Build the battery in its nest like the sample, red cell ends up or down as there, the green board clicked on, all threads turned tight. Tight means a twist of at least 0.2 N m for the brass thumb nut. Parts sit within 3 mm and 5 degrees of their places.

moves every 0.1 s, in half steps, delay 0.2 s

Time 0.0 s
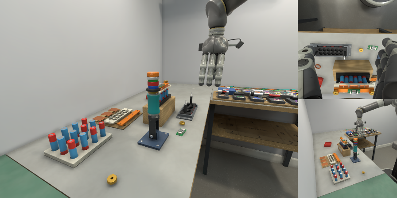C517 R571525402500600500452500412152t500408676i530590678m500590678r470590678e616431317

hold
B500500497
B500500489
B500500478
R502500501 B500500468
B500500458
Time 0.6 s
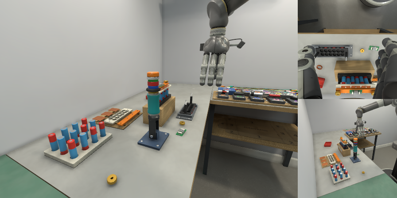C517 R574525403500600500450500413152t500408676i530590678m500590678r470590678e617431317

R502500501 B500500449
B500500442
R502500501 B500500435
B500500430
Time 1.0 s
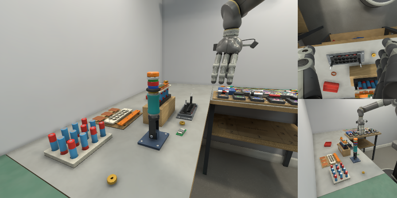C517 R598525412500600500437500422152t500408676i530590678m500590678r470590678e626432320

B500500426
B500500424
B500500423
B500500424
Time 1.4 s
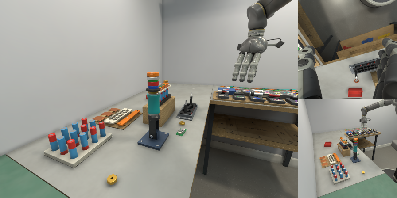C517 R632525417500600500421500439152t500408676i530590678m500590678r470590678e639432322

B500500426
B500500429
B500500434
B500500441
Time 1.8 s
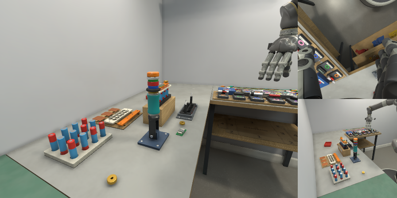C517 R668525415500600500409500459152t500408676i530590678m500590678r470590678e653432320

B500500449
B500500457
B500500467
B500500477
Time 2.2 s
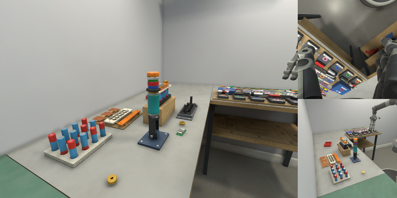C517 R692525408500600500403500474152t500408676i530590678m500590678r470590678e661432317

R497500501 B500500487
R496500500 B502500499
B510500512
B521500527
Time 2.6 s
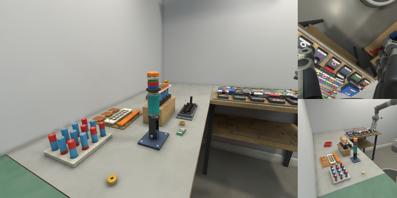C517 R699525405500600500402500479152t500408676i530590678m500590678r470590678e664432316

R496502505 B531501540
B541502552
B549503560
R497500503 B554503566
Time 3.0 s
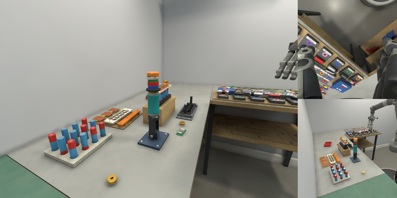C517 R682525420500600500405500469152t500408676i530590678m500590678r470590678e658431326

B556504569
B558504571
B557504568
B552503564
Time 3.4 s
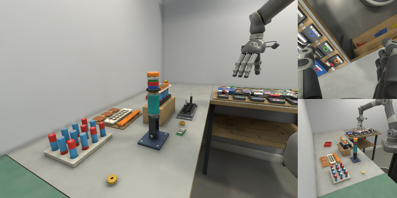C517 R640525449500600500413500450152t500408676i530590678m500590678r470590678e638431351

B546503557
B538502547
B529501534
R505498498 B518501521
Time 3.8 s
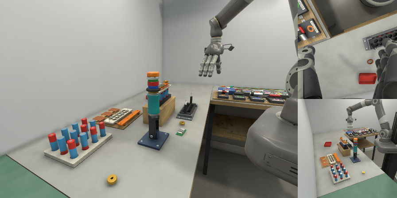C517 R597525468500600500425500434152t500408676i530590678m500590678r470590678e613432371

R507498498 B507501509
hold
hold
hold
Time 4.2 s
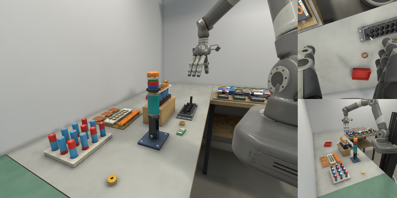C517 R585525472500600500428500430152t500408676i530590678m500590678r470590678e603431378

hold
hold
hold
Ri500502499r500502499 B500500500
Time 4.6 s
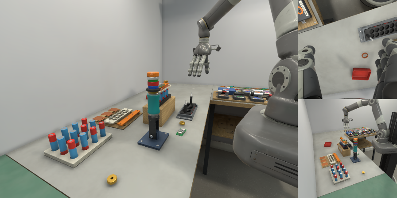C517 R585525471500600500428500430152t500408676i530590678m500590678r470590678e603431377

Ri500511495r500511495
Ri500517491r500517491
Ri500523487r500523487
Ri500521487r500521487
Ri500519487r500519487
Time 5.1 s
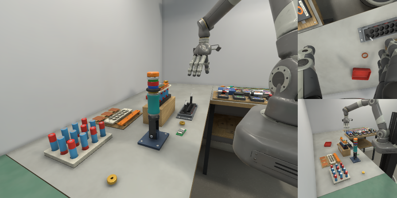C517 R585525471500600500428500430152t500408676i530599674m500590678r470599674e603431377

hold
hold
Ri500502498r500502498
R491500495500502500500t500509500m500492500
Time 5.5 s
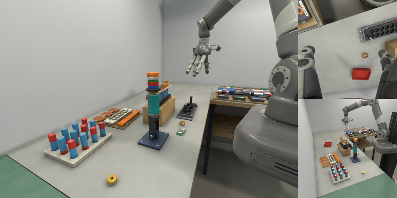C517 R585525471500600500428500430152t500407676i530623659m500590678r470623659e603431377

R478498485500504500500t500512500m500488500
R460496474500508500500t500511500m500489500
R443494464500514500500t500509499m500490499
R429492456500520500500t500508499m500489499
R419488454500524500500t500507500m500489500
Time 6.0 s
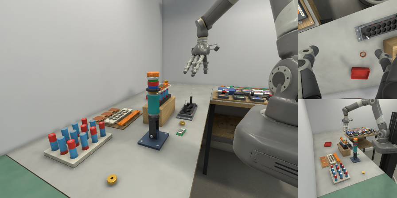C517 R580525468500600500426500433138t500418677i530622659m500579679r470622659e601430375

R413488452500526500500t500507500m500488500
R414492450500528500500t500507500m500488500
R414492450500530500500t500507500m500488500
R414494450497532501500t500508500m500488500
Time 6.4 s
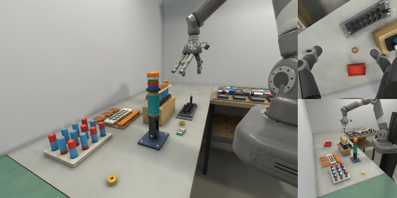C517 R563522458500600500415500447117t500426676i530622659m500566678r470622659e596427368

R414496450497534501500t500508500m500488500
R415498449500536500500t500509499m500488495
R415498447500538500500t500509500m500488490
R416500445499538502500t500510500m500487483
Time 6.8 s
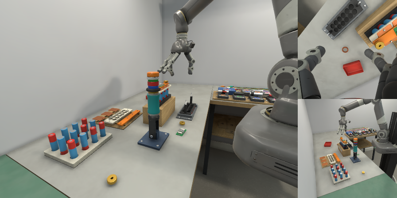C517 R544521447500600500404500471094t500434676i530622659m500552678r470622659e590426364

R416504445499540502500t500510500m500489487
R419506444500540500500t500510500m500489492
R419508444500540500500t500511494m500490497
R419510442499540502500t500512489m500494499
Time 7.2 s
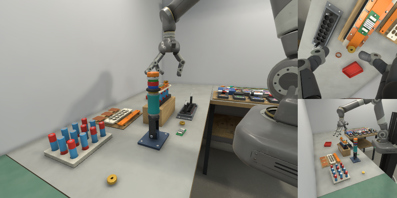C517 R522522433501600500400501505064t500446676i530622659m500533662r470622659e584426361

R420514440499542502500t500512485m500494500
R422516441499542502500t500513486m500496500
R422516441499540502500t500510491
R424518439502538501500t500507496
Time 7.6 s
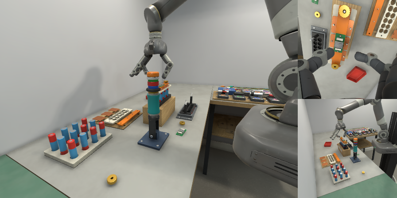C517 R506524421501600500405501532044t500459667i530622659m500526660r470622659e579426361

R425520438502538501500t500505499e467512507
R425522438499538502500t500505501
R429526439499538502500t500503501
R428526435499536502500t500505499i500501499m500494498r500501499
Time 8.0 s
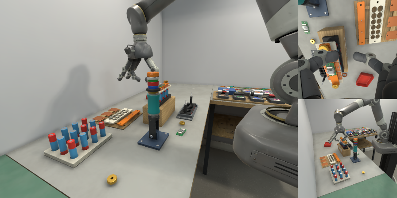C517 R489528407501600501420500560030t500469657i530622659m500523660r470622659e571429362

R428528435499534502500t500503500i500503498m500499500r500503498
R432532436499532502500t500503499i500502498m500495498r500502498
R434534437499530502500t500501500i500503497m500503501r500503497
R437534436502528501500t500501500
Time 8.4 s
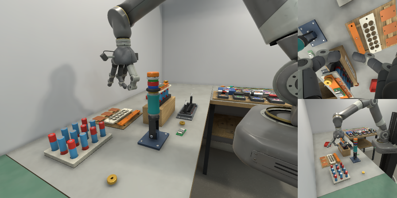C517 R473534393501600500440500580023t500474658i530622659m500520659r470622659e561433362

R442536440502524501500i500501499m500503501r500501499
R448534446499520502500
R457532456499516502500
R467530464499512502500
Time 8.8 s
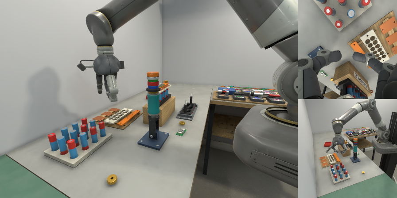C517 R459542379501600500458500591024t500475658i530625657m500522660r470625657e549438360

R478528473499508502500
R489526485
R496518494
R500508500
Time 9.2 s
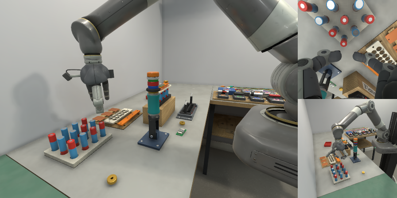C517 R451549370501600500468500595024t500475658i530625657m500522660r470625657e541443359

hold
hold
hold
R505518493
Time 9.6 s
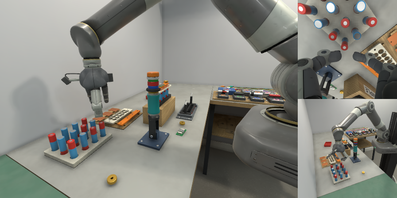C517 R450552370500600500468500595024t500475658i530625657m500522660r470625657e541444359

R508538490
R505544493
R501536496
R501520498
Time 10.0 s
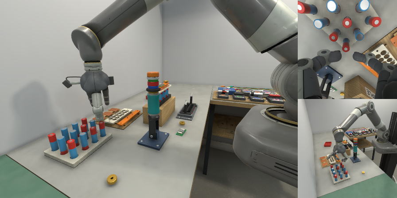C517 R451556369500600500468500595024t500475658i530625657m500522660r470625657e540444359

hold
R502500501
hold
R500500500
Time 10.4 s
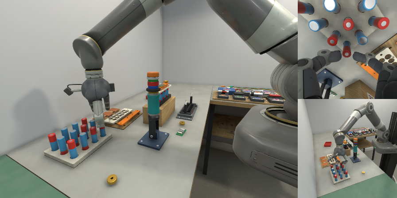C517 R451561368500600500468500595024t500475658i530625657m500522660r470625657e538446359

hold
Rt500506500m500495500
hold
Rm500495500
Rt500504500m500495500
Rt500503500m500495500
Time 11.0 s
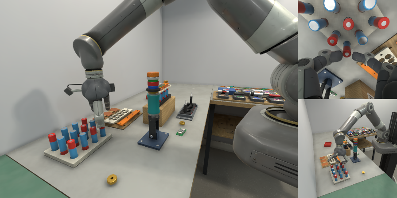C517 R451561368500600500468500595016t500479658i530625657m500518660r470625657e538446359

Rt500499499m500498499
Rt500502497i500495504m500494496r500495504
Rt500505496i500493506m500490494r500493506
R500486500500502500500t500506496i500493506m500490494r500493506
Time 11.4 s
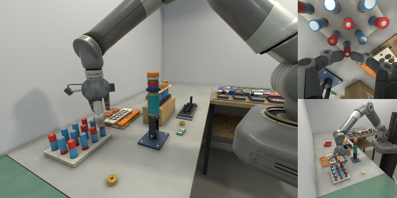C517 R451561368500600500468500595013t500480659i530625657m500517661r470625657e538446359

R502460501t500508496i500492506m500488494r500492506
R512430507502510501500i500492506r500492506
R534404517500524500500i500492506r500492506
R554394527500538500500i500492505r500492505
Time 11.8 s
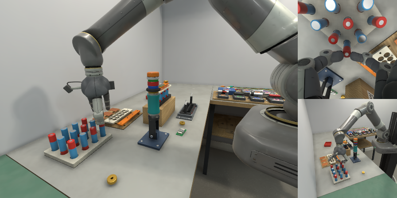C517 R451557368500600500469500595013t500479658i530617663m500516660r470617663e540444359

R569398537500546500500i500492505r500492505
R581406541499554497500i500492505r500492505
R589412546499560497500i500492505r500492505
R596422551499564497500i500492504r500492504
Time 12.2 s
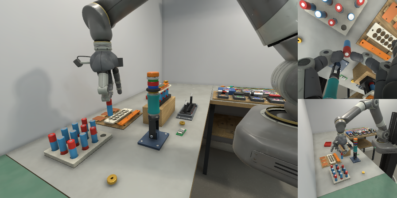C517 R462535374499600500495499600013t500479658i530607670m500516660r470607670e554433354

R602432551499566497500
R607444555501570498500
R611456557501572498500i500497501r500497501
R614470560499572497500
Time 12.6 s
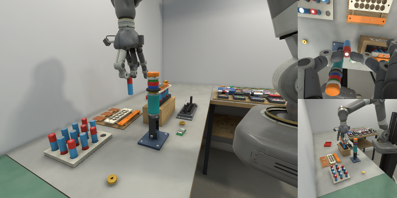C517 R483518385499600500542500591013t500480658i530598675m500516660r470598675e572425347

R618484562499572497500
R618500562499570497500
R618514562501570498500
R614530560501566498500
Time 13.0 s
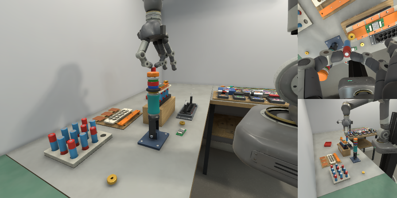C517 R508510398499600500584501555013t500480658i530595676m500516660r470595676e587421340

R609546556501562498500
R602560553501558498500
R591570547501552498500
R573574538501542498500
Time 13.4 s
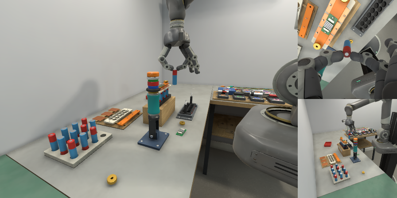C517 R534517411499600500600501506013t500480658i530595676m500516660r470595676e594420337

R556572527501530498500
R534562517501520498500
R518550509501512498500
R507530505502506501500
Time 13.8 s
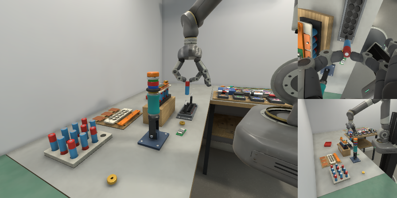C517 R551533420500600500596500473013t500480658i530595676m500516660r470595676e592420341

R502512501
hold
R498498499501500498500
hold
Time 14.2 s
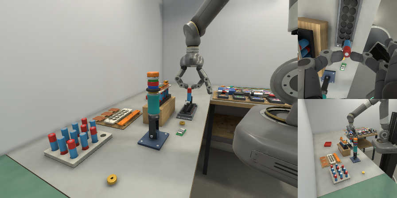C517 R553541421499600500594501467013t500480658i530595676m500516660r470595676e590421344

hold
R501522498501500503500
R503546497
R503564499501500503500
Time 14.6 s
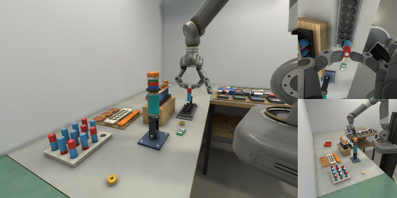C517 R553540421500600500594500467013t500480658i530595676m500516660r470595676e590421344

R501570498
R501560498
R500542500
R502522501
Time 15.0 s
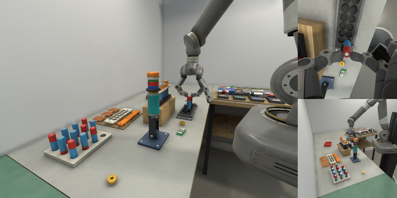C517 R553554421498600501594502467013t500480658i530595676m500516660r470595676e586422350

hold
hold
hold
Rt500506497m500491496
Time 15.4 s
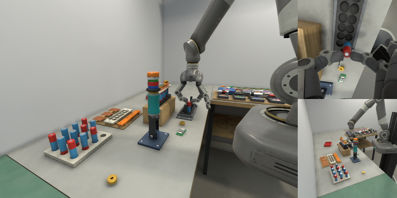C517 R553559421498600501594502467013t500480658i530595676m500516660r470595676e584423354

Rt500502499m500497499
Rt500499500m500501500
Rt500498500m500502500
Rt500496500m500504500
Rt500495500m500504500
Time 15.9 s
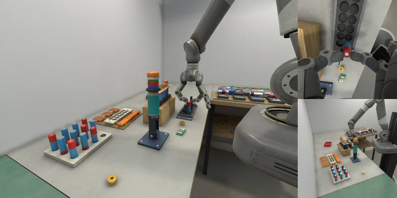C517 R553559421498600501594502467014t500479658i530595676m500516660r470595676e584423353

Rt500498500i500513493m500504500r500513493
Ri500517491r500517491
R500496500i500517490r500517490
R498474499i500516489r500516489
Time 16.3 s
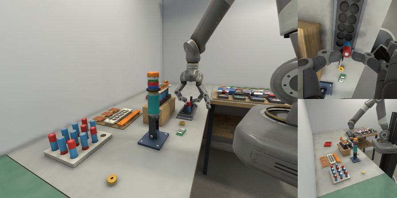C517 R553559421498600501594502467021t500475658i530597675m500520660r470597675e584423353

R492446499500498500500i500514490r500514490
R470420495500496500500
R445408492498494499500i500506495r500506495
R420412485498492499500
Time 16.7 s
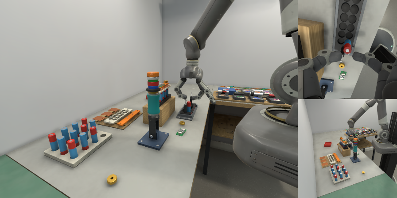C517 R553553421498600501595502468022t500476658i530619662m500522660r470619662e586422350

R399422479498490499500
R387438472498490499500
R382452468500490500500
R379466465500488500500
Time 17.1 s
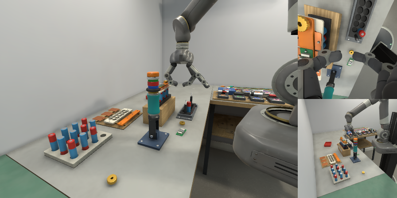C517 R536534417498600501596502473022t500476658i530624657m500522660r470624657e588421344

R376476460500486500500
R376488455497486501500
R377496452497488501500e446518529
R380506450500488500500
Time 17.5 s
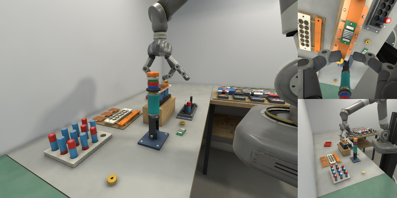C517 R509525409499600501598501482022t500476658i530625657m500522660r470624657e579423347

R382514449502486501500
R383522443499486502500
R388530441499488502500
R392540440501490503500
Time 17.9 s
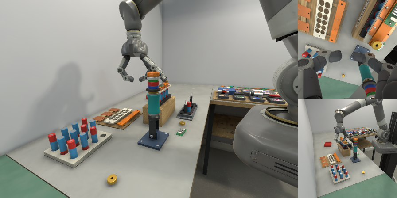C517 R482526398500600500600500492022t500476658i530625657m500522660r470624657e565428353

R395548439501490503500
R405558441499490502500
R416564445499492502500
R435564456501494503500
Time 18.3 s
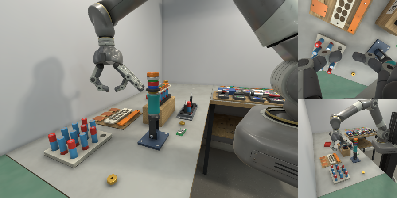C517 R457535384501600500600499501022t500476658i530625657m500522660r470624657e547438355

R454562468501494503500e460536504
R475552482
R491540495
R498522499
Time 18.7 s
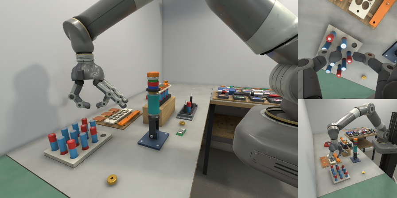C517 R442549373501600500600499506022t500476658i530625657m500522660r470624657e534448355

hold
hold
hold
hold
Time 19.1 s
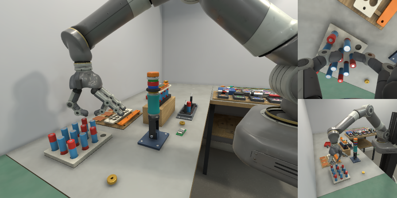C517 R441554373500600500600500507022t500476658i530625657m500522660r470624657e531450355

hold
R502514501
R500526500
R499530502
R499524502
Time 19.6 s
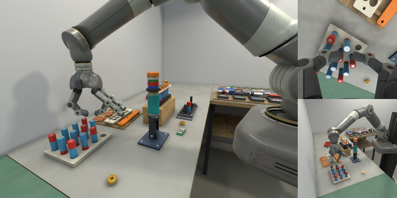C517 R441556373500600500600500506022t500476658i530625657m500522660r470624657e531451356

R500514500
hold
hold
R502500501
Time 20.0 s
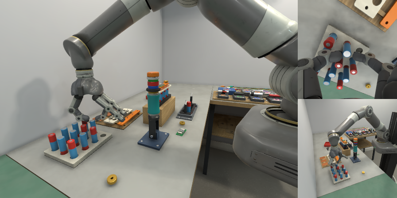C517 R441561373500600500600500506022t500476658i530625657m500522660r470624657e530452356

Rt500504500m500496500
Rt500505500m500495500
Rt500505500m500495500
Rt500504500m500495500
Rt500503500m500495500
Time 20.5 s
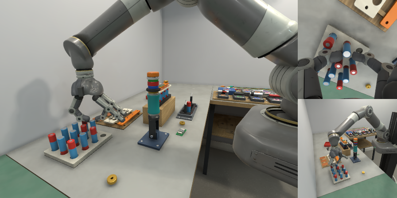C517 R441561373500600500600500506017t500478658i530625657m500519660r470624657e530452356

Rt500500499m500497498
Rt500503497i500495504m500493495r500495504
Rt500505496i500493506m500489493r500493506
R500496500t500506496i500493506r500493506
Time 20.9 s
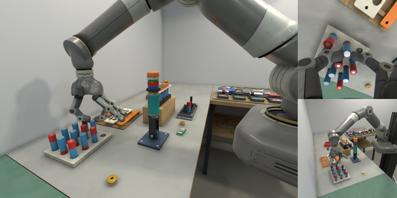C517 R441561373500600500600500506013t500480659i530625657m500517661r470624657e530452356

R500474500t500508496i500492506m500488494r500492506
R504446501i500492506r500492506
R524418511500502500500i500492506r500492506
R545402521500504500500i500492505r500492505
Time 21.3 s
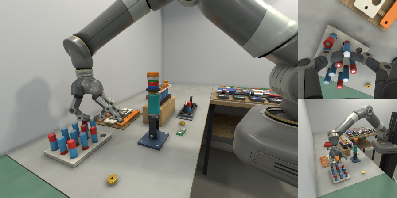C517 R441559373500600500600500506013t500480658i530617663m500516660r470617663e531451356

R565400531498506499500i500492505r500492505
R578404536498508499500i500492505r500492505
R588414539501510498500i500492505r500492504
R595420542501510498500
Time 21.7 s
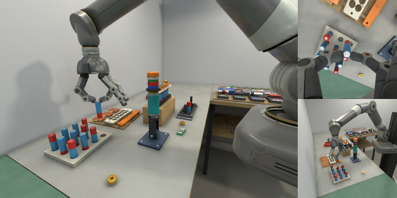C517 R450539377499600500600501504013t500480658i530607670m500516660r470607670e542441354

R600430546499510497500
R604438548499510497500i500499500r500495502
R608448549499512497500
R612458549499512497500
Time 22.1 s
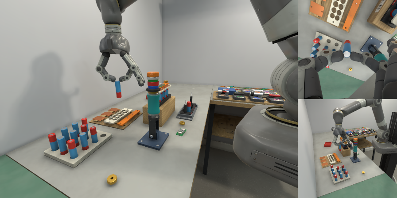C517 R470521387499600500600501496013t500480658i530599675m500516660r470599674e560429351

R614470554499512497500i500498501
R616478554499512497500
R618492555501512498500
R619504553501512498500
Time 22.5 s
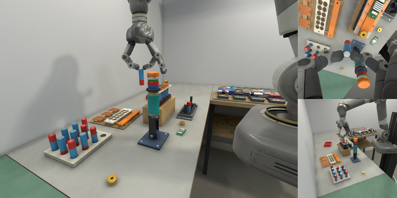C517 R498511399499600500599501486013t500480658i530598675m500516660r470595676e580422344

R619516553499510497500
R614528554499510497500
R611542552501510498500
R606552548501510498500
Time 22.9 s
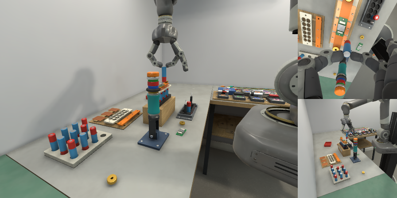C517 R524513411499600500597501478013t500480658i530597676m500516660r470595676e590420340

R597562543501508498500
R584568538501508498500
R565568531501506498500
R545564521501504498500
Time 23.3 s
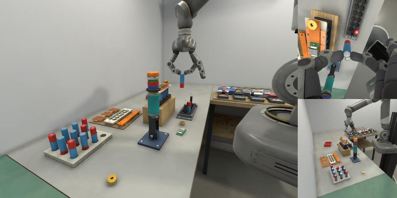C517 R545523421499600500596500472013t500480658i530597676m500516660r470595676e592420341

R525552512
R511538504502502501500
R504520500
hold
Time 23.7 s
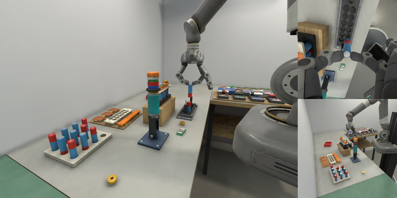C517 R556538426500600499595500469013t500480658i530597676m500516660r470595676e589421347

hold
hold
R500500500
R500512500
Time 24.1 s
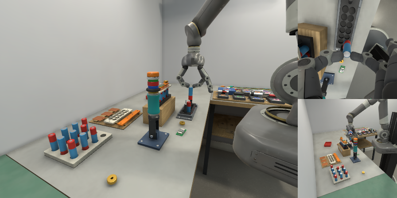C517 R556540426500600500595500468013t500480658i530597676m500516660r470595676e589421347

R500534500501500503500
R500556500502500505500
R500568500
R501566498
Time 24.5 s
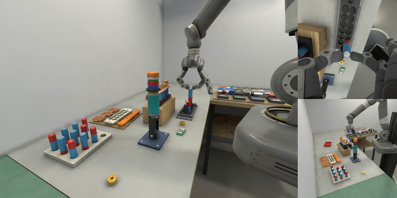C517 R556545426498600501595502468013t500480658i530597676m500516660r470595676e587422350

R500554500
R500532500
R500512500
hold
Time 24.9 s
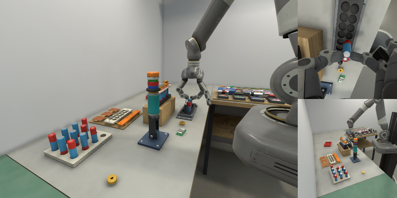C517 R556559426498600501595503468013t500480658i530597676m500516660r470595676e583424356

hold
Rt500506497i500499500m500491496
Rt500502499i500499500m500497499
Rt500499500i500501500m500501500
Rt500498500i500501500m500502500
Rt500496500m500504500
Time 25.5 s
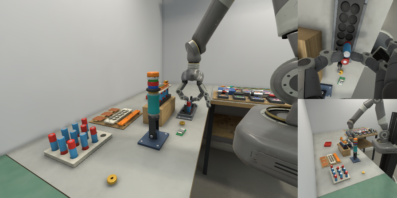C517 R556559426497600501595503468013t500480658i530597676m500516660r470595676e583424356

Ri500507496m500505500r500508496
Ri500515491r500517491
Ri500520487r500517491
R500496500i500519487r500516490
R500474500i500513490r500514489
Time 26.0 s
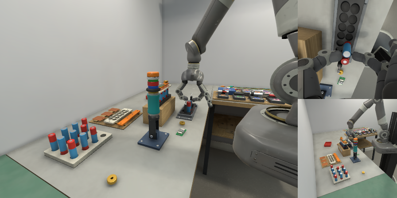C517 R556559426497600501595503468021t500476658i530606671m500521660r470606671e583424356

R496448500i500508493r500511491
R481422506500498500500r500508493
R460406510500494500500i500505496
R432406515498492499500t500501500i500503497
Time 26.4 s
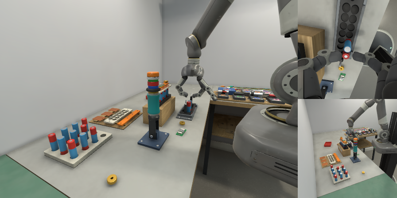C517 R554549426497600501595503469023t500476658i530620661m500521660r470622659e586422351

R411414516498492499500
R393432511499492497500i500505496
R385448506501492498500i500503497
R377462498500490500500
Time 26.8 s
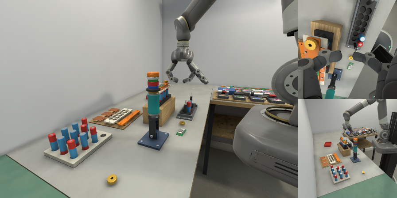C517 R539531429498600501596502473022t500476658i530619662m500522660r470624657e585422349

R374472489499490502500i500505496e456518531
R376484479500490500500i500503497e455518528
R379492469500490500500
R378500456499488502500i500505496
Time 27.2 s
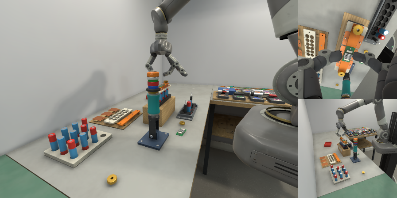C517 R512523428499600501598501480022t500476658i530620661m500522660r470624657e576425355

R384508446499490502500i500503497
R394514436500490500500
R399520428500490500500i500505496
R404526419501488503500i500503497
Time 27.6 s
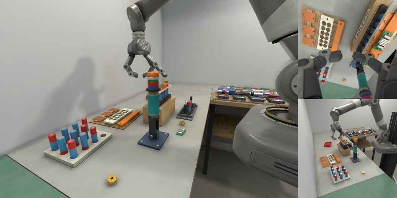C517 R486524417500600500599500488022t500476658i530620661m500522660r470624657e564430359

R414528412501488503500
R424532407500490500500i500505496
R432538404500492500500i500505496
R440542398499492502500i500508493
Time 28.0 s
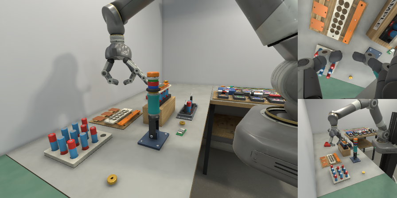C517 R465530398500600500600500497022t500476658i530618663m500522660r470624657e552435357

R448544395499492502500i500504496
R457548398500492500500e472516479
R466550404500494500500
R478550421499496502500
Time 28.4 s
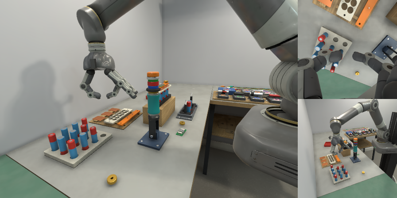C517 R452540375500600500600500503022t500476658i530624657m500522660r470624657e543439351

R487546439499496502500
R494542466
R497536484
R500520496
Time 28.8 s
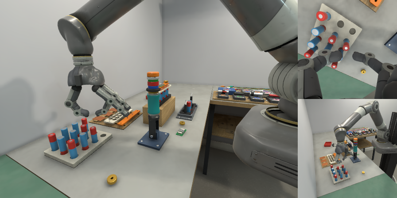C517 R447552359500600500600500506022t500476658i530625657m500522660r470624657e537443346

hold
hold
hold
R502514501500498500500
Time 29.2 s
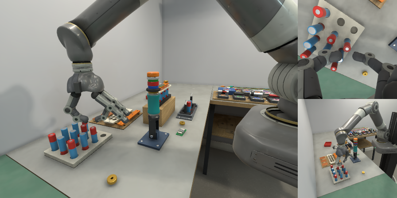C517 R447554358500600500600500506022t500476658i530625657m500522660r470624657e536444346

R502526501
R499530502
R500524500
R502514501
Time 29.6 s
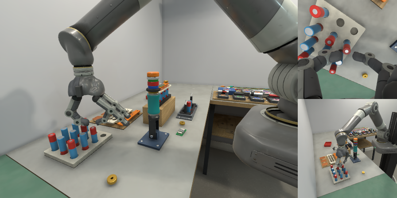C517 R447558358500600500600500507022t500476658i530625657m500522660r470624657e535444347

hold
R500500500
hold
Rt500504500m500495500
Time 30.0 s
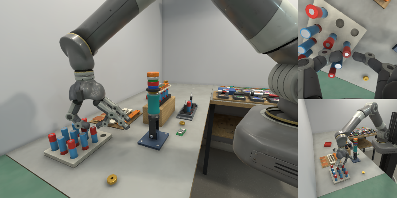C517 R447561358500600500600500507022t500476658i530625657m500522660r470624657e534445347

Rt500505500
Rm500495500
Rt500504500m500495500
Rt500499500m500498500
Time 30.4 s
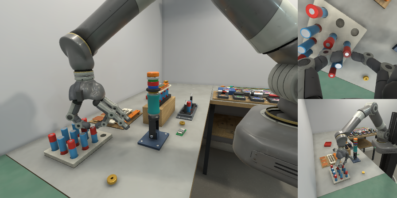C517 R447561358500600500600500507015t500480658i530625657m500518660r470624657e534445347

Rt500501498i500498502m500495497r500499501
Rt500504497i500494505m500491495r500494505
Rt500507495i500493506m500489493r500493506
R502496501t500507496i500492506r500492506
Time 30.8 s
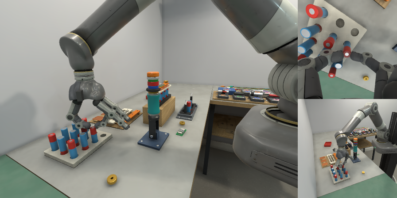C517 R447561358500600500600500507013t500480658i530623658m500516660r470623658e534445347

R502476501t500508496i500492506m500488494r500492506
R502450505i500492506r500492506
R512424524500502500500i500492505r500492505
R525408546500506500500i500492505r500492505
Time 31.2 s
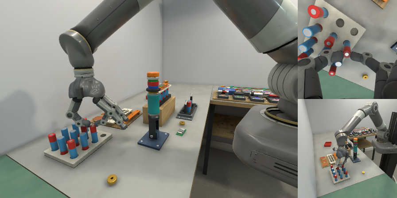C517 R447557358500600500600500507013t500480658i530615665m500516660r470615665e535445347

R536406563500506500500i500492505r500492505
R547410573500506500500i500492505r500492505
R556418579500508500500i500492505r500492505
R561426581499508497500i500492504r500491504e551474517
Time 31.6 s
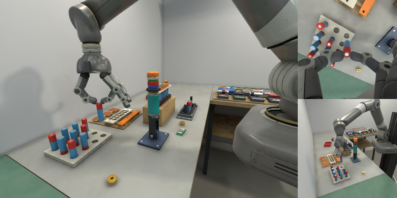C517 R455535371499600500600501503013t500480658i530604672m500516660r470604672e547436348

R568434581499508497500e549476516
R574440581501510498500e550478508
R581446580501510498500i500497501r500499501
R586454577500510500500
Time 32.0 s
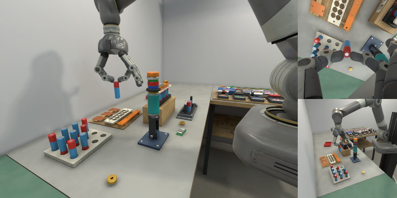C517 R471520390500600500600500496013t500480658i530596676m500516660r470595676e559430351

R593464578500512500500
R598472573501512498500
R602482569499510497500
R606492565499510497500
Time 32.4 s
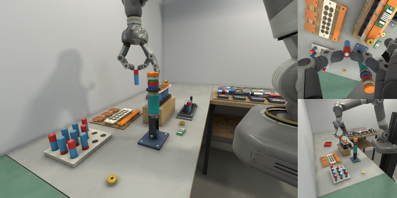C517 R491511407499600500599501487013t500480658i530594676m500516660r470595676e571426350

R610502561501510498500
R612512555501510498500
R613522547501510498500
R612532542501510498500
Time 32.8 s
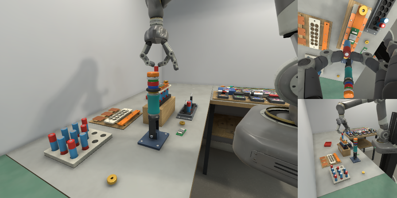C517 R512511419499600500598500481013t500480658i530594676m500516660r470595676e578423349

R611544535500510500500
R606552529500508500500
R600560523501508498500
R591564515501508498500
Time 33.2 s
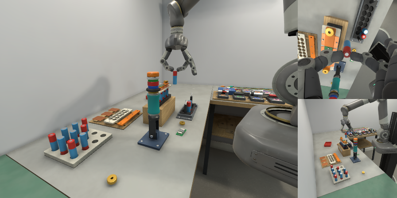C517 R540521429499600500596501473013t500480658i530594676m500516660r470595676e587422347

R570562507
R552556505501504498500
R531548503
R513538500
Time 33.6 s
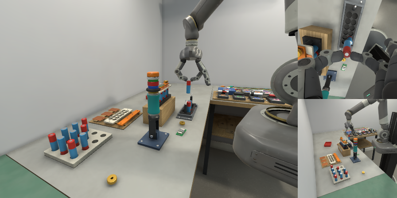C517 R557535431500600500595500469013t500480658i530594676m500516660r470595676e588422349

R504520500
hold
hold
hold
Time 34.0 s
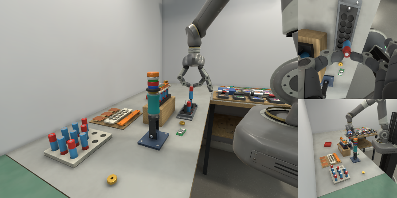C517 R559540431500600500595500468013t500480658i530594676m500516660r470595676e587422351

R500520500501500503500
R500546500
R500564500
R500570500
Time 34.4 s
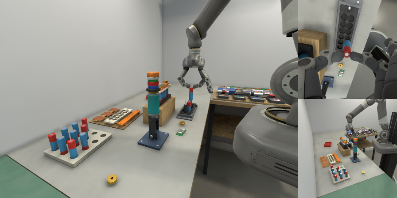C517 R559544431499600500595501468013t500480658i530594676m500516660r470595676e587422351

R500560500
R500542500
R500520500502500501500
hold
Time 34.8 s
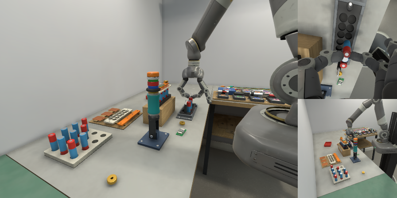C517 R559558432499600500595501468013t500480658i530594676m500516661r470595676e581425359

hold
hold
R500500500t500506497m500491495
Rt500502499m500497499
Rt500499500m500501500
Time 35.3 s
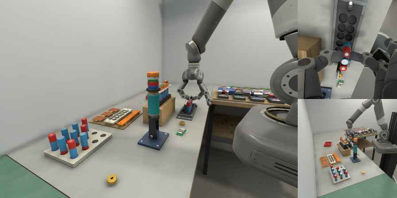C517 R559559432499600501595501468013t500480658i530594676m500516660r470595676e581425360

Rt500498500m500502500
Rt500496500m500504500
Rt500496500i500504498m500506500r500504498
Ri500515492m500504500r500516491
Ri500520489r500517491
R500496500i500520488r500516490
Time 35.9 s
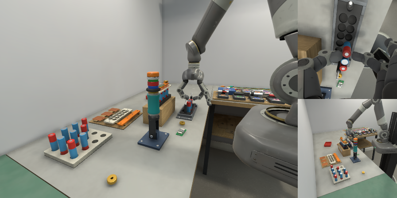C517 R559559432499600501595501468021t500476658i530596676m500520661r470597676e581425360

R498474499t500500499i500516488r500514489
R494450500i500511491r500510492
R480424503500498500500t500501500i500507494r500510492
R459406506500496500500i500504497
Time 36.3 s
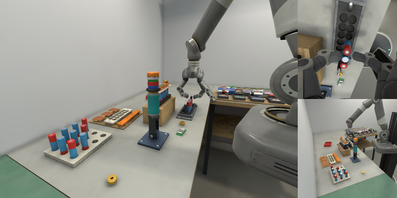C517 R558555432499600501595501468022t500476658i530619662m500521661r470617663e582425358

R433406507498494499500
R411418505498492499500r500501499
R393436500500492500500
R384448495500492500500
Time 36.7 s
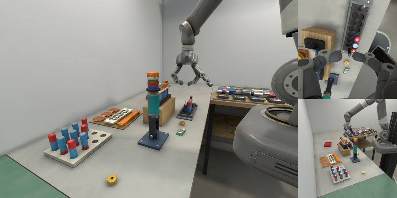C517 R544533433499600501596501472022t500476658i530624657m500522661r470624657e584423351

R381460487498492499500
R377472479498492499500
R379482469500490500500
R380490461501490503500
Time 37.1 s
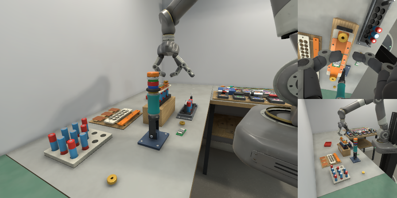C517 R518524430500600500598500478022t500477658i530624657m500522661r470625657e575425355

R385496454501490503500
R387502447499490502500
R392508436499490502500e457518507
R396512429500490500500
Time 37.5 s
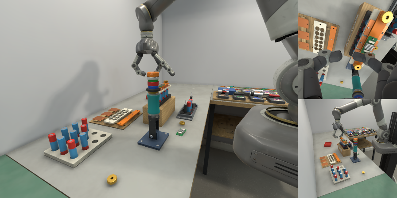C517 R495523421500600500599500485022t500477658i530624657m500522661r470625657e567428356

R405516424500490500500
R410522417499490502500
R416526411501492503500
R424528407501492503500
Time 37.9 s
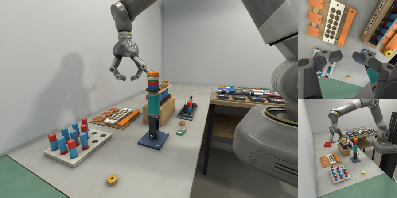C517 R472526405500600500600500492022t500477658i530624657m500522661r470625657e556433356

R430532401500490500500
R438536398500490500500
R445540396499492502500
R452544394499494502500
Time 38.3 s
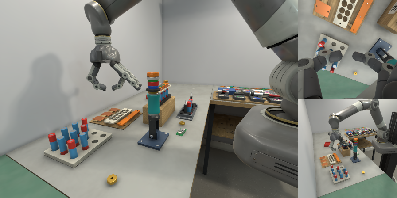C517 R454534380501600500600499500022t500477658i530624657m500522661r470625657e544438350

R462546398499494502500
R468548404499494502500
R478546421500496500500e477516483
R487546439500496500500
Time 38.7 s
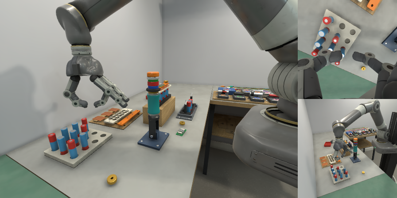C517 R446543360500600500600500504022t500477658i530624657m500522661r470625657e539441345

R494542466
R499534485
R500518496
hold
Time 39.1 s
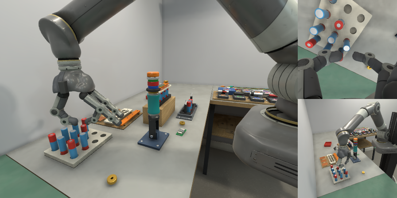C517 R443554348500600501600500507022t500477658i530624657m500522661r470625657e533445341

hold
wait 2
R500514500
R501526498
R500530500
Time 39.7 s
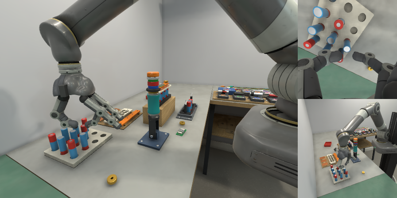C517 R443554348500600500600500507022t500477658i530624657m500522661r470625657e533445341

R502526501
R502514501
hold
hold
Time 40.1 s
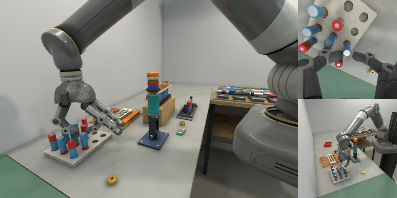C517 R443560348500600500600500507022t500477658i530624657m500522661r470625657e531447342

hold
hold
Rt500505500m500494499
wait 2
Rt500504500m500495500
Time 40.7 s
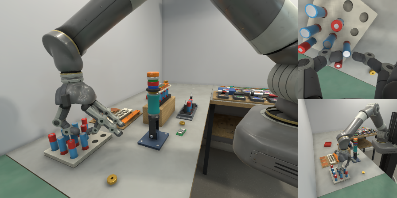C517 R443561348500600500600500507018t500478658i530624657m500519660r470625657e531447342

Rt500500499m500498499
Rt500502498i500496504m500493497r500495504
Rt500505496i500493506m500490494r500493506
Rt500506496i500493506m500489494r500493506
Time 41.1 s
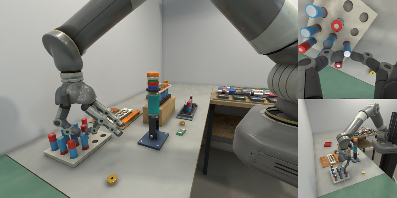C517 R443561348500600500600500507013t500480658i530624658m500516660r470624658e531447342

R500486500t500508496i500492506m500488494r500492506
R500462500i500492506r500492506
R505430510500502500500i500492506r500492506
R513404528i500492505r500492505
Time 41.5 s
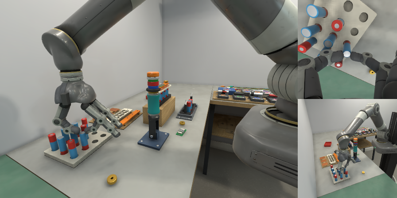C517 R443559348500600500600500507013t500480658i530616665m500516660r470616664e531447341

R525396548500504500500i500492505r500492505
R536398563498506499500r500492505
R545406575498508499500i500493504r500492505
R553414582501508498500
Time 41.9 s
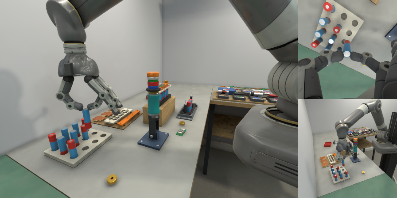C517 R447538355499600500600500504013t500480658i530606671m500516660r470606671e539440342

R560422585501508498500
R566430585500508500500i500497501
R574440588501508498500
R580448588499508497500i500497501
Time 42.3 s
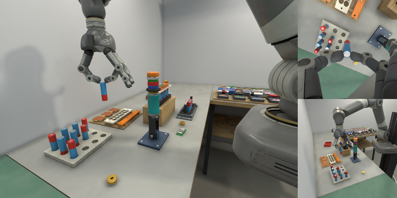C517 R461517376499600500600501497013t500480658i530600674m500516660r470599675e554431346

R585458587499510497500i500496501
R589464587501510498500
R595474583501510498500
R600482580500510500500
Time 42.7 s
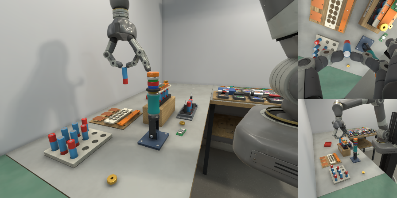C517 R477508393500600500600500491013t500480658i530596676m500516660r470599675e563428347

R603494577500510500500
R607502574501510498500
R607510568501510498500
R609520562501510498500
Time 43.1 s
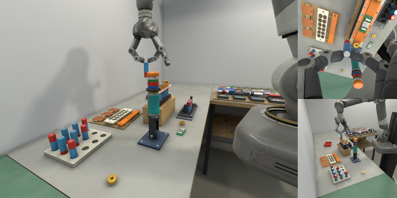C517 R500505411499600500599501483013t500480658i530595676m500516660r470599675e574424348

R611530557501508498500
R611538552501508498500
R608546547501508498500
R609554541501508498500
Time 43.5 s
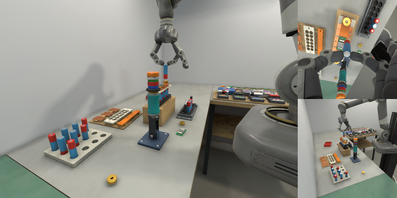C517 R528512426500600500597500476013t500480658i530595676m500516660r470599675e583422347

R604562535500508500500
R596566528500506500500
R580566520501506498500
R563564513
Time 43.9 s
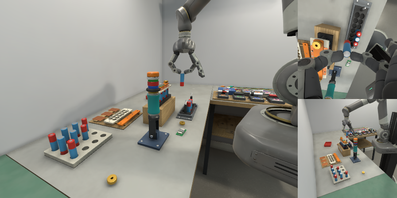C517 R548524434499600499596501471013t500480658i530595676m500516660r470599675e586422348

R542556507501502498500
R522544504
R508528501503502499500
R503512499
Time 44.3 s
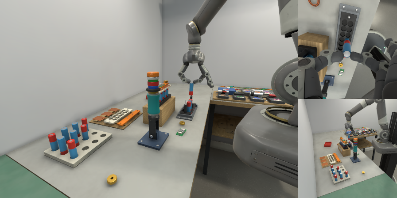C517 R561538437500600499595500469013t500480658i530595676m500516660r470599675e585423352

hold
R500498500500500500500
hold
R500512500
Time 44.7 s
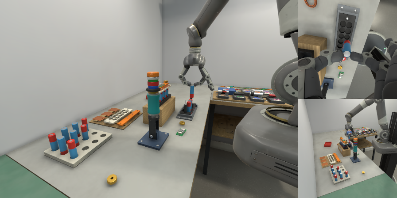C517 R561540437500600500595500468013t500480658i530595676m500516660r470599675e585423353

R501534498502500501500
R500554500
R500566500
R500566500
R500552500e492510527
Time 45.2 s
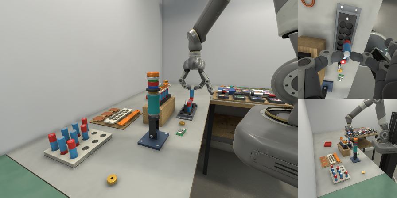C517 R561549437500600501595500468013t500480658i530595676m500516660r470599675e581425358

R501532498
R500512500
hold
R500500500
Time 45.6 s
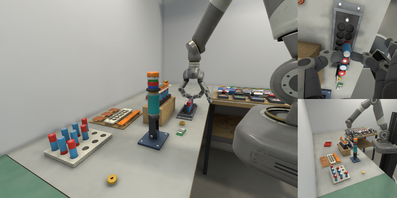C517 R562559437500600501595500468013t500480658i530595676m500516660r470599675e580427362

hold
Rt500504498m500494497
Rt500500501m500499500
Rt500498500m500502500
Rt500497500m500503500
Rt500495500m500505500
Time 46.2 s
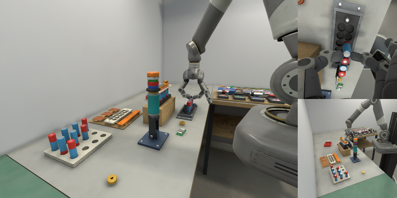C517 R561559437500600501595501468013t500480659i530595676m500516660r470599675e580427362

Rt500497500i500511495m500505500r500510494
Ri500516491r500514491
Rt500500499i500521488r500515490
Ri500519487r500514490
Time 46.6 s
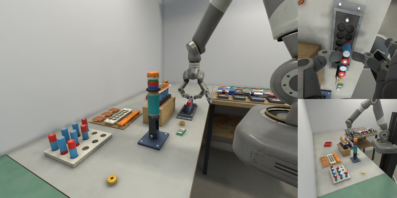C517 R561559437500600501595501468022t500476659i530600674m500521660r470603673e580427362

Ri500514490r500513490
R498486499i500508493
R494464498i500505496r500506495
R480442490
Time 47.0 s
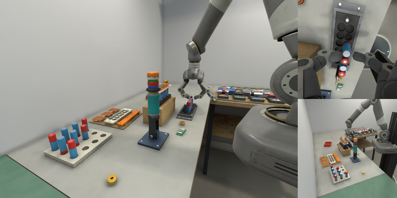C517 R561559437500600501595501468022t500476658i530620661m500522660r470619662e580427362

R456424479
R432418470
R417422465
R407432458
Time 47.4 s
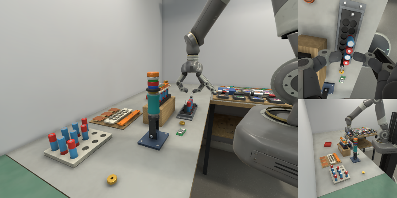C517 R556547434500600501595501468023t500476658i530625657m500522660r470625657e583424355

R399440456
R395450454
R394458453
R392466453
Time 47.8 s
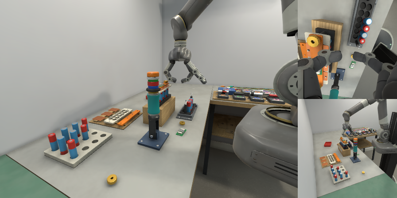C517 R536531425500600502595501468023t500476658i530625657m500522660r470625657e584422348

R389474449
R389484449
R388490451
R386498451
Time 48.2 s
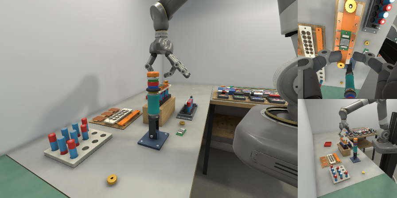C517 R509523413500600501595500468023t500476658i530625657m500522660r470625657e576424348

R386508451
R389516449
R391522450499500502500
R392530453
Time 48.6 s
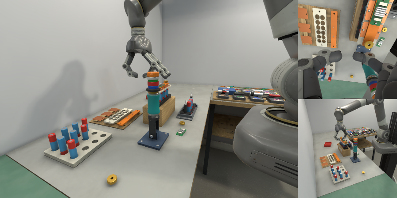C517 R486522403501600501595500468023t500476658i530625657m500522660r470625657e565427350

R394538453
R395546454
R397554455
R402558459
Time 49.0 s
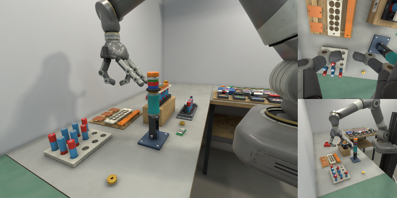C517 R462529392501600501595499468023t500476658i530625657m500522660r470625657e548436351

R412562462
R427562468499500502500
R441558476
R459548484
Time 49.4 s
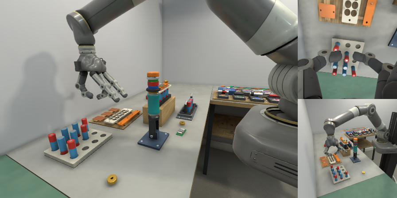C517 R440542382501600501595499468023t500476658i530625657m500522660r470625657e531450351

R477540493
R490526498
hold
hold
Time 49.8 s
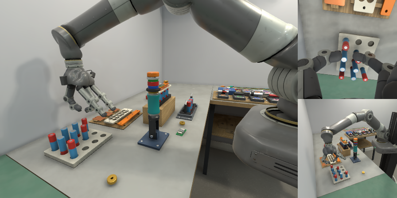C517 R430553377501600500595499468023t500476658i530625657m500522660r470625657e522460350

hold
R501500503
hold
hold
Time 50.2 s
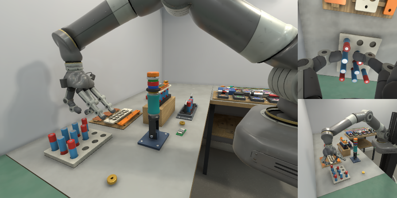C517 R430554377500600500595500468023t500476658i530625657m500522660r470625657e522460351

hold
hold
R499514502e500504511
R499526502e498508512
R501530503e496508505
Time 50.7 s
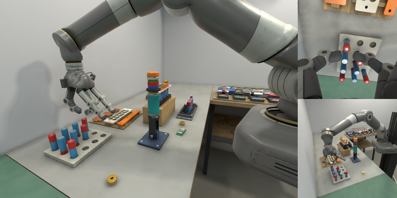C517 R430554378500600500595500468023t500476658i530625657m500522660r470625657e522460351

R500526500
hold
R502504501
hold
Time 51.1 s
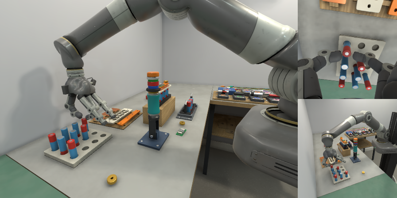C517 R430561378500600500595500468023t500476658i530625657m500522660r470625657e521462352

hold
Rt500504500m500495499
Rt500505500
R500500500m500495500
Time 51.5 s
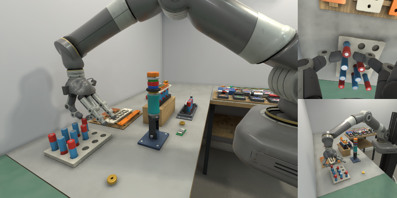C517 R430561378500600500595500468022t500476658i530625657m500521660r470625657e521462352

Rt500504500m500495500
Rt500503500m500495500
Rt500499500m500498499
Rt500502498i500496503m500494496r500497503
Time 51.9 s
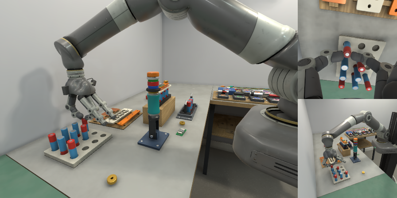C517 R430561378500600500595500468013t500480658i530625657m500517661r470625657e521462352

Rt500505496i500493506m500490494r500493506
R500496500t500506496i500493506m500490494r500491507
R502474501t500508496i500492506m500488494r500492506
R506444502i500492506r500492506
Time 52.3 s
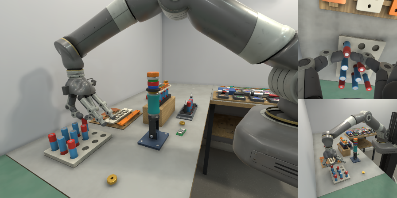C517 R430561378500600500595500468013t500480658i530620661m500516660r470621661e521462352

R527418512i500492506r500492505
R552404526i500492505r500492505
R574402536i500492505r500492505
R585408541i500492505r500492505
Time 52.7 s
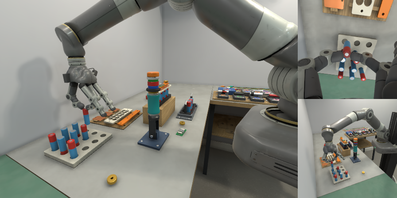C517 R434547380500600501595500468013t500480658i530611668m500516660r470610668e525457351

R594418544i500492505r500492505
R599426548r500493504
R605434550
R609442552
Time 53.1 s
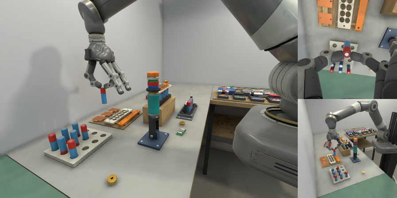C517 R453528389499600501595501468013t500480658i530602674m500516660r470601674e541441351

R611450552
R614456554
R616466554
R617474557
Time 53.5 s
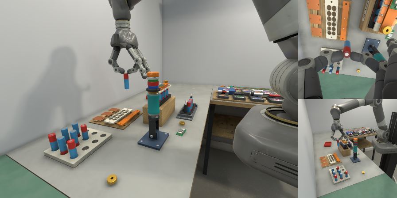C517 R478515401499600500595501468013t500480658i530599675m500516660r470598675e559430350

R619484558
R621492558
R621500558
R619510558
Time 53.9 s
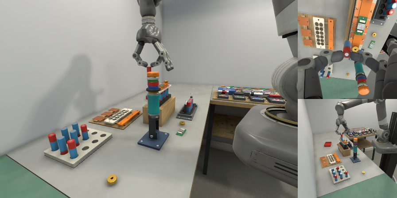C517 R507510415499600500595501468013t500480658i530599675m500516660r470598675e577423347

R617520557
R616530554
R613540553
R607550551
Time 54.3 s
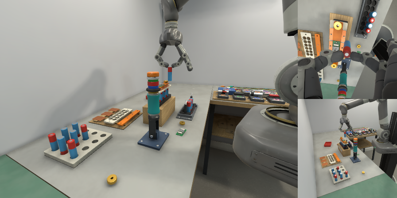C517 R530513426500600500595500468013t500480658i530599675m500516660r470598675e584422346

R599560548
R590566545
R573564534
R553560524
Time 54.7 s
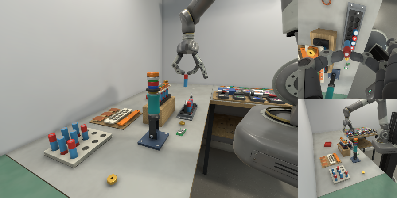C517 R554526437500600500595500468013t500480658i530599675m500516660r470598675e586422350

R529550513
R512540507
R504522501
hold
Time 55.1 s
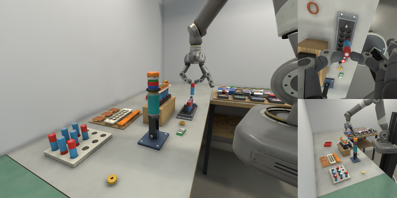C517 R564538442500600500595500468013t500480658i530599675m500516660r470598675e584424356

hold
hold
hold
hold
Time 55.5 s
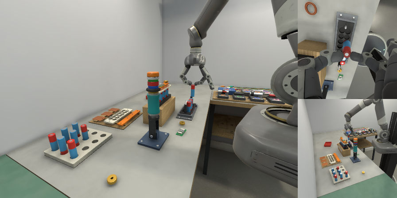C517 R564540442500600500595500468013t500480658i530599675m500516660r470598675e583424357

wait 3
R500520500501500503500
R500546500503500503500
R500564500
R500570500
R500560500
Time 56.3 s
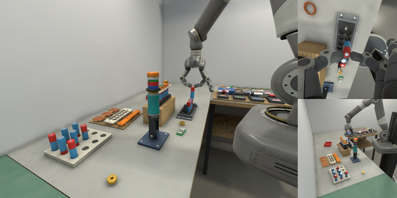C517 R564545442499600501595501468013t500480658i530599675m500516660r470598675e582425359

R501544498
R501522498e502504511
hold
hold
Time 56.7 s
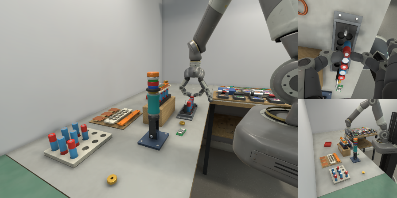C517 R564558442499600501595501468013t500480658i530599675m500516660r470598675e578428365

hold
Rt500506497m500491496r500499500
Rt500502499m500497499
Rt500499500m500501500r500501500
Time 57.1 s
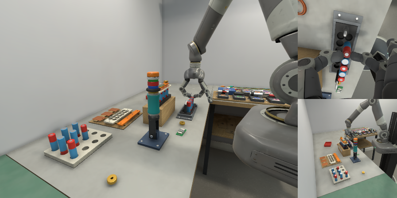C517 R564559442499600502595502468013t500480658i530599675m500516660r470598675e579428365

Rt500497500m500502500r500501500
Rt500496500m500504500
Ri500507496m500505500r500507496
Ri500514491r500514491
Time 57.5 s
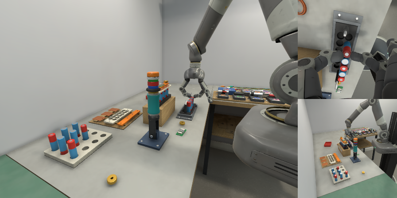C517 R564559442499600502595502468015t500479658i530599675m500517660r470599675e579428365

Ri500514491r500515490
R500496500i500514490r500515489
R496474499i500513490r500514490
R488448493500498500500i500511491
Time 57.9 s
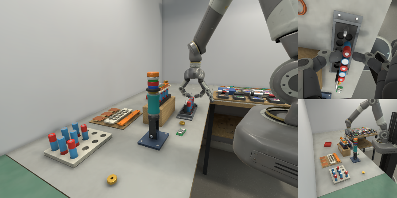C517 R564559442499600502595502468022t500476658i530610668m500521660r470609668e579428365

R463428480500496500500r500506495
R435418467500494500500r500502498
R416418457500494500500r500502498
R404426449498494499500r500504496
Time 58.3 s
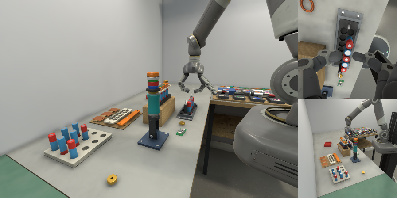C517 R560549440499600502595502469022t500476658i530623658m500521660r470623659e582425359

R396438446498492499500t500501500
R393446445498490499500
R391454442498490499500r500505496
R390464441498490499500
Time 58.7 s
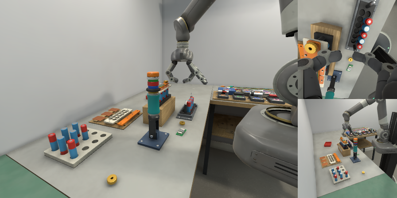C517 R539532429499600502597501474022t500476658i530624657m500521660r470622660e584422349

R386474440497490501500r500503497
R384480439497490501500
R384486439499490502500
R384494439499490502500
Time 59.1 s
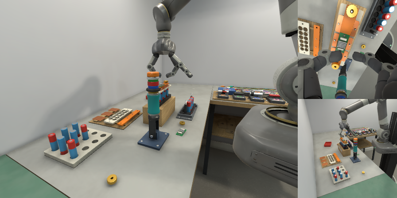C517 R511523414500600501598500482022t500476658i530624657m500521660r470625656e577423347

R385504437500490500500
R385512437500490500500
R386518440499490502500
R386524440499490502500
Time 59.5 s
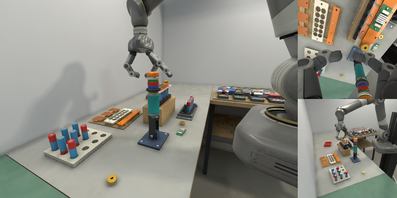C517 R489522402500600501599500489022t500476658i530624657m500521660r470625656e568426348

R390532441499490502500
R390540441499490502500
R391548444499490502500
R395554445499492502500
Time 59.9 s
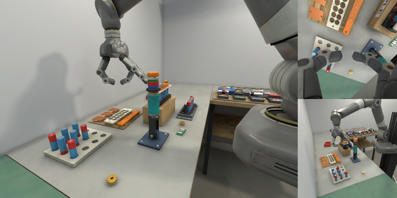C517 R463527388501600500600499497022t500476658i530624657m500521660r470625656e551434350

R402560448501492503500
R411562454501494503500
R424560463499496504500
R442556472499496504500e456554503
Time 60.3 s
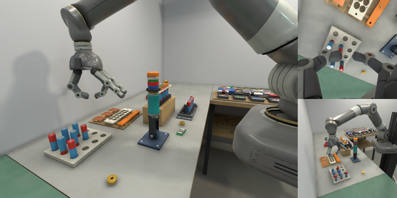C517 R440539375501600500600499504022t500476658i530624657m500521660r470625656e532448349

R465546485e473536505
R481536495e484520503
R494520500e495508502
R499506502e502500501
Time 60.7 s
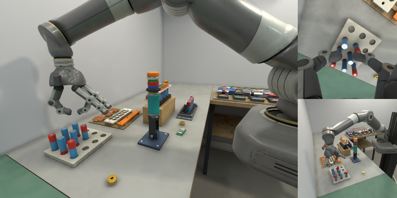C517 R426552368501600500600499506022t500476658i530624657m500521660r470625656e520461348

Re502496501
hold
hold
hold
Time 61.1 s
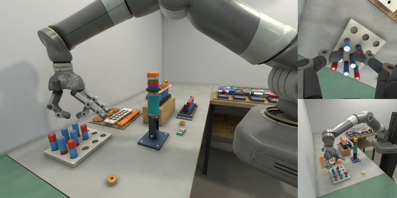C517 R425554368500600500600500506022t500476658i530624657m500521660r470625656e520462349

hold
R501500503
hold
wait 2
R502514501
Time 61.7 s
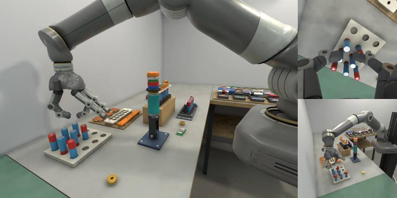C517 R425554368500600500600500506022t500476658i530624657m500521660r470625656e520462349

R502526501
R500530500
R500524500
R500514500
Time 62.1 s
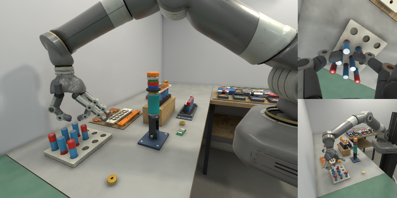C517 R426559368500600500600500506022t500476658i530624657m500521660r470625656e519463349

hold
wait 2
Rt500505500m500495500
hold
Rm500495500
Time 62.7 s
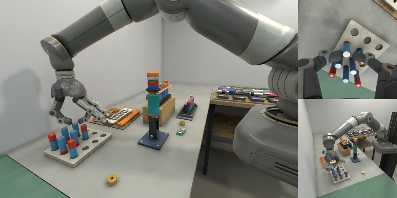C517 R426561368500600500600500506022t500476658i530624657m500521660r470625656e519464349

Rt500504500m500495500
Rt500499499m500499499
Rt500501498i500498502m500495497r500497502
Rt500504496i500493506m500491494r500493506
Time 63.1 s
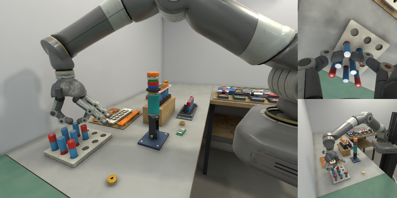C517 R426561368500600500600500506013t500480658i530624657m500517661r470625656e519464349

Rt500506496m500489494r500493506
R502486501i500492506r500492506
R502460501t500507496i500492506m500488494r500492506
R514432509i500492506r500492506
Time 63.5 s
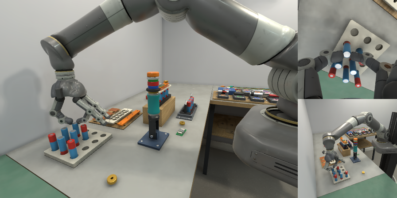C517 R426561368500600500600500506013t500480658i530619662m500516660r470620661e519464349

R538412523500502500500i500492505r500492505
R564406535500504500500i500492505r500492505
R580410543501506498500i500492505r500492505
R589418548501506498500i500492505r500492505
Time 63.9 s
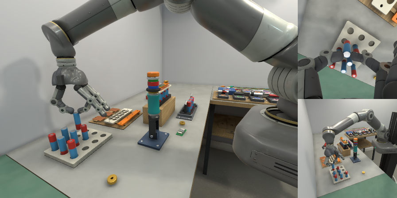C517 R431545372499600500600501505013t500480658i530609669m500516660r470609669e528452349

R594426552499508497500i500492504r500492504
R599432554499508497500i500495502r500493504
R602440558501508498500
R606446559501508498500i500496501r500496502
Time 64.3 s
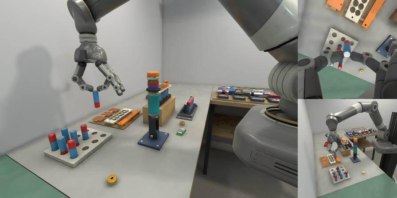C517 R448529381499600500600501500013t500480658i530601674m500516660r470601673e541441349

R608452560499510497500
R610460561499510497500
R612468561499510497500
R613474562499510497500
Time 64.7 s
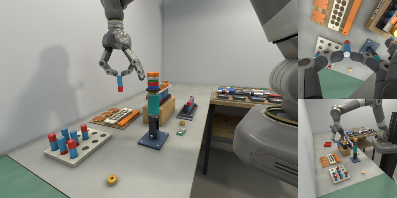C517 R472517394499600500600501494013t500480658i530595676m500516660r470595676e558430349

R613482564501510498500
R615490565501510498500
R615496565499510497500
R613502564499510497500
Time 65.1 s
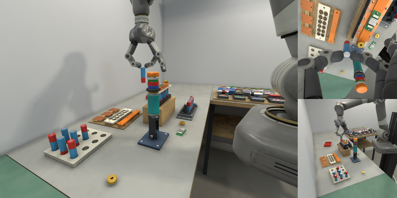C517 R500510410499600500599501485013t500480658i530594676m500516660r470595676e576423347

R613510564501510498500
R613520564501508498500
R612528561501508498500
R607536562501508498500
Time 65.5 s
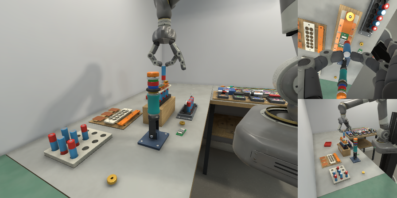C517 R522511422499600500598500479013t500480658i530594676m500516660r470595676e582422346

R604544558500508500500
R601554555500508500500
R594560552501506498500
R577562544503506499500
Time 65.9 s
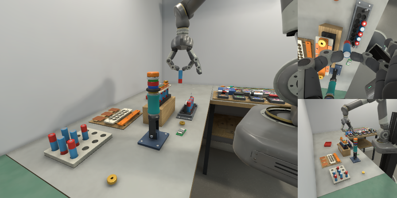C517 R546519436499600499596500473013t500480658i530594676m500516660r470595676e585422350

R560562533
R539554521501502498500
R519544512501502498500
R507530503
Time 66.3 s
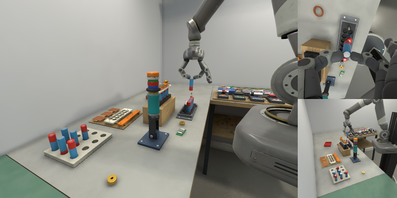C517 R564533446499600500595500469013t500480658i530594676m500516660r470595676e583425358

hold
R500500500
hold
hold
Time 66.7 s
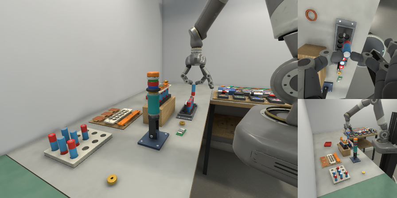C517 R567540447500600500595500468013t500480658i530594676m500516660r470595676e581426361

hold
hold
R499498497
hold
hold
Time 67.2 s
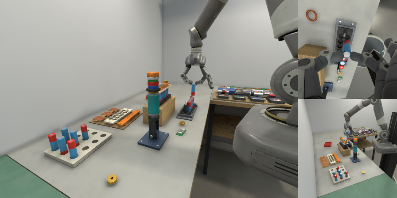C517 R567540448500600500595500468013t500480658i530594676m500516660r470595676e581426361

hold
R499522502e503504510
R499548502502500501500
R502566501
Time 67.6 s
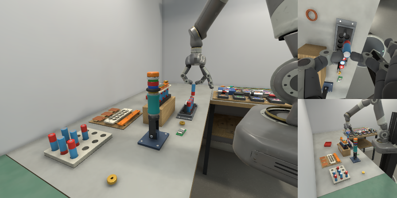C517 R567540447500600500595500468013t500480658i530594676m500516660r470595676e581426361

R501570498
R500560500
R500542500
R500520500
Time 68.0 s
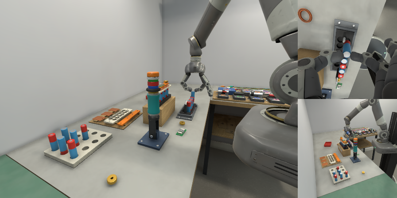C517 R567553447500600500595500468013t500480658i530594676m500516660r470595676e579428367

R501506498
hold
hold
Rt500506497m500491496
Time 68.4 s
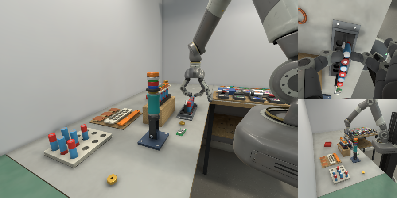C517 R567559448500600501595500468013t500480658i530594676m500516660r470595676e577430369

Rt500502499m500497499
Rt500499500m500501500
Rt500497500m500502500
Rt500496500m500504500
Ri500507497m500505500r500507497
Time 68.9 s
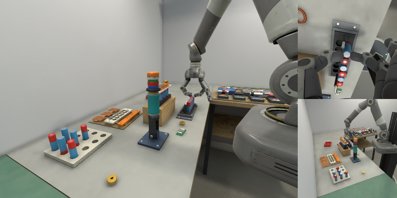C517 R567559447500600501595500468013t500480658i530594676m500516660r470595676e578430369

Rt500498500i500515492r500517491
Ri500522488r500519489
R500496500i500519488r500516490
R496474499i500515489r500513491
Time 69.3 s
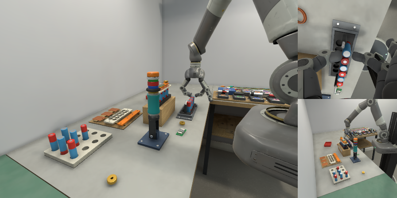C517 R567559447500600501595500468021t500476658i530600673m500521660r470601674e578430369

R487450495i500509493r500511491
R459428484500498500500i500506495r500506494
R433416475500496500500i500503497r500505496
R413418463498496499500i500501499r500505496
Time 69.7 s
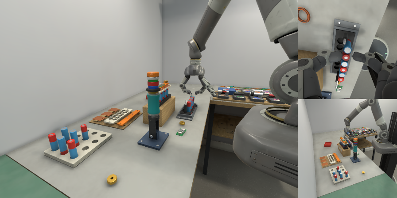C517 R565554447500600501595500468022t500476658i530621660m500522660r470620662e579428366

R403428457498494499500r500503497
R395438454498494499500r500503497
R391446448497494501500
R389454443499492502500
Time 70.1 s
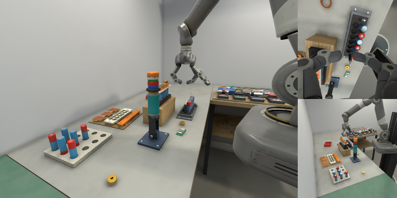C517 R545534438500600501596500472023t500476658i530624657m500522660r470623659e580424354

R390462439500492500500r500501499
R389470437500492500500
R387480436497492501500
R388488434497492501500
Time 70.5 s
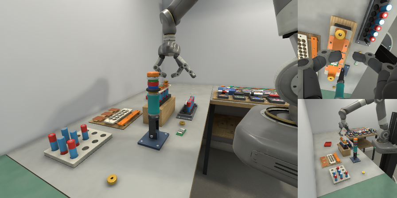C517 R523525427500600501597500477023t500476658i530624657m500522660r470624657e578424350

R389496432499492502500
R390502429499492502500
R393510427500492500500
R395520428500492500500
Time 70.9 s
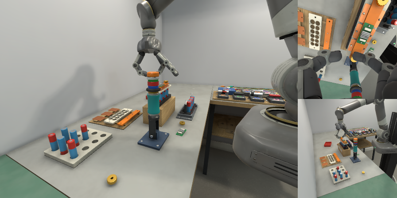C517 R495522410500600500599500483023t500476658i530624657m500522660r470625657e567427350

R396526424499492502500
R400532424499492502500
R402538425499492502500
R404548425499494502500
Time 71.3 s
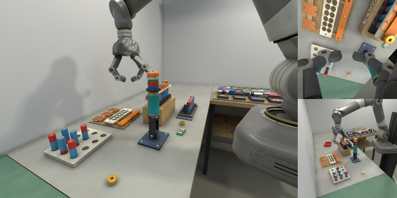C517 R474526395501600500599499488023t500476658i530624657m500522660r470625657e557431349

R409554425499494502500e438540496
R417560426501494503500
R425562433501496503500
R438560444499496502500
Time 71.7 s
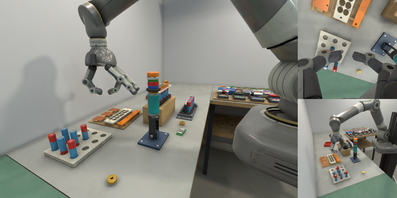C517 R452536378501600500600499494023t500476658i530624657m500522660r470625657e542439348

R454554457
R471546474
R486536486
R495518496
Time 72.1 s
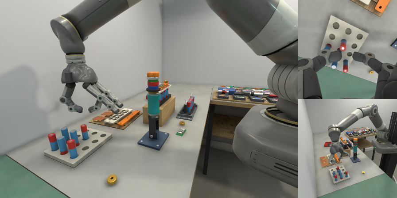C517 R438549365501600500600499497023t500476658i530624657m500522660r470625657e529449345

R500504500499498502500
hold
hold
hold
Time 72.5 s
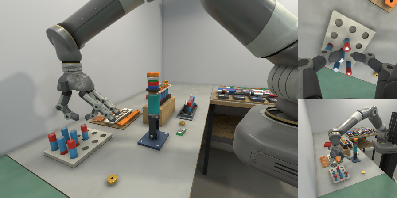C517 R436554363500600500600499497023t500476658i530624657m500522660r470625657e527452344

hold
R500514500
R500526500
R500530500
R502526501
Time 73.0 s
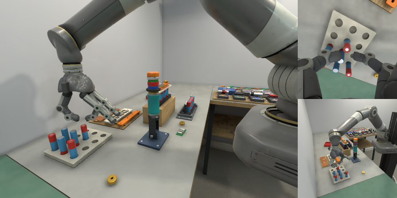C517 R436556363500600500600500497023t500476658i530624657m500522660r470625657e527452344

R502514501
R500504500
hold
hold
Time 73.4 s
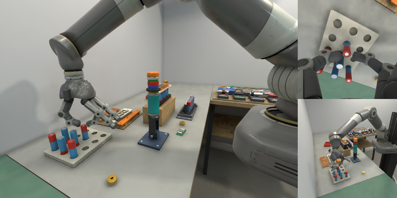C517 R436561363500600500600500497023t500476658i530624657m500522660r470625657e526454345

Rt500505500m500495500
hold
Rt500505500m500495500
Rt500504500m500495500
Rt500503500m500495500
Rt500500499i500499501m500496498r500499501
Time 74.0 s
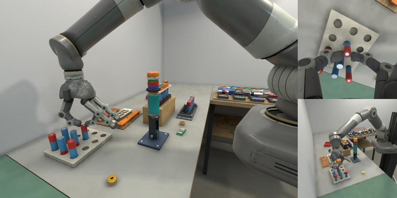C517 R436561363500600500600500497013t500480658i530624657m500517661r470625657e526454345

Rt500503497i500493506m500492495r500494505
Rt500506495m500488492r500493506
R500486500i500492506m500489494r500492506
R502460501t500508496i500492506m500488494r500492506
R514434514i500492506r500492506
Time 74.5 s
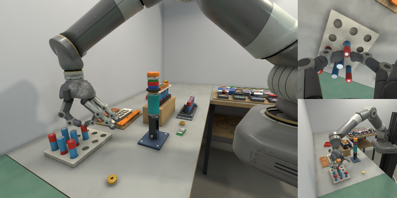C517 R436561363500600500600500497013t500479658i530620661m500516660r470620660e526454345

R537416533i500492505r500492505
R558412552i500492505r500492505
R575416562i500492505r500492505
R584426566i500492505r500492505
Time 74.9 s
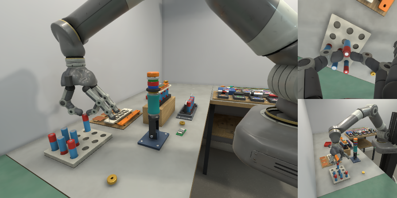C517 R440548366500600500600500497013t500479658i530611668m500516660r470611667e531447345

R590434568i500492504r500492505
R596440568r500492504
R599444567
R601448566501500498500i500496502r500496502
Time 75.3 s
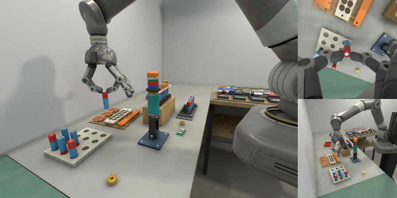C517 R458531380499600500600501497013t500479658i530601674m500516661r470602673e547435347

R605454563
R609458562
R612462561
R613470558
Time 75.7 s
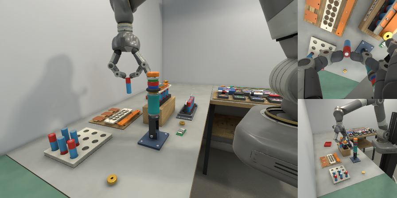C517 R480519395499600500600501497013t500479658i530596676m500516661r470596676e564427347

R616478556
R618486555
R620496551
R619512547
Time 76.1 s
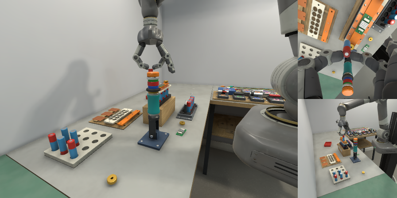C517 R509512410499600500600501497013t500479658i530595677m500516661r470596676e582422344

R617530542
R606552536
R588572527
R562582517
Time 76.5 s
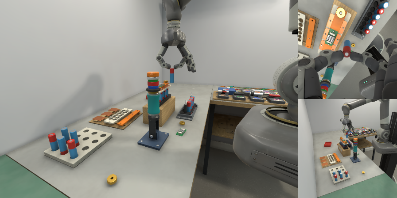C517 R532515419499600500600501497013t500479658i530595677m500516661r470596676e589421342

R537580510
R518568504
R508552501
R503532499
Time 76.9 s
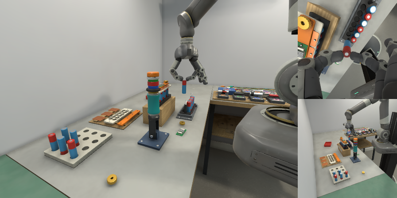C517 R547532423500600499600500498013t500479658i530595677m500516661r470596676e588421344

R500512500
hold
hold
R500520500499500502500
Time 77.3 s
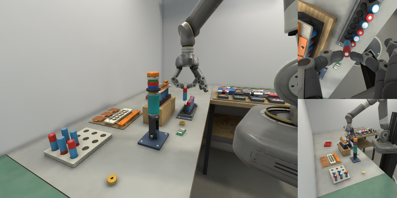C517 R548540423500600500600500497013t500479658i530595677m500516661r470596676e586422347

R502544501500500504500
R502560501
R500564500499500502500
R500556500
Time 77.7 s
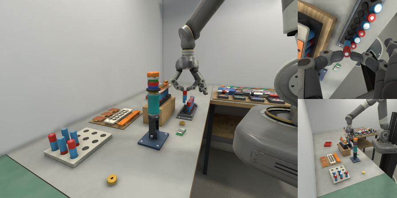C517 R548545423499600500600501497013t500479658i530595677m500516661r470596676e584422349

R500542500
R501520498
hold
hold
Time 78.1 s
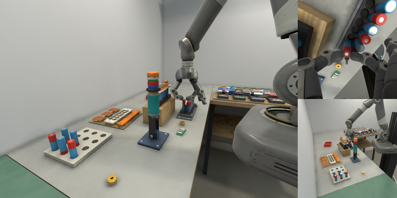C517 R548558424498600499600502497013t500479658i530595677m500516660r470596676e579425355

Rt500506497m500491496r500499500
Rt500502499m500497499
Rt500499500m500501500r500501500
Rt500498500m500502500r500501500
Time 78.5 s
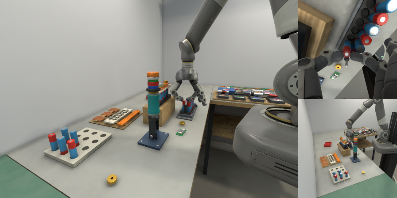C517 R548558423498600499600502497013t500479658i530595677m500516661r470595676e579425355

Rt500496500m500504500
Ri500511494m500506500r500510494
Rt500498500i500517491r500517490
Ri500517490r500522486
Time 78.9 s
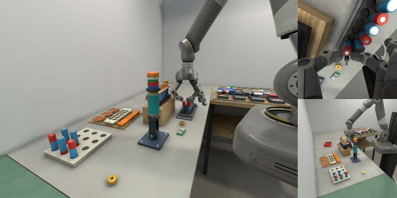C517 R548558423498600499600502497018t500477658i530595677m500518661r470596676e579425355

Ri500516489m500501500r500518488
Ri500514490r500513490
R500496500i500511491
R500474500i500507494
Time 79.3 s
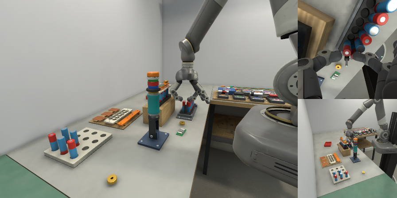C517 R548558423498600499600502497023t500476658i530612666m500522661r470617663e579425355

R496446500r500502498
R477416498
R454400498500498500500i500501499r500501499
R426406493
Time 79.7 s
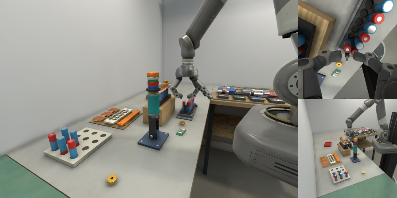C517 R547552423498600500600502497023t500476658i530623658m500522661r470624658e581423352

R400422488499498497500
R384446480499496497500
R374464472
R372480465500496500500
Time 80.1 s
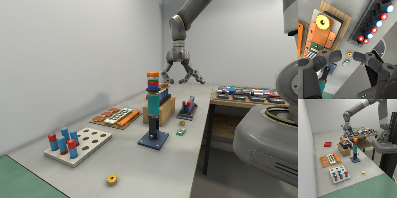C517 R532532422498600500600502498023t500476658i530624657m500522661r470624657e583422347

R372490458
R376500449499496502500
R380506444499496502500
R382510438500496500500
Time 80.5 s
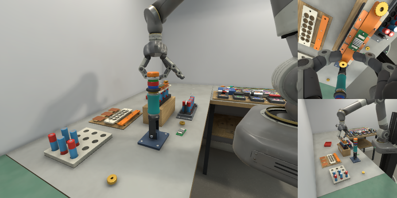C517 R501526413499600500600501501023t500476658i530624657m500522661r470624657e569426350

R386516434500496500500
R390520429501496503500
R396524424501496503500e443530498
R400526420499496502500e441532497
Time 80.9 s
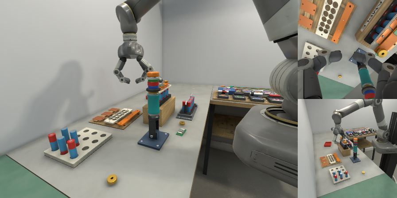C517 R478528400500600500600500504023t500476658i530624657m500522661r470624657e558431350

R403530417499496502500
R407534412501496503500
R413538407501496503500
R423542409500496500500
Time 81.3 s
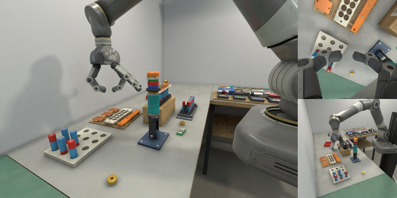C517 R455534382500600500600500507023t500476658i530624657m500522661r470624657e544438348

R432546413
R447548425499498502500
R464548442
R481544465
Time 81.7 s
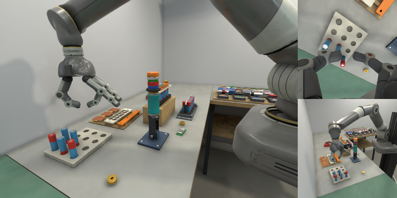C517 R437544362501600500600499509023t500476658i530624657m500522661r470624657e530448342

R490536486
R497520497
R502506501
hold
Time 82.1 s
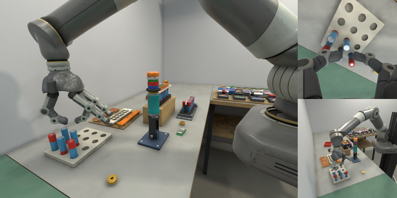C517 R432553353501600500600499510023t500476658i530624657m500522661r470624657e524454339

hold
hold
hold
R500514500
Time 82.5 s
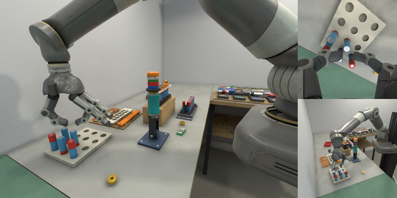C517 R432554353500600500600500510023t500476658i530624657m500522661r470624657e524454339

R500526500
R500530500
R500524500
R502514501
hold
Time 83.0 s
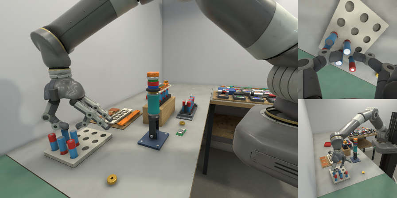C517 R432559353500600500600500510023t500476658i530624657m500522661r470624657e523455339

hold
hold
Rt500504500m500495500
Rt500505500m500494500
hold
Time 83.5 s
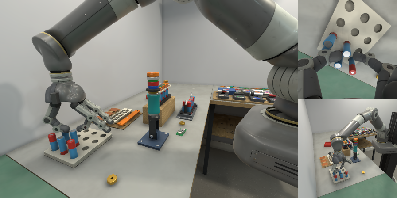C517 R432561353500600500600500510023t500476658i530624657m500522661r470624657e523456339

Rt500504499m500494499
Rt500503500m500494500
R500500500t500500499m500497498
Rt500503497i500496504m500493495r500495504
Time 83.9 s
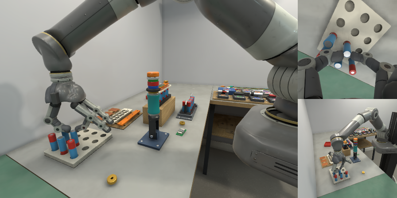C517 R432561353500600500600500510013t500480658i530624657m500517661r470624657e523456339

Rt500506496i500493506m500489493r500493506
R500496500t500507496i500493506r500492506
R500474500t500508496i500492506m500488494r500492506
R504448506i500492506r500492506
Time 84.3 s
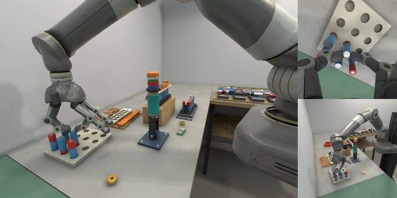C517 R432561353500600500600500510013t500479658i530619662m500516660r470619662e523456339

R525426524i500492506r500492505
R547416545i500492505r500492505e551450519
R566418563500502500500i500492505r500492505e564442524
R578426570i500492505r500492505
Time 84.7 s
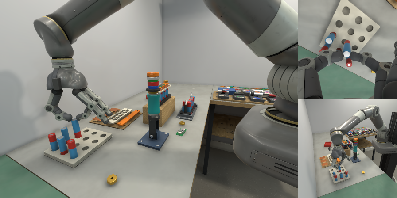C517 R437546358500600500600500510013t500479658i530610668m500516661r470609668e530448341

R584434572501502498500i500492505r500492505
R588440574501504498500i500492504r500491504
R592444573499504497500
R595448572499504497500r500495502
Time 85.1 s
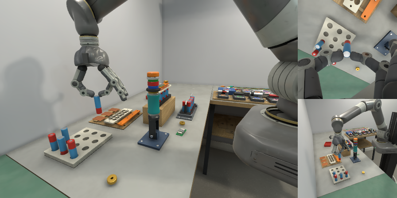C517 R453532372499600501600501508013t500479658i530602673m500516661r470601673e542438344

R597452573i500496501
R599456572501504498500
R604460569
R605466567499504497500
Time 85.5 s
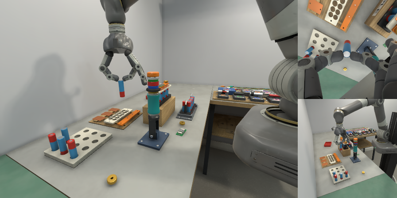C517 R474521388499600500600501506013t500480658i530595676m500516661r470595676e558429346

R607470568499504497500
R608476566501504498500
R611482563501504498500
R612488561
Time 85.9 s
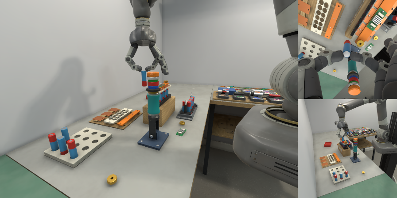C517 R500513405499600500600501502013t500480658i530594676m500516661r470595676e576423344

R612498559501504498500
R615508558
R613524553498504499500
R606540547
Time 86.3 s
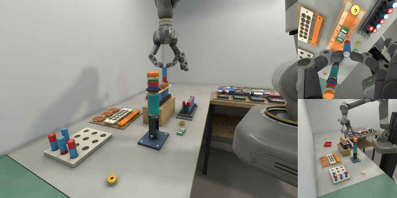C517 R523512417499600500600501500013t500480658i530594676m500516661r470595676e584421343

R592562539501502498500
R575576528
R549580518501502498500
R526574510
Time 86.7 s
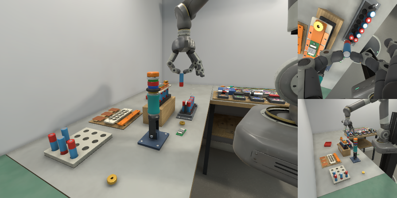C517 R547526427499600499600501498013t500480658i530594676m500516661r470595676e588421345

R511560504503502499500
R504542500
R501520498
hold
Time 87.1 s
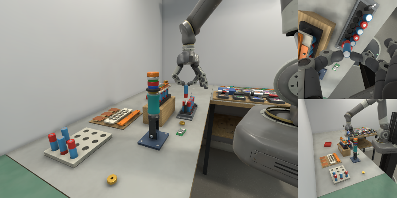C517 R550539429500600500600500497013t500480658i530594676m500516661r470595676e585422349

hold
hold
R500520500501500503500
R502544501500500504500
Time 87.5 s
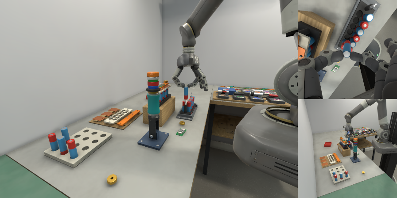C517 R550540429500600500600500497013t500480658i530594676m500516661r470595676e584422349

R502560501500500504500
R500566500
R500556500
R500540500
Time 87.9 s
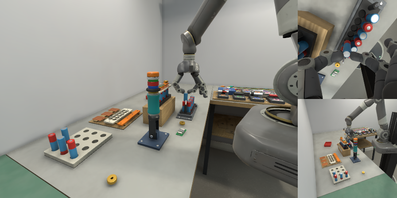C517 R551553429497600500600503497013t500480658i530594676m500516661r470595676e580424354

R500520500
hold
hold
hold
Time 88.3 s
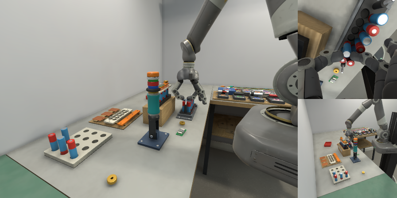C517 R550558429497600501600503497013t500480658i530594676m500516661r470595676e577425357

Rt500506497m500491496
Rt500502499m500497499
Rt500499500m500501500
Rt500498500m500502500
Rt500496500m500504500
Ri500512495m500506500r500511494
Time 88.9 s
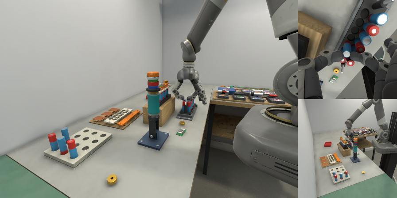C517 R551558429497600501600503497013t500479658i530594676m500516661r470595676e577425357

Ri500520489r500520489
Ri500517490r500520489
Rt500500499i500516489r500515490
Ri500512491m500500499r500512491
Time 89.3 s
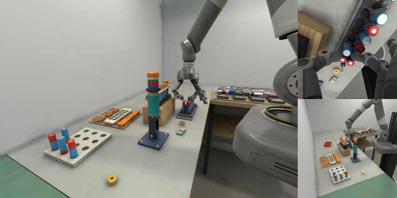C517 R550558429497600501600503497022t500476658i530607670m500521661r470608669e577425357

R500496500i500509493r500509493
R500476500i500507495
R496448500r500502498
R478422500r500501499
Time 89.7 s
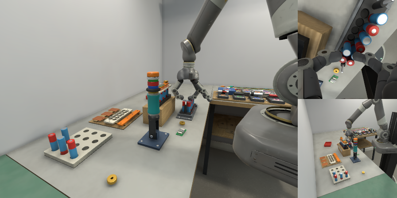C517 R550557429497600501600503497022t500476657i530621660m500521660r470623658e579425356

R456406503
R430408504499498497500r500503497
R408418500
R391434493498498499500
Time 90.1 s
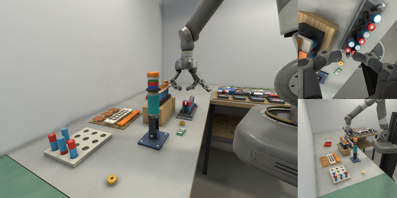C517 R546542429497600501600503497022t500476657i530625657m500521660r470622659e582423350

R383450486
R380464478500498500500
R376474471500496500500
R380482461
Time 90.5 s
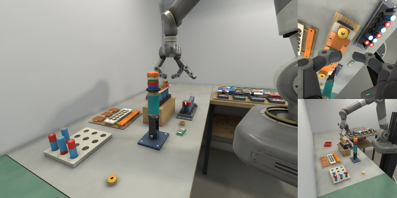C517 R520525427498600501600502498022t500476657i530625657m500521660r470622659e574425351

R383490454499498502500
R386496446499496502500
R388502439
R394510430500498500500
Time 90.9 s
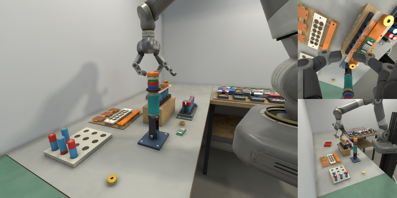C517 R496522419499600500600501500022t500476657i530625657m500521660r470622659e566428352

R400514424500498500500
R410518417
R415522413499496502500
R420526406
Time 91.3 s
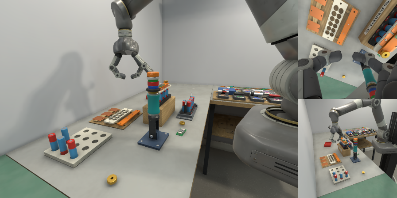C517 R470524401500600500600500502022t500476657i530625657m500521660r470622659e551434350

R428530402500498500500
R436534397500498500500
R441536395
R450540394499498502500
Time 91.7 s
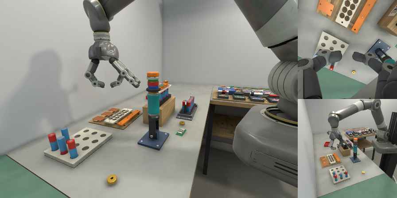C517 R455529383500600500600500504022t500476657i530625657m500521660r470622659e543438346

R457544392
R465546395500498500500
R473548402e478518473
R484550419499498502500
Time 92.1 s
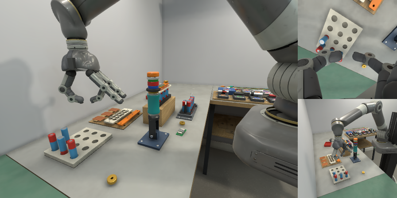C517 R443539359500600500600500505022t500476657i530625657m500521660r470622659e536443338

R491546439499498502500
R495540462
R497534484
R501520496
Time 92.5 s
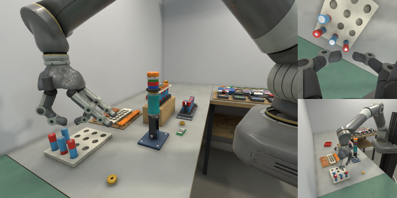C517 R439549340500600500600500506022t500476657i530625657m500521660r470622659e531446332

hold
hold
hold
R499500502
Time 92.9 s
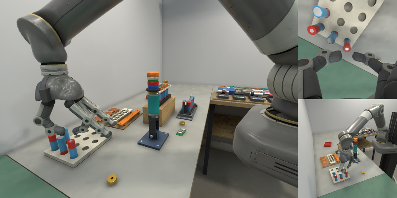C517 R438554338500600500600500507022t500476657i530625657m500521660r470622659e530448331

hold
R500506500
R502520501
R502528501
R500528500
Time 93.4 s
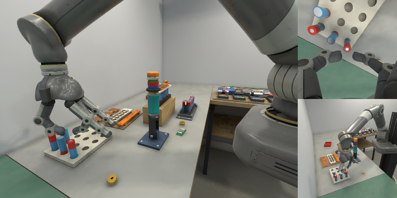C517 R438555338500600500600500507022t500476657i530625657m500521660r470622659e529448331

R500520500
hold
hold
hold
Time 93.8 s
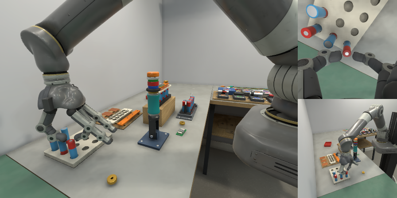C517 R438561338500600500600500507022t500476657i530625657m500521660r470622659e528450331

Rt500505500m500495500r500503497
hold
hold
Rt500504500m500495500r500503497
Rt500498500m500500501
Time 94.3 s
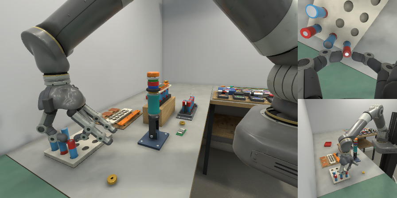C517 R438561338500600500600500507016t500479657i530625657m500518660r470622660e528450331

Rt500501499i500499501m500496498r500502498
Rt500503497i500495504m500492495r500499501
Rt500507497i500493506m500488494r500495504
Ri500493506r500492506
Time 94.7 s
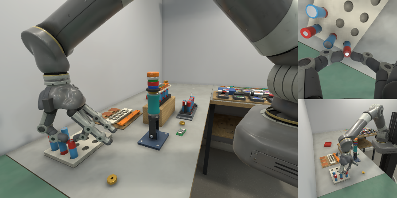C517 R438561338500600500600500507014t500480658i530625657m500517660r470621661e528450331

Ri500492506r500492506
R500486500i500492506r500492506
R500462500i500492506r500492505
R504428506t500507496i500492505r500495504
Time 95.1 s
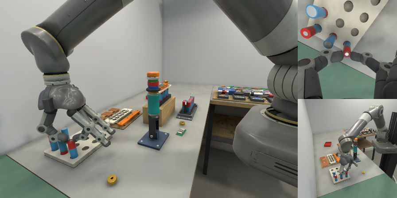C517 R438561338500600500600500507013t500480658i530617664m500516660r470614666e528450331

R511398515500504500500i500493505
R522384527500506500500i500496502r500497502
R531382542500506500500i500496502r500498501
R544388553501506498500i500501499r500499500
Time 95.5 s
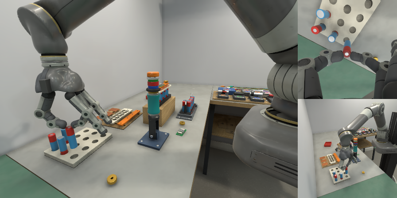C517 R439546339500600500600500505013t500480658i530607671m500516660r470607671e533445331

R555398564501506498500
R564410573501508498500r500498501
R572422581499510497500r500495502
R579434585499510497500
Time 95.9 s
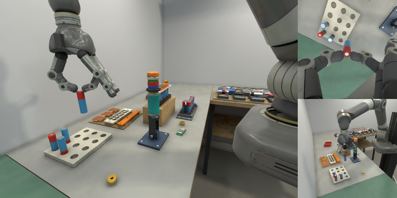C517 R449521350499600501600501501013t500480658i530602674m500516660r470605672e545435334

R585444586501508498500r500496502
R591458588501508498500r500495502
R595470589501510498500
R598482591501510498500
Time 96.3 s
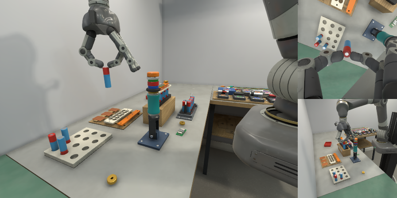C517 R466506369499600500600501494013t500480658i530603673m500516660r470600674e560428338

R601492589499510497500
R602502587499510497500
R601512583501510498500
R601522579501510498500
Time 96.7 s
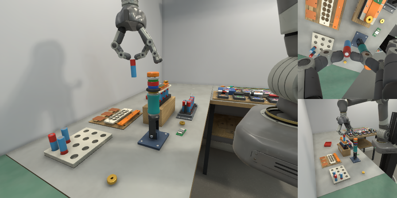C517 R487501388500600500599500487013t500480658i530603673m500516660r470595676e573423340

R601530577501510498500
R600540576501510498500
R599548572500508500500
R599554565502508501500
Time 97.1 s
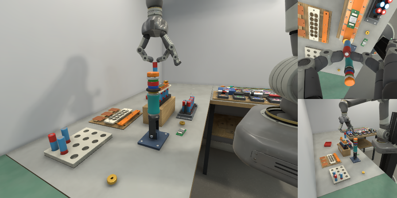C517 R510506407500600500598500479013t500480658i530603673m500516660r470595676e582421341

R598560563503508499500
R593566559501508498500
R587570554501508498500
R577568544
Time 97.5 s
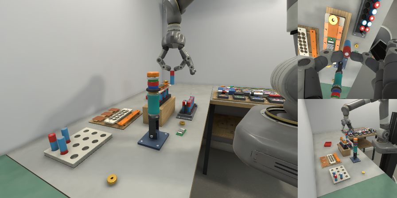C517 R532518422499600500596501473013t500480658i530603673m500516660r470595676e585421343

R563562532503504499500
R543552523
R525542514500502500500
R513528505
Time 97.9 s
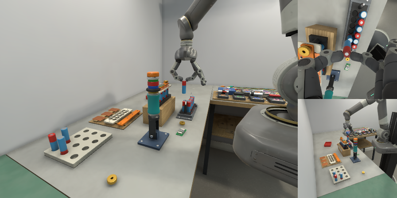C517 R549534432500600500595500469013t500480658i530603673m500516660r470595676e582423349

R504510501
R500500500
hold
hold
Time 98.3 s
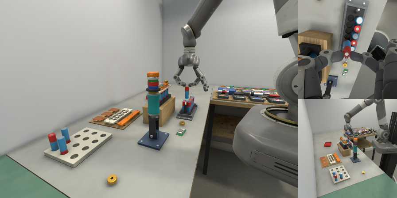C517 R553540434500600500595500468013t500480658i530603673m500516660r470595676e580424352

R500520500503500503500
R500542500504500506500
R502560501503500503500
R500566500
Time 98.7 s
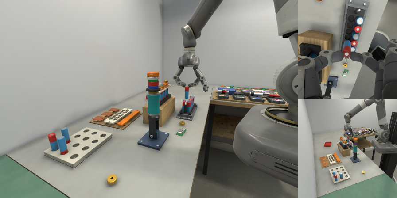C517 R553543434498600501595502468013t500480658i530603673m500516660r470595676e579424353

R500558500
R501540498
R501520498
hold
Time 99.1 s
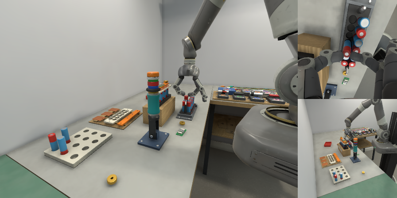C517 R553557434498600502595503468013t500480658i530603673m500516660r470595676e574427358

hold
hold
R500500500t500504498i500502499m500494498
Rt500500499i500501500m500499500
Rt500498500m500502500
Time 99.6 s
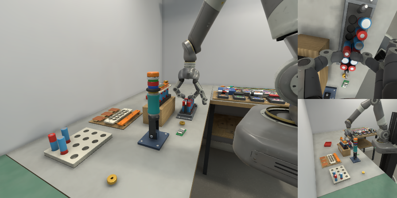C517 R553558434497600502595503468013t500480658i530603673m500516660r470595676e574427358

Rt500497500i500501499m500504500r500502499
Rt500496501i500511493m500507500r500514492
Rt500497500i500516489r500517491
Ri500516488r500516490
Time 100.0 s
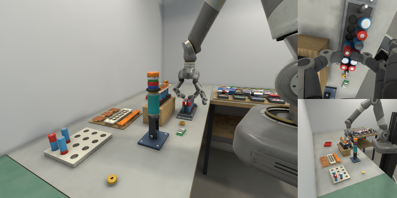C517 R553558434497600502595503468015t500479658i530604673m500517660r470596676e574427358

Rr500514490
R500486500i500507494r500513491
R500460500i500505496r500510492
R489430496
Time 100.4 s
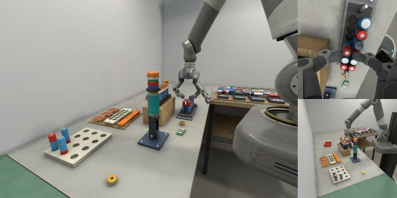C517 R553558434497600502595503468022t500476658i530620661m500522660r470616664e574426358

R471406491r500503498
R447402482500498500500
R421410472498496499500i500501499
R402430465
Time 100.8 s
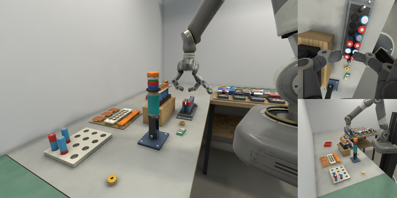C517 R550544433497600502595504468023t500476658i530624658m500522660r470624657e580424351

R388450458498498499500
R382466451498496499500
R381480447498496499500i500502498
R382490445500496500500
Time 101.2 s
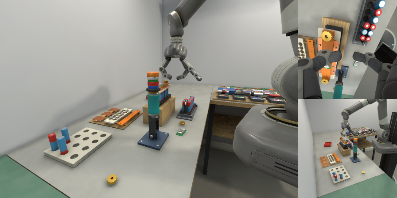C517 R530528426497600502595503470023t500476658i530623658m500522660r470625657e580422346

R383498443500496500500
R383506441
R384512439497496501500
R387516436
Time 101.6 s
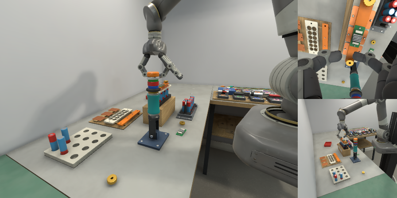C517 R503525413499600502596502473023t500476658i530623659m500522660r470625657e571425346

R389520437500496500500
R390524435500496500500
R392528434499496502500
R395530433499496502500
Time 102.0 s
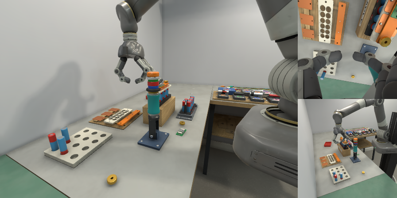C517 R478528399500600501597500475023t500476658i530623659m500522660r470625657e556430346

R396532431499496502500
R396536429
R399540428499498502500
R405542428499496502500
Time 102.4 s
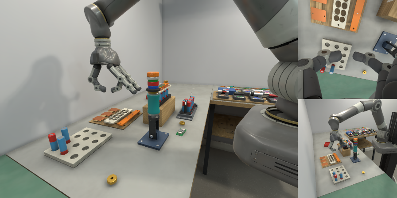C517 R451536381500600500598500478023t500476658i530623659m500522660r470625657e536443342

R410546432
R421544438501498503500
R434542447
R454538463
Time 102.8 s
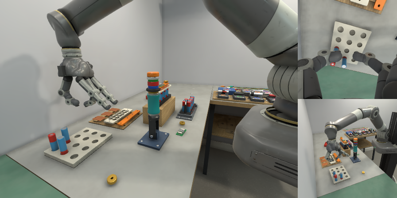C517 R432544367501600500598499480023t500476658i530623659m500522660r470625657e524454339

R474534479499498502500
R488522491
hold
R502500501
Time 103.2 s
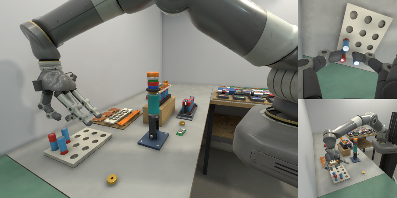C517 R421553358501600500598499481023t500476658i530623659m500522660r470625657e516465336

R501500503
hold
R500506500
R502520501
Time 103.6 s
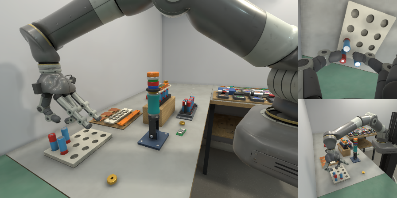C517 R421554357500600500598500481023t500476658i530623659m500522660r470625657e516466336

R502528501
R500528500
R500520500
hold
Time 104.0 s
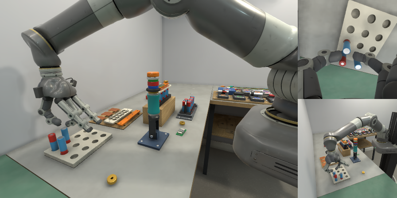C517 R421559358500600500598500481023t500476658i530623659m500522660r470625657e515467336

hold
hold
R500500500
Rt500504500i500502498m500495499
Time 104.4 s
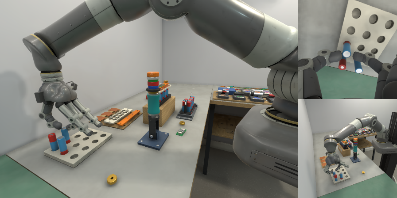C517 R421561358500600500598500481023t500476658i530623659m500522660r470625657e515467336

Rt500505500
Rm500495500
Rt500504500m500495500
Rt500503500m500495500
Rt500499500m500499500
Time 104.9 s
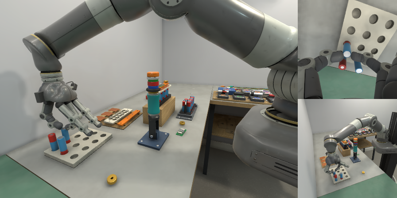C517 R421561357500600500598500481014t500480658i530622660m500517660r470625657e515467336

Rt500501498i500501499m500495497r500499501
Rt500504496i500497502m500491494r500495505
R502496501t500506496i500493505m500489494r500491508
R502474501i500492506r500491507
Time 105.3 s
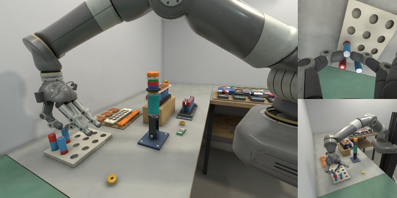C517 R421561358500600500598500481013t500479658i530621660m500516660r470624658e515467336

R504448506t500508496i500495504m500488494r500492506
R525426524500502500500i500498501r500492506
R551418547r500492505
R573420562i500499500r500492505
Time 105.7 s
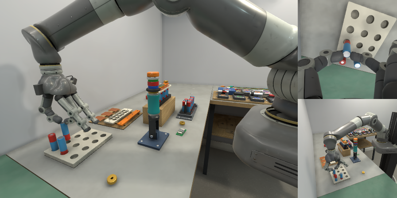C517 R423551360500600500598500480013t500479658i530609670m500516660r470613667e518462337

R583430568501502498500i500495503
R588438572501504498500i500493504r500493504e567436525
R593444571e569440526
R597448573499502497500
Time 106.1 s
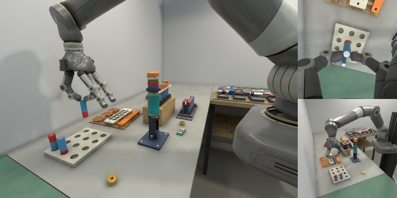C517 R441535374499600501598501479013t500480658i530605672m500516660r470605672e532446341

R597450571499504497500i500496502r500496502
R600456570
R602458569501502498500
R604462569501504498500i500497501r500498501
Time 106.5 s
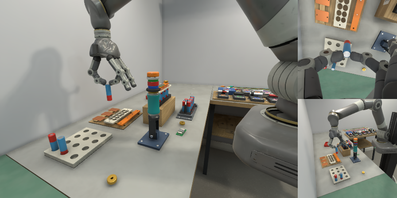C517 R459525388499600500597501477013t500480658i530601674m500516660r470599675e544437344

R605464567
R608468566499504497500
R610472565i500497501r500499500
R610478565501504498500
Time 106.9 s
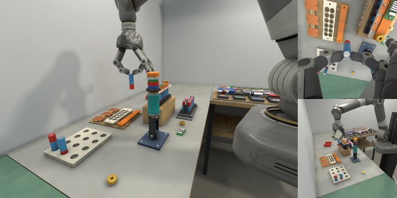C517 R483517404499600500597501475013t500480658i530597675m500516660r470598676e559429346

R611482563501504498500
R612488559r500498501
R613494558501504498500
R615502558
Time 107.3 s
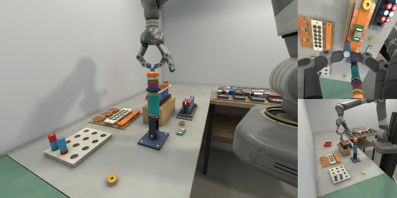C517 R508512418499600500596501472013t500480658i530595676m500516660r470597676e572424346

R616510554
R613526551498502499500
R608540547500504500500
R595560538501504498500
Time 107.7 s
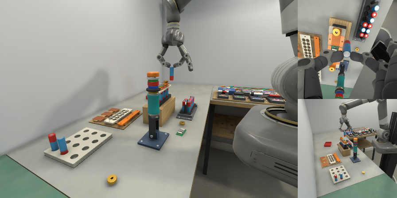C517 R533514431499600500596501471013t500480658i530595676m500516660r470595677e581422346

R579574530
R552580520501502498500
R528574511
R512558502
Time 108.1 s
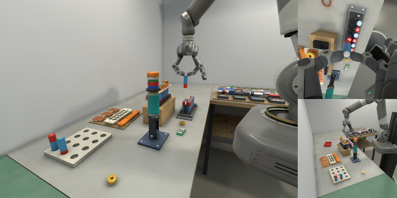C517 R553528439500600500595500469013t500480658i530595676m500516660r470595677e582423350

R504542500
R500522500
hold
hold
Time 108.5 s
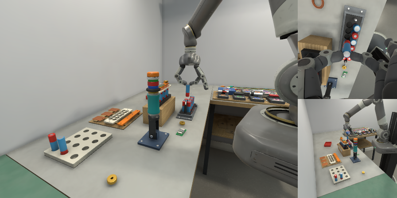C517 R556540439500600500595500468013t500480658i530595676m500516660r470595677e578425355

hold
R500520500501500503500
R500542500
R500558500
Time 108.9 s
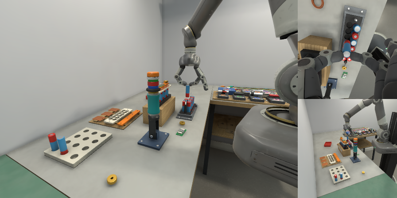C517 R556541439500600500595500468013t500480658i530595676m500516660r470595677e578425355

R498566499
R500558500
R503540499
R501518498
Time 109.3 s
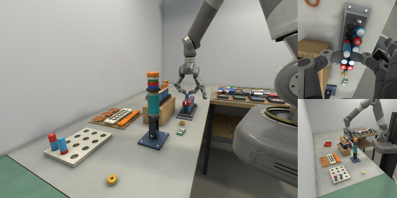C517 R555554439499600500595501468013t500480658i530595676m500516660r470595677e574427360

R500504500502500501500
hold
hold
Rt500506497m500491496
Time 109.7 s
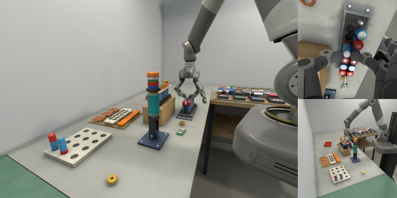C517 R556558439499600501595501468013t500480658i530595676m500516660r470595677e572429362

Rt500502499m500497499
Rt500499500m500501500
Rt500498500m500502500
Rt500496500m500504500
Ri500511494m500505500r500511494
Rt500498500i500517491r500517491
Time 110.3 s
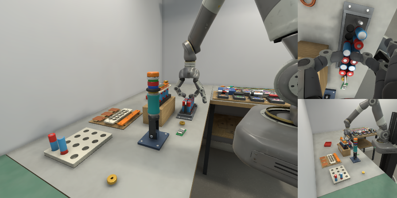C517 R556558439499600501595501468015t500479658i530595676m500517660r470595677e572429362

Ri500517491r500517490
Ri500516490r500516489
Ri500514489r500513490
R500496500i500511491r500511491
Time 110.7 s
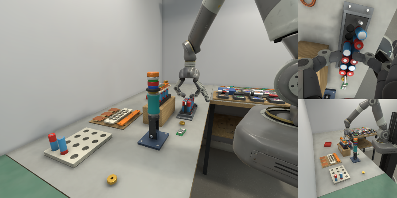C517 R556558439499600501595501468022t500476658i530613666m500521660r470612667e572428362

R498474499i500507494r500507494
R494448498
R482420491500498500500r500502498
R461402485500496500500i500501499
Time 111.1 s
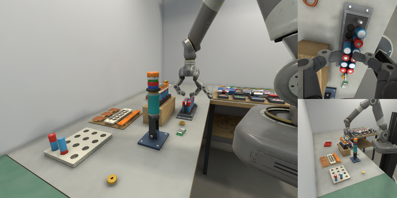C517 R555554439499600501595501468022t500476658i530623658m500521660r470623658e573428361

R433406473498494499500
R412422461498492499500
R398442453498492499500
R389456448498492499500
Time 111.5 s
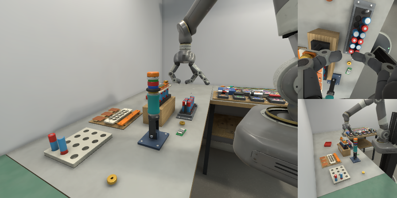C517 R544534434498600501596502471022t500476658i530624657m500521660r470624657e579424352

R386472444500492500500
R386484440500492500500
R387492436498490499500
R387498438499490502500
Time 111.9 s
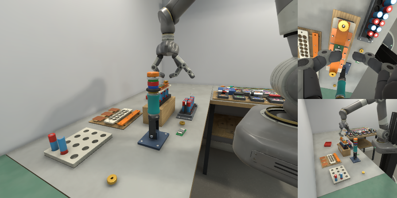C517 R520525422499600501597501477022t500476658i530624657m500521660r470624657e577423347

R387504436499490502500
R389508432499490502500
R391514431500490500500
R393516432500490500500
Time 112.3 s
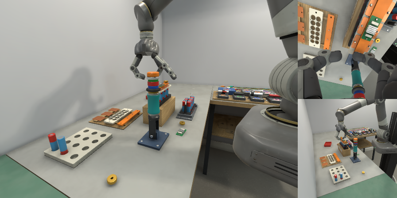C517 R495525408500600501599501484022t500476658i530624657m500521660r470624657e568426346

R394520430499490502500
R396524429499490502500
R397526427499490502500
R398528425499492502500
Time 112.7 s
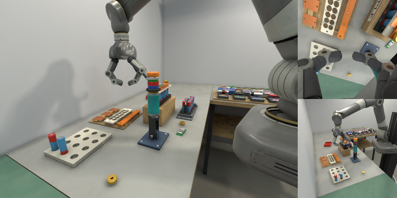C517 R471529392500600500600500492022t500476658i530624657m500521660r470624657e554431345

R400530426499492502500
R402534425499490502500
R403536423499492502500
R405538424501494503500
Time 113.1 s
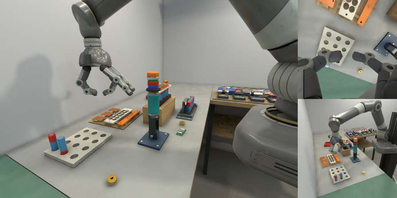C517 R448536375501600500600499499022t500476658i530624657m500521660r470624657e539440342

R410542426501494503500
R418542428499494502500
R431540440499494502500
R447538452
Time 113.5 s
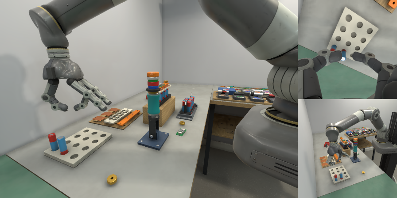C517 R427545358501600500600499504022t500476658i530624657m500521660r470624657e523455337

R466534470
R482528485
R493516497499498502500
hold
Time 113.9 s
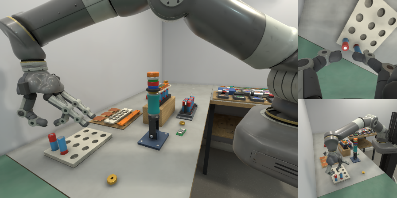C517 R417553348501600500600499506022t500476658i530624657m500521660r470624657e514469334

hold
hold
hold
hold
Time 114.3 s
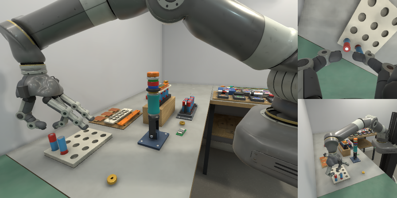C517 R417554348500600500600500507022t500476658i530624657m500521660r470624657e513470334

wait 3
R501514503
R499528502
R500532500
R500524500
R501512498
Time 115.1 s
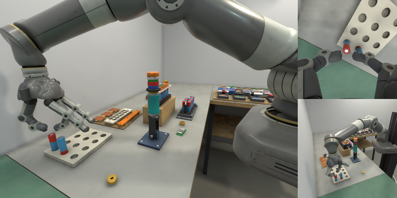C517 R416557348500600500600500507022t500476658i530624657m500521660r470624657e513471334

R500504500
hold
hold
Rt500504500m500495500
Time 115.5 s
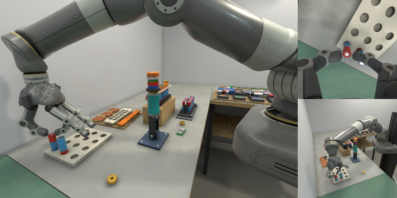C517 R416561348500600500600500507022t500476658i530624657m500521660r470624657e512472334

Rt500505500
Rt500505500m500495500
Rt500504500m500494500
Rt500499500m500498500
Rt500501498i500498502m500495497r500499502
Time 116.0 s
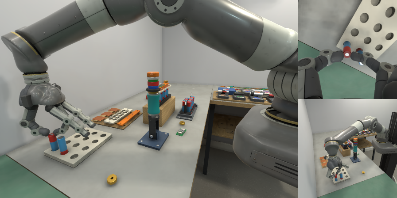C517 R416561348500600500600500507014t500480658i530624657m500517661r470624657e512472334

Rt500504497i500494505m500491494r500496504
Rt500507496i500493506m500489493r500493506
R500496500i500492506r500493506
R502474501t500508496i500492506m500488494r500492506
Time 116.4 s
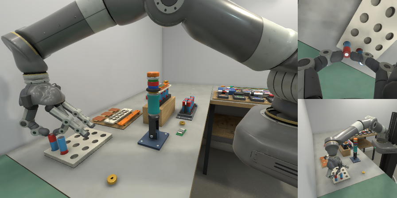C517 R416561348500600500600500507013t500479658i530621660m500516660r470622659e512472334

R507448505i500492506r500492506
R527428525500502500500i500492505r500492506
R549422551500504500500i500492505r500492505
R569424567500506500500i500492505r500492505
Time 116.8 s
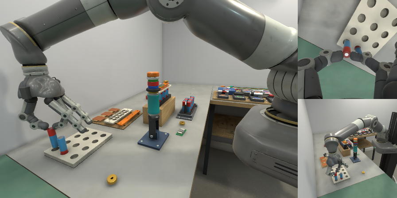C517 R418553349500600500600500507013t500479658i530612667m500516661r470613666e513469334

R580432571500506500500i500492505r500492505
R585440575501506498500i500492505r500492505
R589446576499506497500i500493504
R591450577499508497500
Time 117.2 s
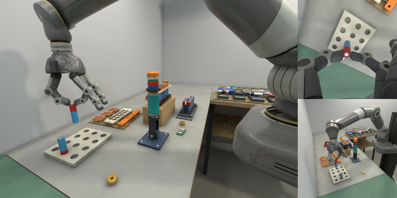C517 R433537364499600500600501502013t500479658i530603673m500516661r470604672e526452337

R595454576501508498500
R596456575501508498500e569454522
R598458575499508497500
R600462576499508497500
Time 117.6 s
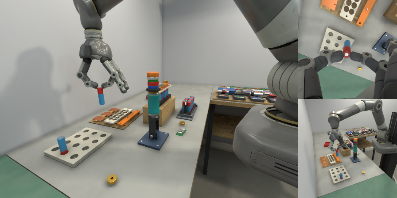C517 R456525383499600500600501496013t500479658i530597676m500516661r470599675e545436343

R599466572501510498500
R602470570501510498500
R604472571501508498500
R605474572501510498500
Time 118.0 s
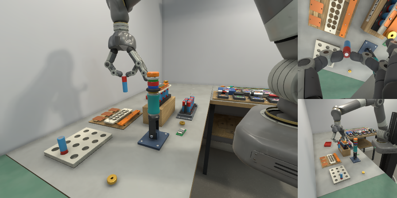C517 R476518397499600500599501490013t500479658i530597676m500516661r470599675e556430345

R604478569499510497500
R607482568499508497500
R607486568501508498500
R610492565501510498500
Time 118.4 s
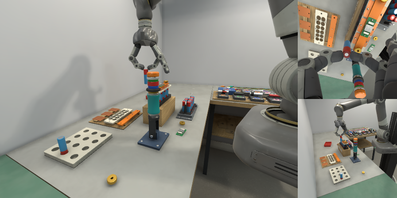C517 R499513413499600500599500483013t500479658i530597676m500516661r470599675e569426346

R610498565501508498500
R611506563500508500500
R612514559500508500500
R609526556501508498500
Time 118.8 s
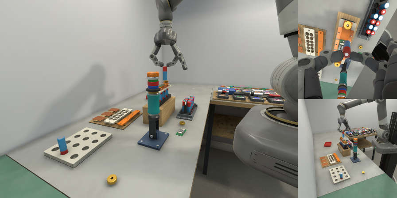C517 R524512428500600500597500477013t500479658i530597676m500516661r470599675e577423347

R604542552501506498500
R592560545501506498500
R576572535501506498500
R551576523501504498500
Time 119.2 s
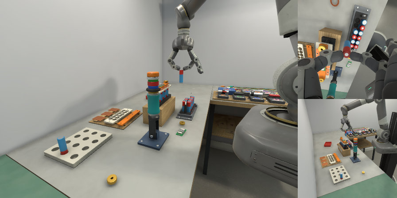C517 R548520440499600500596500471013t500479658i530597676m500516661r470599675e581423350

R527572512502504501500
R511558504
R504540500
R501522498501500498500
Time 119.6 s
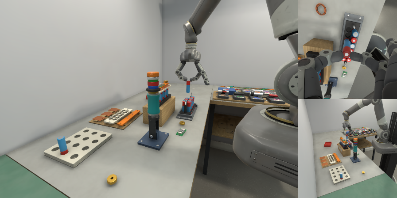C517 R558536445499600500595500468013t500479658i530597676m500516661r470599675e578425357

hold
hold
hold
hold
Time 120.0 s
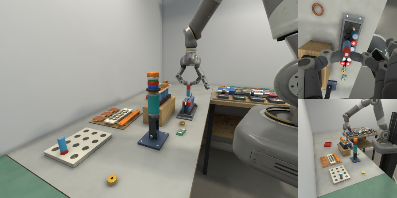C517 R559540445500600500595500468013t500479658i530597676m500516661r470599675e576426359

hold
R499520502501500503500
R501542503502500505500
R502560501
R503566499
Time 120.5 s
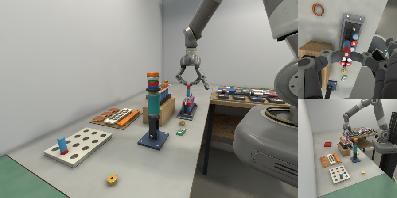C517 R558543445499600501595501468013t500479658i530597676m500516661r470599675e575427360

R500556500
R498540499
R501520498
hold
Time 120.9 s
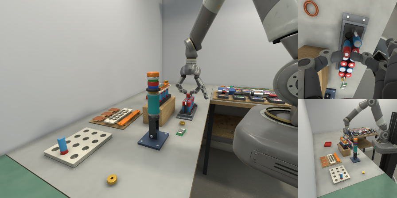C517 R559555445498600501595502468013t500479658i530597676m500516661r470599675e572430364

hold
hold
R500500500t500506497m500491496r500500499
Rt500502499m500497499r500500499
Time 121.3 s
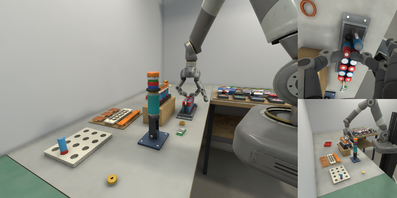C517 R559558445498600501595502468013t500479658i530597676m500516661r470599675e571430366

Rt500499500m500501500r500501500
Rt500497500m500502500r500501500
Rt500496500m500504500
Ri500511494m500506500r500509494
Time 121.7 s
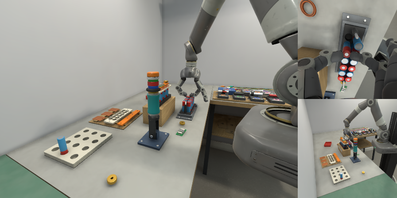C517 R559558445498600501595502468013t500479658i530597676m500516661r470600674e571430366

Rt500498500i500516490r500514491
Ri500520487r500516490
Ri500515489r500516489
Ri500512491m500500499r500512491
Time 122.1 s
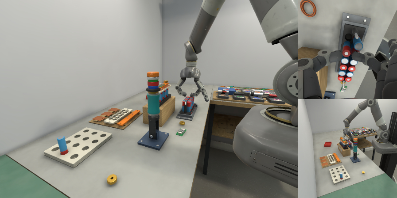C517 R559558445498600501595502468022t500476658i530605671m500521661r470606671e571430366

R500496500t500501500i500508494
R498474499t500501500i500505496r500504496
R494446500i500502498
R478418496500498500500r500502498
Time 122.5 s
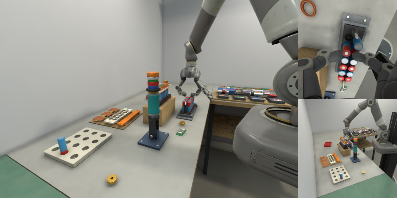C517 R559558445498600501595502468023t500476658i530623659m500521660r470622659e571430365

R455402489500496500500i500502498
R427408479i500504496
R404422470498496499500
R390442463498494499500
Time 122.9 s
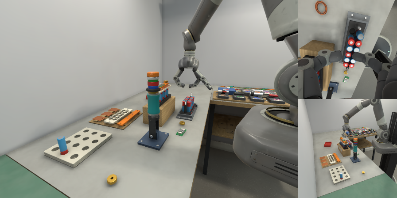C517 R552538443498600502595503469022t500476658i530622660m500521660r470625657e576425355

R383458454498494499500
R381472447498494499500
R380482444500494500500
R383492441500494500500
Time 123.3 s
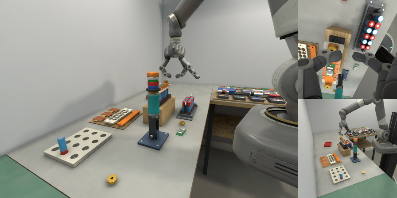C517 R527526434498600501596502473022t500476658i530622659m500521660r470625657e572425351

R385498435500494500500
R388504430500494500500
R391508427499492502500
R393514426499492502500
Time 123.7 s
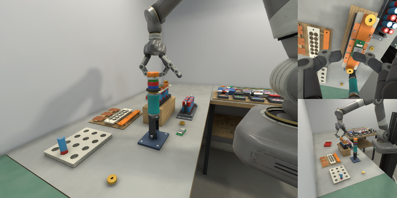C517 R504525422499600501597501477022t500476658i530622659m500521660r470625657e566427349

R396518424500494500500
R400520420500494500500
R401522416499494502500
R407526413499494502500
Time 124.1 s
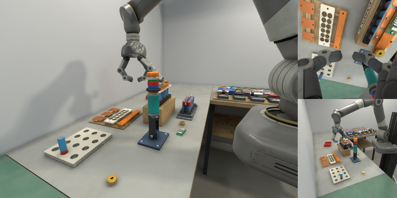C517 R480527405500600501598500482022t500476658i530622659m500521660r470625657e556431347

R410530410497494501500
R412532409499494502500
R415532408500494500500
R419534403500494500500
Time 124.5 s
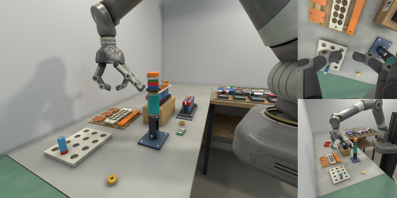C517 R459533386500600500599500486022t500476658i530622659m500521660r470625657e544437343

R423540403499494502500
R432540404
R438540408499496502500
R449540419
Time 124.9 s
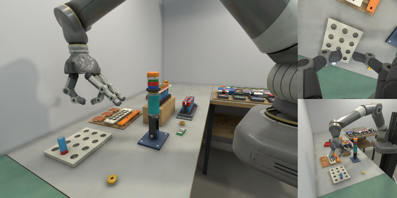C517 R439542361501600500600499491022t500476658i530622659m500521660r470625657e529449334

R463538435499498502500
R477532459499498502500
R489528479
R497518492
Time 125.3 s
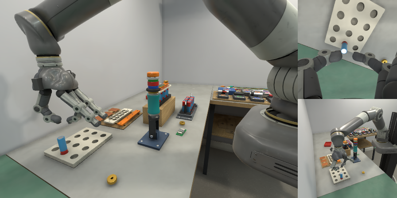C517 R428551344501600500600499493022t500476658i530622659m500521660r470625657e522457329

hold
hold
hold
R500512500
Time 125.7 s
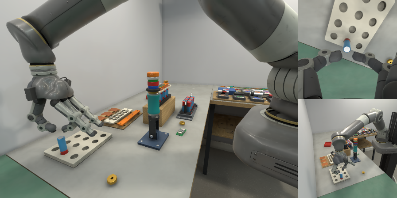C517 R427555343500600500600500493022t500476658i530622659m500521660r470625657e521458328

R500526500
R500530500
R502526501
R503514499
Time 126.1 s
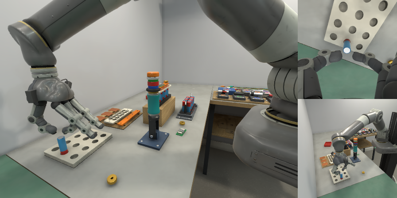C517 R427557343500600500600500493022t500476658i530622659m500521660r470625657e520459328

R500504500
hold
hold
Rt500505500i500503497m500495500
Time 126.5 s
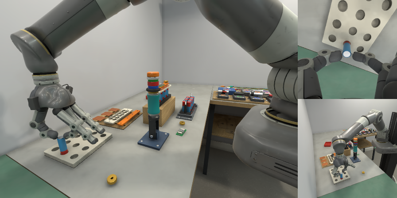C517 R427561343500600500600500493022t500476658i530622659m500521660r470625657e520460328

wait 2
Rt500504500i500503497m500495500
Rt500499500m500499500
Rt500501498i500502498m500495497r500497502
Rt500504497i500499501m500491495r500493506
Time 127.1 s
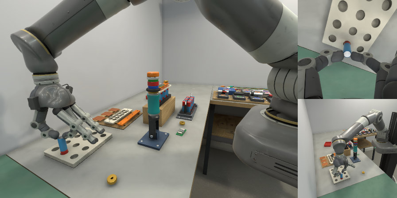C517 R427561343500600500600500493013t500480659i530621660m500517661r470625657e520459328

Rt500506496i500495504m500489494r500493506
R502486501i500492506r500492506
R502460501t500508496i500492506m500489495r500492506
R510436519i500492506r500492506
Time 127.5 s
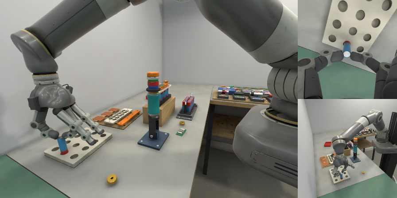C517 R428561343500600500600500493013t500480658i530617663m500516660r470619662e520460328

R526424550500502500500i500492505r500492505
R543424578i500495503m500488494r500492505
R555430591500504500500i500498501r500492505
R564438592i500496502r500492505
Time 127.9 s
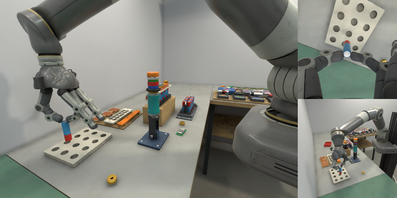C517 R431546350500600500600500493013t500480658i530607671m500516660r470609669e524454330

R569444594501504498500i500495503r500492504
R573450596501506498500
R576452593501506498500i500496502r500495502
R581454592501506498500r500496502
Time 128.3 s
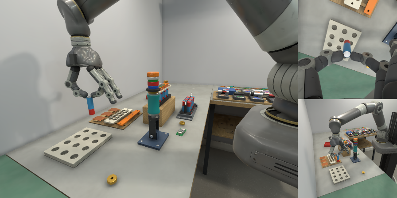C517 R446533371499600500599501490013t500480658i530603673m500516660r470599674e535443337

R583458591501506498500
R586462588499506497500i500498501
R590464585499506497500
R592466584500506500500
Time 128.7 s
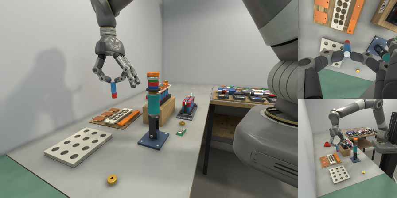C517 R464523392500600500599500485013t500480658i530600674m500516660r470595676e547435342

R596468581500506500500
R599472578501506498500
R601476577501506498500
R604480576501506498500
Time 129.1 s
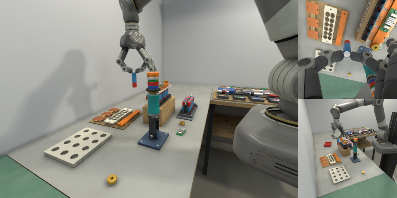C517 R488515413499600500598500480013t500480658i530598675m500516660r470594677e560429347

R607484573501506498500
R607490568500506500500
R610496565500506500500
R613500562501506498500
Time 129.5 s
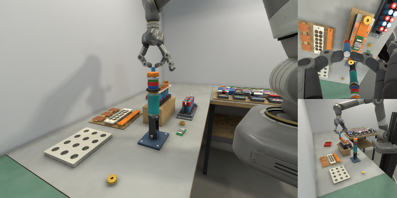C517 R509512427500600500597500476013t500480658i530598675m500516660r470594677e567427349

R616508556501506498500
R613520551
R613534547501504498500
R606550542501506498500
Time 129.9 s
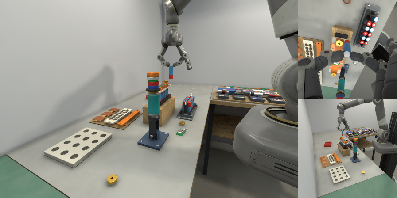C517 R534513441499600500596501472013t500480658i530598675m500516660r470594677e574425352

R592566533
R571576522501504498500
R544576512
R522566504
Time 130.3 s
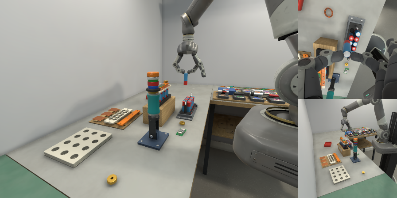C517 R557526449500600500595500469013t500480658i530598675m500516660r470594677e576426357

R508550501
R502532501
R500514500502502501500
hold
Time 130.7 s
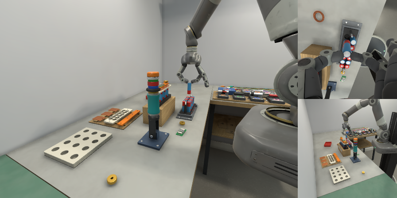C517 R561540450500600500595500468013t500480658i530598675m500516660r470594677e573428362

R501496498500500500500
hold
hold
R500522500
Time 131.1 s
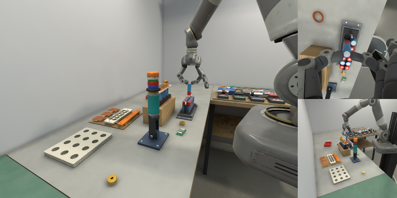C517 R561540450500600500595500468013t500480658i530598675m500516660r470594677e573428362

R499544502
R499560502
R500566500
R501556498
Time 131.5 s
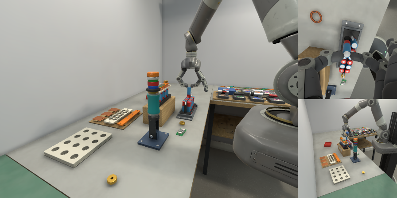C517 R561549450500600500595500468013t500480658i530598675m500516660r470594677e571430365

R501540498
R500520500
hold
hold
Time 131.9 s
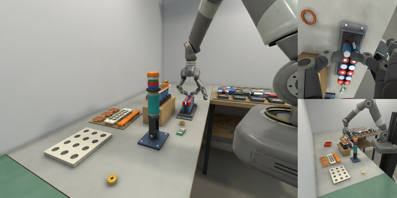C517 R561558450500600500595500468013t500480658i530598675m500516660r470594677e568433369

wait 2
Rt500506497i500499500m500491495
Rt500502499m500497499
Rt500499500i500501500m500501500
Rt500498500i500501500m500502500
Rt500496500m500504500
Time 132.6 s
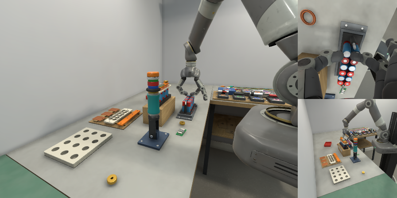C517 R561558450500600500595500468013t500480658i530597675m500516660r470594677e568433369

Rt500496500i500509494m500505500r500511494
Ri500514491r500517491
Ri500516490r500517490
R498498499i500516489r500516489
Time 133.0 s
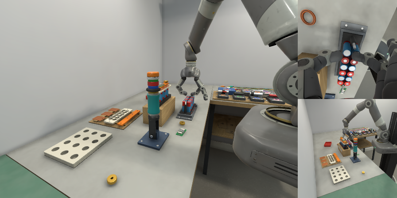C517 R561558450500600500595500468020t500477658i530602673m500520660r470599674e568433369

R489480502500496500500i500513490r500515489
R473462509500492500500
R434462516500482500500i500505495r500507494
R396470521500470500500t500501500
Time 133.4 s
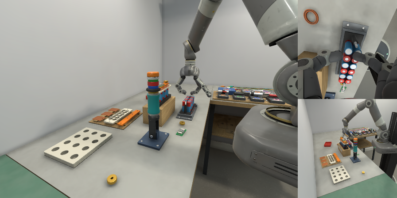C517 R559555451500600500595500470023t500476658i530621660m500522660r470620661e568432368

R376480517501460498500r500501499e467520515
R369486508500454500500i500501499
R368492497500450500500r500503497
R366498488500446500500r500504496
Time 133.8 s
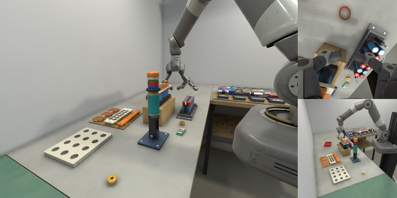C517 R536549454501600500600499495022t500476658i530624657m500522660r470621660e563435369

R367502478500442500500
R371506468500442500500r500503497
R377510458502442501500
R380514449502442501500
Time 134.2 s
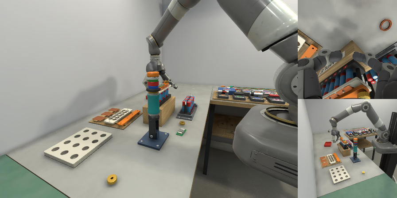C517 R506548451502600500593498537022t500476658i530624657m500522660r470621660e553441372

R384518439499444502500
R389524432499448502500r500503497
R399528428502454501500
R409530423502460501500
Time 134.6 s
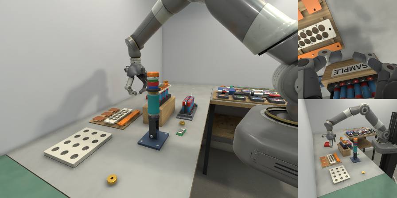C517 R476553437502600501564498577022t500476658i530624657m500522660r470620661e541449370

R426530429502470501500r500503497
R445530443499478502500r500503497
R467530462499486502500r500506494
R484530479499492502500
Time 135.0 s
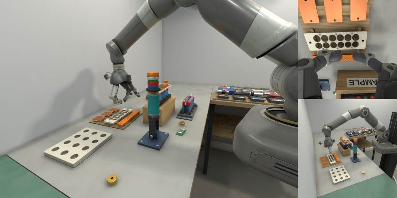C517 R459560421502600502542497591022t500476658i530624657m500522660r470618663e533454366

R495518492
R499504497
hold
hold
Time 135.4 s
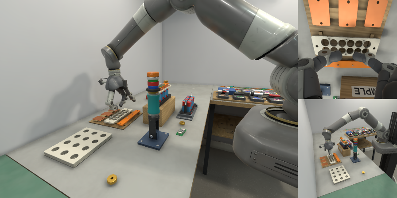C517 R457564418501600502539498592022t500476658i530624657m500522660r470619662e531455366

Rt500499500r500505496
Rt500487507i500500501m500512507r500504496
Rt500456515i500498502m500543515
Rt500425507i500495503m500570511r500499499
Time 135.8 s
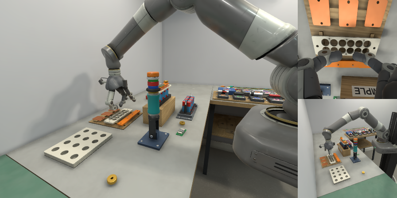C517 R457564418501600502539498592023t500476658i530624657m500522661r470620661e532455366

Rt500419493i500496502m500579495r500504496
Rt500441485i500497501m500555487r500506494
Rt500468486m500529487r500506493
Rt500485490i500499500m500513491r500506493
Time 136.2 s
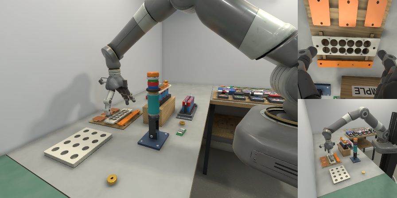C517 R457564418501600502539498592152t500404669i530620660m500598672r470617664e532455366

Rt500492495m500507495r500506494
Rr500506494
hold
Rm500502499
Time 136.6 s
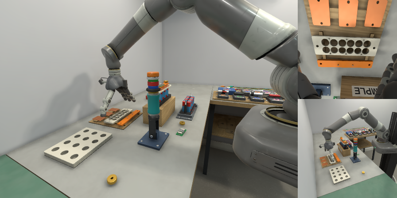C517 R457564418501600502539498592152t500381656i530618660m500616661r470618663e532455366

Rr500505494
Rt500503503i500497502m500497502r500498499
R500508500t500506505i500494503m500494503
R503520497
R503532497r500497500
R501538498
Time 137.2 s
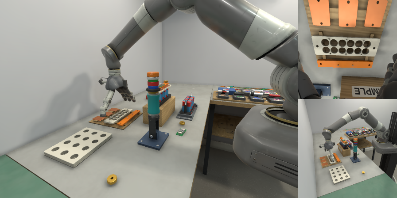C517 R457564418501600502539498592152t500382658i530616662m500615662r470616664e531455366

R501536498
R501530498r500499500
R500516500
R500506500
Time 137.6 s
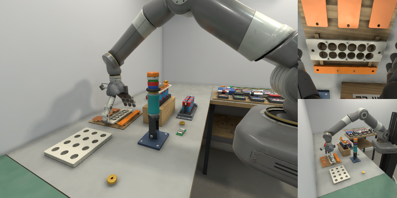C517 R458573418501600502539498592152t500385660i530612663m500612663r470613664e529458367

hold
hold
Rt500505504i500495504m500495504r500495503
hold
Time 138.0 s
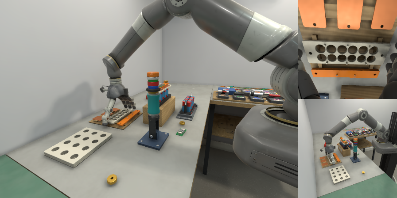C517 R458574418501600502539498592152t500386660i530612663m500612663r470612663e529459367

hold
Rt500504503i500494504m500494504r500496503
Rt500504503i500495504m500494504r500497503
Ri500495504m500495504r500497503
Rt500503503i500496503m500496503r500496503
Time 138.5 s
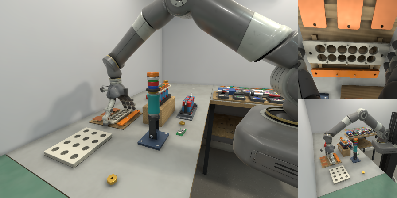C517 R458574418501600502539498592152t500390664i530606668m500606668r470607667e529459367

Rt500498499i500494504m500501499r500495504
Ri500499501r500495504
Rr500495504
Rt500505503i500498501m500499501r500499500
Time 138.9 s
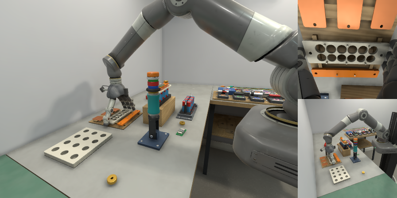C517 R458574418501600502539498592152t500391666i530603671m500604670r470603670e529459367

Rt500508505i500496502m500497502r500499500
R500500500500500500500t500511507i500494503m500495503r500498501
Rr500496502
R502494501i500494503
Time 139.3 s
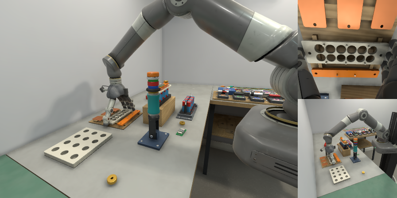C517 R458574417501600502539498592152t500391665i530602671m500604670r470602671e529459367

R504472501i500493503
R509444504t500508504
R528412504
R552396509500502500500
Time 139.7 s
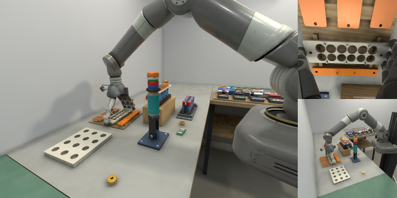C517 R458572418501600502539498592152t500393667i530602671m500603670r470602671e530457367

R570392513
R582396516
R594406516499502497500
R603414517
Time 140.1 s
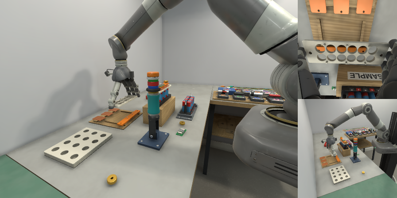C517 R468550420500600503540497592152t500393666i530602671m500603670r470602671e541445363

R610424520499502497500
R616436520499502497500
R624452523499504497500
R628468525
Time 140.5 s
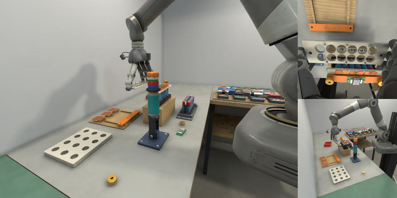C517 R493529424500600503541497591152t500393666i530602671m500603670r470602671e563430356

R630488523
R633508522498502499500
R628530523
R620548522499502497500
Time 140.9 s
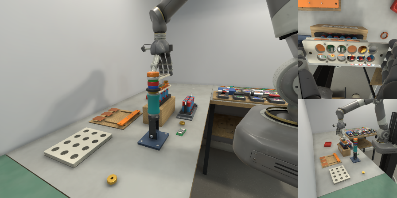C517 R518524429500600503542497591152t500393666i530602671m500603670r470602671e575425352

R606564521
R592574517501502498500
R570574512
R547568507
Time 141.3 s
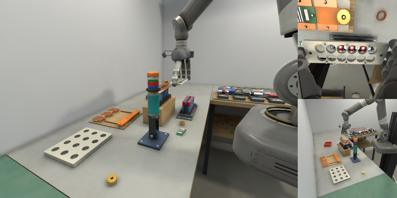C517 R547536434500600502544498590152t500393666i530602671m500603670r470602671e583423352

R526554505
R512540502t500507504i500492504m500496502
R504520500
hold
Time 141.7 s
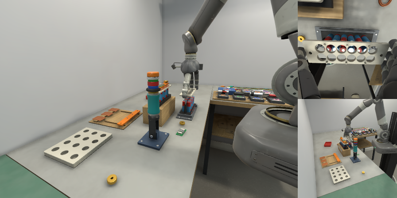C517 R557550436501600502544498590152t500393666i530602671m500603670r470602671e580425357

hold
hold
hold
hold
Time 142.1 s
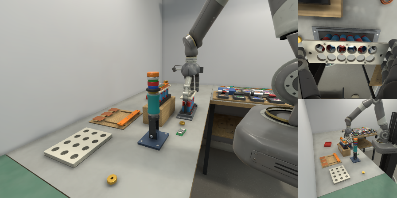C517 R557552436501600502544498590152t500392666i530601672m500603670r470602671e580425357

hold
R498500499
R500504500
R500510500
R502512501501502503500
R502510501
R502510501
R500510500
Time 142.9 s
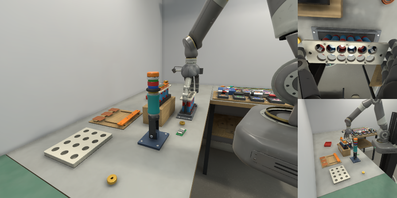C517 R557554436500600502545498589152t500392666i530601672m500603670r470602671e580425358

R500510500
R500510500
R500510500
R500510500
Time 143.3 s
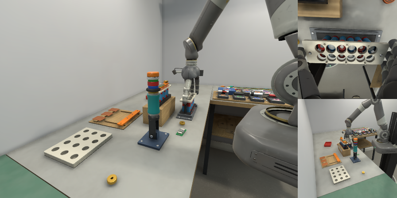C517 R557556436500600503545498589152t500392666i530601672m500603670r470602671e579426359

R500512500
R500512500
hold
hold
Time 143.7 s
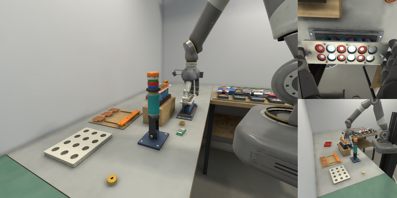C517 R557559436500600503545498589152t500392666i530601672m500603670r470602671e578427361

R500500500t500506504m500497501r500497501
Rt500503502i500497502m500499501r500499501
Rt500500499i500501500m500501500r500501500
Rt500499499i500502499m500502499r500502499
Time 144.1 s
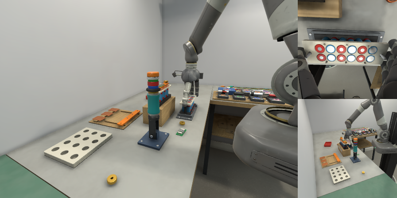C517 R557559436500600503545498589152t500391666i530601672m500602670r470602671e578427361

Rt500497497i500503497m500503497r500503497
Rt500496496i500504496m500504496r500504496
Rt500490492i500513491m500511493r500513491
Rt500491492i500515490m500513492r500514490
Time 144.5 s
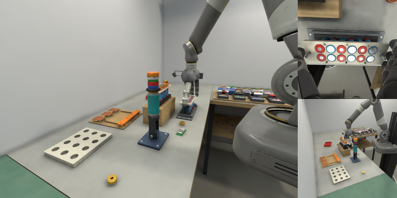C517 R557560436500600503545498589152t500390664i530604670m500605669r470604670e578427361

Rr500511493
Ri500505496
hold
R500484500
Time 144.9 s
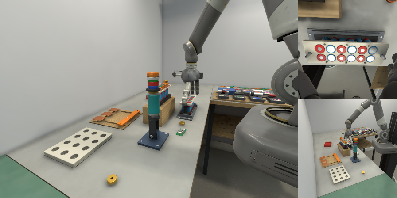C517 R557559436500600503545498589152t500381656i530618660m500617661r470618660e578427361

R500460500
R500446500
R500446500
R500466500
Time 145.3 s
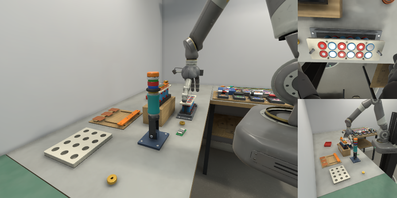C517 R557554436500600503545498589152t500381656i530617661m500618660r470619660e579426359

R500488500
R500498500
hold
hold
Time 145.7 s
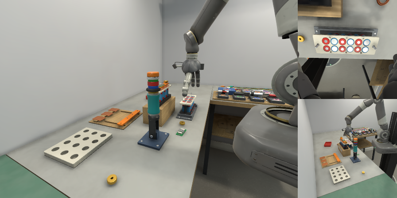C517 R557547436500600503545498589152t500381656i530617661m500618660r470619660e582424355

Rt500502502i500502499m500498501
Rt500509508i500503499m500491507r500502499
Rt500518515i500501501m500481513r500501500
Rt500524518i500502500m500476516r500504498
Rt500520514m500480512
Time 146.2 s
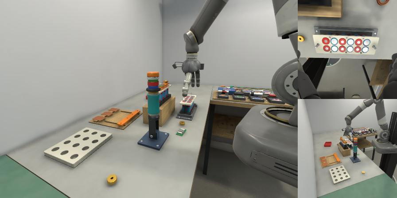C517 R557547436500600503545498589152t500384659i530620659m500613664r470620659e582424355

Ri500504497r500504498
hold
hold
R494486500500502500500t500503501m500498500
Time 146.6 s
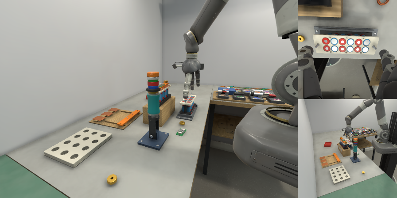C517 R557547436500600503545498589152t500405675i530623658m500592678r470625657e582424355

R485468499500506500500t500511500m500490500
R471456498500510500500t500512500m500488500
R455452496498514499500t500511500m500489500
R434452494498518499500t500509499m500489499
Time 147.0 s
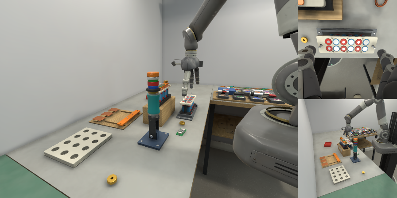C517 R554541435500600503549498587143t500415677i530624657m500582678r470625657e583423353

R420456496500522500500t500508500m500489500
R414464495500524500500t500507500m500489500
R410470494500526500500t500506500m500488500
R407476493499528502500t500506499m500488500
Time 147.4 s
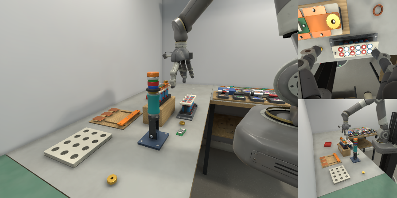C517 R539532434501600503561498579123t500424676i530624657m500570678r470625657e581424352

R405480492499532502500t500506499m500488500
R404488494499534502500t500507499m500488500
R404492494499534502500t500507500m500488499
R406498494499534502500t500509500m500488494
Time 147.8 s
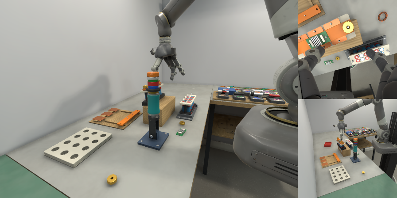C517 R519527433501600502578498563100t500433676i530624657m500556678r470625657e573426354

R406502494500534500500t500510500m500488488
R407506493500534500500t500510500m500494493
R407512493499534502500t500510500m500496493
R408516493499536502500t500509499m500498496
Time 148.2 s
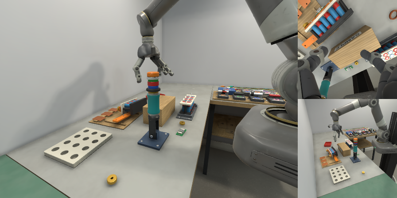C517 R497527431502600501592498540075t500442676i530624657m500540670r470625657e560431358

R408522493501536503500t500511492m500498496
R408526493501534503500t500512487
R412530495501532503500t500507495m500497499
R414538495501532503500t500502503i500496504m500494498r500497503
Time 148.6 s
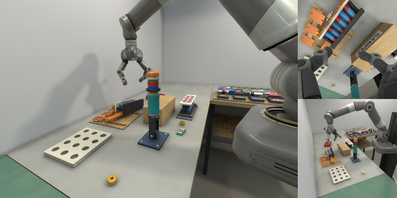C517 R476531429501600500599498513060t500454673i530624657m500537665r470625657e546440361

R417542494499532502500t500499500i500501500m500501500r500499500
R419548493499530502500t500502495m500501500
R423556494501528503500t500502497i500500499m500499500r500499500
R431560495501524503500t500499497i500501499m500502500r500502498
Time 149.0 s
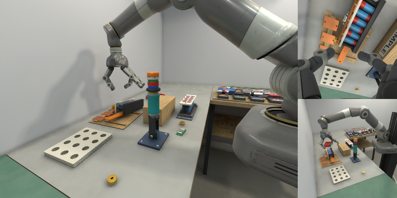C517 R457540428501600500599499487053t500459669i530624658m500535664r470623659e532454364

R439564496501522503500t500500496i500502498r500502499
R453564499501518503500i500503497
R466560500501514503500i500504496
R478552500501512503500
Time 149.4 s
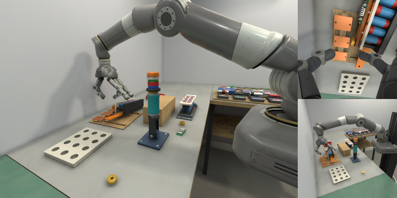C517 R442553426501600500595499469053t500460664i530622660m500537664r470625656e520471367

R489546500499508502500
R495542502499504502500i500505496
R500536504i500501499m500501501
R500530504502502507500i500500499
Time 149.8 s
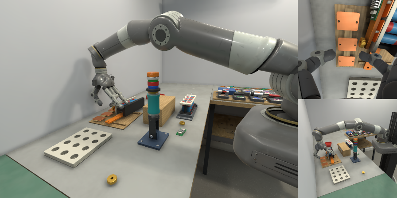C517 R438564426503600500592497461053t500461662i530628654m500537664r470625657e515483369

Rt500500501i500495505
hold
Ri500492507
R500510506i500491509
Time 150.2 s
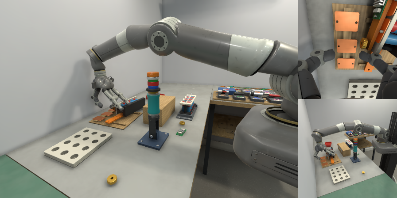C517 R438566426505600500592495461053t500460662i530633649m500537664r470625657e515485369

R500490506i500489510
R497462507i500489510
R502422507500496511500i500489510
R510398508499488508500i500491508
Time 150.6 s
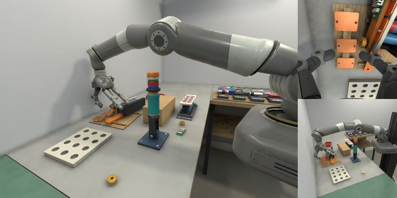C517 R438564426504600500592496461053t500460662i530629652m500537664r470625657e515484369

R529420515495470507500i500499501
R548456525492450503500i500503498
R554478527491440501500i500505496
R549484523491440501500
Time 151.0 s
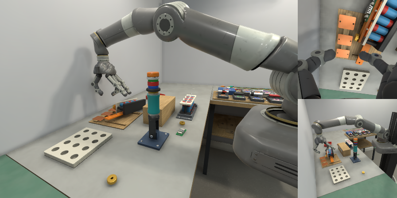C517 R442546428500600498597500477053t500461662i530620661m500537664r470625657e520474370

R544488519491440501500
R544490521492440499500
R544492521491440496500
R544494519491440495500
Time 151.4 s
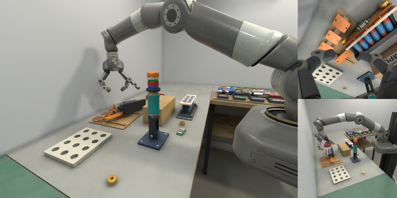C517 R454543434502600491595501530053t500461662i530624657m500537664r470625657e527467376

R544496519493442495500
R544496519493446495500
R544498519496452494500
R539504517496460494500
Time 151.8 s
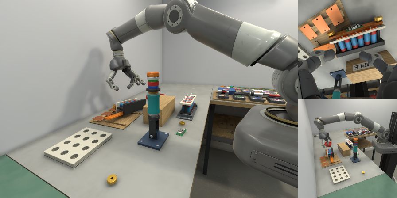C517 R465541438510599488573501569053t500461662i530624657m500537664r470625657e530467380

R532510512498470495500
R522514510499480497500
R511508504499490497500
hold
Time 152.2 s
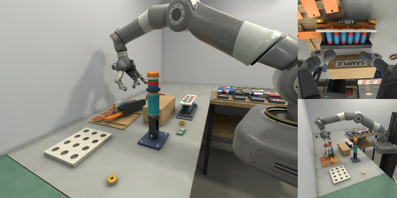C517 R472543441516598490554500584053t500461662i530624657m500537664r470625657e532466381

hold
R500500500
hold
Rt500490504m500509504r500499501
Rt500462509i500498501m500537509r500500499
Rt500435501i500496502m500559505r500499500
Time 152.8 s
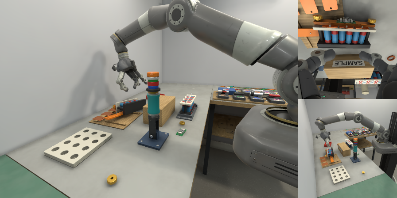C517 R472544441517598490553500585054t500461662i530624657m500538664r470625657e532466381

Rt500432491m500559498r500495503
Rt500452486i500497501m500548487r500493503
Rt500474488m500527487r500494503
hold
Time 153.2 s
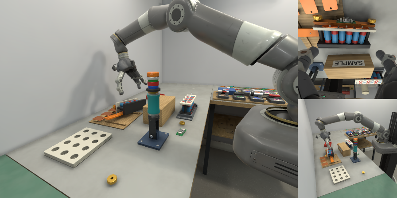C517 R472544441517598490553500585152t500408669i530621659m500591673r470619662e532466381

Rt500496497m500505496r500504495
R500502500499500502500e506498507
R502516501496502505500t500498498r500505496e512496513
R505530504491504507500
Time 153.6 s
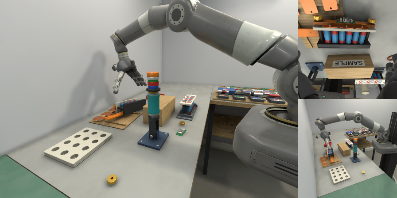C517 R472544441517598490553500585152t500382657i530619660m500616661r470614664e532466381

R507538505486504514500
R509540505483506517500
R507538503487506512500
R504542501491502507500
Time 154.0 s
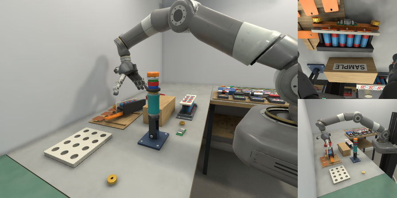C517 R473551442509598481555511583152t500381656i530619660m500617661r470619660e536467387

R500542500
R502540501
R500536500
R500532500
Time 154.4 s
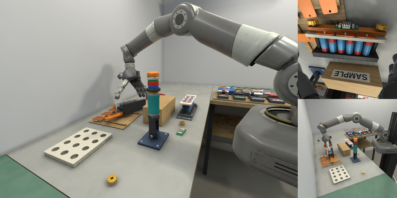C517 R474559442504597475555518581152t500381656i530619660m500617661r470619660e537469390

R500518500
hold
hold
Rt500504504i500495503m500495503r500495503
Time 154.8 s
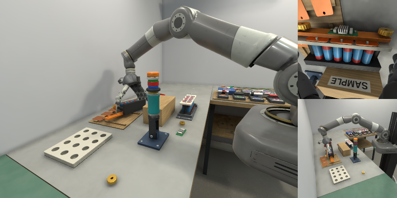C517 R474565442504597475555518581152t500381656i530619660m500617661r470619660e536471391

Rt500504505i500494503m500494503r500494503
Rt500504504i500494503m500494503
Rt500505505i500495503m500495503r500496502
Rt500507506i500495504m500495504r500496503
Ri500495504r500495503
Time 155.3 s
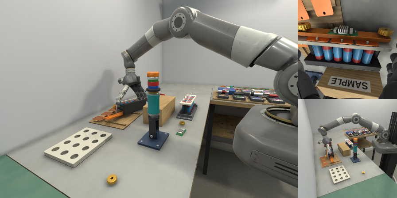C517 R474565442504597475555518581152t500384660i530612663m500611664r470613663e536471390

Rt500508506i500494505m500496504
Rt500508506i500494505m500495504r500494505
Rt500508505i500494504m500494504r500496504
Rt500507505i500493505m500493505r500495504
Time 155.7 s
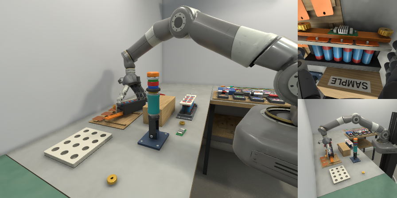C517 R474565442504597475555518581152t500391666i530607668m500607668r470608666e536471390

Rt500507505i500493505m500494504r500493505
Rm500495503r500493504
Rt500509505i500499500m500494504r500493504
Rt500510504i500500499m500494503r500494504
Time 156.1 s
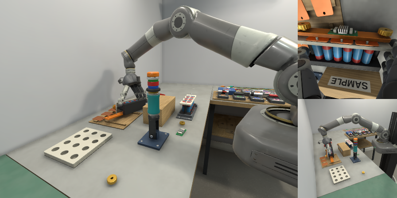C517 R474565442504597475555518581152t500399671i530601673m500599673r470602671e536471390

Rt500506502m500495503r500495503
Rt500500499m500494503r500501500
Rt500497499
Rt500496498m500495501
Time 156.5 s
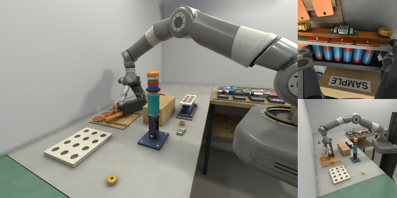C517 R474565442504597475555518581152t500405674i530602671m500594676r470598674e536471390

Rm500495500r500499500
Rm500498500
Rt500514506i500493503m500494503r500490504
Rt500529510i500486506m500486505r500483506
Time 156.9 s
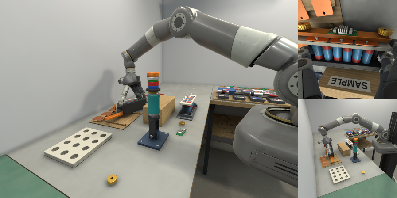C517 R474565442504597475555518581152t500401672i530601672m500589678r470599674e536471390

Rt500540512i500480508m500479507r500478508
Ri500483507m500479506
Rt500538510m500478505r500481507
hold
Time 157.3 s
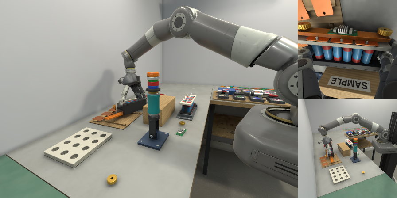C517 R474565442504597475555519581152t500406675i530596674m500587679r470593676e536471391

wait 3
R500498500
R500492500
R501486498
R501478498
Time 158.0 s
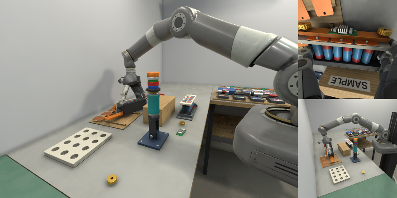C517 R474565442504597475555519581152t500406675i530596674m500587679r470593676e536471391

R500470500
R499466502
R499470502m500477506
R502468501
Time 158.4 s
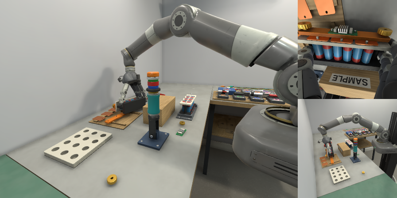C517 R474562442505597475555518581152t500406675i530596674m500587679r470593676e537470390

R502474501
hold
hold
hold
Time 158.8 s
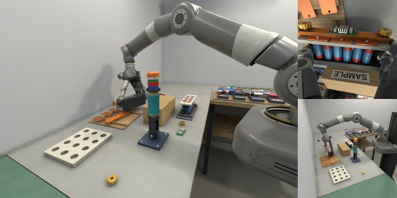C517 R474558442505597476555518581152t500406675i530596674m500588679r470593676e537468389

hold
R500492500499502502500
R500484500
R503470499499500502500
R503458497500498500500t500535504i500482507m500478502r500480505
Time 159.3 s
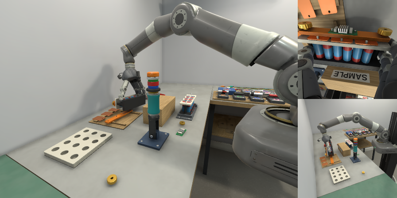C517 R473558442504597475556518581152t500407675i530595674m500587679r470592676e537468389

R503462497503494497500t500521499i500486505m500489498r500486502
R503458497505490498500t500515498i500488504m500493498r500489501
R503470497t500470492i500507496m500516495r500512495
R503490499503498499500t500473493m500510496r500512495
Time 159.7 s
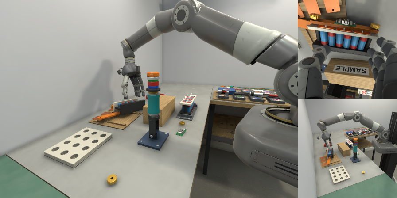C517 R474550442505597477554517582089t500448684i530575682m500561683r470569683e538465388

Rt500481493i500510495r500510495
Rt500500496i500502498r500502498
Rt500508498i500498499m500497499r500498499
Ri500496500m500496500r500496500
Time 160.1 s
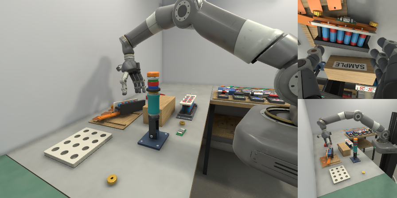C517 R474546442506598479552515584117t500429678i530580679m500569679r470576679e538463386

R500500500t500501500i500496500m500495500r500496500
Rt500497500i500496500m500495500r500495500
Ri500496500m500495500r500495500
Ri500496500m500495500r500495500
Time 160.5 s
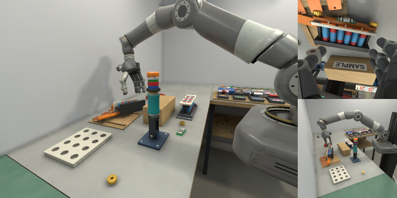C517 R474546442506598479552515584106t500435676i530577678m500564678r470573678e538463386

Rt500500499i500496500m500495500r500495500
Rt500501500i500496500m500495500r500495500
Rt500502500i500496500m500495500r500495500
Rt500502500i500496500m500495500r500495500
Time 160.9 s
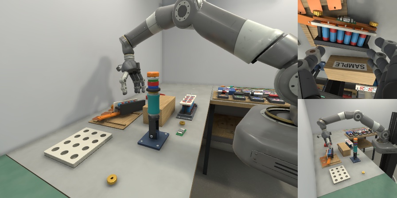C517 R474546442506598479552515584102t500433676i530572678m500559678r470567678e538463386

Rt500503500i500496500m500495500r500495500
Rt500503500i500496500m500495500r500495500
Rt500503500i500496500m500495500r500495500
Rt500504500i500496500m500495500r500495500
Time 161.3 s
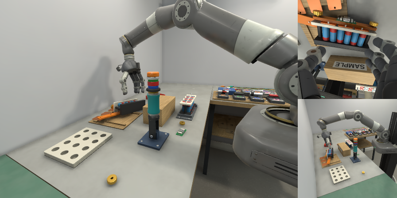C517 R474546442506598479552515584094t500435676i530567678m500552678r470560678e538463386

Rt500504500i500496500m500495500r500495500
Rt500504500i500496500m500495500r500495500
Rt500504500i500495500m500495500r500495500
Rt500504500i500495500m500495500r500495500
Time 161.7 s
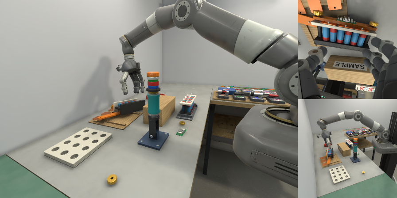C517 R474546442506598479552515584086t500438676i530563678m500548678r470556678e538463386

Rt500504500i500495500m500495500r500495500
Rt500504500i500495500m500495500r500495500
Rt500505500i500495500m500495500r500495500
Rt500505500i500495500m500495500r500495500
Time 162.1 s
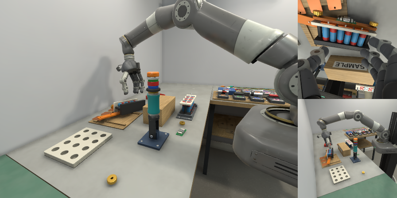C517 R474546442506598479552515584076t500442676i530558678m500542678r470550678e538463386

Rt500505500i500495500m500495500r500495500
Rt500505500i500495500m500495500r500495500
Rt500505500i500495500m500495500r500495500
Rt500505500i500495500m500495500r500495500
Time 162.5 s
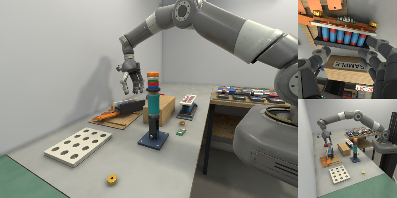C517 R474546442506598479552515584066t500447676i530552678m500537678r470544678e538463386

Rt500505500i500495500m500495500r500495500
R500500500500502500500t500504500i500495500m500510500r500502500
R500496500503514499500t500503500i500496500r500503500
R500494500505528498500i500497500
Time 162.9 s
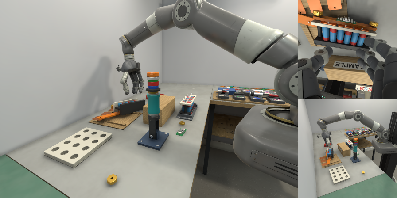C517 R474546442506598479552515584055t500453676i530546678m500531678r470539678e538463386

R501490498506544496500
R499490497508556495500
R497490497509564493500
R495490496508566490500
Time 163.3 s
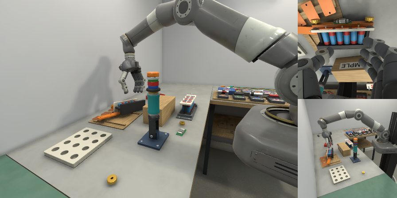C517 R474544442503598482573510568064t500454676i530543678m500542678r470542678e539461384

R494492498506568489500
R493494497504568489500
R491496495502568488500
R491498496500566487500
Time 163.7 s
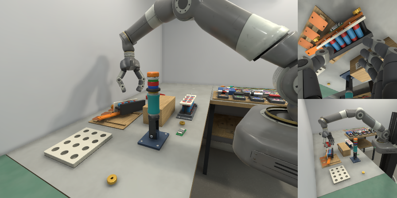C517 R473543441502599486597501523065t500455676i530543678m500543678r470542678e537458379

R489500496500564487500
R489500496498562489500
R489500496497556490500
R491502496497546492500
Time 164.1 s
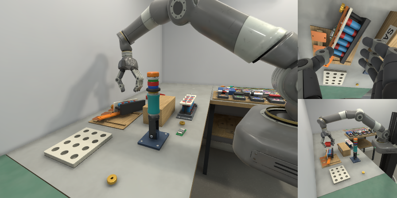C517 R471542440504599485596492472065t500455676i530543678m500543678r470542678e533461376

R493502495498534495500
R494502498500524496500
R498500499499514497500
hold
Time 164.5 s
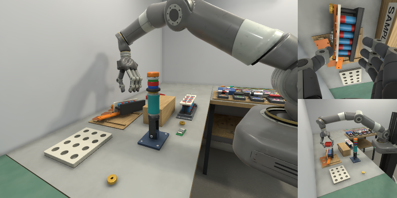C517 R469542439504598482581486443065t500455676i530543678m500543678r470542678e530465377

hold
R500500500
hold
Rt500495502i500505501m500506501r500506501
Rt500480505i500520504m500521504r500521504
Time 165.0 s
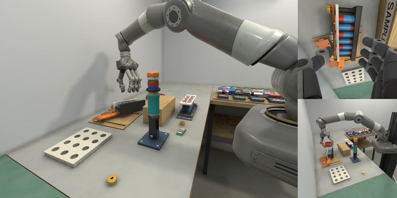C517 R469543439504598481578485440065t500455676i530543678m500543678r470542678e529466377

Rt500465504i500531503m500531503r500531503
Rt500461499i500540498m500540498r500540498
Rt500473497i500529496r500529496
Ri500518496m500518496r500518496
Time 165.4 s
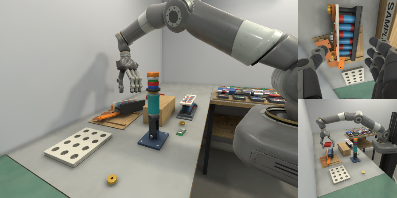C517 R469543439504598481578485440112t500432681i530566682m500567682r470566682e529466377

Rt500491497
Rt500493498
R500502500t500498498i500497500m500496500r500496500
R500512500t500509499i500488500m500487500r500487500
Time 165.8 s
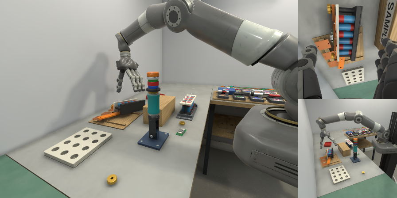C517 R469543439504598481578485440152t500410677i530590678m500590678r470590678e529466377

R500526500i500488500
R500534500t500510499i500489500m500489500r500489500
R500536500t500508500i500496500m500495500r500496500
R500536500t500507500i500496500m500495500r500495500
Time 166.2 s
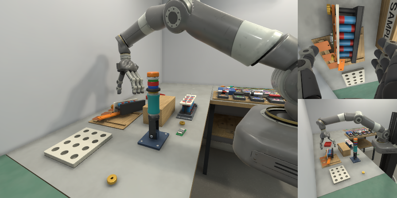C517 R469546439504598481578485440137t500418676i530578678m500578678r470577678e529466377

R500536500t500504500i500501500m500500499r500500499
R501536498t500503502i500495501m500495501r500495501
R500536500t500498499i500498500m500499500r500499500
R500534500t500503500m500496501r500496501
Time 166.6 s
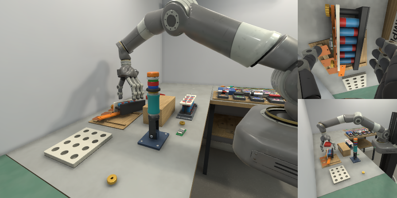C517 R469556439504598481578485440125t500425677i530575678m500573678r470573678e527469377

R500530500t500517501i500492501m500490501r500490501
R500516500t500501500i500500499m500499500r500499500
R500506500t500512501i500494501m500495501r500495501
Rt500493498i500503499m500506499r500506499
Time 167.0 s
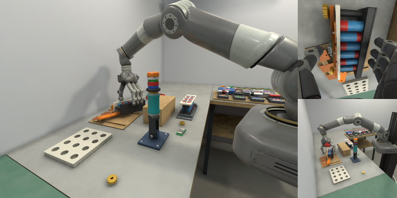C517 R469562439504598481578485440110t500433678i530569679m500566679r470566679e526471378

Rt500495498
R500498500t500497498i500499499m500500499r500500499
Rt500505499i500496499m500496499r500496499
Ri500495500
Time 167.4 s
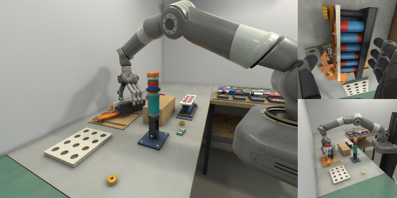C517 R469562439504598481578485440118t500429676i530571678m500570678r470570678e526471378

Rt500505500i500495500m500495500r500495500
Rt500502500i500494500m500494500r500494500
Rm500494500r500494500
Rt500502500i500494500m500494500r500494500
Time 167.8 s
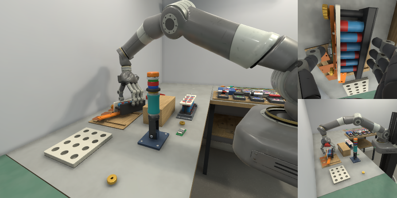C517 R469562439504598481578485440107t500434676i530565678m500565678r470565678e526471378

Rt500503500i500494500m500494500r500494500
Rt500504500i500494500m500494500r500494500
Rt500504500i500494500m500494500r500494500
Rt500504500i500494500m500500501r500500501
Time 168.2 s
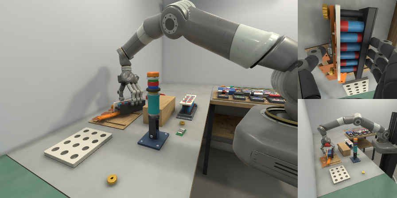C517 R469562439504598481578485440099t500436676i530558678m500558678r470558678e526471378

Rt500504500i500500501m500501500r500501500
Rt500505500i500501500
Ri500497500m500498500r500498500
Rt500519499i500487499m500489500r500488500
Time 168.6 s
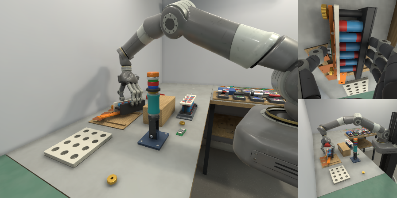C517 R469562439504598481578485440094t500439676i530556678m500557678r470557678e526471378

Rt500534496i500478499m500480499r500480499
Rt500540493i500476498m500478498r500477498
Rt500540493r500479498
Rt500542492i500475497m500477498r500477498
hold
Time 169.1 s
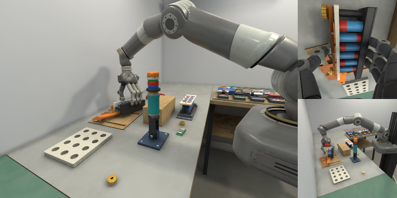C517 R469562439504598481578485440089t500442676i530554678m500554678r470554678e526471378

hold
R500496500
R500490500
R500482500
R500476500
R500470500
R500466500
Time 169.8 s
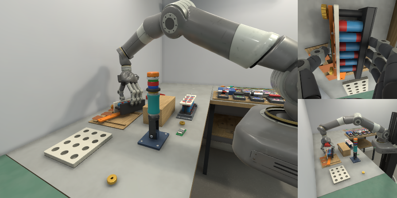C517 R469561439504598481578485440089t500442676i530554678m500554678r470554678e527470378

R500460500
R502466501
hold
hold
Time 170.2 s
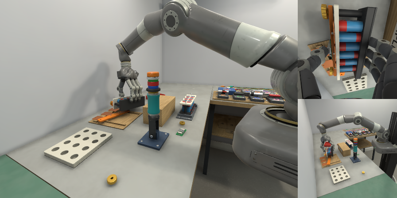C517 R468555439504598481579486440089t500442676i530554678m500554678r470554678e527469377

hold
hold
hold
hold
hold
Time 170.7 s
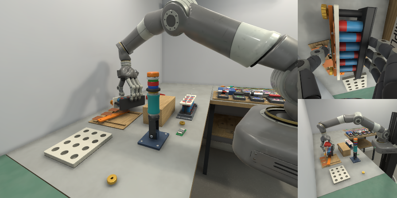C517 R468555439504598481578485440089t500442676i530554678m500554678r470554678e528468377

R503490499
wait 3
R501502498
R501514498
R503520499
R502516501
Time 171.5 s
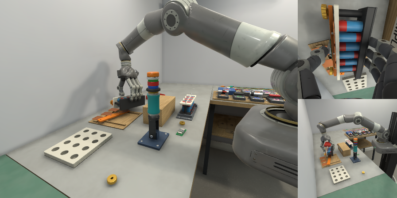C517 R469555439504598481578485440089t500442676i530554678m500554678r470554678e527468377

R502510501
R500506500
hold
R501494498
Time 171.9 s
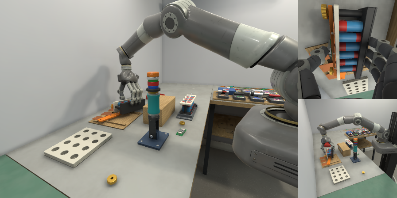C517 R469561439504598481578485440089t500442676i530554678m500554678r470554678e526470377

hold
hold
R500492500
hold
hold
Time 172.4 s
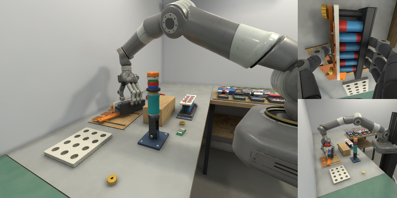C517 R469562439504598481578485440089t500442676i530554678m500554678r470554678e526470377

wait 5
R501498498t500530496i500483499m500484499r500484499
Rt500509500i500495500m500495500r500495500
Rt500499500i500501500m500501500r500501500
Rt500498500i500502500m500502500r500502500
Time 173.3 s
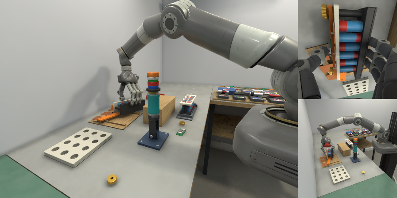C517 R469562439504598481578486440089t500442676i530554678m500554678r470554678e526470377

Rt500497500i500503500m500503500r500503500
Rt500496500i500505500m500505500r500505500
Rt500494500i500507500m500507500r500507500
R502502501t500497500m500505500r500505500
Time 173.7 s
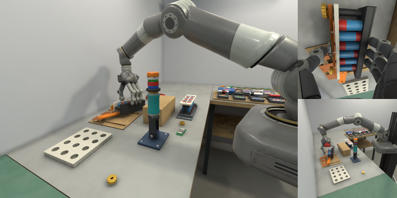C517 R468561439504598481578485440095t500438676i530557678m500557678r470557678e526470377

Ri500503500
hold
R500502500
R500508500
R501512498
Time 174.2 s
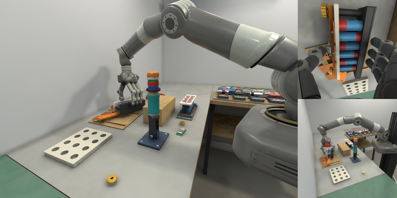C517 R469562439504598481578485440103t500435676i530562678m500562678r470562678e526471378

R501512496
R501508498
R500504500
R500502500
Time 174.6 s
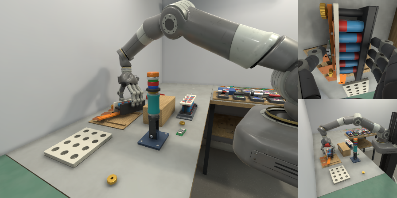C517 R469564439504598481578485440103t500435676i530562678m500562678r470562678e526471377

hold
hold
Rt500507500i500495500m500496500r500496500
hold
Rm500496500
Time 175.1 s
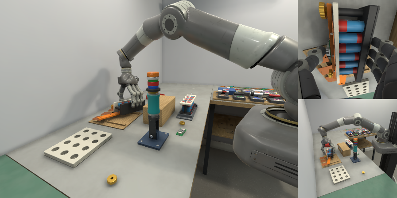C517 R469564439504598481578485440103t500435676i530562678m500562678r470562678e526471377

Rt500498500i500495500m500496500r500496500
Rt500498500i500495500m500496500r500496500
Ri500495500m500496500r500496500
Ri500495500m500495500r500496500
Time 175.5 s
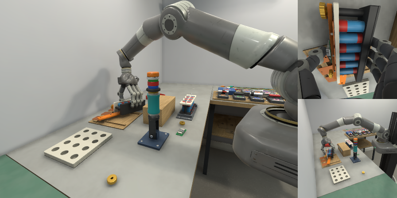C517 R469564439504598481578485440096t500438676i530556678m500557678r470557678e526471377

Ri500501500m500495500r500495500
Ri500501500
Rt500504500i500499500m500500499r500501500
Rt500520499i500491499m500492499r500493499
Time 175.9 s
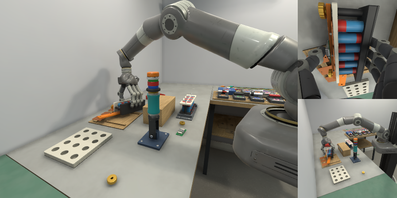C517 R469564439504598481578485440093t500437676i530554678m500554678r470554678e526471377

Rt500535496i500483498m500484498r500485498
Rt500544493i500478498m500478498r500478498
Rt500542493i500478498m500478498r500478498
Rt500543492i500476497m500476497r500477497
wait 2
R500494500
R500488500
R500480500
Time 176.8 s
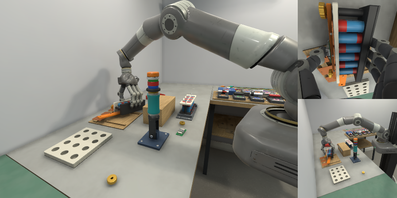C517 R469564439504598481578485440089t500440675i530552678m500553678r470553678e526471377

R500472500
R500466500
R502464501
R502456501
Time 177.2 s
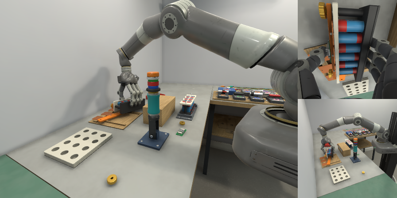C517 R468561439504598481578485440089t500440675i530552678m500553678r470553678e526470377

R502460501
R500474500
hold
hold
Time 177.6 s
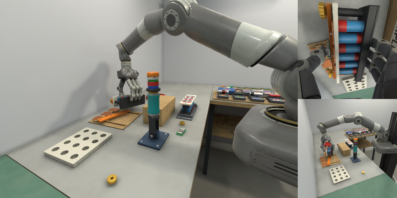C517 R469555439504598481578485440089t500440675i530552678m500553678r470553678e527468377

hold
R503478499
R503464499
R503448497503494499500
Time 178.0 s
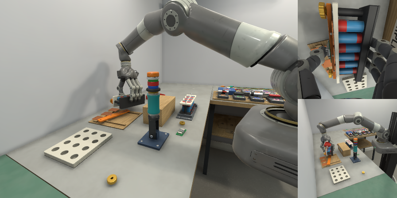C517 R468555439504598481578485440089t500440675i530552678m500553678r470553678e527468377

R506440496508486497500
R507438494513478494500
R510440491514474492500
R511446489510480495500
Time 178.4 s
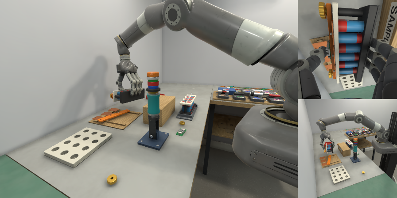C517 R469545438507599486582486445089t500440675i530552678m500553678r470553678e528465375

R514454490508488497500
R514462492503494497500
R510468495
R505480498
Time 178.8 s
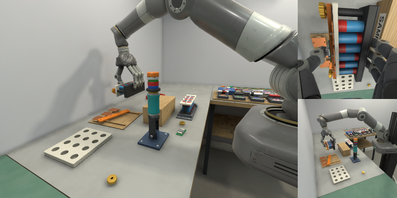C517 R472536437511599494589487456089t500440675i530552678m500553678r470553678e530458368

R503488499500500500500
hold
hold
B499500500
B490500500
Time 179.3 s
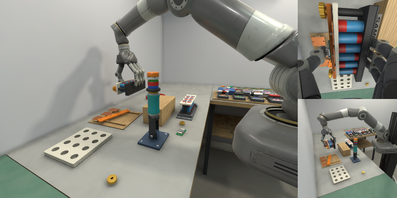C517 R473534436512599494589487456089t500440675i530552678m500553678r470553678e531456367

B475500500
B462500500
B456500500
B459500500
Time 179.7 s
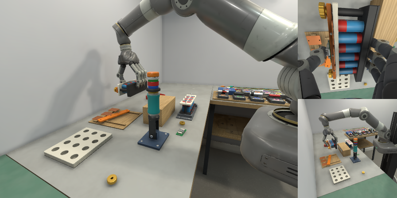C517 R479534429512599494589487456089t500440675i530552678m500553678r470553678e538457360

B471500499
B488500499
hold
hold
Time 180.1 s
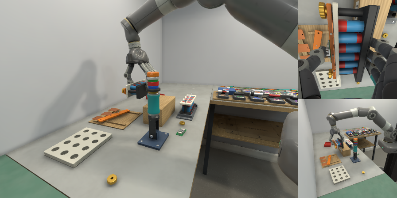C517 R489533420511599495589487456089t500440675i530552678m500553678r470553678e546456351

hold
hold
hold
hold
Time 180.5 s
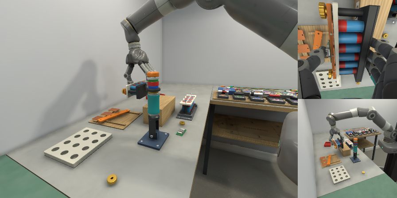C517 R488534420512599494589487456089t500440675i530552678m500553678r470553678e547457351

R503490499503498503500
R505490498505496508500
R510488497506494513500
R513486499507492515500
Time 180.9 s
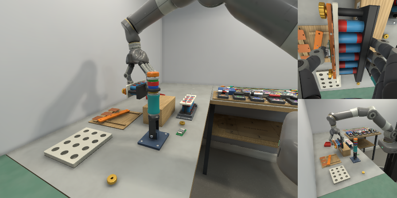C517 R488534421510599496590489457089t500440675i530552678m500553678r470553678e547456351

R518486498508492518500
R520486497509492521500
R522486498509492522500
R524486498509492522500
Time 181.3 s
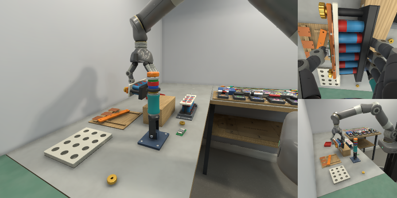C517 R491533420497600502592503462089t500440675i530552678m500553678r470553678e554446346

R526486499509494522500
R525486497507494522500
R527488497507496522500
R528488500509496522500
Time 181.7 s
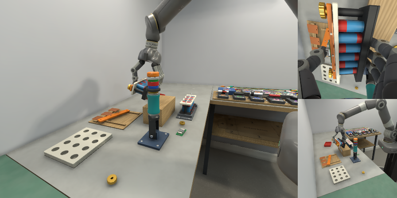C517 R496532420479597507592522468089t500441675i530552678m500553678r470553678e566436341

R527488497509498522500
R527488497507500522500
R526490499506500524500
R526492499508502524500
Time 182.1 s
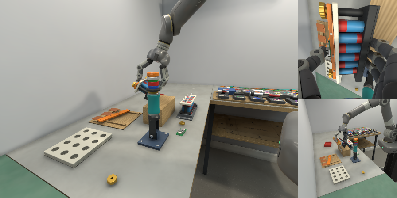C517 R501532420462592513587540472089t500441675i530553678m500553678r470553678e578429338

R529492498509504522500
R527492497507504522500
R525494497507504522500
R524498498509506522500
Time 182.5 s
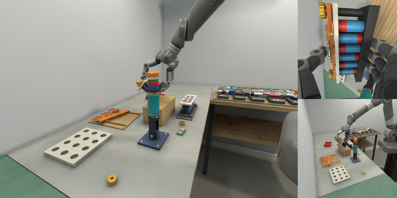C517 R506532420447583519578556473089t500441675i530553678m500553678r470553678e588425336

R523498496509508522500
R521498495507508522500
R518500496507508520500
R515502499508508518500
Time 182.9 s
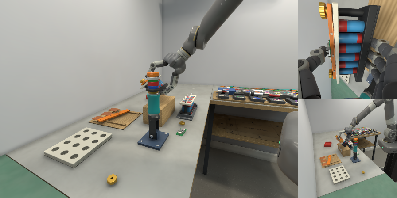C517 R510532420435571526566570474089t500441675i530553678m500553678r470553678e595423335

R511504498507506515500
R510504497506506513500
R507502498504504512500
R504502500503504510500
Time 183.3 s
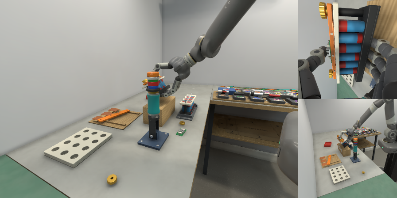C517 R513534420428561534556579474089t500441675i530553678m500553678r470553678e597423335

R503500499502502505500
hold
hold
R503492499
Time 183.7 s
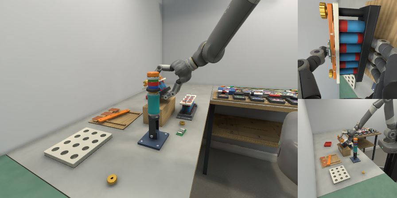C517 R513536420426557536551582475089t500441675i530553678m500553678r470554678e596424336

hold
hold
R503492499
hold
R503492499
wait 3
R498500499502500501500
R496506500
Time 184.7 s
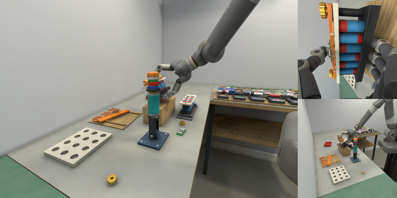C517 R513535421426557536551582475089t500441675i530553678m500553678r470554678e596424336

R496510500501500503500
R500510500
hold
hold
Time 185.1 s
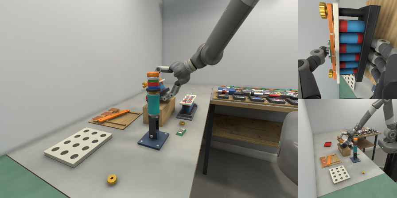C517 R512539421426556536550583475089t500441675i530553678m500554678r470554678e594425339

R503492497
hold
hold
R501496498
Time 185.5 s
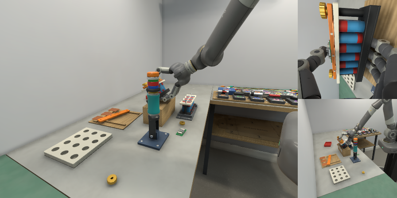C517 R512539421426556536550583475089t500441675i530553678m500554678r470554678e593425339

R503498499
R503498499
R503498499
R503498497
R503498497
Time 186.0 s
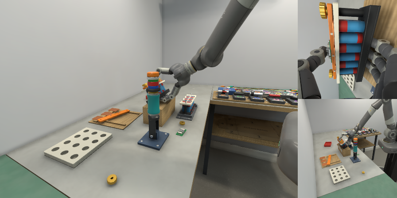C517 R512540421426556536550583475089t500441675i530553678m500554678r470554678e593425339

R503498499
R501498498
R501498498
R503498499
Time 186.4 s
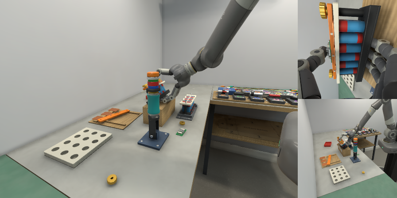C517 R512541421426556536550583475089t500441675i530553678m500554678r470554678e592425340

R503498499
R503500499
hold
R503494499
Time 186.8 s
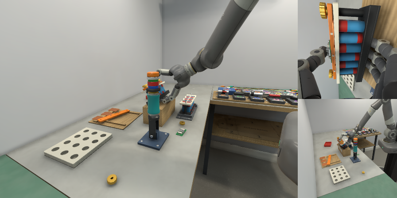C517 R512541421425556536550583475089t500441675i530553678m500553678r470554678e592426340

hold
hold
hold
hold
hold
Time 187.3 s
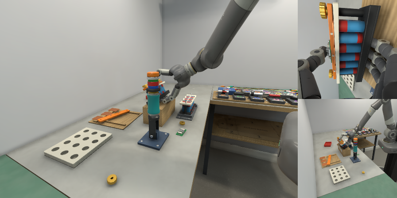C517 R512541421426556536550583475089t500441675i530553678m500553678r470554678e592425340

R503496499502500501500
R503496497503502503500
R505496498503502503500
R505496498503500503500
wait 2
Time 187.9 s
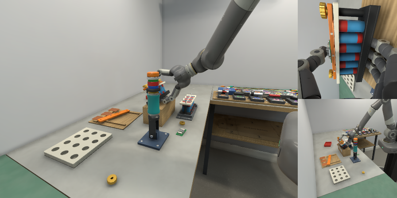C517 R512541421425554537549584476089t500441675i530553678m500553678r470554678e592426340

hold
R500500500t500522498i500487499m500487499r500488499
R497498501t500501500i500500501m500500501r500500501
R498496499t500499500i500502500m500502500r500502500
R498496499t500497500i500502500m500502500r500502500
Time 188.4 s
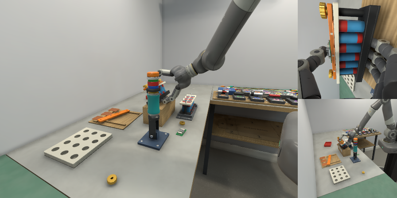C517 R513541421424553538548585476089t500441675i530554678m500554678r470554678e591426341

Rt500496500i500502500m500502500r500502500
R498498499t500493500i500506500m500506500r500506500
R498498499t500496500i500506500m500507500r500506500
R500498500i500506500m500506500r500506500
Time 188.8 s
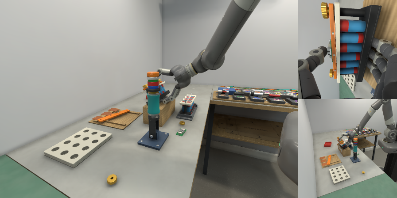C517 R512541421424553538548585476097t500438675i530558678m500558678r470558678e592426340

R500502500
R500502500m500504500r500504500
hold
Ri500503499
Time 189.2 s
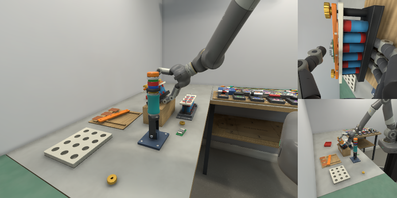C517 R512540421424553538548585477103t500435675i530562678m500562678r470562678e592425340

hold
hold
R505504498
R510502495
R513502494r500503499
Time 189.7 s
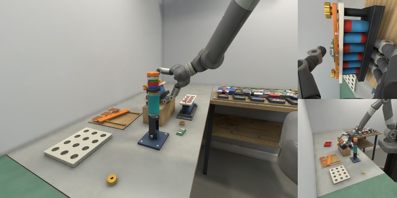C517 R512540421424553538548585477104t500435675i530563678m500563678r470563678e592425340

R513502494
R510504495i500501500m500502499
R510502495
R510502495i500501500r500502500
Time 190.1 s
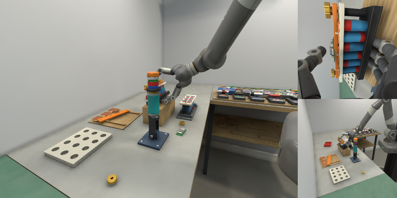C517 R513540420424553538548585477104t500435675i530564678m500563678r470563678e593425339

R510502495
R508502497m500502500
R508502497i500501500m500502500
R508502497
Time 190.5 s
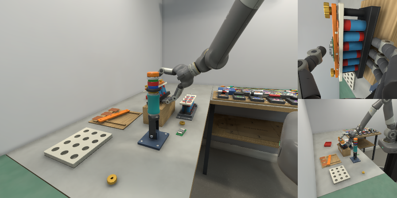C517 R515540419424553538548585477104t500435675i530563678m500563678r470563678e594425339

R508502497
R508500497
R508500497
R508502497
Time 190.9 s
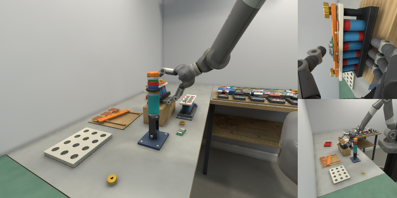C517 R516540419424553538548585477104t500435675i530562678m500562678r470562678e595424338

R508502497
R511502493i500500501
R514502492i500500501
Ri500501500
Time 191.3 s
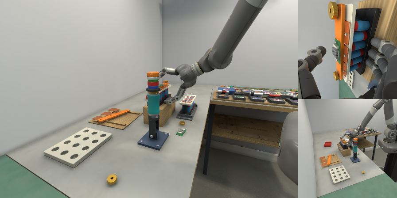C517 R519540418424553538548585476104t500435675i530563678m500563678r470563678e596424337

Ri500500499r500502500
Rm500501500
hold
R500498500
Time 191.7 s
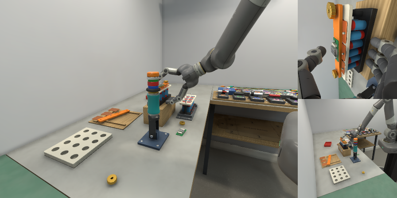C517 R520540417424553538548585476104t500435675i530562678m500563678r470562678e597424337

R505476498
R508450495
R509428493m500499500r500499500
R506418496
R502422501
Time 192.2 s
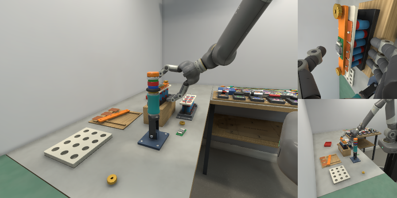C517 R521534416424553538548585476105t500435675i530562678m500563678r470564678e601422332

R499434502r500499500
R497462501
hold
R500500500
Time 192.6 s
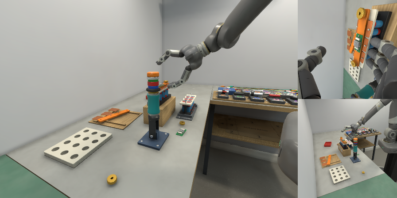C517 R522518416425554538548584476104t500435675i530562678m500563678r470563678e611420321

hold
Ri500501500
Rt500496502i500509500m500504501r500509500
Rt500488503i500528498m500513502r500524498
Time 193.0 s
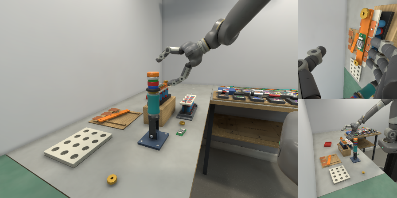C517 R522516416424553538548585476104t500435675i530562678m500563678r470563678e612420320

Rt500479502i500542491m500522501r500546489
Rt500480500i500550481m500523499r500547484
Rt500483498r500533485
Rt500490498i500520487r500516489
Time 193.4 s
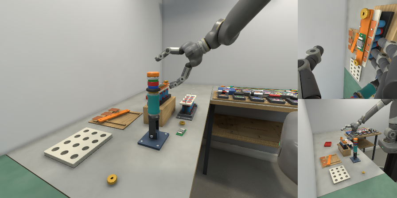C517 R522516416424553538548585476127t500425678i530587676m500575680r470586676e612420320

Ri500508493r500509492
hold
R500498500499500497500t500503499m500495500
R496494500495496492500t500512500m500487500
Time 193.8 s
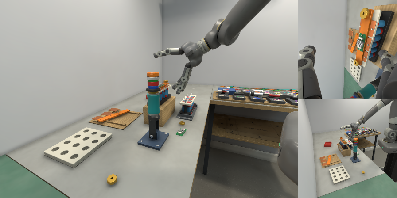C517 R522516416424553538548585476152t500408676i530623658m500591678r470622659e612420320

R491488501492494486500
R489488502490494481500t500511500m500489500
R487488501489494479500t500508500m500489500
R484490498489494479500t500507500m500488500
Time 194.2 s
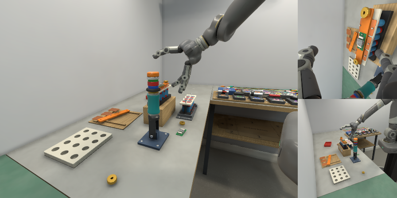C517 R521515416428561533555580474137t500418676i530624656m500578678r470624657e612420320

R482490497490494477500t500506500m500489500
R482490497488494474500t500506499m500488500
R480492497486496474500t500507499m500488500
R476494495489500472500t500508499m500488500
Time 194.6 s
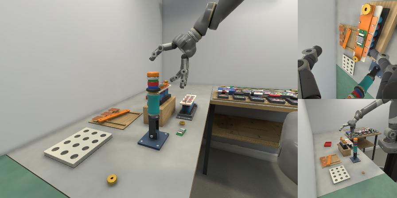C517 R518513415437573526567568471118t500426677i530625656m500566678r470624657e609420322

R474494495489502472500t500509500m500488500
R473494492489504472500t500509500m500488496
R471496493489506472500t500509500m500488491
R467494492489508472500t500510500m500487485
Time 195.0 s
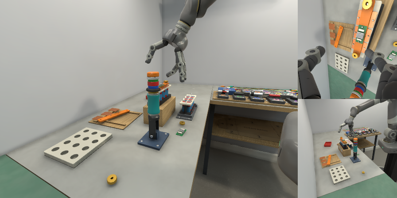C517 R513511414453587517580550466096t500434676i530625656m500553678r470624657e603421327

R466496489488510474500t500510500m500488486
R464498488488512474500t500510500m500489491
R462498488488514474500t500510495m500491496
R456498486490514477500t500512490m500498499
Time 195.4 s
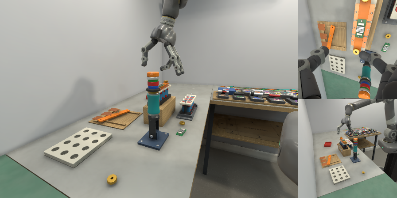C517 R506510412473596511586529457068t500444676i530625656m500535664r470624657e592424334

R451500484489512479500t500512485m500496499
R451500484490512481500t500513486
R456502486492510486500t500510490
R469502486495506492500t500508495
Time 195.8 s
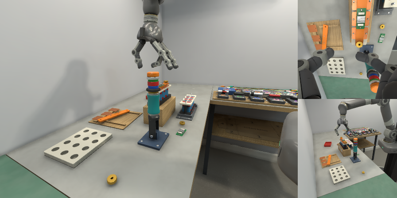C517 R496510408495600504584507446045t500460665i530625656m500528660r470624657e572433342

R488500493t500506499
Rt500497504i500499501m500493498r500499501
Rt500501502i500500501m500499500r500501500
Rt500502500m500501500
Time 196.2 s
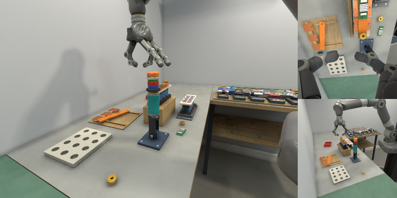C517 R490510406500600501581500442033t500470657i530625656m500526660r470624657e567436344

hold
hold
R499502502
hold
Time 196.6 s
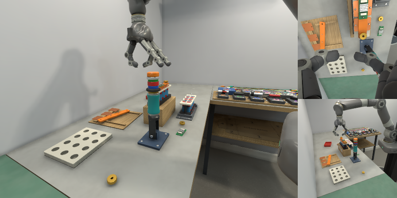C517 R490510406500600501582500442032t500470659i530625657m500525660r470625656e567436344

hold
hold
hold
B507500500
B522500500
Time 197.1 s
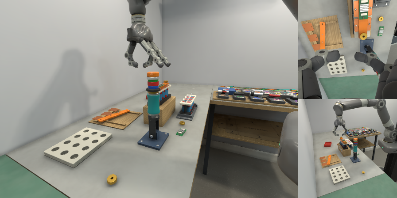C517 R490510406500600501582500442032t500471658i530625657m500526660r470625656e567436344

B537500500
B544500500
B542500500
B531500500
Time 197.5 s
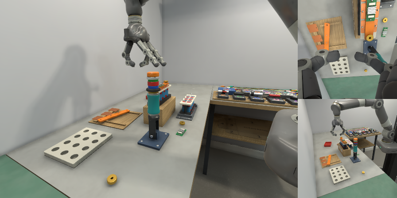C517 R482510414500600501582501442032t500471658i530625657m500526660r470625656e558436354

B515500500
hold
hold
hold
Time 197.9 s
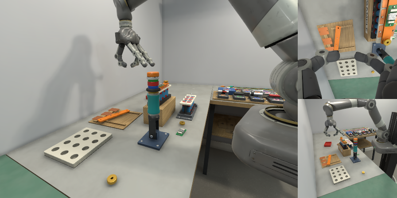C517 R474511423500600500582500442032t500471658i530624657m500526660r470625657e551436360

hold
hold
hold
hold
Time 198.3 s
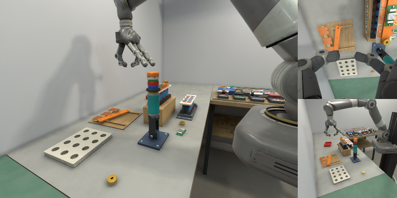C517 R475510422500600501582500442032t500471658i530624657m500526660r470625657e552436360

R513518511
R523540524
R512568541500504500500
R491592552500506500500
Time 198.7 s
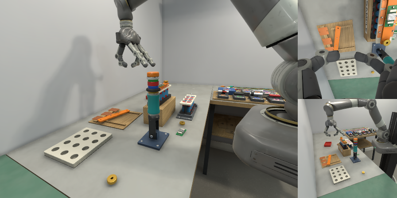C517 R476512423500600501582500442032t500471658i530624657m500526660r470625657e552436360

R468608550500506500500
R455612541500506500500
R443612521499508502500
R434608499501508503500
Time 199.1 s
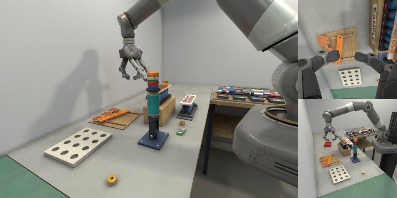C517 R474531433501600500580500439032t500471658i530624657m500526660r470625657e546443367

R434594466501508503500
R438578443501508503500
R448556433502506501500e472518479
R461538434502504501500
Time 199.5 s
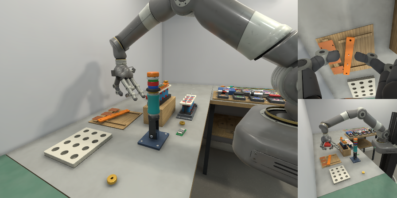C517 R459557431501600499575499434032t500471658i530624657m500526660r470625657e531459371

R475528452
R487520472
R494512487e493502489
Re497500492
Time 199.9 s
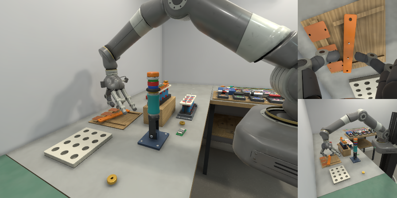C517 R452566419501600500573500432032t500471658i530624657m500526660r470625657e527460367

hold
hold
R501514496e492506493
R500530494e485512488
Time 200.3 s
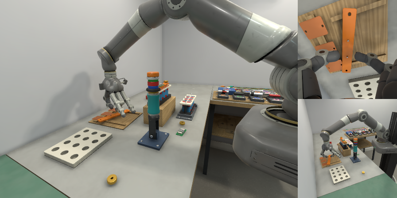C517 R451566418500600500573500432032t500471658i530624657m500526660r470625657e527460366

R500534496e486514492
R502530501e492512499
R502516501e497506503
Re499500502
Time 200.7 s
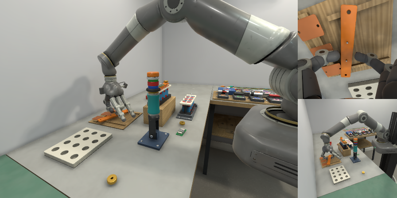C517 R451573417500600500573500432032t500471658i530624657m500526660r470625657e524463364

hold
hold
Rt500504500m500496501
Rt500505500
Rm500495500
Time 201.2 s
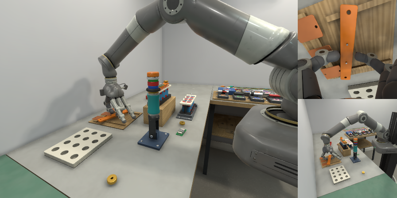C517 R451574417500600500573500432031t500472658i530624657m500526660r470625657e524463364

Rt500504500m500495500
Rt500503500m500494500
Rt500498500m500499500
Rt500501498i500499501m500496497r500498501
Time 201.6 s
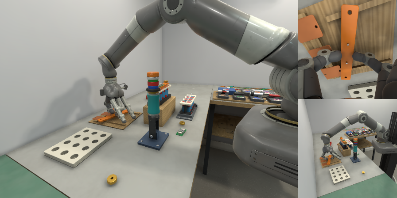C517 R451574417500600500573500432022t500476659i530624657m500521661r470625657e524463364

Rt500503497i500496504m500493495r500495505
R502498501t500506497i500491507m500491495r500493506
R503480503i500491507r500492506
R508462514498498499500t500507497i500492506m500490496r500492506
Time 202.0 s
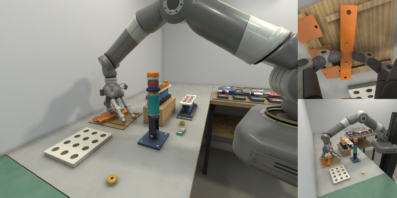C517 R452574417500600500573500432022t500475658i530620661m500520660r470621660e524463364

R524460545499494502500i500492506r500492506
R539472577500492500500i500492505r500492505
R551484596500488500500i500492505r500492505
R554494601500486500500i500492505r500492505
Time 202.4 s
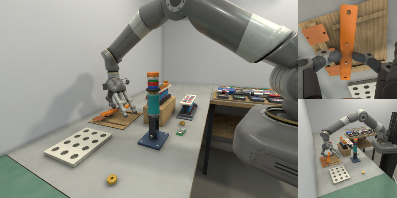C517 R455567424500600500575500434022t500475658i530612667m500520660r470613666e527461366

R556498602500484500500i500492505r500492505
R555502604500484500500i500493504r500492505
R553506599500486500500i500496502r500493504
R548510589500488500500
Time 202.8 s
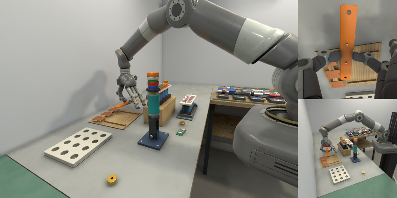C517 R469565450500600500583500445022t500475658i530601674m500520660r470602673e532465381

R539514572502492501500i500498501
R531518559502494501500
R519520539
R511524521
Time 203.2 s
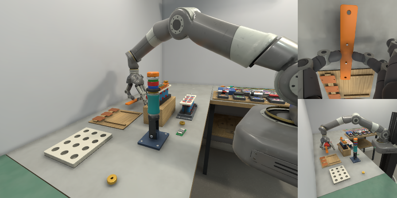C517 R477568465500600500587500450022t500475658i530599675m500520660r470598675e535471389

R503514508502498501500
hold
R500498500500500500500
hold
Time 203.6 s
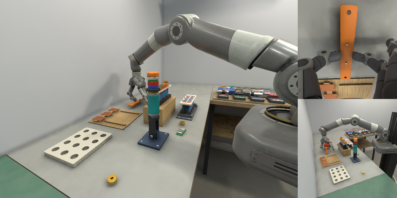C517 R479572470500600500588500452022t500475658i530598675m500520660r470598675e536475393

hold
R500508500501500498500
R498518499503500497500
R498524499
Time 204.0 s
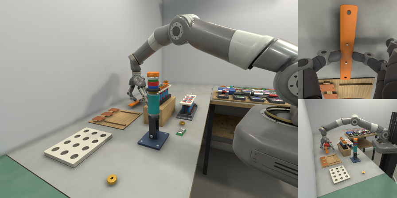C517 R479573470500600500588500452022t500475658i530598675m500520660r470598675e536476394

R500522500
R500514500
hold
hold
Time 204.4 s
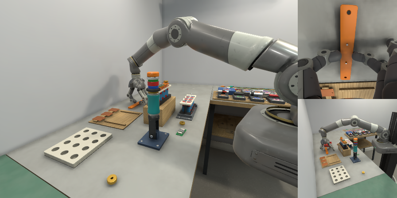C517 R479576470502600501588499452022t500475658i530598675m500520660r470599675e534478393

hold
R500500500500500500500
hold
hold
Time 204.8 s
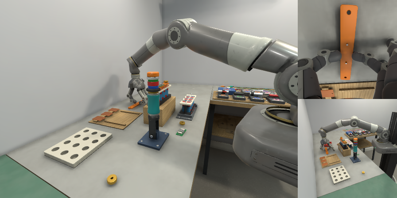C517 R479576469503600500588497452022t500475658i530598675m500520660r470598675e534479394

hold
hold
R500500500500500500500
hold
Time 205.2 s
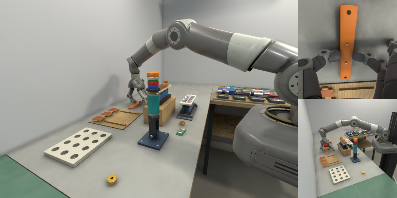C517 R479576469504600500588497452022t500475658i530598675m500520660r470598675e534480394

hold
hold
hold
Rt500504498m500494498
Rt500501500m500499500
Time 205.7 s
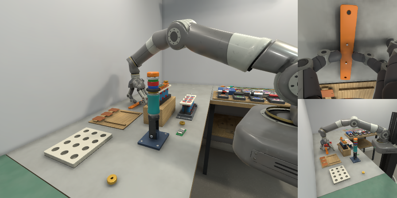C517 R479576469504600500588496452022t500475658i530598675m500520660r470598675e534480394

Rt500498500m500501500r500499500
Rt500497500m500503500r500499500
Rt500495500m500505500r500500501
Rr500500501
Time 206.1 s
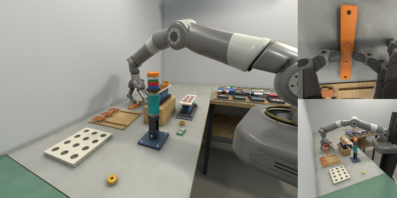C517 R479576469504600500588496452022t500474658i530598675m500520661r470598675e534480394

Rt500498500
Rr500499500
Rr500498500
Rr500499500
R498492499501500503500
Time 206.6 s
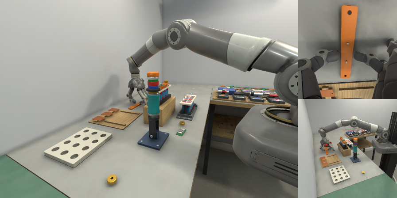C517 R479576469504600500588497452031t500470658i530598675m500525661r470599675e534480394

R497476497502498505500
R483464483i500505497m500501500r500505497
R457460456502498501500t500501500i500515491r500515491
R432464432500496500500i500516490m500501499r500516490
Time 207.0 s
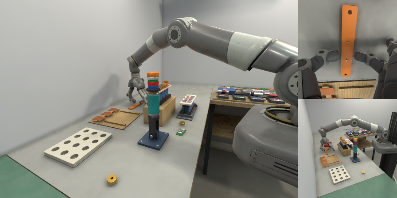C517 R478572469501600501588499453031t500470658i530598675m500525661r470598675e534476392

R421470419500496500500i500516489r500516489
R420478417500494500500i500514490r500514490
R419484414499494502500i500511492r500510492
R421488415497494501500r500507494
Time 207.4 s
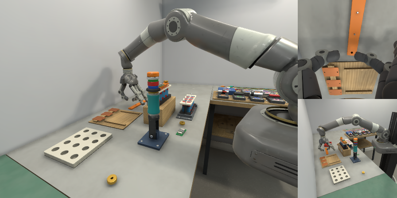C517 R463565453501600501589499455031t500471658i530615665m500526660r470615664e528473382

R423492420
R432500430499496502500i500502498
R445508441499496502500
R459514457
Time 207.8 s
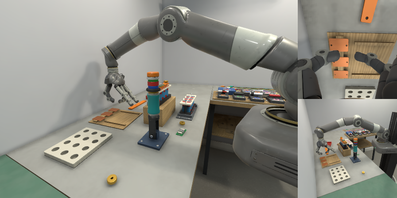C517 R446563435501600500591499459031t500471658i530622659m500526660r470624657e521476374

R476524478
R490522492
R499510497
hold
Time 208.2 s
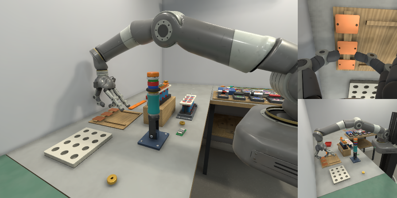C517 R438567427500600500592500460031t500471658i530623659m500526660r470624657e518480372

R500500500
hold
R500506500500498500500t500493499m500508500
R500522494t500489503m500511504
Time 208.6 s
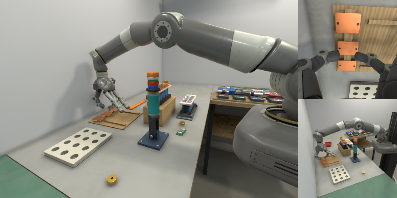C517 R438567426500600500592500460031t500471658i530623659m500526660r470624657e518480372

R500534494t500490504
R500532496
R500524500
R500512500t500499500
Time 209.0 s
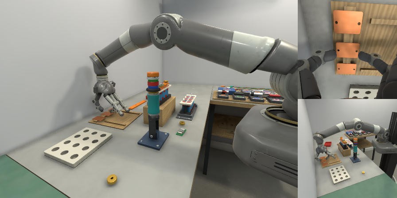C517 R438573426500600500592500461050t500462661i530623659m500536663r470624657e517481371

hold
hold
Rt500506496i500502498
hold
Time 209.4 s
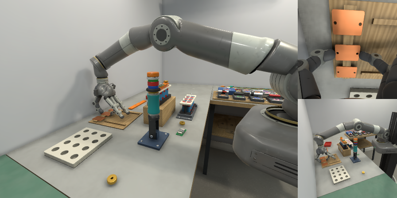C517 R438575425500600500592500461053t500461662i530623659m500537664r470624657e517482372

Rt500502499m500499500
Ri500501499m500495499r500498502
Rt500500501i500497502m500494499r500493506
Ri500494505
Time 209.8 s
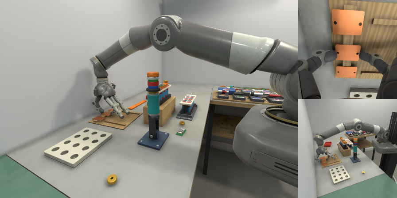C517 R438575425500600500592500461049t500464659i530622660m500537664r470624657e517482372

R500488500t500502500i500494505m500496499r500492506
R501464498t500502499i500496503r500492506
R505430491i500497502m500497498r500492506
R513400477r500492505e523438485
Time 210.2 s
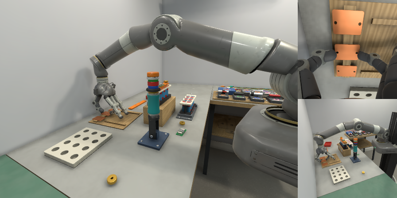C517 R438572425500600500592500461046t500464660i530614666m500533663r470615664e517480371

R520386463i500498501r500492505
R527382452i500497502r500492505
R533384442498502499500i500496503r500492504
R541388436i500495503
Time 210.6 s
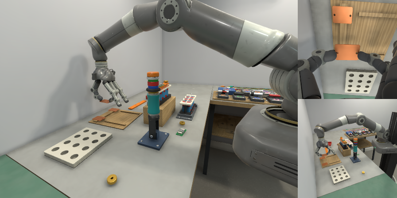C517 R442548418499600500592501461047t500464659i530610668m500534663r470606671e524463365

R546392434499502497500i500498501
R551394432i500501499
R556398431i500499500
R565402430
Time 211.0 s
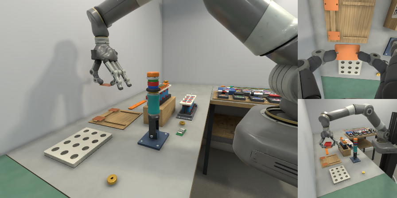C517 R451523403499600500591501459047t500464659i530607671m500534662r470600673e537445353

R570408432499502497500i500496502
R577412433i500496502
R587418439i500496502
R600428446499502497500
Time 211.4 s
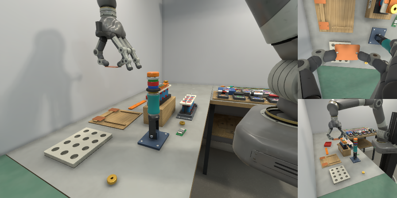C517 R465505390499600500591501459047t500464659i530604672m500534662r470600673e550433345

R611442456
R621462473
R629486493
R629514514499502497500
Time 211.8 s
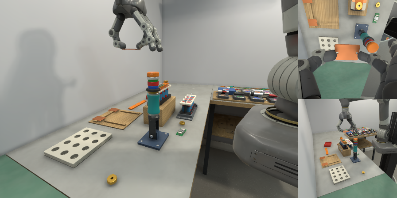C517 R487491379499600500591501458047t500464659i530601673m500534662r470600673e574423338

R621538535
R609556550500502496500
R598568558
R587576565499502497500
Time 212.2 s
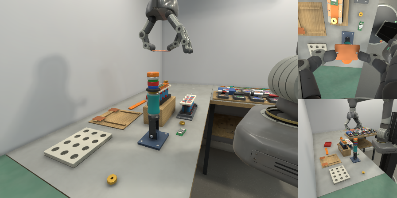C517 R515495384499600500590501457046t500464659i530601673m500534662r470600673e599420334

R578582570i500499501
R571588572
R564592573
R558596573503502499500i500499500
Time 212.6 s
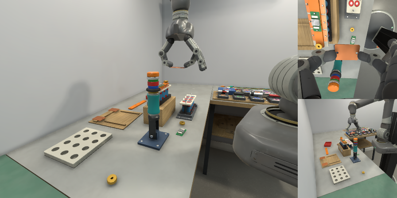C517 R536516401500600499590500456046t500464659i530601674m500534662r470600673e603420334

R552598571
R545598568
R535594560
R525584546
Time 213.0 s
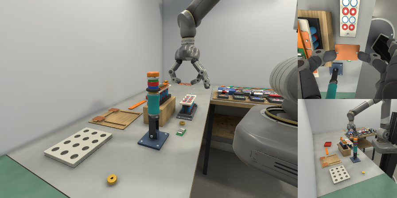C517 R547537416500600499590500456046t500464659i530600674m500534662r470600673e589420342

R518570530502502501500
R509554516
R502534507
R499514502
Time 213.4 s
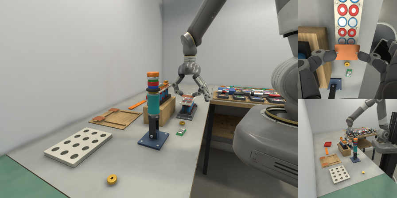C517 R552552423500600499589499455046t500464659i530600674m500534662r470600673e579423349

R500502500
hold
hold
R499508502498500495500
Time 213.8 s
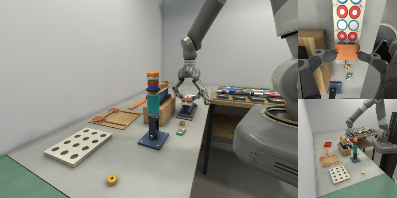C517 R552555424500600500589500455046t500464659i530600674m500534662r470600673e576424351

R499516502497500490500
R497512503
hold
R503500499
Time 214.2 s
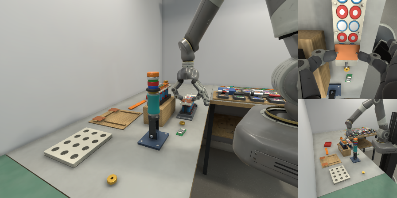C517 R551558424504600499589495455046t500464659i530600674m500534662r470600673e572426353

hold
R500500500m500498499
Rt500501500m500499500
Rt500499501m500501501
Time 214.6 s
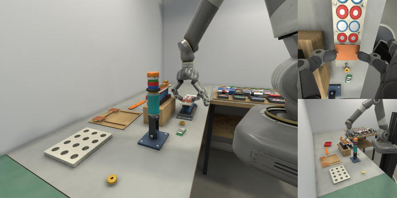C517 R551558424504600499589496455046t500464659i530600674m500534662r470600673e572426353

Rt500499502m500502503
hold
hold
R500496500
R500474500m500499500
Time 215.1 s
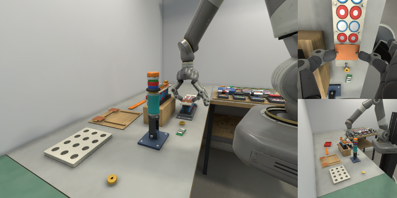C517 R551558424504600499589496455049t500463661i530600674m500535665r470600673e572426353

R498448495t500499502i500503498r500503498
R490422475500498500500t500498501i500513493m500501500r500512493
R480404456i500516490r500515491
R471396440t500498500i500516489m500502500r500518488
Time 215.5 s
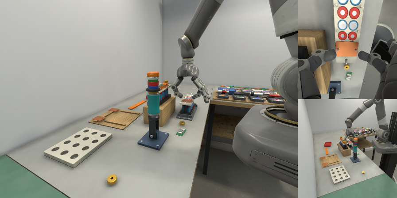C517 R551552424504600499589496455049t500463662i530600674m500535665r470600673e576424350

R464398431i500513490r500514490
R459402427i500509493r500508494
R454406425i500506495m500501500r500505496
R447408425497498501500r500503498
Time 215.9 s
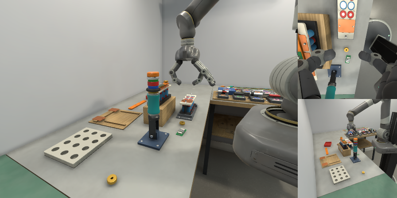C517 R546530412504600500590496456053t500460663i530618662m500537665r470619661e595420338

R441412424
R435416424i500501499r500501499
R428420426
R420428429498498499500
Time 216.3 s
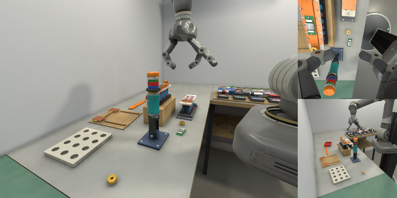C517 R534509395503600500590497456054t500460663i530624657m500537665r470625657e606420333

R410436432r500503497
R399446440499498502500
R388458451
R378478467r500505496
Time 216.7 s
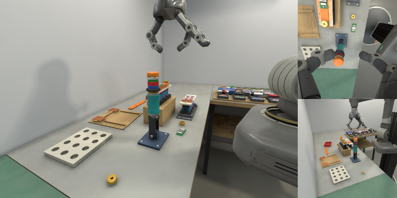C517 R517492380504600500590497457054t500460663i530624657m500538665r470621660e602420333

R372500484497498501500
R373524501r500503497
R380542519499498504500r500500499e386532513
R389560535500498504500r500499500
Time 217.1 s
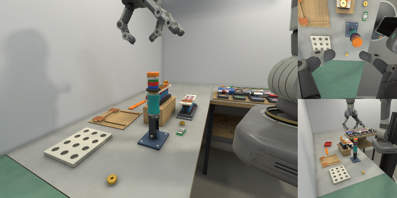C517 R491486372503600499590497457054t500460663i530624657m500538665r470624657e581421336

R396572542
R407580553
R416586558500498504500r500500501
R422590558
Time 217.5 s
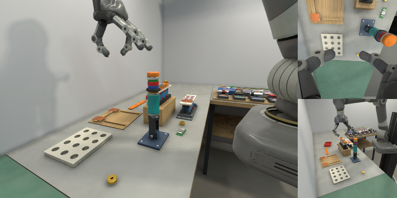C517 R464500379503600499591497458054t500460663i530624657m500538665r470624657e550433342

R428594561500498504500r500500501
R434600563
R440604563
R448608559
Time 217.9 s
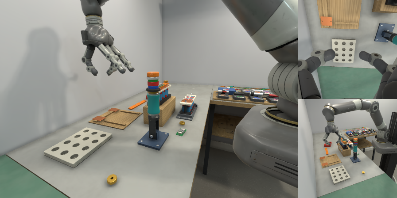C517 R447520392502600499591498459054t500460663i530624657m500538665r470625657e533448351

R453610557r500501499
R459610553500498504500
R465610547
R478598535r500502498
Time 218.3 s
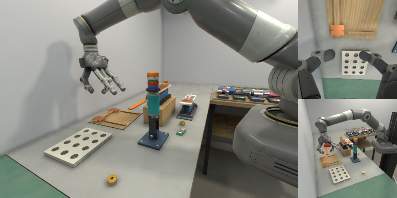C517 R437540403502600499591498459054t500460663i530624657m500538665r470623658e523462358

R486584520501500503500
R493562512
R498546506
R499524502r500503497
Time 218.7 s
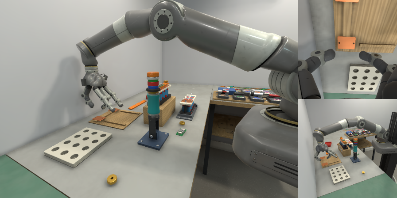C517 R432561411501600499592499460054t500460663i530624657m500538665r470623659e516476364

R500508500
hold
hold
R501516498t500501499m500500499
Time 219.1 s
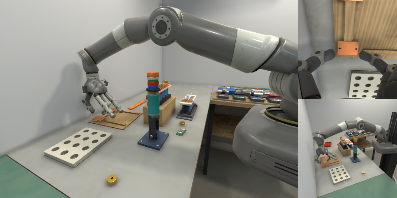C517 R431567412500600500592499460054t500460663i530624657m500538665r470623659e515478364

R500532494
R500536496
R501528498
R502518501
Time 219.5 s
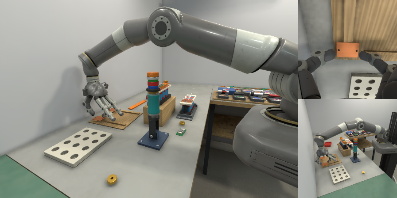C517 R431573411500600500592500460053t500461662i530624657m500537664r470622659e515480364

hold
hold
Rt500502497r500502498
Rt500504496
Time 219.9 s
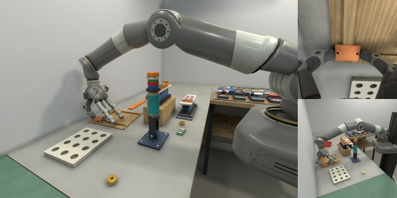C517 R431575411500600500592500460053t500461662i530624657m500537664r470622659e514480364

hold
Rt500503498
hold
hold
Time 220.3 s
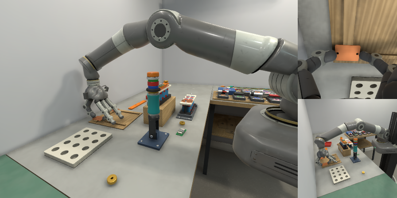C517 R431575411500600500592500460049t500465658i530624657m500537664r470621660e514480364

Rt500498503i500499501m500497499
Rt500500502i500495505m500493498r500499500
R500496500i500493506r500495504
R504476501t500502499i500493506m500495498r500494505
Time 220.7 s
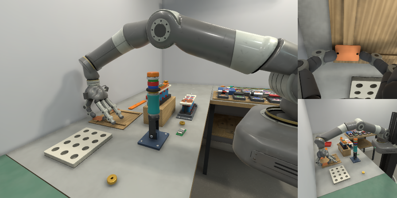C517 R431575411500600500592500460049t500464659i530624657m500537664r470621660e514480364

R512450507t500503499i500492506m500498499r500496503e516468502
R534422517t500502499i500492506m500497498r500498502e533440504
R557406526i500492506r500498501
R572402529500500500500i500492505r500498501
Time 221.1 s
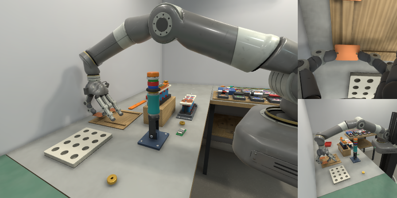C517 R435565413500600500592500460047t500464659i530614665m500534663r470613667e518472364

R580404530
R587406531
R591410530499502497500t500502499i500495503r500504497
R597416532
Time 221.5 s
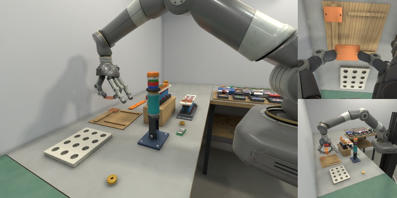C517 R452544419499600500592501460047t500464659i530606671m500534662r470606672e531453363

R602422530499502497500
R606428529
R609434528
R614442526499502497500
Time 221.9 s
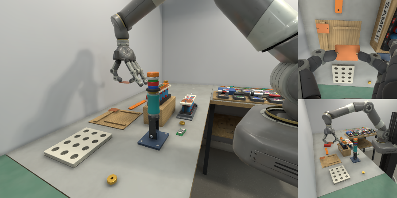C517 R475526426499600500591501459047t500464659i530602673m500534662r470606672e547439361

R619452524
R624464521499502497500
R626474522
R630490519499502497500
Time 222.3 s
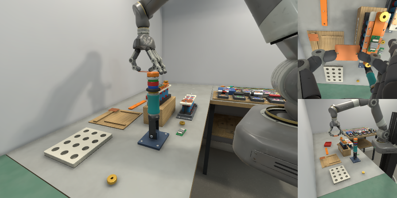C517 R497516431500600500591500458047t500464659i530602673m500534662r470606672e559432358

R629508514
R626526511500502500500
R619544507
R610564503499502497500
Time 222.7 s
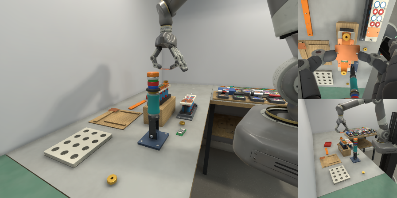C517 R529517435499600500590501456047t500464659i530602673m500534662r470606672e577424352

R596582502
R577594499
R561600497501502498500
R539592498
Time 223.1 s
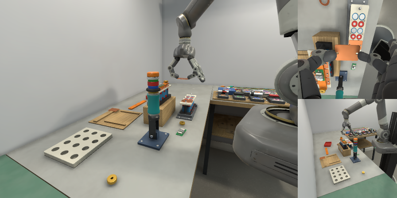C517 R549532435500600499590500456047t500464659i530602673m500534662r470606672e582423351

R520578499
R509560499
R503542499
R501522498
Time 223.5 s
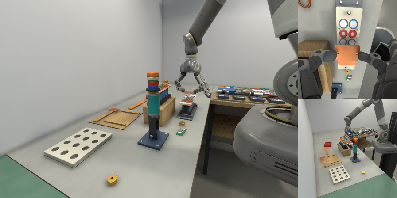C517 R557552435500600499589499455047t500464659i530602673m500534662r470606672e577426358

hold
hold
hold
R499510502499500497500
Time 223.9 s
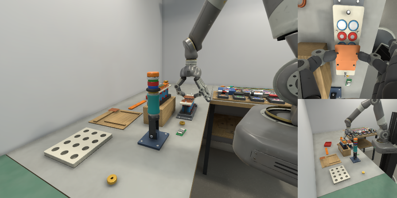C517 R557555435501600500589499455047t500464659i530602673m500534662r470606672e576426359

R499518504500500496500
R497514503
hold
hold
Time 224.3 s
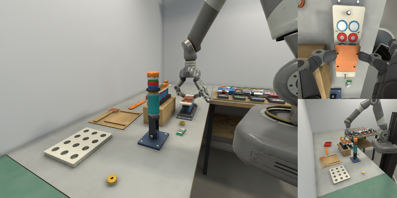C517 R557558435503600499589497455047t500464659i530602673m500534662r470606672e574427361

hold
hold
hold
Rt500501500m500498500r500503498
Rt500501500m500499500r500501500
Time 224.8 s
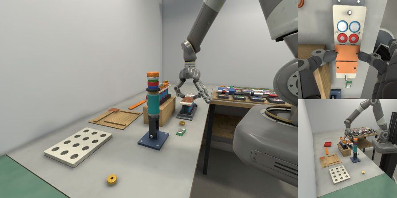C517 R557558435503600499589497455047t500464659i530602673m500534662r470606672e574427361

Rt500499501m500502502
Rt500499502m500502503
Rr500499500
Rt500498503i500501499r500501499
R500488500
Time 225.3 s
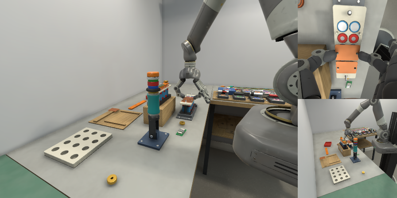C517 R557558435502600499589498455049t500463660i530602673m500536664r470606672e574427361

R499466502r500502499
R486440510i500507496r500506496
R463422525t500499500i500513492m500501500r500511493
R442418540498498499500i500515490r500513490
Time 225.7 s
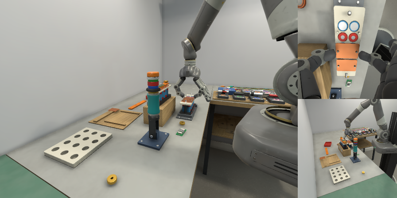C517 R557554436502600499589498455051t500462663i530603672m500536665r470607671e576426359

R425422546t500499500i500514490r500512491
R411430548500498500500i500510492m500501500r500508493
R402438544r500505496e463522531
R395450541i500503497r500503497
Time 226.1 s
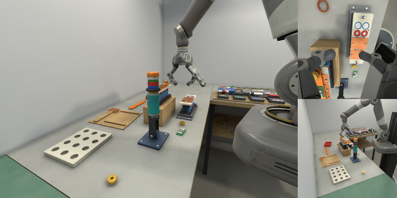C517 R545537443503600499590497455053t500461663i530618663m500537665r470619662e574427359

R388464537499498502500i500504497
R380476530
R378488523501498503500i500503497r500503497
R377504515
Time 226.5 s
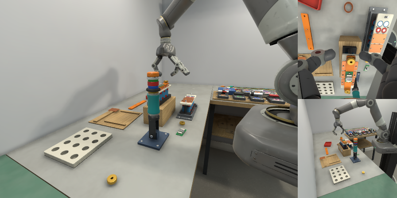C517 R522525452503600499590497456053t500461663i530622660m500537665r470623659e563433367

R376516507501498503500
R379530499
R381540492501498503500r500505496
R387552487501496503500
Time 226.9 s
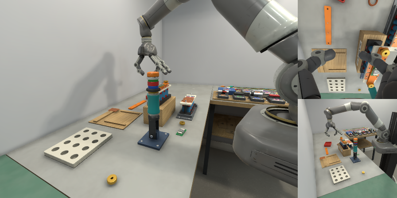C517 R495524455502600499590498457054t500461663i530625657m500537665r470622660e549445375

R392562481r500503497
R398570475
R404576470501498503500r500499501
R413582469
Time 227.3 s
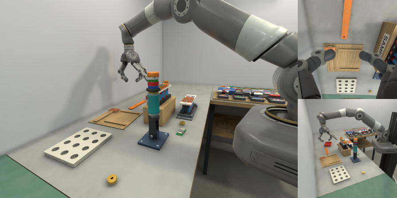C517 R467537452502600499591498459054t500461663i530625657m500537665r470625656e531466380

R424584469
R440580473
R455572479501498503500
R471560485
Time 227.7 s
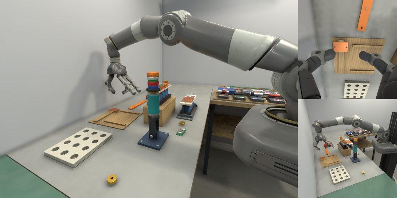C517 R451552446502600500592498460054t500461663i530625657m500537665r470625657e524478381

R486548492
R494530498
R498512499
hold
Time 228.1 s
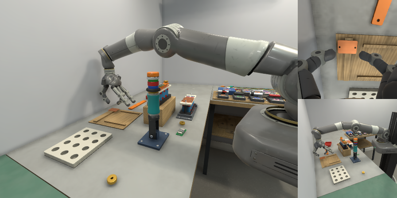C517 R444566442501600500592499461054t500461663i530625657m500537665r470624657e520487380

hold
R501516496m500499500
R502532494t500500499m500500499
R500534496
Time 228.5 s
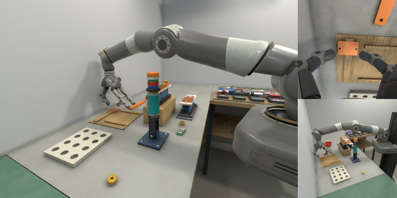C517 R443568442500600500592500461054t500461663i530625657m500537665r470624657e519487380

R501530498
R500518500
hold
hold
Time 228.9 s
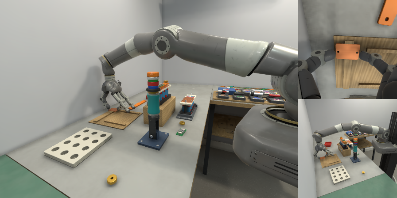C517 R444574441501600500592500461053t500461662i530625657m500537664r470624657e519488380

hold
Rt500505496m500495496
hold
Rt500504496m500500499
Rt500499502i500499501m500499501r500499501
Rt500500502i500493506m500496499r500495504
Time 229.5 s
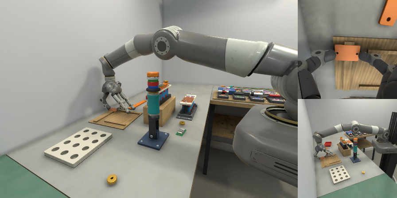C517 R443575441500600500592500461047t500464659i530625657m500534661r470624657e519488380

Rt500501502r500493506
R503488503t500502500i500492506r500493506
R505468508t500503498i500492506m500497498r500492506
R521444525i500492506r500492506
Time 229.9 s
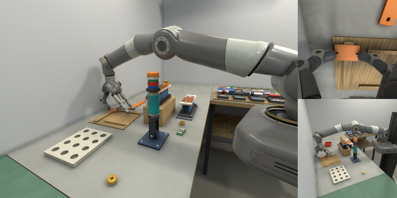C517 R444575441500600500592500461047t500463660i530620661m500533661r470620661e519488380

R541430545i500492505r500493505
R560426561t500503497i500492505m500495498r500493505
R573428568i500492505
R580430566500502500500i500492505
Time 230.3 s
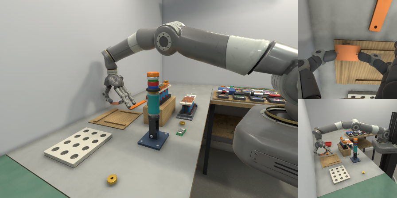C517 R450562449500600500592500461047t500464659i530609668m500534660r470611668e524482383

R587432563
R594438557498502499500
R601444551e553450518
R605450544500502500500e557440509
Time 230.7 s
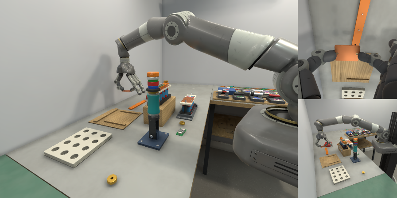C517 R466548462500600500592500460047t500464658i530602673m500534660r470607671e531474387

R611454535e556438498
R617464523501502498500e555436489
R622476512
R624486500499502497500
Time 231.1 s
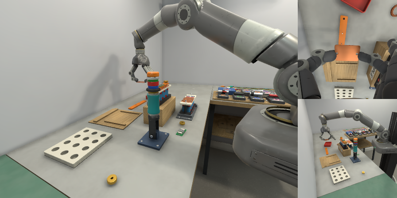C517 R489537472499600500591501459047t500464658i530601674m500534660r470607671e544461389

R622496488
R620506477501502498500
R619516463501504498500
R614526453
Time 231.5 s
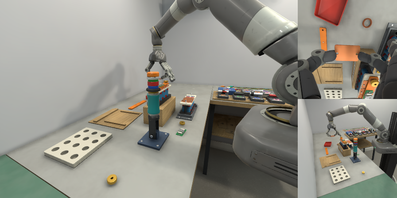C517 R517534472500600500591500458047t500464658i530601674m500534660r470607671e557446383

R606536446
R595542440498502499500
R588546437
R573546442
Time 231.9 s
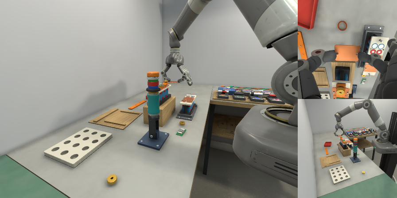C517 R545541461500600501590501456047t500464658i530601674m500534660r470607671e571433371

R556544448
R538538461
R524534475499502497500
R513522488
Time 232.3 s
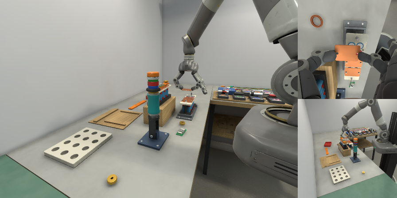C517 R559550450499600500590501455047t500464658i530601674m500534660r470607671e576429367

R504510495
hold
hold
hold
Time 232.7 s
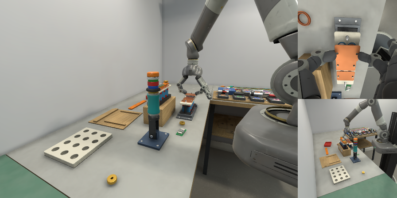C517 R563555446500600500589500455047t500464658i530601674m500534660r470607671e576429366

R497504501501500498500
R497510501
R499514502501500498500
R500512500
R500508500
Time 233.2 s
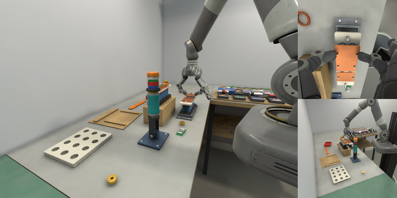C517 R562556446501600500589499455047t500464658i530601674m500534660r470607671e575429367

hold
hold
hold
Rt500502499m500498499
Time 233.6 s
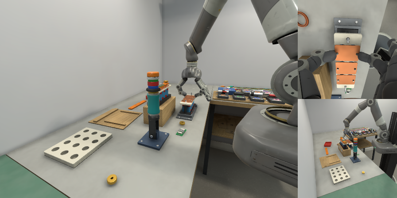C517 R562558446502600500589499455047t500464658i530601674m500534660r470607671e574430368

Rt500500499m500499500
Rt500499501m500502501
Rt500497505m500503503
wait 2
Rt500499501m500501501
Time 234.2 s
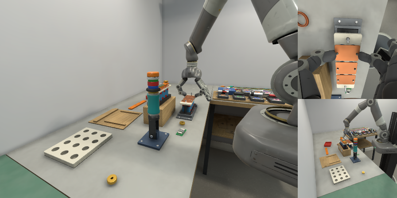C517 R562558446502600500589499455051t500462660i530601674m500536662r470607671e574430368

hold
R499488502
R495468507
R479458526i500509495m500500502r500507495
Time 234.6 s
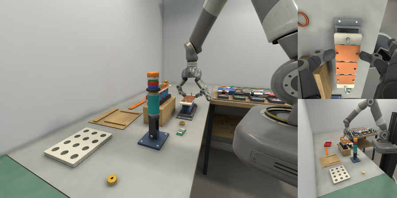C517 R562558446502600500589498455054t500461662i530601674m500538664r470607671e574430368

R455464558i500516490m500500501r500511492
R432476579i500516489m500500501r500511492e468532552
R415482583t500499500i500513490r500511491
R408484574499502502500i500510492r500508493
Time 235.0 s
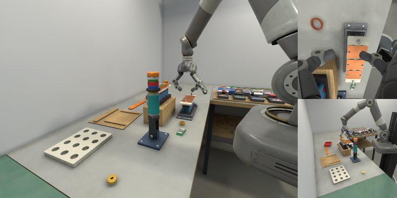C517 R553549458502600500589498455054t500461662i530614666m500538665r470616665e571433373

R397490564i500507494r500506495
R390494553i500505496
R386498542
R382502528503502503500
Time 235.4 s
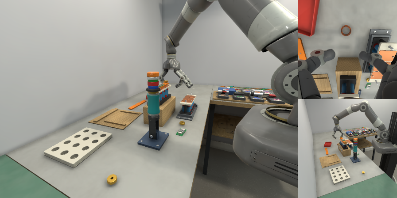C517 R533547471502600499589498454055t500460663i530623659m500538665r470624658e562442382

R378508516
R379516504
R381528492501502503500
R391538483r500500499
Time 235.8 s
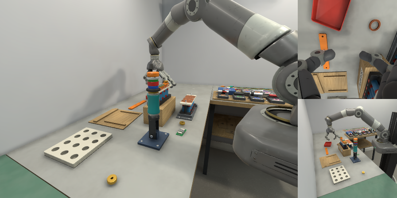C517 R503549476501600500588499453055t500460663i530625657m500538665r470624657e547459390

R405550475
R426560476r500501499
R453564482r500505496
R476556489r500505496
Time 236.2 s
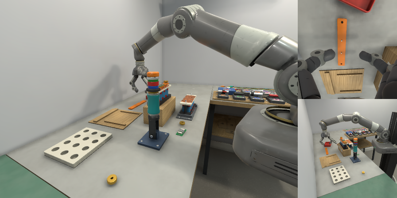C517 R484558472501600500588499452055t500460663i530625657m500538665r470621660e538469391

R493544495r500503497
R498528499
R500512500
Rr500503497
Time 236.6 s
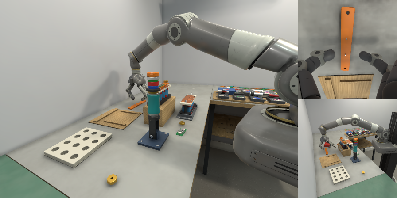C517 R479569470501600500588499452055t500460663i530625657m500538665r470624658e534476391

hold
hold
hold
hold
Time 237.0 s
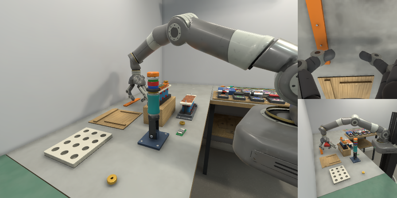C517 R479570470500600500588500452055t500460663i530625657m500538665r470622659e534476391

R489496513506500496500t500509495m500492495r500502498
R479494528516500491500t500503500m500498500
R466492539527498485500t500503500i500497502m500496499r500499500
R462488545537496482500t500503498i500499500m500496498r500503497
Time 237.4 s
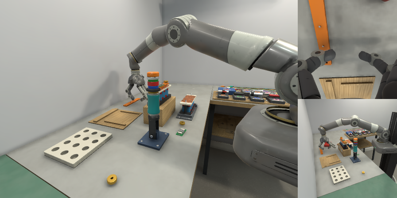C517 R477569472502600504588500452048t500463661i530625657m500534663r470622659e533477392

R462492545537496482500t500501500i500501499m500501499
R466496539529498485500t500499501i500499501m500499499r500503497
R477508526519498490500t500503498i500501499m500497498r500505496
R489516513510498495500t500502498m500497498
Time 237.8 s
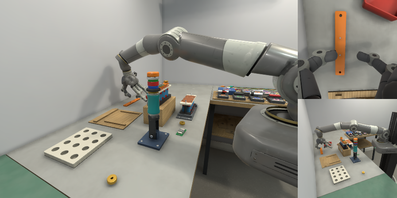C517 R470567482515595528589500454044t500465660i530624657m500532662r470620661e525489389

R496512505m500499498
Rt500505499m500496499
Rt500503499i500499501r500501499
Rt500504499i500501500m500497500r500502498
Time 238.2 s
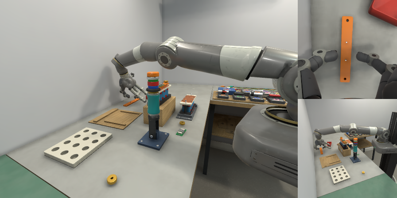C517 R467570484517592534589500455040t500467658i530624657m500530660r470623659e523497390

Rt500501499i500500501
Rt500502500i500501500m500499500
R499504502t500500499i500498501m500498500r500502498
R499510502t500501500i500499500m500499500r500503497
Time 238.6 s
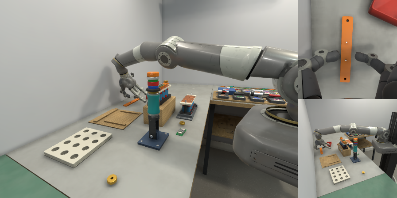C517 R467570484517592534589500455033t500470657i530625657m500527660r470622659e523497389

R500512500i500499501m500497499r500502498
R500510500t500499500i500502499m500500501r500503497
R500508500t500501500r500505496
R499510502m500501501
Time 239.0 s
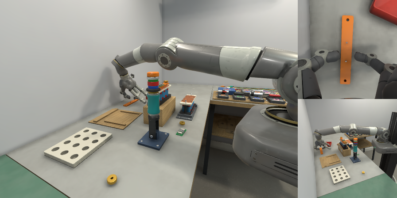C517 R467572485517593534589500455031t500471657i530624658m500525659r470621660e523498390

R498512499r500504496
R500512500r500501499
R500510500
R500510500
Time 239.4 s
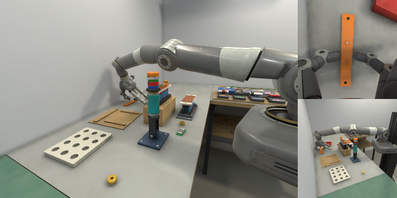C517 R467574485517592534589500455031t500471657i530624658m500526660r470625657e523499390

R500512500
R500510500
R500506500
hold
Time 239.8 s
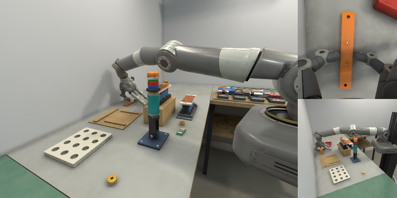C517 R467577485517592534589500455031t500472657i530624658m500526660r470625657e523500390

hold
Rt500504501m500495500
hold
Rt500505500m500495499
Rt500504500m500494500
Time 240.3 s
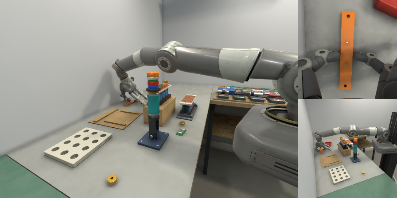C517 R467577485518593534589499455029t500472658i530624658m500525660r470625656e523501390

Rm500495500
Rt500500499m500497499r500499501
Rt500502497i500498502m500494496r500495504
Rt500504496i500493506m500491494r500493506
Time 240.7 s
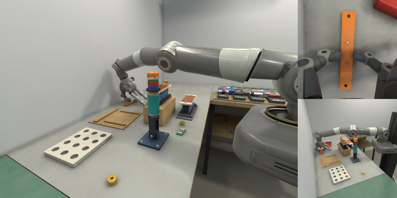C517 R467577485518593534589500455022t500475659i530624658m500520661r470625656e523501390

R500496500t500505497i500490508m500491495r500493506
R503476503t500507497i500491507m500490495r500493506
R512452509i500492506r500492506
R544438519i500492505m500492496r500492506
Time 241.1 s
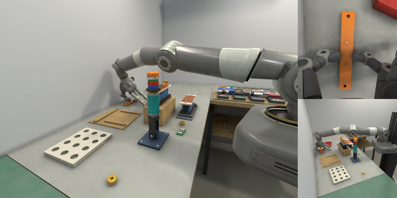C517 R467576485518593533589499455022t500474658i530617664m500520660r470622660e523501390

R577434529t500506498i500492505m500492497r500492506
R602438530t500507497i500493505m500491496r500492505
R615446524i500492504m500490495r500492505e547394490
R621454514i500495503r500492505
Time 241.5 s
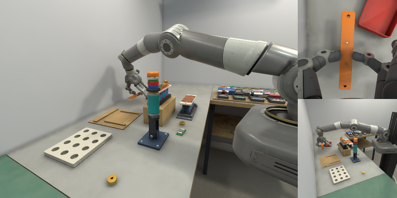C517 R480563490517592534589500455022t500475658i530607670m500520660r470612667e526487388

R625458504i500499500r500492505
R624462489i500497501r500492505
R624466476
R621472458
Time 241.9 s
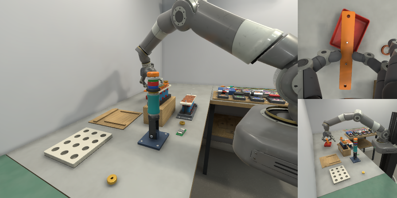C517 R507553492516592534589501455022t500475658i530602673m500520660r470602673e537463385

R614478442i500496502
R605482426
R595488412
R581494398e563438430
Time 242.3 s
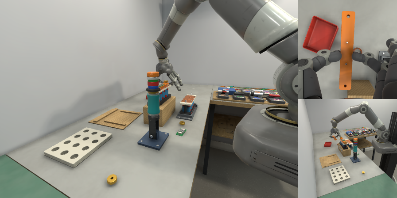C517 R536546479516592535590501455022t500475658i530597676m500520660r470598675e553440371

R569498389
R558502387
R542508388
R529514400
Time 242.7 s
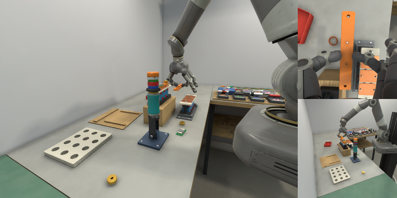C517 R551546459516592535589501455022t500475658i530596676m500520660r470598675e564430358

R520516418
R511518442
R505520463
R500514483t500506497i500499500m500491495
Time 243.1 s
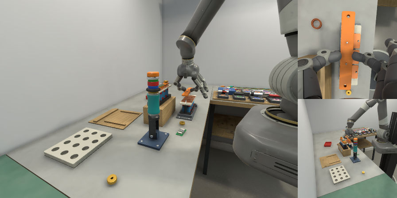C517 R557549438516592535589501455022t500475658i530596676m500520660r470598675e577423346

Rt500504498i500498500m500494497
R500500500498500499500i500499500m500495498r500500499
Ri500504498r500502498
Ri500506497
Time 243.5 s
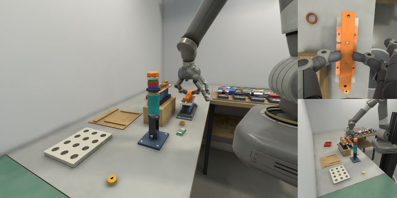C517 R557551435517592534589500455022t500475658i530594676m500520660r470598675e578422344

Rt500503498i500506497r500503498
R500504500
R498508499i500503499r500502499
R498510499
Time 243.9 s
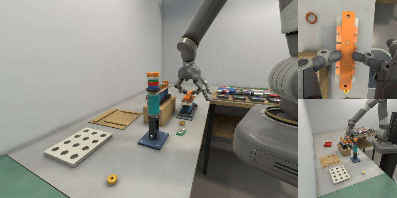C517 R557552435517593534589500455022t500475658i530600674m500520661r470600673e578423345

R500510500
R500510500502500501500
R500512500
R500510500
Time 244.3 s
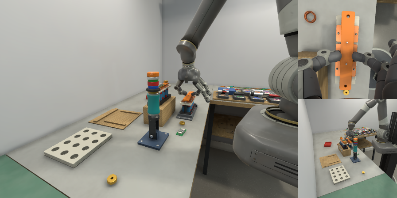C517 R557554435517593534589500455022t500475658i530602673m500520661r470602673e576423345

R500510500
hold
hold
hold
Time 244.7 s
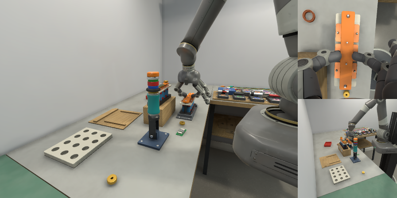C517 R557556435517592534589500455022t500475658i530602673m500520661r470602673e574424346

R500500500t500502499m500497498
Rt500501500m500499500
Rt500498500m500501500
Rt500497500m500503500
Rt500495500m500505500
Rt500497500i500510494m500506500r500510494
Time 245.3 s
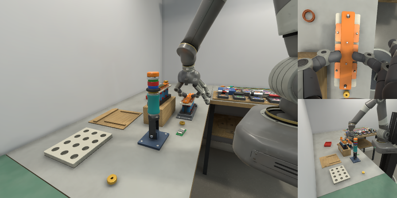C517 R557556435517592534589500455023t500474658i530602673m500520661r470602673e574424346

Rt500499500i500516490m500504500r500515491
Ri500516489r500516490
Ri500513490r500513490
Ri500508493m500500499r500509493
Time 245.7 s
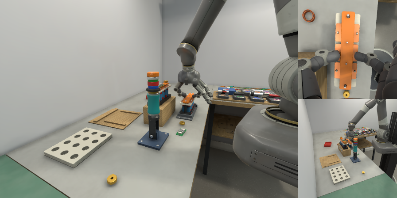C517 R557556435517592534589500455032t500471658i530613666m500526661r470612667e574424346

R500494500i500506495
R500480500
R500466500r500501499
R500460500
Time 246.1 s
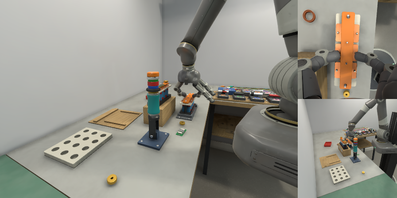C517 R557555435517592534589500455031t500471658i530623658m500526660r470624658e575424346

R500462500
R500470500r500501499
R500480500
hold
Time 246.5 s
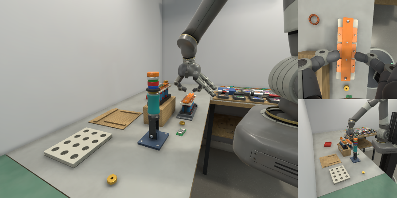C517 R557546435517592534589500455031t500471658i530624657m500526660r470624657e583421343

hold
hold
hold
B496500500
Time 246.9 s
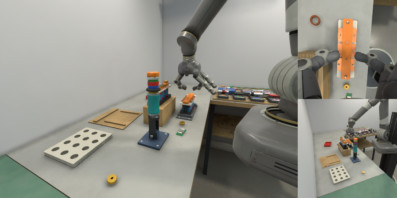C517 R557545435517592534589500455031t500471658i530624657m500526660r470625657e583421342

B485500500
R503498499 B469500500
B457500500
B454500500
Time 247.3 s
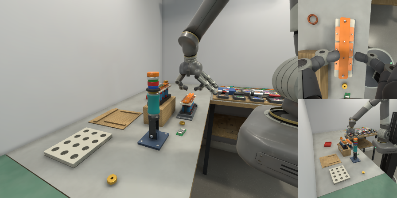C517 R560545432517592534589500455031t500471658i530624657m500526660r470625657e585421340

B459500500
B470500500
B486500500
hold
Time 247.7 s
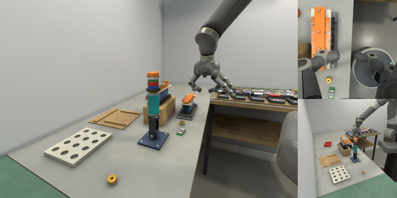C517 R574545418517592534589500455031t500471658i530624657m500526660r470625657e599421327

hold
R484502485497500501500t500501500m500499500 B499500500
R468506466495502502500
R448516451492504505500
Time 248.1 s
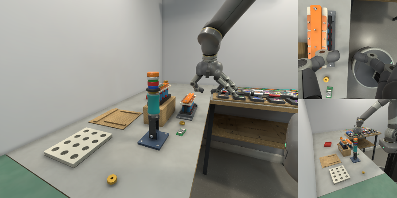C517 R573545415517593534589500455031t500472658i530624657m500526660r470625657e601421324

R432528442486504508500
R427534434482504508500
R424538429479506511500
R422542428476508512500
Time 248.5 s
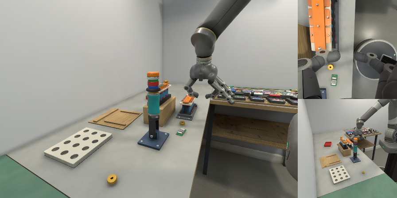C517 R562550404514595526588500453030t500472658i530624657m500525660r470625657e598422323

R422544430475506514500
R426544436480506514500
R436542442483506511500
R448540451486502510500
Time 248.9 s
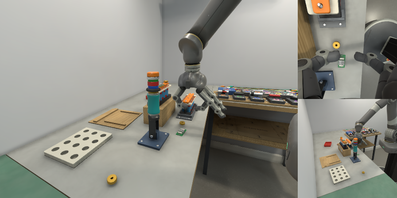C517 R544559388506599510585500448030t500472658i530624657m500525660r470625657e589424325

R458538463490502509500
R474534477493502506500
R489530489
R497518497
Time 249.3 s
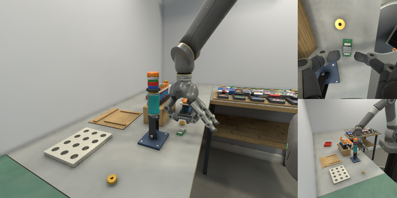C517 R533569378501600501584500445030t500472658i530624657m500525660r470625657e579428327

hold
hold
hold
R503514499
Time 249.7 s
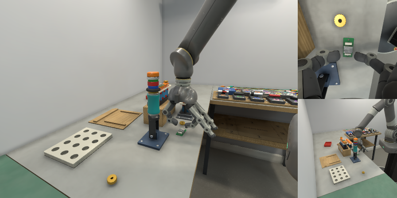C517 R533571377500600500584500446030t500472658i530624657m500525660r470625657e577429328

R503528497
R503534499
R503530499
R503516499
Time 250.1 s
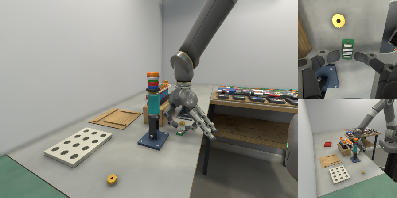C517 R533575377500600500584500445030t500472658i530624657m500525660r470625657e575430329

hold
hold
hold
Rt500504500m500496500
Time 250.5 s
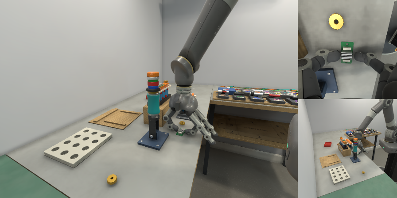C517 R534578377500600500584500445030t500472658i530624657m500525660r470625657e573431330

hold
Rt500504500m500495500
Rt500504500m500495500
Rm500495500
Rt500499499m500499499r500499501
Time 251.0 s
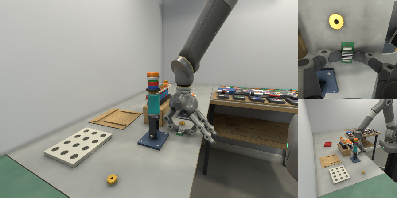C517 R534578377500600500584500446022t500476658i530624657m500521660r470625657e573431330

Rt500501498i500495504m500497498r500495505
Ri500493506m500496497r500493506
R499496502t500503498i500493506m500495498r500493506
R502476505t500503499i500492506r500492506
R505452515i500492506r500492506
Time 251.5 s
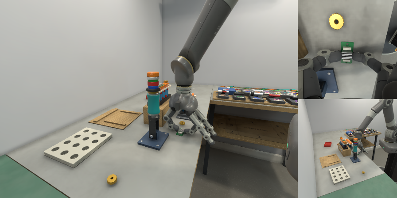C517 R534578377500600500584500446021t500476657i530621660m500520659r470621660e573431330

R518434543498498499500i500492506r500492506
R530426573498496499500i500492505r500492505
R539428596500494500500
R542436604500494500500
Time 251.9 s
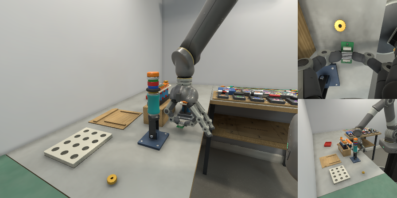C517 R536567384500600500585500447020t500476658i530611668m500520660r470611668e581428330

R544448611500494500500i500495503r500495502
R547456614500492500500i500494503r500495503
R546466611500492500500r500495503
R543478608
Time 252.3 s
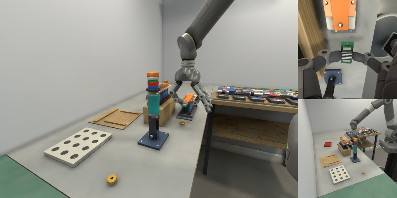C517 R544554404500600500587500450020t500476658i530605671m500520660r470605671e584428335

R537494595501496498500
R533506577
R521516551
R511522528502500501500
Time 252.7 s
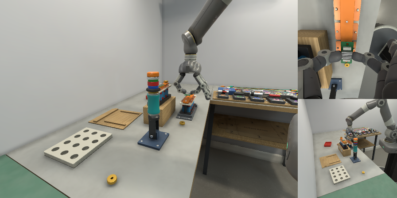C517 R554549428500600499589499455020t500476658i530600674m500520660r470601674e581433346

R504516512
hold
hold
hold
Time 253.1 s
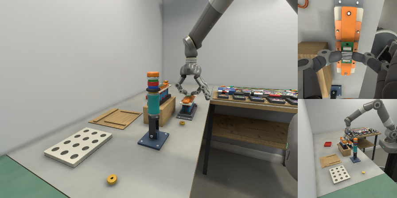C517 R557553436501600499589499455020t500476658i530600674m500520660r470600674e579436353

hold
hold
R498510499
R498518499503498499500
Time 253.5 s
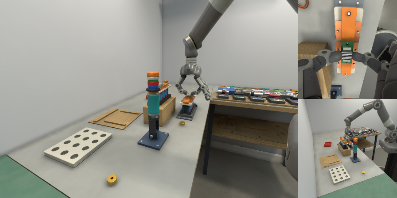C517 R557553436500600499589499455020t500476658i530600674m500520660r470601674e579436352

R500514500
hold
hold
hold
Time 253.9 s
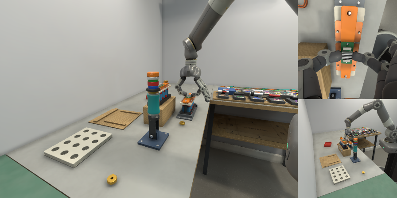C517 R557556435501600501590499456021t500476657i530600674m500520660r470600674e578437353

Rt500502499m500496498
Rt500501500m500499500
Rt500499500m500501500
Rt500498500m500502500
Rt500498500
hold
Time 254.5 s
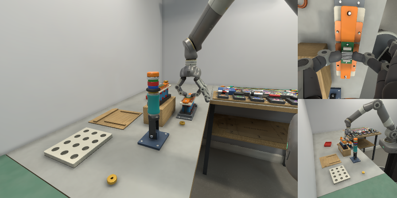C517 R557556435501600501590499456021t500476658i530600674m500520660r470600674e578437353

R500498500i500504498m500501500r500504498
R500486500499500502500i500514492m500501500r500514491
R500474500i500516490m500501500r500516490
R501480498i500516489m500501500r500516489
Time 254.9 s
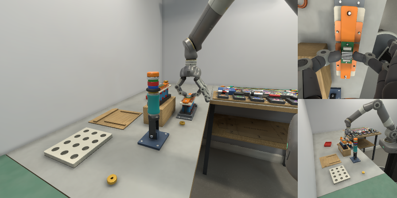C517 R557555435501600501590499456024t500474658i530600673m500522660r470601674e578437353

Ri500512491r500512491
Ri500509493r500508493
hold
Rt500505500i500503497m500496500r500502498
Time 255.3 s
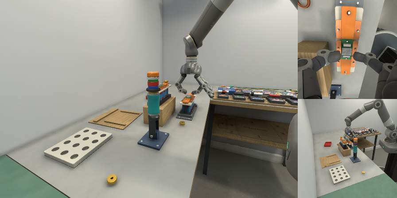C517 R557552435500600500590500456026t500474657i530619662m500523660r470619662e580435351

Rm500495500
R502502501i500501499m500495500
R502508501t500504500m500495500
R500512500m500495500
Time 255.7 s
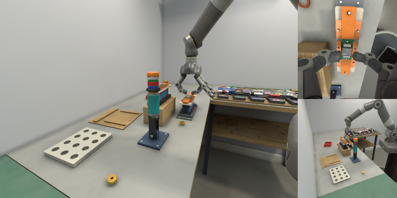C517 R557552435500600500590500456019t500477657i530624657m500520660r470621660e580435351

R500514500t500503500m500495500
R500514500t500503500m500495500
R500520500t500503501m500496501
R500522500m500496501
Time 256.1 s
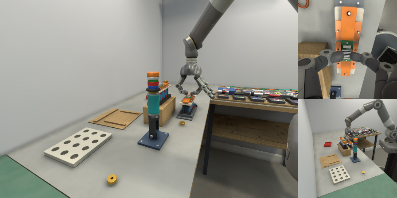C517 R557553435500600501590500456010t500481657i530625657m500514659r470622660e579436352

R501522498498500499500t500502502m500497502
Rt500502502
R499522497t500503502m500497502
hold
R501516496t500495502m500508502r500504496
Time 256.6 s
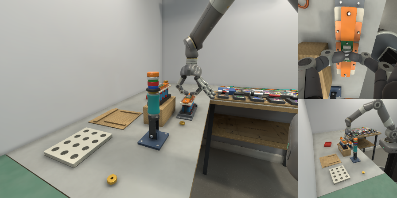C517 R557554436500600501590501456006t500483657i530625657m500513659r470622660e579436352

R502490488498498499500t500488502m500513502
R504464472498494499500t500487502m500516502
R501470434500480500500t500491501m500509501r500504496
R494502397500468500500t500498500m500501500
R476530388500460500500
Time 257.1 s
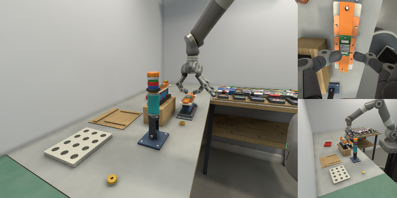C517 R558549431500600500591500459028t500474658i530625657m500525661r470622660e581434349

R460540395500454500500t500502500
R449544408499456497500
R442544422498462499500t500501500
R443542442498470499500
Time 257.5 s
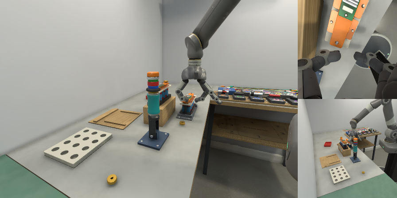C517 R551556407500600500600500491027t500474658i530625657m500524660r470622660e587427337

R451538460500478500500
R467536479499488502500
R484532492499494502500
R494518498r500505496
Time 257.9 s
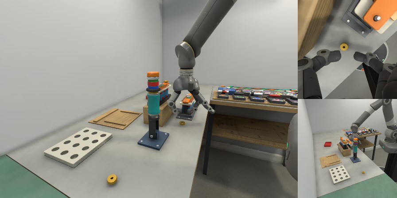C517 R540565395500600500599500512027t500474658i530625657m500524660r470622660e582429336

hold
Rr500503497
hold
R502502501
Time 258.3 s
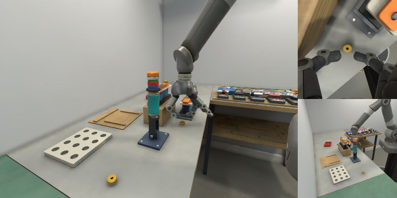C517 R538569395500600500599500514027t500474658i530625657m500524660r470625657e579430337

R501516498
R501530496
R501534498
R502528501e489510517
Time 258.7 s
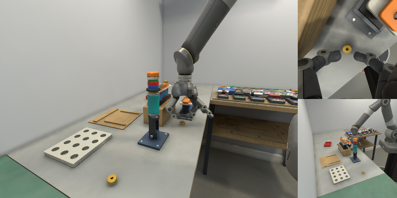C517 R539571394500600500599500514027t500474658i530625657m500524660r470625656e579431338

R502516501e497506514
hold
hold
hold
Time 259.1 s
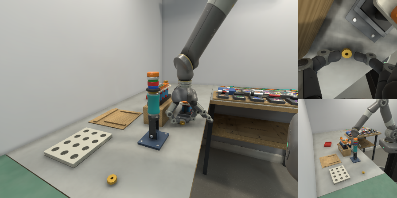C517 R539576394500600500599500513027t500474658i530625657m500524660r470625656e576433341

Rt500505500m500495500
hold
Rm500495500
Rt500504500m500494500
Rt500499500m500495500
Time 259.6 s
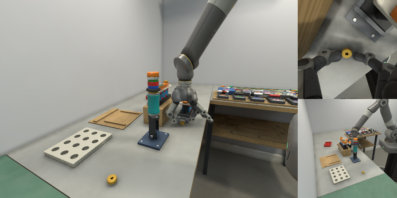C517 R539576394500600500599500513019t500478658i530625657m500520660r470625656e576433341

Rt500500499i500499501m500496498r500498502
Rt500503497i500494505m500493495r500493506
Rt500506496i500493506m500491494
R504488501i500493506m500492495r500492506
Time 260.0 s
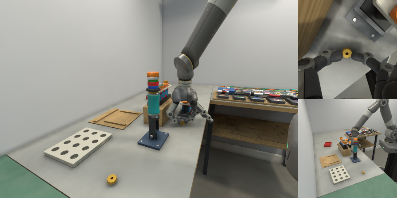C517 R539576394500600500599500513018t500477659i530625657m500518661r470625657e576433341

R510466502500498500500t500507497i500492506m500490496r500492506
R525442512500492500500i500492506r500492506
R549424529500486500500i500492506r500492505
R555416546498480499500t500507496i500492505m500490495r500492505
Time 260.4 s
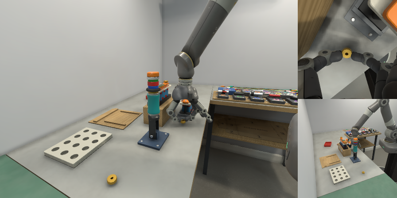C517 R540571395500600500599500515017t500477658i530615665m500518660r470615665e581430338

R543416561498476499500i500492505r500492505
R520424567499478497500r500492505
R497440565501482498500i500493504r500492505
R487462553500488500500r500492504
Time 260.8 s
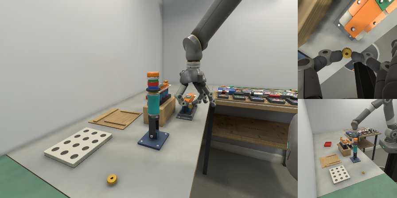C517 R550555404499600500596501528017t500477658i530606671m500518661r470606670e590426336

R484486537500492500500
R490498522
R495502509i500498501r500497501
R499500502500500500500
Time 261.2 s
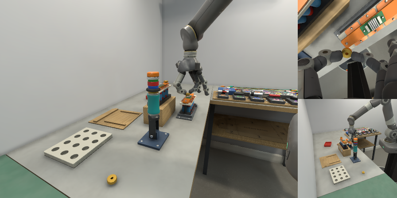C517 R548546416500600500592500538017t500478658i530600674m500518661r470597675e589427340

hold
hold
R501514498
R501526498
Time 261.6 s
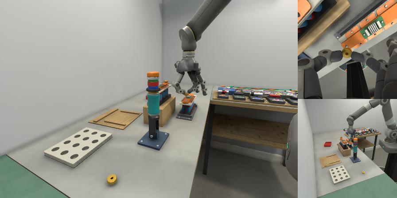C517 R548546417500600500592500539017t500478658i530599675m500518661r470594676e588428341

R500532500
R500528500
R500516500
hold
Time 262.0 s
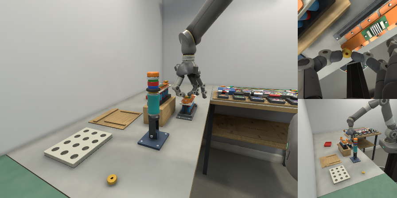C517 R548551417500600500592500539017t500478658i530599675m500518661r470594676e586429343

hold
R502502501500528500500t500509496i500499500m500486493r500501500
R501502498500558500500t500509495m500485492
R501502498500578500500i500498500
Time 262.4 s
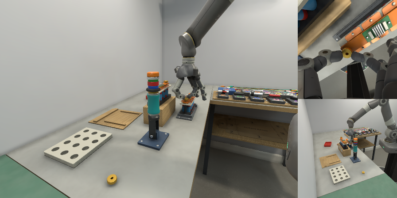C517 R548552417500600500593500536017t500478658i530599675m500518661r470594676e586430343

R501502498500592500500i500497501r500499500
R501502498500598500500
R501502498500598500500
R501502498498598499500
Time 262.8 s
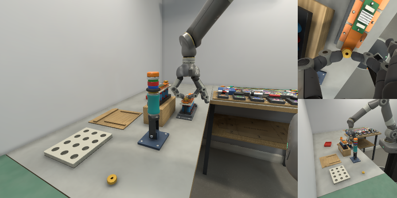C517 R548552416499600500599501483017t500478658i530596676m500518661r470595676e583430341

R501502498498598499500
R501502498501598498500
R501500498501592498500
R501500498498556499500
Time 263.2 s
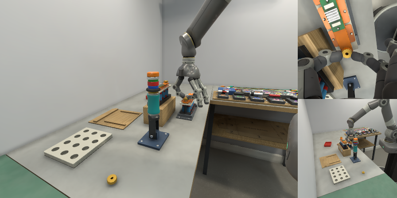C517 R548552416499600500560500420017t500478658i530595676m500518661r470594676e579431339

hold
R501500498500502500500t500509496m500486493
hold
hold
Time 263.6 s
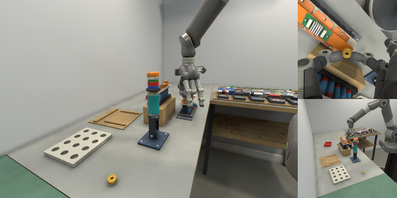C517 R547552416500600500521500402017t500478658i530595676m500518661r470594676e576432337

R500500500500494500500t500506497m500490495
R502500501500480500500t500502499m500497498
R502500501500446500500t500499500m500501500
R502500501500414500500t500498500m500502500
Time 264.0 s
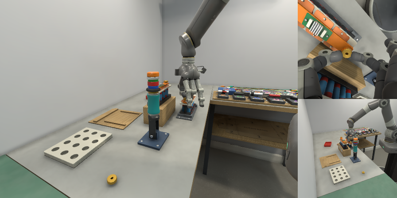C517 R547552416500600500524500403017t500477658i530595676m500518661r470594676e576431337

R501500503500398500500m500502500
R501500503500396500500m500502500
R500500500500396500500t500501500i500513493m500502500r500514493
R500500500500396500500t500501500i500520489r500520489
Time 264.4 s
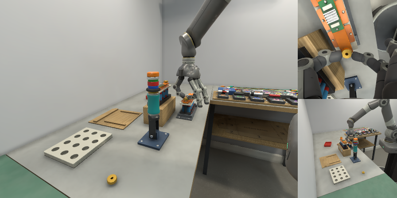C517 R548553417500600500579500439020t500476658i530595676m500520661r470594676e581430340

R499500502500398500500i500522487r500520488
R499500502500398500500i500517488m500500499r500516489
R499498502498424499500i500511491r500512491
R502498501498468499500i500507494r500509493
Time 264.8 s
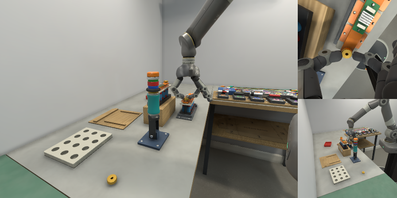C517 R548553417500600500599500515021t500477658i530615665m500521661r470613666e585430342

R500500500499494502500
Ri500502498
R500500500t500501500i500501499m500499500
R500500500500506500500t500503499m500496499
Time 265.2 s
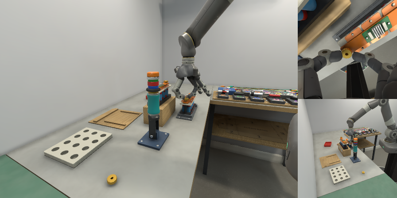C517 R548552417500600500592500539021t500477658i530624658m500521660r470624657e585430343

R500500500500512500500t500510495i500495504m500485492r500497502
R501500498500538500500t500503498i500500501m500495498r500499500
R501500498500576500500t500510495i500495504m500485492r500497502
R501500498501598498500t500516491i500493506m500476485r500492506
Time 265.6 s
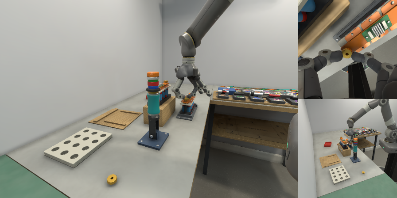C517 R548552417500600500594500535018t500478658i530624658m500519659r470624658e585430343

R501500498501604498500t500517490m500474484e486502492
R501500498500604500500i500492506r500492506
R501500498500604500500t500516491i500492506m500475486r500492505
R499502497500604500500t500515492i500492505m500478487r500492505
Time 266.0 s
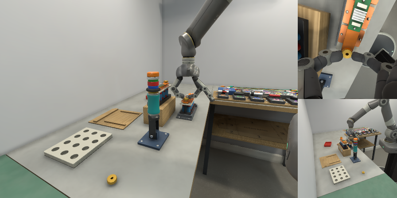C517 R548552417500600500591500458018t500478658i530616664m500519660r470616664e582430340

R498502499498602499500t500514492i500492505m500480488r500492505
R498502499498590499500t500512493i500492505m500482490r500492505
R498502499500550500500t500511494i500492505m500483491r500493504
R498502499500514500500i500493504m500484491r500493504
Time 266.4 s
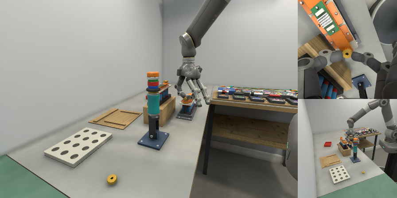C517 R548552416500600500533500406018t500478658i530607670m500519660r470607669e576431338

Rr500493504
Rm500485492r500494503
R500500500500500500500t500510495i500498501r500495503
Ri500498501
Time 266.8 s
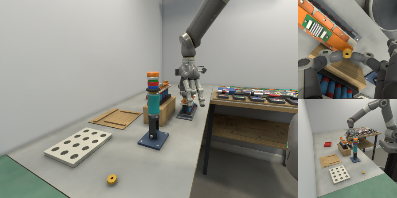C517 R548552416500600500519500402018t500478658i530600675m500519660r470600674e576432337

hold
hold
R498500499500492500500t500508496m500488494
R498502499500478500500t500503499m500496498
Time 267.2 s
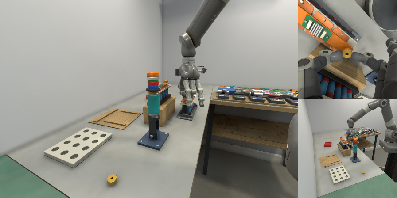C517 R548552416500600500519500402017t500478658i530598675m500519660r470595676e576432337

R500502500500444500500t500499500i500501500m500501500
R500502500500412500500t500498500m500502500
R502500501500398500500
R501498503500396500500i500499500
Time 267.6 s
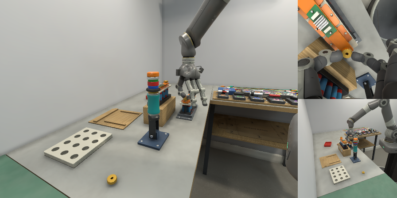C517 R548553416500600500557500418019t500477658i530599675m500519660r470595677e578431339

R501500503500396500500i500510494r500513493
R499500502500396500500i500517489r500517491
R500500500499396502500t500501500i500520487r500519489
R500500500499398502500i500516488r500516489
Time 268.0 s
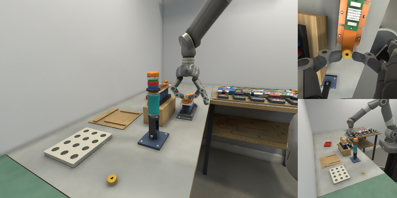C517 R548553417500600500597500475021t500476658i530603673m500521660r470600674e582430341

R499500502500426500500i500511491r500511491
R499498502500468500500r500509492
Rr500506495
Ri500502498r500504496
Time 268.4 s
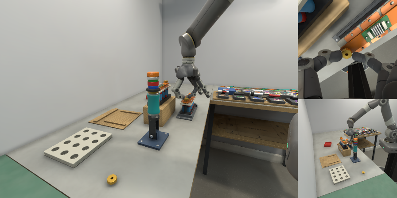C517 R548553417500600500592500538020t500477658i530622659m500521660r470619662e585430343

Rt500501500m500499500r500502498
R500502500500504500500t500502499m500496499
R501502498500512500500t500509495i500495504m500486493r500499500
R501500498500540500500t500504498i500499501m500495497r500504497
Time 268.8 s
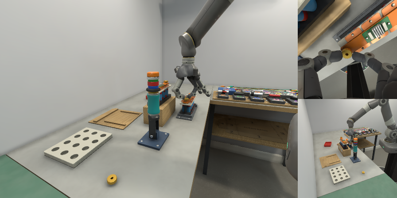C517 R548552417500600500592500538020t500477658i530624657m500520660r470621660e586429343

R501500498500576500500t500510495i500495504m500485492r500501499
R501500498500598500500t500516491i500493506m500477486r500498501
R501500498500604500500m500476485r500494505
R501500498498604499500i500492506m500476486r500494505
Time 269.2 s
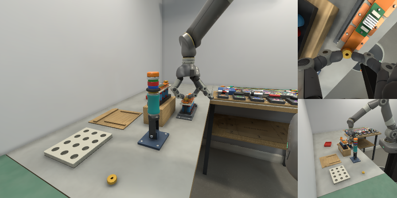C517 R548553417500600500600500497018t500478658i530621660m500519660r470619662e584430342

R499500497498604499500t500515492i500492506m500477487r500496503
R499500497501602498500t500514492i500492505m500479488r500497502
R499500497501602498500t500513493i500492505m500480489r500497502
R499500497500590500500t500512493i500492505m500482490e482506491
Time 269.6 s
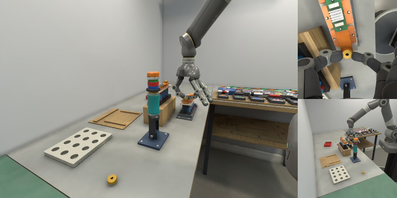C517 R548553417500600500567500425017t500478658i530611667m500519660r470611668e580431340

R498500499500550500500t500511494i500492505m500483491r500498501
R498500499500514500500i500492504m500484491
Rt500510495i500495502m500485492r500498501
Ri500497501r500496502
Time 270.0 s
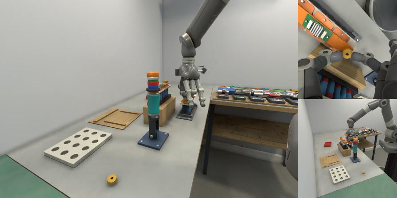C517 R548553417500600500520500402017t500478658i530602673m500519660r470607670e576431337

R498500499500496500500t500507497m500490495r500498501
R498500499500490500500t500502499i500501500m500497499r500501500
R498500499498474499500t500499500i500502500m500501500
R500500500498438499500t500498500m500502500r500502499
R500500500500406500500
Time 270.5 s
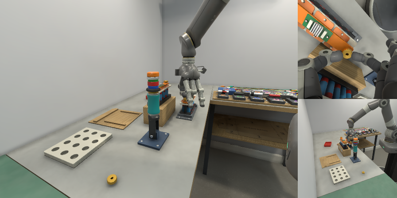C517 R548553416500600500522500402017t500478659i530598675m500519660r470605672e576431337

R502500501502396501500r500502499
R502500501499396502500i500510494r500509493
R502500501498396499500i500512492r500509494
R501500503500396500500i500519487r500513490
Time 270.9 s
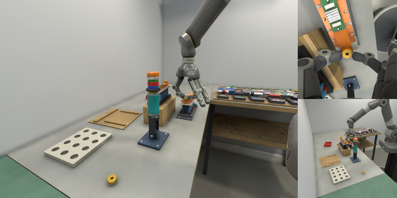C517 R548553416500600500581500442021t500477658i530600675m500521660r470607671e581430340

R499498502499396502500t500500499i500515489r500511491
R499498502499400502500i500511491r500509493
R499500502500434500500i500506495r500506495
R500500500500476500500i500504496
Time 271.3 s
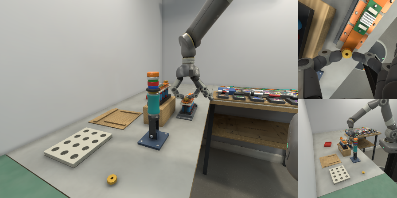C517 R548553417500600500600500509021t500476658i530618663m500521660r470619662e584430342

R501500498500496500500t500501500
hold
R500500500t500502500m500497500
R500500500500506500500t500504499i500503497m500493497r500499501
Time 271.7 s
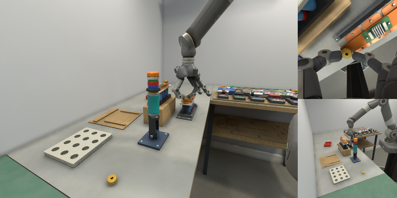C517 R548553417500600500592500539021t500477658i530621660m500521660r470625657e586430343

R500500500500516500500t500511495i500500499m500483491r500496503
R500500500500546500500t500516491i500497503m500476484r500493506
R500500500500582500500i500494505m500476485r500492507
R501500498500600500500t500516491i500494505r500492506
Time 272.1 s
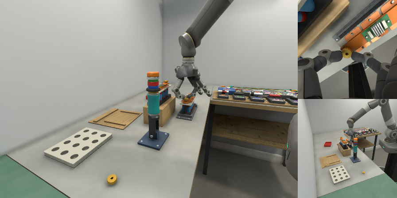C517 R548553417500600500594500533018t500477658i530619662m500519660r470623658e585430343

R501500498500604500500t500515492i500493505m500476486r500492506
R501500498500604500500i500494504m500478487r500492505
R501502498501604498500t500514493i500496503m500479488
R500502500499604497500t500512493i500495503m500481489
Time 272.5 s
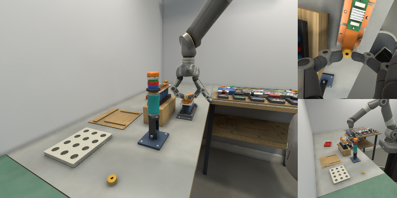C517 R548553417499600500593500463018t500478658i530612667m500519660r470611668e582430341

R500502500498604499500t500511494m500482490r500503498e480506490
R500502500500582500500i500498501m500484491
R500502500500540500500t500510495i500498501
Ri500497502
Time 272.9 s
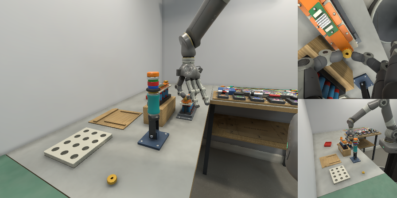C517 R548553416500600500537500407018t500478658i530606671m500519660r470603673e577431338

Rm500485492
Ri500497501
R500502500500496500500t500505498i500499500m500491496r500502499
R500502500500490500500t500501500i500502499m500499500r500501500
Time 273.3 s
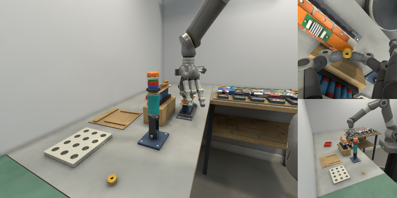C517 R547553416500600500520500402018t500478658i530603673m500519660r470604673e576432337

R500502500500466500500t500499500m500501500
R500502500500428500500t500498500m500502500
R502500501500404500500
R502498501500396500500t500499500
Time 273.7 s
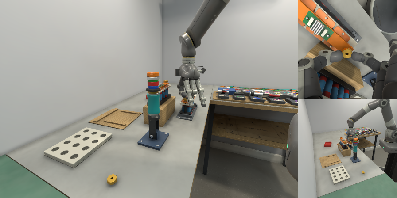C517 R547553416500600500531500405018t500477658i530604672m500519660r470604673e577431338

R500500500500396500500i500509493r500509494
R500500500500396500500t500501500i500514490r500511492
R501500503500396500500i500515489r500517488
R501498503500396500500i500512490r500512491
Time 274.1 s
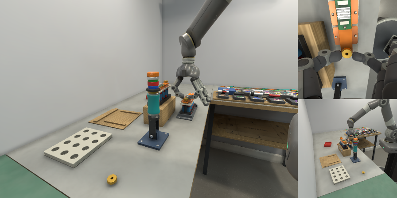C517 R548553416500600500589500454021t500476658i530606672m500521661r470605672e581430341

R499500502500404500500i500507494
R500500500500442500500r500505496
Ri500503498r500505495
hold
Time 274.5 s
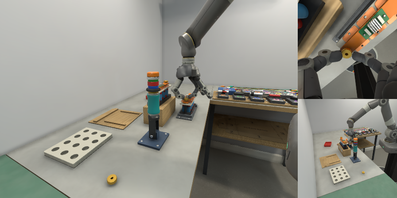C517 R548553417500600500595500531021t500477658i530621660m500521661r470619662e585430343

hold
R500500500499506502500t500502499m500497499
R500500500499520502500t500508496i500497502m500487494r500502498
R500500500500554500500t500514492i500494505m500477487r500499500
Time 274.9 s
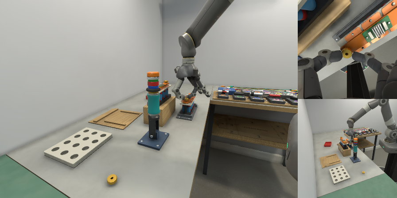C517 R548553417500600500592500538021t500477658i530625657m500521661r470620661e586430343

R500500500500588500500t500517490i500493506m500475484r500496503
R500500500500602500500t500516491i500492506m500476485r500495504
R500500500500604500500i500492506m500476486r500496503
R500500500499604497500t500515492i500492506m500478487r500497502
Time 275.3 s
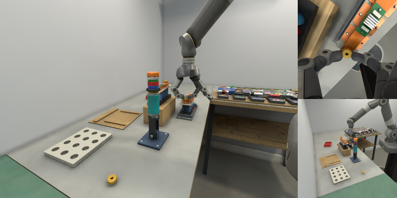C517 R548553417500600500600500499018t500477658i530620661m500519660r470614666e584430342

R498500499498604499500t500514492i500492505m500479488
R498500499500604500500t500513493i500492505m500481489r500498501e483504489
R499500497500602500500t500512494i500493504m500482490r500497502
R498500499500574500500t500511494i500492504m500483491r500496502
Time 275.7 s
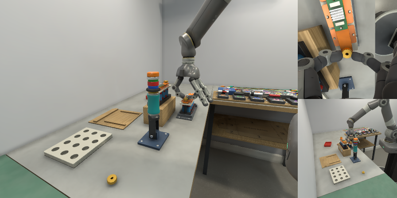C517 R548553416500600500560500420018t500478658i530608669m500519660r470609670e578431339

R500500500500532500500i500493504m500484491r500496502
Rt500510495i500494503m500485492
Ri500495502r500496502
Rt500509495m500486493r500495502
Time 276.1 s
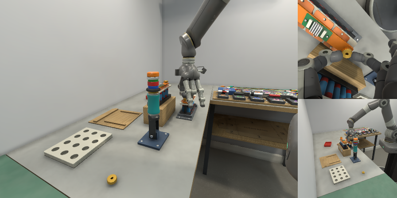C517 R547553416499600500520500402018t500478658i530601674m500519660r470605672e576431337

R500500500498496499500t500504498i500501500m500493497r500498501
R500500500498488499500t500499500i500503499m500500501r500502499
R500500500500460500500t500498500m500502500r500504498
R500500500502424501500
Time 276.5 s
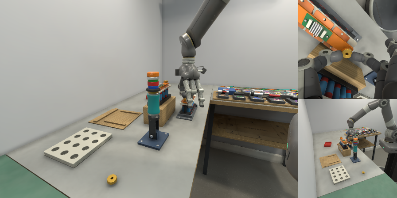C517 R547553416500600500521500402018t500478659i530596675m500519660r470600674e576432338

R502500501500404500500i500502499r500503499
R502500501500398500500i500514492r500511493
R502500501500396500500t500500499i500516490r500514490
R502500501500396500500i500519487r500511492
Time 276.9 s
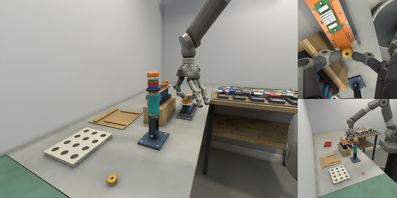C517 R548553416500600500574500432021t500476658i530600674m500520660r470606671e580430340

R499500502500396500500t500501500r500511491
R499500502500396500500i500510492r500508493
R499498502499410502500r500506495
R500498500499450502500
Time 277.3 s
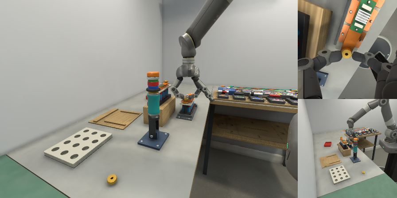C517 R548553417500600500600500507021t500476658i530620661m500521660r470620661e584430343

R500500500500486500500i500502498r500502499
hold
hold
R502500501500508500500m500499500
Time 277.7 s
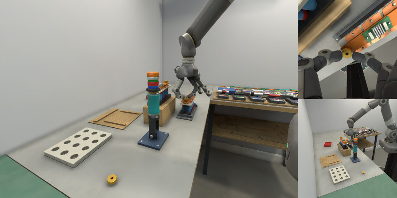C517 R548553417500600500592500539020t500477658i530624658m500521660r470625657e586430343

R500500500500520500500t500505497i500498502m500492496r500499500
R500500500500554500500t500512494i500493506m500481490r500497503
R500500500500588500500t500518490m500474483r500494505
R500500500500602500500t500517491i500492506m500475485r500493506
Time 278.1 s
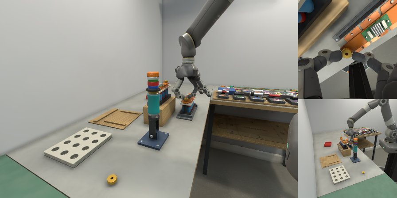C517 R548553417500600500596500526018t500477658i530624658m500519660r470621660e585430343

R501500498500604500500i500492506r500492506
R501500498500604500500t500516491i500492506m500476486r500492506
R498502499500604500500t500514492i500492505m500478487
R498502499498604499500t500513493i500492505m500481489r500498501e479506492
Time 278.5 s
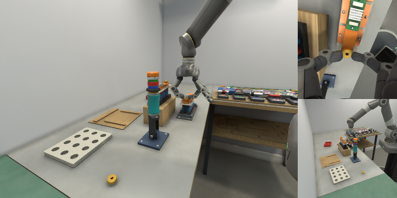C517 R548553417499600500587501451018t500478659i530614665m500519660r470612667e581430340

R498502499498602499500t500511493i500492505m500482490
R498502499501576498500t500511494i500492505m500483491
R498502499501532498500t500510494i500492504m500484491r500502499
hold
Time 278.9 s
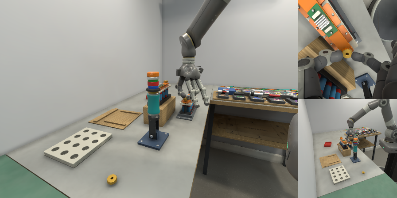C517 R548553416499600500534500406018t500478658i530606671m500519660r470606672e577431338

Rm500485492
Rt500509495i500496501
R500500500500494500500t500505498i500499501m500493497r500501500
R500500500500488500500t500499500i500501500m500500501r500499501
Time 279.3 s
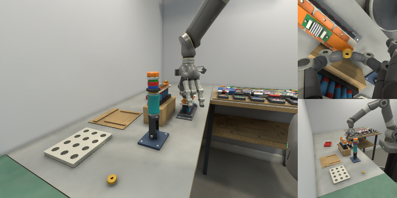C517 R547553416500600500520500402018t500478658i530598675m500519660r470606671e576432337

R500502500500462500500t500498500m500502500
R500502500500424500500
R502500501500402500500
R502498501500396500500
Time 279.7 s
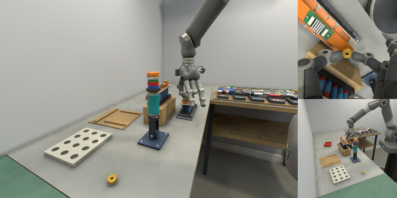C517 R547553416500600500542500409019t500477658i530598675m500520660r470606672e578431338

R502500501500396500500i500512493r500508494
R499500502498396499500i500516490r500514490
R499500502498396499500t500501500i500516490r500514489
R501500503499396502500i500516489r500511491
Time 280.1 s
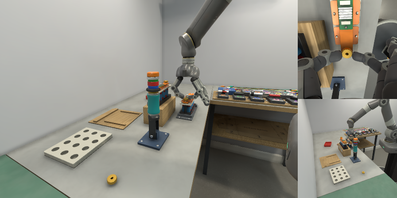C517 R548553417500600500591500458021t500476658i530600674m500521660r470606671e582430341

R502498501499410502500i500512491
R500498500500450500500i500508493r500505496
Rt500500499r500505496
Rt500500499i500502498r500505496
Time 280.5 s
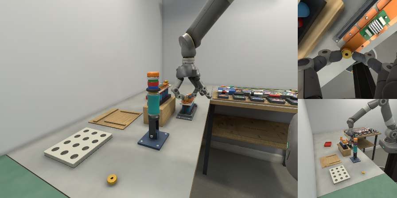C517 R548553417500600500594500533021t500477659i530620661m500521660r470618663e585430343

Rr500504496
R502500501500502500500t500501500m500499500r500503497
R500500500500508500500t500506497i500497503m500490495r500501499
R500500500500526500500t500501500i500501500m500496500r500504497
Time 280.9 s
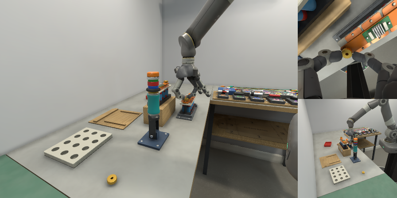C517 R548553417500600500592500538021t500477658i530624657m500521660r470622660e585430343

R500500500500562500500t500507497i500497503m500489495r500502498
R501500498500592500500t500514493i500495505m500480488r500498502
R501502498500602500500t500517490i500491508m500475483r500492506
R501502498500602500500t500515491i500491507m500477485
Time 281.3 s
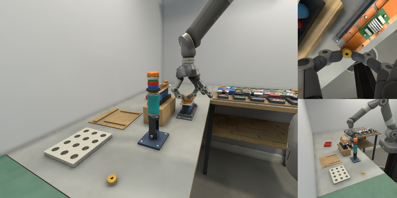C517 R548553417500600500599500514018t500477658i530624658m500518660r470623659e584430343

R501500498500604500500t500516491i500492506m500477486r500492506
R498500499500604500500t500514493i500492506m500479488r500492505e482504491
R498502499500604500500i500492505m500480489r500492505
R498502499498600499500t500512494i500494504m500481490r500492505
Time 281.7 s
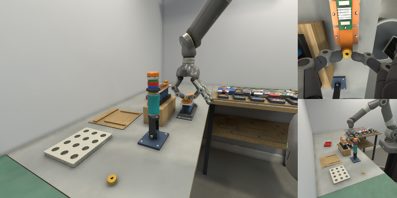C517 R548553417499600500572501431017t500478658i530613667m500519660r470614666e579430339

R498502499498566499500t500511494i500497502m500483491r500492505
R498502499500524500500i500496502r500492505
Rt500510495i500497502m500484492r500492504
Ri500498501m500485492r500494503
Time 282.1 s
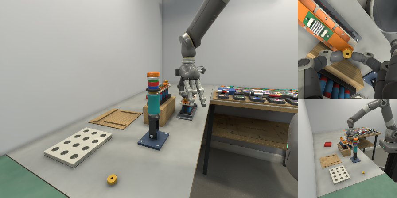C517 R547553416499600500520500402017t500478658i530607671m500519660r470604672e576431337

Rt500508496i500498501m500487494
R500502500498494499500t500503498i500499500m500494497r500501500
R500502500500484500500t500499500i500501500m500501500r500503498
R500502500500454500500t500498500m500502500
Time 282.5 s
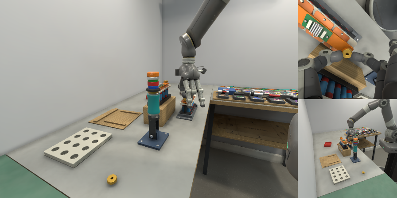C517 R548553416499600500521500402017t500478658i530603673m500519660r470597675e576431338

R500502500500418500500r500502499
R502500501500400500500i500499500
R502498501500396500500i500502499r500504498
R502498501500396500500i500508494r500511494
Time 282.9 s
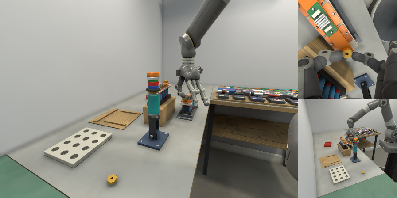C517 R547553416500600500553500415020t500477658i530605672m500520660r470600674e578431339

R499500502500396500500i500512492r500516490
R499500502500396500500t500501500i500518486r500516489
R501500503500396500500i500516488r500511491
R499498502499418502500i500511492r500508493
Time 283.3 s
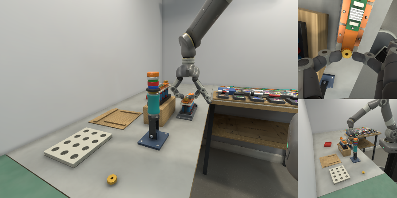C517 R548553417500600500598500481021t500476658i530606672m500521660r470610668e583430342

R500498500499460502500r500506495
R500500500500490500500i500505495
Ri500505496
hold
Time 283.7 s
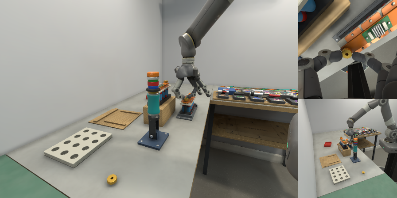C517 R548553417500600500592500538020t500477658i530620661m500521660r470623659e586430344

R500500500500504500500t500501499m500498499
R501500498500510500500t500507496i500496503m500488494r500498502
R501500498500532500500t500514492i500494505m500478487r500494505
R503500499500570500500t500518490i500493506m500473483r500491508
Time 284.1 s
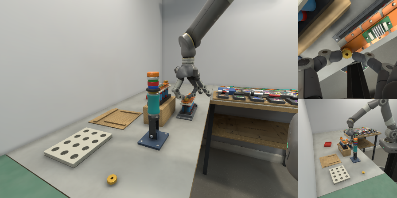C517 R548553417500600500593500538020t500477658i530625657m500520660r470625657e585430344

R501500498500596500500i500492506r500491507
R501500498500602500500i500492506m500474484r500492506
R501500498500602500500t500517491i500492506m500476485r500492506
R499500497501604498500t500515492i500492505m500478487r500492505e485504490
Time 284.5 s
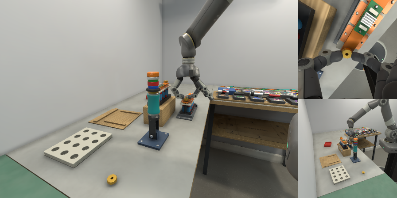C517 R548553417500600500600500490018t500478658i530617663m500519660r470617664e583430342

R499500497501604498500t500514492i500492505m500480488r500492505
R499502497500604500500t500512493i500492505m500481489r500495503
R498502499498596499500t500511494i500492505m500483491r500494503
R498500499498558499500i500493504m500484491
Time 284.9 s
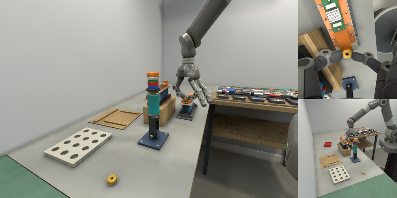C517 R548553417500600500562500421018t500478658i530607670m500519660r470607671e580430339

R498500499500518500500t500510494i500496502r500495502
Rm500485492r500495502
Ri500498500r500495502
Rt500507496m500489494
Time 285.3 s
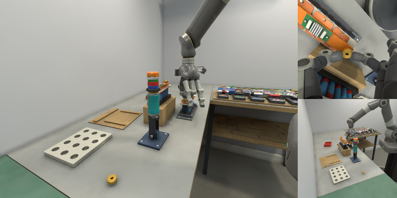C517 R548553416500600500520500402018t500478658i530599675m500519660r470600674e576431338

R500500500500492500500t500503499i500501500m500496498r500501500
R500500500500480500500t500499500i500502500m500501500r500503499
R500502500500446500500t500498500m500502500
R500502500500412500500
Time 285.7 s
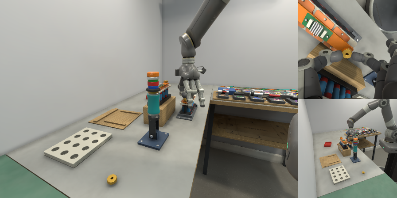C517 R548553416500600500524500403018t500478658i530599675m500519660r470598675e577431338

R502500501500398500500
R502498501500396500500i500508495r500509495
R502498501500396500500i500516489r500516490
R501500503500396500500t500501500i500518488r500516490
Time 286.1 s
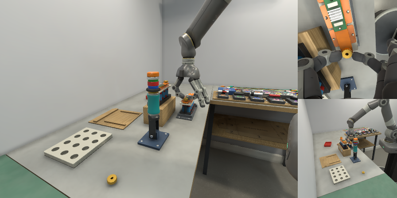C517 R548553416500600500579500439021t500476658i530599675m500521660r470599674e580431340

R499500502500398500500i500515489r500515489
R499500502499398502500i500511491r500511491
R500500500499424502500i500507494r500508493
R502500501500468500500i500505496
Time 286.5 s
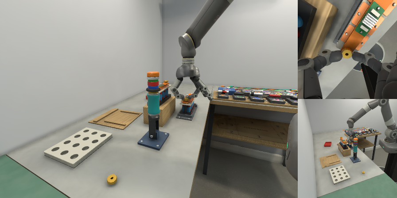C517 R548553417500600500597500525021t500477658i530620661m500521660r470620661e585430343

hold
R500500500t500500499r500501499
Rt500501499m500499500
R500500500500504500500t500503498i500499501m500496498
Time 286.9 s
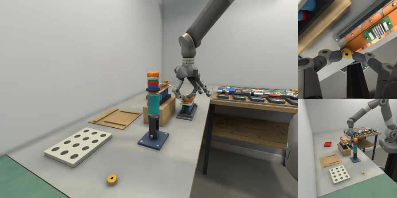C517 R548553417500600500592500539021t500477658i530625657m500521660r470624657e586430344

R500500500500512500500t500509496i500496503m500486493r500497503
R500500500500540500500t500516491i500493506m500476485r500494505
R503500499500576500500t500519490i500493506m500473483r500492506
R501500498500598500500t500518489i500492506r500492506
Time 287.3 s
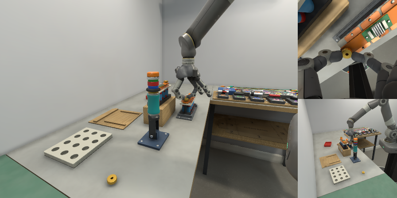C517 R548553417500600500595500530018t500477658i530622659m500519659r470623658e586430344

R501500498500604500500t500518490i500492506r500492506
R501500498500604500500t500516491i500492506m500476486r500492505
R501500498498602499500t500515492i500492505m500478487r500492505
R499500497498602499500t500513493i500492505m500480489r500492505
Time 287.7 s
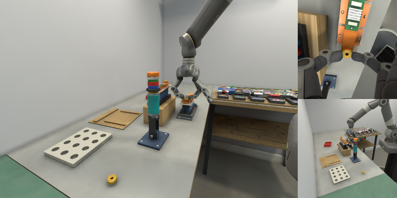C517 R548553417499600500586501448018t500478658i530612667m500519660r470612666e581430340

R498500499501604498500t500512493i500494504m500482490r500493504
R498500499501590498500t500511494i500493504m500484491r500493504e482504491
R498500499500550500500t500510494m500485491r500493504
Ri500497501m500486492r500494503
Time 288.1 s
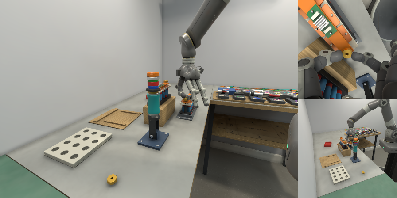C517 R548553416500600500533500406018t500478658i530605672m500519660r470604671e577431338

Ri500498501r500494503
Rt500510495i500497501r500495503
R500500500500498500500t500506497i500498501m500491496r500498501
R500500500500492500500t500501499i500501500m500498499r500502499
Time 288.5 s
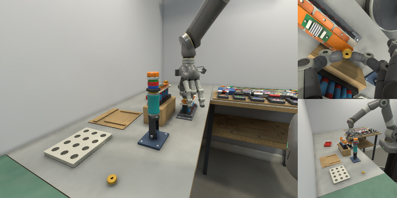C517 R548553416500600500520500402018t500478658i530600674m500519660r470596675e576431338

R500500500500474500500t500499500i500502499m500501500r500503498
R500500500500438500500t500498500m500502500
R502500501500408500500
R502500501500398500500i500507496r500508496
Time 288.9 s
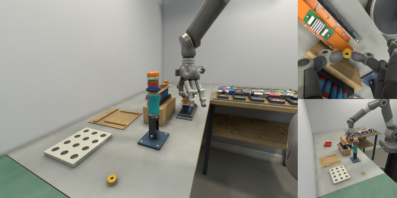C517 R547553416500600500544500410019t500477658i530600674m500519660r470598674e578431339

R502500501500396500500t500500499i500516490r500514492
R502500501500396500500i500516490r500520488
R501500503500396500500t500501500i500515489r500517489
R499500502500398500500i500511491r500512491
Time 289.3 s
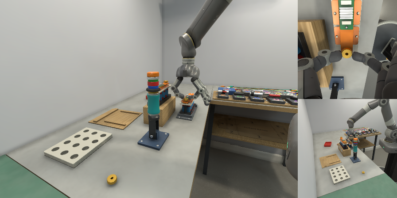C517 R548553416500600500592500460021t500476658i530610669m500521660r470608669e582430341

R499500502500400500500r500506495
R500500500500432500500
R500500500500476500500i500502498r500502498
hold
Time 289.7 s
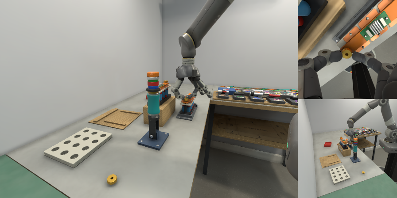C517 R548553417500600500594500534020t500477658i530623659m500521660r470622659e585429343

Rr500501499
Rt500503500i500501499m500497500r500501499
R500500500498506499500t500504498i500500501m500494497r500500501
R500500500498514499500t500510495i500496504m500484492r500495505
R502500501500546500500t500514492i500493506m500479487r500493506
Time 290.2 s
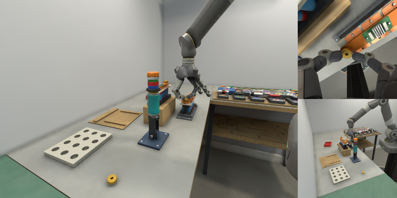C517 R548553417500600500592500538020t500477658i530624657m500520660r470624657e586429344

R503500499502582501500i500493506m500478487r500493506
R501500498500600500500t500515492i500492506r500492506
R501500498500604500500i500492506m500479488r500492506
R501500498500604500500t500514492i500492506r500492506
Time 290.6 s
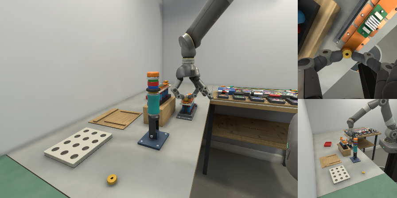C517 R548553417500600500600500493018t500478658i530618663m500519660r470618663e583430342

R501500498500604500500t500513493i500492505m500481489r500492505
R499500497498604499500t500512493i500492505m500483490r500493505
R498500499498604499500t500511494i500492505m500484491
R498500499500582500500t500510494i500492504m500485492r500495503e486506492
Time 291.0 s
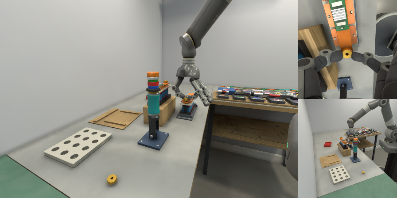C517 R548553417499600500571501429017t500478659i530610669m500519660r470609669e580430340

R498500499500540500500r500501499
Ri500496502
Rt500509495i500495502r500500499
Rm500486493r500497501
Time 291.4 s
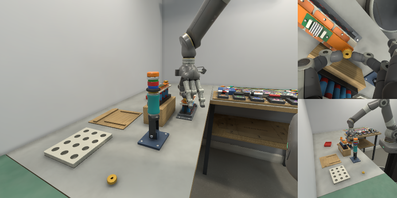C517 R548553416499600500520500402017t500478659i530600674m500519660r470603673e577431338

R500500500500496500500t500505497i500498501m500492496r500498501
R500500500500490500500t500501500i500503499m500499500r500502499
R500500500500468500500t500499500m500501500
R500500500500432500500t500498500m500502500
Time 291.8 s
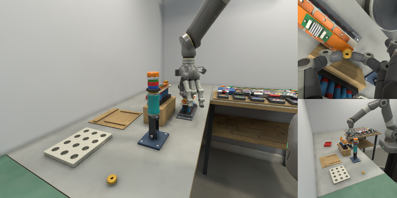C517 R548553416499600500522500402018t500478659i530596676m500519660r470604672e577431338

R502500501500406500500
R502500501500396500500
R502500501500394500500i500512493r500510494
R502500501500396500500i500516490r500514490
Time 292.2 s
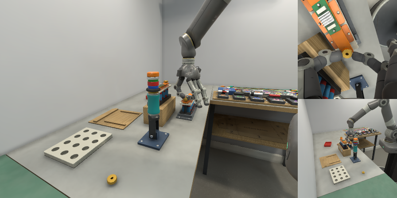C517 R548553416500600500563500422020t500477659i530599675m500520660r470605671e580431340

R499498502500398500500t500501500i500516490r500513491
R499498502500396500500i500514489r500505496
R499500502500404500500i500510492r500505496
R500500500499442502500t500500499i500507494r500505496
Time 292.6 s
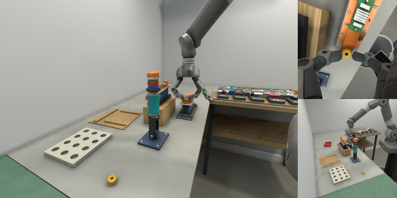C517 R548553417500600500600500493021t500476659i530613666m500521660r470615665e584430342

R500500500i500505496r500505496
R500500500500498500500r500505496
Rr500504496
R500500500500502500500t500504500m500496500
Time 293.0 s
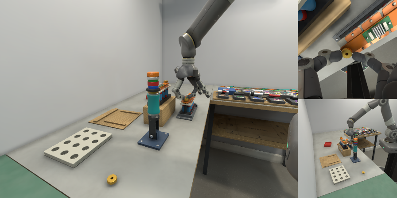C517 R548553417500600500592500538021t500477658i530623658m500521660r470621661e586430344

R502500501500508500500t500505498i500498502m500492496r500500499
R502500501500520500500t500500501i500500499m500497500r500501499
R502500501500554500500t500505497i500498502m500491495r500498502
R503500499500588500500t500511494i500495504m500483490r500495504
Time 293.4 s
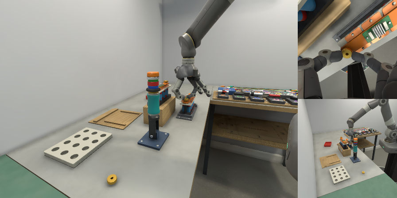C517 R548553417500600500593500536018t500478658i530625657m500519660r470624658e586430344

R501502498500602500500t500515492i500493506m500479488r500493506
R501500498500604500500t500514492i500491507m500481488r500492506
R499500497500604500500t500514493i500492506m500480489r500492506
R498502499500604500500t500513493i500492505m500482490r500492506
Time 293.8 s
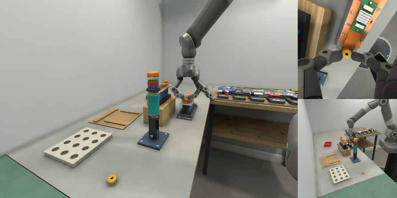C517 R548553417500600500598500479017t500477658i530619662m500518660r470619661e583430342

R498502499498602499500t500511494i500493505m500483491r500492505
R498502499498602499500i500492505m500484492r500492505e479506492
R498502499501576498500t500510495i500492504m500485493r500492505
R500502500500532500500i500497502m500486493r500492505
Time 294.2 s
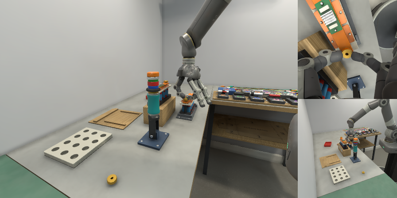C517 R548553416499600500552500415017t500478658i530609669m500519660r470610668e578431339

Rt500509495i500497502m500487493r500492504
Ri500496502r500493504
Rt500508496i500498501m500488494
R500502500501494498500t500504498i500501499m500494497r500500501
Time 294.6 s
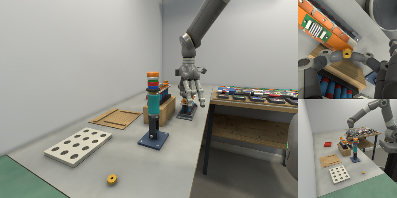C517 R548553416499600500519500402017t500478658i530604673m500519660r470601673e577431338

R500502500500488500500t500499500i500504498m500500501r500503498
R500502500500460500500t500498500m500502500
R500502500500422500500
R502500501500400500500t500498500m500502500
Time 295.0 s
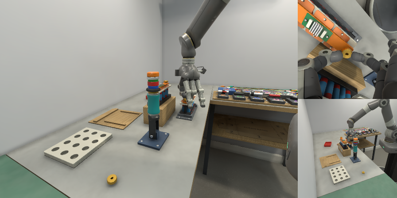C517 R548553416500600500527500404018t500478658i530603673m500519661r470599675e577431338

R502498501500396500500t500499500i500501499r500502499
R501498503500396500500i500511493r500512493
R499500502500396500500t500501500i500513491r500518489
R499500502500398500500i500513491r500518488
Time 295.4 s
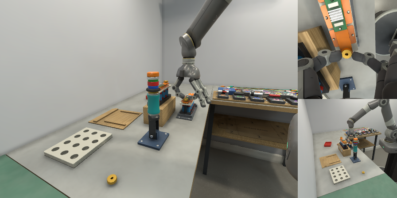C517 R548553416500600500580500440021t500476658i530604672m500520661r470601673e581430340

R500500500500396500500i500510491r500513490
R500500500500410500500i500509492r500507494
R500500500500450500500i500508493r500505496
hold
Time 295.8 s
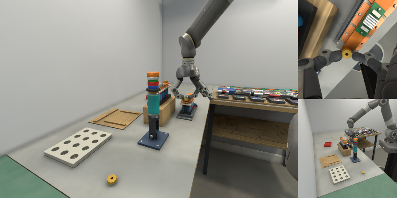C517 R548553417500600500599500517021t500477658i530617664m500521661r470620661e585430343

Ri500503497
Ri500504496
R500500500500504500500t500501499i500503497m500499499
R500500500500508500500t500506497i500503497m500490495r500498501
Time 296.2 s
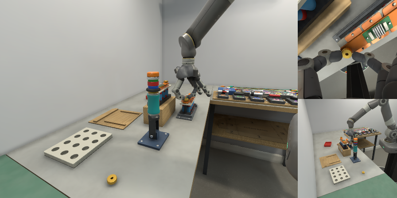C517 R548553417500600500592500539020t500477658i530621660m500521661r470625657e586429344

R500500500500524500500t500504500i500504496m500497500r500500499
R502500501500562500500t500507497i500502498m500490495r500498502
R503500499500592500500t500513493i500499500m500479488r500494505
R501502498500602500500t500517489i500496503m500474483
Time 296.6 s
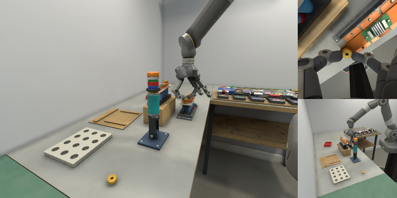C517 R548553417500600500595500530018t500477658i530620662m500519660r470623658e585430343

R501500498500604500500t500515491i500494505m500476485r500492506
R501500498500604500500t500516491i500496503m500477486r500492506
R501500498498604499500t500514492i500497502m500479488r500492506
R501502498498604499500t500513493i500497502m500480489r500492505e481506493
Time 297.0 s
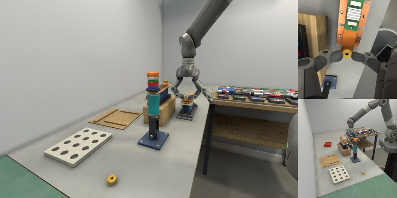C517 R548553417500600500590500456018t500478658i530612667m500519660r470617663e582430341

R498502499500600500500t500512493i500497502m500482490r500492505
R498500499500566500500t500511494i500497502m500483491r500492505
R500500500500524500500r500492505
R500502500500504500500i500498501m500484491r500492504
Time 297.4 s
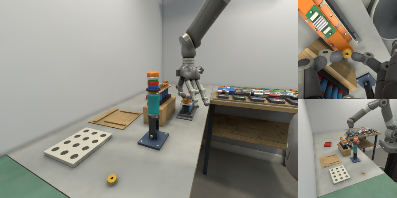C517 R548553416500600500531500405018t500478658i530609670m500519660r470607670e577431338

Rt500510494
Rt500509495m500486493
R500500500500494500500t500504498m500494497r500502499
R500500500500484500500t500499500i500501500m500501500r500504499
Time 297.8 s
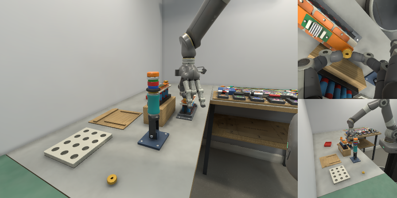C517 R548553416500600500520500402018t500478658i530606671m500519660r470598675e577431338

R500502500500454500500t500498500m500502500
R500502500500418500500
R502500501500400500500
R502498501500396500500i500505497r500506496
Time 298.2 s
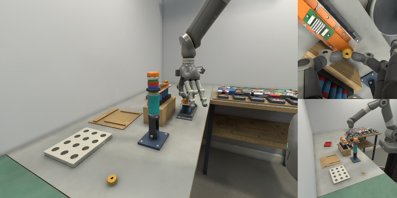C517 R547553416500600500537500407019t500477658i530607671m500519660r470602674e578431339

R502498501500396500500i500511492r500511493
R499500502500396500500t500501500i500511492r500512492
R499500502500396500500i500507494r500513491
R499500502500396500500i500505496r500511491
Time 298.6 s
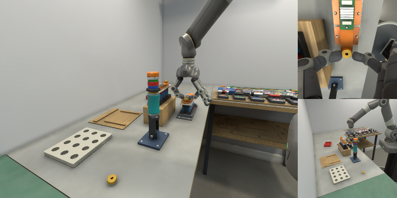C517 R548553416500600500592500461021t500476658i530611668m500521660r470606671e582430341

R500498500500416500500i500505496r500510492
R500500500499460502500
Ri500505496
Ri500505496r500504497
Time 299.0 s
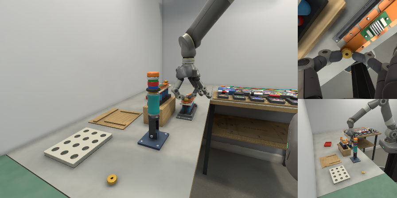C517 R548553417500600500593500538020t500477658i530619662m500521660r470620662e586429344

hold
R500500500500504500500t500501499m500498499
R502500501500510500500t500507496i500499501m500488494r500499501
R502500501500532500500t500502498i500500499m500496498r500501499
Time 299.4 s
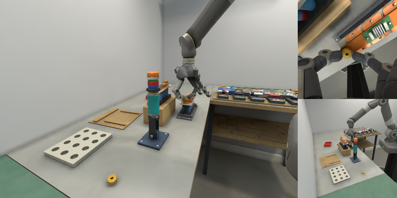C517 R548553417499600500592501538020t500477658i530623658m500521660r470624658e586430344

R500500500501568498500t500510495i500497503m500486493r500498501
R501498498498596499500t500516491i500494505m500477486r500495504
R501498498500604500500t500518489i500492506m500474483r500492507
R501500498500604500500t500518490i500491507m500474484r500493505
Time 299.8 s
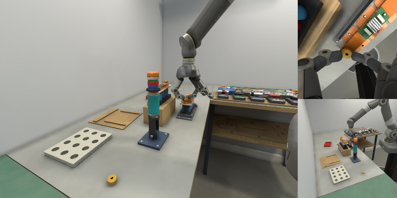C517 R548553417500600500600500501018t500477658i530621661m500519659r470621661e584430342

R501500498500602500500i500492506m500475485r500494504
R499500497500604500500t500516491i500492505m500477486r500495503
R498500499499604497500t500515492i500494504m500478488r500493505e480504490
R498500499498596499500t500513493i500494503m500481490r500492505
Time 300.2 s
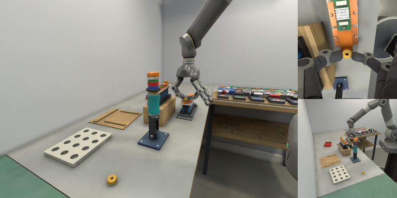C517 R548553416499600500576501436018t500478658i530613667m500519660r470612668e581430340

R500500500500558500500t500512493i500493504m500482490r500494504
R500500500500518500500t500511494m500483491r500499500
Ri500494503m500484491r500499500
Rt500510494m500485492
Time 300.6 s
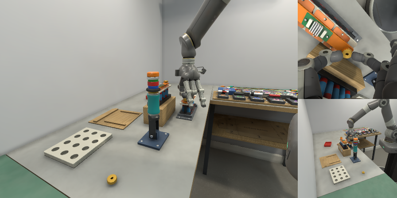C517 R548553416500600500521500402018t500478659i530604672m500519660r470604673e577431338

Rt500508496i500498501m500489494r500498501
R500500500500494500500t500503499i500501499m500496499r500501500
R500500500500480500500t500499500i500503499m500501500
R500500500500446500500t500498500m500502500
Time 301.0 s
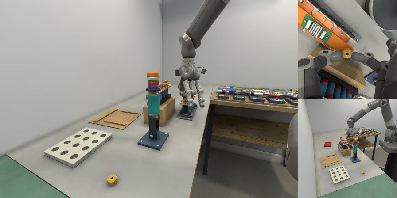C517 R548553416500600500521500402018t500478659i530599675m500519660r470602673e577431338

R500500500500412500500
R502500501500398500500i500504498r500503498
R502500501500396500500i500512492r500510493
R501500503500396500500t500500499i500513491r500510493
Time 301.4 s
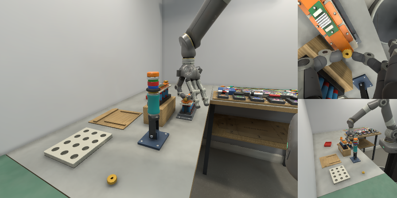C517 R548553416500600500557500418020t500477659i530602673m500520660r470604673e579431340

R501500503500396500500i500512491r500511492
R501500503500396500500i500512490r500512491
R500498500499398502500i500510492r500510492
R500498500499424502500r500507494
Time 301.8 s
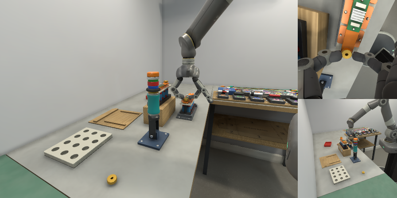C517 R548553417500600500599500485021t500476658i530614665m500521660r470614666e583430342

R500500500500468500500
Rt500501500
hold
Rm500499500r500501499
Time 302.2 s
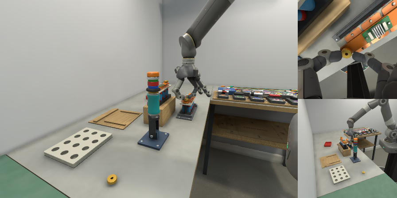C517 R548553417500600500592500539021t500476658i530624657m500521660r470623658e586429344

R500500500500504500500t500502499m500496498r500500499
R500500500500512500500t500509495i500495504m500485492r500495504
R500500500500540500500t500517491i500493506m500474484r500493506
R501500498500576500500t500519489i500493506m500472482r500492506
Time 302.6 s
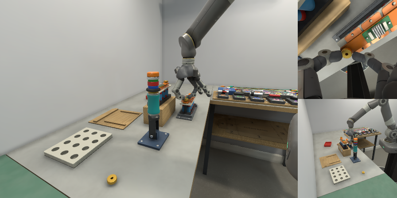C517 R548553417500600500593500536019t500477658i530624657m500519659r470624658e586430344

R501500498500598500500i500492506r500492506
R501500498500604500500t500519489i500492506m500472482r500492506
R501500498500604500500t500517491i500492506m500475485r500492505
R499500497500604500500t500516491i500492505m500477486r500492505
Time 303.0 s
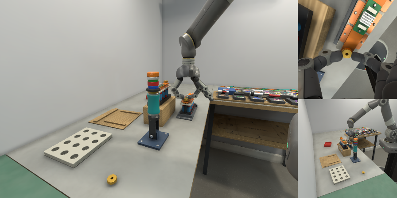C517 R548553417500600500599500487018t500478658i530617664m500519660r470615664e584430342

R498502499498604499500t500514492i500492505m500480488r500492505
R498502499498602499500t500512493i500492505m500482490r500492505
R498502499501590498500t500511494i500492504m500483491r500492505e482506491
R498502499501550498500m500484491r500491504
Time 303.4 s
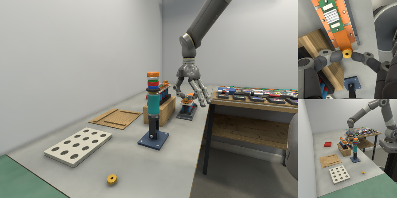C517 R548553416499600500558500419018t500478658i530607670m500519660r470606670e579431339

Rt500510495m500484492
Ri500496502m500485492r500495502
Ri500496502
Rt500507496i500498501m500490495r500500501
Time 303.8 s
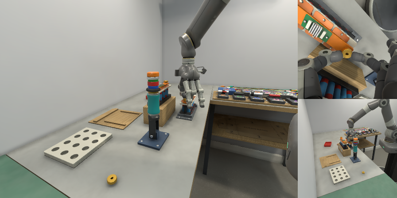C517 R548553416500600500520500402018t500478658i530599674m500519660r470595676e577431338

R500502500500492500500t500502499i500501499m500497499r500501500
R500502500500474500500t500499500i500503499m500501500
R500502500500436500500t500498500m500502500
R500500500500406500500
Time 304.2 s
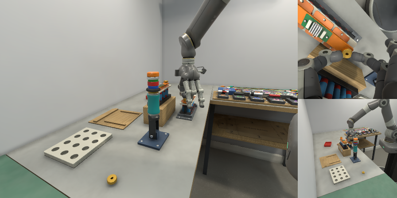C517 R548553416500600500522500402018t500478658i530596676m500519660r470595676e577431338

R502498501499396502500
R502500501500396500500i500509494r500511494
R501500503500396500500t500501500i500515491r500517491
R499500502500396500500i500520487r500517490
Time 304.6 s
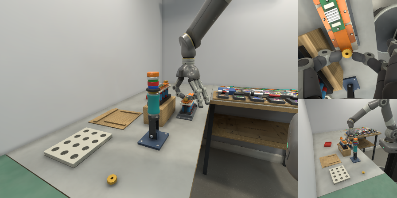C517 R548553416500600500581500442021t500476658i530599675m500521660r470596676e582430341

R501500503500398500500i500516489r500516489
R500500500500400500500i500511491r500511491
R500498500500432500500r500510492
Rr500506495
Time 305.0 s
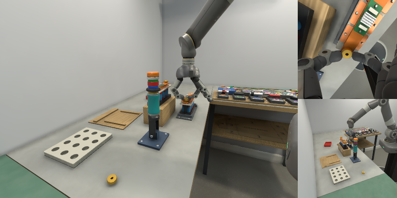C517 R548553417500600500598500519021t500477658i530620661m500521660r470616664e586430344

R500500500i500504496r500504497
Rt500500499
Rt500503499i500504497m500497500r500501499
R500500500500504500500t500504498i500503497m500494498r500499500
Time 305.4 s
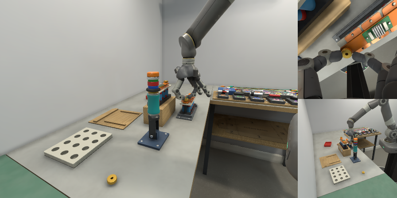C517 R548553417500600500592500538020t500477658i530621660m500521660r470624658e586429344

R500500500500514500500t500511495i500499500m500484492r500496503
R502500501500546500500t500516491i500493505m500476485r500494505
R503500499500582500500i500492506m500477486r500494505
R501500498500600500500t500516491i500492506r500494504
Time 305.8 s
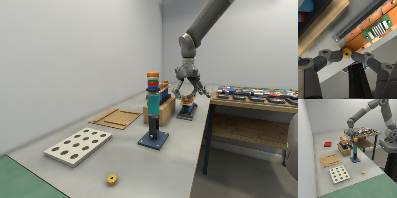C517 R548553417500600500594500533018t500478658i530623658m500519660r470620661e586429344

R501500498498604499500t500515492i500492506m500478487r500495503
R501500498498604499500t500514492i500492505m500480488r500496503
R501500498500604500500t500513493i500492505m500481489r500493504
R499500497500604500500t500512493i500492505m500483490r500493504
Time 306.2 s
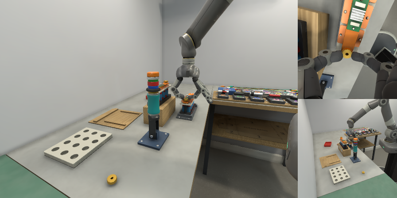C517 R548553417500600500589500454017t500478658i530612666m500519660r470610668e581430341

R498502499500604500500t500511494i500492505m500484491r500496502
R498500499501582498500i500492504r500496502e486504492
R498500499501540498500i500491504m500485492r500495503
Rt500510495i500493503
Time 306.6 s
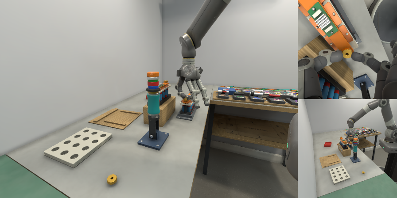C517 R548553416499600500537500407017t500478658i530604671m500519660r470604672e577431338

Rr500496502
hold
R500500500497496501500t500506497m500492496r500500499
R500500500499490502500t500501500i500501500m500499500r500502499
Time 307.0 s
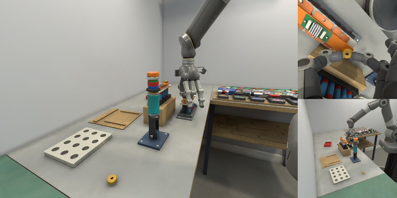C517 R548553416500600500520500402017t500478658i530595675m500519660r470599675e577431338

R500500500500468500500t500499500i500501499m500501500
R501500498500432500500t500498500m500502500
R502502501500406500500
R502500501500396500500
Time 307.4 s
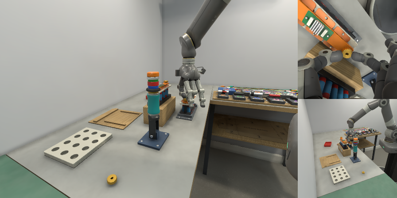C517 R548553416500600500532500405018t500478659i530596675m500519660r470600674e578431339

R501500503500396500500i500512494r500512493
R501500503500396500500i500521489r500516490
R499500502500396500500t500501500i500519489r500515490
R500498500500398500500i500514491r500511492
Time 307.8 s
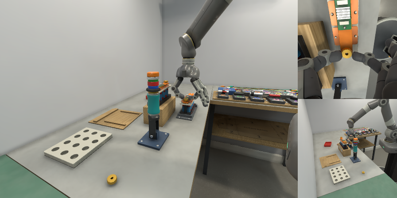C517 R548554416500600500589500454021t500476658i530598674m500521660r470602673e582430342

R500498500499404502500i500510492r500510492
R500500500499442502500i500508494
R501500503500482500500i500505496r500505496
R500500500
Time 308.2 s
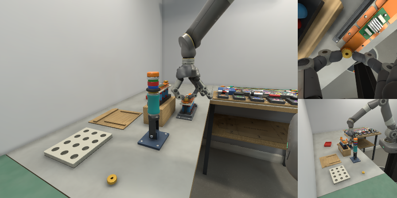C517 R548553417500600500595500531021t500477658i530619661m500521660r470620661e586430344

Rt500500499
Rt500504500m500496500
R500500500500506500500t500505497i500499501m500492496r500500499
R500500500500520500500t500512494i500496503m500482490r500498502
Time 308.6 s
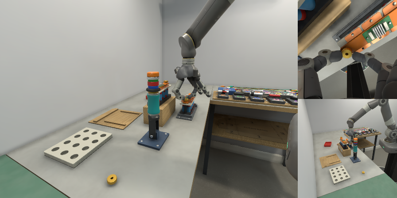C517 R548553417500600500592500538021t500477658i530625657m500521660r470623659e586430344

R502500501500554500500t500514492i500492507m500479487r500494505
R503500499500588500500i500492507r500493506
R503500499500602500500t500515492i500492506m500478487r500492506
R501500498500604500500t500514492i500492506m500479488r500494505
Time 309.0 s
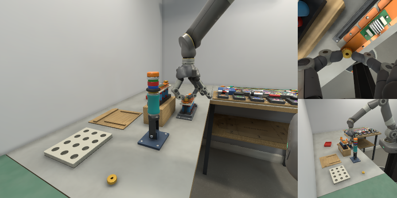C517 R548553417500600500600500509018t500478658i530620662m500519660r470617663e584430343

R501500498501604498500t500513493i500492505m500480489r500495503
R501500498501604498500t500512493i500492505m500482490r500496503
R501502498500604500500i500493504
R498502499498604499500t500511494i500492504m500484491
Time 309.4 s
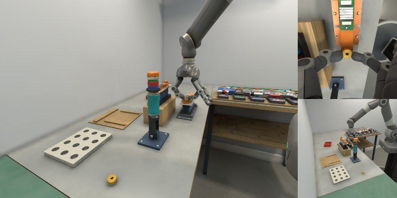C517 R548553416500600500581500442018t500478659i530611668m500519660r470611669e581430341

R498500499498576499500t500510494i500493504
R500500500500532500500i500493503m500485492
Rt500510495i500494503
hold
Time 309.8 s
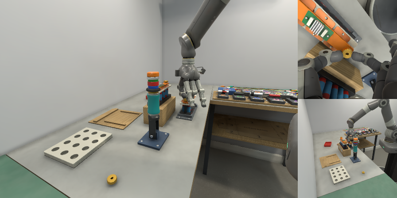C517 R548553416500600500522500403018t500478659i530602673m500519660r470607671e576432338

Rt500509495i500497501m500486493
R500500500500494500500t500504498i500499500m500493497
R500500500500488500500t500499500i500502499m500500501
R501502498500462500500t500498500m500502500
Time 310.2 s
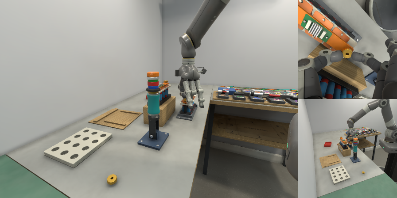C517 R548553416500600500520500402018t500478659i530596676m500519660r470607671e576432338

R500502500500424500500
R502500501500402500500
R502498501500396500500i500502499r500501499
R502498501500396500500i500514492r500508494
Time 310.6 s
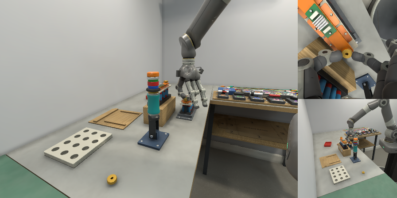C517 R548554416500600500550500413020t500477659i530597675m500520661r470608671e578431339

R499500502500396500500i500517490r500511492
R499500502500396500500t500501500i500516490r500511492
R501500503500396500500i500514490
R499500502499410502500i500511492r500509492
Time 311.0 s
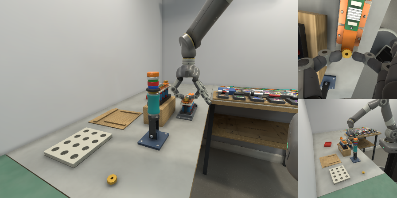C517 R548554417500600500599500487021t500476658i530611668m500521661r470613667e584430342

R500500500499452502500i500508494r500506495
R501500498500488500500t500500499r500506494
hold
R500500500i500501499
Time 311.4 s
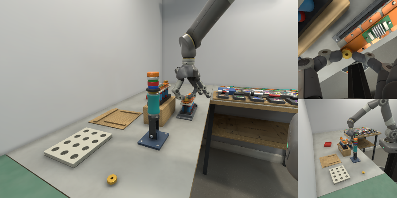C517 R548554417500600500593500538021t500477659i530623658m500521661r470621660e586430344

Rt500501500i500501499m500499499
R500500500500508500500t500506497i500499501m500490495r500503497
R501500498500526500500t500513493i500495504m500479488r500501500e504500501
R503500499500562500500t500519489i500493506m500471481r500497502
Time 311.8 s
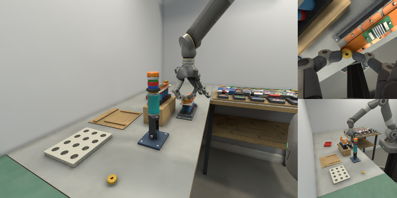C517 R548554417500600500592500538021t500477658i530624657m500521660r470619662e586430344

R503500499500592500500i500493506r500494504
R501500498500602500500i500492506m500471482r500492506
R501500498498604499500t500517490i500492506m500474484r500492505
R501500498498604499500t500516491i500492506m500476486r500492505
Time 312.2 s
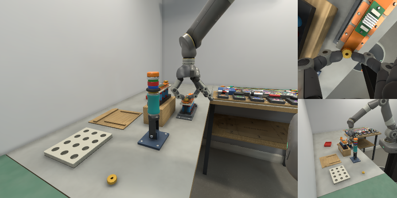C517 R548553417500600500599500485018t500478658i530618663m500519660r470615665e584430342

R499502497500604500500t500514492i500492505m500480488r500492505
R499502497500604500500t500512493m500482489r500492505
R498502499498600499500t500511494i500497502m500484491r500492505
R498502499499566497500i500495502m500485491
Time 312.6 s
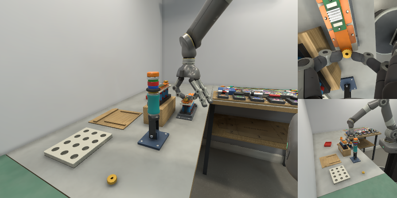C517 R548553416499600500557501418018t500477658i530608670m500518660r470605671e579431339

R498500499501524498500t500510495i500495503m500485492
R500500500500504500500i500497502r500499500
Ri500496502m500486492
Rt500509496i500497501m500488494
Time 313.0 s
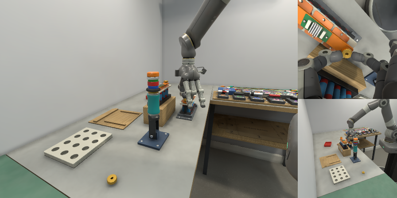C517 R548553416500600500520500402018t500477658i530602673m500519660r470599675e577431338

Rt500504498i500499500m500495497
Rt500499500i500503499m500501500
Rt500498500m500502500
Rt500496500m500503500
Rt500496500i500502498m500505500r500503499
Ri500509494r500513492
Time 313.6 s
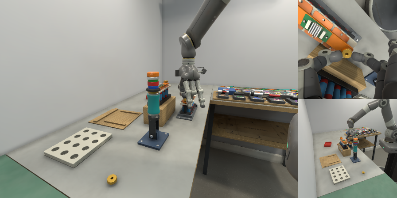C517 R548553416500600500520500402019t500477658i530603673m500520660r470599675e577431338

Rt500499500i500511493r500516490
Ri500514490m500501500r500519487
R500480500500498500500i500511491r500514490e502496490
R498452499500494500500i500506495r500510492e508490479
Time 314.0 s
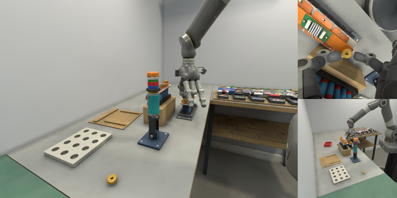C517 R548553416500600500520500402027t500474658i530612668m500524660r470611667e577431338

R478424502500482500500i500506495
R455404506500468500500
R426408509500456500500i500505495
R401420508500448500500r500501499
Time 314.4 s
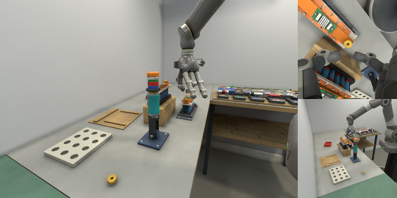C517 R544541416500600500530500405027t500474658i530616664m500524660r470623658e579430335

R386438502501442498500i500504497
R377452497500438500500i500506495
R373464486500432500500i500505496
R372476477500428500500i500505496
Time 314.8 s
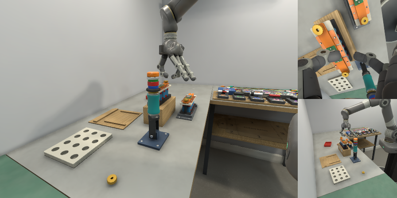C517 R522524417500600500566500425027t500474658i530617664m500524660r470624657e575431335

R372488465499424502500i500505496
R376496453499422502500i500504496
R384504439499422502500i500503497
R392514425499420502500
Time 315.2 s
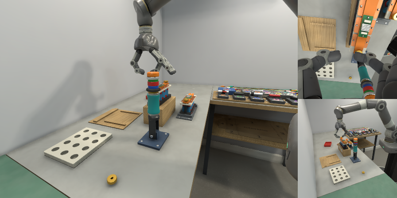C517 R494519411501600500596499472027t500474658i530622659m500524660r470625657e564439340

R408524410499418502500
R422530400499420502500
R441534390501420503500
R456540383499420502500
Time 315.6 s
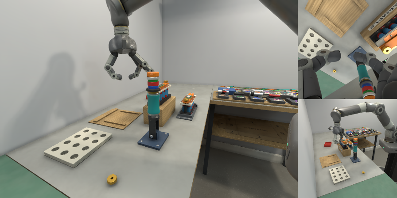C517 R472523393501600500594499534027t500474658i530624657m500524660r470625657e554447339

R474544381499422502500
R487548382499424502500
R498552380499428502500
R507554381500432500500
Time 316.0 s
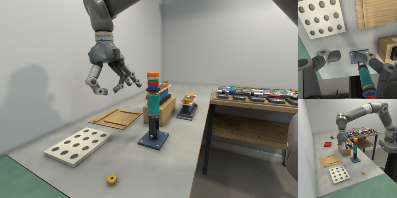C517 R463534364500600500550500586027t500474658i530624657m500524660r470625657e554444330

R516558384500434500500
R523560389500438500500
R529564395498446499500
R530568404498452499500
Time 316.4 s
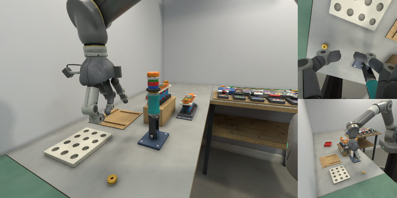C517 R465545340500600501506499600027t500474658i530624657m500524660r470625657e556441324

R526568424499462502500
R523564445499472502500
R516554470498482499500
R507544488498490499500
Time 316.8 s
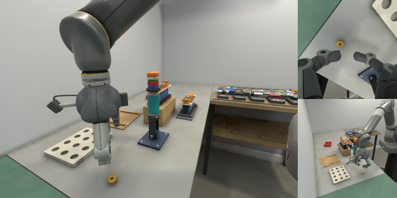C517 R472561321500600500472500596027t500474658i530624657m500524660r470625657e556440320

R501526496
R500508500500498500500
hold
hold
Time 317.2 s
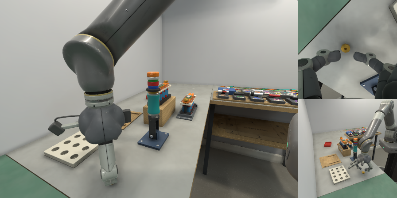C517 R473569318500600500465500594027t500474658i530624657m500524660r470625657e554442319

R503514499
R506530496
R503534497
R503530499
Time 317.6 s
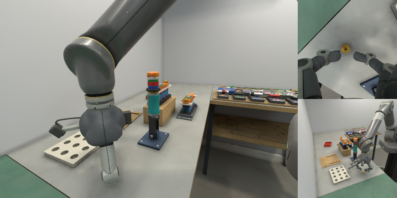C517 R473571318500600500465500594027t500474658i530624657m500524660r470625657e553443319

R502516501
R500504500
R500500500
hold
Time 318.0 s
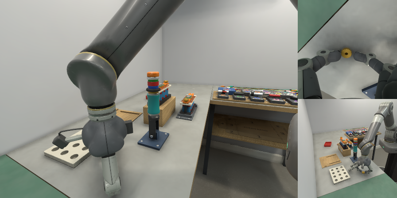C517 R474576318500600500465500594027t500474658i530624657m500524660r470625657e551445319

Rt500505500m500496500
Rm500495500
Rt500505500m500495500
Rt500504500m500495500
Rm500495500
Rt500500498i500499501m500496498r500499501
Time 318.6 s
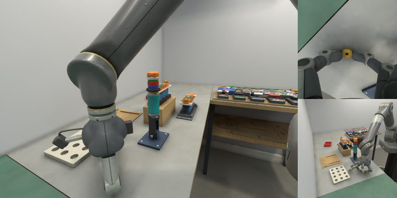C517 R474576318500600500465500594018t500478658i530624657m500520660r470625657e551445319

Rt500502497i500493506m500493496r500494505
Rt500505496m500490494r500493506
R500496500i500492506m500491495r500493506
R499474502t500507497i500492506m500490495r500492506
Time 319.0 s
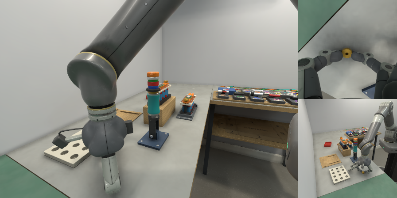C517 R474576318500600500465500594018t500477658i530623658m500518660r470623658e551445319

R496448509500498500500i500492506r500492506
R490426533500494500500i500492505r500492506
R482414559500490500500i500492505r500492505
R476414585500488500500i500492505r500492505
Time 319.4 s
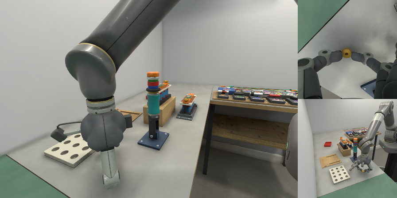C517 R473570319500600500464500593018t500477658i530613666m500518660r470614666e553443319

R478422599500486500500i500492505
R480428604500484500500i500492505r500494504
R485432608500484500500
R491436610500482500500
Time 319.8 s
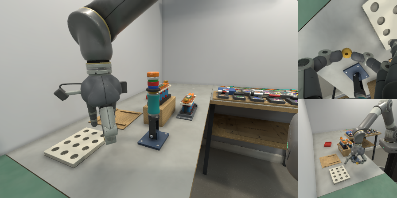C517 R469552336500600500456500590018t500477658i530604672m500518660r470605672e558440326

R494440611501480498500i500499500r500500499
R500442613501480498500
R508444616500480500500
R516448615500478500500i500498501r500496502
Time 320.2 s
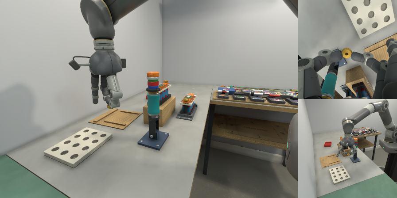C517 R466537360500600500443500582018t500477658i530598675m500518660r470601674e558442335

R523452614500478500500i500497501r500494503
R532454615500478500500
R541456614502478501500
R550460611502476501500
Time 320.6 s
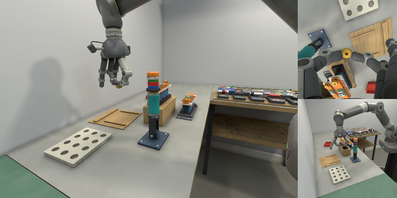C517 R469525386500600499430500572018t500477658i530597676m500518660r470599675e559445345

R560466606501476498500
R570472603501476498500
R578476598500476500500
R588480591500478500500
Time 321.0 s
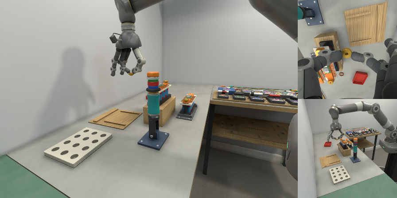C517 R480516411500600500419500558018t500477658i530595676m500518660r470596676e562448355

R594488585502478501500
R600496574502478501500e556484527
R607502568501478498500e557484524
R613508562501480498500
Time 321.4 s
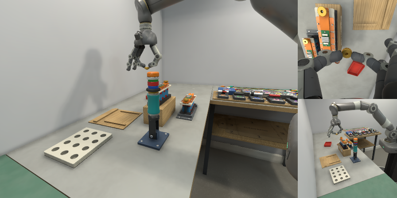C517 R502512434499600500408499540018t500477658i530595676m500518660r470596676e574446365

R615516552501480498500
R617524542501480498500
R616534537500482500500
R615544530500484500500
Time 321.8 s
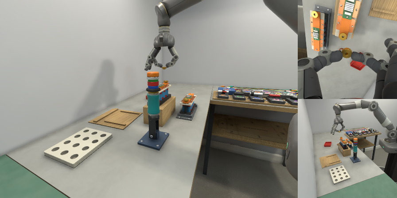C517 R524514446500600500404500526018t500477658i530595676m500518660r470596676e584442367

R611554523500484500500
R599564516501486498500
R586572511501488498500
R562574504500490500500
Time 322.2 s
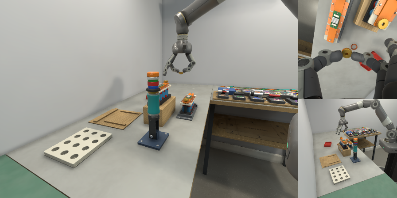C517 R550524453499600500401499513018t500477658i530595676m500518660r470596676e596438367

R540568500500492500500
R519556501
R506540500501498498500
R503522499
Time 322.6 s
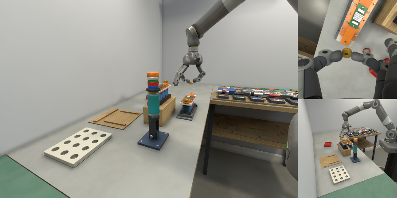C517 R565540454500600500400500505018t500477658i530595676m500518660r470596676e602438369

hold
hold
hold
R500512500
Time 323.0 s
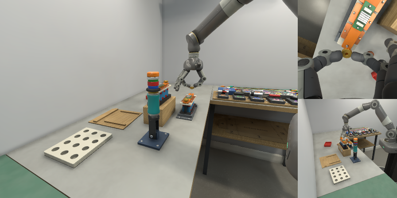C517 R566546454500600500400500504018t500477658i530595676m500518660r470596676e601439370

R500526500
R500532500
R500528500
R500516500
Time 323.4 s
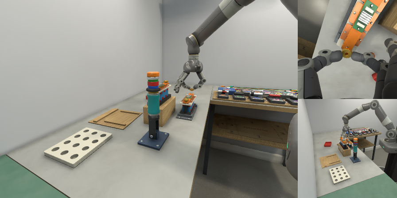C517 R566551454501600500400501504018t500477658i530595676m500518660r470596676e601441372

hold
hold
R500502500499526502500t500510495i500501500m500485493
R500502500499558502500t500511494m500483491
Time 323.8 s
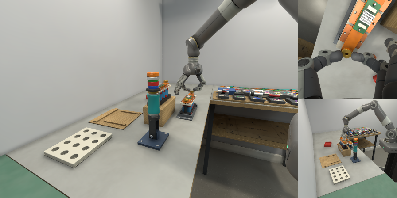C517 R566552454501600500400501504018t500477658i530595676m500518660r470596676e601441372

R500502500500580500500t500512494m500482491
R500502500500596500500i500499500r500499500
R500502500500602500500t500511494
R502502501500604500500m500483491
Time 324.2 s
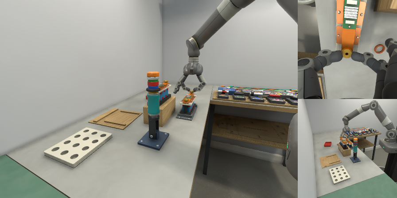C517 R566552454500600500418500558018t500477658i530596676m500519661r470595676e597441371

R502502501500604500500
R502502501500604500500t500510495m500485492
R502502501500606500500
R502502501501606498500
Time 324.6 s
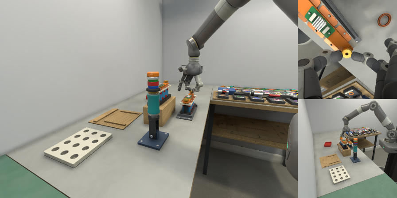C517 R566552454499600500485500599018t500477658i530595676m500519661r470595676e592441369

R502502501501608498500t500509495
R502502501500608500500
R503502499500608500500
R501502498500608500500
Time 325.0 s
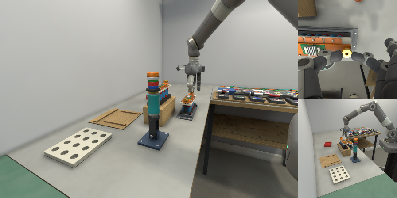C517 R566552454500600500563500578018t500477658i530595676m500518661r470595676e586442367

R501502498500608500500
R501502498500608500500
R501502498500606500500
R501502498500606500500e471510493
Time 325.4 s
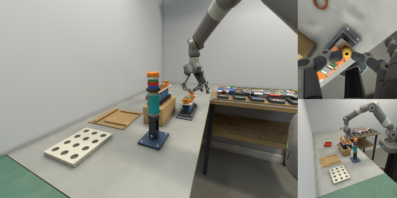C517 R566552454499600500599501515018t500477658i530595676m500518660r470595676e580443365

R501502498498608499500
R501502498498608499500
R500502500501606498500
R500502500501606498500
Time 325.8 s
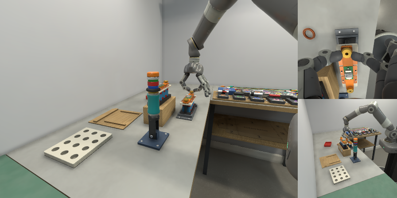C517 R566553454499600500578500437018t500477658i530595676m500518660r470595676e573445363

R500502500500574500500
R500500500500530500500
hold
hold
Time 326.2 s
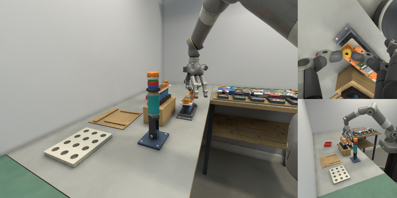C517 R566553454500600500523500403018t500477658i530595676m500518660r470595676e565449361

R500502500500492500500t500506497m500490495
R502500501500478500500t500501499m500498499
R502500501498442499500t500499500m500501500
R502502501498406499500t500498500m500502500
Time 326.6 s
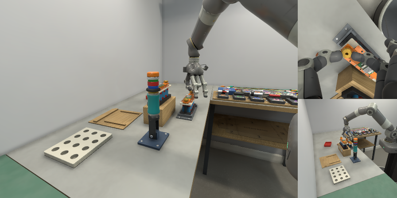C517 R566553454500600500531500405018t500477658i530595676m500518661r470595676e566449361

R502500501499392502500
R502498501499392502500t500499500
R500500500500394500500i500505497m500502500r500505497
R499500502502394501500t500501500i500516492m500501500r500516492
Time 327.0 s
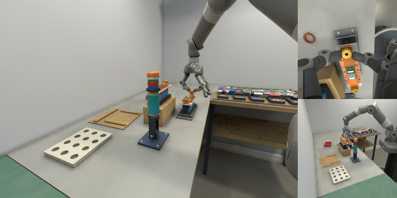C517 R567553454500600500584500445021t500476658i530595676m500520661r470595676e572446363

R499498502502392501500i500517491r500517491
R500500500500392500500i500516490r500516490
R499500502500394500500i500514489r500515489
R499500502500394500500i500512491r500512491
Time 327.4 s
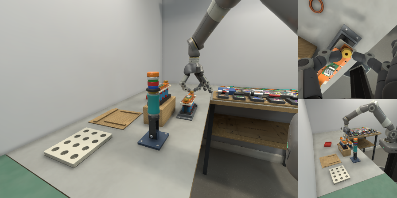C517 R567553454500600500597500525021t500476658i530610669m500521661r470609669e580443365

R500500500498394499500i500509493r500509493
R500500500498394499500
R500500500499394502500
R500498500499394502500i500503497r500501499
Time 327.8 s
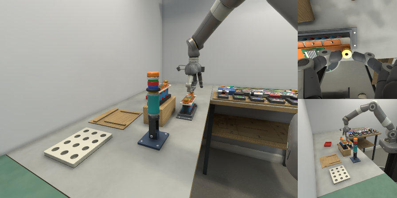C517 R566553455501600500546500589021t500477658i530624658m500521661r470623658e586442367

R500498500500394500500i500504496
R498500499500396500500
R498500499500398500500i500504496
R500500500500400500500i500503497
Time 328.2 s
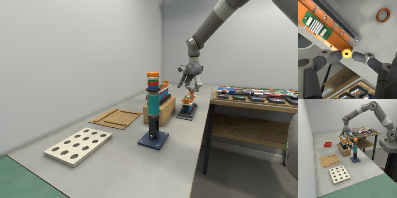C517 R566553455500600500466500594021t500477658i530622660m500521661r470624657e592441369

R500500500500400500500
R499500497500398500500
R499502497500402500500
R500500500500434500500i500503497
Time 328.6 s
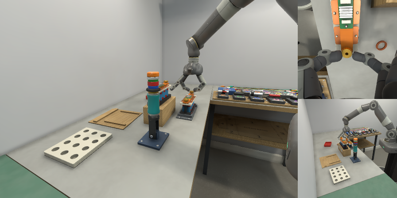C517 R566553454500600500409500542021t500477658i530621660m500521661r470624657e598441371

hold
R500500500
R500500500500500500500i500503497
R500500500
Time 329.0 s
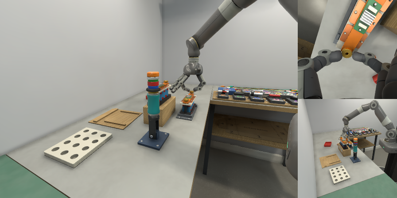C517 R566553454500600500400500503021t500477658i530620661m500521661r470624657e601441372

R500500500500502500500t500503500i500505495m500497500
R498500499500506500500t500504498i500505496m500494497r500499501
R500500500500514500500t500502500i500506495m500498500r500501500
R500500500500546500500t500505497i500504496m500493496r500498502
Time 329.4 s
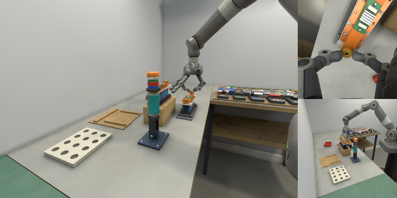C517 R566553454500600500400500505018t500478658i530619662m500519660r470624657e601441372

R500500500500582500500t500510494i500499501m500484491r500495504
R500500500500598500500t500515491i500493506m500476485r500491507
R499500502500602500500i500492506m500477486r500491508
R499500502500604500500t500514492i500492506m500477487r500493505
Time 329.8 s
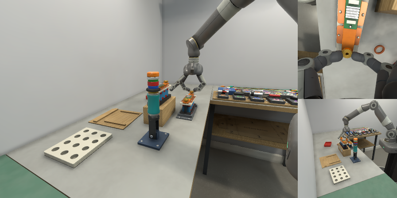C517 R566553454500600500412500547018t500478658i530622659m500519660r470620661e598441371

R499500502500604500500t500514493i500492506m500478488r500496503e483500494
R502500501500606500500t500513493i500492505m500480489r500495503
R502500501500606500500t500512494i500492505m500482490r500495503
R502502501500606500500t500510494i500493504m500484491r500497502
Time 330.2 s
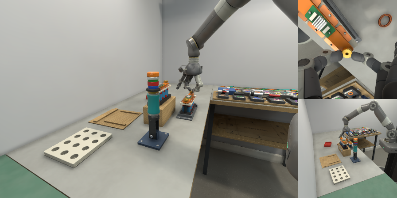C517 R566553454500600500474500596017t500478658i530612667m500519660r470611668e593441370

R502502501500606500500t500509495i500493504m500486492r500496502
R502502501501606498500t500508495i500493504m500487493r500496502
R502502501501606498500t500508496i500494503r500497502
R502500501501608498500i500496502m500488494r500496502
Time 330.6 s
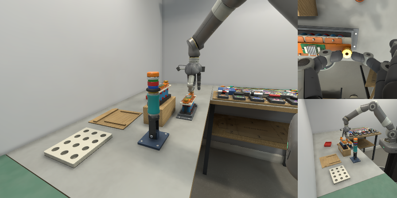C517 R566553454500600499553501584017t500478658i530603673m500518660r470605672e588442368

R502500501500606500500i500497501
R501502498500606500500i500497501r500498501
R501502498501606498500i500497501r500498501
R501502498501606498500
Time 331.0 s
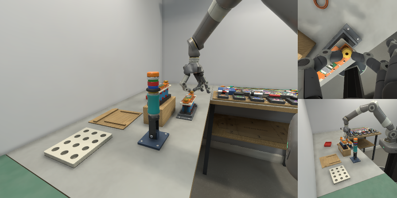C517 R566553454499600500599501517017t500478658i530598675m500518660r470600674e581443366

R501502498500606500500
R501502498500608500500
R500502500498608499500
R500502500498608499500
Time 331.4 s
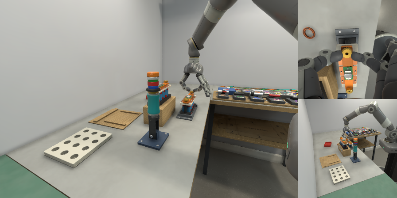C517 R566553454499600500572501430017t500478658i530595676m500518660r470599675e571446362

R500500500500578500500
R503500499500532500500
hold
hold
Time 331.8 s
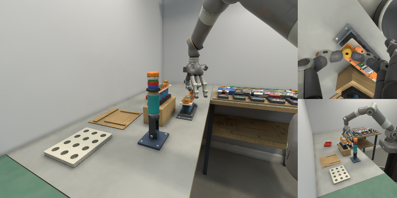C517 R566553454499600500524500403017t500478658i530595676m500518661r470599675e566449361

R500500500501492498500t500507496i500499500m500489494r500499500
R502500501501478498500t500503498m500495497
R502502501500442500500t500499500i500501500m500501500r500501500
R502502501500406500500t500498500i500501500m500502500r500501500
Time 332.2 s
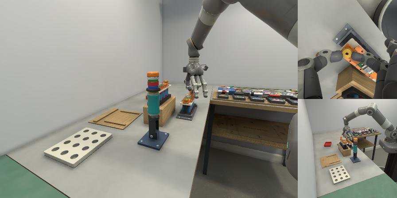C517 R566553454500600500527500404017t500478658i530595676m500519660r470598675e565449361

R502500501500392500500
R500500500498392499500t500498500
R500498500500392500500m500501500
R501500503499392502500t500501500i500514492r500512492
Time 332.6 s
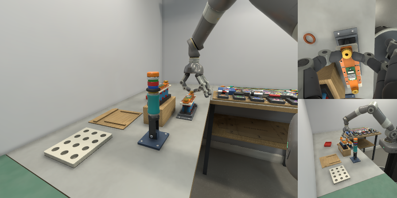C517 R567553454500600500583500445020t500476658i530596676m500520660r470599675e572446363

R500498500499394502500t500501500i500519489r500514491
R499500502500394500500i500523486r500515490
R499500502500394500500i500516489r500515489
R500500500500394500500i500510492r500512491
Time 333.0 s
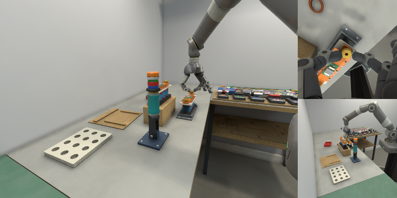C517 R567553454500600500597500525021t500476658i530610668m500521661r470610668e580443365

R500500500500394500500i500505495
R500500500500394500500i500503497r500504497
R499498502500394500500r500501499
R500498500500394500500i500502499
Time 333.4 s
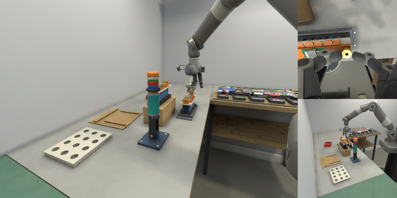C517 R567553454500600500547500588021t500477658i530622659m500521661r470624658e586442367

R498500499500394500500r500501499
R498502499500396500500r500502498
R498500499498398499500r500503497
R500500500498400499500
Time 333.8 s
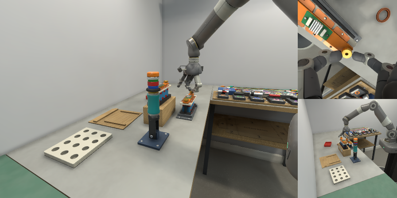C517 R566553455500600501466500594021t500477658i530625657m500521661r470622659e592441369

R500500500500400500500
R501500498499398502500
R501500498500402500500
R500500500500434500500
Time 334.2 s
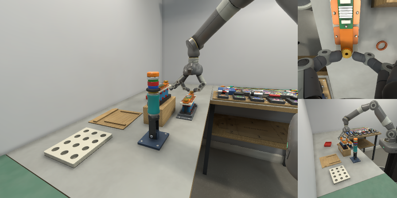C517 R566553454500600500409500542021t500477658i530625657m500521661r470622659e597441371

R498500499500476500500
hold
hold
R500500500500508500500t500503500m500497500r500503498
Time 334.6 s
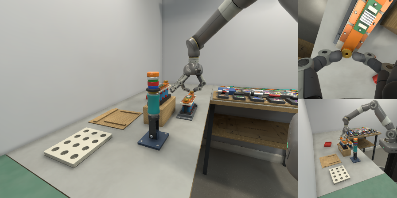C517 R566553454500600500400500503021t500477658i530625657m500521661r470622659e601441372

R500500500500520500500t500503499m500496498r500502498
R500500500500552500500t500509496i500497503m500486493r500499501
R500500500500586500500t500514492i500493506m500478487r500493506e488502498
R500500500500600500500t500515491i500492507m500477486
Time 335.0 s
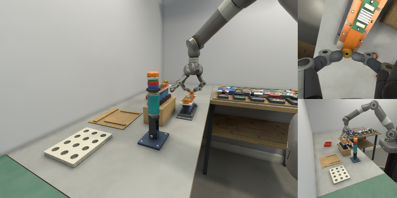C517 R566553454500600500401500516018t500477658i530625657m500519660r470624658e600441372

R500500500500602500500t500516491i500492506r500492506
R500500500500602500500i500492506m500477487r500492506
R500500500500602500500t500514492i500492506m500478488r500492506
R502500501500602500500t500513493i500492505m500480489r500492505
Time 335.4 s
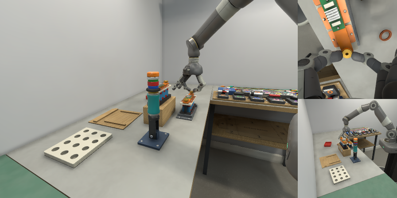C517 R566553454500600500448500586018t500478658i530614665m500519660r470614666e595441370

R502500501500604500500t500512493i500492505m500482490r500493504
R502500501500606500500t500511494i500496503m500484491r500496502
R502500501500608500500i500494503m500484492r500494503
R502500501501608498500t500510494i500496502m500485492r500493504
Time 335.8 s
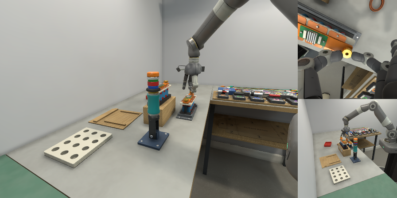C517 R566553454500600499517501599018t500478659i530606671m500519660r470606671e591441369

R502500501501606498500i500501499m500486493
R502500501501606498500t500509495r500495502
R500500500500606500500r500497501
R501500498500606500500m500487493r500498501
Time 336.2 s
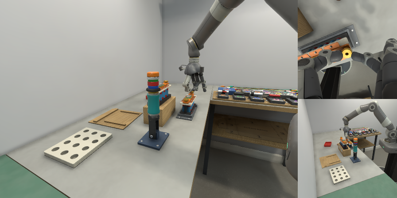C517 R567553454500600499584500554018t500478659i530600675m500519660r470599675e585442367

R501500498501608498500r500497501
R501500498501608498500
R501500498500606500500
R501500498500606500500
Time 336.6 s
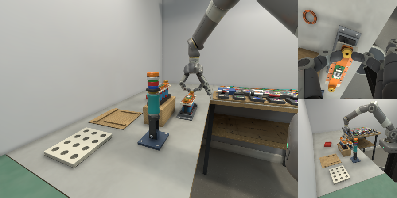C517 R566553454500600500593500463018t500478659i530603673m500519660r470595676e576445364

R500500500500608500500
R500500500500608500500
R500500500500572500500
R500500500498526499500
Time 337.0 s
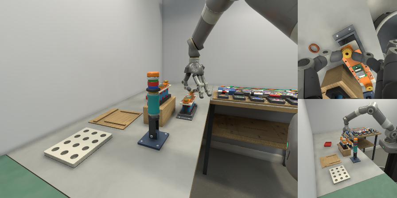C517 R566553454499600500535500406018t500478659i530603673m500519660r470594676e567448361

hold
hold
R501500498501492498500t500505497i500503498m500492496
R501500498500480500500t500501500i500501500m500499500
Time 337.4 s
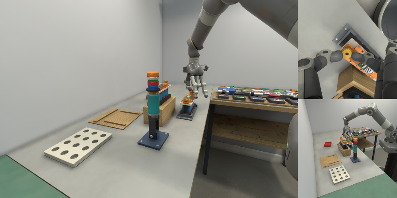C517 R566553454500600500523500403018t500478659i530603673m500519660r470594676e566449362

R503500499500442500500t500499500m500501500
R502500501500406500500t500498500m500502500
R500500500500392500500
R500500500500392500500i500498501m500502500
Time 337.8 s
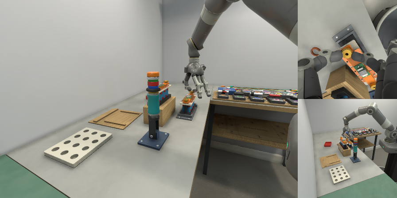C517 R567553454500600500553500415018t500477659i530603673m500519660r470594676e568448362

R500500500500392500500i500507496r500510495
R501500503499392502500t500501500i500514490r500517491
R501500503499394502500i500513491r500517491
R499500502500394500500t500501500i500511492r500516490
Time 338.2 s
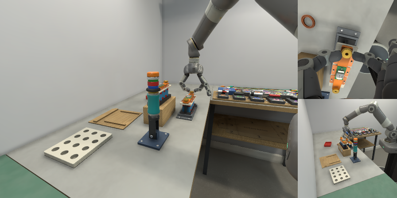C517 R567553454500600500599500484022t500476659i530605672m500521660r470599674e576444364

R500498500500394500500t500501499i500509492r500514490
R500500500500394500500i500507494
R499500502500394500500i500504496r500506494
R499500502500394500500i500505496r500503497
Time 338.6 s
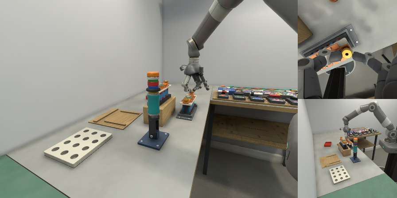C517 R567553454500600500578500562021t500477658i530619662m500521660r470619662e583442366

R500498500499394502500
R500498500499394502500
R500500500500394500500i500504497
R498502499500394500500
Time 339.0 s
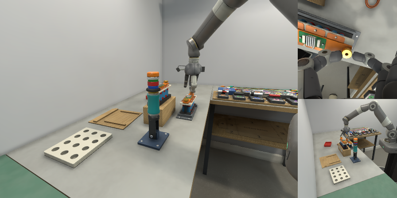C517 R566553455500600500496500600021t500477658i530622660m500521660r470623658e591441369

R498500499500394500500
R500500500500396500500
R498500499500398500500
R498500499500400500500
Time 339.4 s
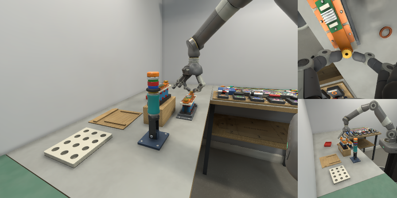C517 R566553454500600500424500565021t500477658i530624657m500521660r470624658e597441371

R501500498500404500500
R500500500500438500500
Rr500501499
R498500499500498500500
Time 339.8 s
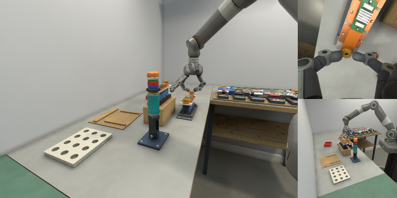C517 R566553454500600500400500507021t500477658i530624657m500521660r470624658e601441372

hold
Rm500496500
R500500500500506500500t500504498i500499501m500492496r500498502
R500500500500518500500t500512494i500493505m500482490r500494505
R500500500500550500500t500517491i500493506m500476484r500493506
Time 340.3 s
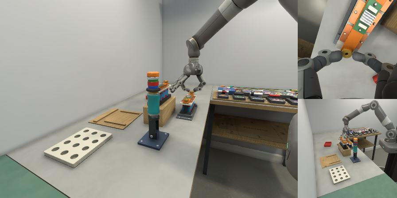C517 R566553454500600500400500503021t500477658i530624657m500521660r470624657e601441372

R500500500500584500500i500492506m500476485r500492506
R500500500500598500500t500517491i500492506m500475485r500492506
R500500500500602500500t500516492i500492506m500476486r500492506e484500496
R499500502500604500500t500515492i500492505m500478487r500492505
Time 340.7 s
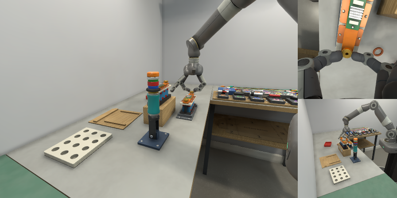C517 R566553454500600500408500540018t500478658i530618663m500519660r470618662e598441371

R501502503500604500500t500513493i500492505m500480488r500492505
R502502501500606500500t500511494i500492505m500483490r500492505
R502502501500608500500i500492505m500484491r500492505
R502502501500606500500t500510495i500492504m500485492r500492505
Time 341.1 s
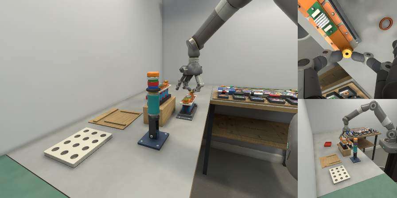C517 R566553454500600500466500594018t500478658i530608669m500519660r470608669e594441370

R502502501502606501500i500493504m500486492r500492504
R502502501501608498500t500509495i500494503
R502502501501606498500
R502502501500606500500r500497501
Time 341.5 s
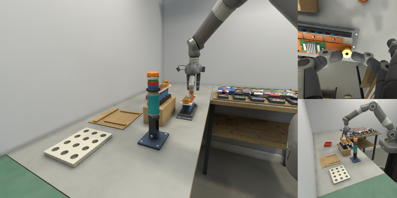C517 R567553454499600500547500588018t500478658i530599674m500519660r470599675e588441368

R502502501500606500500
R502502501501606498500
R502502501501606498500
R503500499500608500500
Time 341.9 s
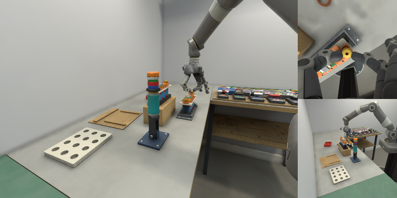C517 R567553454500600500599500515018t500478658i530595676m500519660r470594676e580443365

R503502499500608500500
R500502500498606499500
R500502500498608499500
R500502500501608498500
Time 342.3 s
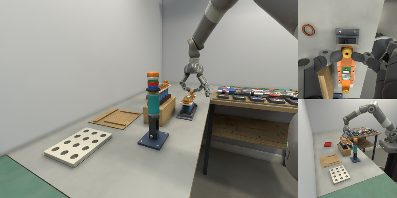C517 R567553454499600500583501445018t500478658i530595676m500519660r470594676e574445363

R501500498501572498500t500510495i500499500m500485492
R501500498500526500500
hold
hold
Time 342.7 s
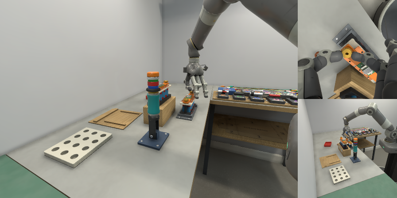C517 R566553454500600500524500403018t500478658i530595676m500519660r470594676e566449361

hold
R502500501498492499500t500506497m500491495
R502500501498480499500t500501499m500498499
R502502501500444500500t500499500m500501500
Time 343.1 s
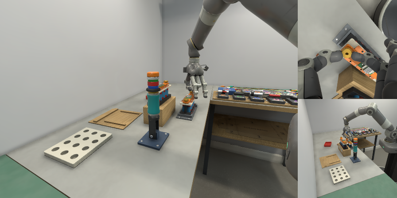C517 R566553454500600500524500403018t500478658i530594676m500519660r470594676e566449361

R502502501500406500500t500498500m500502500
R502500501500392500500
R500500500500392500500i500504498m500502500r500504498
R500498500500392500500i500510495r500510495
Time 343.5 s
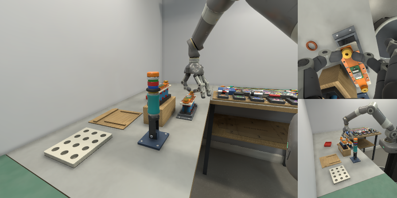C517 R567553454500600500577500436020t500476658i530594676m500520660r470594676e572446363

R501498503499392502500t500501500i500519489r500519489
R501500503499394502500i500520488r500520488
R500500500500394500500i500518488r500519488
R498500499500394500500i500511492r500511492
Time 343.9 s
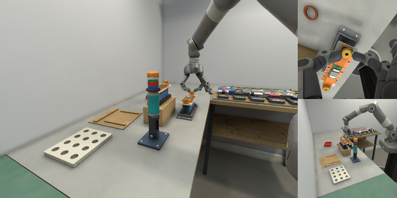C517 R567553454500600500600500505022t500476658i530607670m500521660r470607670e578444365

R500500500499394502500i500507495r500507495
R499500502499394502500i500504497r500504497
R499498502500394500500i500503497r500503497
R500498500500394500500i500501499r500501499
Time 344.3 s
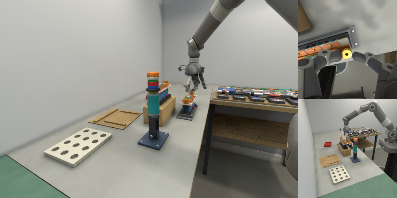C517 R567553454500600500564500577021t500477658i530622659m500521660r470622659e585442367

R500500500500394500500i500501499r500501499
R500500500500394500500r500504496
R498500499500396500500i500504496
R498500499500398500500i500503497
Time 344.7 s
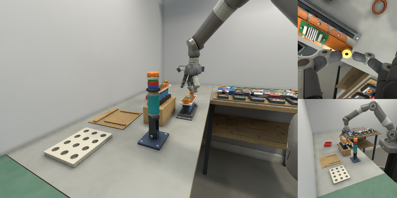C517 R566553454500600500486500599021t500477658i530622660m500521660r470622660e591441369

R500500500500400500500r500504496
R498500499500400500500i500504496
R498500499500398500500i500504496
R501500498500400500500
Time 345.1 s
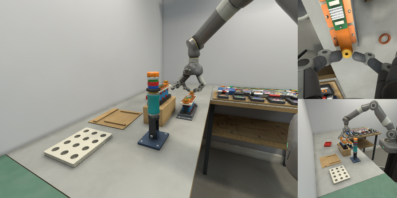C517 R566553454500600500419500559021t500477658i530622660m500521660r470621660e597441371

R500502500498434499500
R500502500498476499500
hold
hold
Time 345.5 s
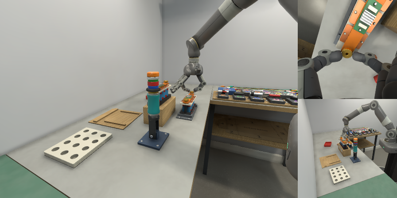C517 R566553454500600500400500503021t500477658i530622660m500521660r470621660e601441372

R500498500500508500500t500503500i500503497m500497500r500503497
R500498500500520500500t500503499i500502498m500496498
R500500500500554500500t500509495i500499500m500485492r500500499
R500500500500586500500t500515491i500497503m500476485r500497502
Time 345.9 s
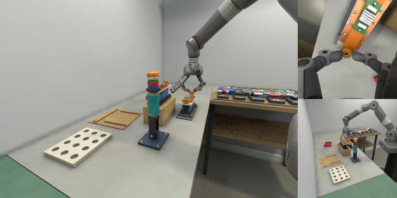C517 R566553454500600500401500510018t500478658i530621660m500519660r470621660e601441372

R499500502500600500500i500494505r500494505e485498494
R499500502502602501500t500516491i500494505m500475486r500494504
R499500502502602501500i500493505m500476486r500496503
R499500502500602500500t500515492i500494504m500478487r500496503
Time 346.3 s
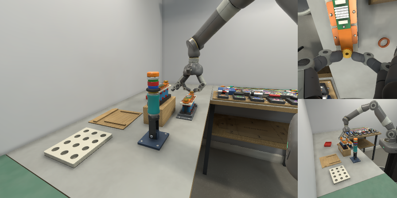C517 R566553454500600500433500574017t500478658i530615665m500519660r470613667e597441371

R502502501500604500500t500513493i500496503m500481489r500494504
R502502501500604500500t500511493i500495503m500483490r500497502
R502502501500604500500t500510494i500495503m500486492
R502502501501606498500t500509495i500498501m500487493r500499501
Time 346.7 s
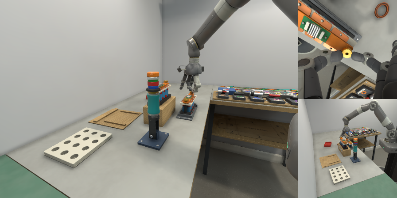C517 R567553454500600500497500600017t500478659i530610669m500519660r470608670e593441369

R502502501501608498500i500497502m500488493
R502502501500606500500i500497502
R502502501500606500500r500501499
R502502501501608498500i500499500
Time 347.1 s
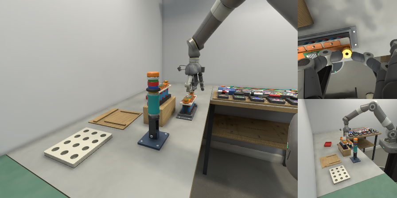C517 R567553454500600500578501562017t500478659i530604672m500519660r470606671e585442367

R503502499501608498500
R503502499500606500500m500487493r500497501
R503502499500606500500i500497501r500495503
R501502498498606499500
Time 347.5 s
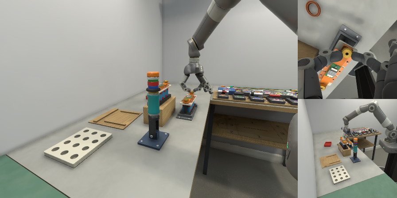C517 R567553454500600500600500494017t500478659i530603673m500519660r470607670e579443365

R500502500498606499500i500495502r500494503
R501502498501608498500i500495502r500497502
R501502498501608498500
R500502500498574499500i500497501r500498501e480514497
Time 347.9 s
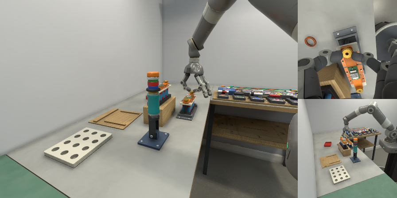C517 R567553454499600500563500422017t500478659i530599675m500519660r470601674e572446363

Ri500498501r500500499
R503500499500504500500
Rr500499500
Rr500496502
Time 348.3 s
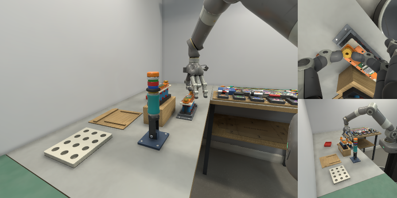C517 R566553454500600500523500403017t500478659i530595676m500519660r470600674e567449361

Rt500508496m500488494
R503500499500494500500t500503499m500495498r500499500
R503500499500484500500t500499500m500501500r500503498
R503502499498450499500t500498500m500502500
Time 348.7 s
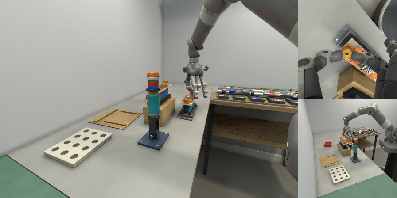C517 R566553454500600500525500403017t500478659i530595676m500519660r470596676e567448361

R502502501498410499500r500503499
R502500501500392500500
R500500500499392502500
R500500500499394502500
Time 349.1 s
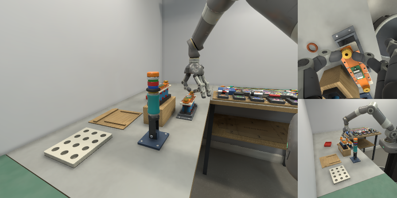C517 R567553454500600500574500433021t500476659i530595676m500520660r470600674e573446363

R501500503500394500500
R500498500500392500500
R499498502500394500500
R499500502500394500500i500509496r500507496
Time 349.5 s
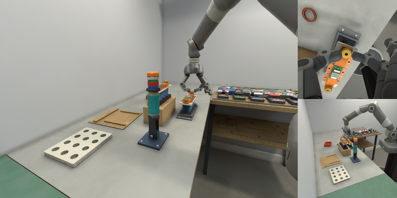C517 R567553454500600500600500500021t500476659i530595676m500520660r470600674e579444365

R499500502499394502500i500519490r500515491
R500500500499394502500t500501499i500523486r500516490
R500500500500394500500i500519487r500514490
R498500499500392500500i500511491r500510492
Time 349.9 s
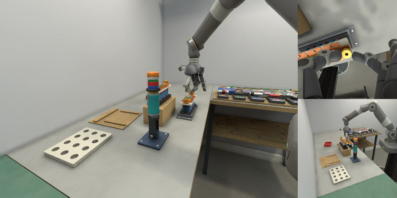C517 R567553455500600500567500574021t500476659i530607670m500520660r470610669e585442367

R497500501500392500500i500507494r500508493
R500500500500396500500i500504496
R498500499500396500500r500503497
R498500499500398500500i500502498
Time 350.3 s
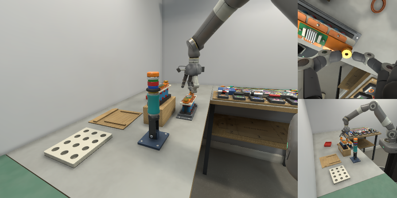C517 R567553455500600500480500598021t500476658i530623659m500520660r470623658e593441369

R500500500498398499500
R501500498498398499500
R499500497500400500500
R499500497499400502500
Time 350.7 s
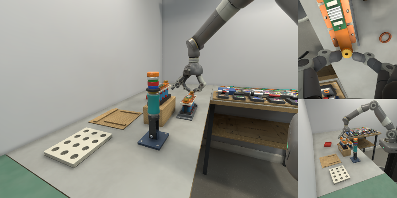C517 R566553454500600500416500554021t500476658i530624657m500520660r470624657e598441371

R500500500500426500500
R501500503500468500500
hold
hold
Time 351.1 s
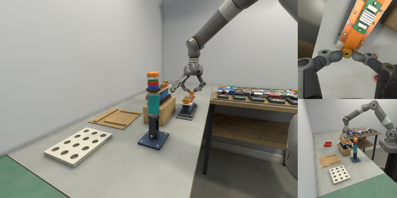C517 R566553454500600500400500504021t500476658i530624657m500520660r470624657e601441372

Rt500501500m500499500
R500500500500508500500t500502499m500496498
R500500500500520500500t500508496i500496504m500486493r500495504
R500500500500554500500t500502499i500500501m500496498r500500501
R500500500500586500500t500509496i500495504m500486493r500496504
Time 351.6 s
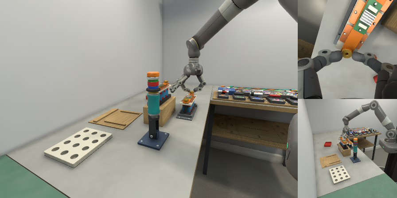C517 R566553454500600500400500506019t500477658i530624657m500519660r470624657e602441373

R500500500500600500500t500515492i500494505m500477486r500494505
R500500500500602500500t500517490i500491507m500474483
R500500500500602500500i500494505m500474484r500492506
R500500500500604500500t500517491i500496503m500475485r500492506
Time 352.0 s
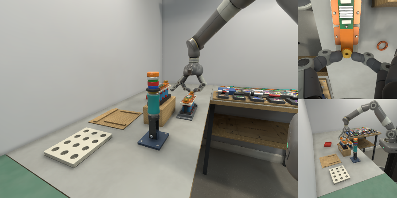C517 R566553454500600500419500559018t500478658i530618663m500519660r470621660e598441371

R502500501500606500500t500515492i500498501m500477487r500492505
R502500501500608500500t500514493i500498501m500478488r500492505
R502500501501608498500t500512493i500498501m500481489r500492505
R502502501501606498500t500511494i500495503m500483490r500492505
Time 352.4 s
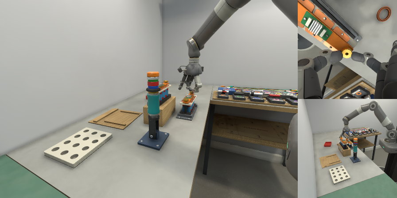C517 R567553454500600500488500599017t500478658i530610669m500519660r470611668e592441369

R502502501500606500500t500510495i500494503m500485492r500492505e479502492
R502502501500606500500t500509495i500494503m500486492r500494503
R500502500501606498500i500495502m500487493
R501502498501608498500i500495503
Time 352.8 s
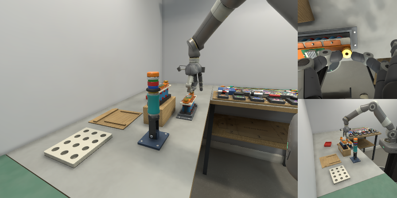C517 R567553454499600500573501568017t500478658i530604672m500518660r470600674e585442367

R501502498500608500500i500494503r500497501
R500502500500606500500
R500502500501606498500i500497501r500497501
R500502500501606498500i500498501
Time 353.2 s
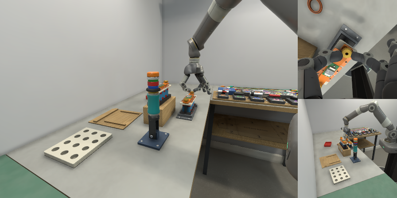C517 R567553454500600500600500502017t500478658i530599675m500518660r470597675e580443365

R500502500500606500500
R500502500500608500500
R500502500498606499500
R500502500500568500500
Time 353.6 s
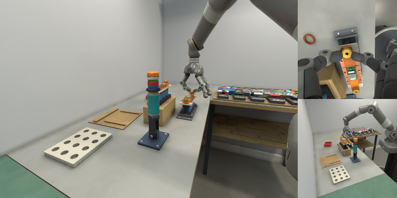C517 R567553454500600500569500427017t500478658i530595676m500518660r470594676e572446363

R503500499500524500500
hold
hold
R502500501500492500500t500505497m500492496
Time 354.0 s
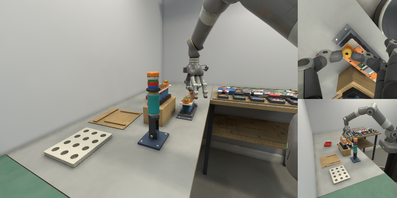C517 R567553454500600500523500403017t500478658i530595677m500518660r470594676e566449361

R502502501500478500500t500501500m500499500
R503502499500440500500t500498500m500501500
R502500501500404500500m500502500e541480509
R502500501500392500500t500498500
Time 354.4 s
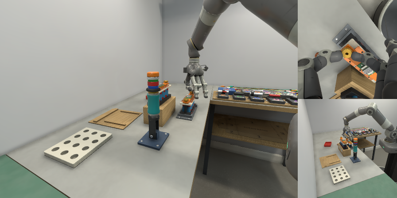C517 R567553454500600500536500407018t500477658i530595677m500518660r470594676e568448362

R502498501500392500500t500499500i500502499m500502500r500502499
R500500500500392500500t500501500i500515491r500515492
R499500502500394500500i500521488r500517491
R499500502500394500500i500520487r500517490
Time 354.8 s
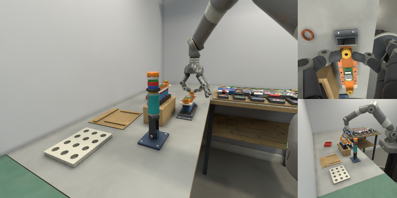C517 R567554454500600500593500463021t500476658i530596676m500520660r470595676e577444364

R499500502499394502500i500515489r500515490
R500500500499394502500i500506495r500512491
R500500500500394500500i500503497r500509493
R500500500500394500500
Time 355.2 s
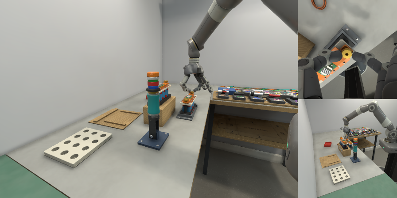C517 R567554454500600500594500535021t500477658i530616665m500521660r470614665e582443366

R499498502500394500500i500503497
R499498502500394500500i500505496r500501499
R498500499500394500500
R498500499500394500500
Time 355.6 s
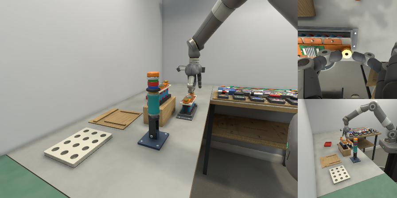C517 R567554455500600500537500593021t500477658i530614666m500521660r470623659e589442368

R498500499500396500500i500505496r500501499
R500500500500398500500i500505496
R501500498498400499500i500505496r500501499
R499500497498400499500i500505496
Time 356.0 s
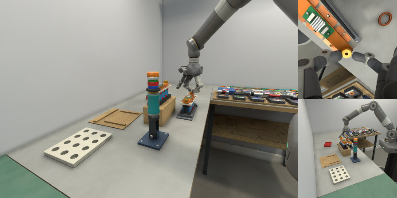C517 R566553455500600501457500590021t500477658i530618663m500521660r470623658e594441370

R498502499500398500500
R500502500500400500500
R501500498500434500500i500502498
R500500500500478500500
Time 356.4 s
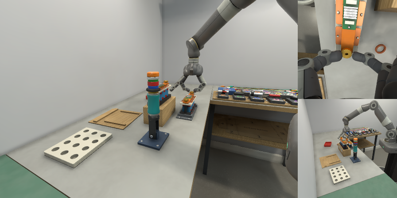C517 R566554454500600500405500533021t500477658i530623659m500521660r470624657e600441372

Ri500503497
R500500500
R500498500500500500500t500503500i500502498m500497500
Rt500505500m500495500
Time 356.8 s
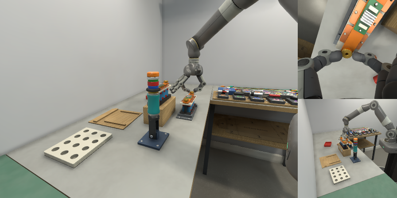C517 R566554454500600500400500503021t500477658i530622659m500521660r470624657e602441373

R500500500m500495500
Rt500500499i500503497m500498500
Rt500507495i500502498m500488493r500498502
Rt500515490i500499501m500476484r500493506
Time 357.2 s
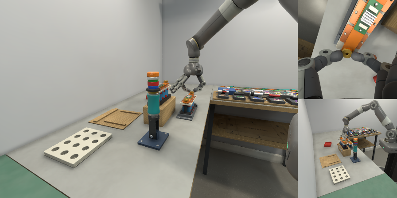C517 R566553454500600500400500503017t500478659i530621660m500519661r470624657e602441372

R500502500500502500500t500523485i500495504m500466475
R500500500500526500500i500492506m500466475r500492506
R500500500500554500500t500524484i500492506m500465474r500492506
R500502500499568502500i500492506r500492506
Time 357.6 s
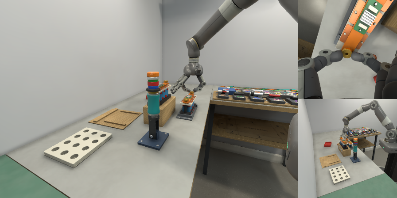C517 R566553454500600500400500507017t500478659i530618663m500519661r470619662e601441372

R500502500499570502500i500492505r500492505
R500500500500570500500m500464474r500492505
R500502500500572500500i500497502r500492505
R500502500500572500500i500495503r500492505
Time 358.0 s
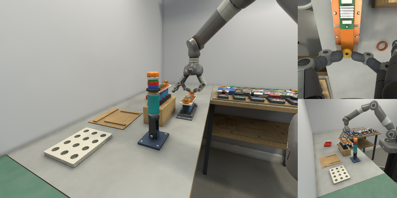C517 R566553454500600500417500556017t500478659i530608670m500519661r470609669e598441371

R500502500500570500500i500495503r500492504
R500502500500570500500i500497501
R500502500500570500500i500498501
R502502501500570500500i500498501r500496502e491500496
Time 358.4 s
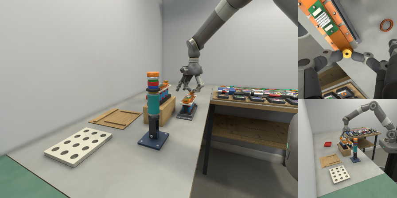C517 R566553454500600500459500591017t500478659i530602673m500519661r470599674e594441370

R502502501500570500500t500524484i500496502
R502502501500570500500
R502502501501572498500
R502502501501572498500
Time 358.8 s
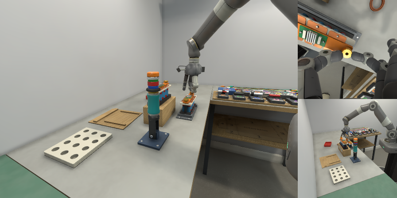C517 R567553454500600499520501598017t500478659i530599675m500519661r470595676e591442369

R502502501502570501500i500498501
R502502501502570501500
R502502501501570498500
R502502501501570498500
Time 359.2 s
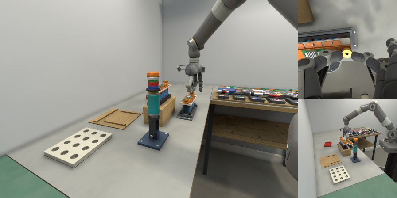C517 R567553454499600500563500577017t500478659i530598675m500518661r470594677e587442368

R502502501500570500500
R502502501500572500500
R502502501500572500500
R503502499500570500500
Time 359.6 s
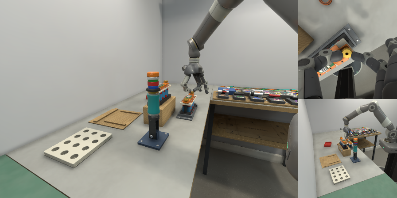C517 R567553454500600500595500533017t500478659i530597676m500518661r470594677e583443366

R503502499501570498500
R500502500499570497500
R500502500498570499500
R501502498500572500500
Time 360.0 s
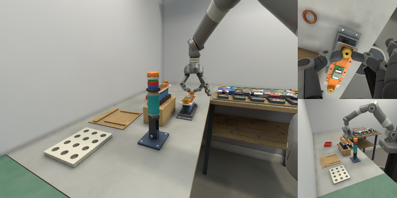C517 R567553454500600500598500478017t500478659i530597676m500518661r470594677e578444364

R501502498501572498500
R501502498501570498500
R500502500500570500500
R500502500498570499500
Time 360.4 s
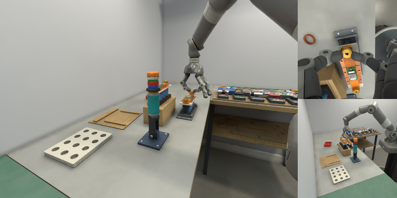C517 R567553454500600500571500429017t500478659i530597676m500518661r470594677e573446363

R500502500498568499500e480512497
R501502498500546500500
hold
hold
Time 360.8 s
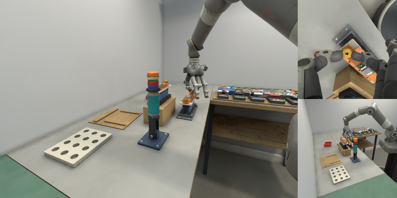C517 R567553454500600500527500404017t500478659i530597676m500518661r470594677e567448362

R500500500500500500500
hold
hold
hold
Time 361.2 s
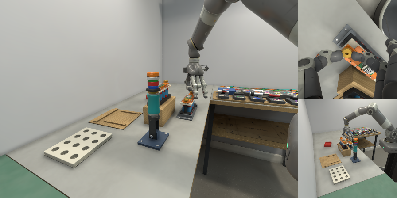C517 R567553454500600501523501403017t500478659i530597676m500518661r470594677e567448361

R500500500500498500500t500523485i500499500m500466474
R500500500500492500500t500512494m500481490
R503502499498484499500t500499500i500501500m500499500
R502502501498478499500t500498500i500501500m500501500
R502502501500468500500t500497500m500503500
R502502501500436500500t500497500m500504500
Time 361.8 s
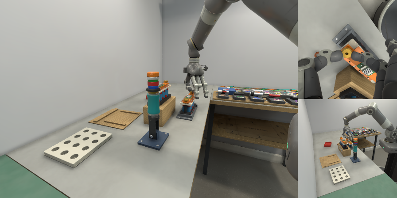C517 R567553454500600500533500406017t500477659i530597676m500518661r470594677e568448362

R502500501500404500500
R502500501500392500500i500503498r500504498
R500500500500392500500t500501499i500514492m500500499r500517491
R499500502500392500500i500516490r500521488
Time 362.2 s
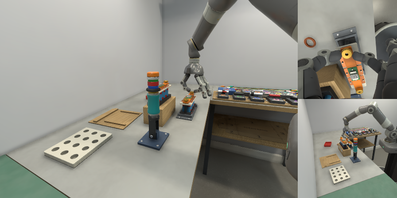C517 R567554454500600500584500445024t500475659i530597676m500522661r470595676e574445364

R501498503500390500500i500516490r500519487
R502498501500390500500t500501500i500514490r500512491
R500500500499392502500t500501500i500511491r500510492
R498500499499394502500i500508493
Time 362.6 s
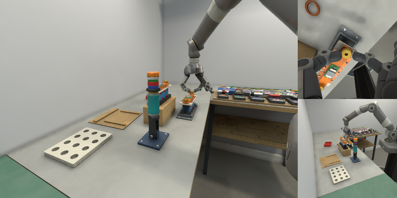C517 R567554454500600500596499527022t500476658i530616664m500521660r470617663e582443366

R499500502500396500500r500504496
R499500502500396500500m500499500r500502498
R498500499500396500500i500505496
R500500500500398500500
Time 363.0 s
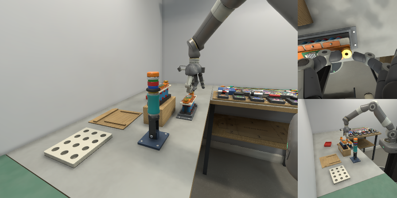C517 R567554455500600500554500584022t500476658i530620661m500521660r470623658e587442368

R500500500500398500500i500504496
R498500499500396500500
R498500499500396500500i500501499
R498500499500396500500
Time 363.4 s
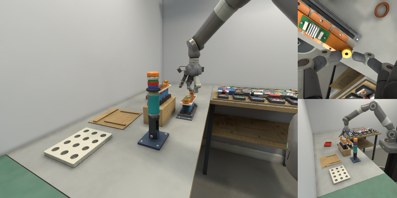C517 R567554455500600500476500597021t500476658i530624658m500521660r470625657e593441369

R498500499498398499500
R501500498498398499500
R501500498500396500500
R501500498500416500500
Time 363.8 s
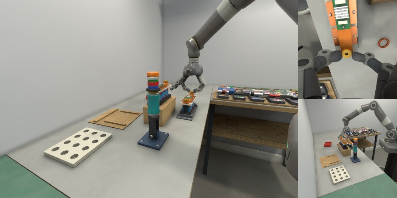C517 R566554454500600500413500550021t500476658i530625657m500520660r470625657e598441371

R500500500500460500500
hold
R500500500500500500500
hold
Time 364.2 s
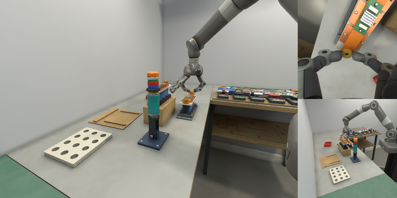C517 R566554454500600500400500503021t500476658i530625657m500520660r470625657e602442373

hold
Rt500505500m500495500
hold
Rt500505500m500495500
Rt500503498i500499501m500494497r500499501
Rt500512492i500494505m500480488r500494505
Rt500520487i500493506m500469478r500493506
R500500500500514500500t500523484i500493506m500465474r500492506
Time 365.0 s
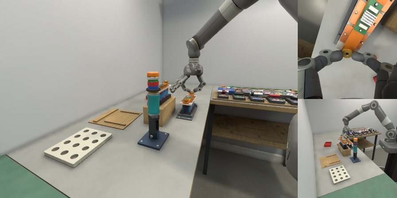C517 R566553454500600500400500503017t500478659i530625657m500519661r470625657e602441373

R500500500500544500500t500524484i500492506m500464473r500492506
R500500500500564500500i500492506r500492506
R500500500500570500500i500492506r500492505
R499500502500572500500i500492505r500492505
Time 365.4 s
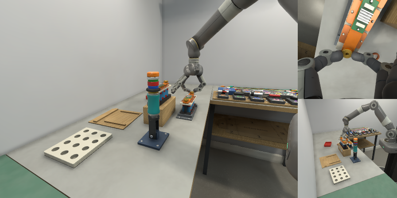C517 R566554454500600500403500526017t500479659i530615665m500519661r470615665e600441372

R499500502500570500500i500492505r500492505
R499500502502570501500i500493504r500492505
R502500501502570501500i500493504r500492505
R502500501500570500500i500494503r500492504
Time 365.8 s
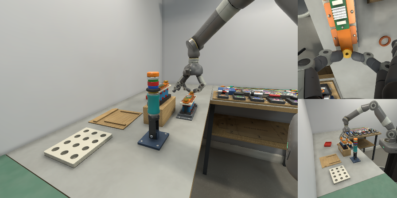C517 R566554454501600499426501568017t500478659i530607670m500519661r470607670e597442371

R502500501500570500500
R502500501502572501500i500496502
R502500501502572501500i500496502r500497501e491500495
R502500501500570500500
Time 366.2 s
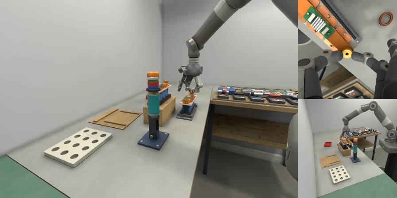C517 R566554454500600500480500598017t500479659i530599674m500519661r470597675e592441369

R502500501500570500500
R502500501500570500500
R502500501502570501500
R503500499502570501500
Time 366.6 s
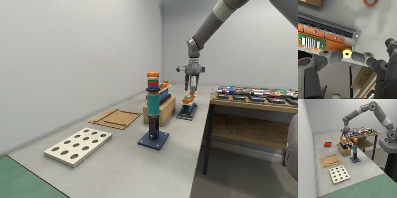C517 R567554454500600499528500596017t500478659i530596676m500519661r470595676e590442369

R503500499501570498500
R503500499501572498500
R503500499500572500500
R503500499500570500500
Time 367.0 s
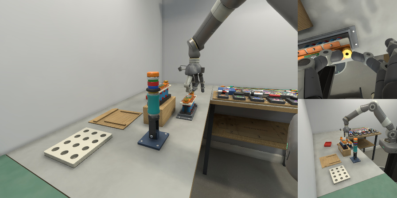C517 R567554454500600500579500562017t500478659i530596676m500519661r470594676e585442367

R503500499500570500500
R503502499501570498500
R503502499501572498500
R503500499500572500500
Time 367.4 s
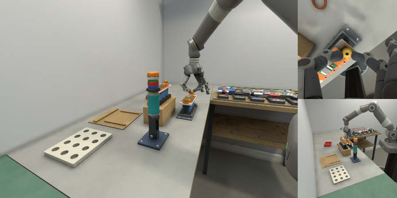C517 R567554454499600500598501518017t500478659i530596676m500519661r470594676e582443366

R501500498500572500500
R501500498499570497500
R501502498499570497500
R501502498500572500500
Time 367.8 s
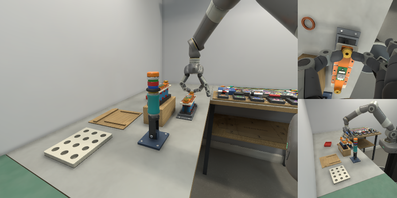C517 R567554454499600500590501457017t500478659i530596676m500519661r470594676e575445364

R501502498500572500500
R501502498498572499500
R501500498499572497500
R501502498499558497500
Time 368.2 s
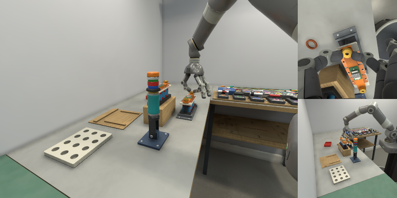C517 R567554454499600500554501416017t500478659i530596676m500519661r470594676e570447362

R501502498500530500500
hold
R500500500500500500500
hold
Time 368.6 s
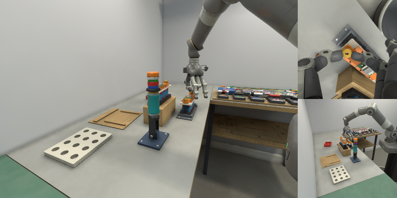C517 R567554454500600501524501403017t500478659i530596676m500518661r470594676e566449361

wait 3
Rt500523484i500499500m500465474
Rt500512493m500481490
Rt500499500i500501500m500499500
Rt500498500i500501500m500501500
Rt500497500m500503500
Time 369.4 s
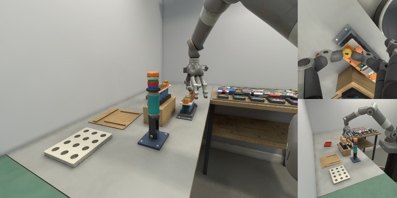C517 R567554454500600501525501403017t500478659i530595676m500518661r470594676e567449361

Rt500496500m500505500
Rt500495500i500509495m500506500r500510495
Rt500497499i500516491m500504499r500517491
Rt500499499i500517490m500502499r500517491
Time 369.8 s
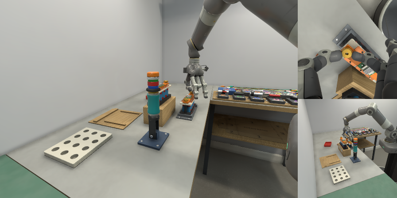C517 R567554454500600500524500403021t500476659i530596676m500521661r470594676e566449361

Ri500516489m500500499r500516489
Rt500501499i500512491r500514489
R500484496500496500500i500510491r500512491
R497462490500488500500i500507494
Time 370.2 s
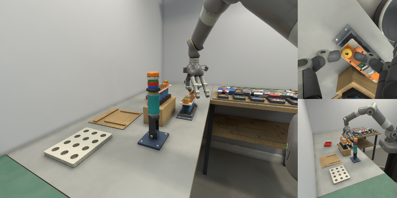C517 R567554454500600501524501403027t500473658i530614666m500524660r470612667e566449361

R487458472500466500500
R473470447500438500500i500505496r500501499
R465482435500420500500
R465490433498414499500i500502498
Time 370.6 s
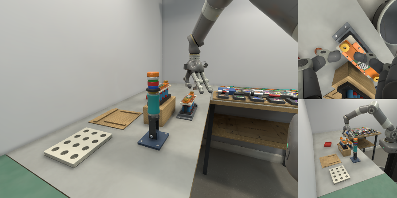C517 R565547451500600501537501407027t500474658i530621660m500524660r470624657e569445358

R468496439498412499500
R469500441498410499500
R471502442498412499500
R471502442500416500500
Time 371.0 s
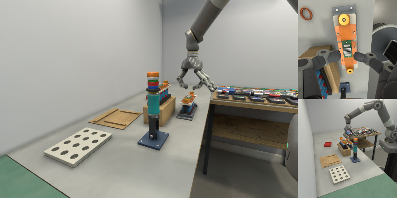C517 R558545437500600500586501449027t500474658i530625657m500524660r470625657e576436348

R472506444500426500500
R473510447498438499500
R478516457498454499500
R487522472500468500500
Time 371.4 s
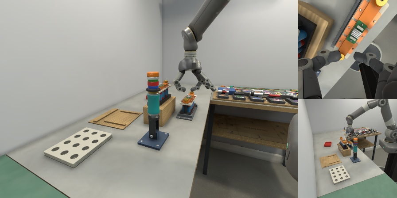C517 R551546424500600501599500512027t500474658i530624657m500524660r470625657e582430341

R493520485500482500500
hold
hold
hold
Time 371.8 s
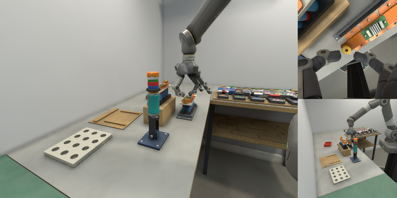C517 R548550417500600501592500538027t500474658i530624657m500524660r470625657e583429340

R501514503
R499526502
R499518502
R500504500
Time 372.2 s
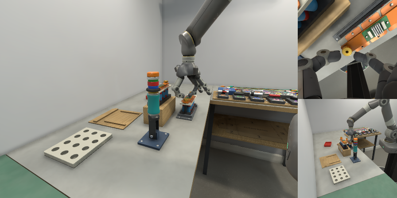C517 R548553417500600500592500538027t500474658i530624657m500524660r470625657e582430341

hold
hold
Rt500504500m500496500
Rt500505500m500495500
Rm500495500
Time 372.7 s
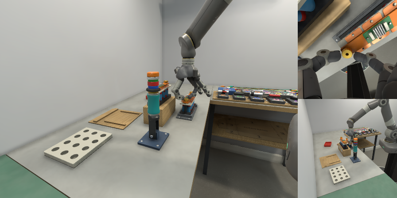C517 R548553417500600500593500538027t500474658i530624657m500524660r470625657e581431341

Rt500504500m500495500
Rt500498500m500495500
Rt500502498i500499501m500493497r500499501
Rt500511493i500495505m500481488r500494505
Rt500520488i500493506m500470479r500493506
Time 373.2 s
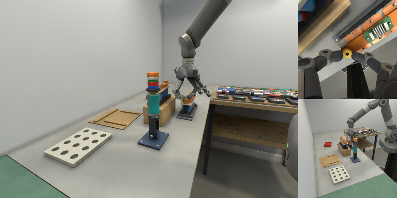C517 R548553417500600500593500538018t500478658i530624657m500519661r470625657e581431341

R498500499499504502500t500522486i500493506m500467475r500493506
R498500499499528502500t500524486i500491507m500465475r500492506
R500500500500554500500i500493505m500465474r500492506
R498500499498564499500i500494504r500492506
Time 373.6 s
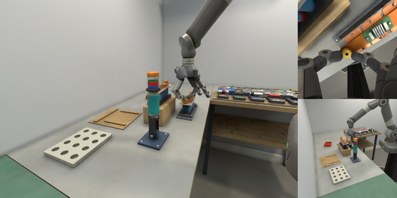C517 R548553417499600500594501534017t500478658i530616665m500518660r470618663e581431341

R499502497498566499500t500523485m500464473r500492505
R501502498501566498500r500492505
R499502497501566498500i500503498r500493504
R499502497500566500500r500493504
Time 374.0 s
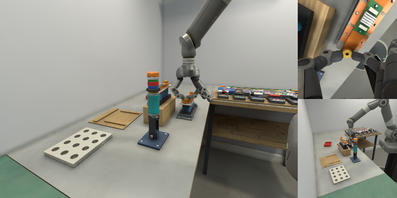C517 R548553417499600499600501492017t500479658i530605672m500519661r470610669e579431340

R499502497500566500500
R499502497498566499500i500503498r500495502
R499502497498566499500
R499502497500566500500r500497501
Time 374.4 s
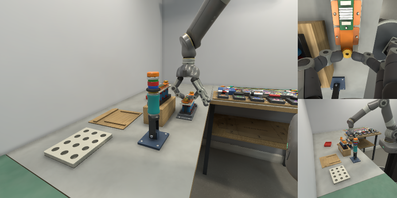C517 R548553417499600500583501444017t500479659i530605672m500519661r470601674e575432337

R496502499500566500500r500496502
R496502499498566499500
R496502499498560499500
R496502499501536498500
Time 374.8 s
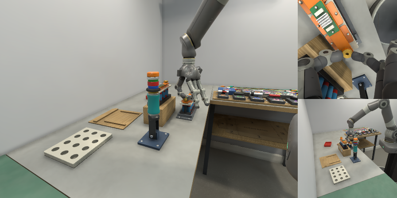C517 R548553417499600500544500410017t500479658i530605672m500519661r470597675e571434335

R496502499501512498500
hold
hold
R500500500500500500500
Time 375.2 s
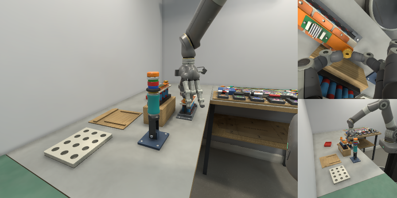C517 R548553417500600500516500401017t500479658i530605672m500519661r470594677e568435333

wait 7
R498500499500494500500t500517490i500502499m500472482
R498502499498486499500t500505498i500501500m500491496
R498502499497478501500t500499500m500501500
R498502499500466500500t500497500m500502500
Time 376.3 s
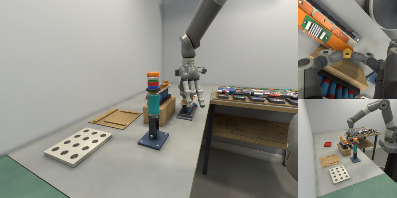C517 R548553417500600501518501402017t500478659i530605672m500519661r470594677e568435333

R500502500500438500500t500497500m500503500
R502500501500410500500i500501499m500503500r500502499
R503498503500398500500t500499500i500508494r500516491
R502500501500396500500t500501499i500511493m500500499r500520488
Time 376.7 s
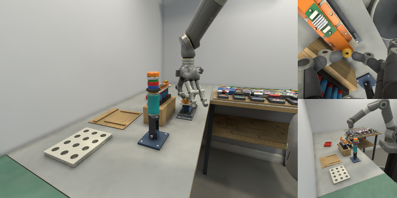C517 R547554416500600500547500412020t500477659i530605672m500520661r470594677e571434335

R500500500499396502500i500519486r500520488
R499500502499396502500i500515489r500515490
R501500503500396500500i500511491r500511491
R499500502500404500500r500507494
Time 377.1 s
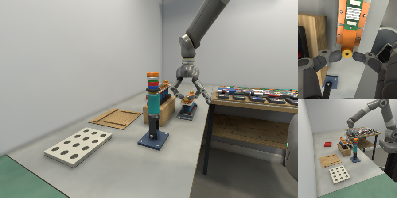C517 R548554417500600500596500473022t500476658i530613667m500521660r470612666e577432339

R500498500499442502500i500503497
R500498500499482502500i500502498r500505496
hold
Ri500503497
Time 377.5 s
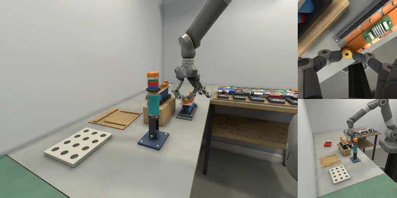C517 R548553417500600499593500538021t500476658i530624658m500521660r470621660e581431341

Rt500504500m500496500r500501499
Rt500505500m500495500
Rt500501500i500503497m500495500
R502502501m500498499
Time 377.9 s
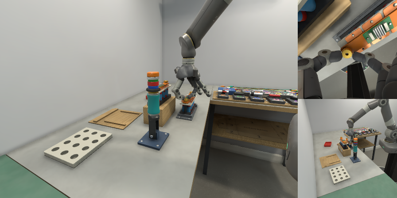C517 R548553417499600499592501538019t500478658i530622660m500520660r470625657e581431341

Rt500508495i500501499m500486492r500497503
Rt500517490i500498502m500474483r500493506
R500502500501504498500t500523486i500494505m500466475r500493506
R501502498501528498500i500492506r500492506
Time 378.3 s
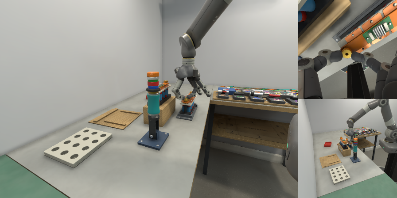C517 R548553417499600499592501538018t500477658i530621661m500519660r470624658e581431341

R501502498500554500500t500524485i500492506m500465474r500492506
R501502498500566500500i500494505r500492506
R501502498501568498500i500498502r500492505
R501502498501568498500r500492505
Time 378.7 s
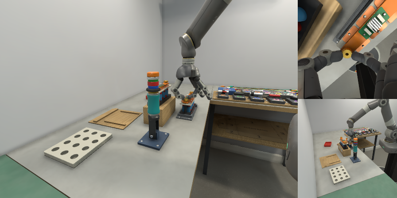C517 R548553417499600500599501512018t500478658i530610669m500519661r470614666e580431341

R501502498500568500500i500499501r500492505
R501502498500568500500r500492505
R499502497500568500500
R499502497498568499500
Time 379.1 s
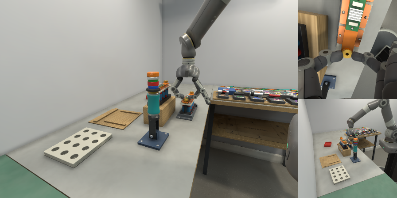C517 R548553417500600500590500456018t500478658i530608670m500519661r470603673e576432338

R499502497498568499500
R499502497500568500500
R499502497500566500500
R499502497498550499500
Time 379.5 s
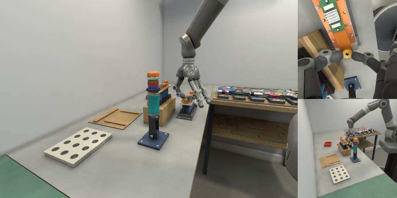C517 R548553417499600500556501417017t500478658i530608670m500519661r470600675e572433335

R499502497498532499500
R499502497500524500500
R498502499501524498500
R500500500500496500500
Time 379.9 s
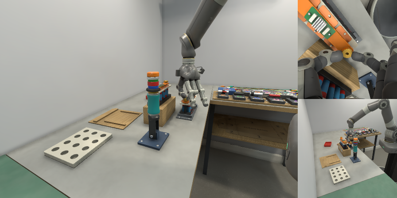C517 R547553416499600500531500405017t500478659i530608670m500519661r470600675e569434334

hold
hold
hold
hold
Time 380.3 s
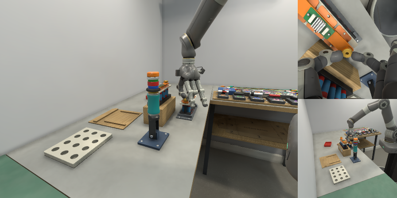C517 R547553416499600500532500405017t500478659i530608670m500519661r470600675e569434334

Rt500518489m500472482
Rt500506497m500489495
Rt500499500m500501500
Rt500498500m500502500
Rt500496500m500504500
Rt500494500i500502499m500506500r500503498
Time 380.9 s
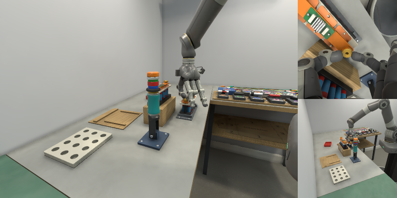C517 R547553416499600500532500405018t500478659i530608670m500519661r470600675e569434334

Rt500490500i500509493m500510500r500513492
Rt500493499i500512491r500515491
Rm500505499r500515490
Ri500508494r500511491
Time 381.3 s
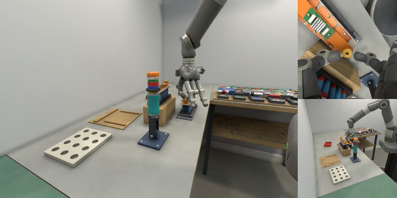C517 R547553416499600500532500405032t500471659i530611668m500526661r470607671e569434334

Ri500505496r500508493
Ri500505495r500508493
R500496500i500505496
R501480498i500504496
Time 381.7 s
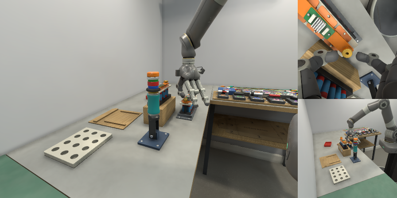C517 R547553416499600500532500405038t500468657i530620661m500529660r470620661e569434334

R503460497
R509436486i500505496
R515422476
R519418471
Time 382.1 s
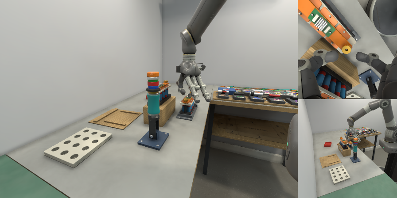C517 R548547416499600500532501405038t500468658i530621660m500529660r470624657e572433332

R519420471i500501499
R517432477
R514444480
R511458483
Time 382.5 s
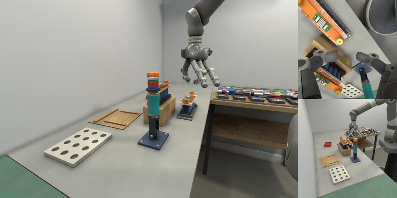C517 R552529410499600501532501405038t500468658i530625656m500529660r470624657e586425325

R509472486
R505486493
hold
hold
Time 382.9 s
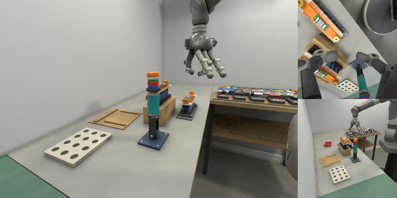C517 R554521406499600500532501405038t500468658i530625657m500529660r470624657e597422322

hold
hold
hold
hold
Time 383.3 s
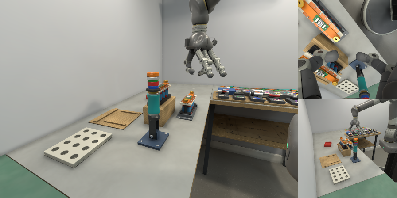C517 R554521406499600500532500405038t500468658i530625657m500529660r470624657e597422322

hold
hold
hold
hold
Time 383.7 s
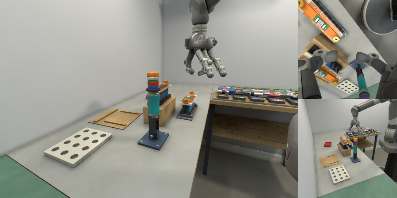C517 R554521406499600500532500405038t500468658i530625657m500529660r470624657e597422322

hold
hold
hold
hold
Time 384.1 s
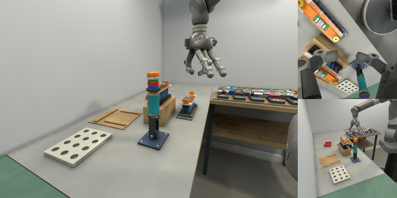C517 R554521406499600500532500405038t500468658i530625657m500529660r470624657e597422322

done
